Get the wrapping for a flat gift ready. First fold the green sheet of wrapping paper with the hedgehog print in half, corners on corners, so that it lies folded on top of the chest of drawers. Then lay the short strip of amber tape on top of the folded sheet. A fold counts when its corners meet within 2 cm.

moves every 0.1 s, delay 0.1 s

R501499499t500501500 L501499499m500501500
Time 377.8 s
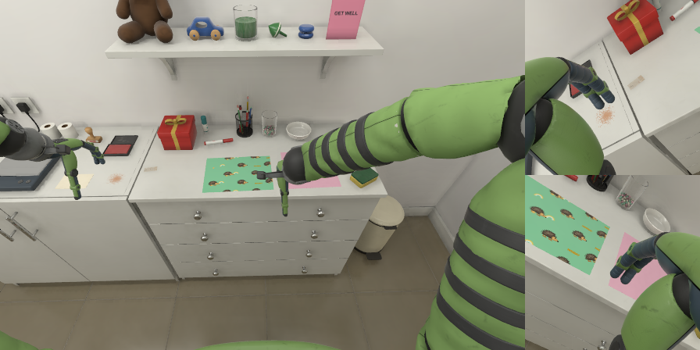C546 R508647375500600500497500600118t515472641i523610644m506610644e559528295 L368629375500600500503500400118t515527641i523390644m506390644e392530269

R500500504502496501500t500502501i500499500 L511501507500503500500t500499500i500501500
R498500511504489502500t500510504i500492501m500494500 L526504520500508500500t500492503i500506501m500503500
R496501517507483502500t500505502i500498500m500497500 L541508532500513500500t500498501i500503500
R496501519508481503500i500496500m500495500 L547509538499515501500t500495501i500504500m500505500
R495502519508480503500t500502499i500497499m500495500 L548510538499515501500t500495500i500503499m500505500
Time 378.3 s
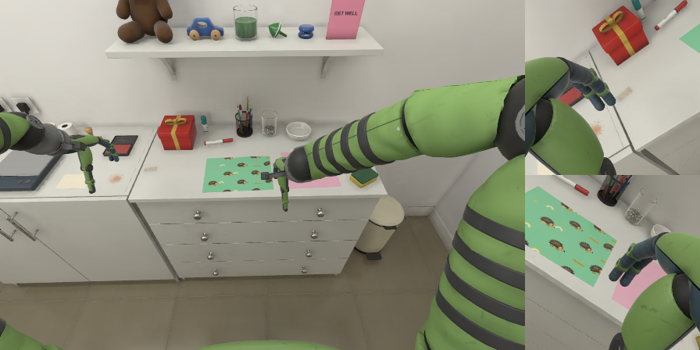C546 R507648380498600506481493598112t515479643i523606644m506606644e560529297 L379632385500600499490499400115t515524642i523394644m506393644e391533277

R496501519507480503500i500496500 L548510537500515501500t500495501i500505500m500505500
R496501519507480503500t500503499i500496500m500495500 L547512537500515500500t500493502i500505500m500505500
R496501519508480503500t500504500i500495500m500495500 L547512537500515500500t500495503i500506500m500506500
R495502520508480503500t500504503m500495500 L546514537500515500500t500493500m500505500
R495501521508480503500t500506500i500495500m500495500 L547514537500515500500t500494498i500505500m500505500
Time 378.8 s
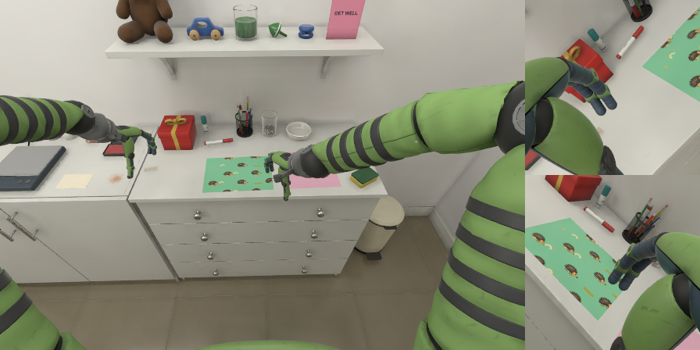C546 R504649389491598516453482586099t515484644i523598644m506598644e571536306 L400637402499600498468498405096t515513646i523402644m506402644e391539294

R493501529505483502500t500504499i500495500m500495500 L546516537500514500500t500496497i500505500m500505500
R490504541501487500500t500506498i500495500m500495500 L546516536500514500500i500506500m500505500
R485507552497490497500t499507500i500495500m500495500 L545518536500515500500t500494501i500505500m500505500
R483510557495492495500t499507501i500495500m500495500 L544520536500515500500t500492499i500506500m500505500
R482511557495492494500t500508499i500490500m500495500 L544523535500515500500t500490500i500505500m500510500
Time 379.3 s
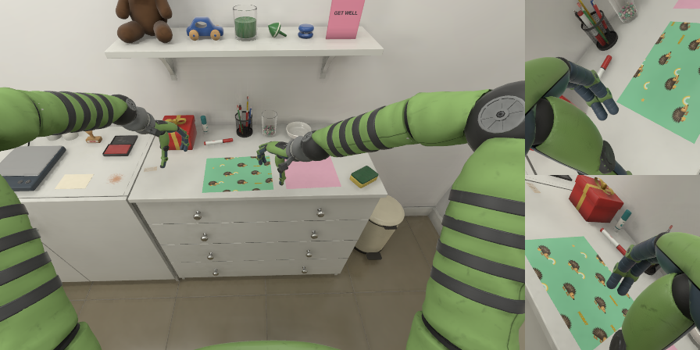C546 R499651408489598514436482575084t514491646i523590644m506590644e567545319 L420645418498600498447497415081t515506644i523411644m506410644e395551312

R483514557495492494500t501507499i500495500m500495500 L543525534500515500500t500493501i500505500m500505500
R484517555495492495500t500507501i500495500m500491500 L543527533500515500500i500505500m500505500
R484522554495492495500i500495500m500495500 L541530532500515500500t500496501i500505500m500505500
R485527551495492495500t500505501i500490500m500495500 L538535530500514500500t500496500i500509500m500510500
R486533548496492494500t500505501i500495500m500494500 L535540527500515500500t500496500i500505500m500505500
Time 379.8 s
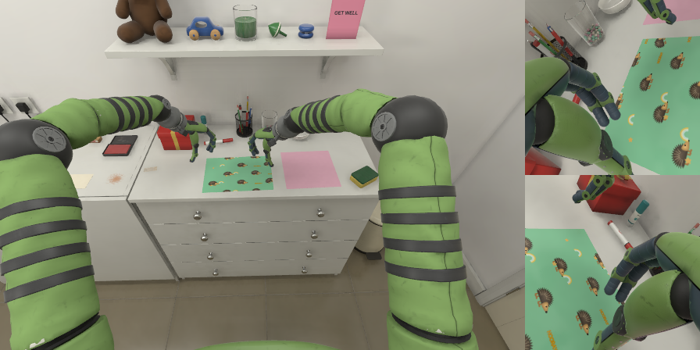C546 R492660432496600503426495567064t515502645i523579644m506581644e547563336 L438658433497600497429496429063t515498645i523420644m506421644e402569331

R488541539496492494500t500509501i500495500m500489500 L528547522500515500500t500491501i500509500m500505500
R491548529496492495500t500504500i500495500m500495500 L521552515500515501500t499495501i500505500m500505500
R495541517496494496500t500504500m500495500 L512543508500511500500t499495500i500505500
R498524508t500503501i500498500 L506525503t500497501m500501500
Rt500510502i500495499m500495499 L502507500501502500500t500489501i500507498m500502499
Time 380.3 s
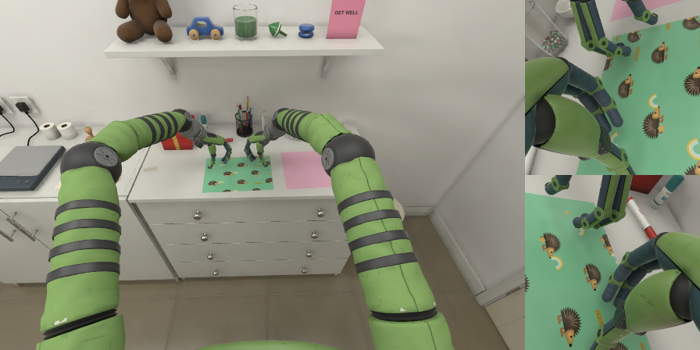C546 R489678443504600496419505559047t515509646i523572644m506571644e536589347 L446678439496600497417495444046t515490646i523428644m506428644e407589341

Rt500502500i500498500m500499500 Lt500497501i500502500m500501500
Rt500504500i500496499m500499499 Lt500492500i500505499m500504499
Rt500497499i500501501m500501501 Lt500505499i500497501m500501500
Rm500501500
hold
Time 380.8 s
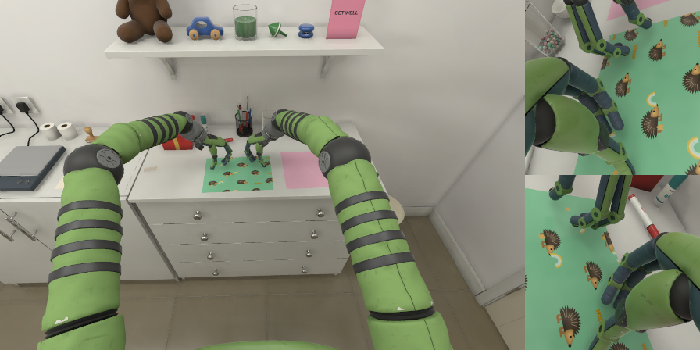C546 R489678444504600497419505559042t515513647i523570644m506570644e536589347 L446678440496600498417495444041t515486647i523430643m506430643e407589342

R501498498 L501497498
hold
Rt500499500
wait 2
R500500499 L500500499
R500507499 L499507500
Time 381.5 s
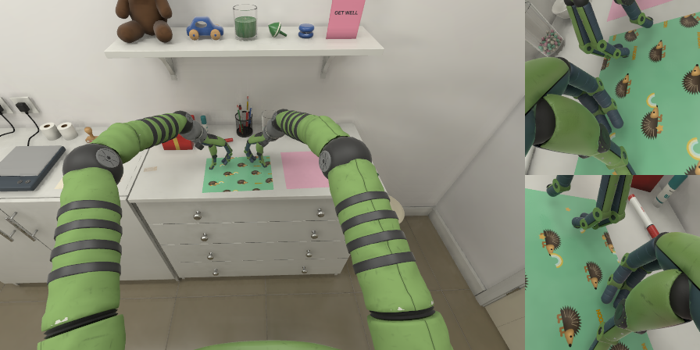C546 R489678444504600497419505559044t515511646i523570644m506570643e536589347 L447677440496600498417495444044t515488646i523430644m506430643e407589342

R499515499 L498515501
R499517499 L499518501
R499514498 L500514500
R500506497 L500506498
R500503495i500501500 L499501496
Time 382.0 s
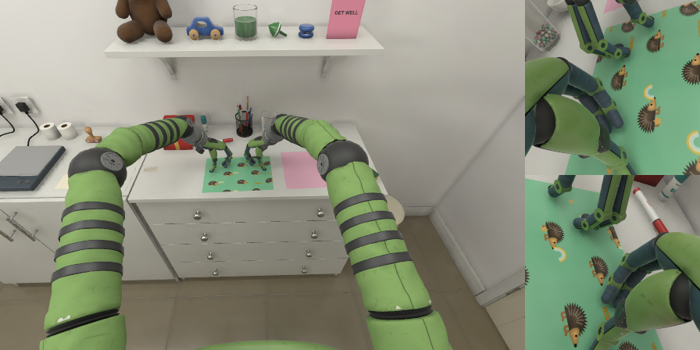C546 R488683444504600497419505559044t515511646i523569644m506570643e536592348 L446683440496600498417495444044t515489646i523430644m506430643e407593343

R499503490 L498501490
R498502484 L496501485500501500500
R496502475500501499500 L494501477
R494502469 L492501471
R492502464i501501500e498471488 L491501466499501500500
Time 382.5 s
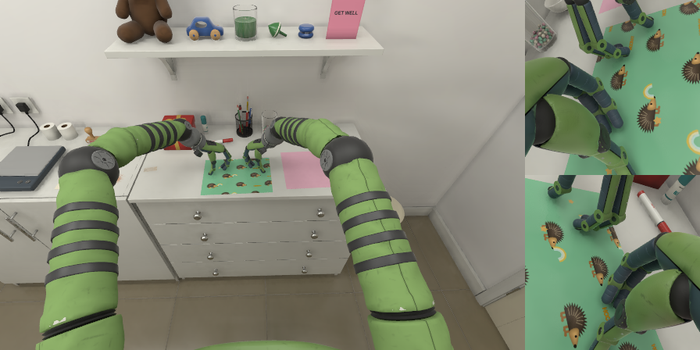C546 R487683438503600498420504560044t515511646i523570644m506570643e537584346 L445683435496600498417496445044t515488646i523429643m506430643e402587339

R491502461499501500500 L490501464499502500500
R492502460499502500500 L491501463t500501500i501501501
R492502460i500502501 L491501462
R493502463 L492501465500501501500
R493502467 L492501469
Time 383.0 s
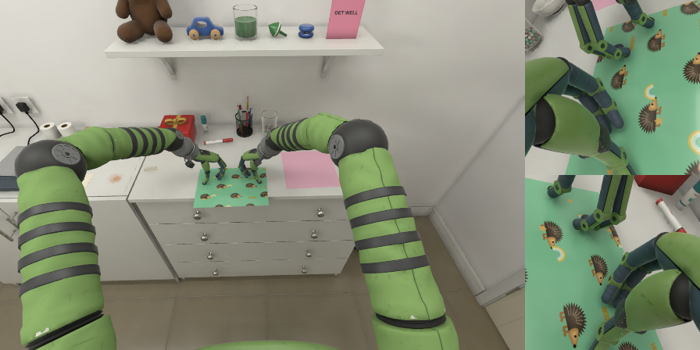C546 R483683423503600498421504561044t515511646i523570643m506570643e538571340 L441683420497600498416496446044t515489646i524430644m506430643e393578332

R494502474499501499500t500500499 L494502475499501500500
R496502480 L495502481499501500500
R498502487 L498502488i500499500
Rt500499500i501501501
Rt500498500
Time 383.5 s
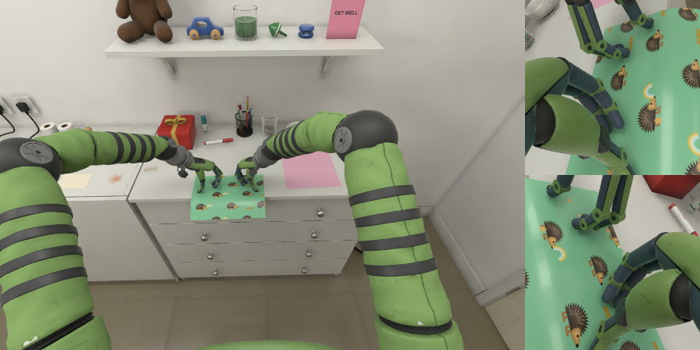C546 R481683414504600497422504562042t515513646i523571644m506570643e538567338 L439683412497600498415496447044t515489646i523430644m506430643e389574328

L500501498t500499500i500499500
hold
hold
Li499499501
L500500498500501499500t501502500i499497501m500497501
L499493497501504494500i500496501
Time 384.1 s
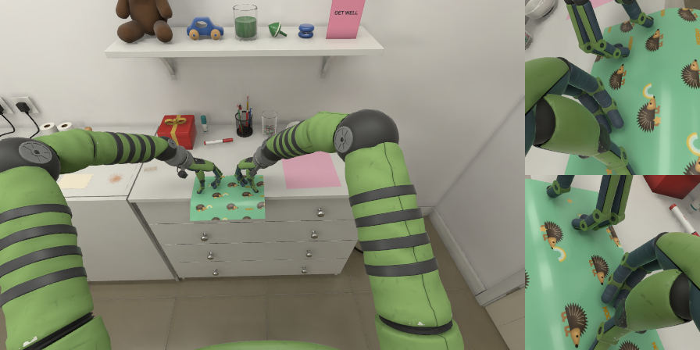C546 R480683414503600497422504562044t515511646i523570644m506570643e538567338 L438683412496600498415496448044t515489646i523430644m506430643e389574328

L496485494503507489500t500503500i500495501
L488479486505509485500t500503500i500496500m500498500
L480480477506510483500i500499500m500498500
L474488472506511482500t500503499i500498499m500496499
L473496471506511482500
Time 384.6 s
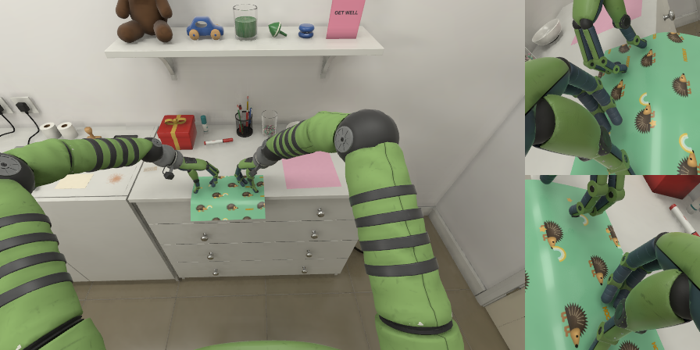C546 R480683414503600497422504562044t515511646i523570644m506570643e538566338 L435677407514599503410514458053t515493646i523425644m506426644e371581318

L477505476505511482500m500498500
L482511481505511482500
Ri500501500 L488516488505511481500
L492518492506510482500
L494518495506510482500
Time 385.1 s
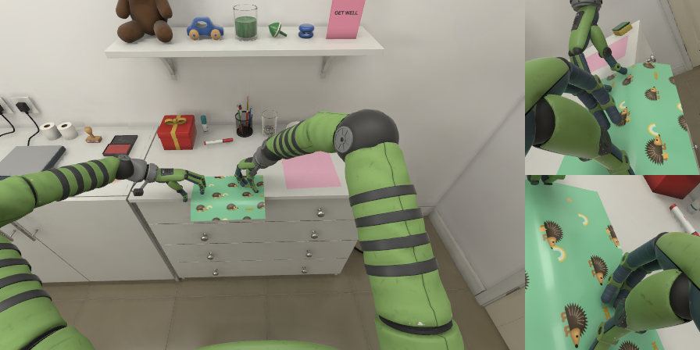C546 R480683414504600497422504562044t515511646i523570644m506570643e538567338 L428680399542591507413542476055t515493646i523423644m506423644e355603310

L495517496505510482500
Ri500502501 L494516496505511482500
L495514497505510484500t500497500i500502500m500503500
L499507498504507489500t500495500i500505500m500505500
L505500499t500493501i500507500m500507500
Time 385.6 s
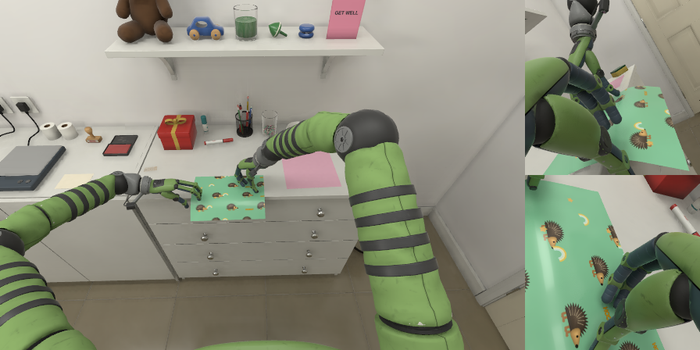C546 R481683414504600497422505562044t515511646i523570643m506570643e538567338 L426686397565576506424565493052t515491646i523424644m506425644e355624311

L508495499t500490500i500511500m500511500
L509494499t500493500i500511500m500512500
Ri500502501 L509493499t500490500i500512500m500512500
L509492500t499495500i500505500m500505500
L508492500t499495500i500505500m500505500
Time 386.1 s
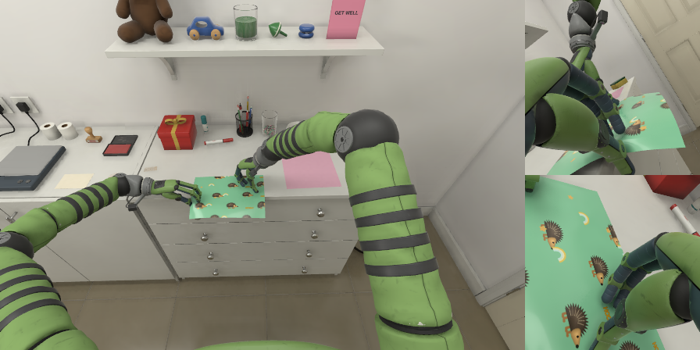C546 R481683414504600497422505562044t515511646i523570644m506570643e538567338 L429685397567574505426567495023t515478647i523440644m506441644e355624312

L507492500t500495500i500505500m500505500
Lt500495500m500505500
R501502498500500500500 L503496499t500495500i500505500m500505500
Ri501502501 Lt500496500i500505500m500506500
Lt500496500i500505500m500506500
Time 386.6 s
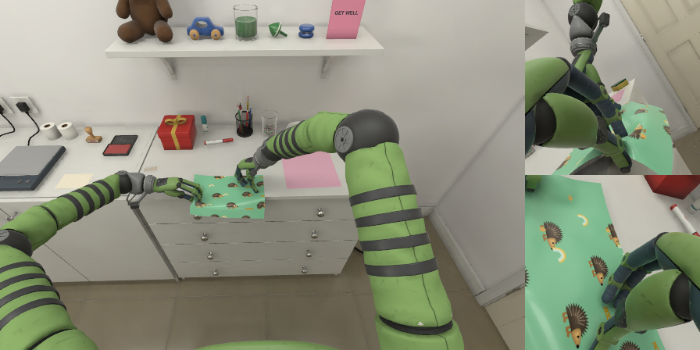C546 R480683414503600497422504562044t515511646i523570644m506570643e538567338 L431683397567574505426567495011t515472647i523446644m506447644e355623312

R502502498 L503495499t500496499i500506499m500506499
L504491499i500506499m500507499
L504491499t500496499i500507499m500506499
Ri500502501 Lt500495499i500506499m500506499
Lt500499500i500506500m500506499
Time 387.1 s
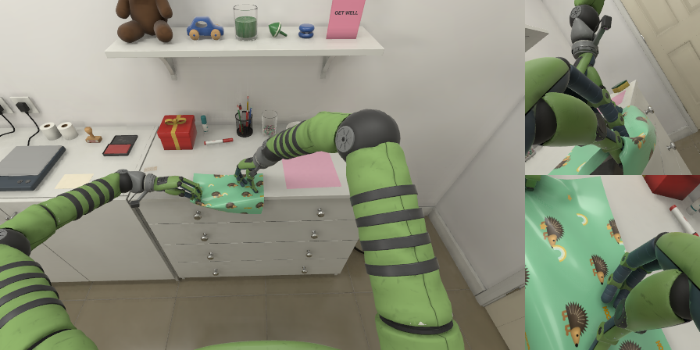C546 R480683414503600498422504562044t515511646i523571644m506570643e538567338 L432680397567574505426567495000t515468646i524453644m506454645e355621312

Lt500498500i499503499m500503498
Lt500494500i498505498m500504498
Lt501491500i498505497m500504497
hold
hold
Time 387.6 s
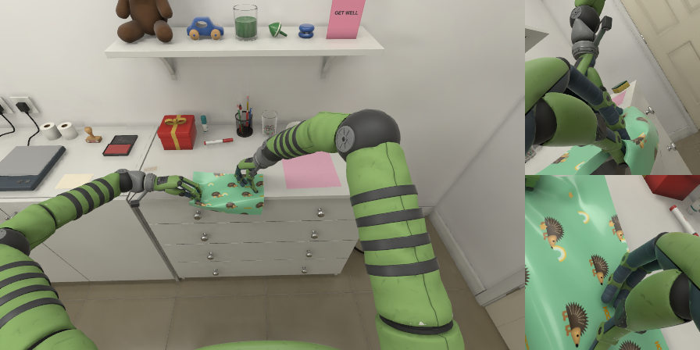C546 R480683414503600498422504562044t515511646i523570644m506570643e539567338 L432680397567574505426567495000t515468646i524455644m507455645e355621312

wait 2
R502503501 L500499502500500499500
R502503504 L500499505500500498500
R502503508 L500499509500500496500
R502502512 L499499512500500495500
R502502515 L499500515501500494500
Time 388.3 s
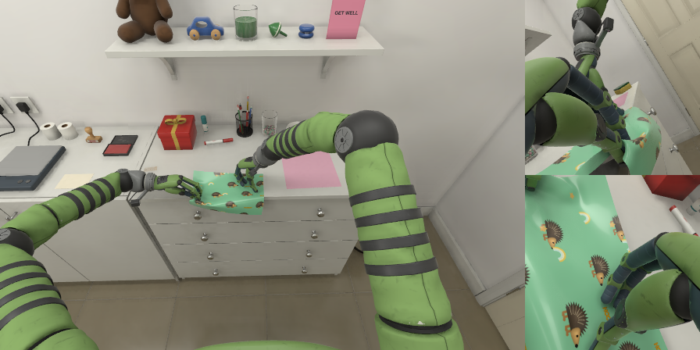C546 R480683416503600497422504562044t515511646i523570644m506570643e538568339 L432680400569572505428569495000t515468646i524455644m507455645e357624314

R502502517 L499500516501500493500
R502503517i499503500 L499500517501500493500
R503503517 L498500516500500493500
R502502515 L499499515501500494500
R503502513 L499499512501500495500
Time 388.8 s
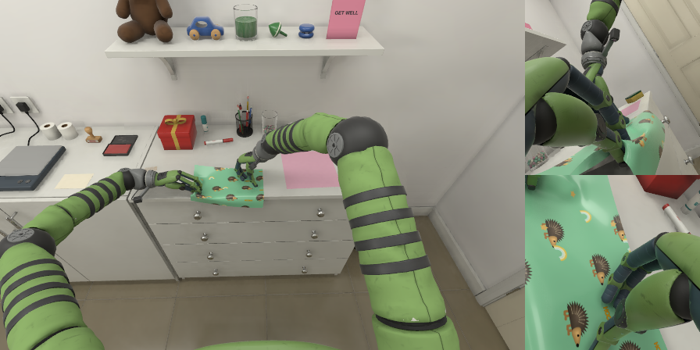C546 R480683423503600497422504562044t515511646i523571643m506570643e536573341 L431680407576564505436577495000t515468646i524455644m507455645e363632319

R503502508i500502501 L500499507
L500499503500500499500
R503502500
hold
L501499499
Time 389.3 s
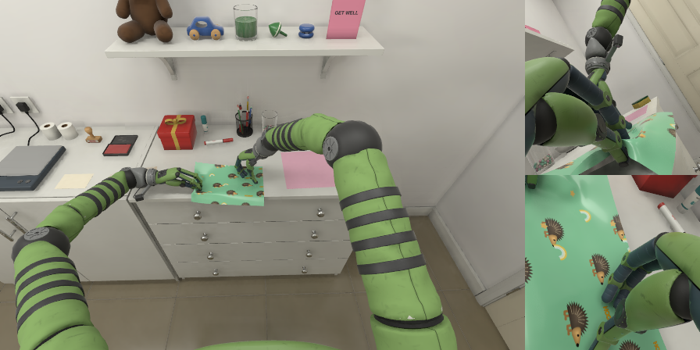C546 R480683426503600497422504562045t515511646i523571644m506570643e535575342 L431680410579561506439579496000t515468646i524455644m507455645e365635321

R503502500
R503502503 L501499502
R503502506i500501501 L500499505
R502502511 L501499511
R502502515 L501499515
R502503518 L501498518
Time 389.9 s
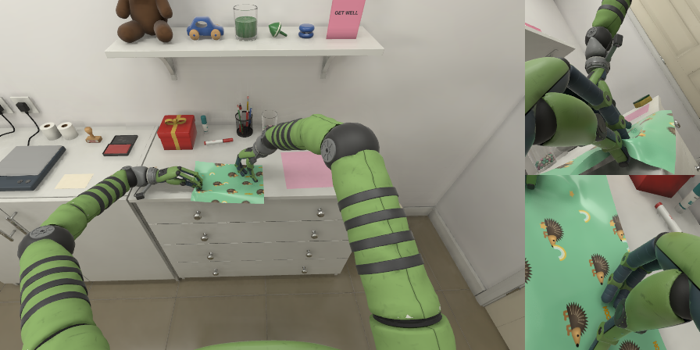C546 R480683429503600497422504562044t515511646i523570644m506570643e534578343 L431680413579561506439579496000t515468646i524455644m507455645e368635324

R502502518 L500499518
R502502516 L500499515
R502502512 L500499511
R502502507 L501498506
hold
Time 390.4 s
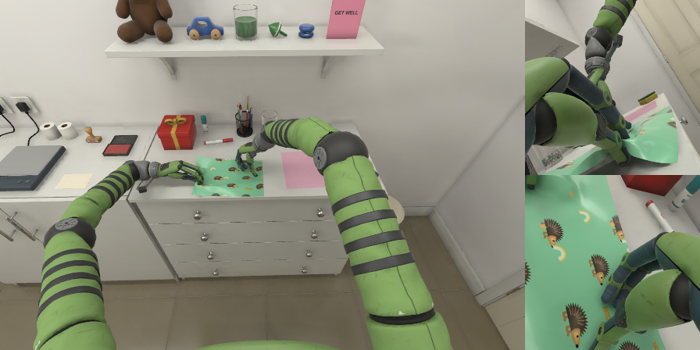C546 R479683436503600497422504562044t515511646i523570644m506570643e532584345 L431680420579561505439579496000t515468646i524455644m507455645e376637330

hold
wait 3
L502496500t501494499i499503498m499503498
L503494500500500499500t500496500i499500499m499500499
R503502499 L505491500t500504500i500492499m500492499
L506491499t501500500i500496500m500495499
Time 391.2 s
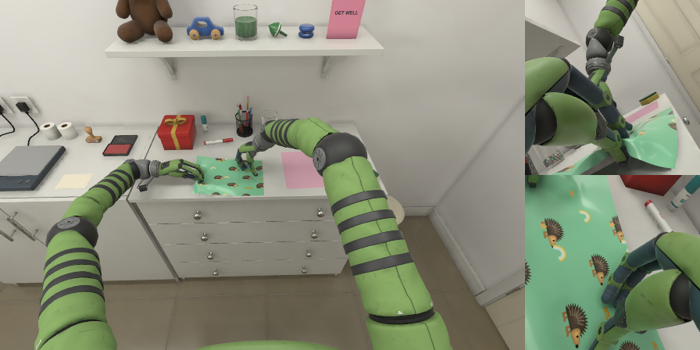C546 R479683436503600497422504562044t515511646i523570644m506570643e532584345 L432679420579561505439579496000t515467646i523453644m506453644e377637330

L507490500500500499500t500507500i500491500m500491499
L507490500t500503500i500497500m500497500
L506490500t500509500i500492500m500492500
L506491499501500499500t500505500i500498500m500498500
L506492499t500511500i500493500m500493500
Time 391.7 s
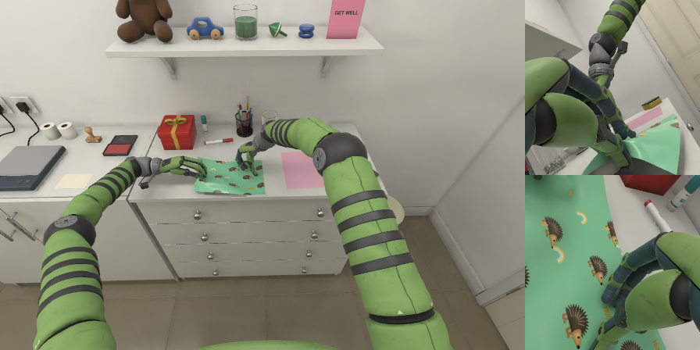C546 R480683436503600497422504562044t515511646i523570644m506570643e532584345 L434675420580560505440580496018t515475646i523443644m506443643e376635330

L506492499t500507500i500498500m500498500
L506492500500500499500t500512499i500493500m500493500
Ri500502500 L506492499t500503500i500497500m500497500
L507493499500500498500t500505500i500492500m500492500
L507493499t500501500i500496500m500496500
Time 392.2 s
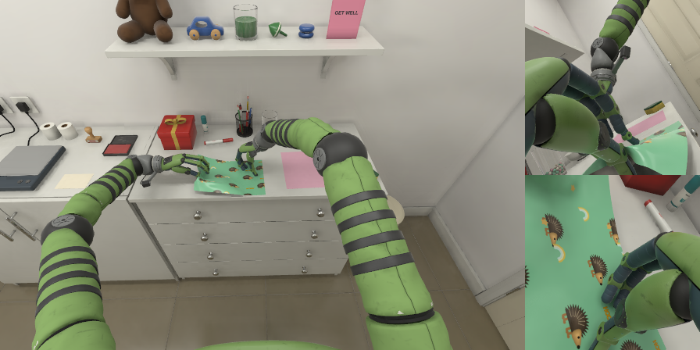C546 R480683436503600497422504562044t515511646i523571643m506570643e532584345 L436672421581559506442581496034t515485647i523436644m506435644e375634330

L507493499t500506499i500492500m500492500
Ri500502501 L506493499500500499500t500502500i500497500m500497500
L506492499t500507499i500493500m500493500
L506493499500500499500t500503500i500498500m500498500
L506493500500500499500t500507499i500493500m500493500
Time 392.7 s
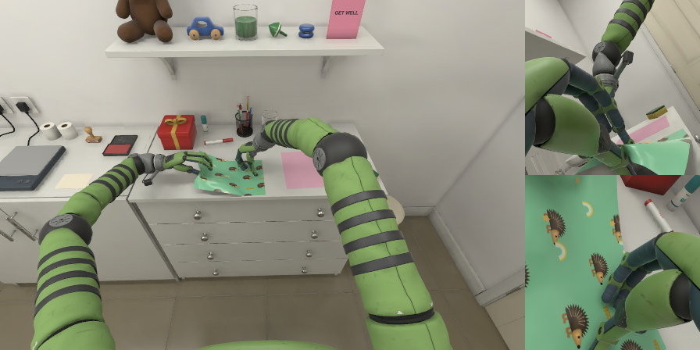C546 R480683436503600497422504562044t515511646i523571644m506570643e532584345 L439669421582557506443582496050t515491646i523426644m506426644e375633330

L506493500t500503500i500498500m500498500
Ri500501501 L506493500500500499500t500507499i500493500m500493500
L506493499t500511498i500490500m500490500
Lt500517497i500485500m500485500
Lt500516500i500483500m500483500
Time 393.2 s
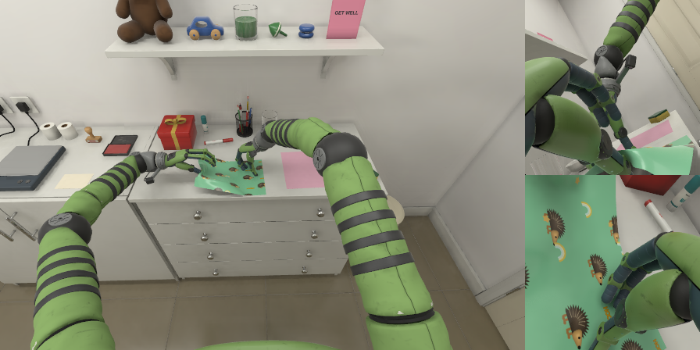C546 R480683436503600497422504562044t515511646i523570644m506570643e532584345 L441667421583556506444583496076t515504644i523414644m506414644e375632330

Lt500514500i500483500m500483500
Lt500515498i500483500m500483500
Lt500514496i500487500m500487500
hold
hold
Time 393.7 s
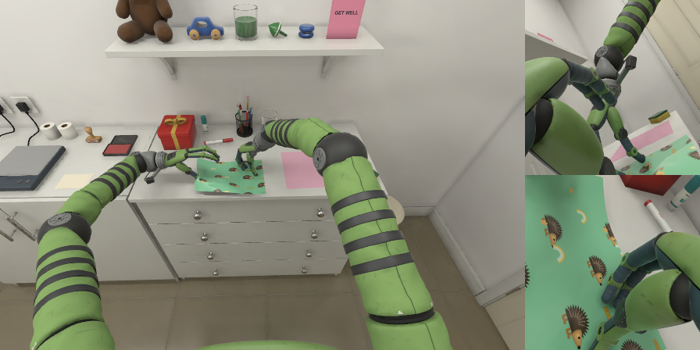C546 R480683436503600497422504562044t515511646i523570644m506570643e532584345 L441667421583556506444583496118t515526642i524390644m506390644e375632330

hold
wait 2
Li498500500m499508500
Li496500500m498538493
Li493500500m499565469
Li494500500m501563443
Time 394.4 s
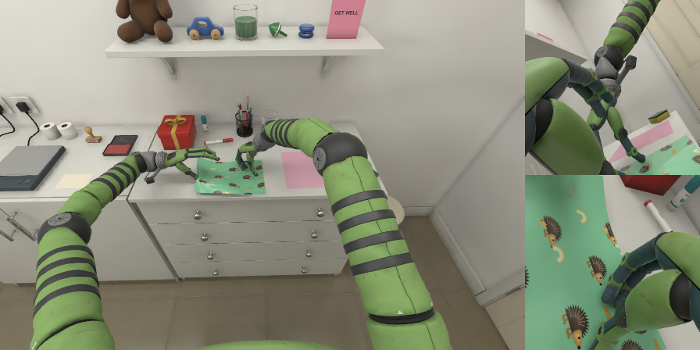C546 R480683436503600497422504562044t515511646i523570644m506570643e532584345 L441667421583556506444583496102t515527641i519389644m505431634e375632330

Lm502536449
hold
Lm501501490
Lm500500496
Ri500502500
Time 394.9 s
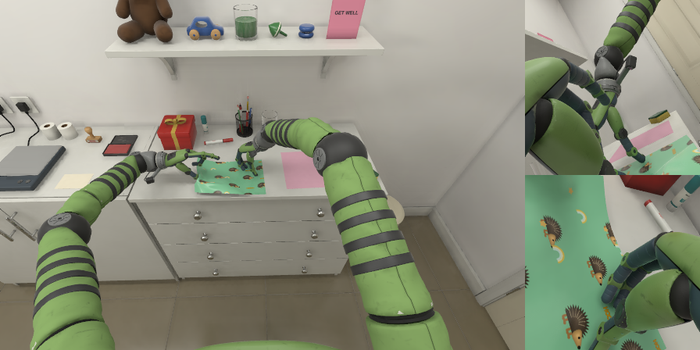C546 R480683436503600497422504562044t515511646i523570644m506570643e532584345 L441667421583556506444583496085t515527641i516389644m507466581e375632330

Lt500498501i499503500
L499500499t500497501i499504500
L497502499t501489504i500513502m500500497
L495504498t500497501i500503500m500501500
L494504498t500495500i500503499m500500501
Ri500501501 L494504498t500499499i500500499
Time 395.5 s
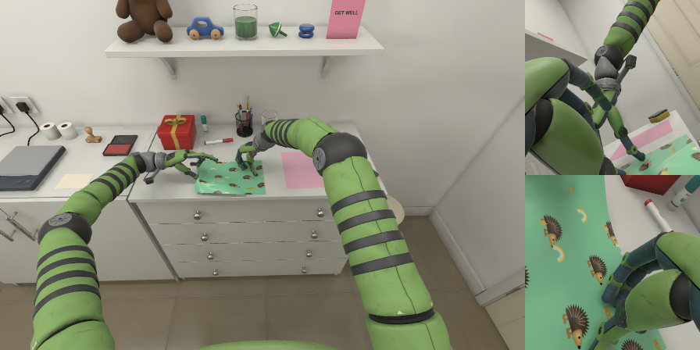C546 R480683436503600497422504562044t515511646i523571643m506570643e532584345 L440668421583556506444583496073t515520644i515398645m507467580e375633330

L494504499t500495499i500505499
L495504499500500501500t500496501i500505500
L495504499t499496502i500506500
L495504498t500494500i500506500
L495504498t500492500i500507500
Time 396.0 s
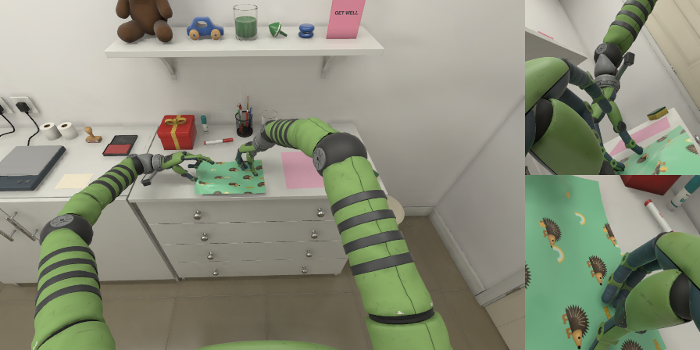C546 R480683436503600497422504562044t515511646i523571644m506570643e532584345 L437670421582557506443582496064t515514644i515404644m507466581e375634330

L496504498t500490500
L496503499500500501500t499496503i500507500m500500498
L497503499t500504497i500502500m499500500
L497503499t500499497i500506500m500500501
L497504499t500493499i500510500m500500501
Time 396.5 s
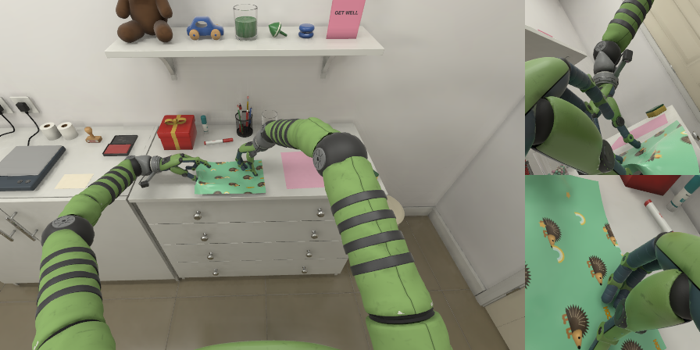C546 R480683436503600497422504562044t515511646i523570644m506570643e532584345 L434672421582557506443582496055t515510645i515412644m506466580e375635330

L497504499i500512500
L497504499500500501500t500490502i500511500
L498504498t500489502i500506500
L498504498t500489501i500505500
L498504498t500489501i500505500
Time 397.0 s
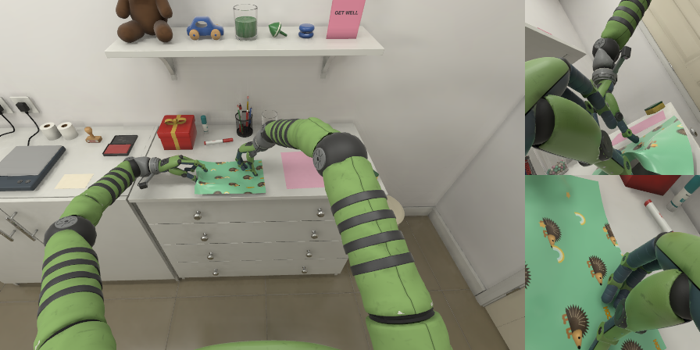C546 R480683436503600497422504562044t515511646i523570644m506570643e532584345 L433675420581558506442582496035t515496646i515427644m506466581e376636330

L497504499500500501500t500489501i500505500
L498504499t499490501i500505500
Lt499496500i500505500
Lt499497500
Lt499497500
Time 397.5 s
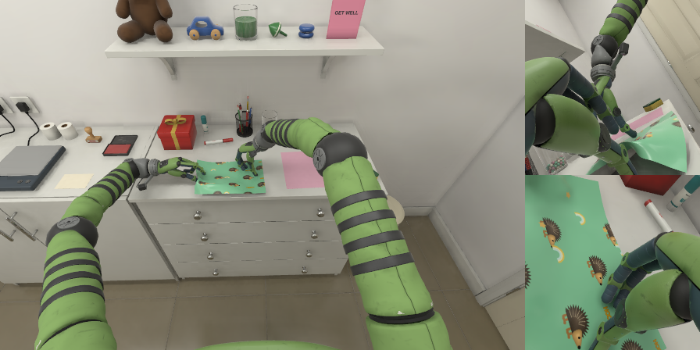C546 R480683436503600497422504562044t515511646i523570644m506570643e532584345 L431677420581559506442581496021t516486647i515435644m506465581e377637330

Lt499496500
Rt500500499 Lt499496500
L500499499t499494500i500507498m500502499
L495497499t499499500i500501500m500502500
Rt500498500 L490496498t499497500i500503499
L485493498t499499500i500497501
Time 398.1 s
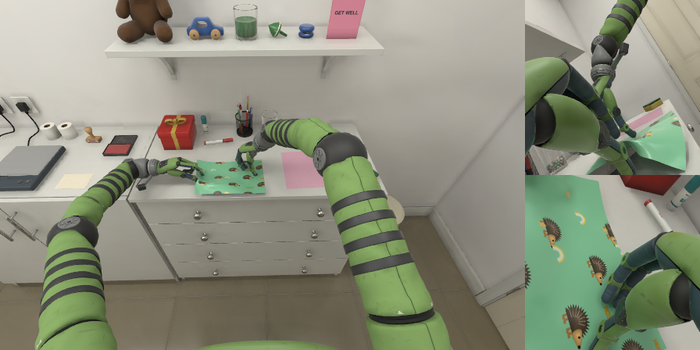C546 R480683436503600497422504562043t515513646i523571644m506570643e532584345 L430676420581559505442581496016t516483647i515439643m506466580e377637330

L483492498500499500500t499500500i500496501
Rt500498500 L486492498495494501500
L490493498490489502500t499502500i500496500
L494493497486484503500
L496493497485483503500t499502500i500497500
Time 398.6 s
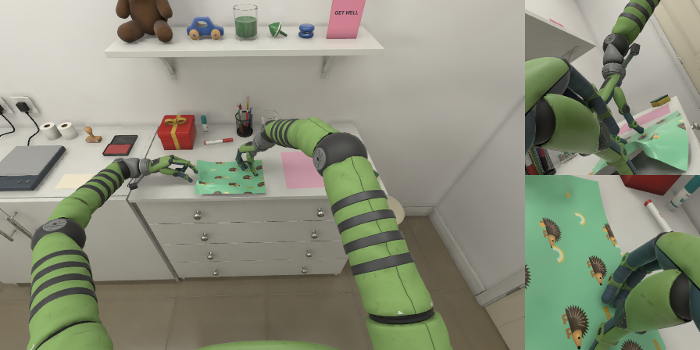C546 R480683436503600497422504562045t515510646i523570644m506570643e532584345 L424674420579561508441579482021t516486647i515434644m506466581e368633325

L497493498485482503500
Rt500501500 L497493498485483503500t499503499i500496500
L496493498485483503500
L496493498485483503500t499503500i500497500
L497493498485483503500t499503500i500498500
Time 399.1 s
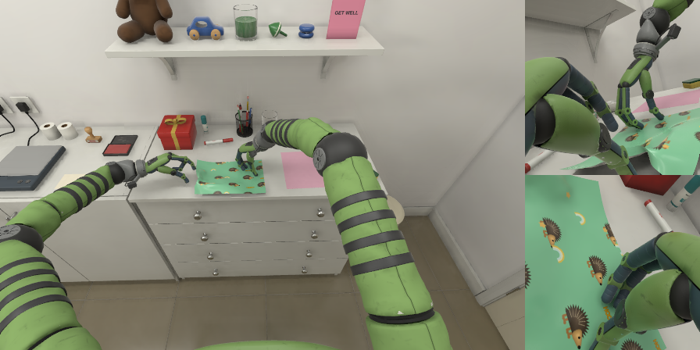C546 R480683436503600497422504562045t515511646i523570644m506570643e532584345 L422672420573567513447568449026t516489646i515429644m506466581e357621314

L498493499485483503500i500498500
L501493499485483503500t499503499i500497500
L503495499485482503500t499503499i500497500
L506497499485482503500t499503500i500497500
L508498499485483503500t499503500
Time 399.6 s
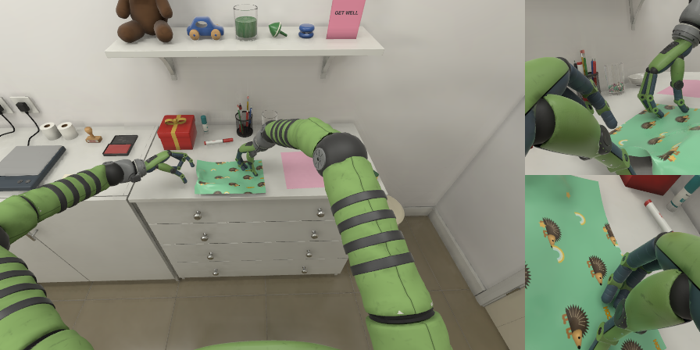C546 R480683436503600497422504562045t515511646i523571644m506570643e532584345 L421670420566573515462551423032t516493646i515425644m506467581e353608308

L508500500485483503500t499504500i500497500
L508500500485483504500t499503499
L508501500485483504500t499504499i500497500
L509501499485483504500i500497500
L509502499485483503500t500504499i500497500
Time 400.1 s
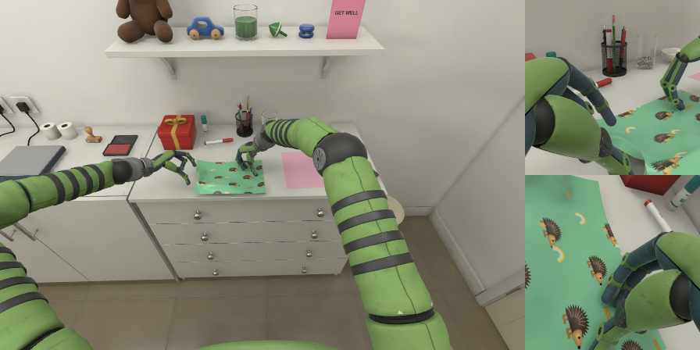C546 R480683437503600497422504562045t515511646i523571644m506570643e532584345 L424671420559580514482529406038t515497645i515421644m506467581e358592309

L508501500485483503500t500503500
L508501500485483503500t500504499i500497500
L508502500486484504500
L508509500489489503500
L508517500493495502500t499501500
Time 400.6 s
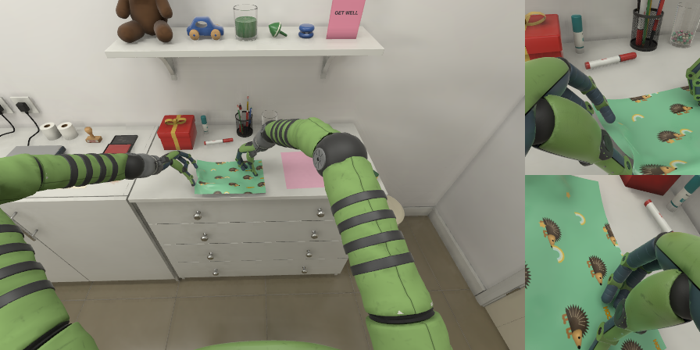C546 R480683436503600497422504562045t515511646i523571644m506570643e532584345 L427673420553584509505508400043t516500645i515417644m506467581e372575315

L505522501494499501500
L503521500495500500500
Ri500501501 L502517501494500500500
L501514500495500500500
L501508500
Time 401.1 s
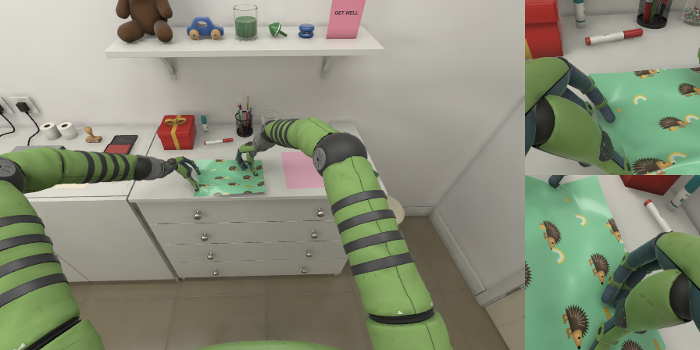C546 R480683437503600497422504562044t515511646i523570644m506570643e532584345 L428682421553585502507499400045t515502645i515417644m506467581e378577322

Ri500501500
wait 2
L499500499t500503499i500496500
L498500500t500504499
L496500500t499508498i499491500
L495500500i499491500
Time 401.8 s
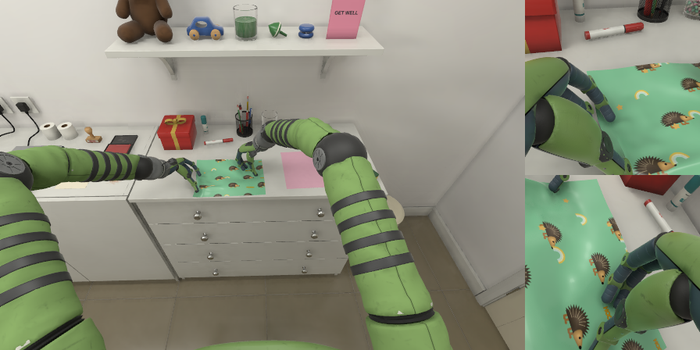C546 R480683437503600497422504562044t515511646i523570644m506570643e532584345 L427683421553585502506498400049t515504644i516415644m506467581e379577322

L495500499t500503499i499492500
hold
hold
Lt500497501i499502500
Rt500501500 Lt500494502i500508500m500499497
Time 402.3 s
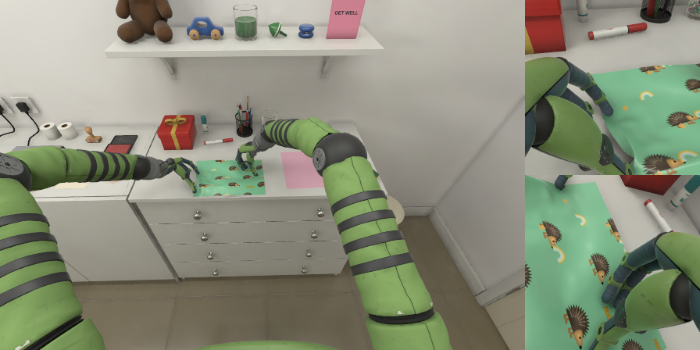C546 R480683437503600497422504562044t515511646i523570644m506570643e532584345 L426683421553585502506498400055t515508643i515407644m506467581e378577322

Lt500491503i500512500m501500496
Lt500493502m501500496
L501500499t500495501m500500496
Lm500500496
Lm500500496
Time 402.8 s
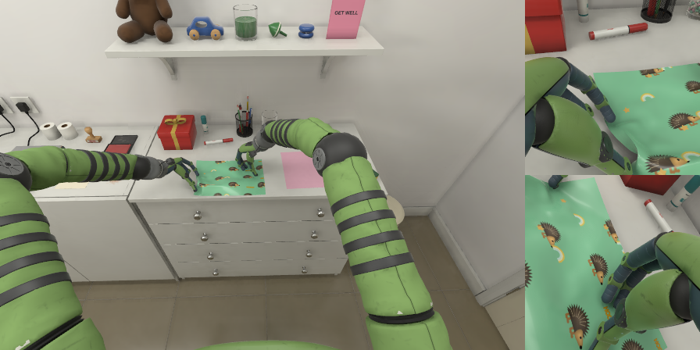C546 R480683436503600497422504562044t515511646i523570644m506570643e532584345 L426683421553585502507498400042t516499646i516418644m507466575e378577322

Lm500499498
Ri501501501 Lm500499500
Lt499500499i499501500m500500502
Rt499500500 L501497498m500501503
L501493498m500501503
Rt500499500i500501501 L500484498t500501500i499500500
L499473497t499503499i500497500m500500503
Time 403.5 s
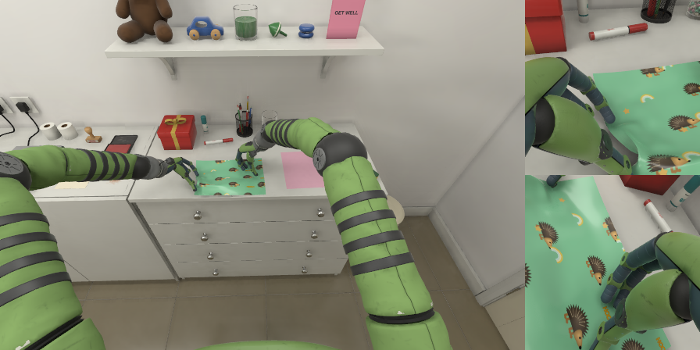C546 R480683437503600498422504562044t514511646i524570644m506570643e532584345 L426681421553585502507498400042t515499645i515418644m507466576e379575321

Rt501500500 L499466496t500501500i501500500m500501504
L501465494499500500500i501501500m500500503
Ri500501500 L504470494499501501500t500495501i500505500m500500503
L506477496499503504500i500505500
L506485497499504507500t499490501i500509500m500500502
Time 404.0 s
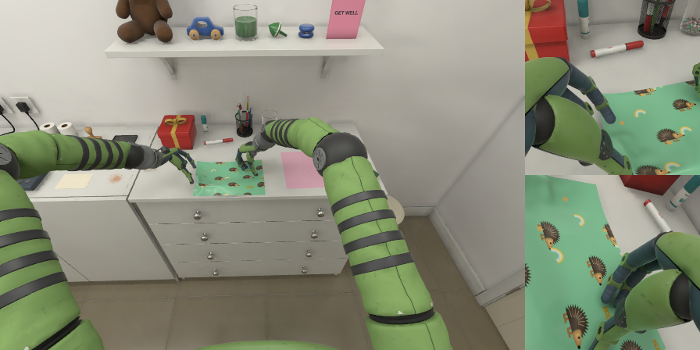C546 R480683437503600498422504562044t515511646i523570644m506570643e532584345 L426668419552585500506497400039t516498645i515421644m507466579e384564318

Ri499501500 L504492497498503509500t499497501i500503500
L503496497498501509500t499488502i500512498m500501498
L503498496498501509500t499497500i500503500m500501501
L503498496498500509500t499492500i500507501
Ri500501501 L504498496497500509500t499491500i500509501
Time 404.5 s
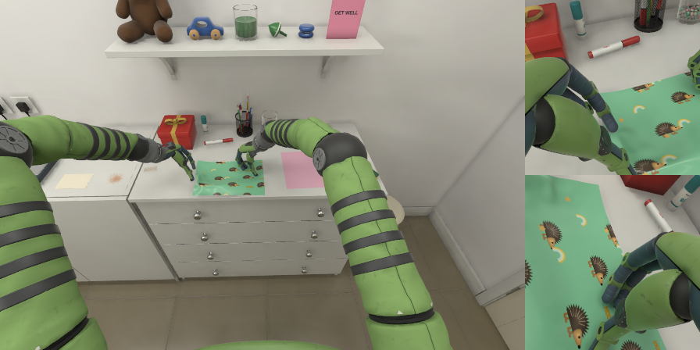C546 R480683436503600497422504562044t515511646i523570643m506570643e532584345 L426667418540591497503495400028t516490646i515431644m506465580e395557319

L503498496496500508500t499489500i500512500
Rt499500500i501501501 L503498497496500507500t499489500i500512500
L501498497496500505500t499489500i500506500
L502499497496500503500t499488500i500506500
L501499497496500501500t499495500i501506498m500502500
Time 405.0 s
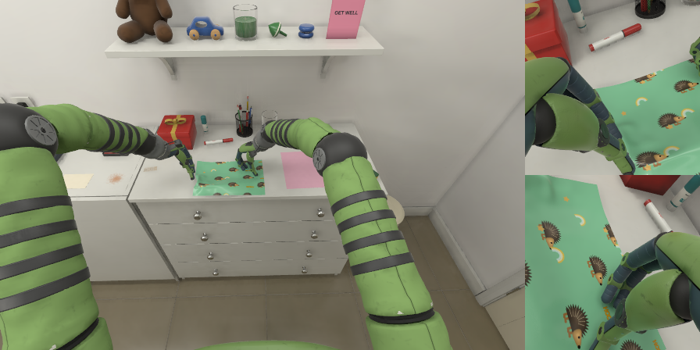C546 R480683437503600497422504562044t514511646i523570644m506570643e532584345 L426667416532594491504489401006t517476647i515445644m506465580e406553320

Lt499486500i502517493m500501497
Rt501500500 Lt498498499i499501500m500501501
Lt499498499i499496502
Lt499496499i499500500m500501501
Lt500482499i502515494m500501497
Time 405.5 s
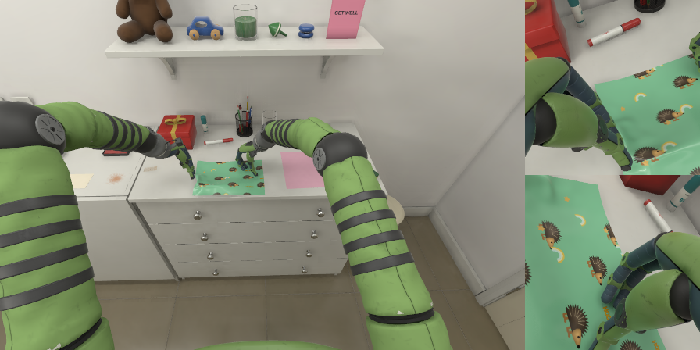C546 R480683437503600498422504562044t515511646i523570644m506570643e532584345 L427667416532594489504487401000t516471646i515451643m506465580e407553321

Lt499497500i500501500m500501501
Ri500501500 L512500499500501500500t498501500i499494503m500501501
L534502499500502500500
L552510499500504500500
L559521500500504501500i500499500
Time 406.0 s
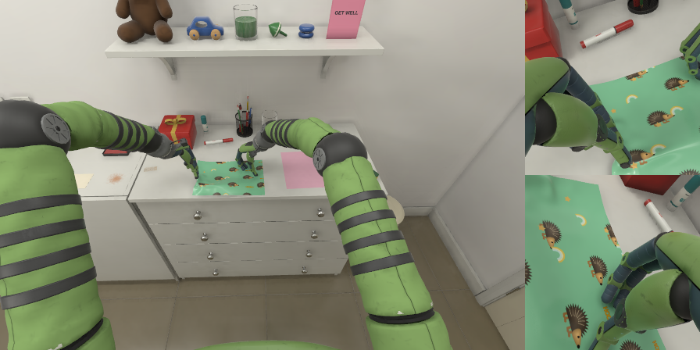C546 R480683437503600497422504562044t515511646i523571644m506570643e532584345 L436668416532594488502487401000t516469647i515449644m506465580e411553322

L547530500499503501500
L528532500
Rt499500500 L510529500
Ri499501501 L501525499
L500518499
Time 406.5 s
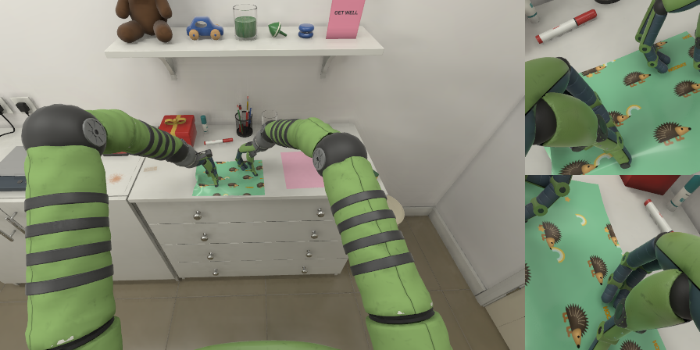C546 R480683436503600497422504562044t515511646i523570643m506570643e532584345 L448681416531594486499486401000t516470647i515449644m506465580e416560329

hold
Ri500501501 L498497499
L494485498
L486477498t499499500i500502499
Rt501500500 L479473499i500499500
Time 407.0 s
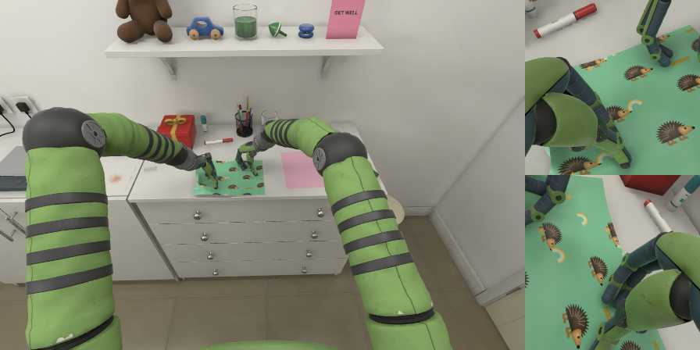C546 R479683436503600497422504562044t514511646i523570644m506570643e532584345 L445679416531594487500486401000t516470647i515450644m506465580e415559328

Ri501501500 L476480499
L477490499
L484504498t499500499
L491514499
L498520499
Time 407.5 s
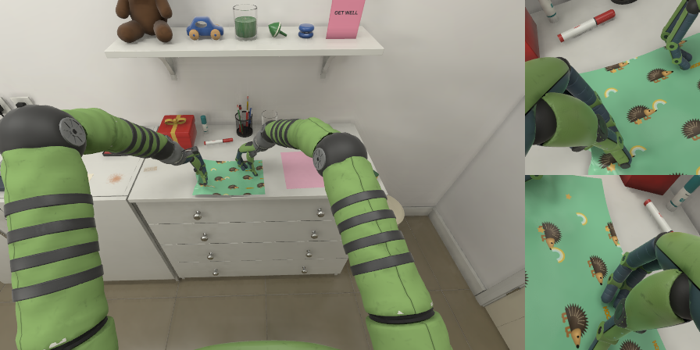C546 R480683437503600497422504562044t515511646i523571644m506570643e532584345 L437677416531594487500486401000t516470646i515449644m506465580e410558326

Ri500501501 L500522499t499499500
Rt499500500 L501517499
hold
L499497499
L497485498e503492496
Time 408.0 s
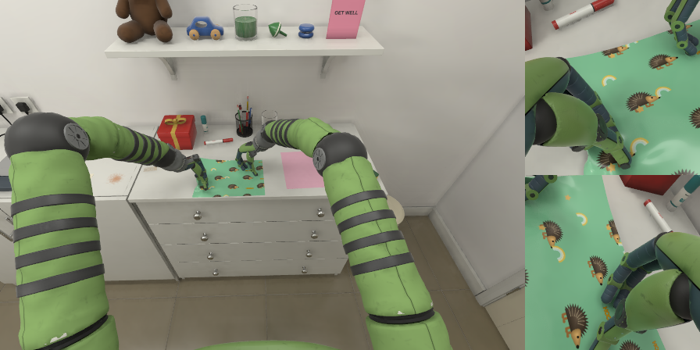C546 R480683437503600498422504562044t515511646i523570644m506570643e532584345 L437683416531594487500486401000t516470646i516449643m506465580e408562329

L491477499e502488492
L483474499e498487490
L477480499e492493491
L477490498e489499495
L484503498e490506501
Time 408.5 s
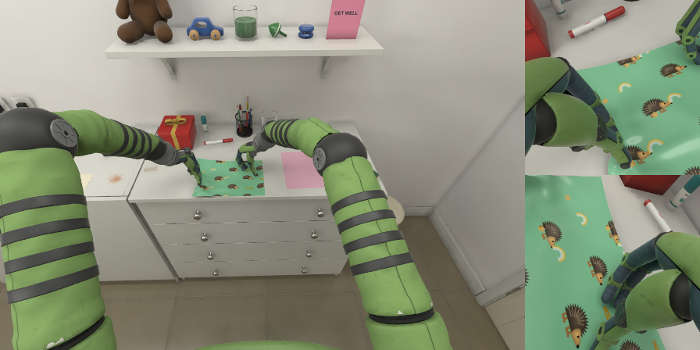C546 R480683437503600498422504562044t514511646i523570644m506570643e532584345 L429675416531594487500486401000t516470646i515449644m506465580e406558325

Ri500501500 L492514499e492511506
L498521499e493515509
L501522499e494516510
L501517499e495513508
Rt501500500 L501509499e498508505
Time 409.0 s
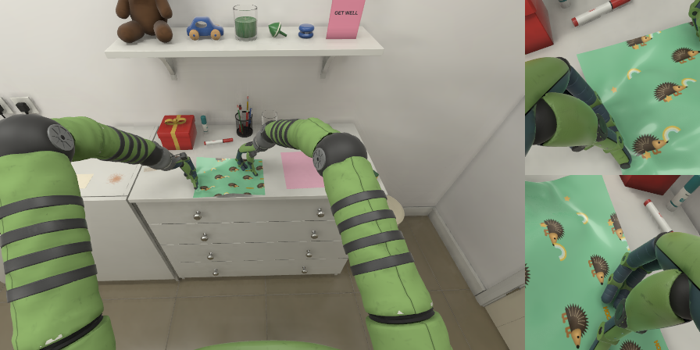C546 R480683436503600497422504562044t514511646i523570644m506570643e532584345 L427683415531594486499486401000t516470646i516449643m506465580e403563327

L500498499e501501501
L500489498i499499501e504495497
L499478499t498499500e506489494
L496469499e506484490
L492467499t499499500e504484489
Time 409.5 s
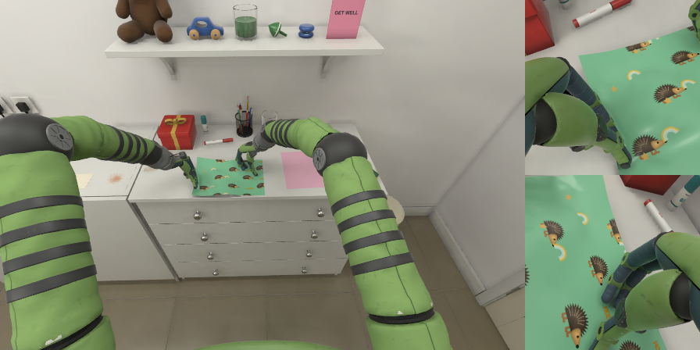C546 R480683436503600497422504562044t515511646i523570644m506570643e532584345 L427677415531594487500486401000t516470646i515449644m506465580e404560325

L489471498e502487490
L491480499e501492494
L495488499e501496498
Le501500501
hold
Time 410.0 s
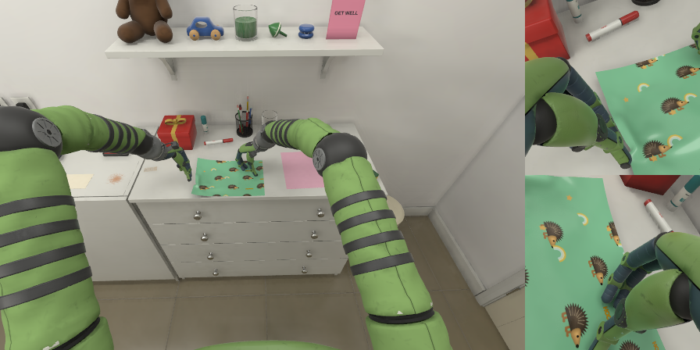C546 R480683436503600497422504562044t515511646i523571644m506570643e532584345 L423669415531594487500486401000t516470646i515449644m506465580e404556322

Ri499501501
hold
L499499499503503498500t499500500i500499500
Ri500501501 L497500498507509496500
L494500497512513494500t499501500
Ri501501501 L494499497514516493500i500499500
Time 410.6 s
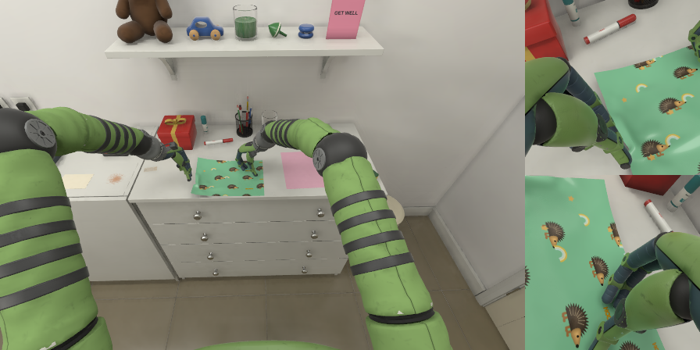C546 R479683436503600497422504562044t515511646i522570644m506570643e532584345 L423669415532594489493491401000t516470646i515448644m506465580e395558320

L494499497515516493500t499501500i500498500
L494499497514516493500
L494501497514516492500t499501500i500498500
L495502497514516492500t499501500e457539490
Ri500502500 L497504497515516492500t499502500i500498500e462541492
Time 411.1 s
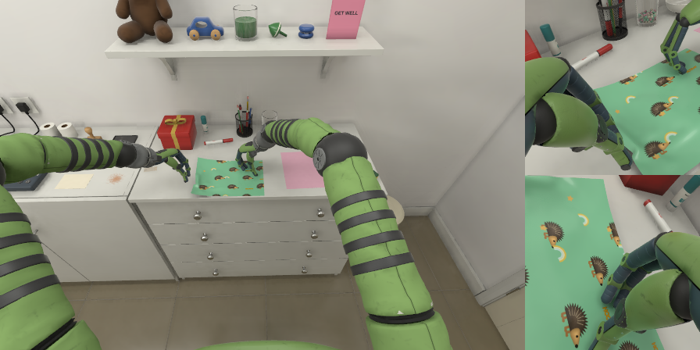C546 R480683437503600498422504562044t515511646i523570644m506570643e532584345 L421670415541591500469514406000t516472647i515447644m506465580e372572314

L498505497515516492500e468541494
L499505498514516492500t499502500i500498500e472543496
L499505498514517492500e477543499
L501505498514517493500t499502500i500498500e481543500
Rt499500500 L501505498514516493500e485543502
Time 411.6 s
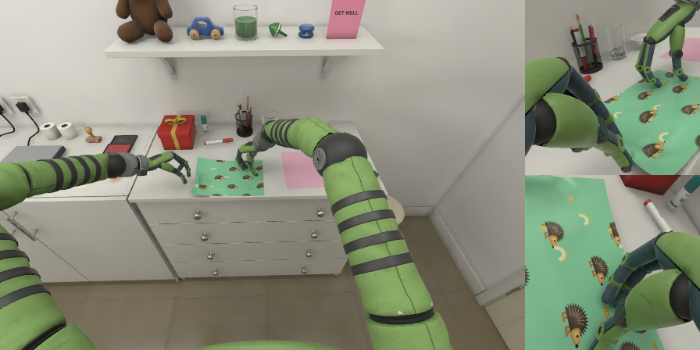C546 R480683437503600497422504562044t515511646i523570644m506570643e532584345 L420672415552585508450537422004t516474647i515445644m506466580e361589311

L502506498514516493500t499502500i500498500e490541504
L501506498514516492500e495539507
L502506498514516492500t499502500i499498500e499538510
Ri501502501 L502506499514516493500e501540510
L502505499514516493500t499502500i500498500e505539513
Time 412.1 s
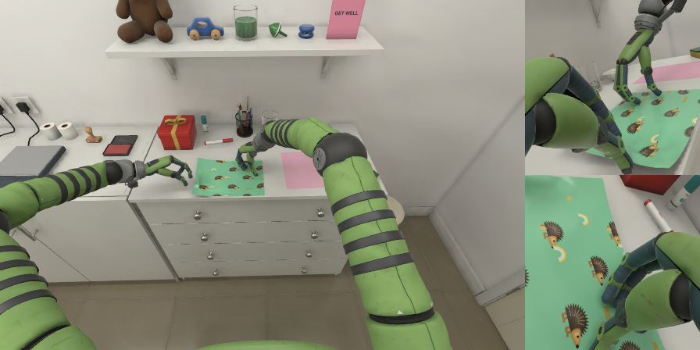C546 R480683437503600497422504562044t515511646i523570644m506570643e532584345 L421674414563577511439558446007t516476647i515442644m506466581e358606314

L502506499514517493500
L502505499514517493500t499503500i500498500
L502506500514516493500t499502500
L502506500514516493500t499503500i500498500
L502506500514516493500i500499500
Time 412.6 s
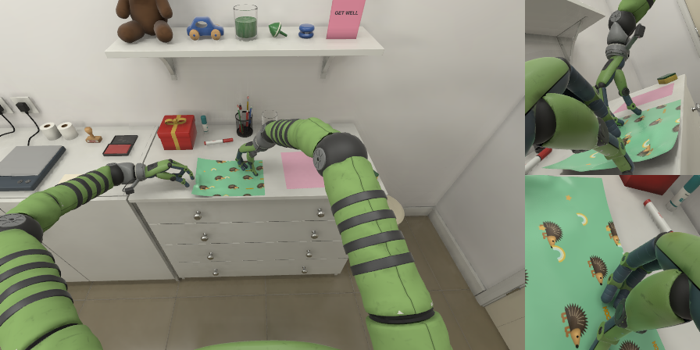C546 R480683437503600498422504562044t514511646i523570644m506570643e532584345 L422676414573567510436573476010t516478647i515440644m506466581e363622321

L506505500511514495500
L510504499507508497500
L515503499
Ri500502500 L517501499
L518499501
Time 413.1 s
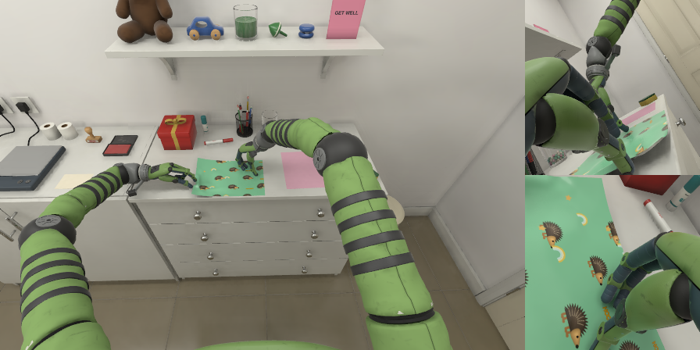C546 R480683437503600498422504562044t514511646i523570644m506570643e532584345 L425679414579561507439579495011t516479647i515439644m506466581e369629326

L517496503
Rt501500500i500502501 L515495505
L512494508
L509494510t499500500i500501500
L506495509
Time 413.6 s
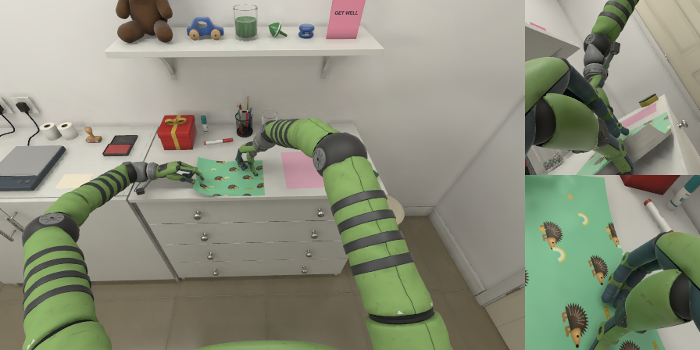C546 R480683436503600497422504562044t515511646i523571644m506570643e532584345 L432677417579561507439579495011t516479647i515439644m506466581e372629328

Ri500502501 L503496507
hold
hold
hold
L500500498t499498500i500503500
L498501499t499499500i500502499
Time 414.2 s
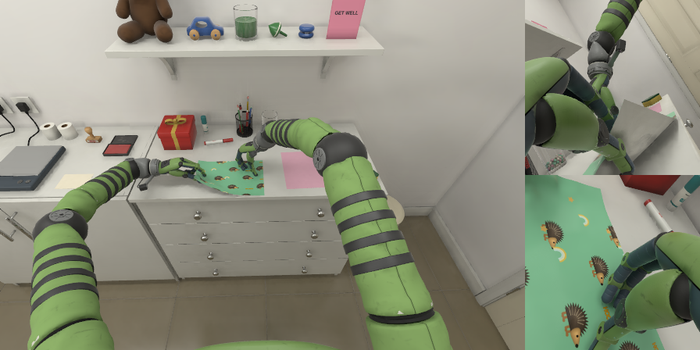C546 R480683436503600497422504562044t515511646i523570644m506570643e532584345 L433676419579561507439579495010t516478647i515439644m506466581e374629330

L498502499t499495500i500506498m501500498
L498502499i500505500m501500500
L499501498i500503501
L499501498t499497499i500503501m500500501
Lt499497499i500505500
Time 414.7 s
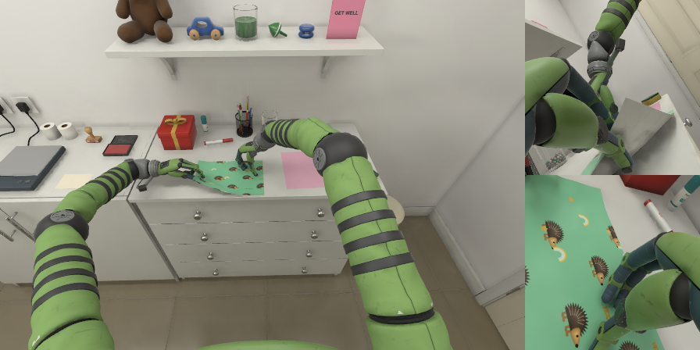C546 R480683436503600497422504562044t515511646i523570644m506570643e532584345 L431678419579561507439579495003t516474647i515445644m507466580e374630330

L500500499t499496500i500505500
Lt498495500i499505500
L501498499i499505500
L504493500500500502500i500506499
L506488500499500504500t499497499i500506499
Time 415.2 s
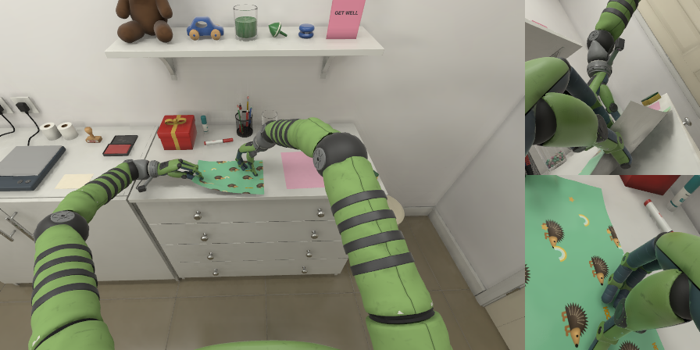C546 R480683436503600497422504562044t515511646i523570644m506570643e532584345 L431678419579561507439579495000t516469647i515452644m506466581e374630330

L506488499i501506500
Lt499496499
Lt499495499
L501499499t499496500i501506497m500501500
Ri501502501 Lt499492500i501510496m500501497
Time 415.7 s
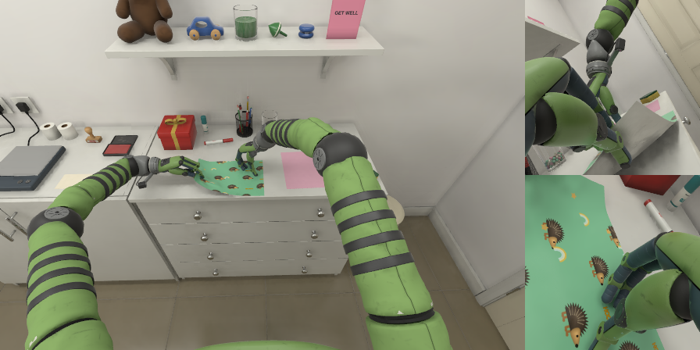C546 R480683436503600497422504562044t515511646i523570644m506570643e532584345 L432675419576564507436577494000t516470646i515456645m506466580e373626329

R502501498500500500500t500499500i501503501m500501500 Lt500488500i502513494m500500496
R504494495502499503500 Lm500500496
R507485489505499507500t500497500i500505501m500503500 Lm500500496
R515480477507498509500 Lm500500496
R523481464507498509500i500501499m500502500 Lt499489499
R529488453507497510500t500497499i500501499m500503500 Lm501500496
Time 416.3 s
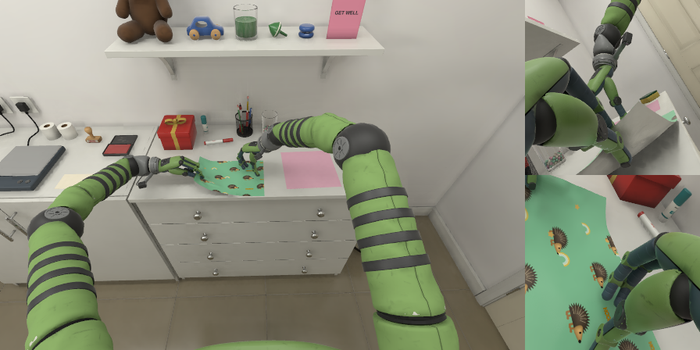C546 R483678430494600505421493560051t515508646i523575645m506573643e547574343 L433675419577564506436577494000t516469647i515456645m506465577e373626329

R531492448507497510500i500500499m500502500e586484486
R530497450507497510500t500495499i500504500m500504500e588500487 Lm500500496
R528500453506496509500m500503500 Lm500500496
R525505458505496510500i500502500
R520507467506496511500t500496499i500503500m500503500 Lm501500496
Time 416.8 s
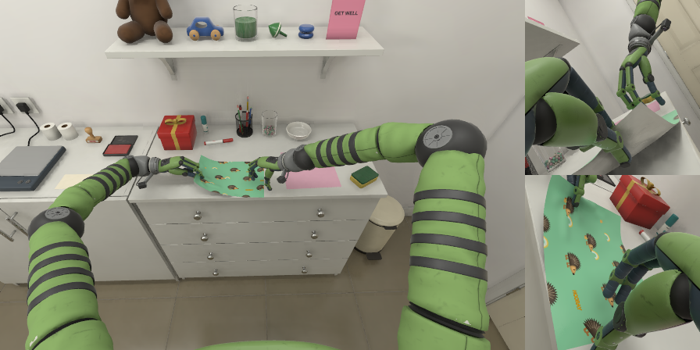C546 R495677410480597514420475555059t515504646i524578644m506578644e585575337 L432675419576564506436577494000t516469647i515456645m506465575e373627330

R514511477507496512500m500503500
R509515487508497513500t500496499i500503500m500503500
R506518493508497513500 Lm500500496
R505520495508498513500
R505519496508499513500
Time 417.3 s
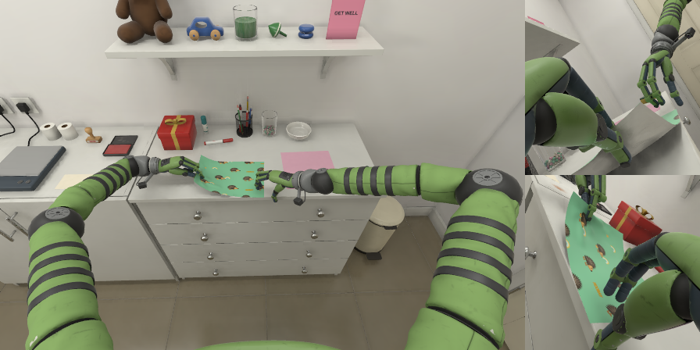C546 R498683404462589524424455547065t515501645i524581644m506581644e611605332 L432675419576564506436577494000t516469647i515456645m506465574e373626330

R505517496507500512500
R505513497506500511500t500499500 Lm501500496
R503507498504500507500
hold
R500500499501500501500
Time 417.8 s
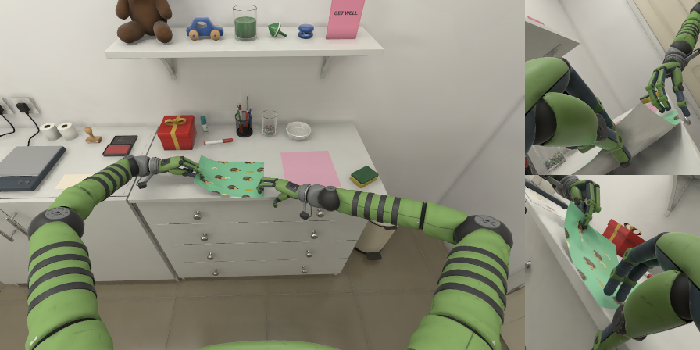C546 R499688404450581531431442543066t515500645i524581644m506581644e620629326 L432675419576564507436577494000t516469647i515456645m507465573e373626330

hold
hold
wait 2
R500502498
R500505497
R500507497
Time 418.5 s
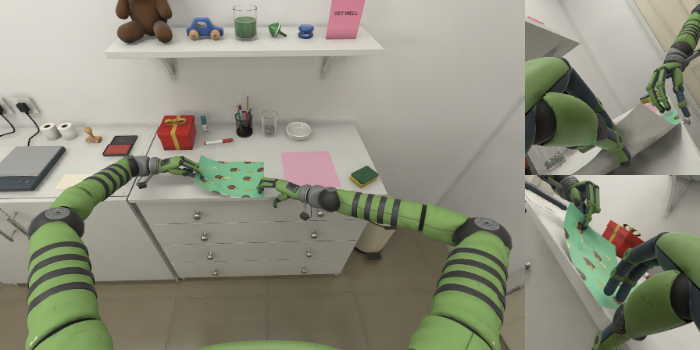C546 R499688404450581531431441543066t515500645i524581644m506581644e620631325 L432675419576564507436577494000t516469647i515456645m507465573e373627330

R500505498 L501498499500501501500
R500503499 L503491500500503506500
L505484500500506513500
L508477500500506518500
Ri499499500 L510476499499504519500
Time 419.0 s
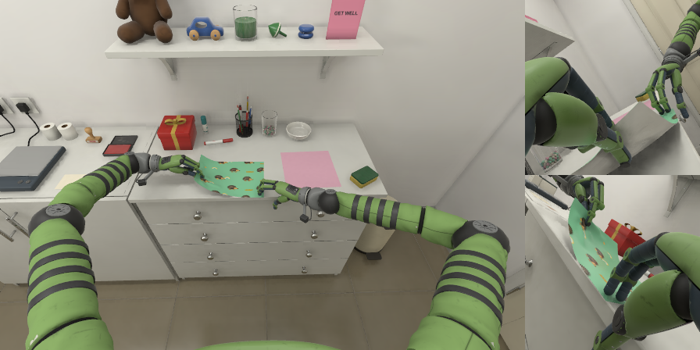C546 R499690403450581531431441542067t515500645i524582644m506583643e620633325 L433673419571571503429571497000t516468647i515456645m507465573e375619332

Rm500498501 L513476499499501519500
L516476499500500519500
L522476499500500519500m500500496
L526477498500500519500
L532479498500500519500
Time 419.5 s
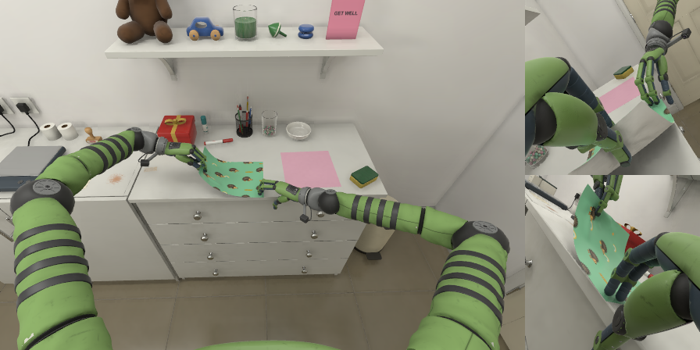C546 R499690403450581531431441542067t515500645i523581644m506583644e620633325 L439664419548588501412548498000t516468646i515456645m506465573e380598332

Rm500497500 L536481498500500519500m501500496
L542485498500500519500
L545489498500500519500
Ri501500500 L548495498500500520500m500500496
L548500498500500520500
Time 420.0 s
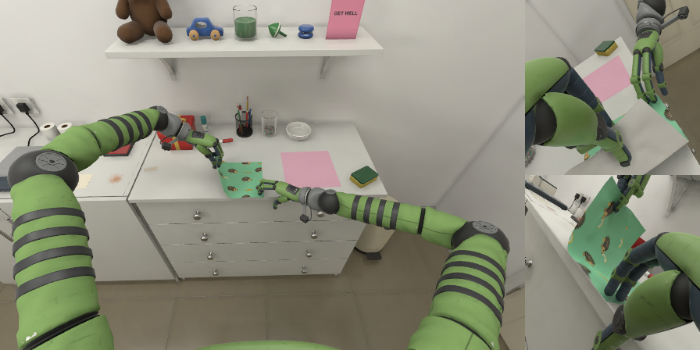C546 R499690403450581531431441542067t515500645i523581644m506582644e620633325 L454658419520598500402520498000t516468646i515455646m507465572e394582335

Rm500496500 L548504498500500519500
L546508498500500519500m501499496
L543511498500500519500
L539513498499500519500
L533513498500500519500m500499496
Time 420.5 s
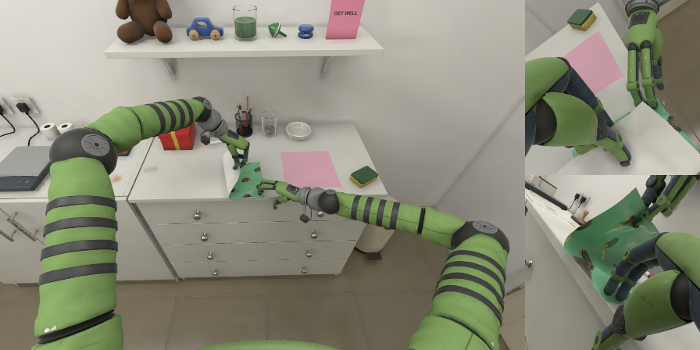C546 R499690403450581531431441542066t515500645i524581644m506582644e620633325 L473661418491600500400491498000t516468646i515455646m507464570e417576339

Rm500496499 L529513498500500519500
Ri499499500 L524513498500500519500
L521513499500500519500
Rm500496500 L517512499500500519500
L515511499500500518500
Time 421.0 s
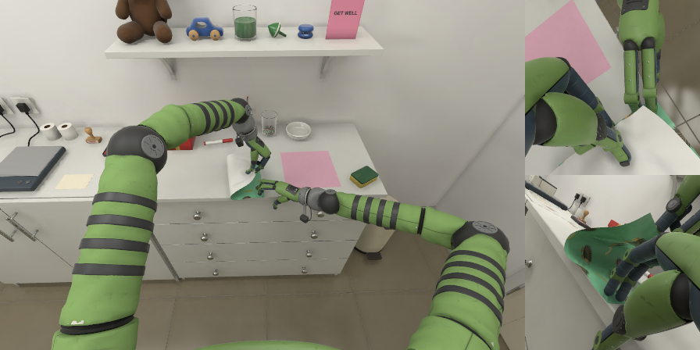C546 R499690403450581531431441542066t515500645i523581644m506582643e620633325 L483667418463593499407463498000t516467646i515455646m506464568e440579342

Rm500495500 L509506498500500513500
L504503498
hold
Ri501500500
Rm499495499
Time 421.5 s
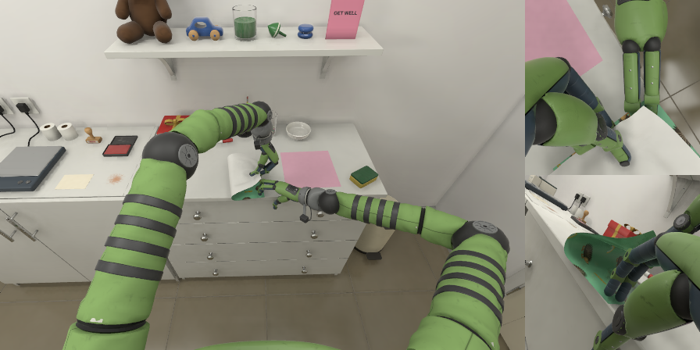C546 R499690403450581531431441542066t515500645i523581644m506582644e620633325 L485669418450587498413450498000t516467646i515455646m506464568e448582342

Ri500501500
hold
L498499499
hold
Rm500496500
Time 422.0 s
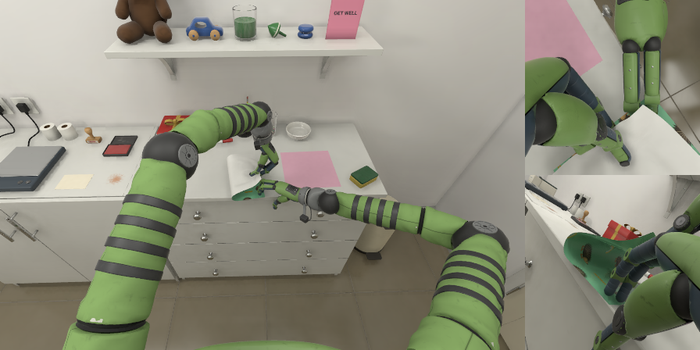C546 R499690403450581531431441542066t515500645i523582644m506581643e620633325 L485669418450587499413450498000t516467646i515455646m506464568e447582342

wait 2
L500503499500497501500
L501508498500494502500
L502514498500492503500
Rm501496500 L502517499500492503500
L503518500500492503500
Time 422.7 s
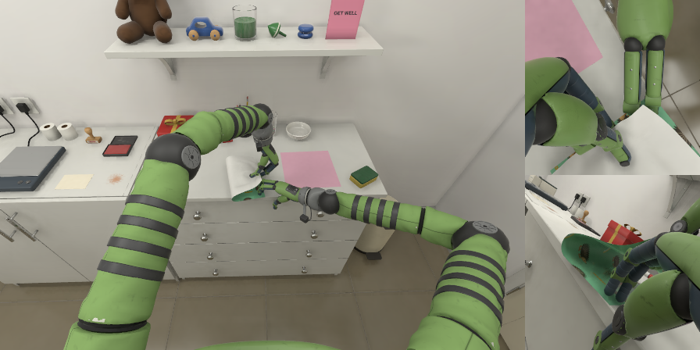C546 R499690403450581531431441542066t515500645i523582644m506581644e620633325 L485673418448585495415448492000t516467646i515455646m506464568e450584342

L502518500500491502500
Rm500496500 L501517500500492501500
R499501499 L500515500500493501500
L500513500
L500510500
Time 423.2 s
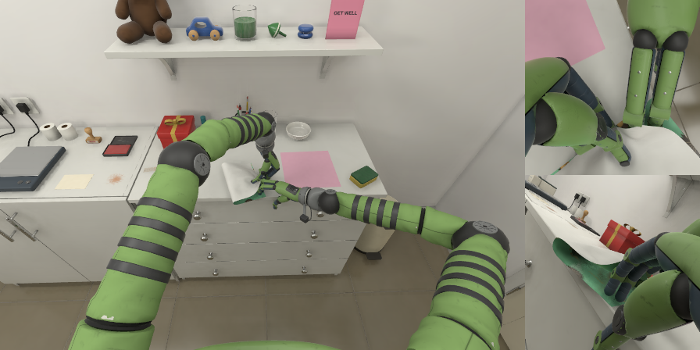C546 R499690403450581531431441542066t515500645i523582644m507581644e620633325 L486680418447584488418445483000t516467646i515455646m506464568e453590344

L500507499
Rm499496500 L499505499
hold
hold
hold
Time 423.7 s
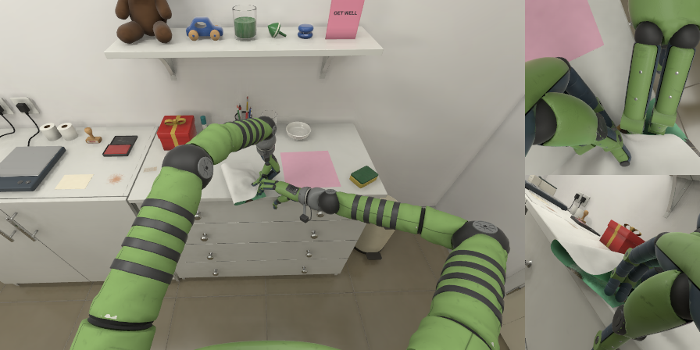C546 R499690403450581531431441542066t515500645i523582644m506581644e620633325 L487683418447584488418445482000t516468646i515455646m506464568e453591344

R501498498 Lt500481498i503521489m500501500
R505494496 Lt501468495i506531481
R514491490m500497499 Lt502462493i507536477m500500499
R523488485i500499500m500498500 L498499498501500498500i506535477
R530479484498500497500t500501500m500502500 L495498498502499492500t501472495i505526484m501501501
R531468488496499493500t500502500i500498500m500501500 L492497497504498486500t500489499i502508494m500499505
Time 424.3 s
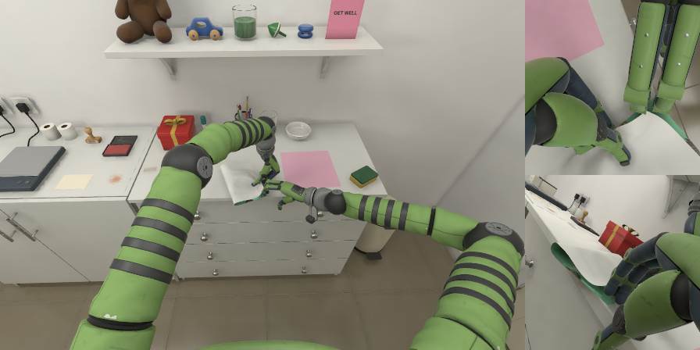C546 R506686399451581531431442543064t515500645i523581644m506578644e625627320 L487683418449585489417448482000t516467647i515456645m506464569e452589344

R526455498494498490500t500503501i500498500m500499500 L489498496505497481500t499500499i500495498m500501506
R520451507493498488500t500502500i500498500m500499500 L490498496505497479500i500495499
R514456520494498489500t500503501i500498500 L491499497505497478500t498505500i500493499m500501504
R510467531495499490500t500507501i500496499m500498499e456424514 L491499497505497479500t498505500i500493500
R503476538495499491500t500501500i500499500m500499500e449443520 L492499497506497479500t497505500i499493500
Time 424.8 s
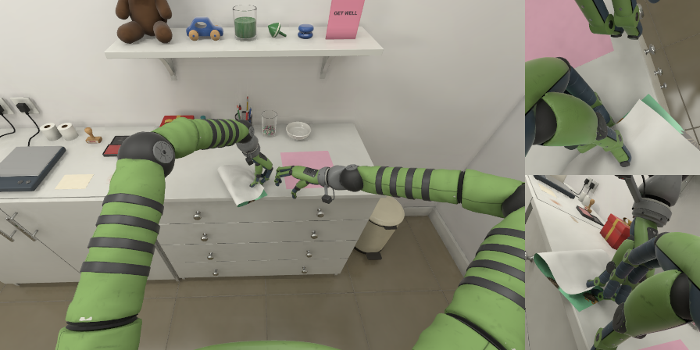C546 R516669403463590522422457545057t515505646i523578644m506577643e617588321 L484683417476597494406476475000t516470646i516449643m506465573e431582343

R497480542495499491500t500504501i500497500m500498500 L493500497506497479500t497506500i499492501m500500503
R490483542495499491500t500498500i500500501m500500501 L494499498506497478500t497507500i499492501
R485486541495499491500t500500499i500498500m500499500 L495498499506498478500t498508500i500492501
R479490539495499491500t500502500 L496498499507498478500t498509500i500496501m501500503
R474492537496499491500t500501500i500498500m500498500 L496498499507497478500t498510500i500499500
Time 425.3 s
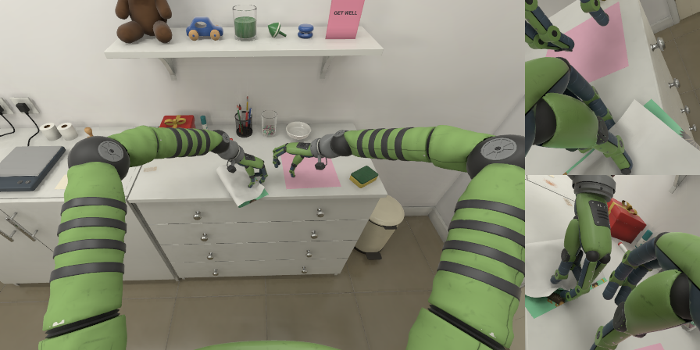C546 R513662421475596514416471547053t515507646i523575644m506576643e592572332 L484682417508600503405509470010t515477647i515438644m506466575e407586341

R469496534496499491500t500502501i500497500 L496499498507497477500t497510500m501500503
R466498531496499491500t499500500i500499500m500498500 L496499498507497477500t497510499i500499499m500499505
R463501528496499491500t500503500i500499500m501500500 L496499498508497477500t497510499i500498500
R460503524496499491500t500500499i500499500m500498500 L496499498508497478500t497510499i500496500
R458507520496499491500t500502500i500497500m500499500 L495500498508497478500t497509499m501500503
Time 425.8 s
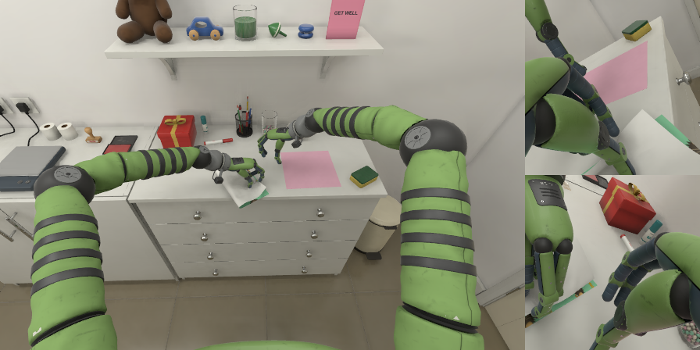C546 R499662435488599506413486547049t515510646i523573644m506574644e565575342 L485680418540591515415542469019t515486646i515436644m506467578e384605336

R457509516496499491500t500506501i500494499m500496499 L495501498508498479500m501500503
R457511512496499491500t500501500i500499500m500498500 L495502498506498485500t498505499
R457512507496499491500 L498503499t497504499
R457514503496499491500 L501503499501500497500t497503499
R460515499496499492500
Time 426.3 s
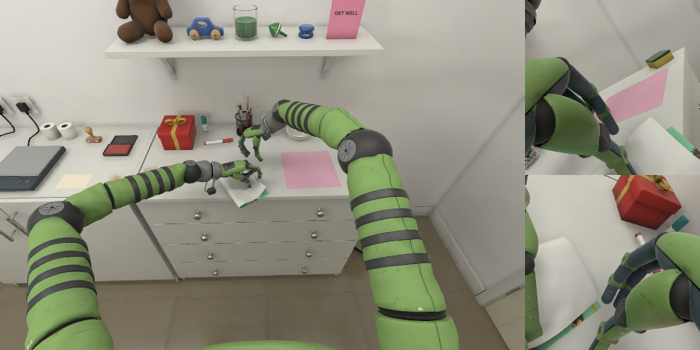C546 R480667440501600499411501545045t515511646i523571644m506571643e540586347 L484679418555580522425560470022t515488646i515434644m506467579e375623331

R472511498497499494500 Lt497502499
Lt497501499
R498500499
hold
Lt496502499
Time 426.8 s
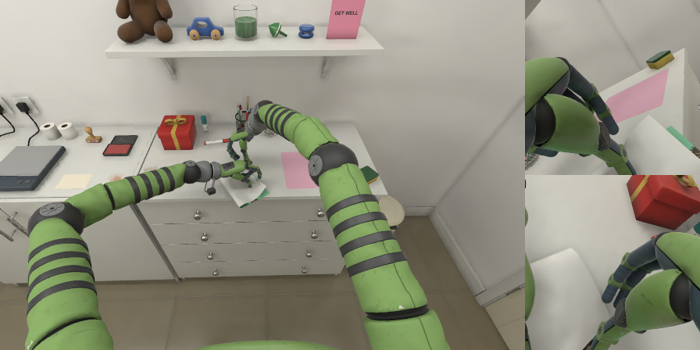C546 R473670440507600496411508545045t515511646i523571644m506571644e531593348 L484679417556580522426560470020t515486646i515434644m506467579e375623331

hold
Lt496501499
hold
R502499499
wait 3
R493510488500498500500
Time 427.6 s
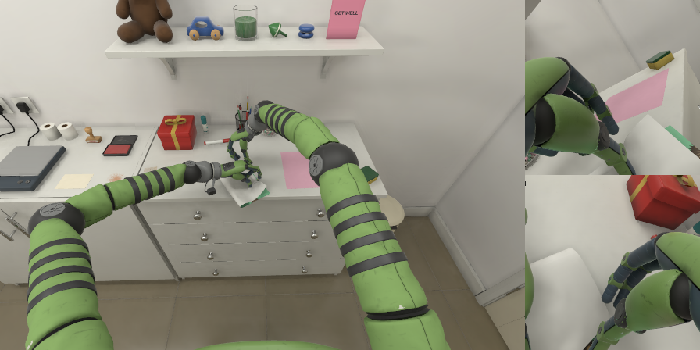C546 R474670440507600496411507545045t515511646i523571644m506571644e531593348 L484679417556580522426560471019t515485646i515434644m506467579e375623331

R487521480500496500500
R486529479500496500500
R493527489
R499522496
R501517499
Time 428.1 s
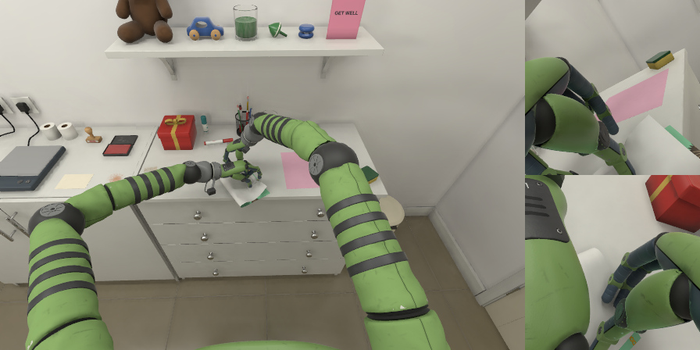C546 R469681434507600497409508541045t515511646i523571644m506571644e531593348 L484679417556580522426560471019t515484646i515434644m506467579e375624331

R501509499
R501505499
R502503500500501500500 L501501500
R503503501500503500500 L501501501500501500500
R505503505500506500500 L501501503500502500500t497503499
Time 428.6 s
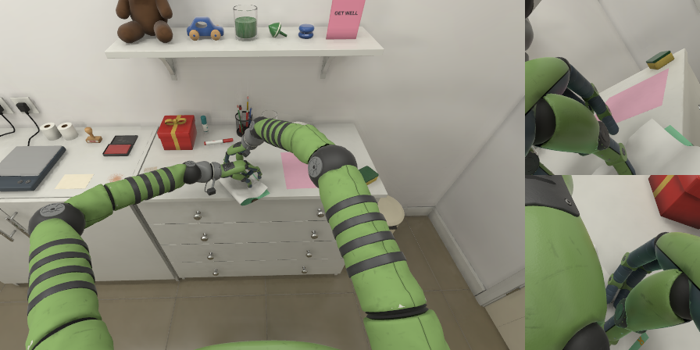C546 R469683435506600497410507542044t515511646i523570643m506571643e531595349 L484679418556580522426560471019t515484646i515434644m506467579e375624331

R507502508500509499500 L500501505500504500500
R509502512500513499500i501501501 L500501508500505500500
R510502514500516499500 L499501509500505500500
R512502516500518499500 L499501511500505500500
R513502516500519499500i500502501 L498501512500506500500
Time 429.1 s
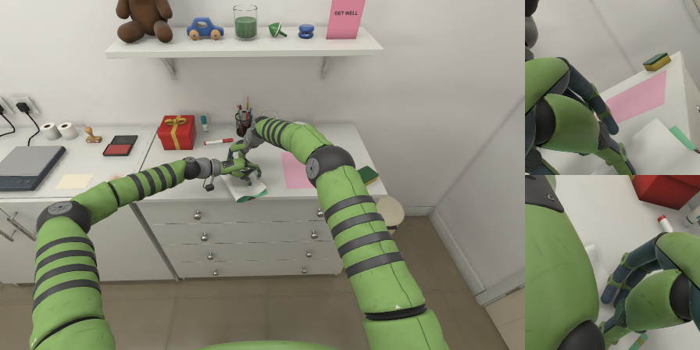C546 R473683440505600496419507559044t515511646i524569643m506570643e529595348 L483679421558580518424560475019t515484646i515434644m506467579e378624333

R513502515500520499500m501500501 L499501512500507500500
R513502514500520500500i499503501 L499502511500507500500
R512503511500518500500 L499501509501506500500
R512503509500516499500 L499501507501505501500t496504499
R509503505500512499500i500504502m500501501 L500501504
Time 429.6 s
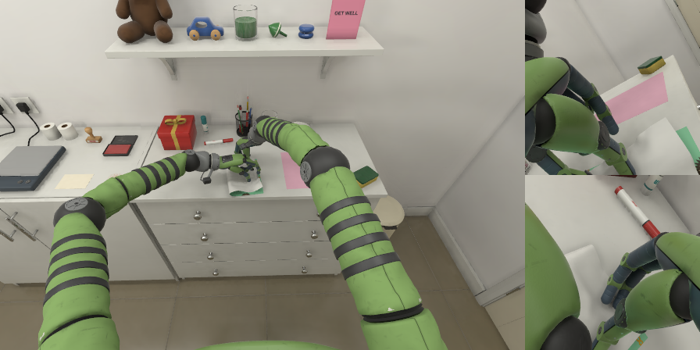C546 R477683447503600495438506579043t515511646i523569643m507570644e526595347 L482679426559580514422561483019t515484646i515434644m506466579e385626337

R508503502500508499500 L501501502500502500500
L501502500
R504503498499502499500m499501500
hold
R502503498499501499500i500504501
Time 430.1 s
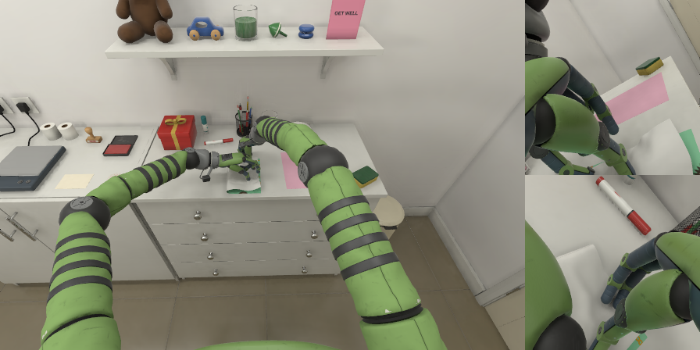C546 R479683447503600494444506583045t515511646i523570644m506571644e525594347 L483679426559579513422561484020t515485646i515434644m506467579e386626338

hold
Ri499504500 L500501499t496503499
Rm500499499 L496496499500501497500
L489491498500501493500
L478485498500500490500
L468483498500500491500t499500500
Ri501503501 L458483498500500494500t500499500
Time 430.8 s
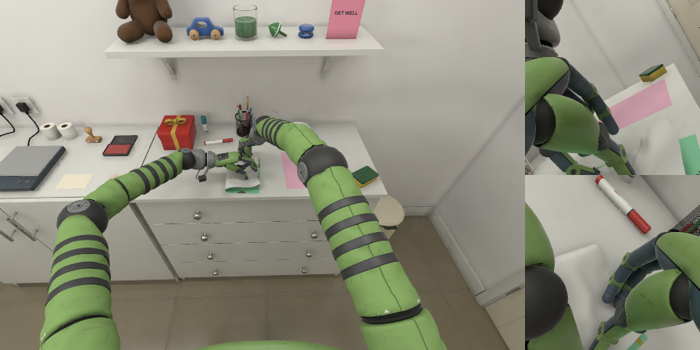C546 R479683447503600494444507583044t515511646i522571643m506570643e525594347 L478676426565575512427567484021t515486646i515434644m506467579e381629335

L455485498499500497500
L462489499495495500500
L476493500491489501500
L487495503487485502500
Ri501503502 L490497506486484502500
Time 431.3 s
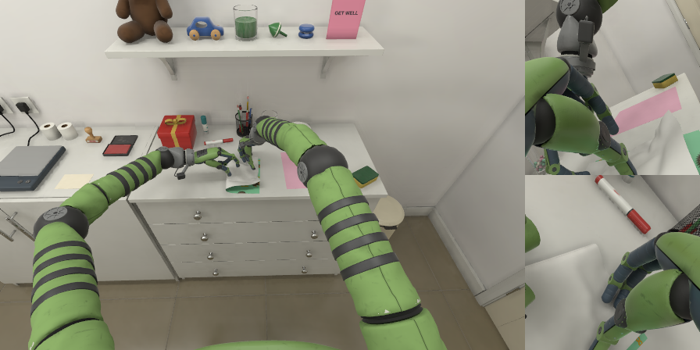C546 R479683447503600494445507583044t515511646i523571643m506570643e525594347 L462671426567573513431567474020t516485647i515434644m506467579e373625329

L492497509486484503500
R502503498 L493498510486483503500
L494499511486483503500
Ri500503501 L494499511486483502500
L496499512486484502500
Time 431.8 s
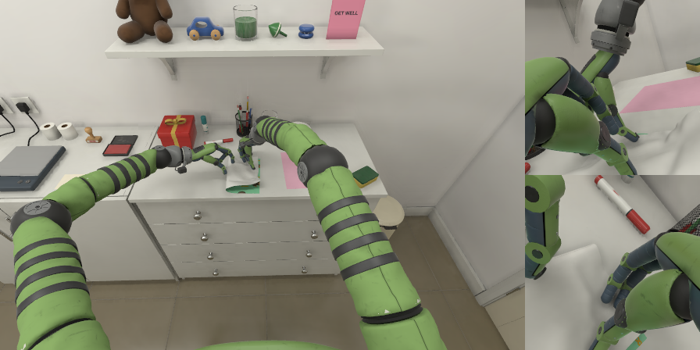C546 R479683447503600495445506583044t515511646i523570644m506570643e525594347 L458671430561578512439556444020t516485647i515434644m506467579e371615328

L496500512486484503500
L497500512486484503500
L497500512486483503500
L498500512486483503500
L498501513487483503500
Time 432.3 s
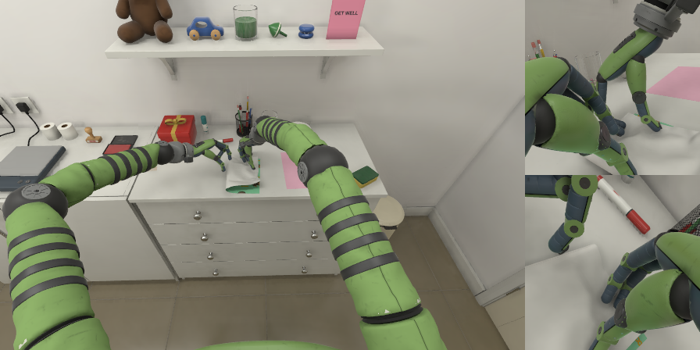C546 R479683447503600495445506583044t515511646i523570644m506570643e525594347 L456672436556583508455539420020t516485647i515434644m506467579e377601331

L499501513487484503500
L499501513486484503500
Ri500503500 L499501513486484503500
L500502514486483503500
L500503513486483503500
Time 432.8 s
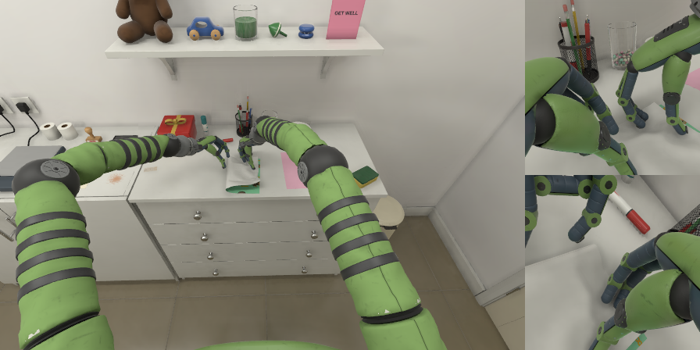C546 R479683447503600495445506583044t515511646i523571644m506570643e525594347 L454673442551586503476518405020t516485647i515434644m506467579e391588336

L502503513486483503500
L504504511486484504500
L506505509487484503500
L505504505491489503500
Ri500502502
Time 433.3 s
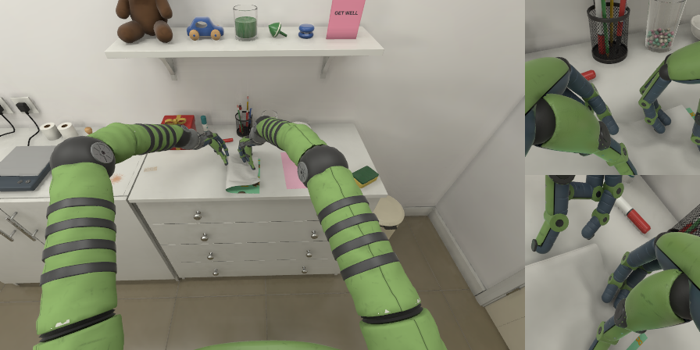C546 R479683447503600494445506583045t515511646i523571643m506570643e525594347 L455675447548588497500497400020t516485647i515434644m506467579e412581340

hold
R501503498
R501503498
hold
hold
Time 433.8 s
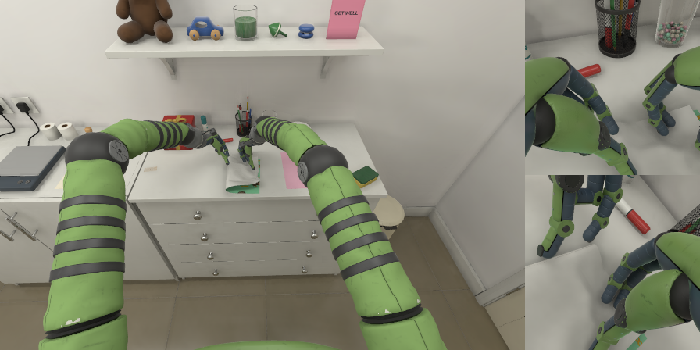C546 R479683447503600495445506583044t515511646i523570644m506570643e525594347 L455676447547588497503495400020t516485647i515434644m506467579e414581340

L502499499
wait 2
L501499499
hold
Ri501503500
hold
L502498494500501500500
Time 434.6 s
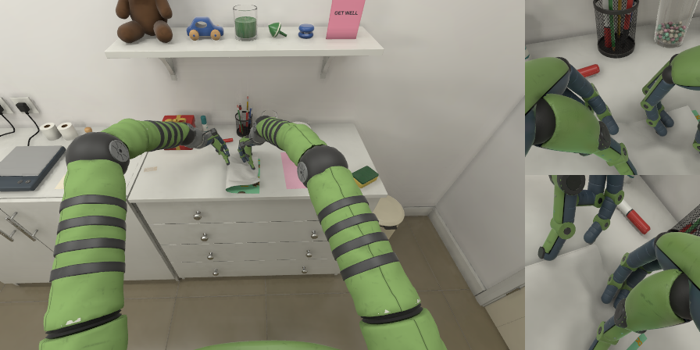C546 R479683447503600494445506583044t515511646i523570643m506570643e525594347 L456676447547588497503495400020t516485647i515434644m506467579e414580340

L504496486500504500500
L505496477500505500500
L505500471
L503506473
Ri500502502 L501513479500499500500
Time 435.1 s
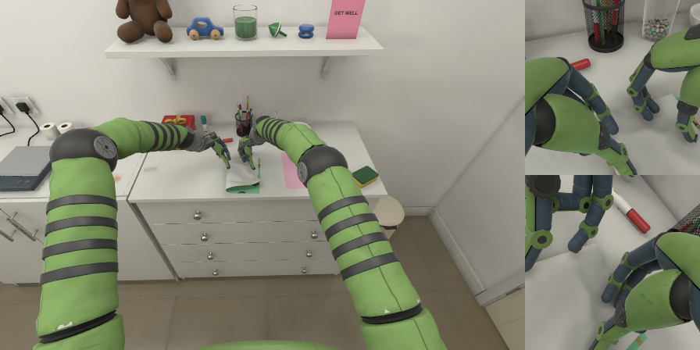C546 R479683447503600494445507583044t515511646i524571643m506570643e525594347 L457676438547588495498495400020t516485647i515434644m506467579e409575337

L499516489500498500500
L497518495
L497516498
L497513499
Ri500503501 L498508499
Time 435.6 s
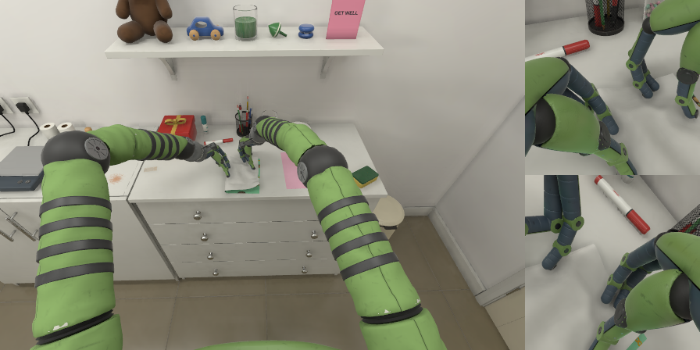C546 R479683447503600495445506583044t515511646i523570644m506570643e525594347 L456683435547588495500495400020t516485647i515434643m507467579e407578337

hold
L499499499500501500500i500499501
L500493498500502500500
L501487495t497499500i500498501
Ri500503500 L503482490
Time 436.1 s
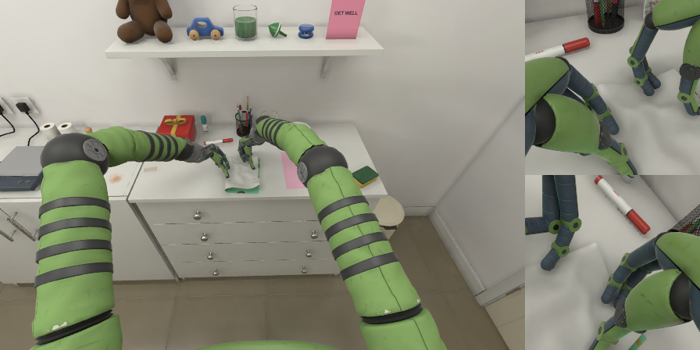C546 R479683447503600495445506583044t515511646i523570644m506570643e525594347 L456682435547588495498495400020t516485647i515434644m507467579e405578337

L504485485t498500500i500500499
L504494481500499500500i500501500
Ri500503501 L502504484500498500500
L500511490
L498513496
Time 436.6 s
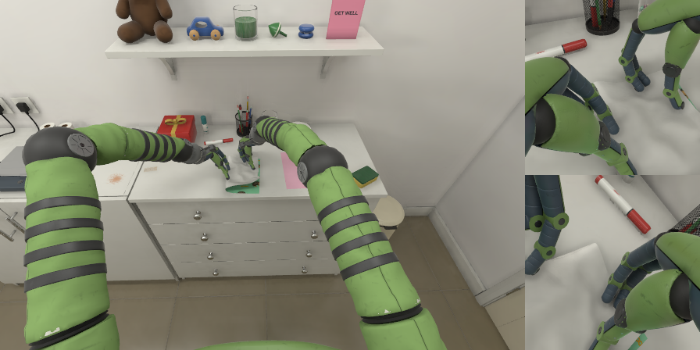C546 R479683447503600494445507583044t515511646i523571643m506570643e525594347 L457680429547588496500495400020t516485647i515434644m507467579e404573334

L497513499
L497509499
L499505499
L500499499i499499500
Ri501502502 L500492499499502500500t498499500
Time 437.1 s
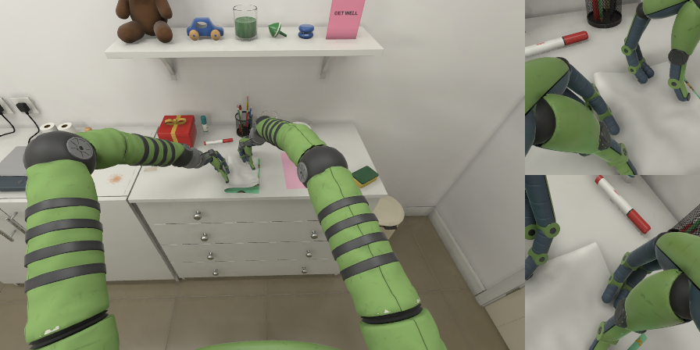C546 R479683447503600494445507583044t515511646i523571643m506570643e525594347 L456683429547588496500496400020t516485647i516435644m507467579e402576335

L499483496
L499474493500502500500t497499500i500499500
Ri500503501 L499475490t498500500
L499483493
hold
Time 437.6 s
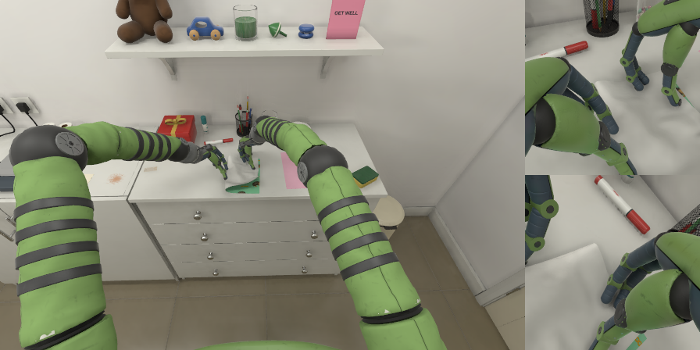C546 R479683447503600495445506583044t515511646i523570644m506570643e525594347 L455675427547588495498495400020t516485647i515433644m507467579e402570331

hold
hold
L503498517
Ri500503501 L505498534
L506500548
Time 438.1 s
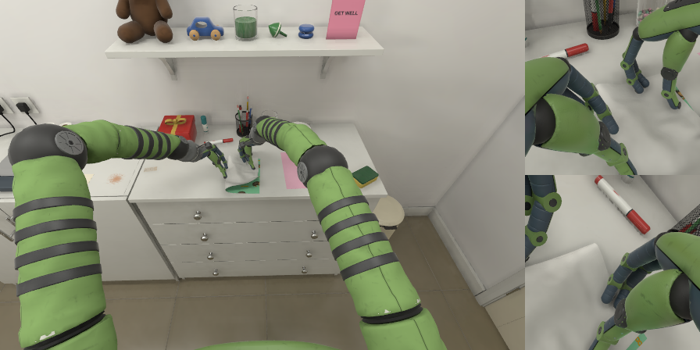C546 R479683448503600495445506583044t515511646i523570644m506570643e525594347 L456675432547588495498495400020t516485647i515433644m507467579e405572334

L506503548
L504505540
L503507529
Ri501504500 L501508517
L500510508
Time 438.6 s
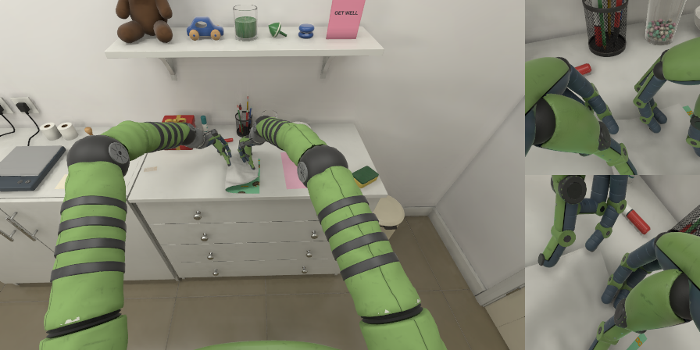C546 R479683447503600495445506583044t515511646i523570644m506570643e525594347 L457677448547588494497495400020t516485647i515433644m507467579e414585342

L498512503
Ri500503501 L498514500
L496513499
L497511499
Ri500502502
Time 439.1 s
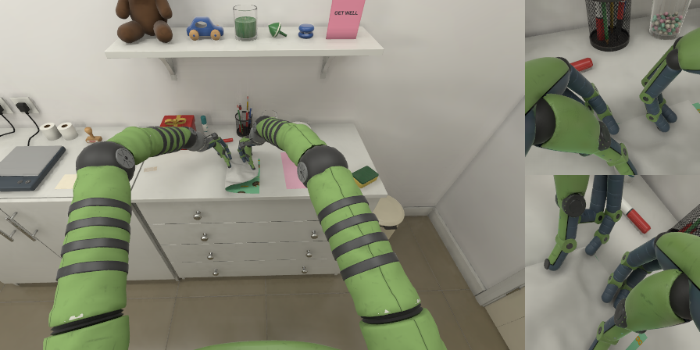C546 R479683447503600494445507583045t515511646i523572643m506570643e525594347 L456682449547588495497496400020t517485647i516434643m507467579e413589343

hold
L498498497
R502503498 L499492496t497499500
L500487491i499498501
L503487485
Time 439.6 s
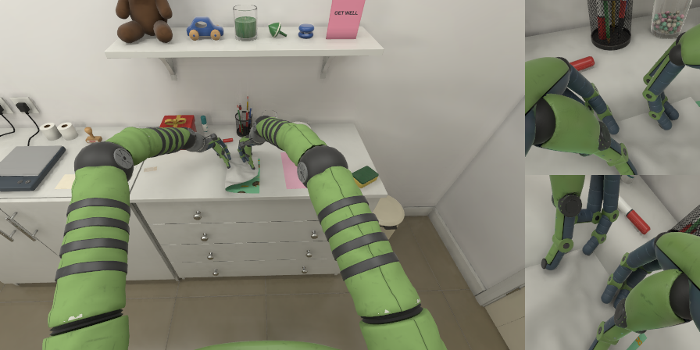C546 R479683447503600495445506583044t515511646i523570644m506570643e525594347 L456681448547588495498495400020t516485647i515433644m507467579e412587342

L504493481t498500500
L505500482i500501500
R501503498 L502507488
Ri500502500 L499509494
L497510497
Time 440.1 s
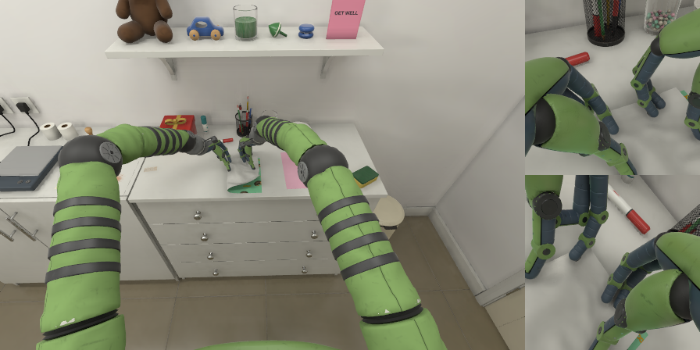C546 R479683447503600494445506583044t515511646i523571644m506570643e525594347 L457681442547588495498495400020t516485647i515433644m507467579e409583340

L497510498
Ri500501501 L497508498t499500500
R502503498
Lt498500500i499500500
Lt497500499
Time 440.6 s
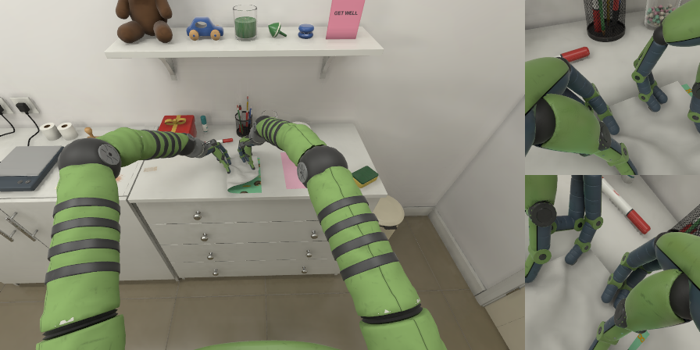C546 R479683447503600495445506583045t515511646i523571644m506570643e525594347 L456683442547588495497496400019t517485647i516434644m507467580e408584341

Li499499499
R502502498
R501497498 Lt496500500
R501490498 L498502499
R501479497i499500500 Li499499501
R501468496 Lt498497500i500500501m500500501
R502464493i500499499 Lt499493501i500503500m500500498
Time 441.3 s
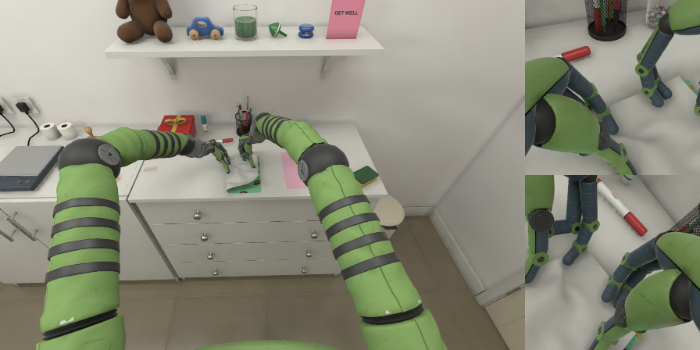C546 R479677447504600494445507583045t515511646i523572644m506570643e525590345 L456683442547588495497496400019t516485647i515434643m506467580e408584340

R502465490500501500500 Lt499489500i500507498m500500496
R503469484 Lt499492501i500506499
R503472478 Lt498496500i500503500m501500496
R504478473e502463483 Lm501500496
R504486469 Lt498498500i500501500
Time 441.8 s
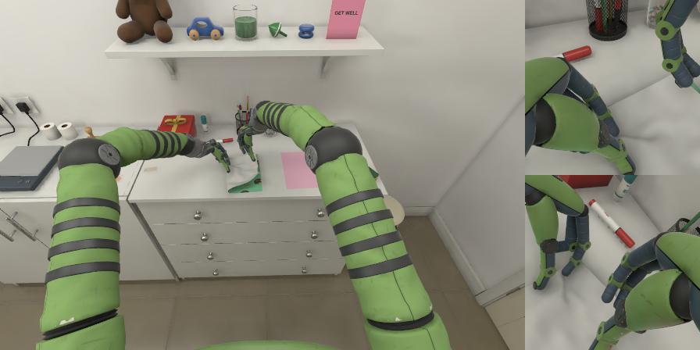C546 R480664440504600494445507584044t515511646i523571644m506570643e527574340 L456683442547588495498495400012t517479647i515437643m506466576e408584340

R503495466 Lt498499500
R503501466 Lm500500498
R503503476 Lt498500499i500500501m500500499
R501501487 Lm500501500
Lt498500500m500500501
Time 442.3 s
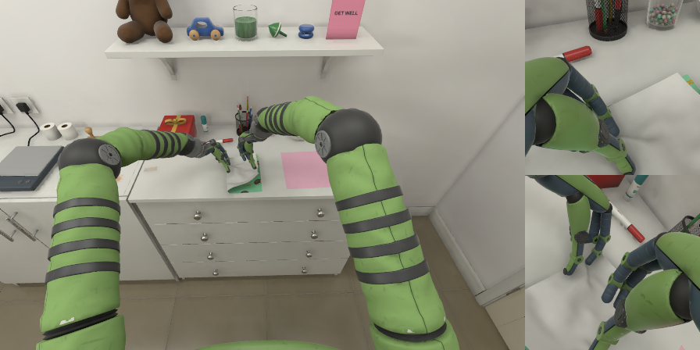C546 R481664428504600494445507583044t515511646i523571644m506570643e528563333 L456683443547588495498496400013t516479647i515437643m506466576e408584341

Lt499499500
R501499499500501500500 Lm501501502
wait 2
Lt498499500
hold
R501501499 Lm500500502
R501514499
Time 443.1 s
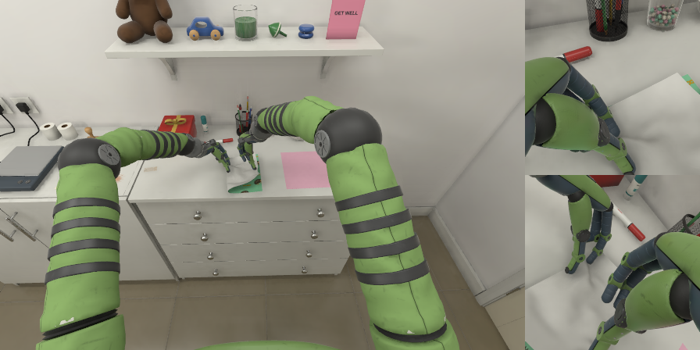C546 R481664428504600494446507584044t515511646i523571644m506570643e528563333 L456683443547588495498496400012t517479647i515438643m507466578e408584340

R501527498
R501535496
R500533494
R500528493
R501526493
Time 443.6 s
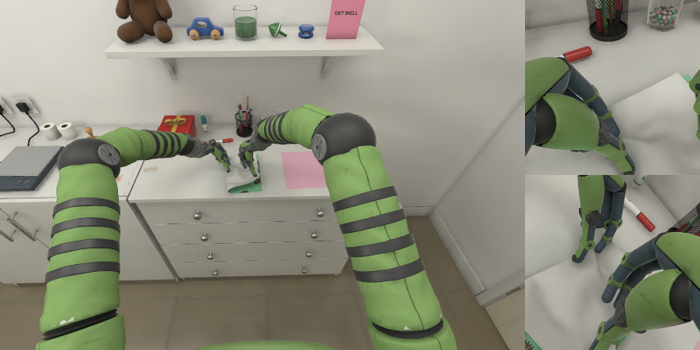C546 R481676427504600494446507584044t515511646i523571644m506570643e528568336 L456683443547588495498496400012t517479647i515438643m506466578e408584340

R501521494
R501516496
R501509497 L502497497499498501500
R501504498 L502491495499495500500
Ri500500501 L502483492
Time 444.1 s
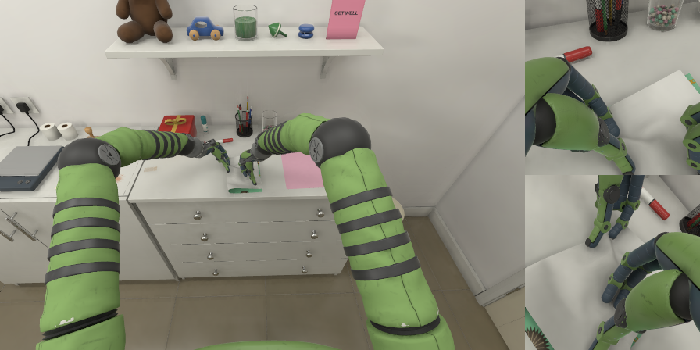C546 R481683426504600494446507584044t515511646i523570643m506570643e528571338 L456683442547588495499495400012t517479647i515437644m506466578e409582340

L501477488t498504500i500499500m500500502
L502478477t498506500i500497500
L505482465
L507490457m500501502
L507496456
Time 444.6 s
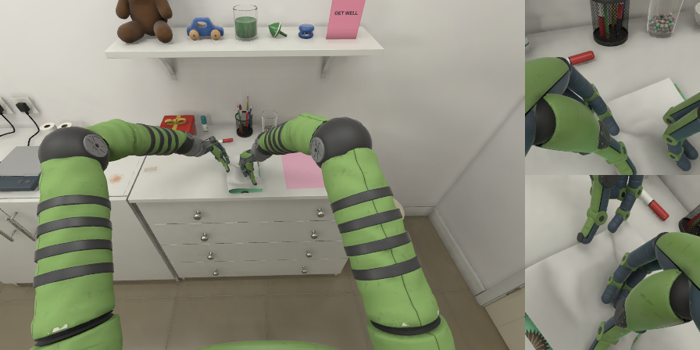C546 R481683426503600495446506584044t515511646i523570644m506570643e528571338 L457675433547588497502495400018t516484647i515434644m506466579e406570333

L505500469
hold
hold
hold
L501499499
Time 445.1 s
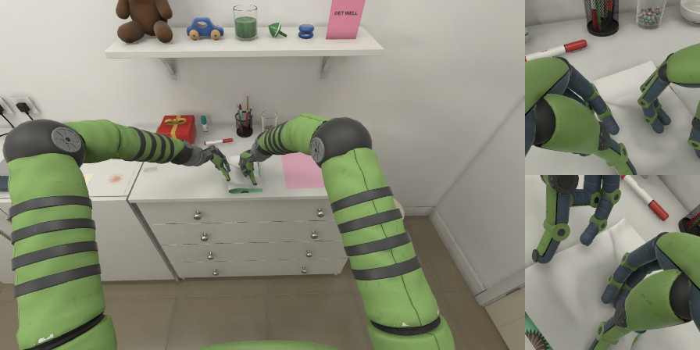C546 R481683426503600495446506584044t515511646i523570644m506570643e528571338 L458675424547588497502495400019t516485647i515434644m506467580e404567330

hold
Ri500501501 L500502497500498501500
L498509495500494501500
L497516494500493500500
L496520495
L496518497
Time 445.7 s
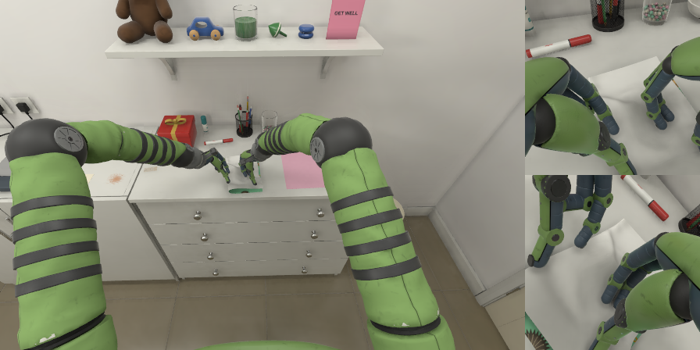C546 R481683426503600495446506584044t515511646i523570644m506570643e528571338 L457679423547588499508495400019t516485647i515434644m506467580e403568331

L496514498
L498508499
Ri501502500
L500499499
L501493498
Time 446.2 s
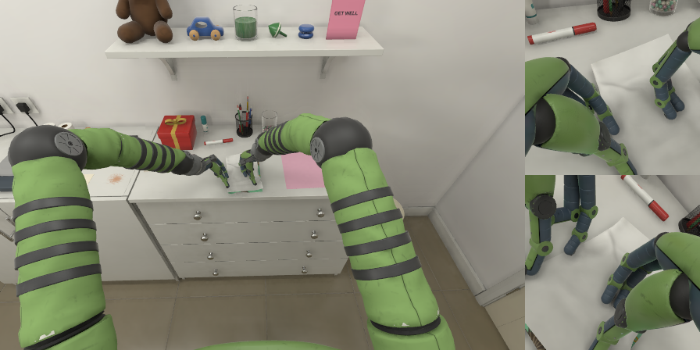C546 R481683426503600495446506584044t515511646i523570644m506570643e528571338 L456683423548588500509495401019t516485647i516435644m506467580e401571332

L503486494500499501500t497500499i499499500
L505481488
Ri500502501 L507485483500498500500t498500500
L506494482500498500500t499500500
L504505486500498500500m501500501
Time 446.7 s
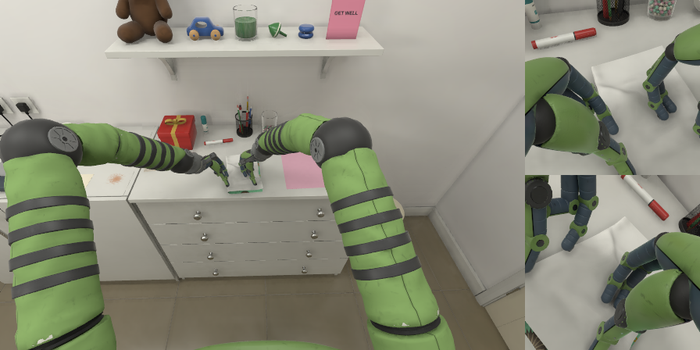C546 R481683426503600495446506584044t515511646i523570643m506570643e528571338 L458678419547588501511495401019t515485647i515434644m506467580e403564328

L500512492
L497514496t499500500
L496513498
Ri500502501 L497508499
hold
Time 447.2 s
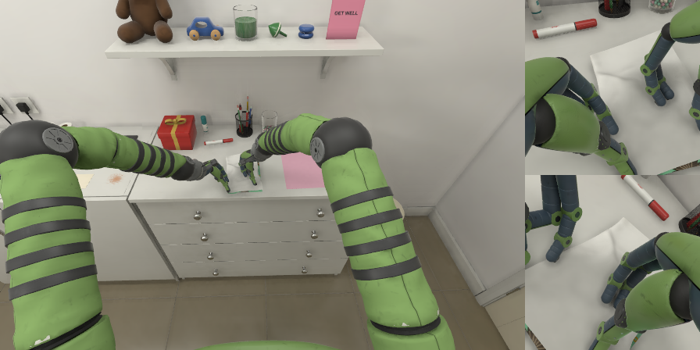C546 R481683426503600495446506584044t515511646i523570643m506570643e528571338 L457683416547588501512495401019t517484647i515434644m506467580e400567329

L500498499
L500492499500501500500t497500500i500499501
L499483501500504500500
Ri499502501 L499473504500508500500
L498473505500509500500
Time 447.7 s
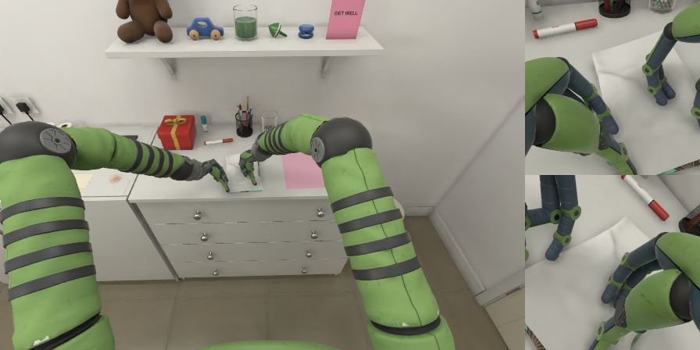C546 R481683426503600495446506584044t515511646i523570644m506570643e528571338 L457680416547588500509495401019t516484647i515433644m506467580e400565328

L499482503t498501500
L500493500
Ri501502501
hold
hold
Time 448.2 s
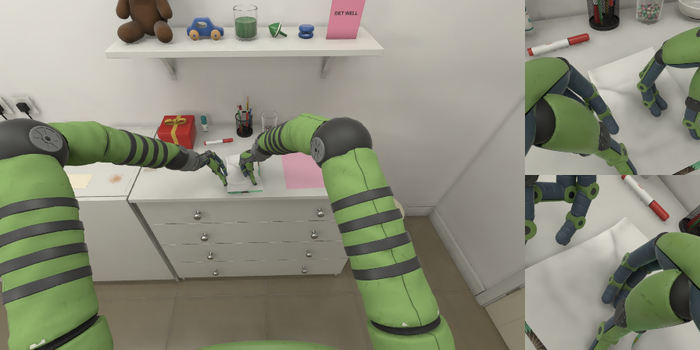C546 R481683426503600495446506584044t515511646i523570644m506570643e528571338 L456675417547588497503495400019t516485647i515433644m506467580e399564326

hold
R501497498
R501490498
R501478501499498499500i500502501
R500468505500497500500i500499500
R500464512500496500500i500499499
R501469518500496500500i500498499
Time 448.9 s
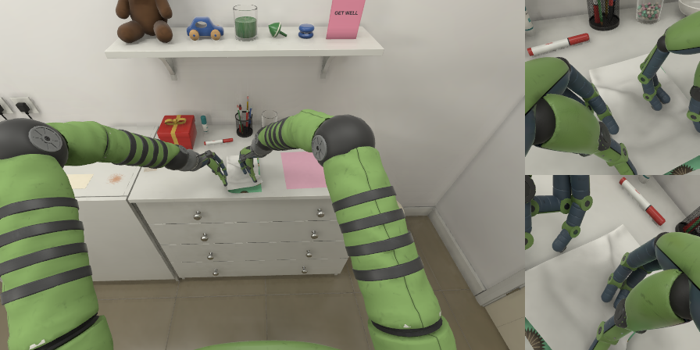C546 R481675426504600494444507583045t515511646i523572645m506570643e529567336 L456675417547588497503495400019t516485647i515433644m506467580e399564326

R500476526500496500500
R500483531500496500500
R500491534500496500500
R500496534500496500500
R501500523
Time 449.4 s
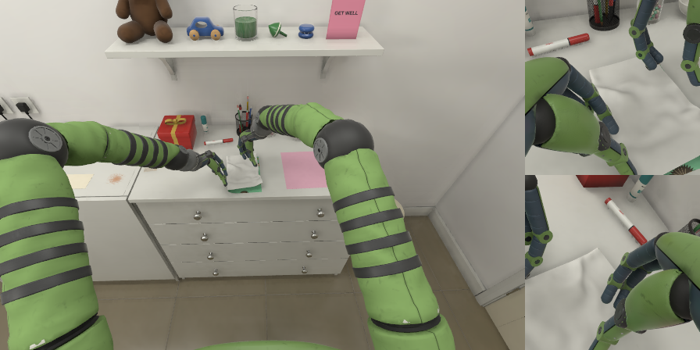C546 R481667439505600494439508579044t515511646i523570644m506570643e530578342 L456675417547588497503495400019t516485647i515433644m506467580e399564326

R501500511
hold
hold
hold
hold
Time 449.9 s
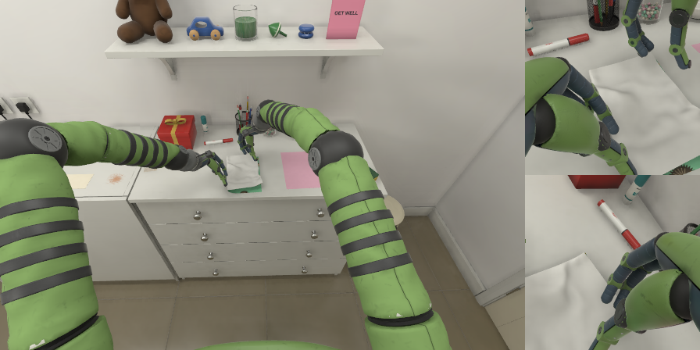C546 R481667444505600494438508578044t515511646i523570644m506570643e529582344 L456675417547588497503495400019t516485647i515433644m506467580e399564326

hold
R500499499
R499499499
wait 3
R505508485499499500500t500503500i500497500m500498501 L503506506498499500500t498498500i500504500
R509518471499499499500t500508501i500492500m500493501 L505513511496499500500t498493500i500510500
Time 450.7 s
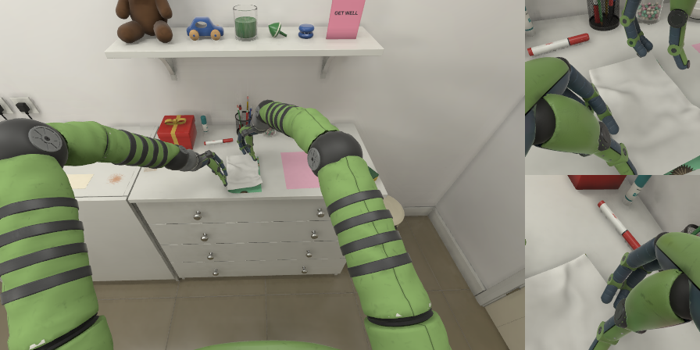C546 R480668444505600494438508578044t515511646i523570644m506570643e529582343 L456675417547588497503495400019t516485647i515433644m506467580e400564327

R513526459498499498500t500512500i500488500m500489500 L506519510496499500500t499489499i500508499
R512527460498500498500t500512500i500488500m500488500 L503519504t498490499i500507499
R509526471t500504500i499497499m500498499 L501517499t498498500i500506498m500500501
R505524484t500516500i498491497m500495498 L500513499t499489500i502516495m500500498
R502520495t500501500i500499500m501500500 L501508499500500500500t499498500i500501500m500501501
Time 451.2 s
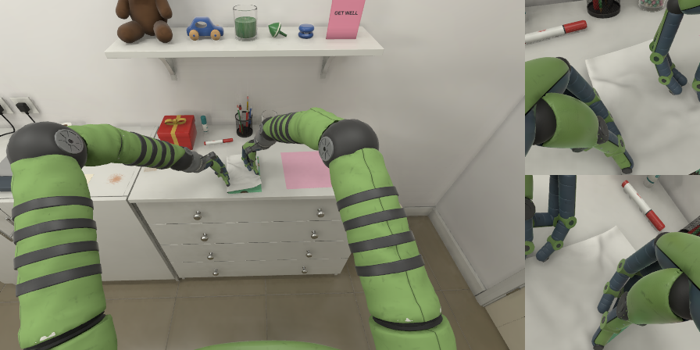C546 R485679429507599492438510577019t515524647i523557643m506559643e533573341 L457682420547588494504491400005t516476647i515445643m506466580e402570332

R501515498t500510499i500493498m500495499 L501502500t499488500i501505498m500501499
Rt500495499i501502501m500500501 L500494499t498501500i499493503m500501502
Rm500499501 L501488497
R500496499t500495500 L503484487t497503499
R501489497t500495500 L505484477t498500499
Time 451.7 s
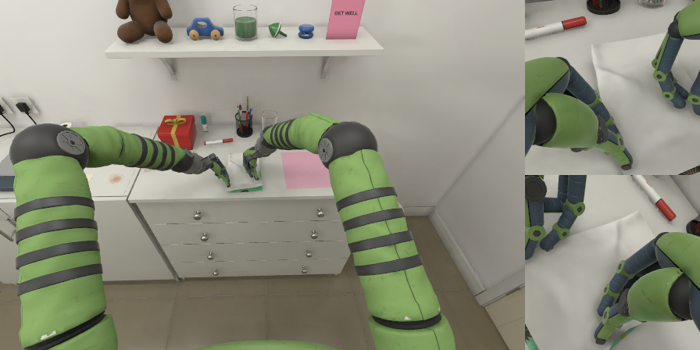C546 R485683429507599492438511577010t515529646i523554643m506555643e533575341 L458682420547588494504491400002t516473647i516446644m506466580e403568330

R503483488i500501501 L505495477
R504482479t500499500 L503506485t499498500
R504495480 L501514494
R502509488 L500514497
R501516496 L499509499
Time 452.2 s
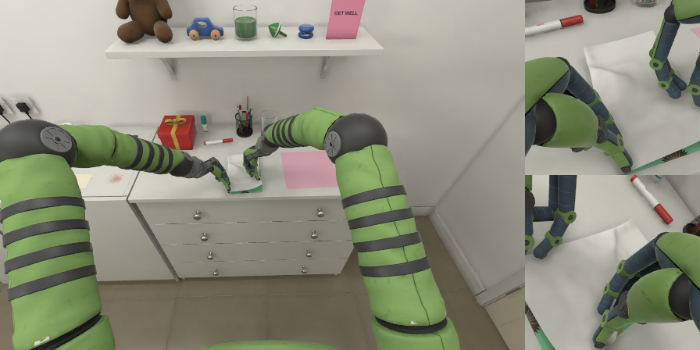C546 R486679424507599492438511577014t515526646i523555644m506556644e534569338 L459682413547588494504491400003t516473647i515446644m506466580e401567329

R500514499
R501507499
hold
R501496498
R501490497t500501500
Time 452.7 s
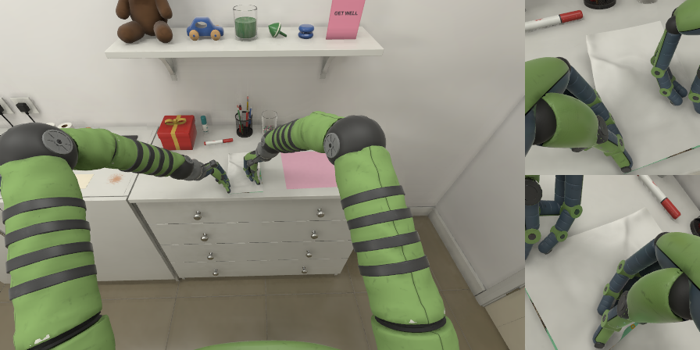C546 R486683423507599492437510577014t515526646i523555644m506555644e534570339 L459683414548588494504491400002t516473647i516447643m506466580e400568329

R503484489 Lt498498500i499498501
R504483482
R504494482
R502508489 Lt498498499i499497501
R501516496
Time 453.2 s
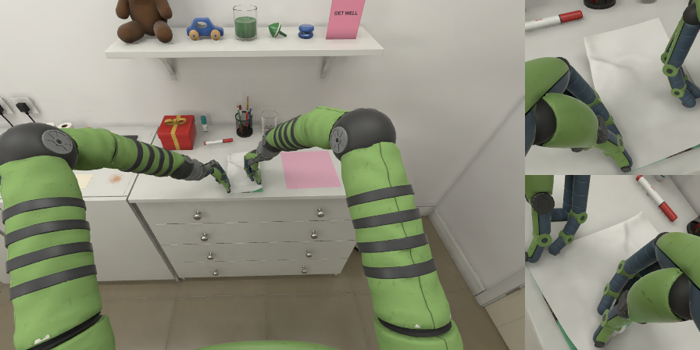C546 R487679418507599492438511577014t515527646i523555644m506555644e536565336 L459683414548588494504491400002t516473647i515446644m506466580e400568329

R500515499 Lt499499500
R500508499
R500502499 Lt499500500
R501496498
R498490500
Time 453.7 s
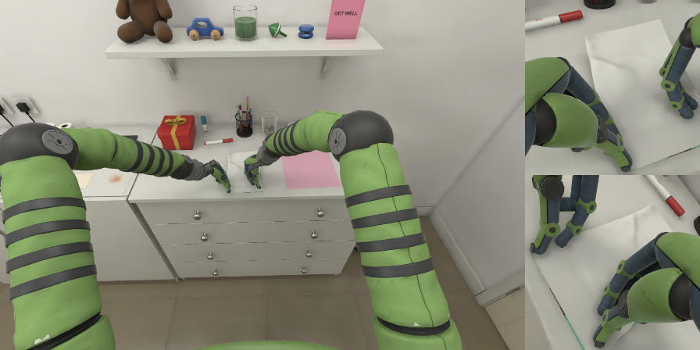C546 R487683418507599492437511577013t515527646i523554643m506555644e535567337 L459683414548588494504491400002t516473647i515446643m506466580e400568329

R485484509 Li499496502
R471482517
R472494515
R485509507
R498516501
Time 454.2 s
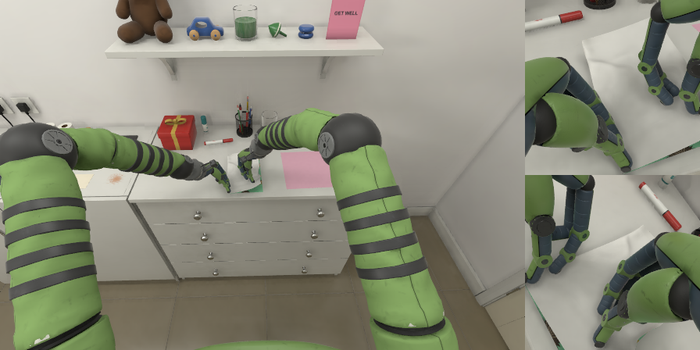C546 R479679422507599491437511577013t515527646i523555644m506555644e529570338 L459683413548588494504491400002t516473646i515446644m506466580e400568329

R501514499500500500500
R501508499
R500502499 Li499495502
R501496498 Li499495501
R501490496
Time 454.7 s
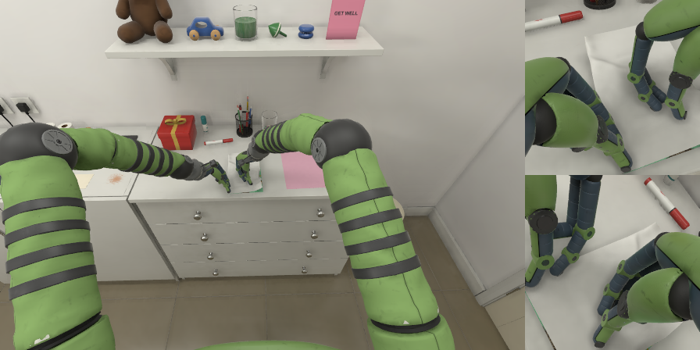C546 R478683423507599491438511577013t515527646i523554643m506555644e529572339 L459683414548588494504491400002t516473646i515446644m506466580e400568329

R502484487
R502483479
R502494480
R501508488 Li499495502
R501516496 Li499495502
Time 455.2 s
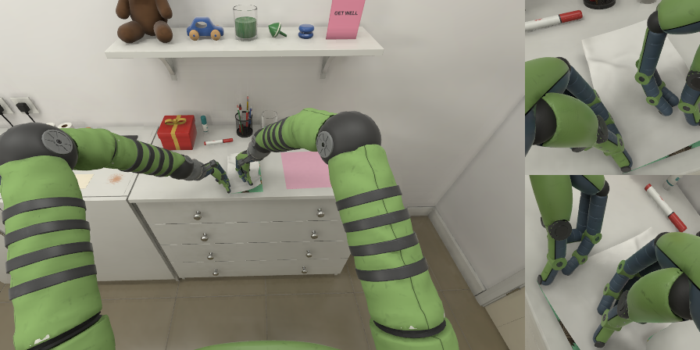C546 R479679417507599491437511577013t515527646i523555644m506555644e530566336 L459683413548588494504491400002t516473646i515446643m506466580e400568330

R501515499
hold
L500500499
R501496498 L500496499
R502489499e498495496 L499490499
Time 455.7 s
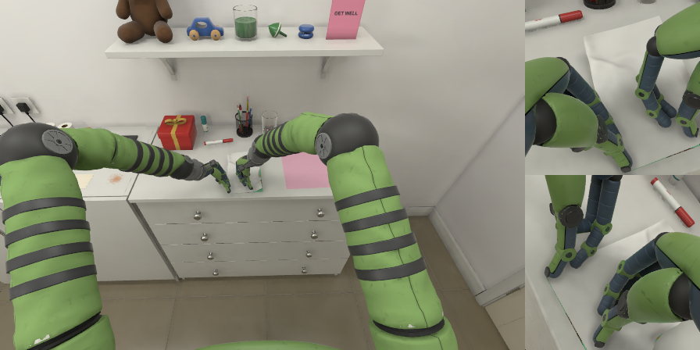C546 R479683417507599491437511577013t515527646i523555643m506555644e530568337 L459683413548588494504491400002t516473646i515446644m506466580e400568329

R506476502 L498483500
R511466506 L496479500i500501500
R519461513 L495479501i500504499
R526465517 L494483501
R521475515 L496489501i500503499
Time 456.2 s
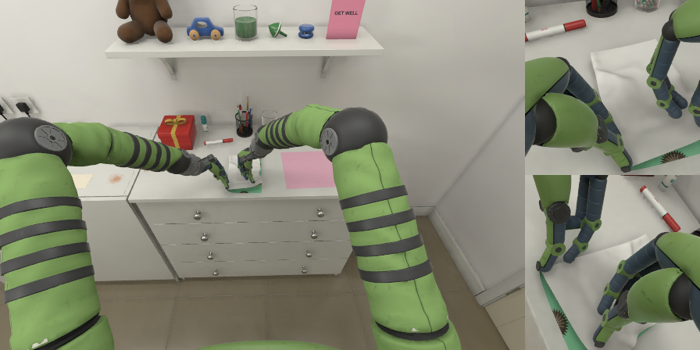C546 R483672420507599491437511577013t515527646i523555644m506555644e533562334 L457676414547588494504491400003t516473646i515443645m506466580e401562326

R512487507
hold
L501499499
hold
L501499499501501500500t499500500i500500499
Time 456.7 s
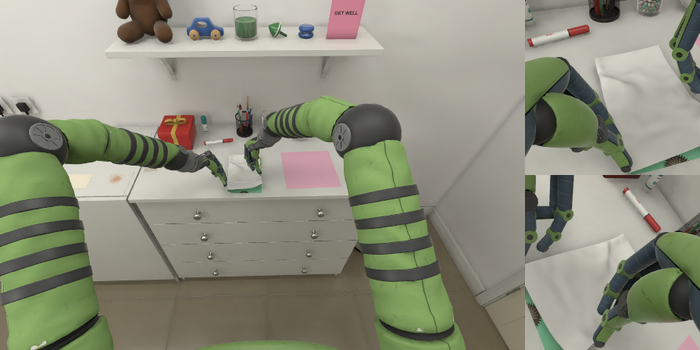C546 R487667423507599491437511577013t515527646i523555644m506555644e535562334 L456675414547588494504491400003t516473646i515445644m506466580e401562325

L499499498504506499500
L498499498509511498500t499501500i500499500
L495499498512515497500
L495498499514517496500t499501500i500498500
L495498499514517496500
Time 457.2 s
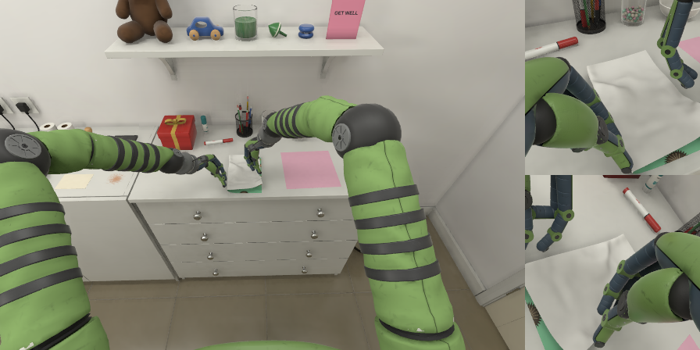C546 R487667423507599491437511577013t515527646i523555644m506555644e535562334 L455674414549587497488503401005t516475647i515444644m506466580e386571324

L495498499514517496500t499501500i500498500
L496497498514517496500
L495497498514517496500t499502500i500498500
L496497498514517496500t499501500i500499500e467550491
L496498499514517496500t499502500i500499500e473550492
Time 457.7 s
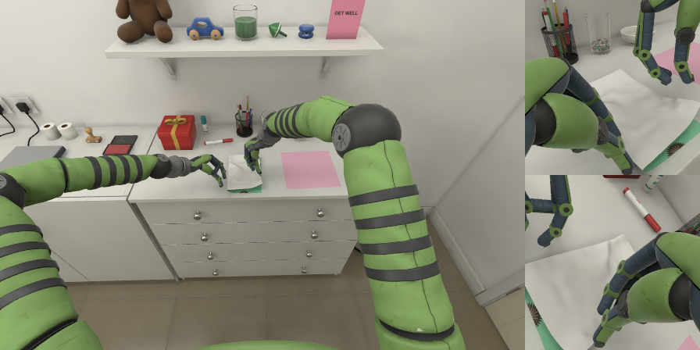C546 R487667423507599491437511577013t515527646i523555644m506555644e536562334 L453674414553585502463525410008t516477647i515442644m506466580e367591319

L499499498514517496500t499501500i500499500e479551495
R501500501 L501501499514517496500t499502500i500498500
R500501508500501500500 L503502498514517496500t499501500
R500503516500502500500 L504503499514517496500t499502500i500498500
R500506522500503500500 L503503499514517496500
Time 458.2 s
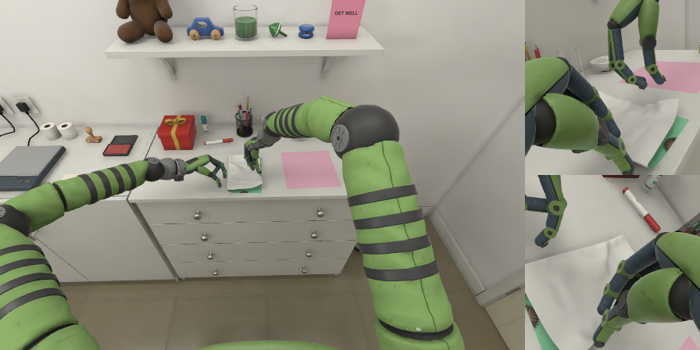C546 R487668425507599491438512578013t515527646i523555644m506555644e535564335 L454674414558581505444545430010t516478647i515440644m506467580e360612317

R500509523 L503503499514517497500t499502500
R500513520500503500500 L502503499514517497500i500499500
R501516517501503500500 L503504499513517497500t499502500i500499500
R501520512501503500500 L502504499513517496500i500499500
R501522508501503500500 L503504499513517496500t499502500i500498500
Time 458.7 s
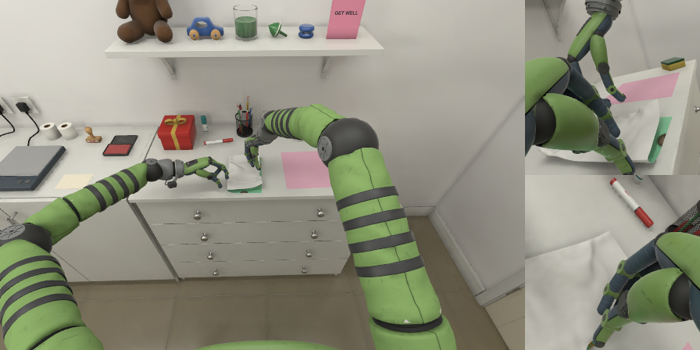C546 R487674434507599491442512580013t515527646i523555644m506555644e532574340 L455676414564577506432560458013t516480647i515438644m506467581e362629319

R501522503 L503503499514517497500
R501520500 L503503499514517497500t499502500i500498500
R501516499 L503503499514518497500
R501513499 L503504499513517497500
L505505500509512497500
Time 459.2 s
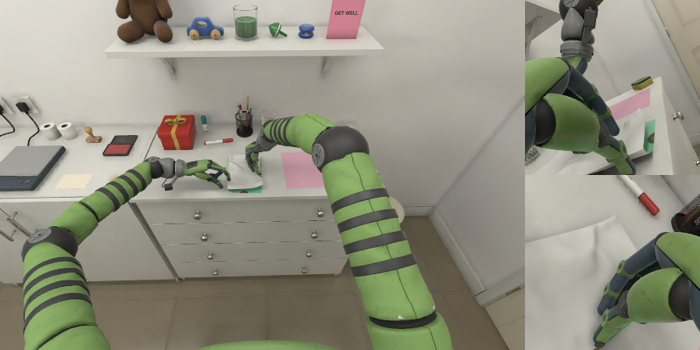C546 R486683435507599491443512581013t515527646i523555644m506555644e530579343 L456677414569572504428569490015t517481647i515436644m506467581e369639324

L509505500t498501500
L513503502501501499500
L516500503
L517499506
Ri501502501 L517498509
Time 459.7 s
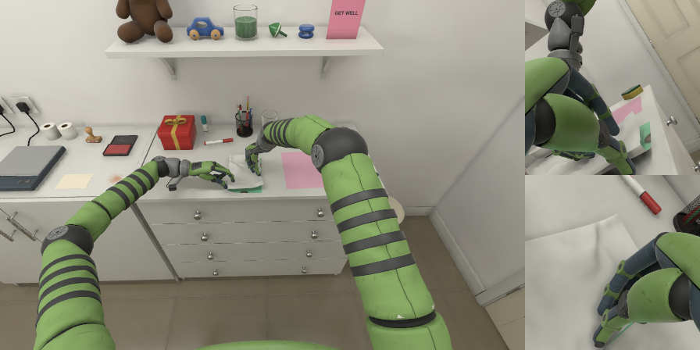C546 R486683435507599491443511581013t515527646i523554643m506555644e530579343 L461679415571571504429571496015t516481647i515435644m506467581e374641327

Rt500499500m500501500 L514498514500500499500
L510497519500500498500
Ri500503501 L505495524500500496500
L503493528501500495500t498502499
R501502498t499500500 L501491529501500495500
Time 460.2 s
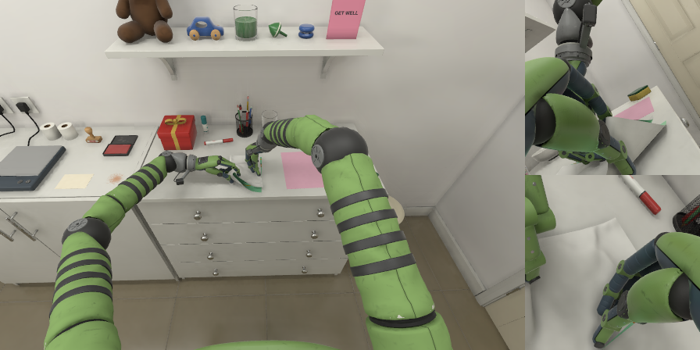C546 R486683435507599491443511582014t515526646i523554643m506556644e530579343 L464677424573568503432573497016t516482647i515435644m506467581e385642334

L502491527501500495500
Ri501503501 L502489522500499495500
L503491515500499495500t497502500
Ri501504502 L502493507500500496500
L502496502
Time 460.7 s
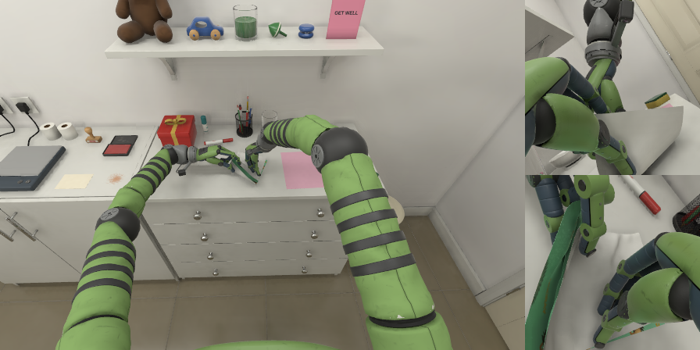C546 R486683435507599491443511582014t515526646i523555643m506556643e530579343 L465673433578562504438578496017t516483647i515435644m506467581e400642341

Lt497501500
Rt500501500
hold
Ri501505502 L501498499500499501500t497502499i500499500
L502495498500495503500
L503492497500491506500
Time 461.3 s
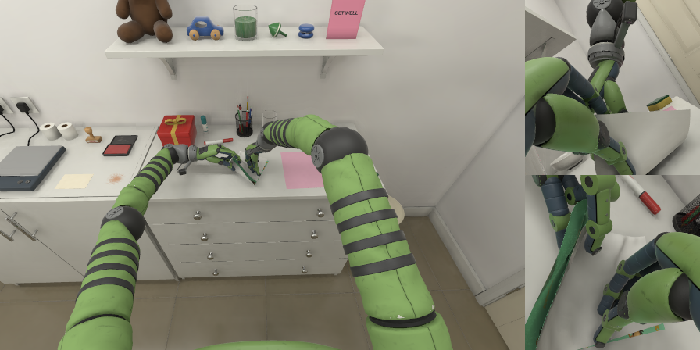C546 R486683435507599491443511582013t515527646i523555643m506556644e530579343 L465673434578562504438579496017t515483647i515435644m506467581e399641341

L502490495499488508500t497503499i500499500
L502491495499488508500
Ri501505502 L501492496499489507500t499503500i500499500
L502492497499490507500t500503500
L502492497498489508500t500503500i500498500
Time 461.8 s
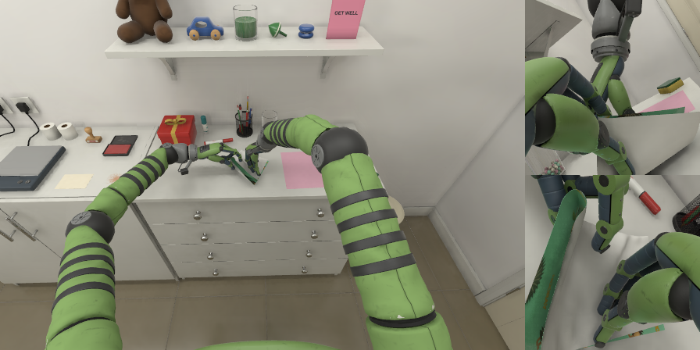C546 R486683435507599491443511582013t515527646i523555644m506556644e530579343 L466670433570570515432571485018t515484647i515434644m506467581e381636334

Ri501506502 L502490497497486510500
L501489497496484512500t499502500
L501490497495483513500
L501493497495483513500
L502495498494483512500
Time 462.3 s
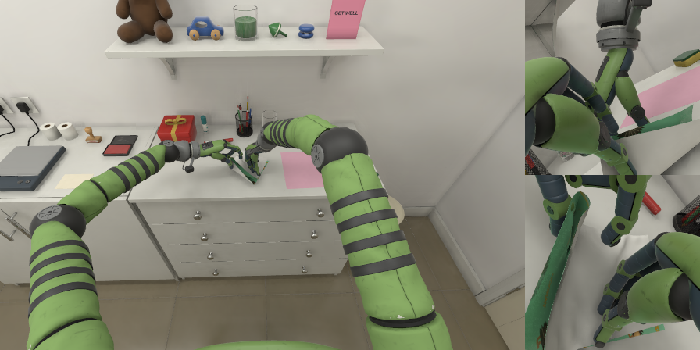C546 R486683435507599491443511582014t515527646i523555644m506556644e530579343 L465667433552582524426558465021t516485647i515432644m506467581e373618330

L501496498496486509500
hold
hold
hold
L501499499500500500500
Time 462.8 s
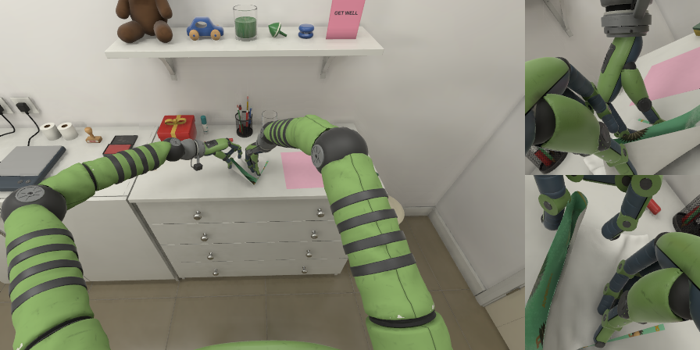C546 R486683435507599491443511582014t515527646i523555644m506556644e530579343 L464667433540587527427549451021t516485647i515432644m506467581e374606329

hold
L501500499499499501500t499495500i500505500
L500501498497499504500
Ri502506502 L500502497496498506500t499491500i500509500
L501502498495497507500t499499500i500501500
L501502499496497507500t499495500i501505499m500500499
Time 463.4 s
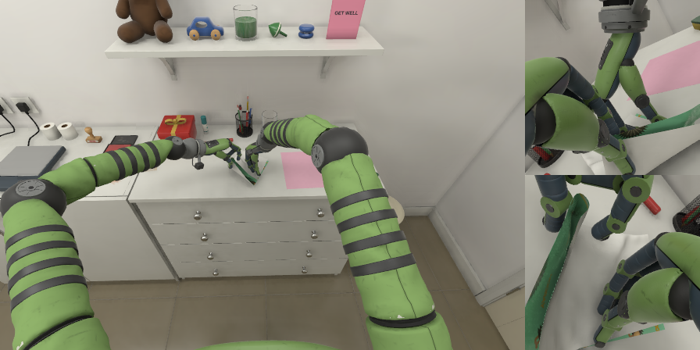C546 R486683435507599491443511582014t515527646i524555644m506556644e530579343 L464668432535590525426543448011t516478647i515439644m506467581e377600330

R501502498 L502500500496499506500t499499500i500503500m500500501
Ri501506503 L501500499497500505500t499496500i500504500
Lt498496499i499504500
Li500505500
Lt499496500i500505500
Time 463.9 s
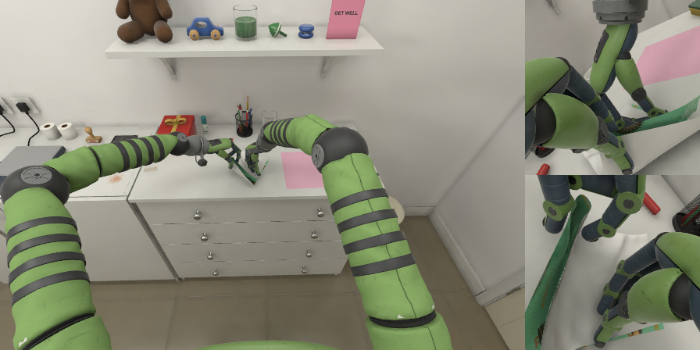C546 R486683435506599491443511582014t515527646i523555644m506556644e530579343 L464669432529593521424536445004t516474646i515444644m506466581e381594332

Ri500506502 Lt499495500i500505500
Li500505500
Li500505500
Lt499496499i500505500
Li500505500
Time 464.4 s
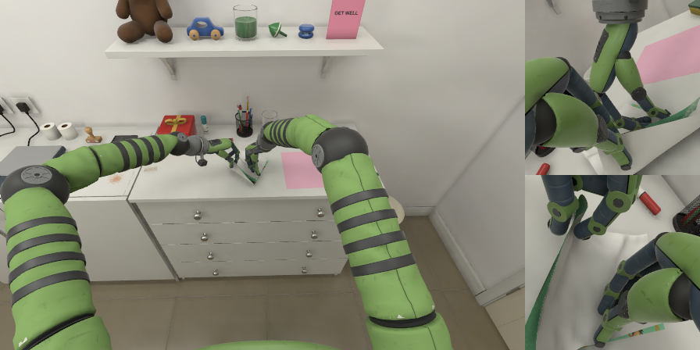C546 R486683435506599491443511581014t515527646i523555644m506556644e530579343 L464669432529593521424536445000t516471646i515451644m506466581e381594332

Lt499496499i500506499
Ri501506501 Lt499495499i500506499
Ri502506501 Li500506499
R502499499 Lt499497500i501504498m500501499
R502492499 Lt499493500i501509496m500501497
R505481497i501505502 L499497499t499488499i502512494m501500496
R512469494i500501501 L497493497500501500500i502513494m501500496
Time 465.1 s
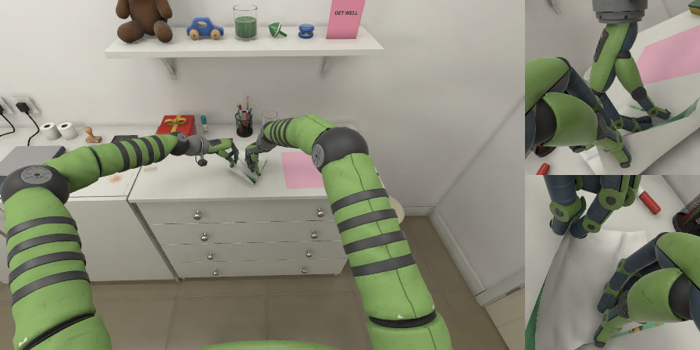C546 R487682435507599491443511581016t515527646i524560645m506556644e531578342 L464669432529593521424536445000t516469646i515454645m506466580e381594331

R519463491i499496499 L492486496500504501500m500500496
R525465489i499495498 L486477496499509502500m500500496
R528470489i499496499 L479471498499512504500m500500496
R530472489t500499500 L476469500498514505500m500500496
R525477491 L474470502498515505500m500500496
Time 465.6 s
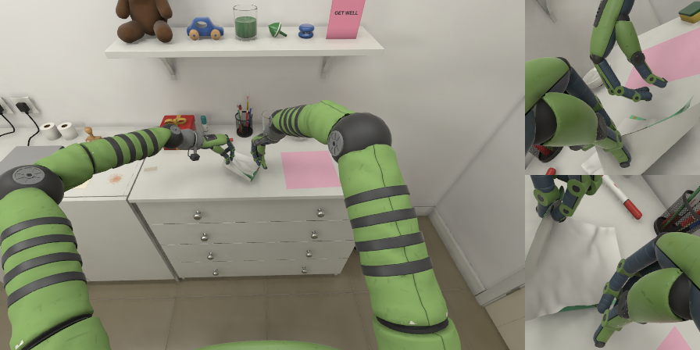C546 R495668432507599491443511581014t515527646i523556644m506556644e539565337 L458661431528594517418533453000t516469646i515454645m506465578e379592330

R515486494 L474470505498515505500
L473472507498515505500m500500496
L472473508499514506500
L472474509499515506500
L470475509499514506500m500500496
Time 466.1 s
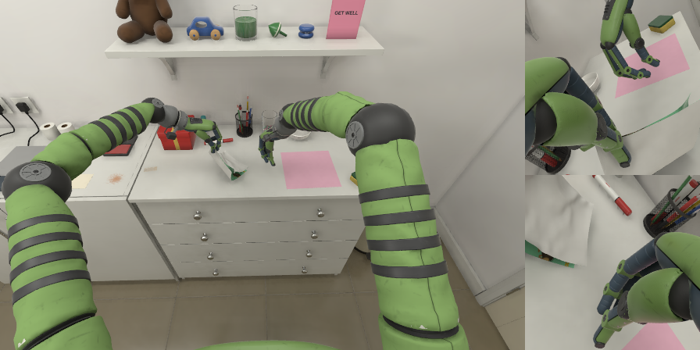C546 R500664430507599491443511581014t515526646i523556644m506556644e542562335 L445649433524597509407525472000t516469646i515454645m506464576e386592334

L474479509498513505500
L479485507498510504500
L484489505498508503500m501500496
L487492504499506503500
L489492502499505503500
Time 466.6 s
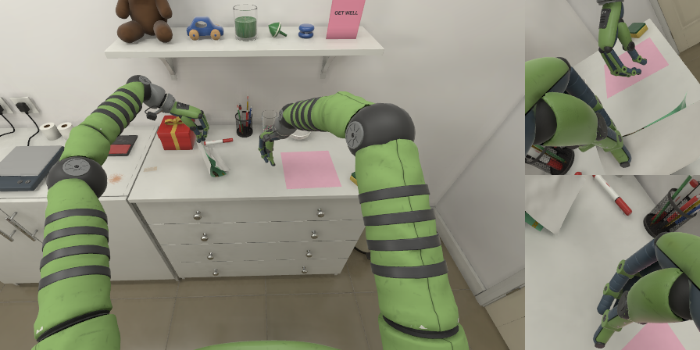C546 R500664430507599491443511581014t515526646i523556644m506556644e542562335 L434641437519598504403520488000t516469646i515454645m506464575e401598342

L494495499500504502500m500500496e547519517
L498497496e531512511
hold
R500498498
Lm500500496
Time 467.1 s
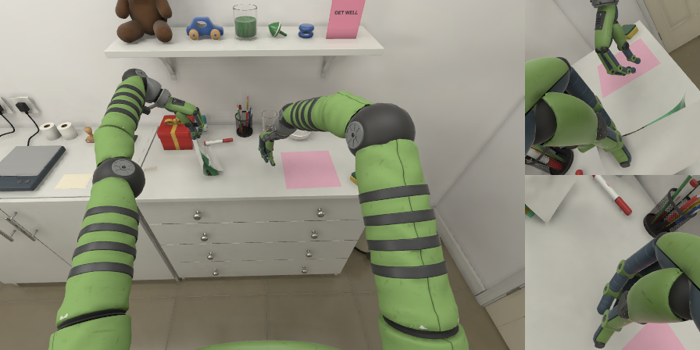C546 R500663430507599491443511581014t515526646i523556644m506556644e541562335 L432639438518598502402518493000t516469646i515454645m506464573e413602346

hold
hold
Lm501500496
hold
L500497497501500502500
L499494496503501506500m500500496
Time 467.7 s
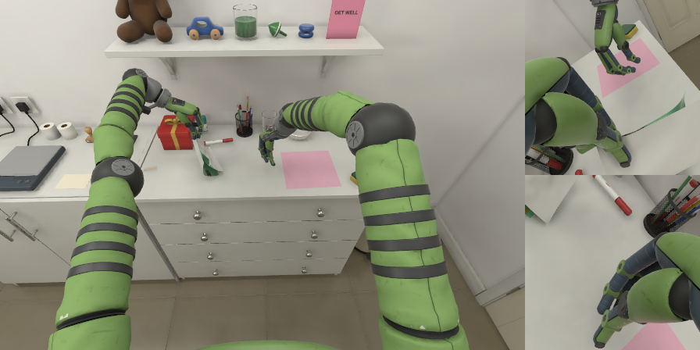C546 R500663430507599491443511581014t515526646i523556644m506556644e541562335 L432640438517599502402517493000t516469646i515454645m507465571e412602346

L498490494505502509500
L497488493507503512500
L496486493508503514500m500499496
L495485495510504516500
L492484496510504518500
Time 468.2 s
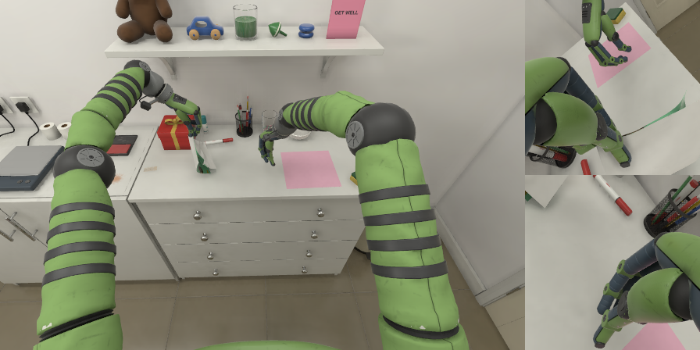C546 R500663430507599491443511581014t515526646i523556644m506556644e541562335 L429635436499599512400499498000t516469646i515453645m506464569e402585339

L490485497511504519500
L489487499511504519500
L489489501511504519500
L488492503510504519500
L488494504509504517500
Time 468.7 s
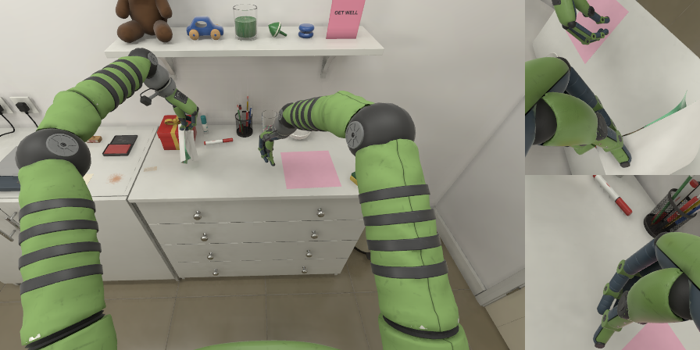C546 R500663430507599491443511581014t515526646i523556644m506556644e541562335 L422630438472592528404471501000t516469646i515454645m506464569e402572332

L492496502506503512500
L496497500
hold
hold
hold
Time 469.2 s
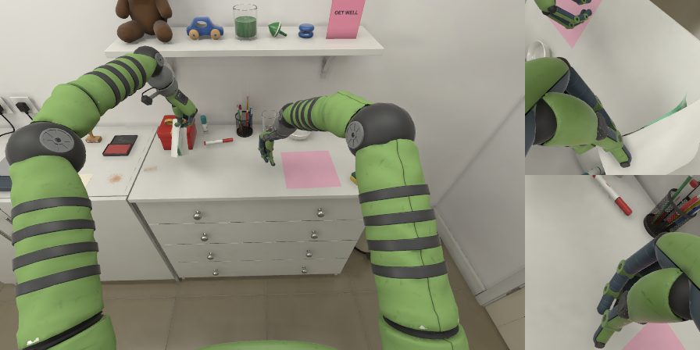C546 R500663430507599491443511581014t515526646i523556644m506556644e541562335 L419629439464587534408461502000t516469646i515454645m506464569e402569331

hold
hold
hold
hold
L501499499501500500500
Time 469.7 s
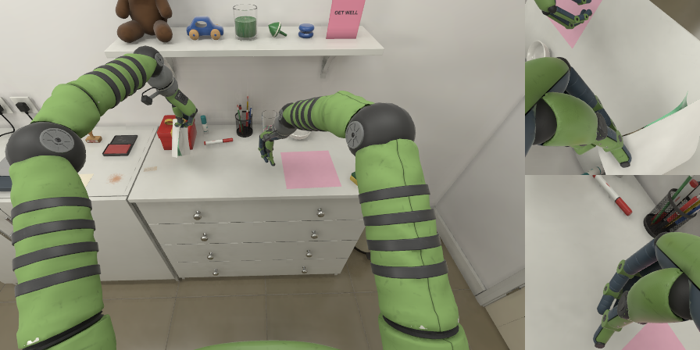C546 R500663430507599491443511581014t515526646i523556644m506556644e541562335 L419629439464587534408461502000t516469646i515454645m506464569e402569331

R504498499 L506506498500500502500
R512496499 L517519496499500508500
R519494500500500501500 L532530495497501513500
R524493500 L546532494496502516500
R525493500 L552528494496502515500
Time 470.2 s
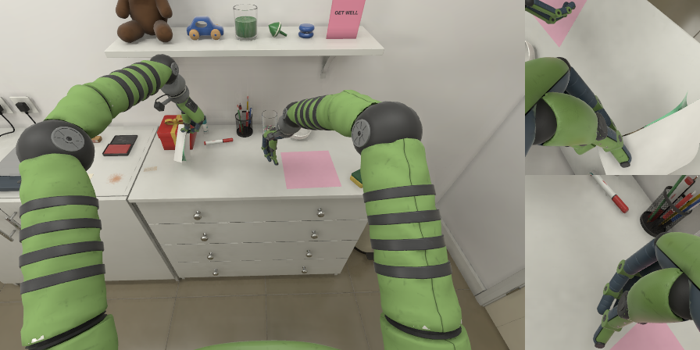C546 R505662430506599491443511581014t515526646i523556644m506556644e545561335 L428637438454583532413450504000t516469646i515454645m506464569e409569333

R524492499 L554527492495503513500
R521493499 L552528491494504510500
R512496499 L551532491493505507500
L548536491492505504500
L545539491492505503500
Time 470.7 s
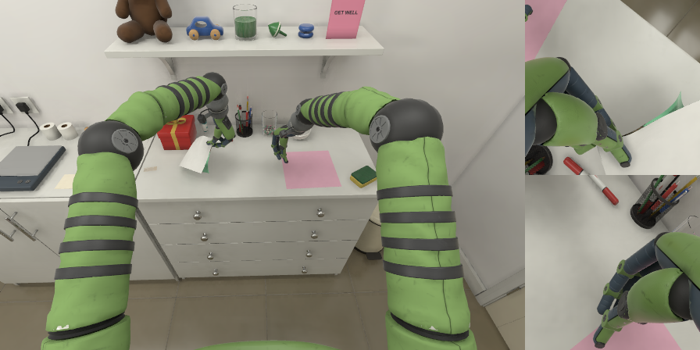C546 R513660430506599491443511581014t515526646i523556644m506556644e550560334 L450650435444578528422439514000t516469646i515454645m506464569e427575340

L540541490492505503500
L534541491492503503500
L527538492493502502500
L520534494495500502500
L513525495497500501500
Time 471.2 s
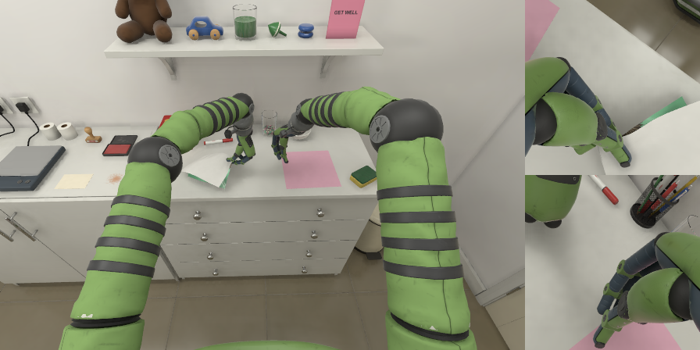C546 R513660430506599491443511581014t515526646i523556644m506556644e550560334 L464668431442579521425438525000t516469646i515454645m506464569e440589345

L507514496
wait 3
L499499499
hold
hold
L498499499
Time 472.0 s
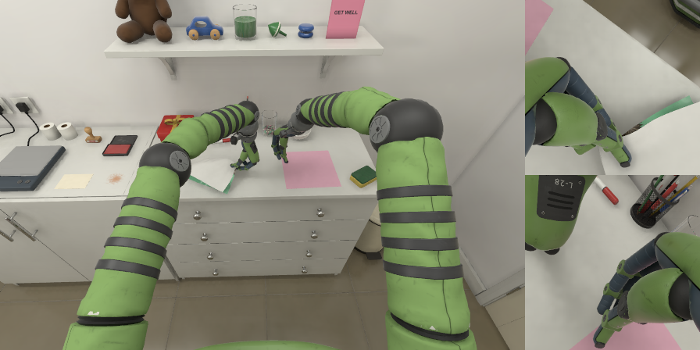C546 R512660430506599491443511581014t515526646i523556644m506556644e550560334 L466672431442579520426438526000t516469646i515453645m506464569e441592346

hold
hold
hold
L496504504500500499500
L493508510500500498500
L491512513499500497500
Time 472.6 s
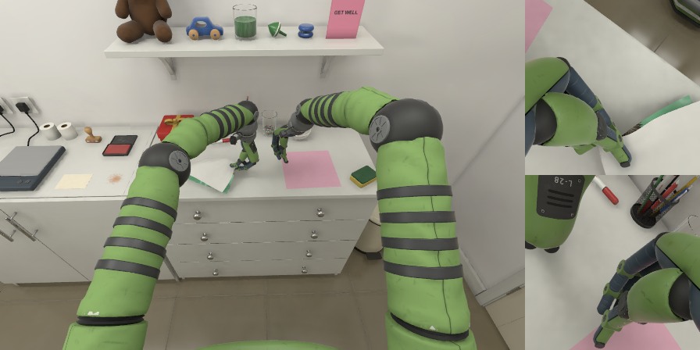C546 R512660430506599491443511581014t515526646i523556644m506556644e550560334 L465673432442579520425439526000t516469646i515454645m506464569e441594347

L492510512499500497500i502512494
L495507507t499492500i501507496m501501501
L499503502500500498500t499496500i501502498m500503505
L504500498499500497500t498505500i500492499m500502510
L508498496499500495500t498501500i500497499m500501506
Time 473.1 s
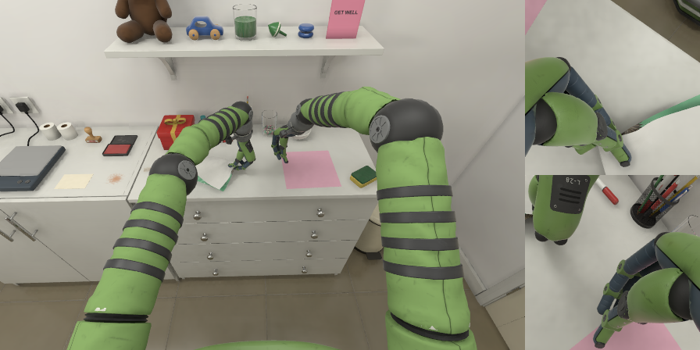C546 R512660430506599491443511581014t515526646i523556644m506556644e550560334 L463677436445581519423442526000t517468646i515452645m506466571e443601348

L514496494497500492500t498507500i500491499
L520493491496500489500t499510500i500489500m500500503
L524487490495498485500t499514500i500486500
L523482490495496483500
L514479492496495484500m500500503
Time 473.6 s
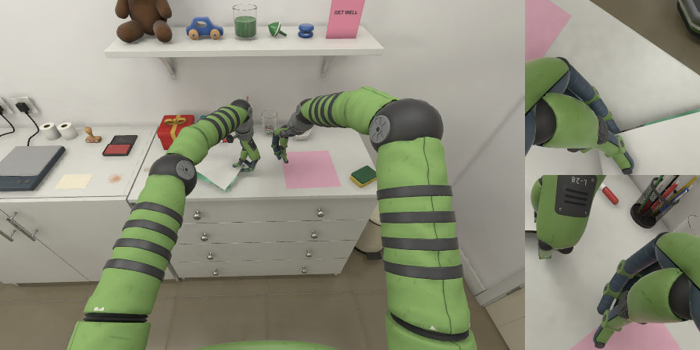C546 R512660430506599491443511581014t515526646i523556644m506556644e550560334 L471674433458590514415456528013t516480647i515436644m506467576e441601348

L505478494496495486500m500500503
L499478495497494488500
L496478495497494488500m501500503
L492479494497494489500m501499503
L486481494498493489500
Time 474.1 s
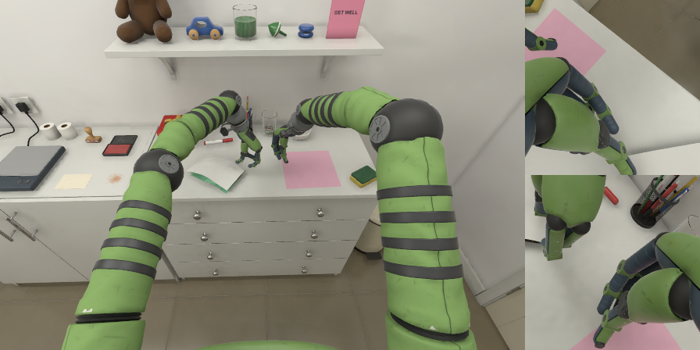C546 R512660430506599491443511581014t515526646i523556644m506556644e550560334 L474666430476597506406476522018t517483647i515433644m506468578e432596347

L483481495498493490500
L482482495498493491500m500499502
L488487496
L494494497499498497500
hold
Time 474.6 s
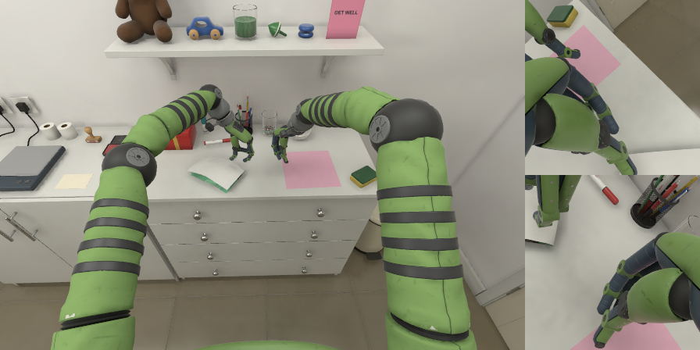C546 R513660430506599491443511581014t515526646i523556644m506556644e550560334 L469659429489599501402489514018t517483647i515433644m506467579e422591345

hold
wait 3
L501499498
hold
hold
hold
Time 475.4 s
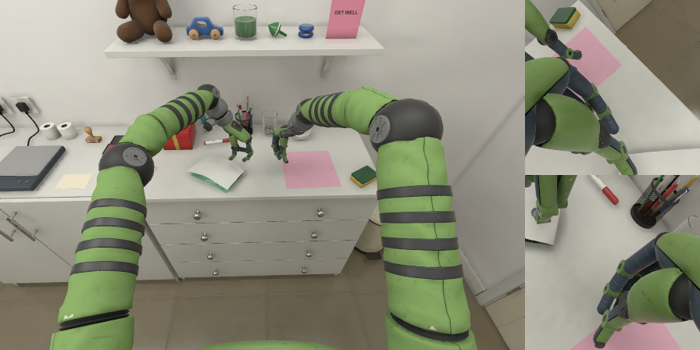C546 R513660430506599491443511581014t515526646i523556644m506556644e550560334 L469659428489599501402489514018t517483647i515433644m506467579e421591345

L494499498500492499500t498504500i500498500e487498497
L487498498501485499500e475490494
L481498499501479498500t498506499i500496500e469484490
L481499501501479498500t498504499i500498500e474485490
L482501503501479498500t498506499i500495500
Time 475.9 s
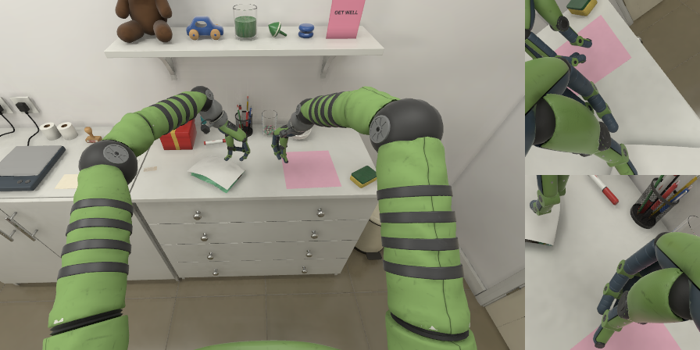C546 R513660430506599491443511581014t515526646i523556644m506556644e550560334 L464658428491600500401491493023t517486646i515430644m506467580e412586342

L482503504501479499500t498504499i500498500
L483503505501479499500t499508499i500495500
L483504506501478499500t499504499i500499500
L484505506501478498500t499508499i500495500
L485505507501479498500t498504499i500499500
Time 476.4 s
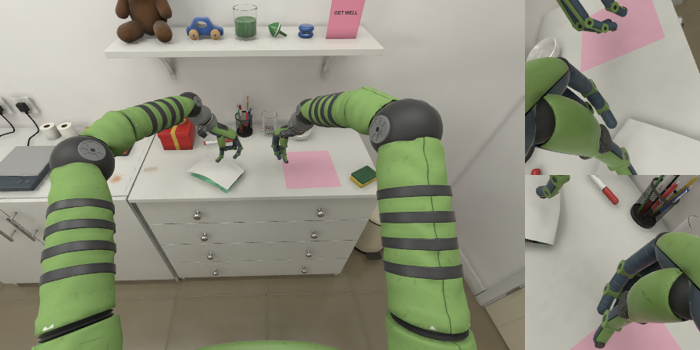C546 R513660430506599491443511581014t515526646i523556644m506556644e550560334 L456661431493600498408493461030t516491646i515425644m506467580e406581338

L486507507501479499500t499508499i500494500
L487508508501479499500t499503499i500498500
L488509507501479499500t499508499i500494500
L488510507501479499500t499503499i500498500
L490511507501479499500t499508499i500494500
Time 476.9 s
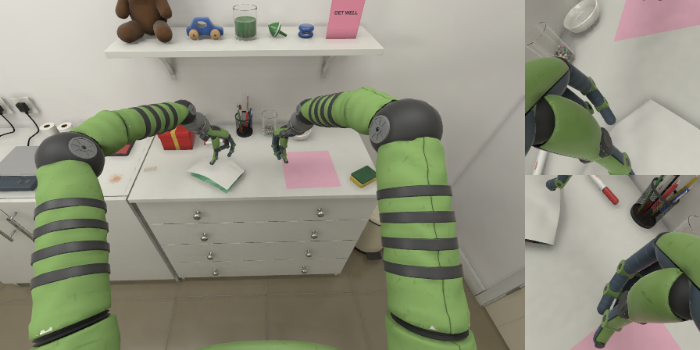C546 R513660430506599491443511581014t515526646i523556644m506556644e550560334 L451665435496600497425495434042t516499645i515418644m506467581e404577336

L492513506501478499500t499503499i500498500
L494515505501478499500t499507499i500494500
L496517503501480499500
L498521501501486499500
L499525499
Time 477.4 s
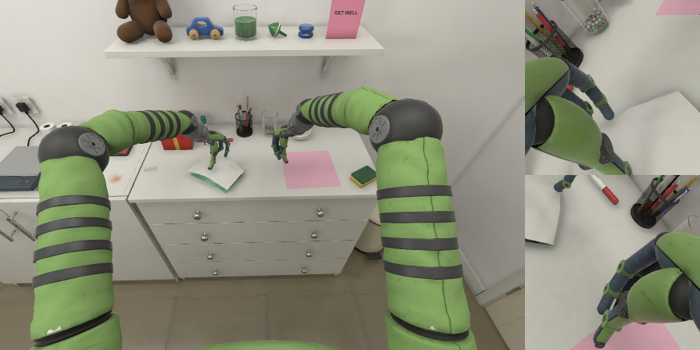C546 R513660430506599491443511581014t515526646i523556644m506556644e550560334 L448672437499600497448497414052t515507644i515412644m506466581e409574336

L499527499
L500525499
L501521499t500502499i500501500
L500516499t500498501i500505500m500500499
L500510499t500494502i500509500m500500496
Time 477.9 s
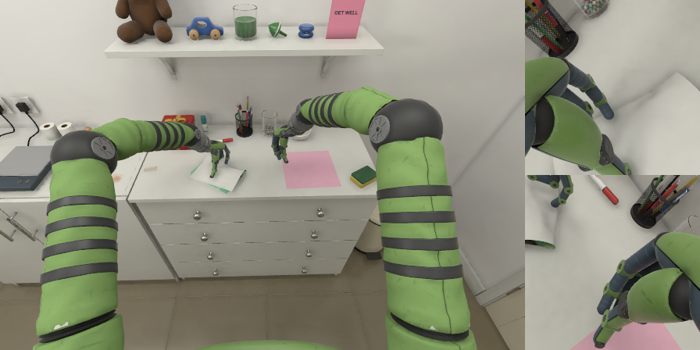C546 R513660430506599491443511581014t515526646i523556644m506556644e550560334 L448683437499600497450497414053t515508644i515413644m506466581e410579339

Lt501492502i501509499
Lt500496501i500506500m500500496
L500503497t500497500i500505500m500500496
Li500503500m500500496
Lm500499497
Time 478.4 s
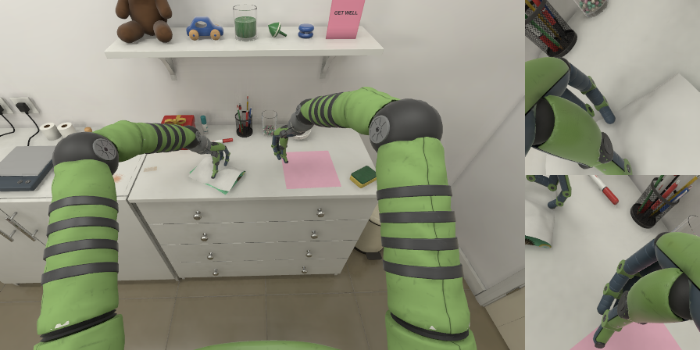C546 R513660430506599491443511581014t515526646i523556644m506556644e550560334 L448683438499600498450498413044t515502645i515419643m506466574e409579339

Lm500499499
L499501498t500499500i500502501m500500501
L499493498i500501501m500501503
L501484496t500500501m500501503
L510478486500500500500t500505501i500496501m500500503
L519480477501500500500t500513501i500485501m500500503
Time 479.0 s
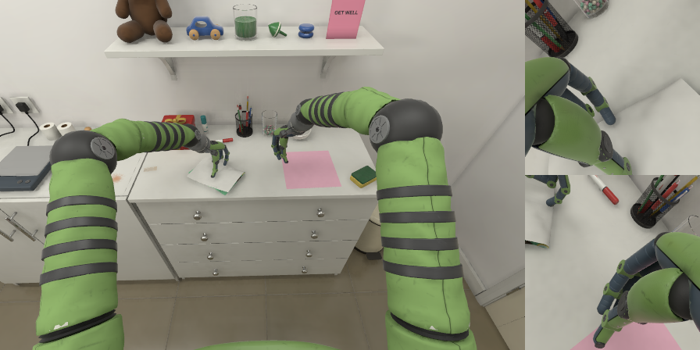C546 R513660430506599491443511581014t515526646i523556644m506556644e550560334 L449679436499600498450497413044t515502646i515419644m506466576e410576337

L519496477t500516499i500480500m500500505
L513512486501500500500t500513497i500484499
L505521495t500510496
L502519498t500505498
L500511499
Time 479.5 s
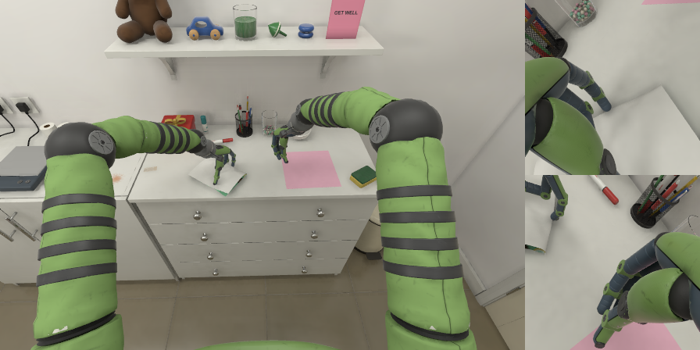C546 R513660430506599491443511581014t515526646i523556644m506556644e550560334 L454683431499600499450499413073t515521643i515399644m506466581e412573336

hold
Lt500499499
L500501498
L500495498t501498499
L502487498t500496500i500503500
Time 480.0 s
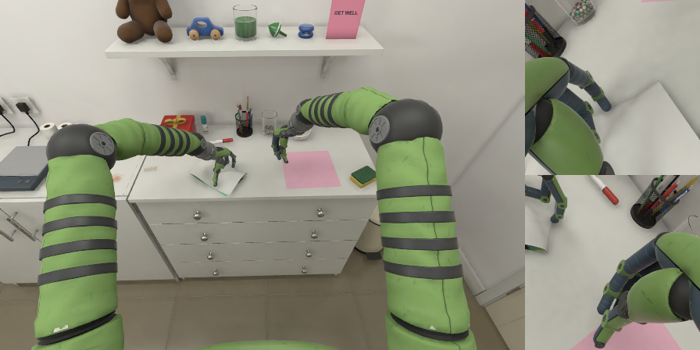C546 R513660430506599491443511581014t515526646i523556644m506556644e550560334 L454683431500600500450499413072t515520642i515398644m506466581e412573336

L511478496t500491502i500509501
L520476494499500501500t500480503i501521500m500500497
L521491493t501472503i501528499m500500496
L514510494t500505499i500495500m500500501
L505521496499500500500
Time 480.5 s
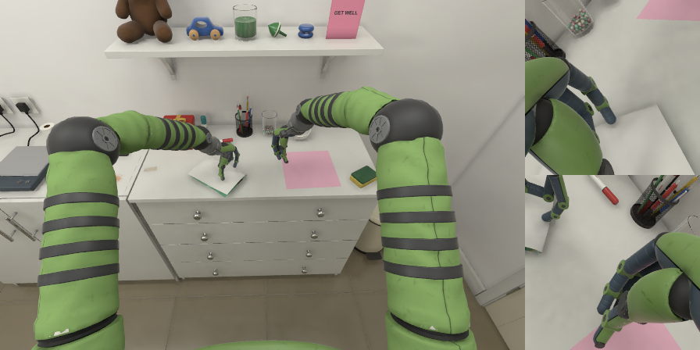C546 R512660430506599491443511581014t515526646i523556644m506556644e550560334 L460678429499600498450498413040t515499647i516421644m506466578e417569335

L501520498
L500512499t500504497i500495499
hold
Li500498500
L500502499i500497500
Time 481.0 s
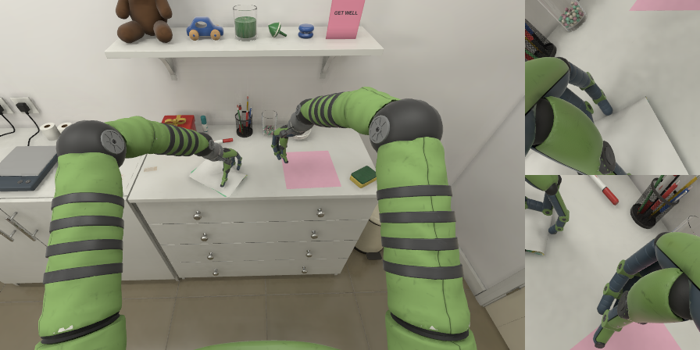C546 R513660430506599491443511581014t515526646i523556644m506556644e550560334 L460683429499600499450499413065t515516643i515406644m506466581e417572337

L500495499
L501487498t500498502i500503500
L510479496t500495502
L518476494499500501500t500493501i500505500
L519492494t500481503i500516500m500500497
L513510495t500499498i500501500m501500500
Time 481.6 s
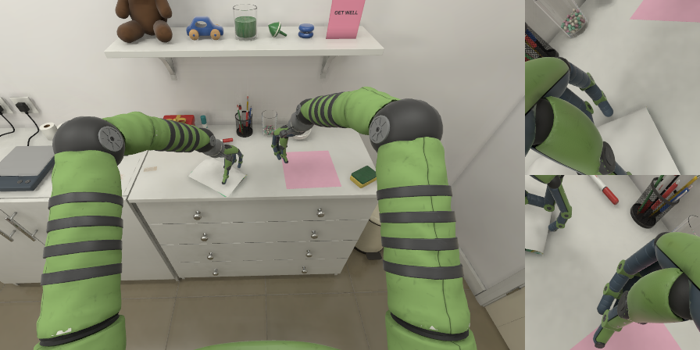C546 R513660430506599491443511581014t515526646i523556644m506556644e550560334 L464677428499600497450497414057t515510644i515409644m506466581e421567335

L505522497t500499500i500504500m501500500
L502520498t500507497i500492500m500500502
L500511498
L500504499
Li500495500
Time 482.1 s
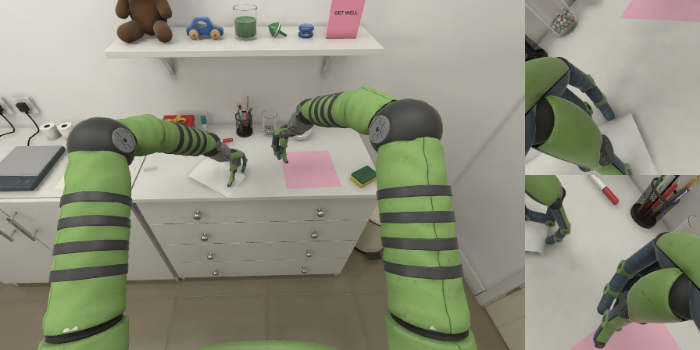C546 R513660430506599491443511581014t515526646i523556644m506556644e550560334 L466683427499600498450497413054t515509643i515413643m507466581e422570337

R499499499 L500502499i500494500
R493498495 L500495498
R486496491 L500487498i500493501
R481494487 L500476499
R479493486 L498467497i500501500
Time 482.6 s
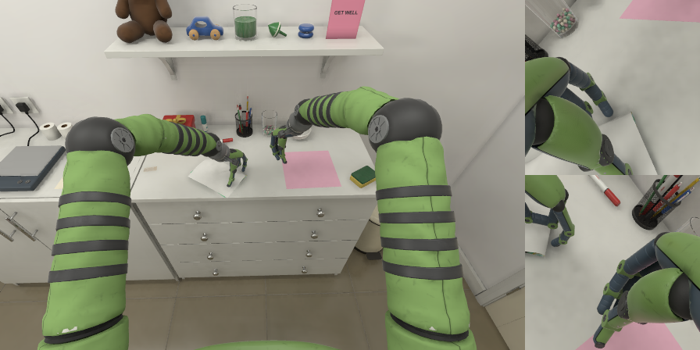C546 R510660428506599491443511581014t515526646i523556644m506556644e548558332 L466681427499600497450497414057t515508643i515406644m507466581e422568335

R479494486 L487462487i500503500
R480495487 L477462477
R486496491 L478472478
L488485487
hold
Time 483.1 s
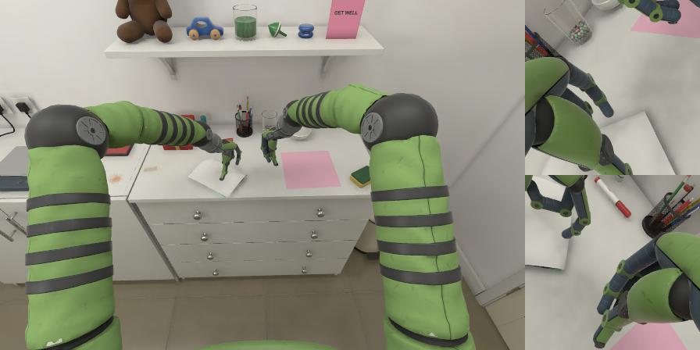C546 R502657424506599491443511581014t515526646i523556644m506556644e544555330 L460667421499600498450497413056t515508643i515409644m507466581e416558327

hold
hold
hold
hold
L483499507503506497500t500496501i500505500e471514502
L465499514506512493500t500495501e445527502
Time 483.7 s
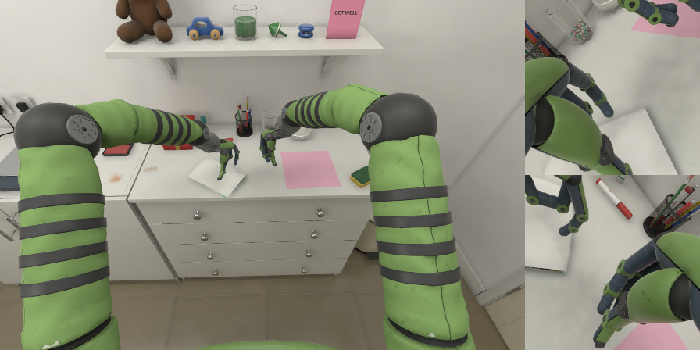C546 R501658424506599491443511581014t515526646i523556644m506556644e544555330 L460667421498600497450497414056t515508643i515409644m507466581e414558327

L447500521508515490500t500495501e426540502
L446501522509517489500t500495501i500506500e426549500
L447503522509517489500t500495501e430559500
L447505522510517489500t500493501i500507500
L447507522510516489500t500490502i500505500
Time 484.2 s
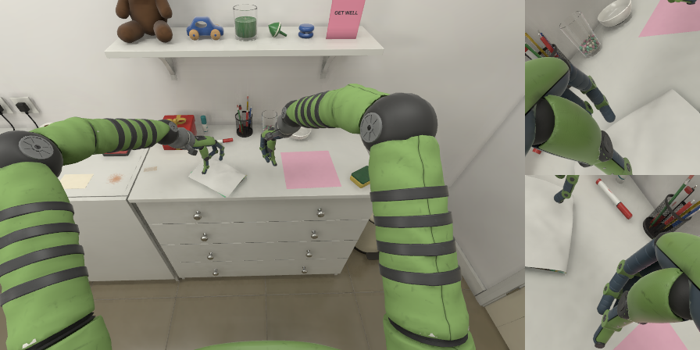C546 R502657424506599491443511581014t515526646i523556644m506556644e544555330 L440667430512599508431514429044t515501645i515418644m507466581e384579327

L447510521509516489500t500493501i500507500
R501499499 L449512521509516490500t500490501i500511500m500501500
L451514520508516490500t499497500i500504499m500501499
L462512516507513492500t499500500i500501500m500501500
L474509511505509494500t499496500i500504500
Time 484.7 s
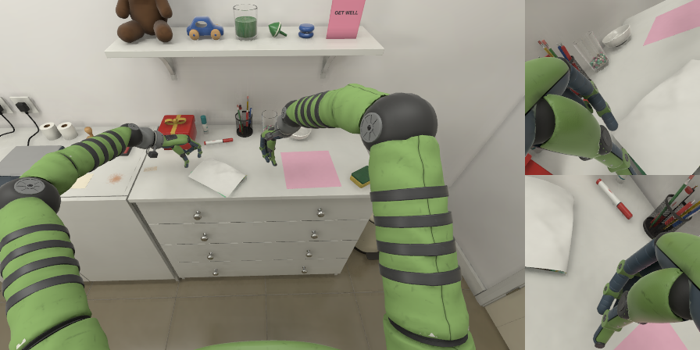C546 R502657424506599491443511581014t515526646i523556644m506556644e545555330 L418672440531594516420534450030t516492646i515429644m506465581e376608331

L483506507504506497500t499490500i500504500
L486504506503505497500t499489501i500505500
L486505506503505497500t499495500i500505500
R501499499 L486506505502505497500t499495501i500505499
L490504502502504498500t499482501i501516495m500501497
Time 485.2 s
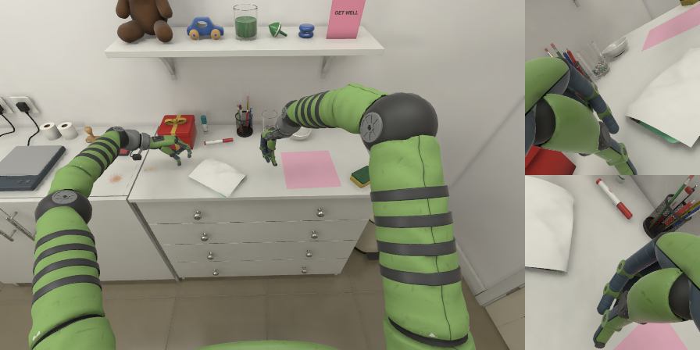C546 R502657424506599491443511581014t515526646i523556644m506556644e545555330 L410675444538591517418542461020t516485647i515435644m506465581e385621337

L495502499t499500500i500501500m500501500
Lt499492500i501508498m500502498
Lt498505499i499493503m500502501
hold
hold
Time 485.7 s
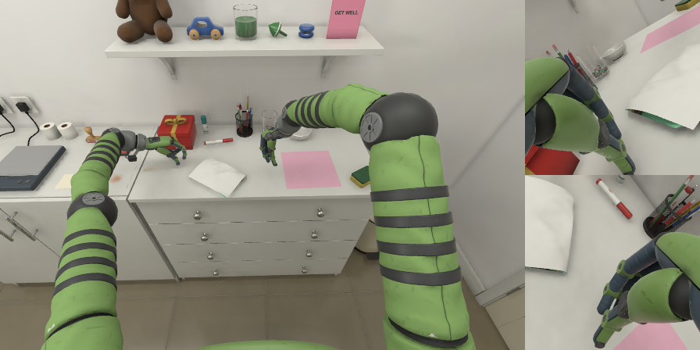C546 R502657423506599491443511581014t515526646i523556644m506556644e544555330 L407676445540590517418544463012t516480647i516441643m506465580e390625340

hold
L515495495499504506500t499501500i500498500
L528492490498508511500
L540490485496510515500
L541492482496510516500t499501500i500498500
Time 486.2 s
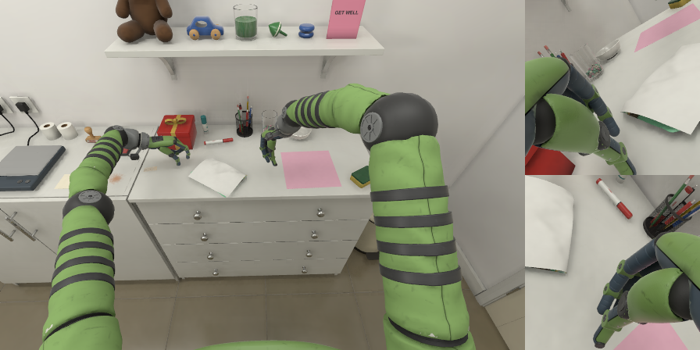C546 R502657423506599491443511581014t515526646i523556644m506556644e545555330 L413675443534593514413536468018t516484647i515436644m506466580e387617338

L542493483496510516500
L542493483496510516500
L543495484496510516500
L542497483496510517500t499501500i500499500
L540504484496510517500
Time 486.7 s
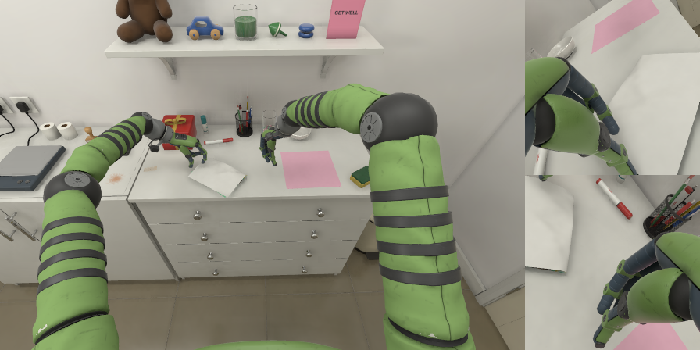C546 R502657423506599491443511581014t515526646i523556644m506556644e544555330 L429673436511599504403512480020t516485647i515434644m506466581e392602340

L535510486496510515500
L524519490497507510500
L512523495
L502522498
L500516499
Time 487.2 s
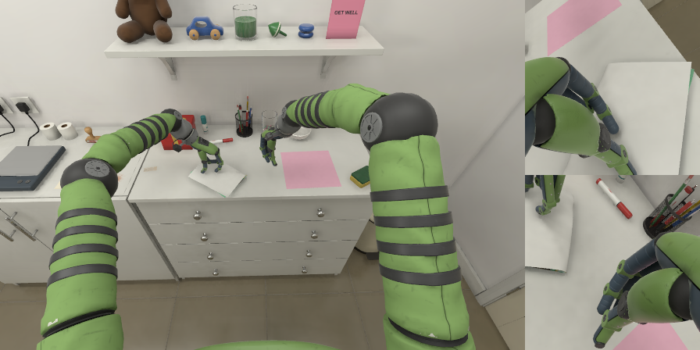C546 R502657423506599491443511581014t515526646i523556644m506556644e544555330 L439680431495600499401495491021t516486647i515433644m506466581e400601343

L500509498500498500500
L501504497500495500500
L500503495500489501500t499499499i500499500
L499502494500484500500i500498500
L498502492500480500500
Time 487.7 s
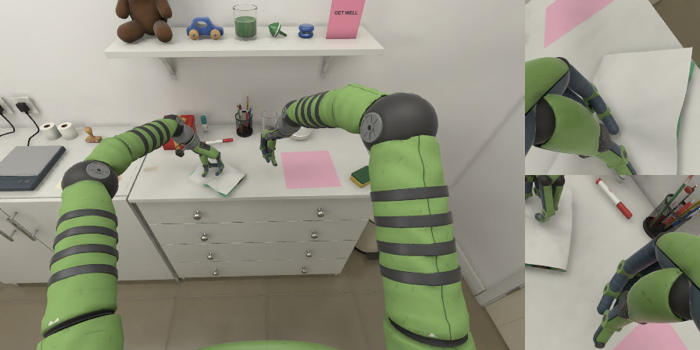C546 R502657424506599491443511581014t515526646i523556644m506556644e544555330 L440683431494600499402494483022t515487646i515434643m506466581e397598341

L499502491500478500500t499499500
L500502491500478500500
L500502491500478500500
L500502490500477500500
L500502490499477500500t499499500i500498501
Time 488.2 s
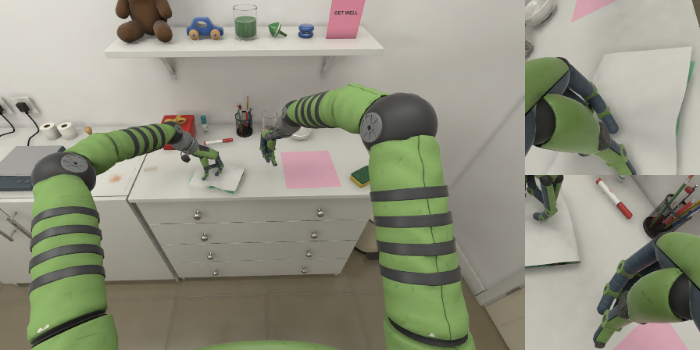C546 R502657424506599491443511581014t515526646i523556644m506556644e544555330 L439683428495600498412495452021t515486646i515433643m506466581e393587336

L501502489499477500500
L501502489499477500500
L502503488500477501500i500499501
L502503488500477501500t498500499
L502503488500478501500i500500501
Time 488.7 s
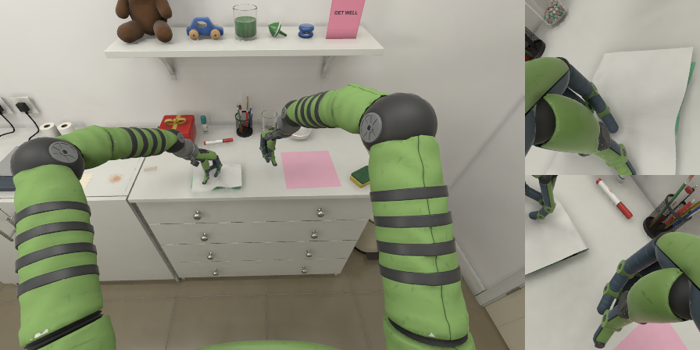C546 R502657424506599491443511581014t515526646i523556644m506556644e544555330 L440683425497600496434495425022t515486646i515432644m506466581e398574332

L502503488499478500500
L502503488499477500500t498501500
L502503487499477500500
L502503488499480501500t499501500i500502501
L501503490499483501500i501502501
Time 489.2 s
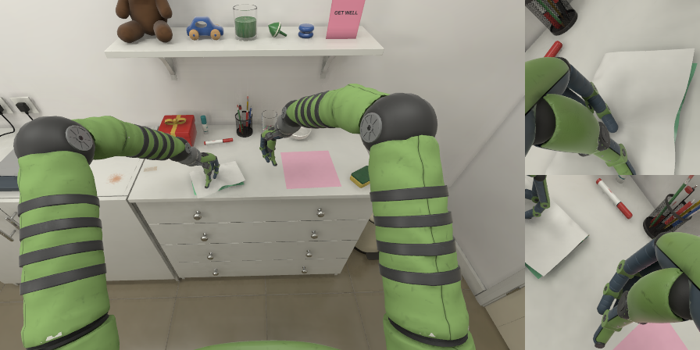C546 R502657424506599491443511581014t515526646i523556644m506556644e544555330 L441683420499600496463496407023t515486646i515431644m506466581e413562330

L501503492499487501500
L500504493499491501500i501502500
Lt500499500
L500503496498498501500
Li500501500
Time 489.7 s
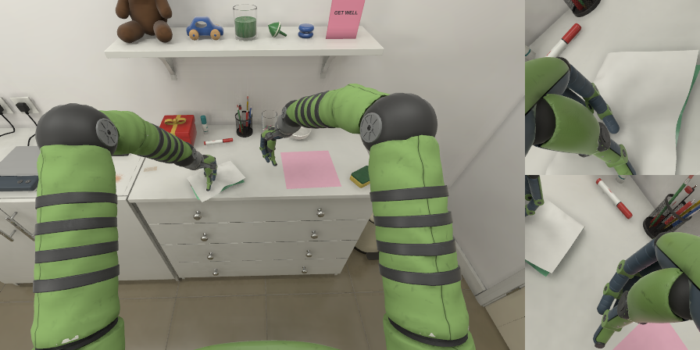C546 R501657424506599491443511581014t515526646i523556644m506556644e544555330 L441683419499600496478496403022t516486646i516433644m506466581e422559329

R500499499 Lt499500500
Li499501499
L500503497i499500499
L500503496
L500501495t499499500
L500496494i500499501
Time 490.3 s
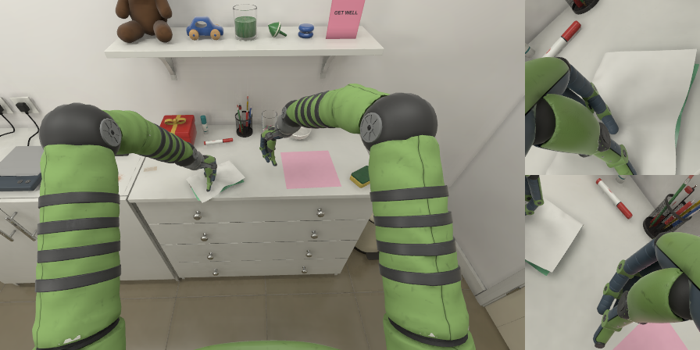C546 R501657424506599491443511581014t515526646i523556644m506556644e544555330 L441683418499600495478495403022t516487646i515433643m506466581e422559329

L499491494t499497500i500501501
L497485488497499501500t499495500i500504500
L493483480494499501500t499493500i500507500
L490487470491498502500t499489500i500511500
L489495465490498502500t499487501i501512497m501501499
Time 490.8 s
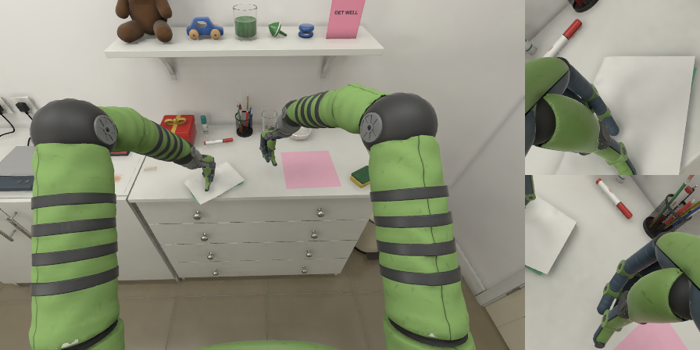C546 R501657424506599491443511581014t515526646i523556644m506556644e544555330 L440678413498599490479490403015t516482647i515438644m506466581e422554325

L491504467490499502500t501472499i503524490m501500496
L493509474492499502500t499500499i500501500m500501501
L496511485t498501499i499496504
L498512493t498496499i499499501m500501501
L500509498t500477498i502515493m500501496
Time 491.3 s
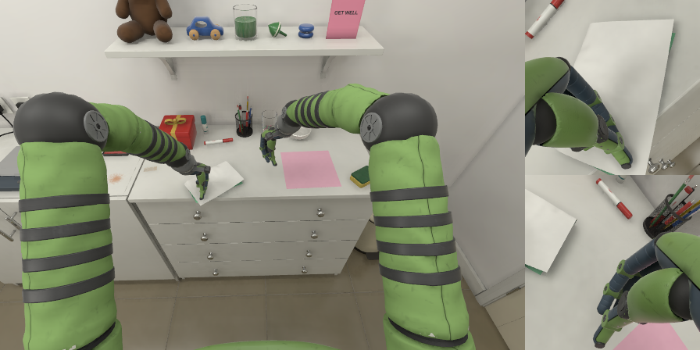C546 R502657424506599491443511581014t515526646i523556644m506556644e544555330 L436681401496598479481478404001t516472647i516447643m506466580e423552324

L500507500t499499500i500501500m500501500
L501503501t499493499i500507498m500501499
L500502502t498506500i499496503m500501502
L500500504i499496502
L500499506
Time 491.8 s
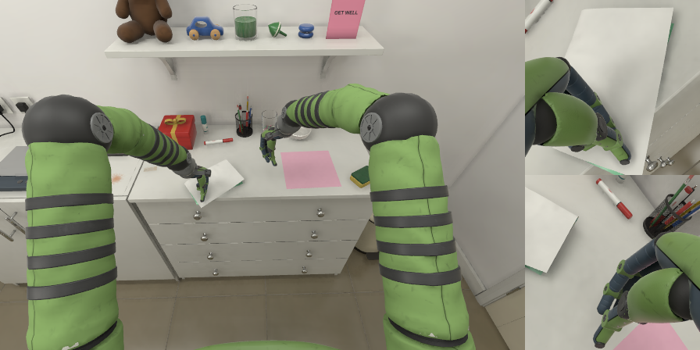C546 R501657424506599491443511581014t515526646i523556644m506556644e544555330 L436683402496598479481478404000t516468647i516453642m506466580e423553325

L500500508i499494502
L500500508i499493503
L499501507501500499500
L499501507503500499500i499492503
L499501507t499500499i499492503
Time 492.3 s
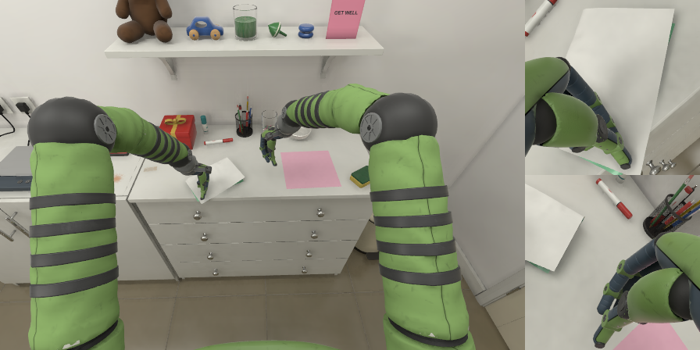C546 R501657424506599491443511581014t515526646i523556644m506556644e544555330 L436683405496598479481479404000t516470647i516451643m506466580e422555327

L499501508504500500500t498500499i499491503
L499502509505500499500i499491503
L499502510506500499500t499500500i499491503
L499502512506500499500
L499502513505500499500i499490503
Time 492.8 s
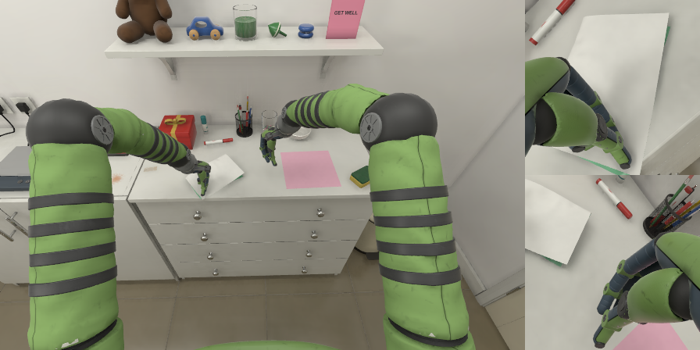C546 R501657424506599491443511581014t515526646i523556644m506556644e544555330 L436683410497599486481486403000t516470646i516450643m506466580e421556327

L499503512i498491503
L500503510t498501500i498491503
hold
L500502502
L499496499t498501500i499491503
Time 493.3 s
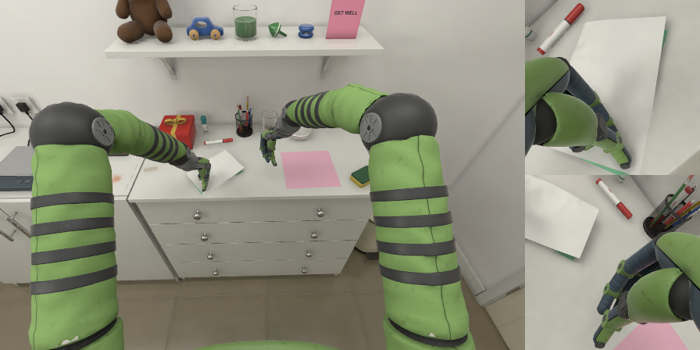C546 R501657424506599491443511581014t515526646i523556644m506556644e544555330 L436683415498599489481489402000t516470646i515448643m506466580e420558329

L498489497
L495479489t498500500
L492473479t499503500i500498500
L488472467t499506500i500500498
L485476461i501501498
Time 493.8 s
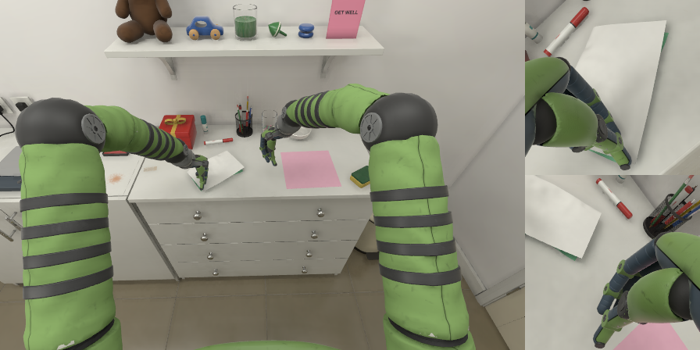C546 R501657423506599491443511581014t515526646i523556644m506556644e544555330 L434676410498599490481489402004t516472646i514440646m506466580e418551322

L484484460
L484491463i500501499
L489496475
hold
hold
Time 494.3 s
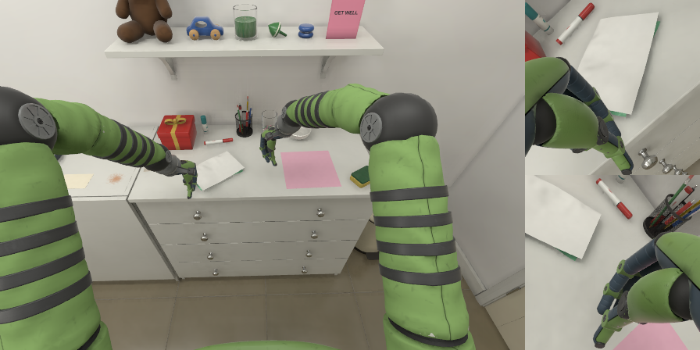C546 R502657424506599491443511581014t515526646i523556644m506556644e544555330 L428671396498599490481490402007t516476647i515442644m506466581e413543312

hold
hold
hold
Lt499502500i500497501m500500501
Lt499513501i500484503m500501512
Lt499532499i503467503m499482542
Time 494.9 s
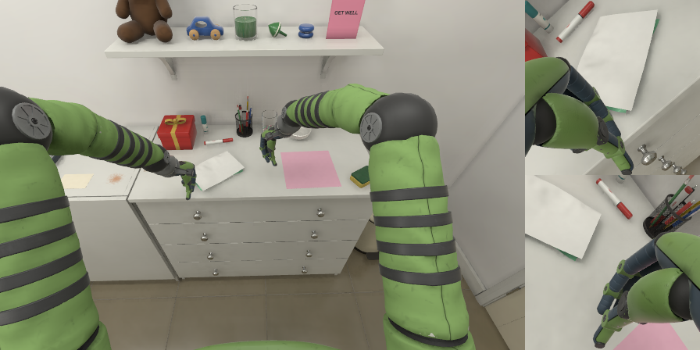C546 R502657424506599491443511581014t515526646i523556644m506556644e544555330 L428671396498599489481489402012t515479647i515437645m506467584e413543312

Lt500538498i503464501m498447558
Lt501533495i506466497m499436545
Lt501522495i505479497m501451519
Lt500514495i504489498m502473502
Lm501484500
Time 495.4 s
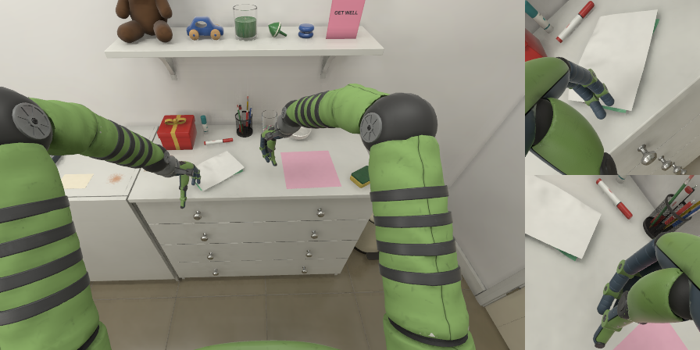C546 R502657424506599491443511581014t515526646i523556644m506556644e544555330 L428671396498599489481489402114t516524642i522390644m506400643e413543312

hold
hold
hold
hold
R500500500501500501500 L498498500t500499501m500501501
R495507503505502505500t500498500i500501500m500501500 L487494509502501500500t500490502i501506499m500506500
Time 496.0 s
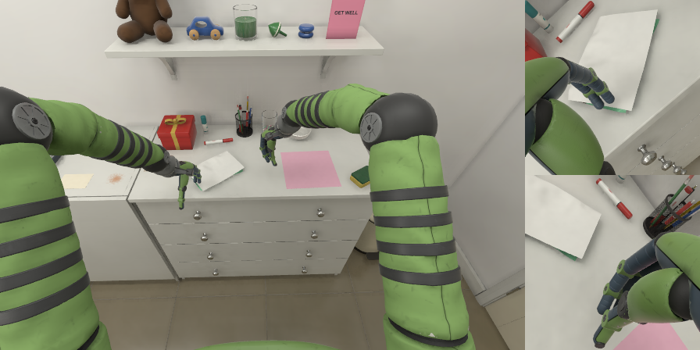C546 R501657424506599491443511581014t515526646i523556644m506556644e544555330 L428671396498599489481489402118t515527641i523390644m506390643e413543312

R491514506509503509500t500497500i500502500m500503500 L473490519504502499500t500487502i501511500m500508500
R487520508512505512500i500503500 L463489526506503499500t500488504i500511500m500512500
R486521509513505513500t500498500 L460491528506503498500t500487501i500512500m500512500
R485522509514505513500t500497500i500502500m500502500 L460494529507504498500t500486501i500512500m500512500
R486523510514505514500i500502500m500502500 L459496530507503498500i500512500m500512500
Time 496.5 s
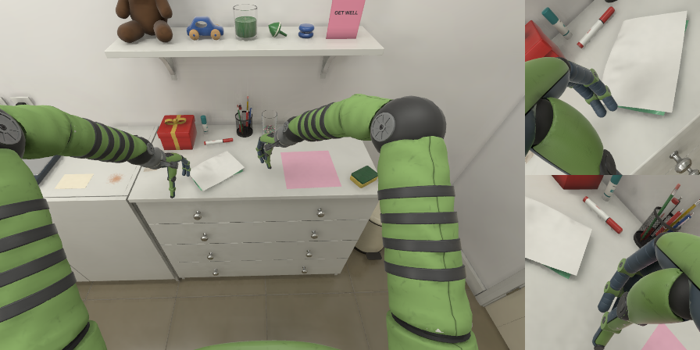C546 R495665429490599507448488585021t514523646i523559644m506559644e552559334 L414667407500600497477497403084t516506645i523408644m506407644e397549312

R485523510514506514500t500497500i500503500m500503500 L459498530507503498500t499496499i500512500m500512500
R486522510514506514500 L460498531507503498500t499500500i500512500m500512500
R486522509514505514500t500497500i500503500m500503500 L461501530506503498500t500498498i500512500m500512500
R487521508513505513500 L461502531507503498500t501495498i500512500m500512500
R491514506509503510500 L462505531507503498500t500495500i500512500m500512500
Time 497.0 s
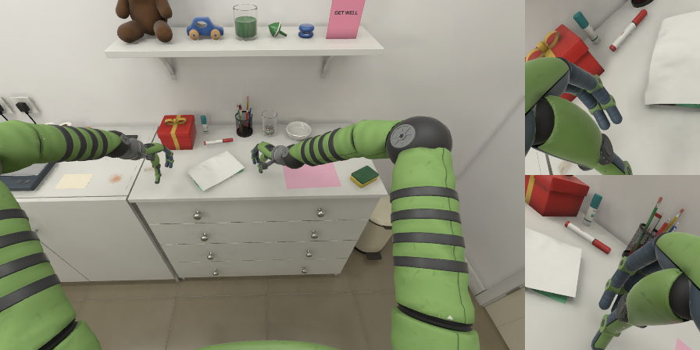C546 R488675434472592529460462583029t514519647i523563644m506563644e567576343 L396668421502600506472506404061t515503645i523427644m506426644e380563313

L462507532507504498500t500491501i500512500m500512500
L463510532507503498500t500488502i500511500m500511500
L465512533507503498500t500488501i500505500m500505500
R501500499 L469517534507503498500t500488501i500503500m500504500
L474520532506503498500t500488500
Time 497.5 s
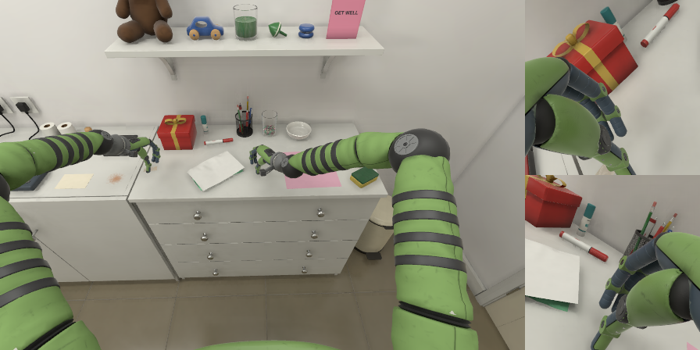C546 R486677435468589533463457582030t514519647i523563644m506564644e570581344 L380672437506599515467517407032t515487646i523441644m506440644e369584318

L484516522504502499500t500498500i500503499
Lt500488501i499509497m500505498
Lt500496500i500499500m501500500
L501498499501500500500t500492500i499502499m500502499
Lt500501499i500495501m500497501
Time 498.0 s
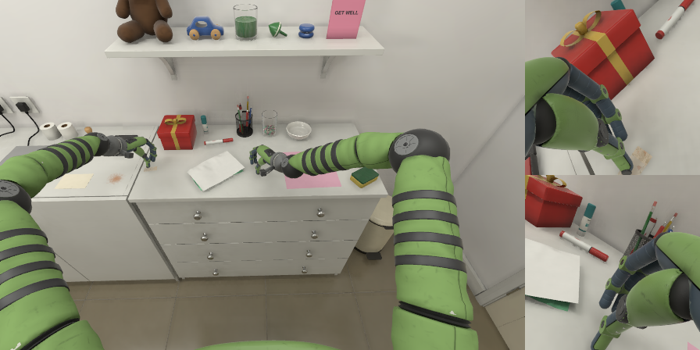C546 R486677435468589533463457582030t514519647i523563644m506564644e570581344 L376677443507598519466520408017t515475647i523444643m506443643e368594321

Li500498501
R499499500500500499500 Lm500498501
R491497504496498496500 L501498499
R481495509492495491500t501499500
R472492513489493488500
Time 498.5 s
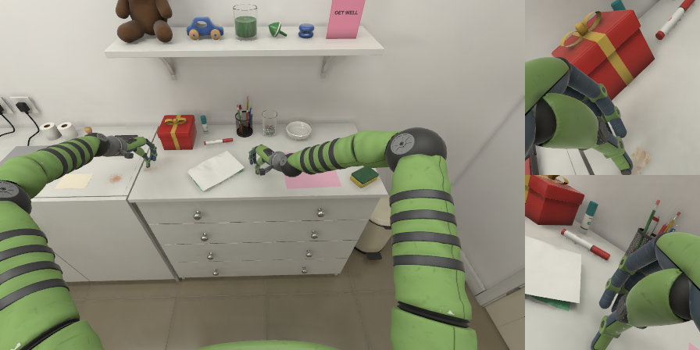C546 R484677437471592528460462583030t515519647i523563644m506564644e564579344 L376677443507598519466520408019t515476646i523442644m506441644e367594321

R469492514488492487500
R469492514488493487500
R470492513488493487500
R470493513489493486500
R470495513489493487500
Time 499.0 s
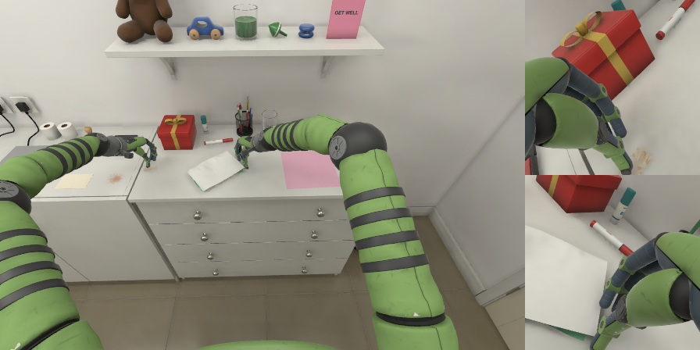C546 R471675442488599508445487582030t515518647i523564644m506564644e533578343 L376677443508598519466520408019t515476646i523442644m506441644e368594321

R474500511490493488500
R479505510491494489500
R484508507493495491500
R489514503496497494500
R495518499
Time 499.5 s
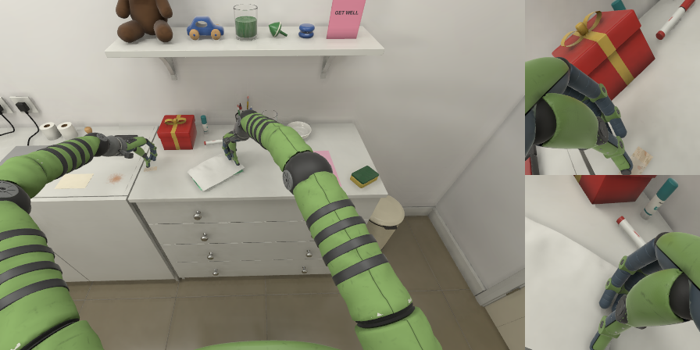C546 R462677445504600494437507577030t515518647i523564644m506564644e516601345 L376677443507598519466520408019t515476646i523442644m506441644e368594321

R501519498
R502515498500500500500 L503498500
R503509498500501500500 L511499504
R504504495500503500500 L520501508
R508503489500509500500i500502500 L525503509
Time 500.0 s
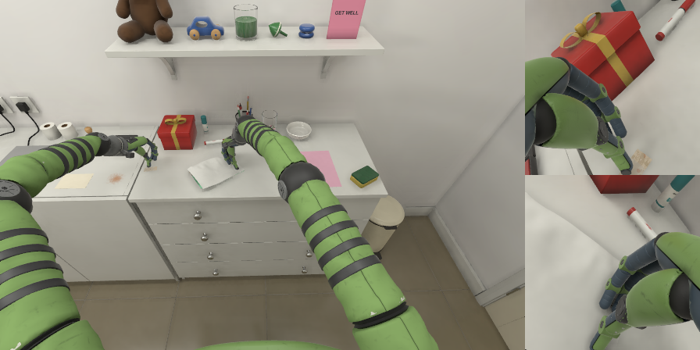C546 R462683446504600494438507578030t515518647i523563644m506564644e516604346 L379677444508598519466520408019t515476646i523442644m506441644e369594322

R512503482499514500500 L523505506
R514503477499519500500 L516507502
R515503475499521499500e481461478 L510509500
R515503474500522499500t499499500i500502501e475466476 L504512500
R514503474500522499500e472473475 L501513499
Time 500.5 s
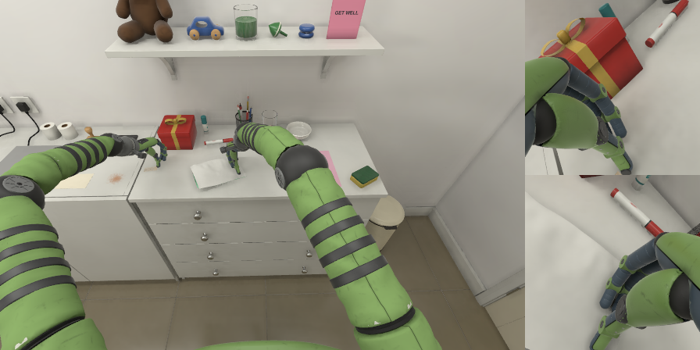C546 R467683437502600493460507592030t515518647i523563643m506564643e510585338 L385681446508598519466520408019t515476646i523442644m506441644e372595325

R514503475499522500500m500501500e471480475 L497510499
R513503475499521499500e469486475 L495505498
R510503477499520499500e469492476 L492505497
R508503480499517499500m500500501e473496479 L491505497t498502500
R506503485499512499500t500499500 L492505497t497503500
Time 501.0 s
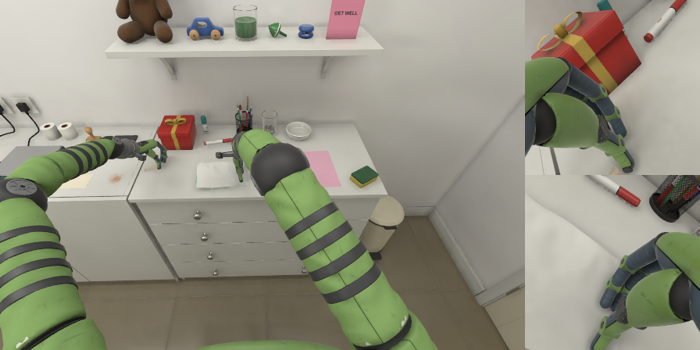C546 R471683428500600493490507599031t515518647i523564643m506565644e498577328 L383682446508598519466520408017t518473647i523442644m506441644e371597325

R505503490499508499500i501502501 Lt496504500
Lt495506500
R503503496 Lt494507500
Ri500502501m500499500 Lt493507500
Lt493508499
Lt492508499
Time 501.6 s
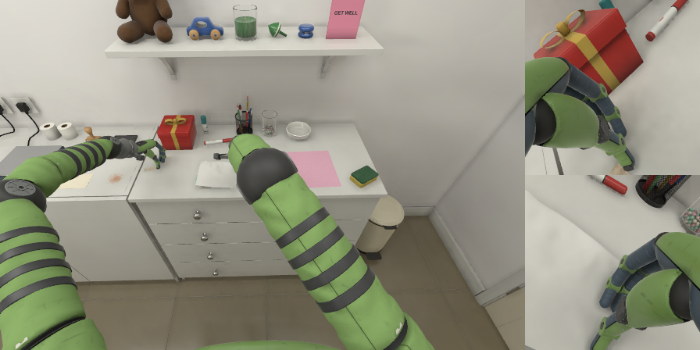C546 R471683426500600493497507600032t514517647i523564644m506564644e495577325 L383682446508598519466520408016t518473647i523442644m506441644e371597325

Lt491509499
R502502498 Lt491510499
R502496498
R500490499t500497500i500505502m500503500 Lt491511498
R491483504502500500500t500491500i500511501m500509500 Lt491511498
R480479511504500500500t500498500i500502500m500503500 L495504497t490511498
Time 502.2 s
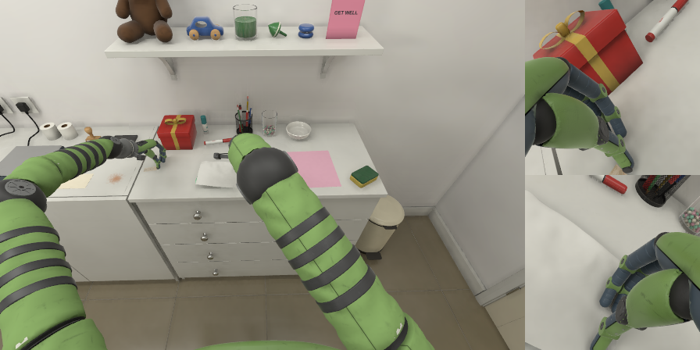C546 R471681426500600492497508600036t514516647i523568645m506565644e495576324 L383682446508598519466521408018t517474647i523442644m506441644e371597325

R474487516506500500500t500495500i500503499m500505500 L494502497
R475496519505500500500t501492499i500506499m500509500 L494499497t490511498
R484504514t501485498i500513499m500515500 L494497497t491512498
R493504507t500483497i500516500m500517500 L494495497500500503500
R500507501t500483498i500517500m500517500 L503496499499501508500
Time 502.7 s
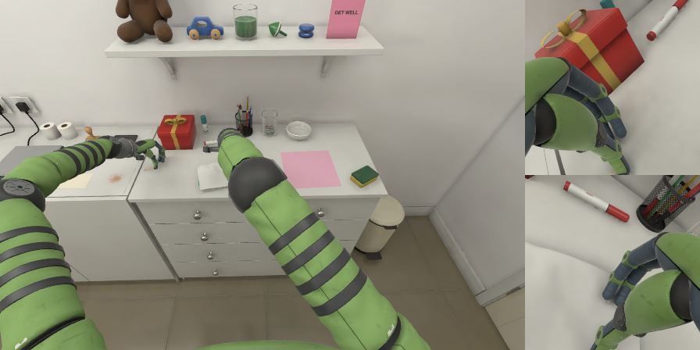C546 R462678433500600498497502600065t515501645i523581644m506581644e491583324 L382682445508598519466520408024t508481646i523442644m506441644e371596324

R502511499t500485500i500517500m500517500 L507497500497500515500t500504499
R502515499t500490499 L508498500496500521500t503501500
R501515499t500492498 L505498500496500521500t506496501
R501510499 L498498499498500512500t506494501
R500505498501500500500 L492499497500500501500
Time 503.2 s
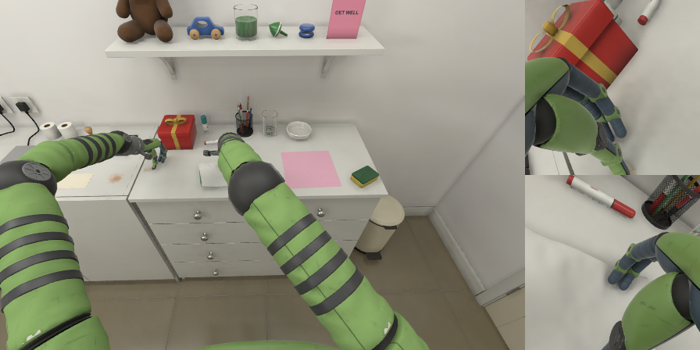C546 R462683433500600499497501600103t515482643i523600644m506600644e490586325 L382681445485598514462508408025t512481646i523442644m506441644e384585330

R501504498 L491500497501500496500
L495499498
hold
R502503498t500499499i500501499
Rt500499498
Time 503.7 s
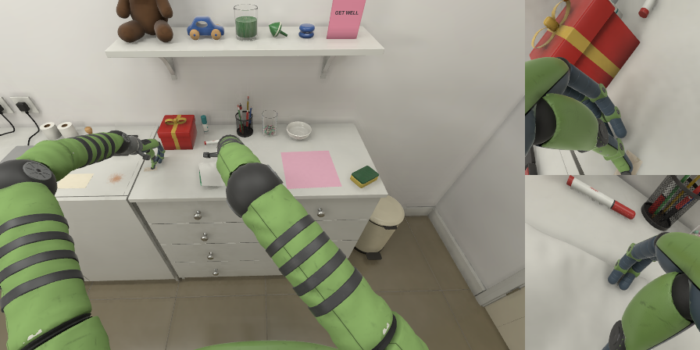C546 R462683434500600501497499600104t515481643i523600644m506600643e490586325 L380681445487598515462509408021t514477647i523442644m506441644e380587328

Rt500499496 L501499499
Rt500499497
Rt500500501 L503499500
Rt500502503i500501501 L503498500
Rt500501502
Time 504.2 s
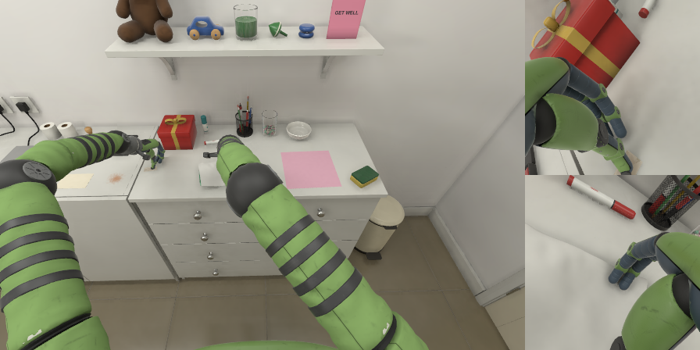C546 R462683433500600501497499600105t515480641i523601643m506600643e490586325 L380682445487598515463509408021t514477647i523442644m506441644e380587329

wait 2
Rm499501501
hold
R502502498i500499500 L501498499500500499500
R502495498 L502496499501500494500
R502487498 L503493500502500489500
R502474499m500501501 L506493500504500484500
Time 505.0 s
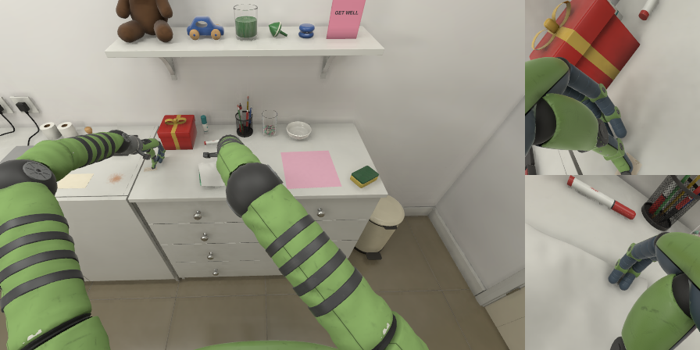C546 R462683433500600500497500600105t515481643i523601644m506601644e490585324 L381681445491598515463511408021t514477647i523442644m506441644e378589327

R504465499500500501500t500503500i500498500m501498500 L510495501504500482500
R518466496504499503500t500504503i500496500m501496500 L509500500504500480500
R534475490508497505500t500505502i500493500m500494499 L506503500504500481500
R547486485511496506500t500508499i500496500m500490499 L501508499503500487500
R550494480512495507500t500509499i500494500m500494500 L500510498502500493500
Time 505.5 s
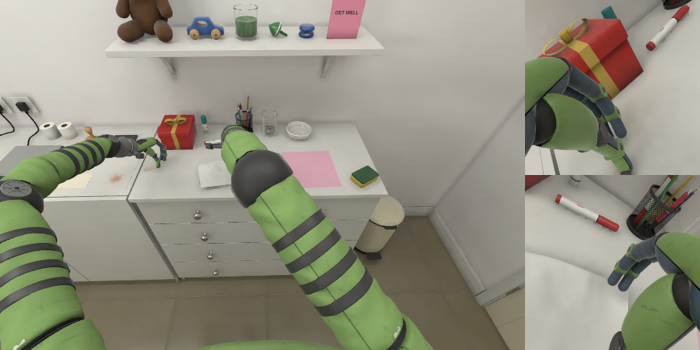C546 R469671432496600506495494600095t515486645i523595644m506596644e498569321 L385681446517596521468525409020t514477647i523442644m506441644e368601323

R551501478512495507500t500510500i500490500m500491500 L498508498
R551505477512495507500t500506501i500488500m500493500 L495506498t501499500
R549507476512495507500i500489500m500489500 L492506497
R545508477511496507500t500506499i500495500m500495500 L491505497
R531505483508497505500t500505500i500496500m500495500 L492505497
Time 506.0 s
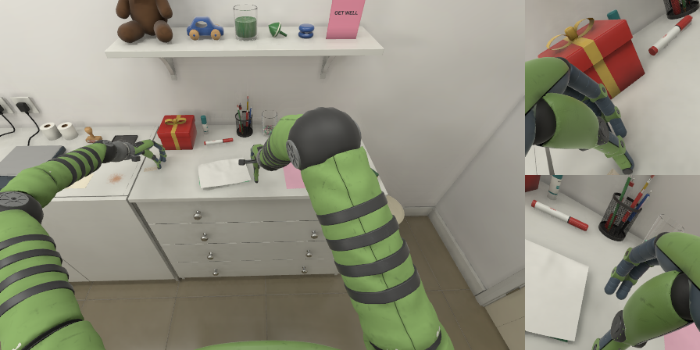C546 R490672424485596524489474596070t515496645i523581644m506582644e524554325 L383682446521595522469528409018t518474647i523442644m506441644e366604322

Rt500503500i500498500 Lt496504499
Rt500503500 L497502498
Rt500501500i500498499 L498500498t495506499
Rt500507501i500495499m500497499 L498497498t494507499
Rt500501500i500499500m500499500 L498496499
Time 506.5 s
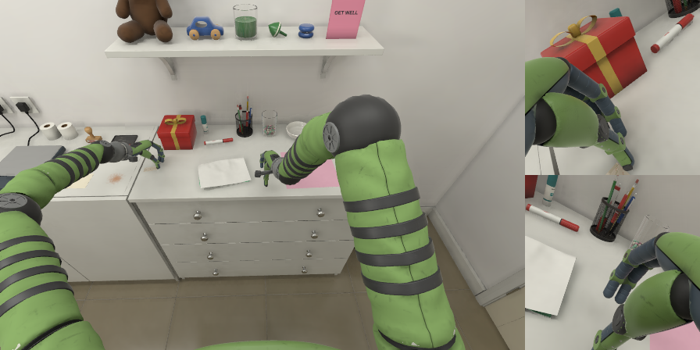C546 R495673421481594528488469594062t515501645i523577643m506579644e529554326 L382682446521595522469528409016t518473647i523442644m506441644e365604322

Rt500501500i500502500 Lt494508499
Lt494508499
R501499499i500502500m500501500 L497497498t493508499
Lt493509499
hold
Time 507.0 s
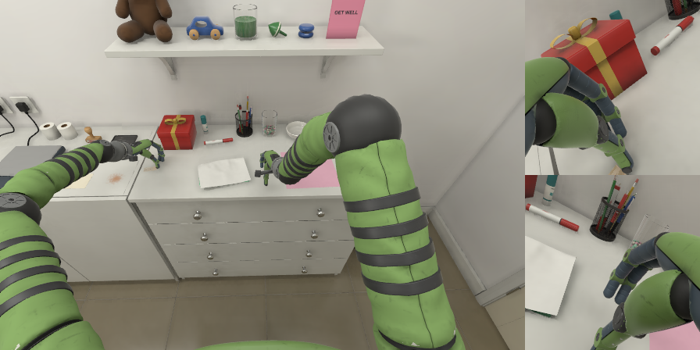C546 R495673421481594528488469594060t515503645i523578643m506578644e529553326 L383681446522595522469528409018t516474647i523442644m506441644e365604322

hold
L496498498t493509499
L496497498t493510499
L496495498t493510498
L495495498
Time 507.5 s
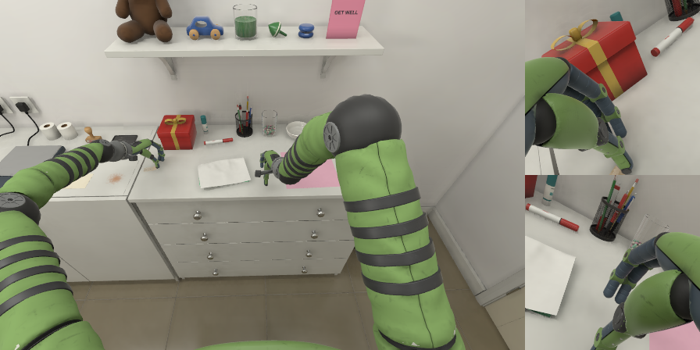C546 R495673421481594528488469594060t515503645i523578643m506579644e529553326 L383680446522595522469528409018t515475647i523442644m506441644e365603322

Lt494510498
Lt494510498
hold
hold
L498501498498500509500
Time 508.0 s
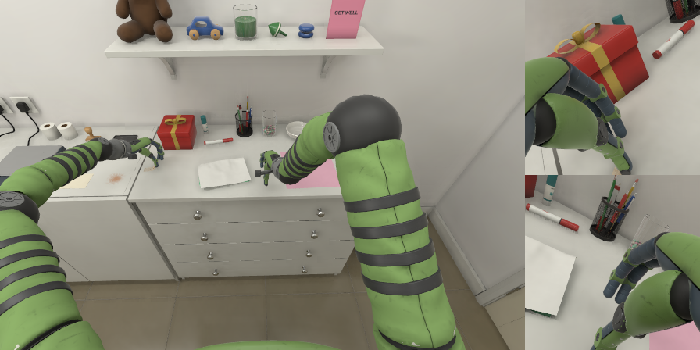C546 R495673421481594528488469594060t515503645i523578643m506579644e529553326 L382679446522595522469528409019t514476647i523442644m506441644e365603322

L500501498497500517500t495510498
L502501499496500523500
L502502498495500524500
L506499500495500523500t503499500
R501499499 L504499500496500522500t504496500
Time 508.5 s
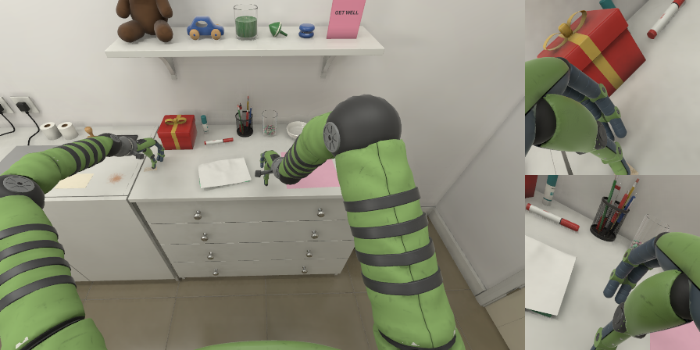C546 R495673421482594528488469594060t515503645i523578643m506579644e529553326 L382680445498599517464515408025t510481646i523442644m506441644e377589327

L501500499497500516500t504496500
L498501499499500508500
L497502498500500500500
L497502498501500495500
R501499499
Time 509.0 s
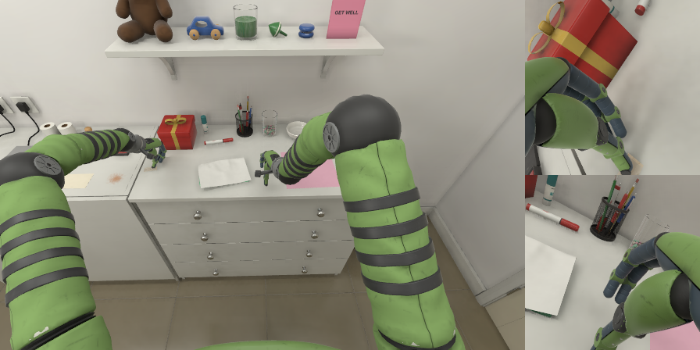C546 R495673421481594528488469594060t515503645i523578643m506579644e529554326 L380681445482597514462506408019t515476646i523442644m506441644e383586330

hold
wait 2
R501499499 L501498499
hold
L500497499
hold
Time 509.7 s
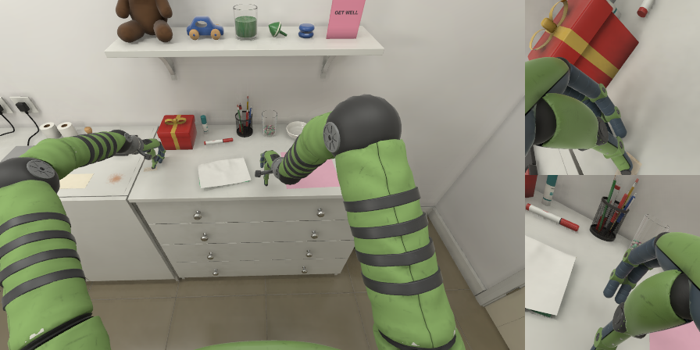C546 R495673421481594528488469594060t515503645i523578643m506579644e529553326 L380681445485598514463508408019t515476646i523442644m506441644e381586329

hold
hold
L502496499502500493500
L504493499503500487500
L505493499504500481500
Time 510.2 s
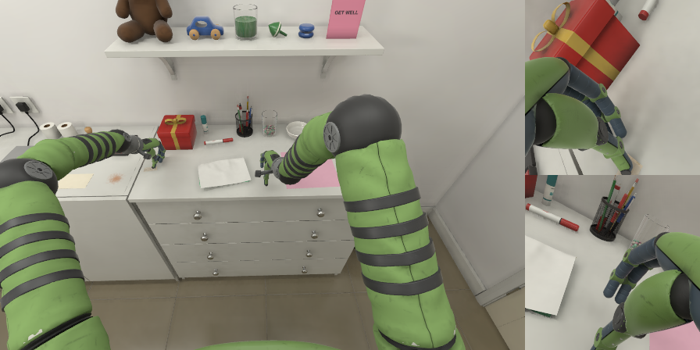C546 R495673421481594528488469594060t515503645i523578643m506579644e529553326 L381680445492598516463512408019t515476646i523442644m506441644e378588327

L509495501504500480500
R501499499 L508500501504500480500
L505503500504500481500
L501507499503500487500
L499510498
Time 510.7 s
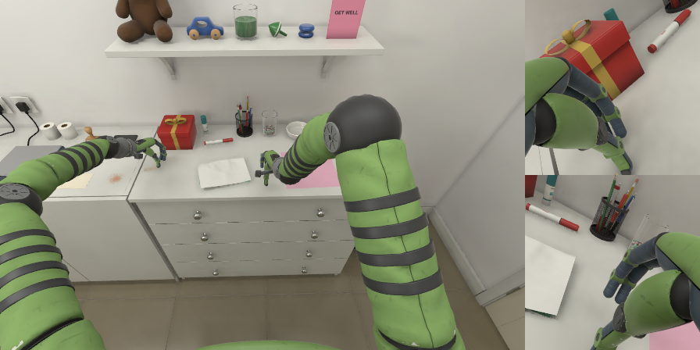C546 R496673421481594528488469594060t515503645i523578643m506579644e529553326 L385681446519596521469526409019t515476646i523442644m506441644e367601323

L498508499
L495504498
L492504497
L491503497
L493502497
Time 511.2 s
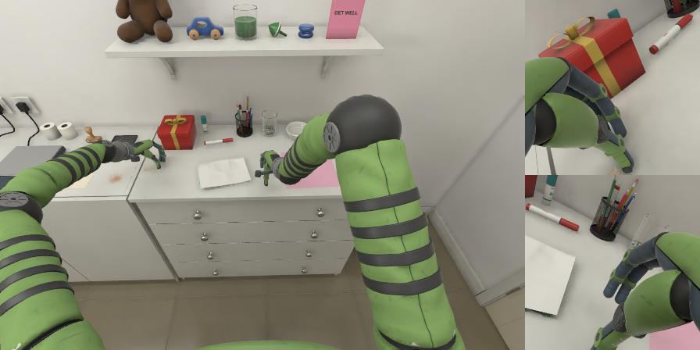C546 R495673421481594528488469594060t515503645i523578643m506579644e529554326 L382682446521595522469527409017t517474647i523442644m506441644e366604322

L496499498t497504500
L497497498t496506500
L498495498t495507500
L498494498t494507499
L498494498500500502500t494507499
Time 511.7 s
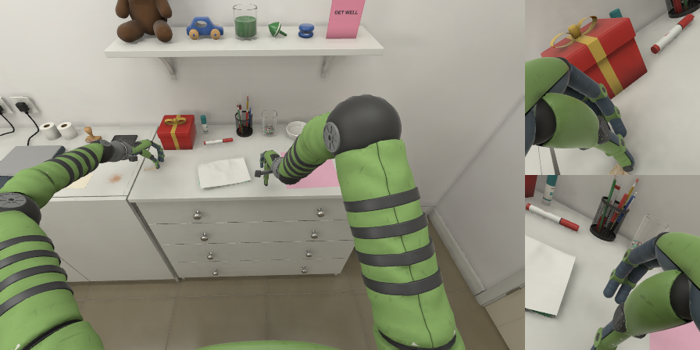C546 R495673421481594528488469594060t515503645i523578643m506579644e529553326 L382681446521595522469528409017t517473647i523442644m506441644e365604322

L500496499499500508500t494508499
L502498499497500516500t494508499
L504499500496500522500t494509499
L504500500495500524500
L503501499495500524500t494509498
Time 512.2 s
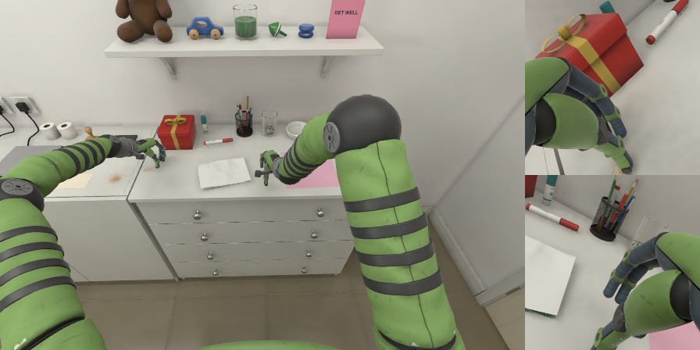C546 R495673421481594528488469594060t515503645i523578643m506579644e529553326 L383681446501598518465517408020t515477647i523442644m506441644e374593326

L503500499496500523500
L501500499497500516500
Lt499505499
L500498499t501504499
Lt502503499
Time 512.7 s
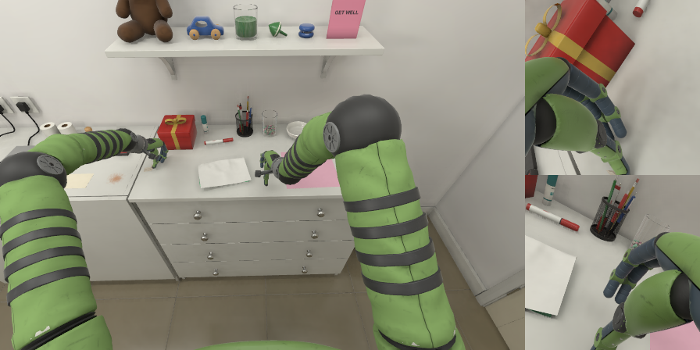C546 R495673421481594528488469594060t515503645i523578643m506579644e529553325 L382681446481597514462506408023t511479646i523442644m506441644e385584330

R501499499 L502498499t503502499
hold
Lt502501500
L500498498t501500500
L497498498501500498500t501500500
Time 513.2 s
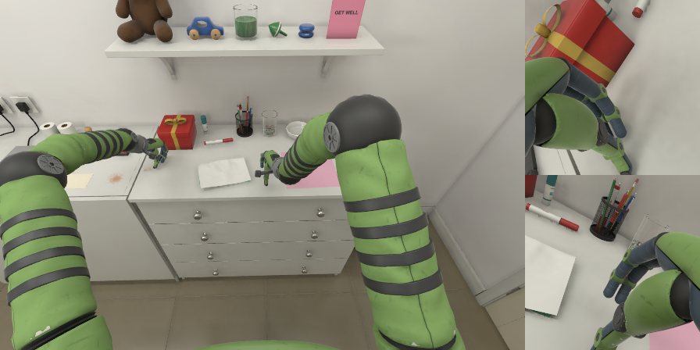C546 R495673421482594528488469594060t515503645i523578643m506579644e529553326 L382681446481597514462506408021t514477646i523442644m506441644e386584331

L494498497501500496500
R501499499 L493499498501500494500t500499500
L494499498502496495500
L496499499502489496500
L498498499503483497500
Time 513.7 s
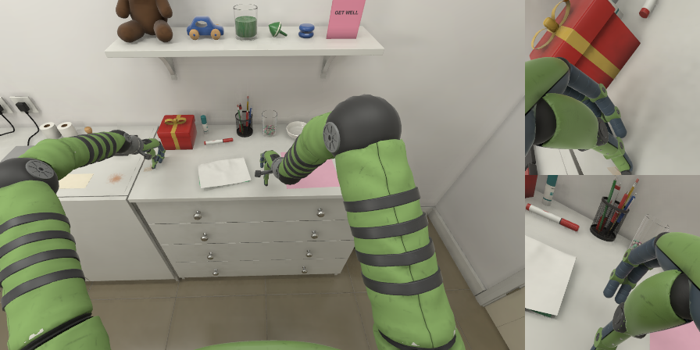C546 R495673421482594528488469594060t515503645i523578643m506579644e529553326 L380681445487598515467510406020t515477647i523442644m506441644e382586329

L499498500503480497500
L498499499503479498500
L497498500502479498500
L497498499502479498500
L497498499502478498500
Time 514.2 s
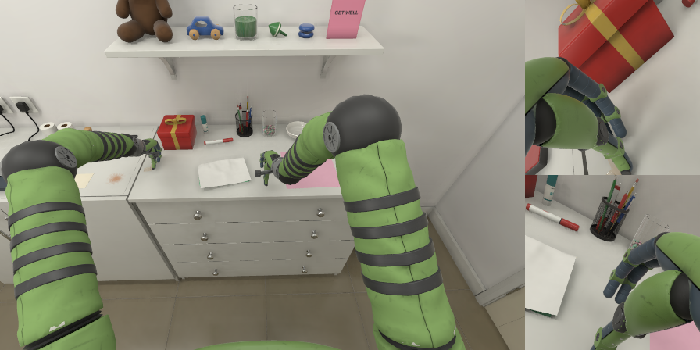C546 R495673421481594528488469594060t515503645i523578643m506579644e529553326 L378681445487598514498514401020t515477647i523442644m506441644e396578333

L497498499501478497500
L497497499501478497500
L497498499501479497500
L498499498501479498500
L497499499500479497500
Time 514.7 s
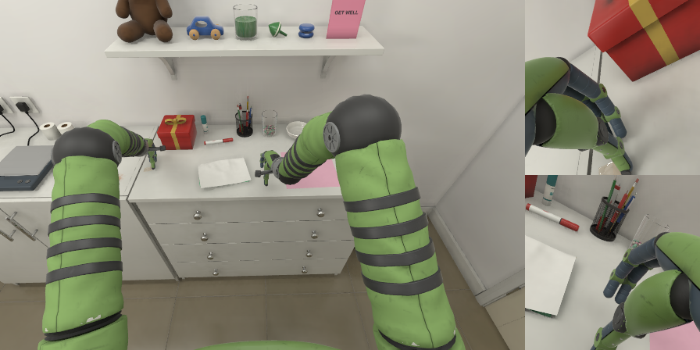C546 R495673421481594528488469594060t515503645i523578643m506579644e529553326 L377681445488599512531515406020t515477647i523442644m506441644e416576339

L497498499500479497500
L497499499500479497500
L498499498500479497500
L497499498500479496500
L497499497500478496500
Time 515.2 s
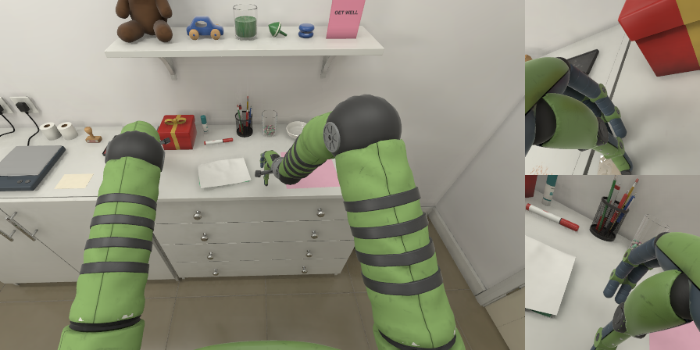C546 R495673421481594528488469594060t515503645i523578643m506579644e529553325 L375681445491599509560512421020t515477647i523442644m506441644e433583344

L497500497500482497500
hold
hold
hold
hold
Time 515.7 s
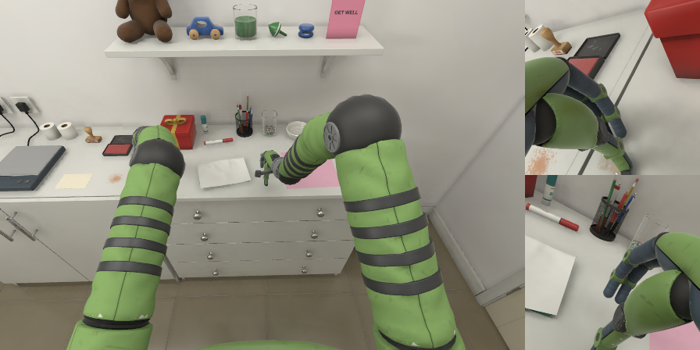C546 R495673421481594528488469594060t515503645i523578643m506579644e529553326 L375681444492599507572511432020t515477647i523442644m506441644e439588345

hold
hold
hold
hold
L502499497t500495500i500505500m500505500
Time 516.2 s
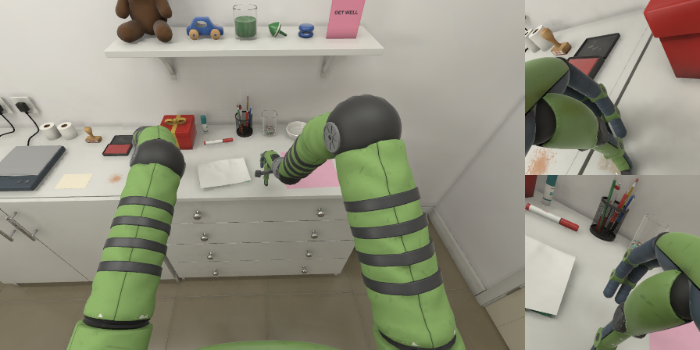C546 R495673421481594528488469594060t515503645i523578643m506579644e529553326 L375681444492599507572511431020t515477647i523442644m506441644e439588345

L504500495
L506500494t500495500i500505500m500505500
L505499495t500496500i500505500m500505500
L503499496t500496500i500505500m500505500
Li500502500m500505500
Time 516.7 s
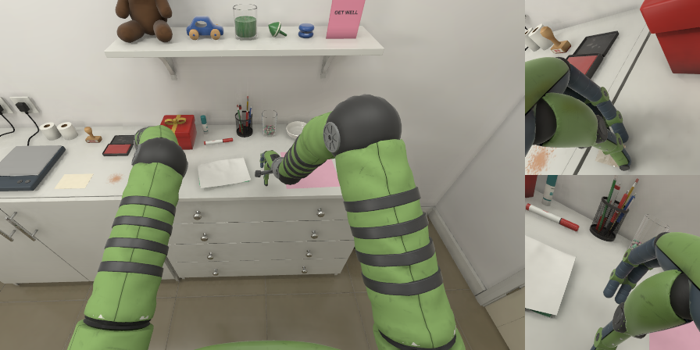C546 R495673421481594528488469594060t515503645i523578643m506579644e529553326 L376682443492599507572511431005t515470647i523450644m506449644e441587345

L500494498t500497500i500499500m500506500
L499489498t500497499
L496484498t500497499m500501499
L494482498t500497499
L490480497t500499500i500502499m500501499
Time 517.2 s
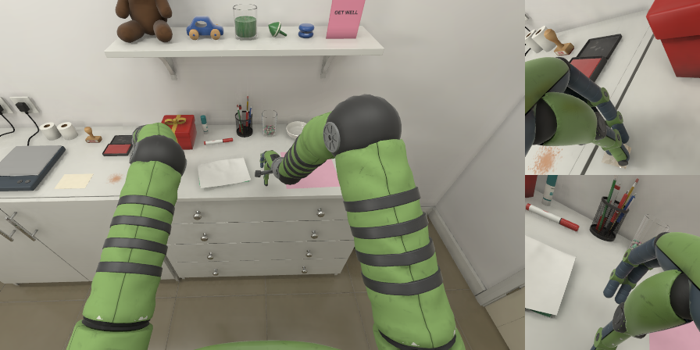C546 R495673421481594528488469594060t515503645i523578643m506579644e529553326 L375678442492599507572511431000t515465646i523449644m506454644e440584344

L488477497t500496500i500504498m500504499
L488471496t500493500i499506498m500505499
L489467497t501491499i499506498
L493474497
Lt501492499
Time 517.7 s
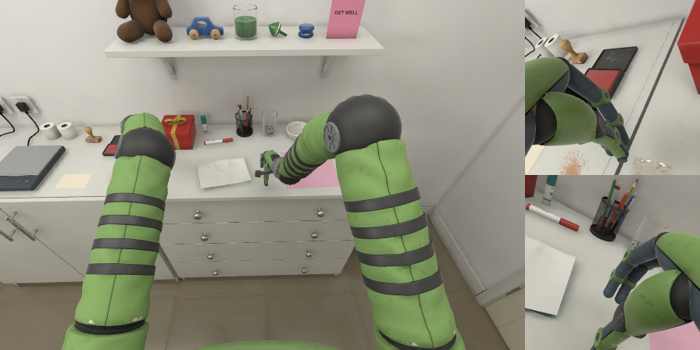C546 R495673421481594528488469594060t515503645i523578643m506579644e529553326 L370666441492599508572511431000t515463646i523453643m506455644e436577341

Lt500491499i499505498
hold
hold
L505500500501507499500t501483498i498509496m500506497
L509503501502514499500t502477497i497512495m500507496
L511504502503519498500t501484498i498508497m500504497
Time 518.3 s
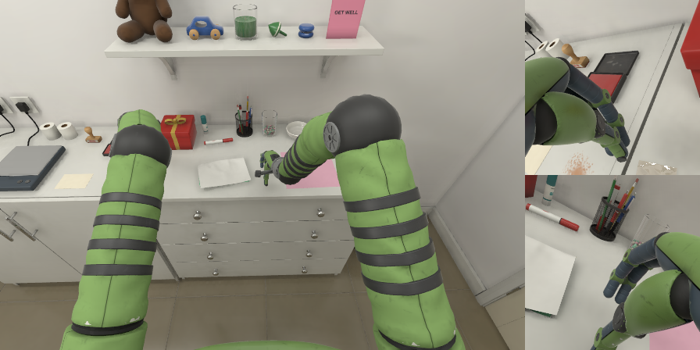C546 R495673421481594528488469594060t515503645i523578643m506579644e529553325 L371666441494599508567511427000t515461646i523454643m507455644e433575340

L511505502504521498500t501496499i499502499m499500498
L512505503504521498500t500508500i500495500m500494499
L512505502505521498500t500505500i500498500m500497500
L512505502504521498500t500508501i500495501m500494501
L511505502505521498500t500504501i500498501m500498501
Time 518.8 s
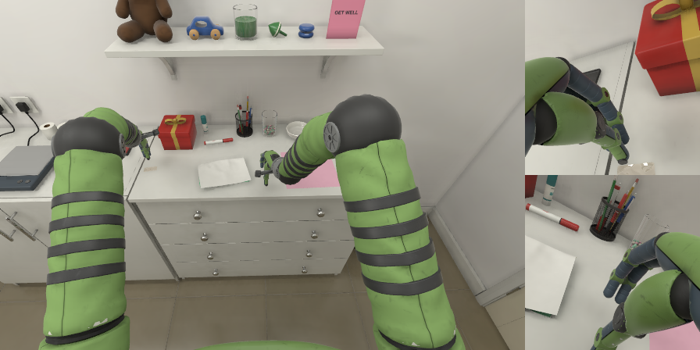C546 R495673421481594528488469594060t515503645i523578643m506579644e529553326 L377669443499599515541514410001t515466646i523450643m506450643e413568334

L511506503504521498500t500505500i500496500m500496500
L510507502504521497500t500503500i500498500
L510507502504521497500t500504500i500497500m500497500
L509508502505522497500m500498500
L508508502505522498500t500503500i500498500m500498500
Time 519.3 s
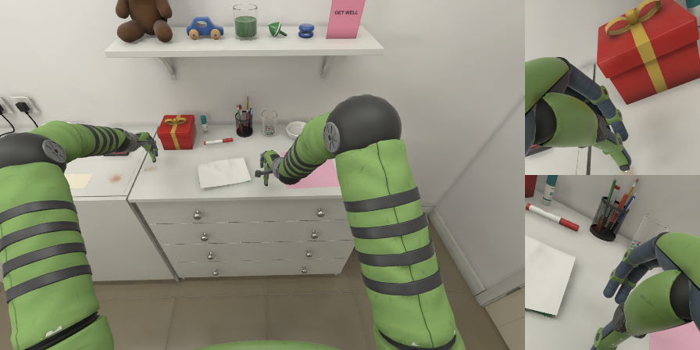C546 R495673421481594528488469594060t515503645i523578643m506579644e529553326 L382673445507598519511519402012t515473646i523445644m506445644e388575327

L506509502505521498500t500503500i500498500m500498500
L505510501504521497500i500498500m500498500
L505512501504521497500t500503500i500497500m500498500
L503513500504521497500m500498500
L501514499504520498500
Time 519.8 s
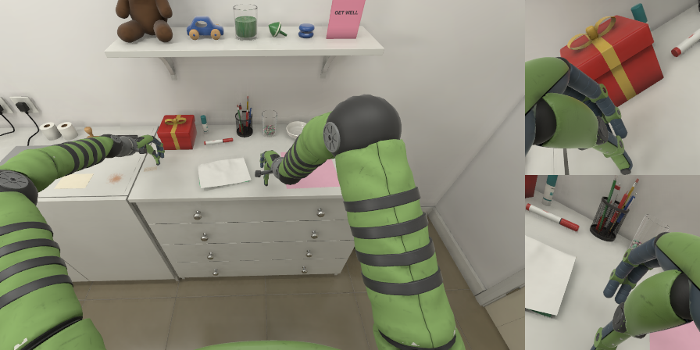C546 R495673421481594528488469594060t515503645i523578643m506579644e529553326 L385678446516596522480525405019t515476646i523442644m506442644e370594323

L499515499503514498500
L499515499
L498510498
L495505497
L493505497
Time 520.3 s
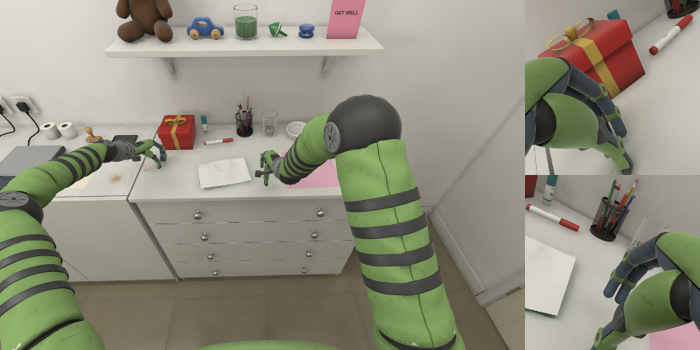C546 R495673421481594528488469594060t515503645i523578643m506579644e529554326 L384682446521595522469528409018t516475647i523441644m506442644e366604323

L491504497
L493502497t497504500
L495500497t496505500
L497498498t495506500
L498496498t494507499
L498495499t494508499
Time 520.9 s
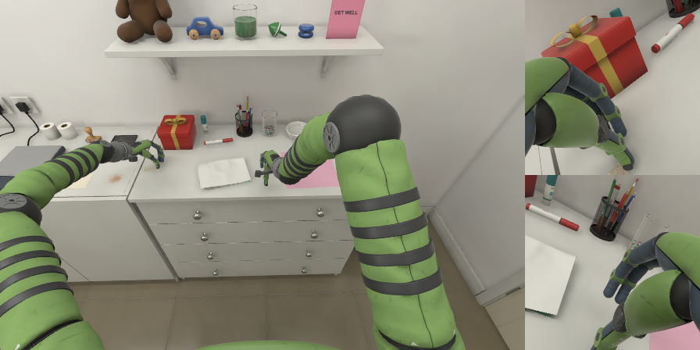C546 R495673421481594528488469594060t515503645i523578643m506579644e529554326 L382682446521595522469528409016t518472647i523441644m506442644e365605322

L498494499500500502500t493509499
L500496499499500509500t493509499
L502498499497500516500t493509499
L504499499496500522500t493510498
L503500500495500523500t493510498
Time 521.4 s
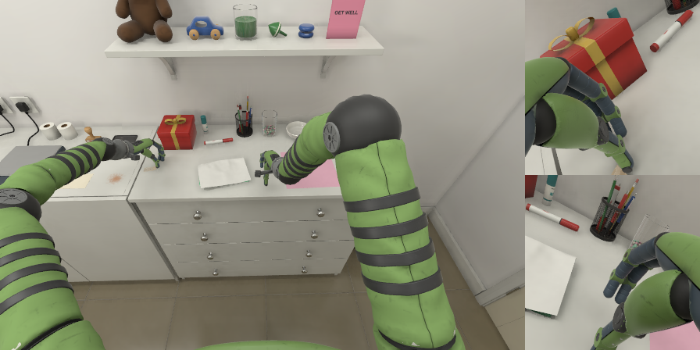C546 R495673421481594528488469594060t515503645i523578643m506579644e529553326 L383681446511597520466523409017t516474647i523441644m506442644e370597324

R501499499 L502501499495499524500t493510498
L506499500496500522500t502500500
L505498499497500516500t504497500
R501499499 Lt504497500
R500499499 L500498499t502498500
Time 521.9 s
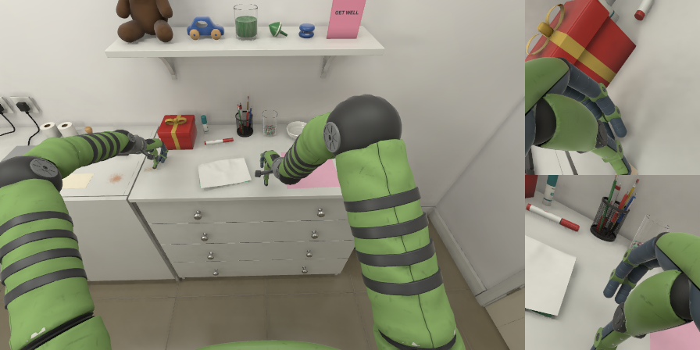C546 R496673421481594528488469594060t515503645i523578643m506579644e529553326 L382681446482597514462506408021t513478646i523441644m506442644e385585330

hold
hold
hold
R501499499
L501498499501500496500
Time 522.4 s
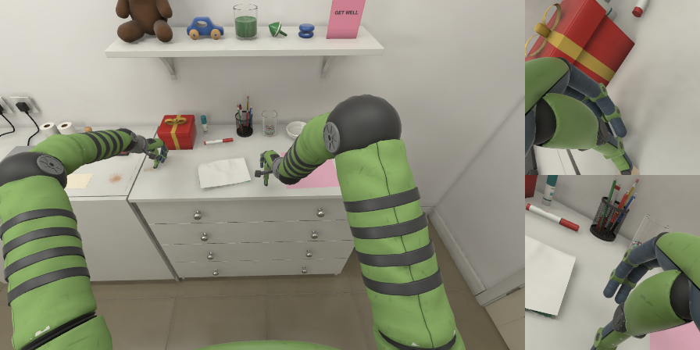C546 R495673421482594528488469594060t515503645i523578643m506579644e529553326 L382681446481597514462505408020t515476646i523441644m506442644e385585331

R501499499 L502495499502500489500
L502495499504500482500
L503495499505500479500
L502498499505500478500
L501501499505500477500
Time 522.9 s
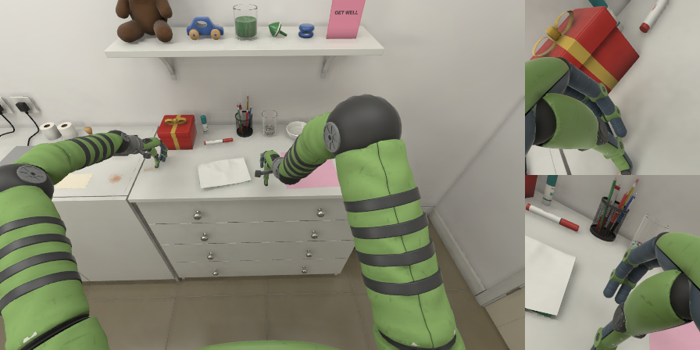C546 R495673421481594528488469594060t515503645i523578643m506579644e529553326 L384680446501598518464517408020t515476646i523441644m506442644e373593325

L498505499504500481500
L497508498
L498507498
L497505498
L494505498
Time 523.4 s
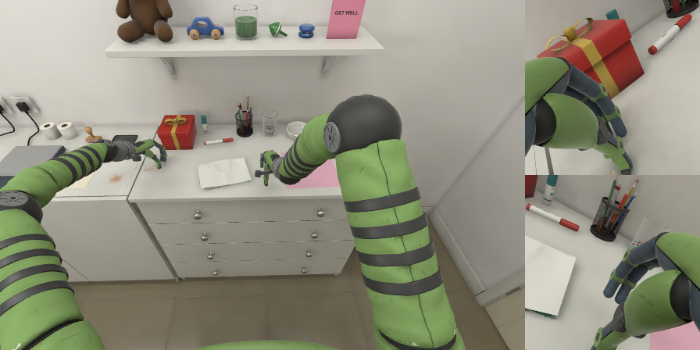C546 R495673421481594528488469594060t515503645i523578643m506579644e529554326 L384682446520595522469527409019t515476646i523441644m506442644e366604323

L491505497
L491505497500500500500
Lt497504500
L497503498t496506500
L498500498t494507500
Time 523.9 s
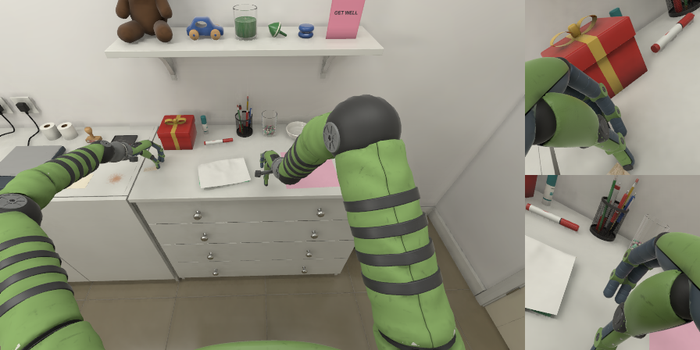C546 R495673421481594528488469594060t515503645i523578643m506579644e529554326 L382682446521595522469528409016t518472647i523441644m506442644e365605322

L498498498t494508500
L498497498t493508499
L497496498t493509499
L496494498
L496494498t493510498
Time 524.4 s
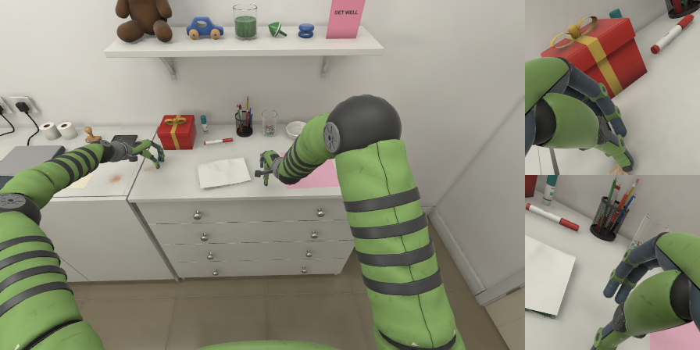C546 R495673421481594528488469594060t515503645i523578643m506579644e529553325 L382681446521595522469528409017t517473647i523441644m506442644e365604321

L495494498
Lt492510498
Lt493511498
hold
hold
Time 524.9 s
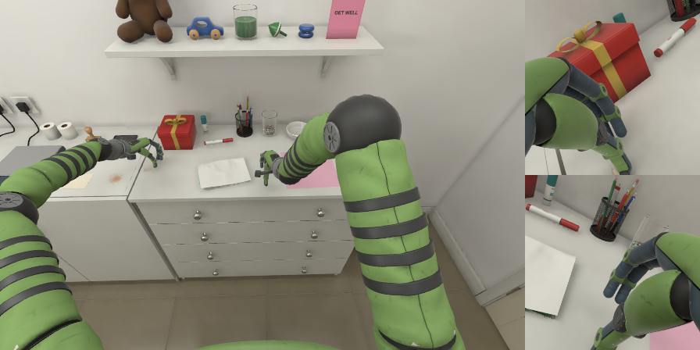C546 R495673421481594528488469594060t515503645i523578643m506579644e529554326 L381679446521595522469528409021t511478646i523441644m506442644e365603321

L501502499t499506499
L502502499500500500500t501505499
R501499499 L502501499499500503500t503504499
L501501498498500508500t504503499
L501499499497500514500t504498500
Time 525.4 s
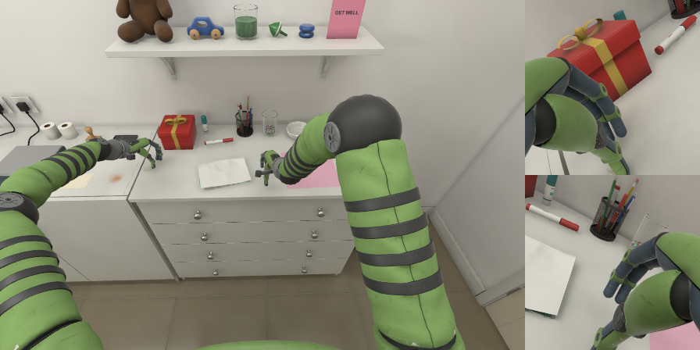C546 R496673421482594528488469594060t515503645i523578643m506579644e529553326 L381680445519596521469526409024t512480646i523441644m506442644e366602322

R501499499 L502500499497500518500t502497500
L504501499497500520500t501498500
R502499499 L505501499496500520500
L504501500497496516500
L502500500500489510500
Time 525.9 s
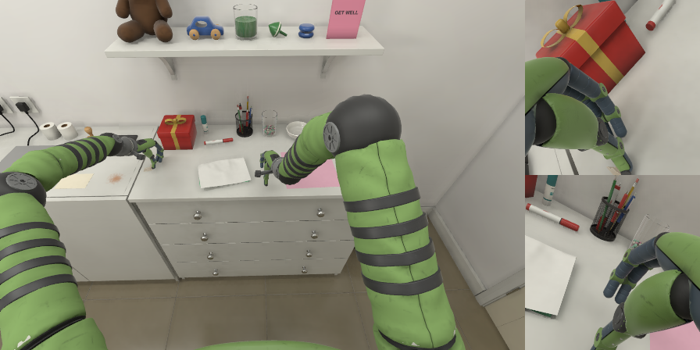C546 R495673421481594528488469594060t515503645i523578643m506579644e529553326 L380681445493598516463513408020t515477646i523441644m506442644e378589327

L499499500503482504500
R500499499 L498498499505479501500
L499498498505478499500
L499498498505478499500
L498498499505478499500
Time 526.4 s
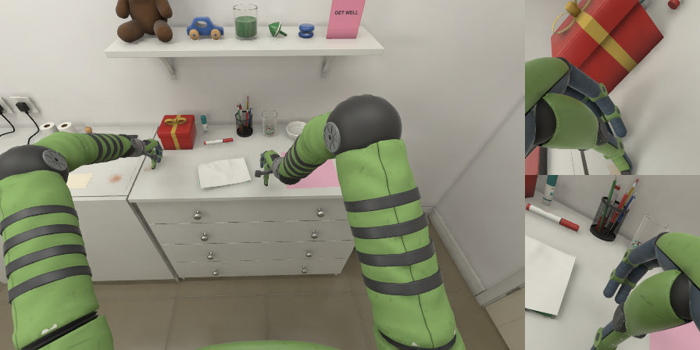C546 R495673421481594528488469594060t515503645i523578643m506579644e529553326 L379681445485597517489516402020t515477646i523441644m506442644e394577332

L498498499504478499500
L498498499504477499500
L498498498504477499500
L498499498504478499500
L498499498504478499500
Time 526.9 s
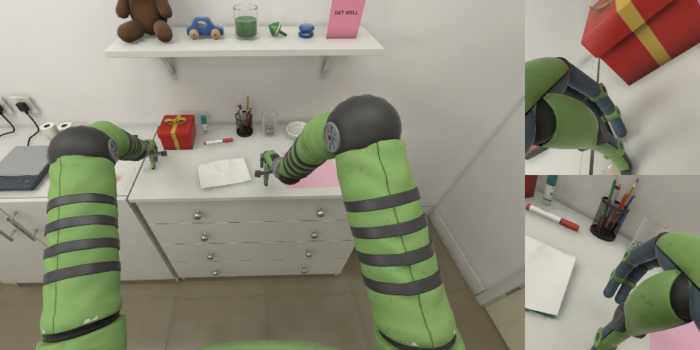C546 R495673421481594528488469594060t515503645i523578643m506579644e529553326 L377681445481597518523522405020t515477646i523441644m506442644e419575339

L498500498503478499500
L499500498503478498500
L499499498503478498500
L499500497504478498500
L499500497504478498500
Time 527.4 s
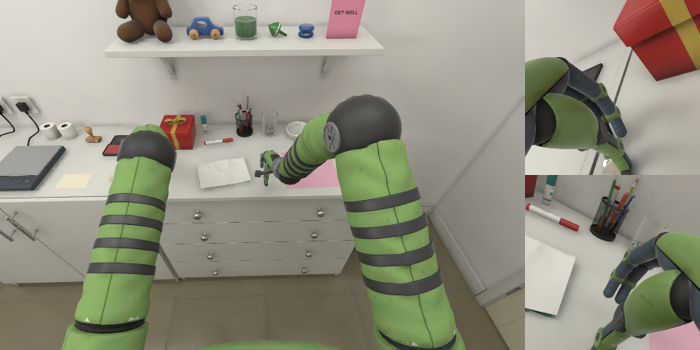C546 R495673421481594528488469594060t515503645i523578643m506579644e529553326 L375681445479596517554525419020t515477646i523441644m506442644e444585344

L499500497504478497500
L499500497503478496500e537551506
L499500497503478496500
L499500496503478497500
L498500496503478497500
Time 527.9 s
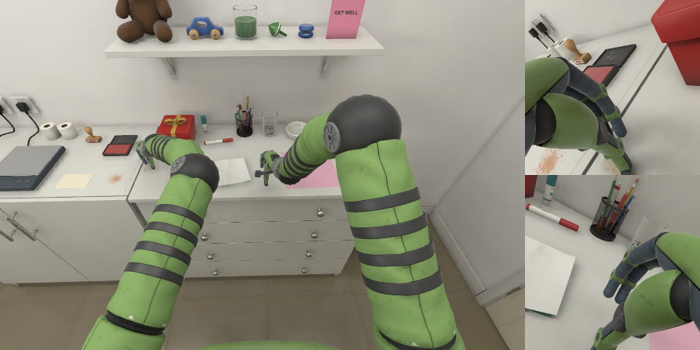C546 R495673421481594528488469594060t515503645i523578643m506579644e529553326 L375681444480597515578525443020t515477646i523441644m506442644e459604346

L498500496503478497500
L498500496503478496500
L498500496503478496500
L498500496503478495500
L499500496503478495500
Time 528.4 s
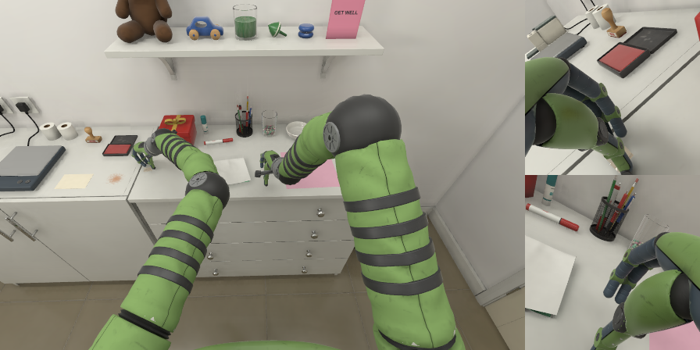C546 R495673421481594528488469594060t515503645i523578643m506579644e529553326 L374681442481597513594522474020t515477646i523441644m506442644e459616347

L498499495503478495500
L499499495503479495500
L498499495503479494500
L499499496502483495500
L500499497501490497500
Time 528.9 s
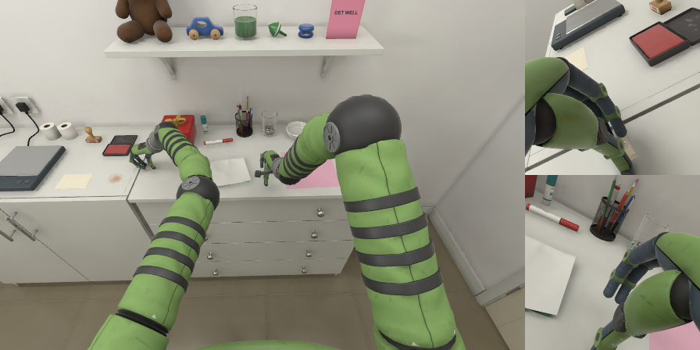C546 R495673421481594528488469594060t515503645i523578643m506579644e529553326 L374681441485598512599515507020t515477646i523441644m506442644e450619349

L501499498500496499500
L501499499
hold
hold
L501500500501501496500t500495500i500505500m500505500
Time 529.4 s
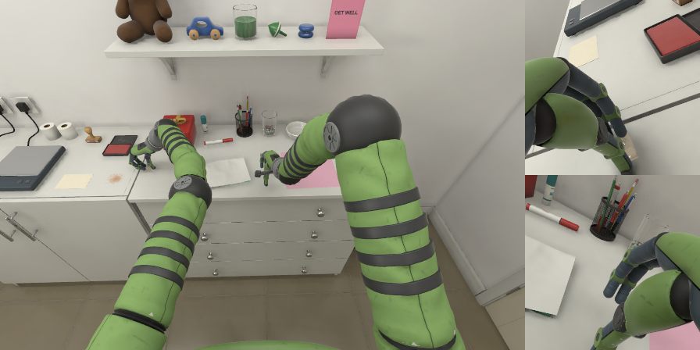C546 R495673421481594528488469594060t515503645i523578643m506579644e529553326 L374682440485598512598513513020t515477646i523441644m506442644e448619349

L503500502501501492500t500496500i500502499m500501499
L503500502501501489500t500498500i500502500m500502500
L503499501501501489500t500495499i500505500m500505500
Li500504501m500504501
L502498499501501496500t500495500i500505500m500505500
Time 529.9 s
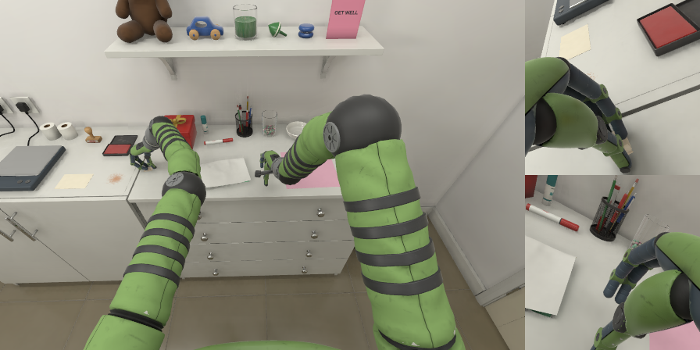C546 R495673421481594528488469594060t515503645i523578643m506579644e529553326 L375682441498599513599501512009t515471646i523447644m506447644e444615349

Lt500495500i500505500m500505500
Lt500495500i500506500m500505500
L500497499t500496499i500503500m500505500
L500496498t500496500i499503498m500501499
L499494498t501490499i498506496m500501498
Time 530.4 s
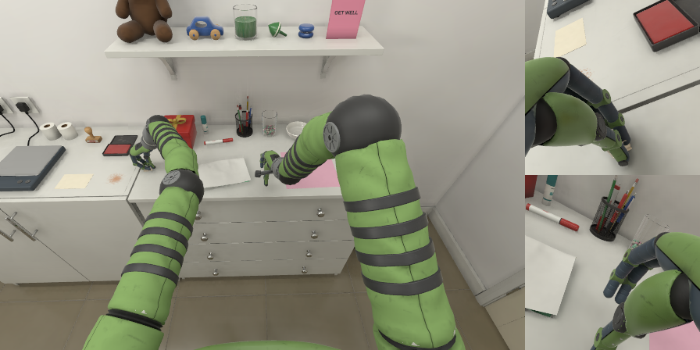C546 R495673421481594528488469594060t515503645i523578643m506579644e529553325 L376682442500599513599499511000t515467646i524451645m506453644e444615349

L497491498t501485499i497509495m499503497
L495489498
L494490497t501485498i498510496m500505498
hold
hold
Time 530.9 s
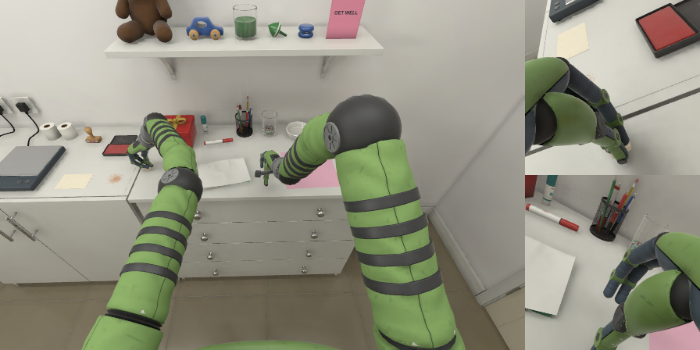C546 R495673421481594528488469594060t515503645i523578643m506579644e529553326 L374679441500599514599499511000t515464646i523452644m506453643e443613349

Lt502486499
hold
hold
L497494499
L495489498
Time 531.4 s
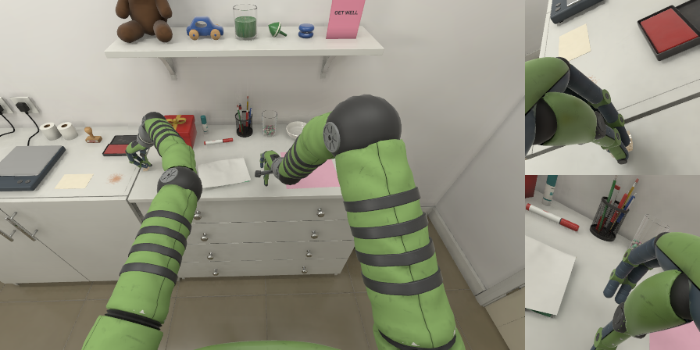C546 R495673421481594528488469594060t515503645i523578643m506579644e529553325 L373679441500599513599499511000t515465646i523453643m507452644e443612349

L492484497
L494482497
L496476498
L498473499
L500479499
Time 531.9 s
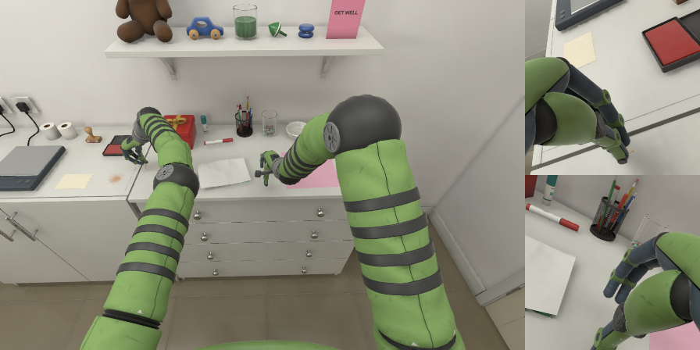C546 R495673421481594528488469594060t515503645i523578643m506579644e529553325 L371671441500599514599499511000t515465646i523453643m507452644e442608349

hold
L501497498
hold
hold
R514495498500498500500t499500500 L515495497502507502500e527497496
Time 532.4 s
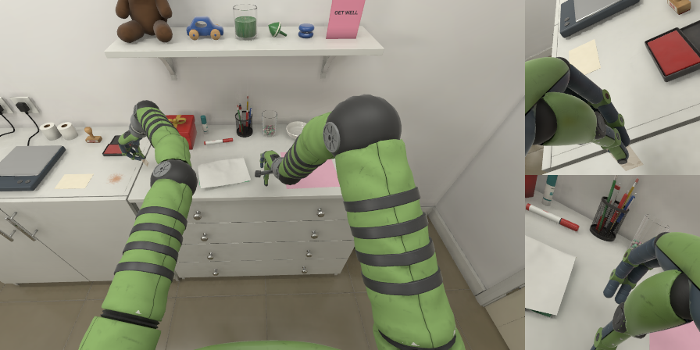C546 R495673421481594528488469594060t515503645i523578643m506579644e529553326 L371668440500599513599499511000t515465646i523453643m507452644e442606349

R528492496499497501500t500504501i500498500m500499500 L530492495504514504500
R540488495499496501500t500502500m500498500 L544489494506520506500
R542488495498496502500t500505501i500497500 L546489493506521506500
R539488496498495501500t500512502i499492499m500495499 L544492494505521506500
R540489496498495501500t500502500i500497500m500496500 L543493494505521506500
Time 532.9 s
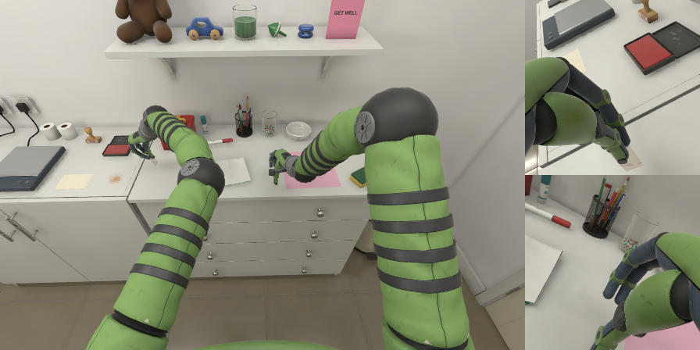C546 R508669419479594526484470594054t515507646i523576643m506577644e547550326 L384665439498598520599505488000t515465646i523453643m507452644e466598342

R539489495498495501500t500503500i500498500m500498500 L544495495505520506500i498507497m499506497
R538488495498496502500t500495499i501502501 L544495495506520506500
R526491496499497501500 L544496496506520506500e526474478
L543496496506521506500e518469478
L542497496505521506500
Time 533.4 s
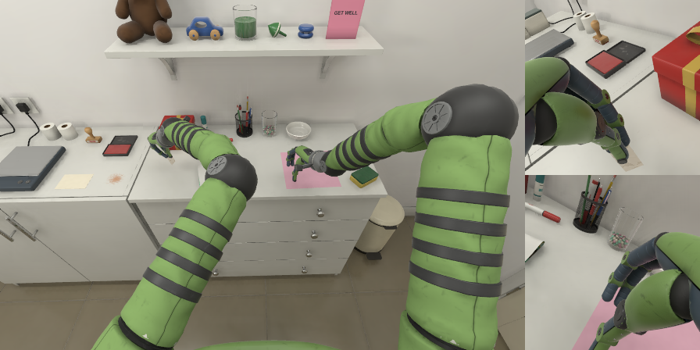C546 R523665418476595522479472594050t515509646i523573644m506574643e565549323 L404663438496596529590516459000t515464646i523453644m506452644e480586332

L542498496505521505500
L543499496505521505500
L543499496505521505500
L543500497505521505500
R500499499 L543501498506521505500
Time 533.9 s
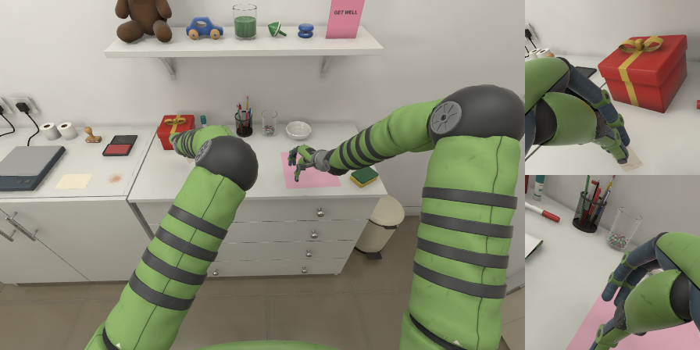C546 R523665418476595522479473594050t515508646i523573644m506574643e565548323 L423662438499593537570528434000t515464646i523453644m506452644e474566325

L543502498506521505500
L543502498506521505500
L543504498505521505500
L543506498505521504500
L541510498505521504500
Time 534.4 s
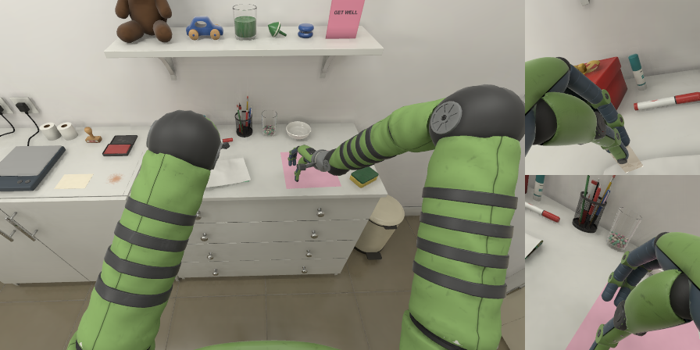C546 R523665418476595522478472594050t515508646i523573644m506574643e565549323 L442663438503589545544539419000t515464646i523453644m506452644e461558324

L538513498506520505500
L526518496509515505500
L514522492513508504500
L505522487515502503500
L503519485515500503500
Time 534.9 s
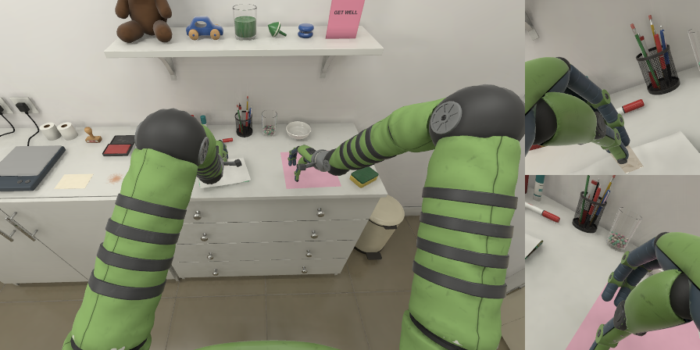C546 R523665418476595522479473594050t515508646i523573644m506574643e565549323 L455670437508583555521552418000t515464646i523453644m506452644e460563329

L503516484512500503500
L503516484510500503500
L502515487507500502500
L501513490505500501500
L500508494
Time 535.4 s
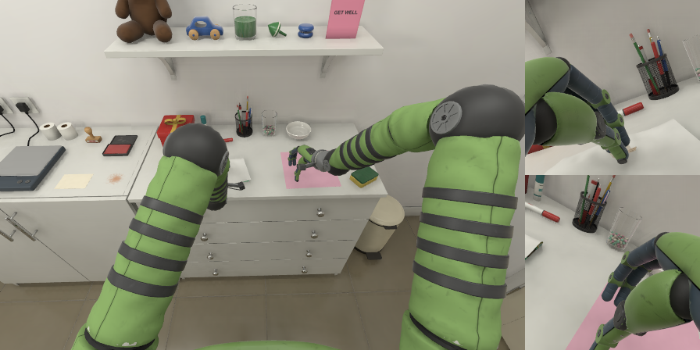C546 R523665418476595522479473594050t515508646i523573644m506574643e565548323 L457677431504573568519566427000t515464646i523453644m506452644e466571332

hold
R499499499
hold
hold
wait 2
R498499499 L499499500
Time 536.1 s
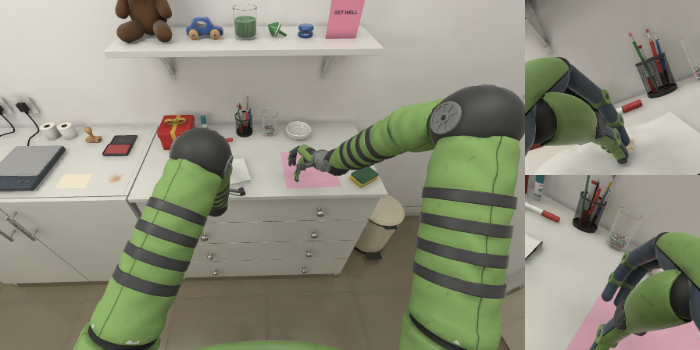C546 R523665418476595522479472594050t515508646i523573644m506574643e565549323 L457679430504573569519567428000t515464646i523453644m506452644e466572332

hold
L499499500
hold
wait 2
L499497501t501493499i499504498m500503498
L499495503t501500500i500501500m500501500
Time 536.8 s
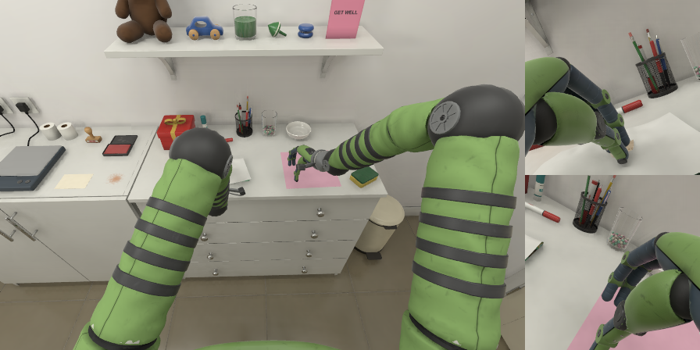C546 R522665418476595522479472594050t515508646i523573644m506574643e565549323 L457679431504573569519567428000t515464646i523453644m506452644e466572332

L498493505t500501500i500499500m500499500
L498493505
L498494502i500499500m500499500e502499499
L500495498
L502496493t500506501i500494500m500495500
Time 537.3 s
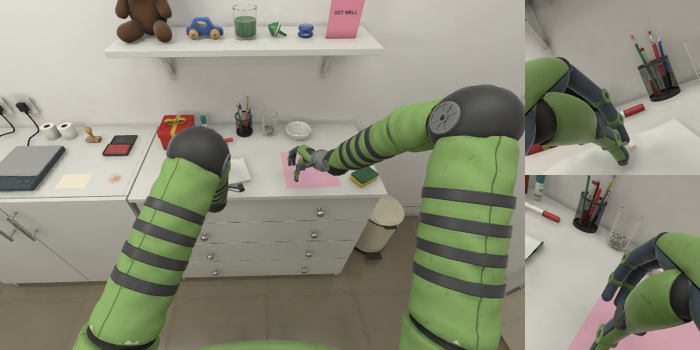C546 R522665418476595522479473594050t515508646i523573644m506574643e565549323 L456677432504573569519567428000t515466646i523451644m506451644e466571332

L503496490t500514501i500489500m500489500
L502497491t500522501i500485500m500485500
Lt501520500
Lt501514499
hold
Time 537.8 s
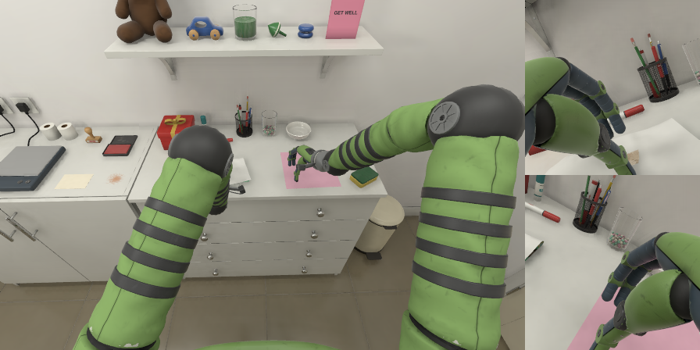C546 R522665418476595522479473594050t515508646i523573644m506574643e565549323 L457676430504573569519567428040t515490647i523435644m506435644e467570331

Lt500502499
Lt500499500
Lt500497500
Lt499496500
Lt499495500
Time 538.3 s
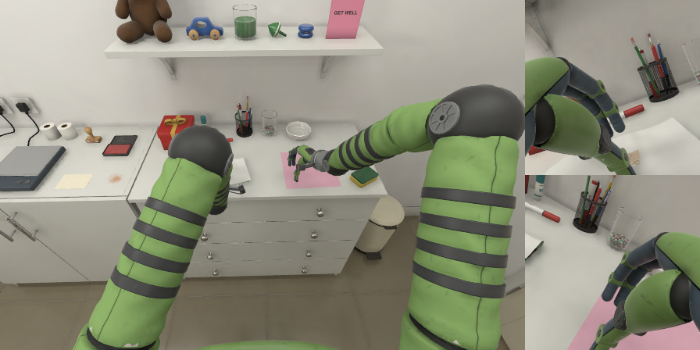C546 R522665418476595522479473594050t515508646i523573644m506574643e565549323 L457676430504573569519567428040t515489646i523435644m506435644e467570331

Lt499495500
Lt500496500
hold
Lt500499500
hold
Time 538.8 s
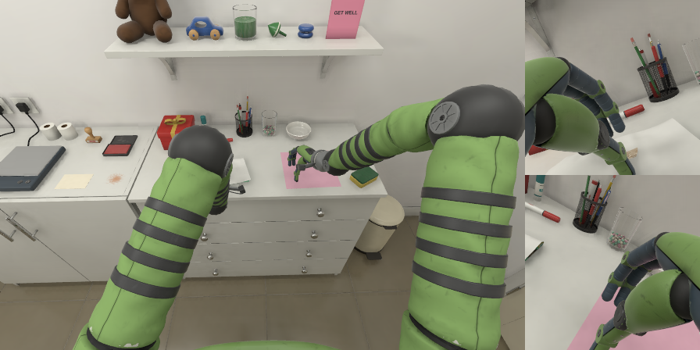C546 R522665418476595522479472594050t515508646i523573644m506574643e565549323 L457676430504573569519567428033t515483647i523435644m506435644e467570331

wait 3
L501498496496496502500
L503498492493493505500
L506496489490491507500t500501500
L506496489489491507500
L506493493485493506500
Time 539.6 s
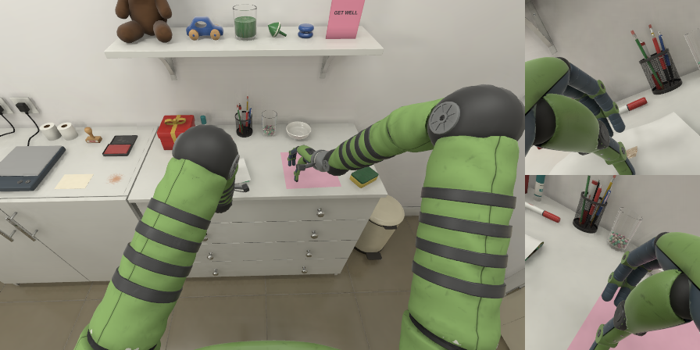C546 R522665418476595522479472594050t515508646i523573644m506574643e565549323 L458676427495578562521562424034t515483647i523435644m506435644e472566325

L506491498482497505500
L504490502479499501500
L501493503478500498500
L499496505478500495500
L498499505478500494500
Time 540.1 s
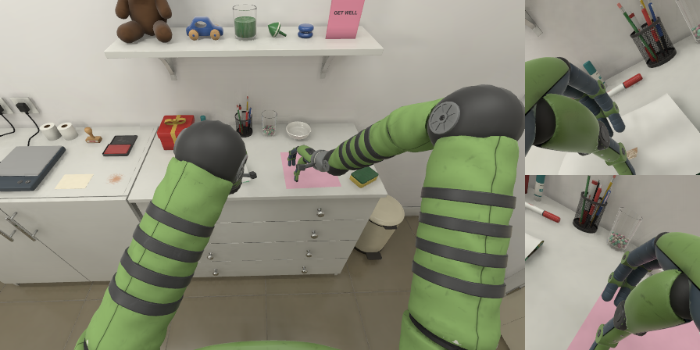C546 R522665418476595522479472594050t515508646i523573644m506574643e565549323 L459674426490592537523538411034t515484646i523435644m506435644e473559320

L497501506478500494500
L498502506478500494500
L498503507478501495500
L498505507478501494500
L498507507479500495500
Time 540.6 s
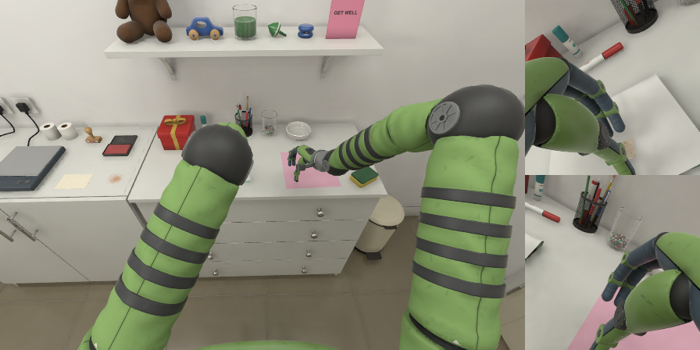C546 R522665418476595522479472594050t515508646i523573644m506574643e565549323 L459675427499600505524505403034t515484646i523435644m506435644e477567323

L497509506480500495500
L498510504485500497500
L498510501490500497500
L499508499t500499500
L500505497
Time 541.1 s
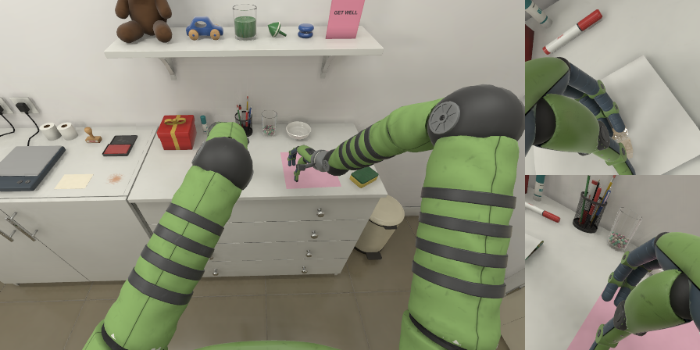C546 R522665418476595522479472594050t515508646i523573644m506574643e565549323 L459680428505598480524480405034t515484646i523435644m506435644e475576330

L501502493
L502501489500500500500
L503499486
L503499487t500501500
L502499491
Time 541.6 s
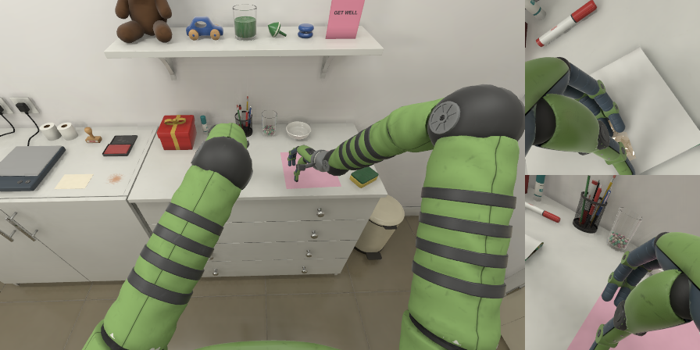C546 R522665418476595522479472594050t515508646i523573644m506574643e565549323 L459681424505598480524479405033t515483647i523435644m506435644e475574329

L500498495
L499493498
L499487498
L501477496504500501500
L501470492508500502500
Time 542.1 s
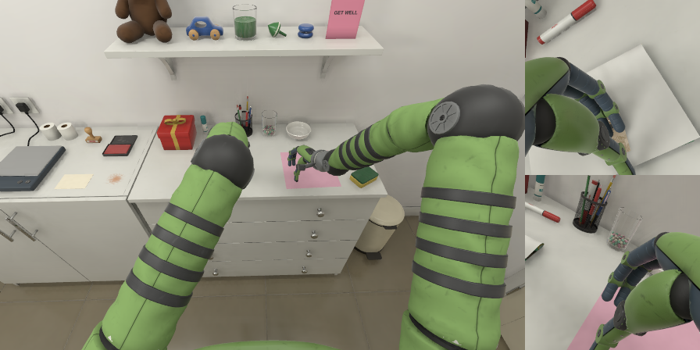C546 R522665418476595522479473594050t515508646i523573644m506574643e565549323 L460678423505598480524479405034t515484646i523435644m506435644e476571327

L498471484512504502500
L491478476514507502500
L487486471514510502500
L487489470514511502500
L487489470514511502500
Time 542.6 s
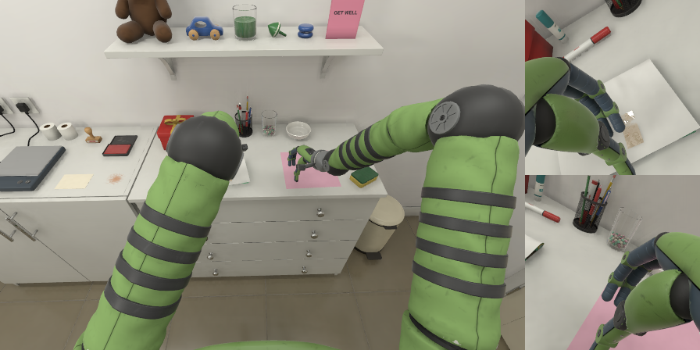C546 R522665418476595522479473594050t515508646i523573644m506574643e565549323 L457669416501600498516498401034t515484646i523435644m506435644e465551316

L488488472514511502500
L492489480510508502500
hold
R500500499 L500498497501501500500
hold
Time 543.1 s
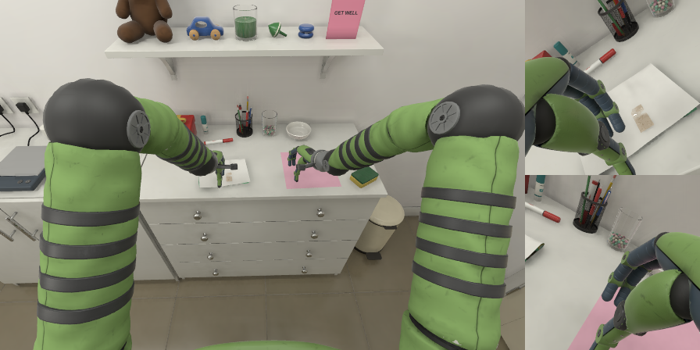C546 R523665418476595522479473594050t515508646i523573644m506574643e565549323 L454665408499599514503514401034t515484646i523435644m506435644e444542313

hold
L482498499501504499500
L465497500502509499500
L450496500503511499500
L450496500503512499500
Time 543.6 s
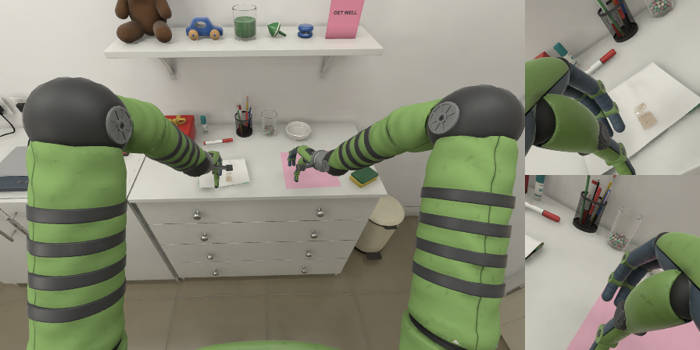C546 R522665418476595522479472594050t515508646i523573644m506574643e565549323 L447665408500599515498515401034t515484646i523435644m506435644e428542314

L453497500503511499500
L455498500503511499500
L457499500503510499500
L459500499503510499500
L461501500503510499500
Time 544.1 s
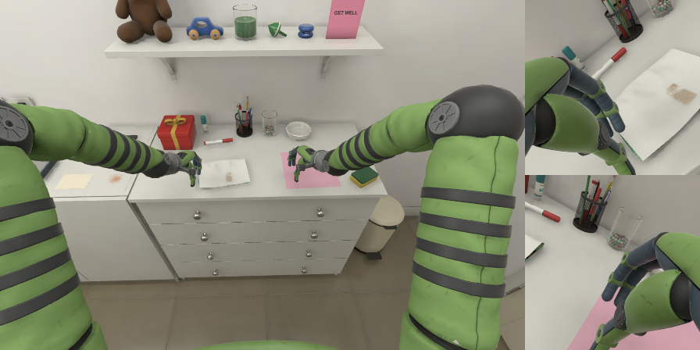C546 R523665418477595522479473594050t515508646i523573644m506574643e565549323 L427665409504598519481519404034t515484646i523435644m506435644e398547310

L462502499502510499500
L462503500502509499500
L461503500502509499500
L461504500502509499500
L468502499502507499500
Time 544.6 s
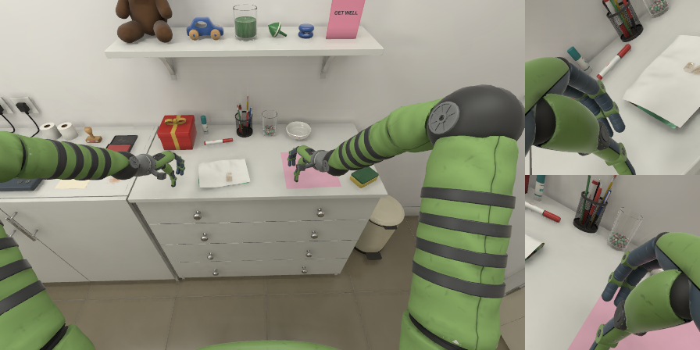C546 R523665418477595522478473594050t515508646i523573644m506574643e565549323 L411666409507598521468522408034t515484646i523435644m506435644e373559302

L481500499502504499500
L494499499
hold
hold
hold
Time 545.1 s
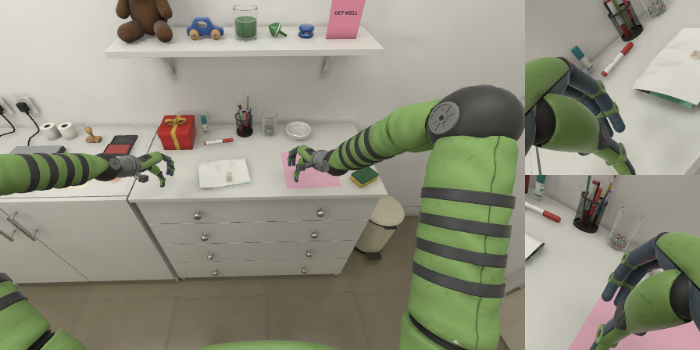C546 R523665418477595522478473594050t515508646i523573644m506574643e565549323 L404667409509597522463524410034t515484646i523435644m506435644e365565299

hold
hold
L502499498
hold
hold
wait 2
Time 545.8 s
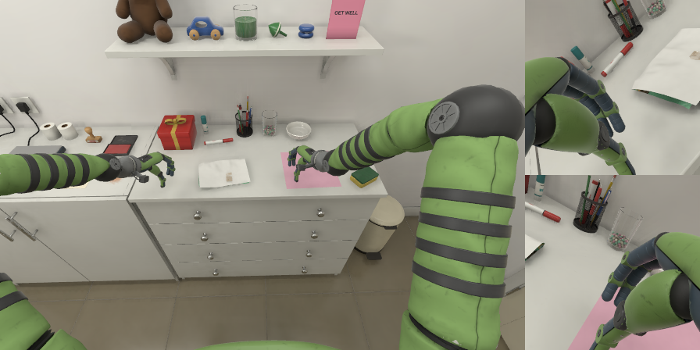C546 R523665418477595522479473594050t515508646i523573644m506574643e565549323 L404667409509597522463524410034t515484646i523435644m506435644e365565299

hold
hold
hold
hold
hold
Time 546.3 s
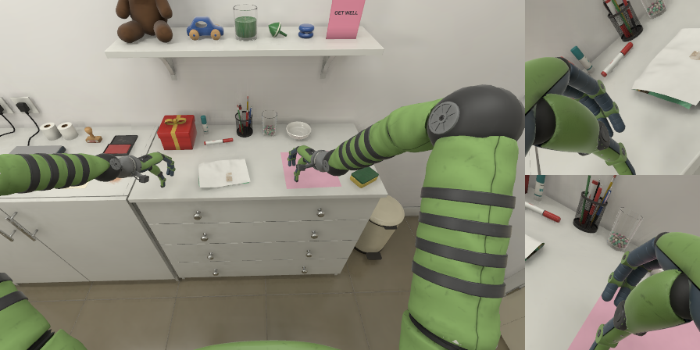C546 R523665418477595522479473594050t515508646i523573644m506574643e565549323 L404667409509597522463524410034t515484646i523435644m506435644e365565299

done
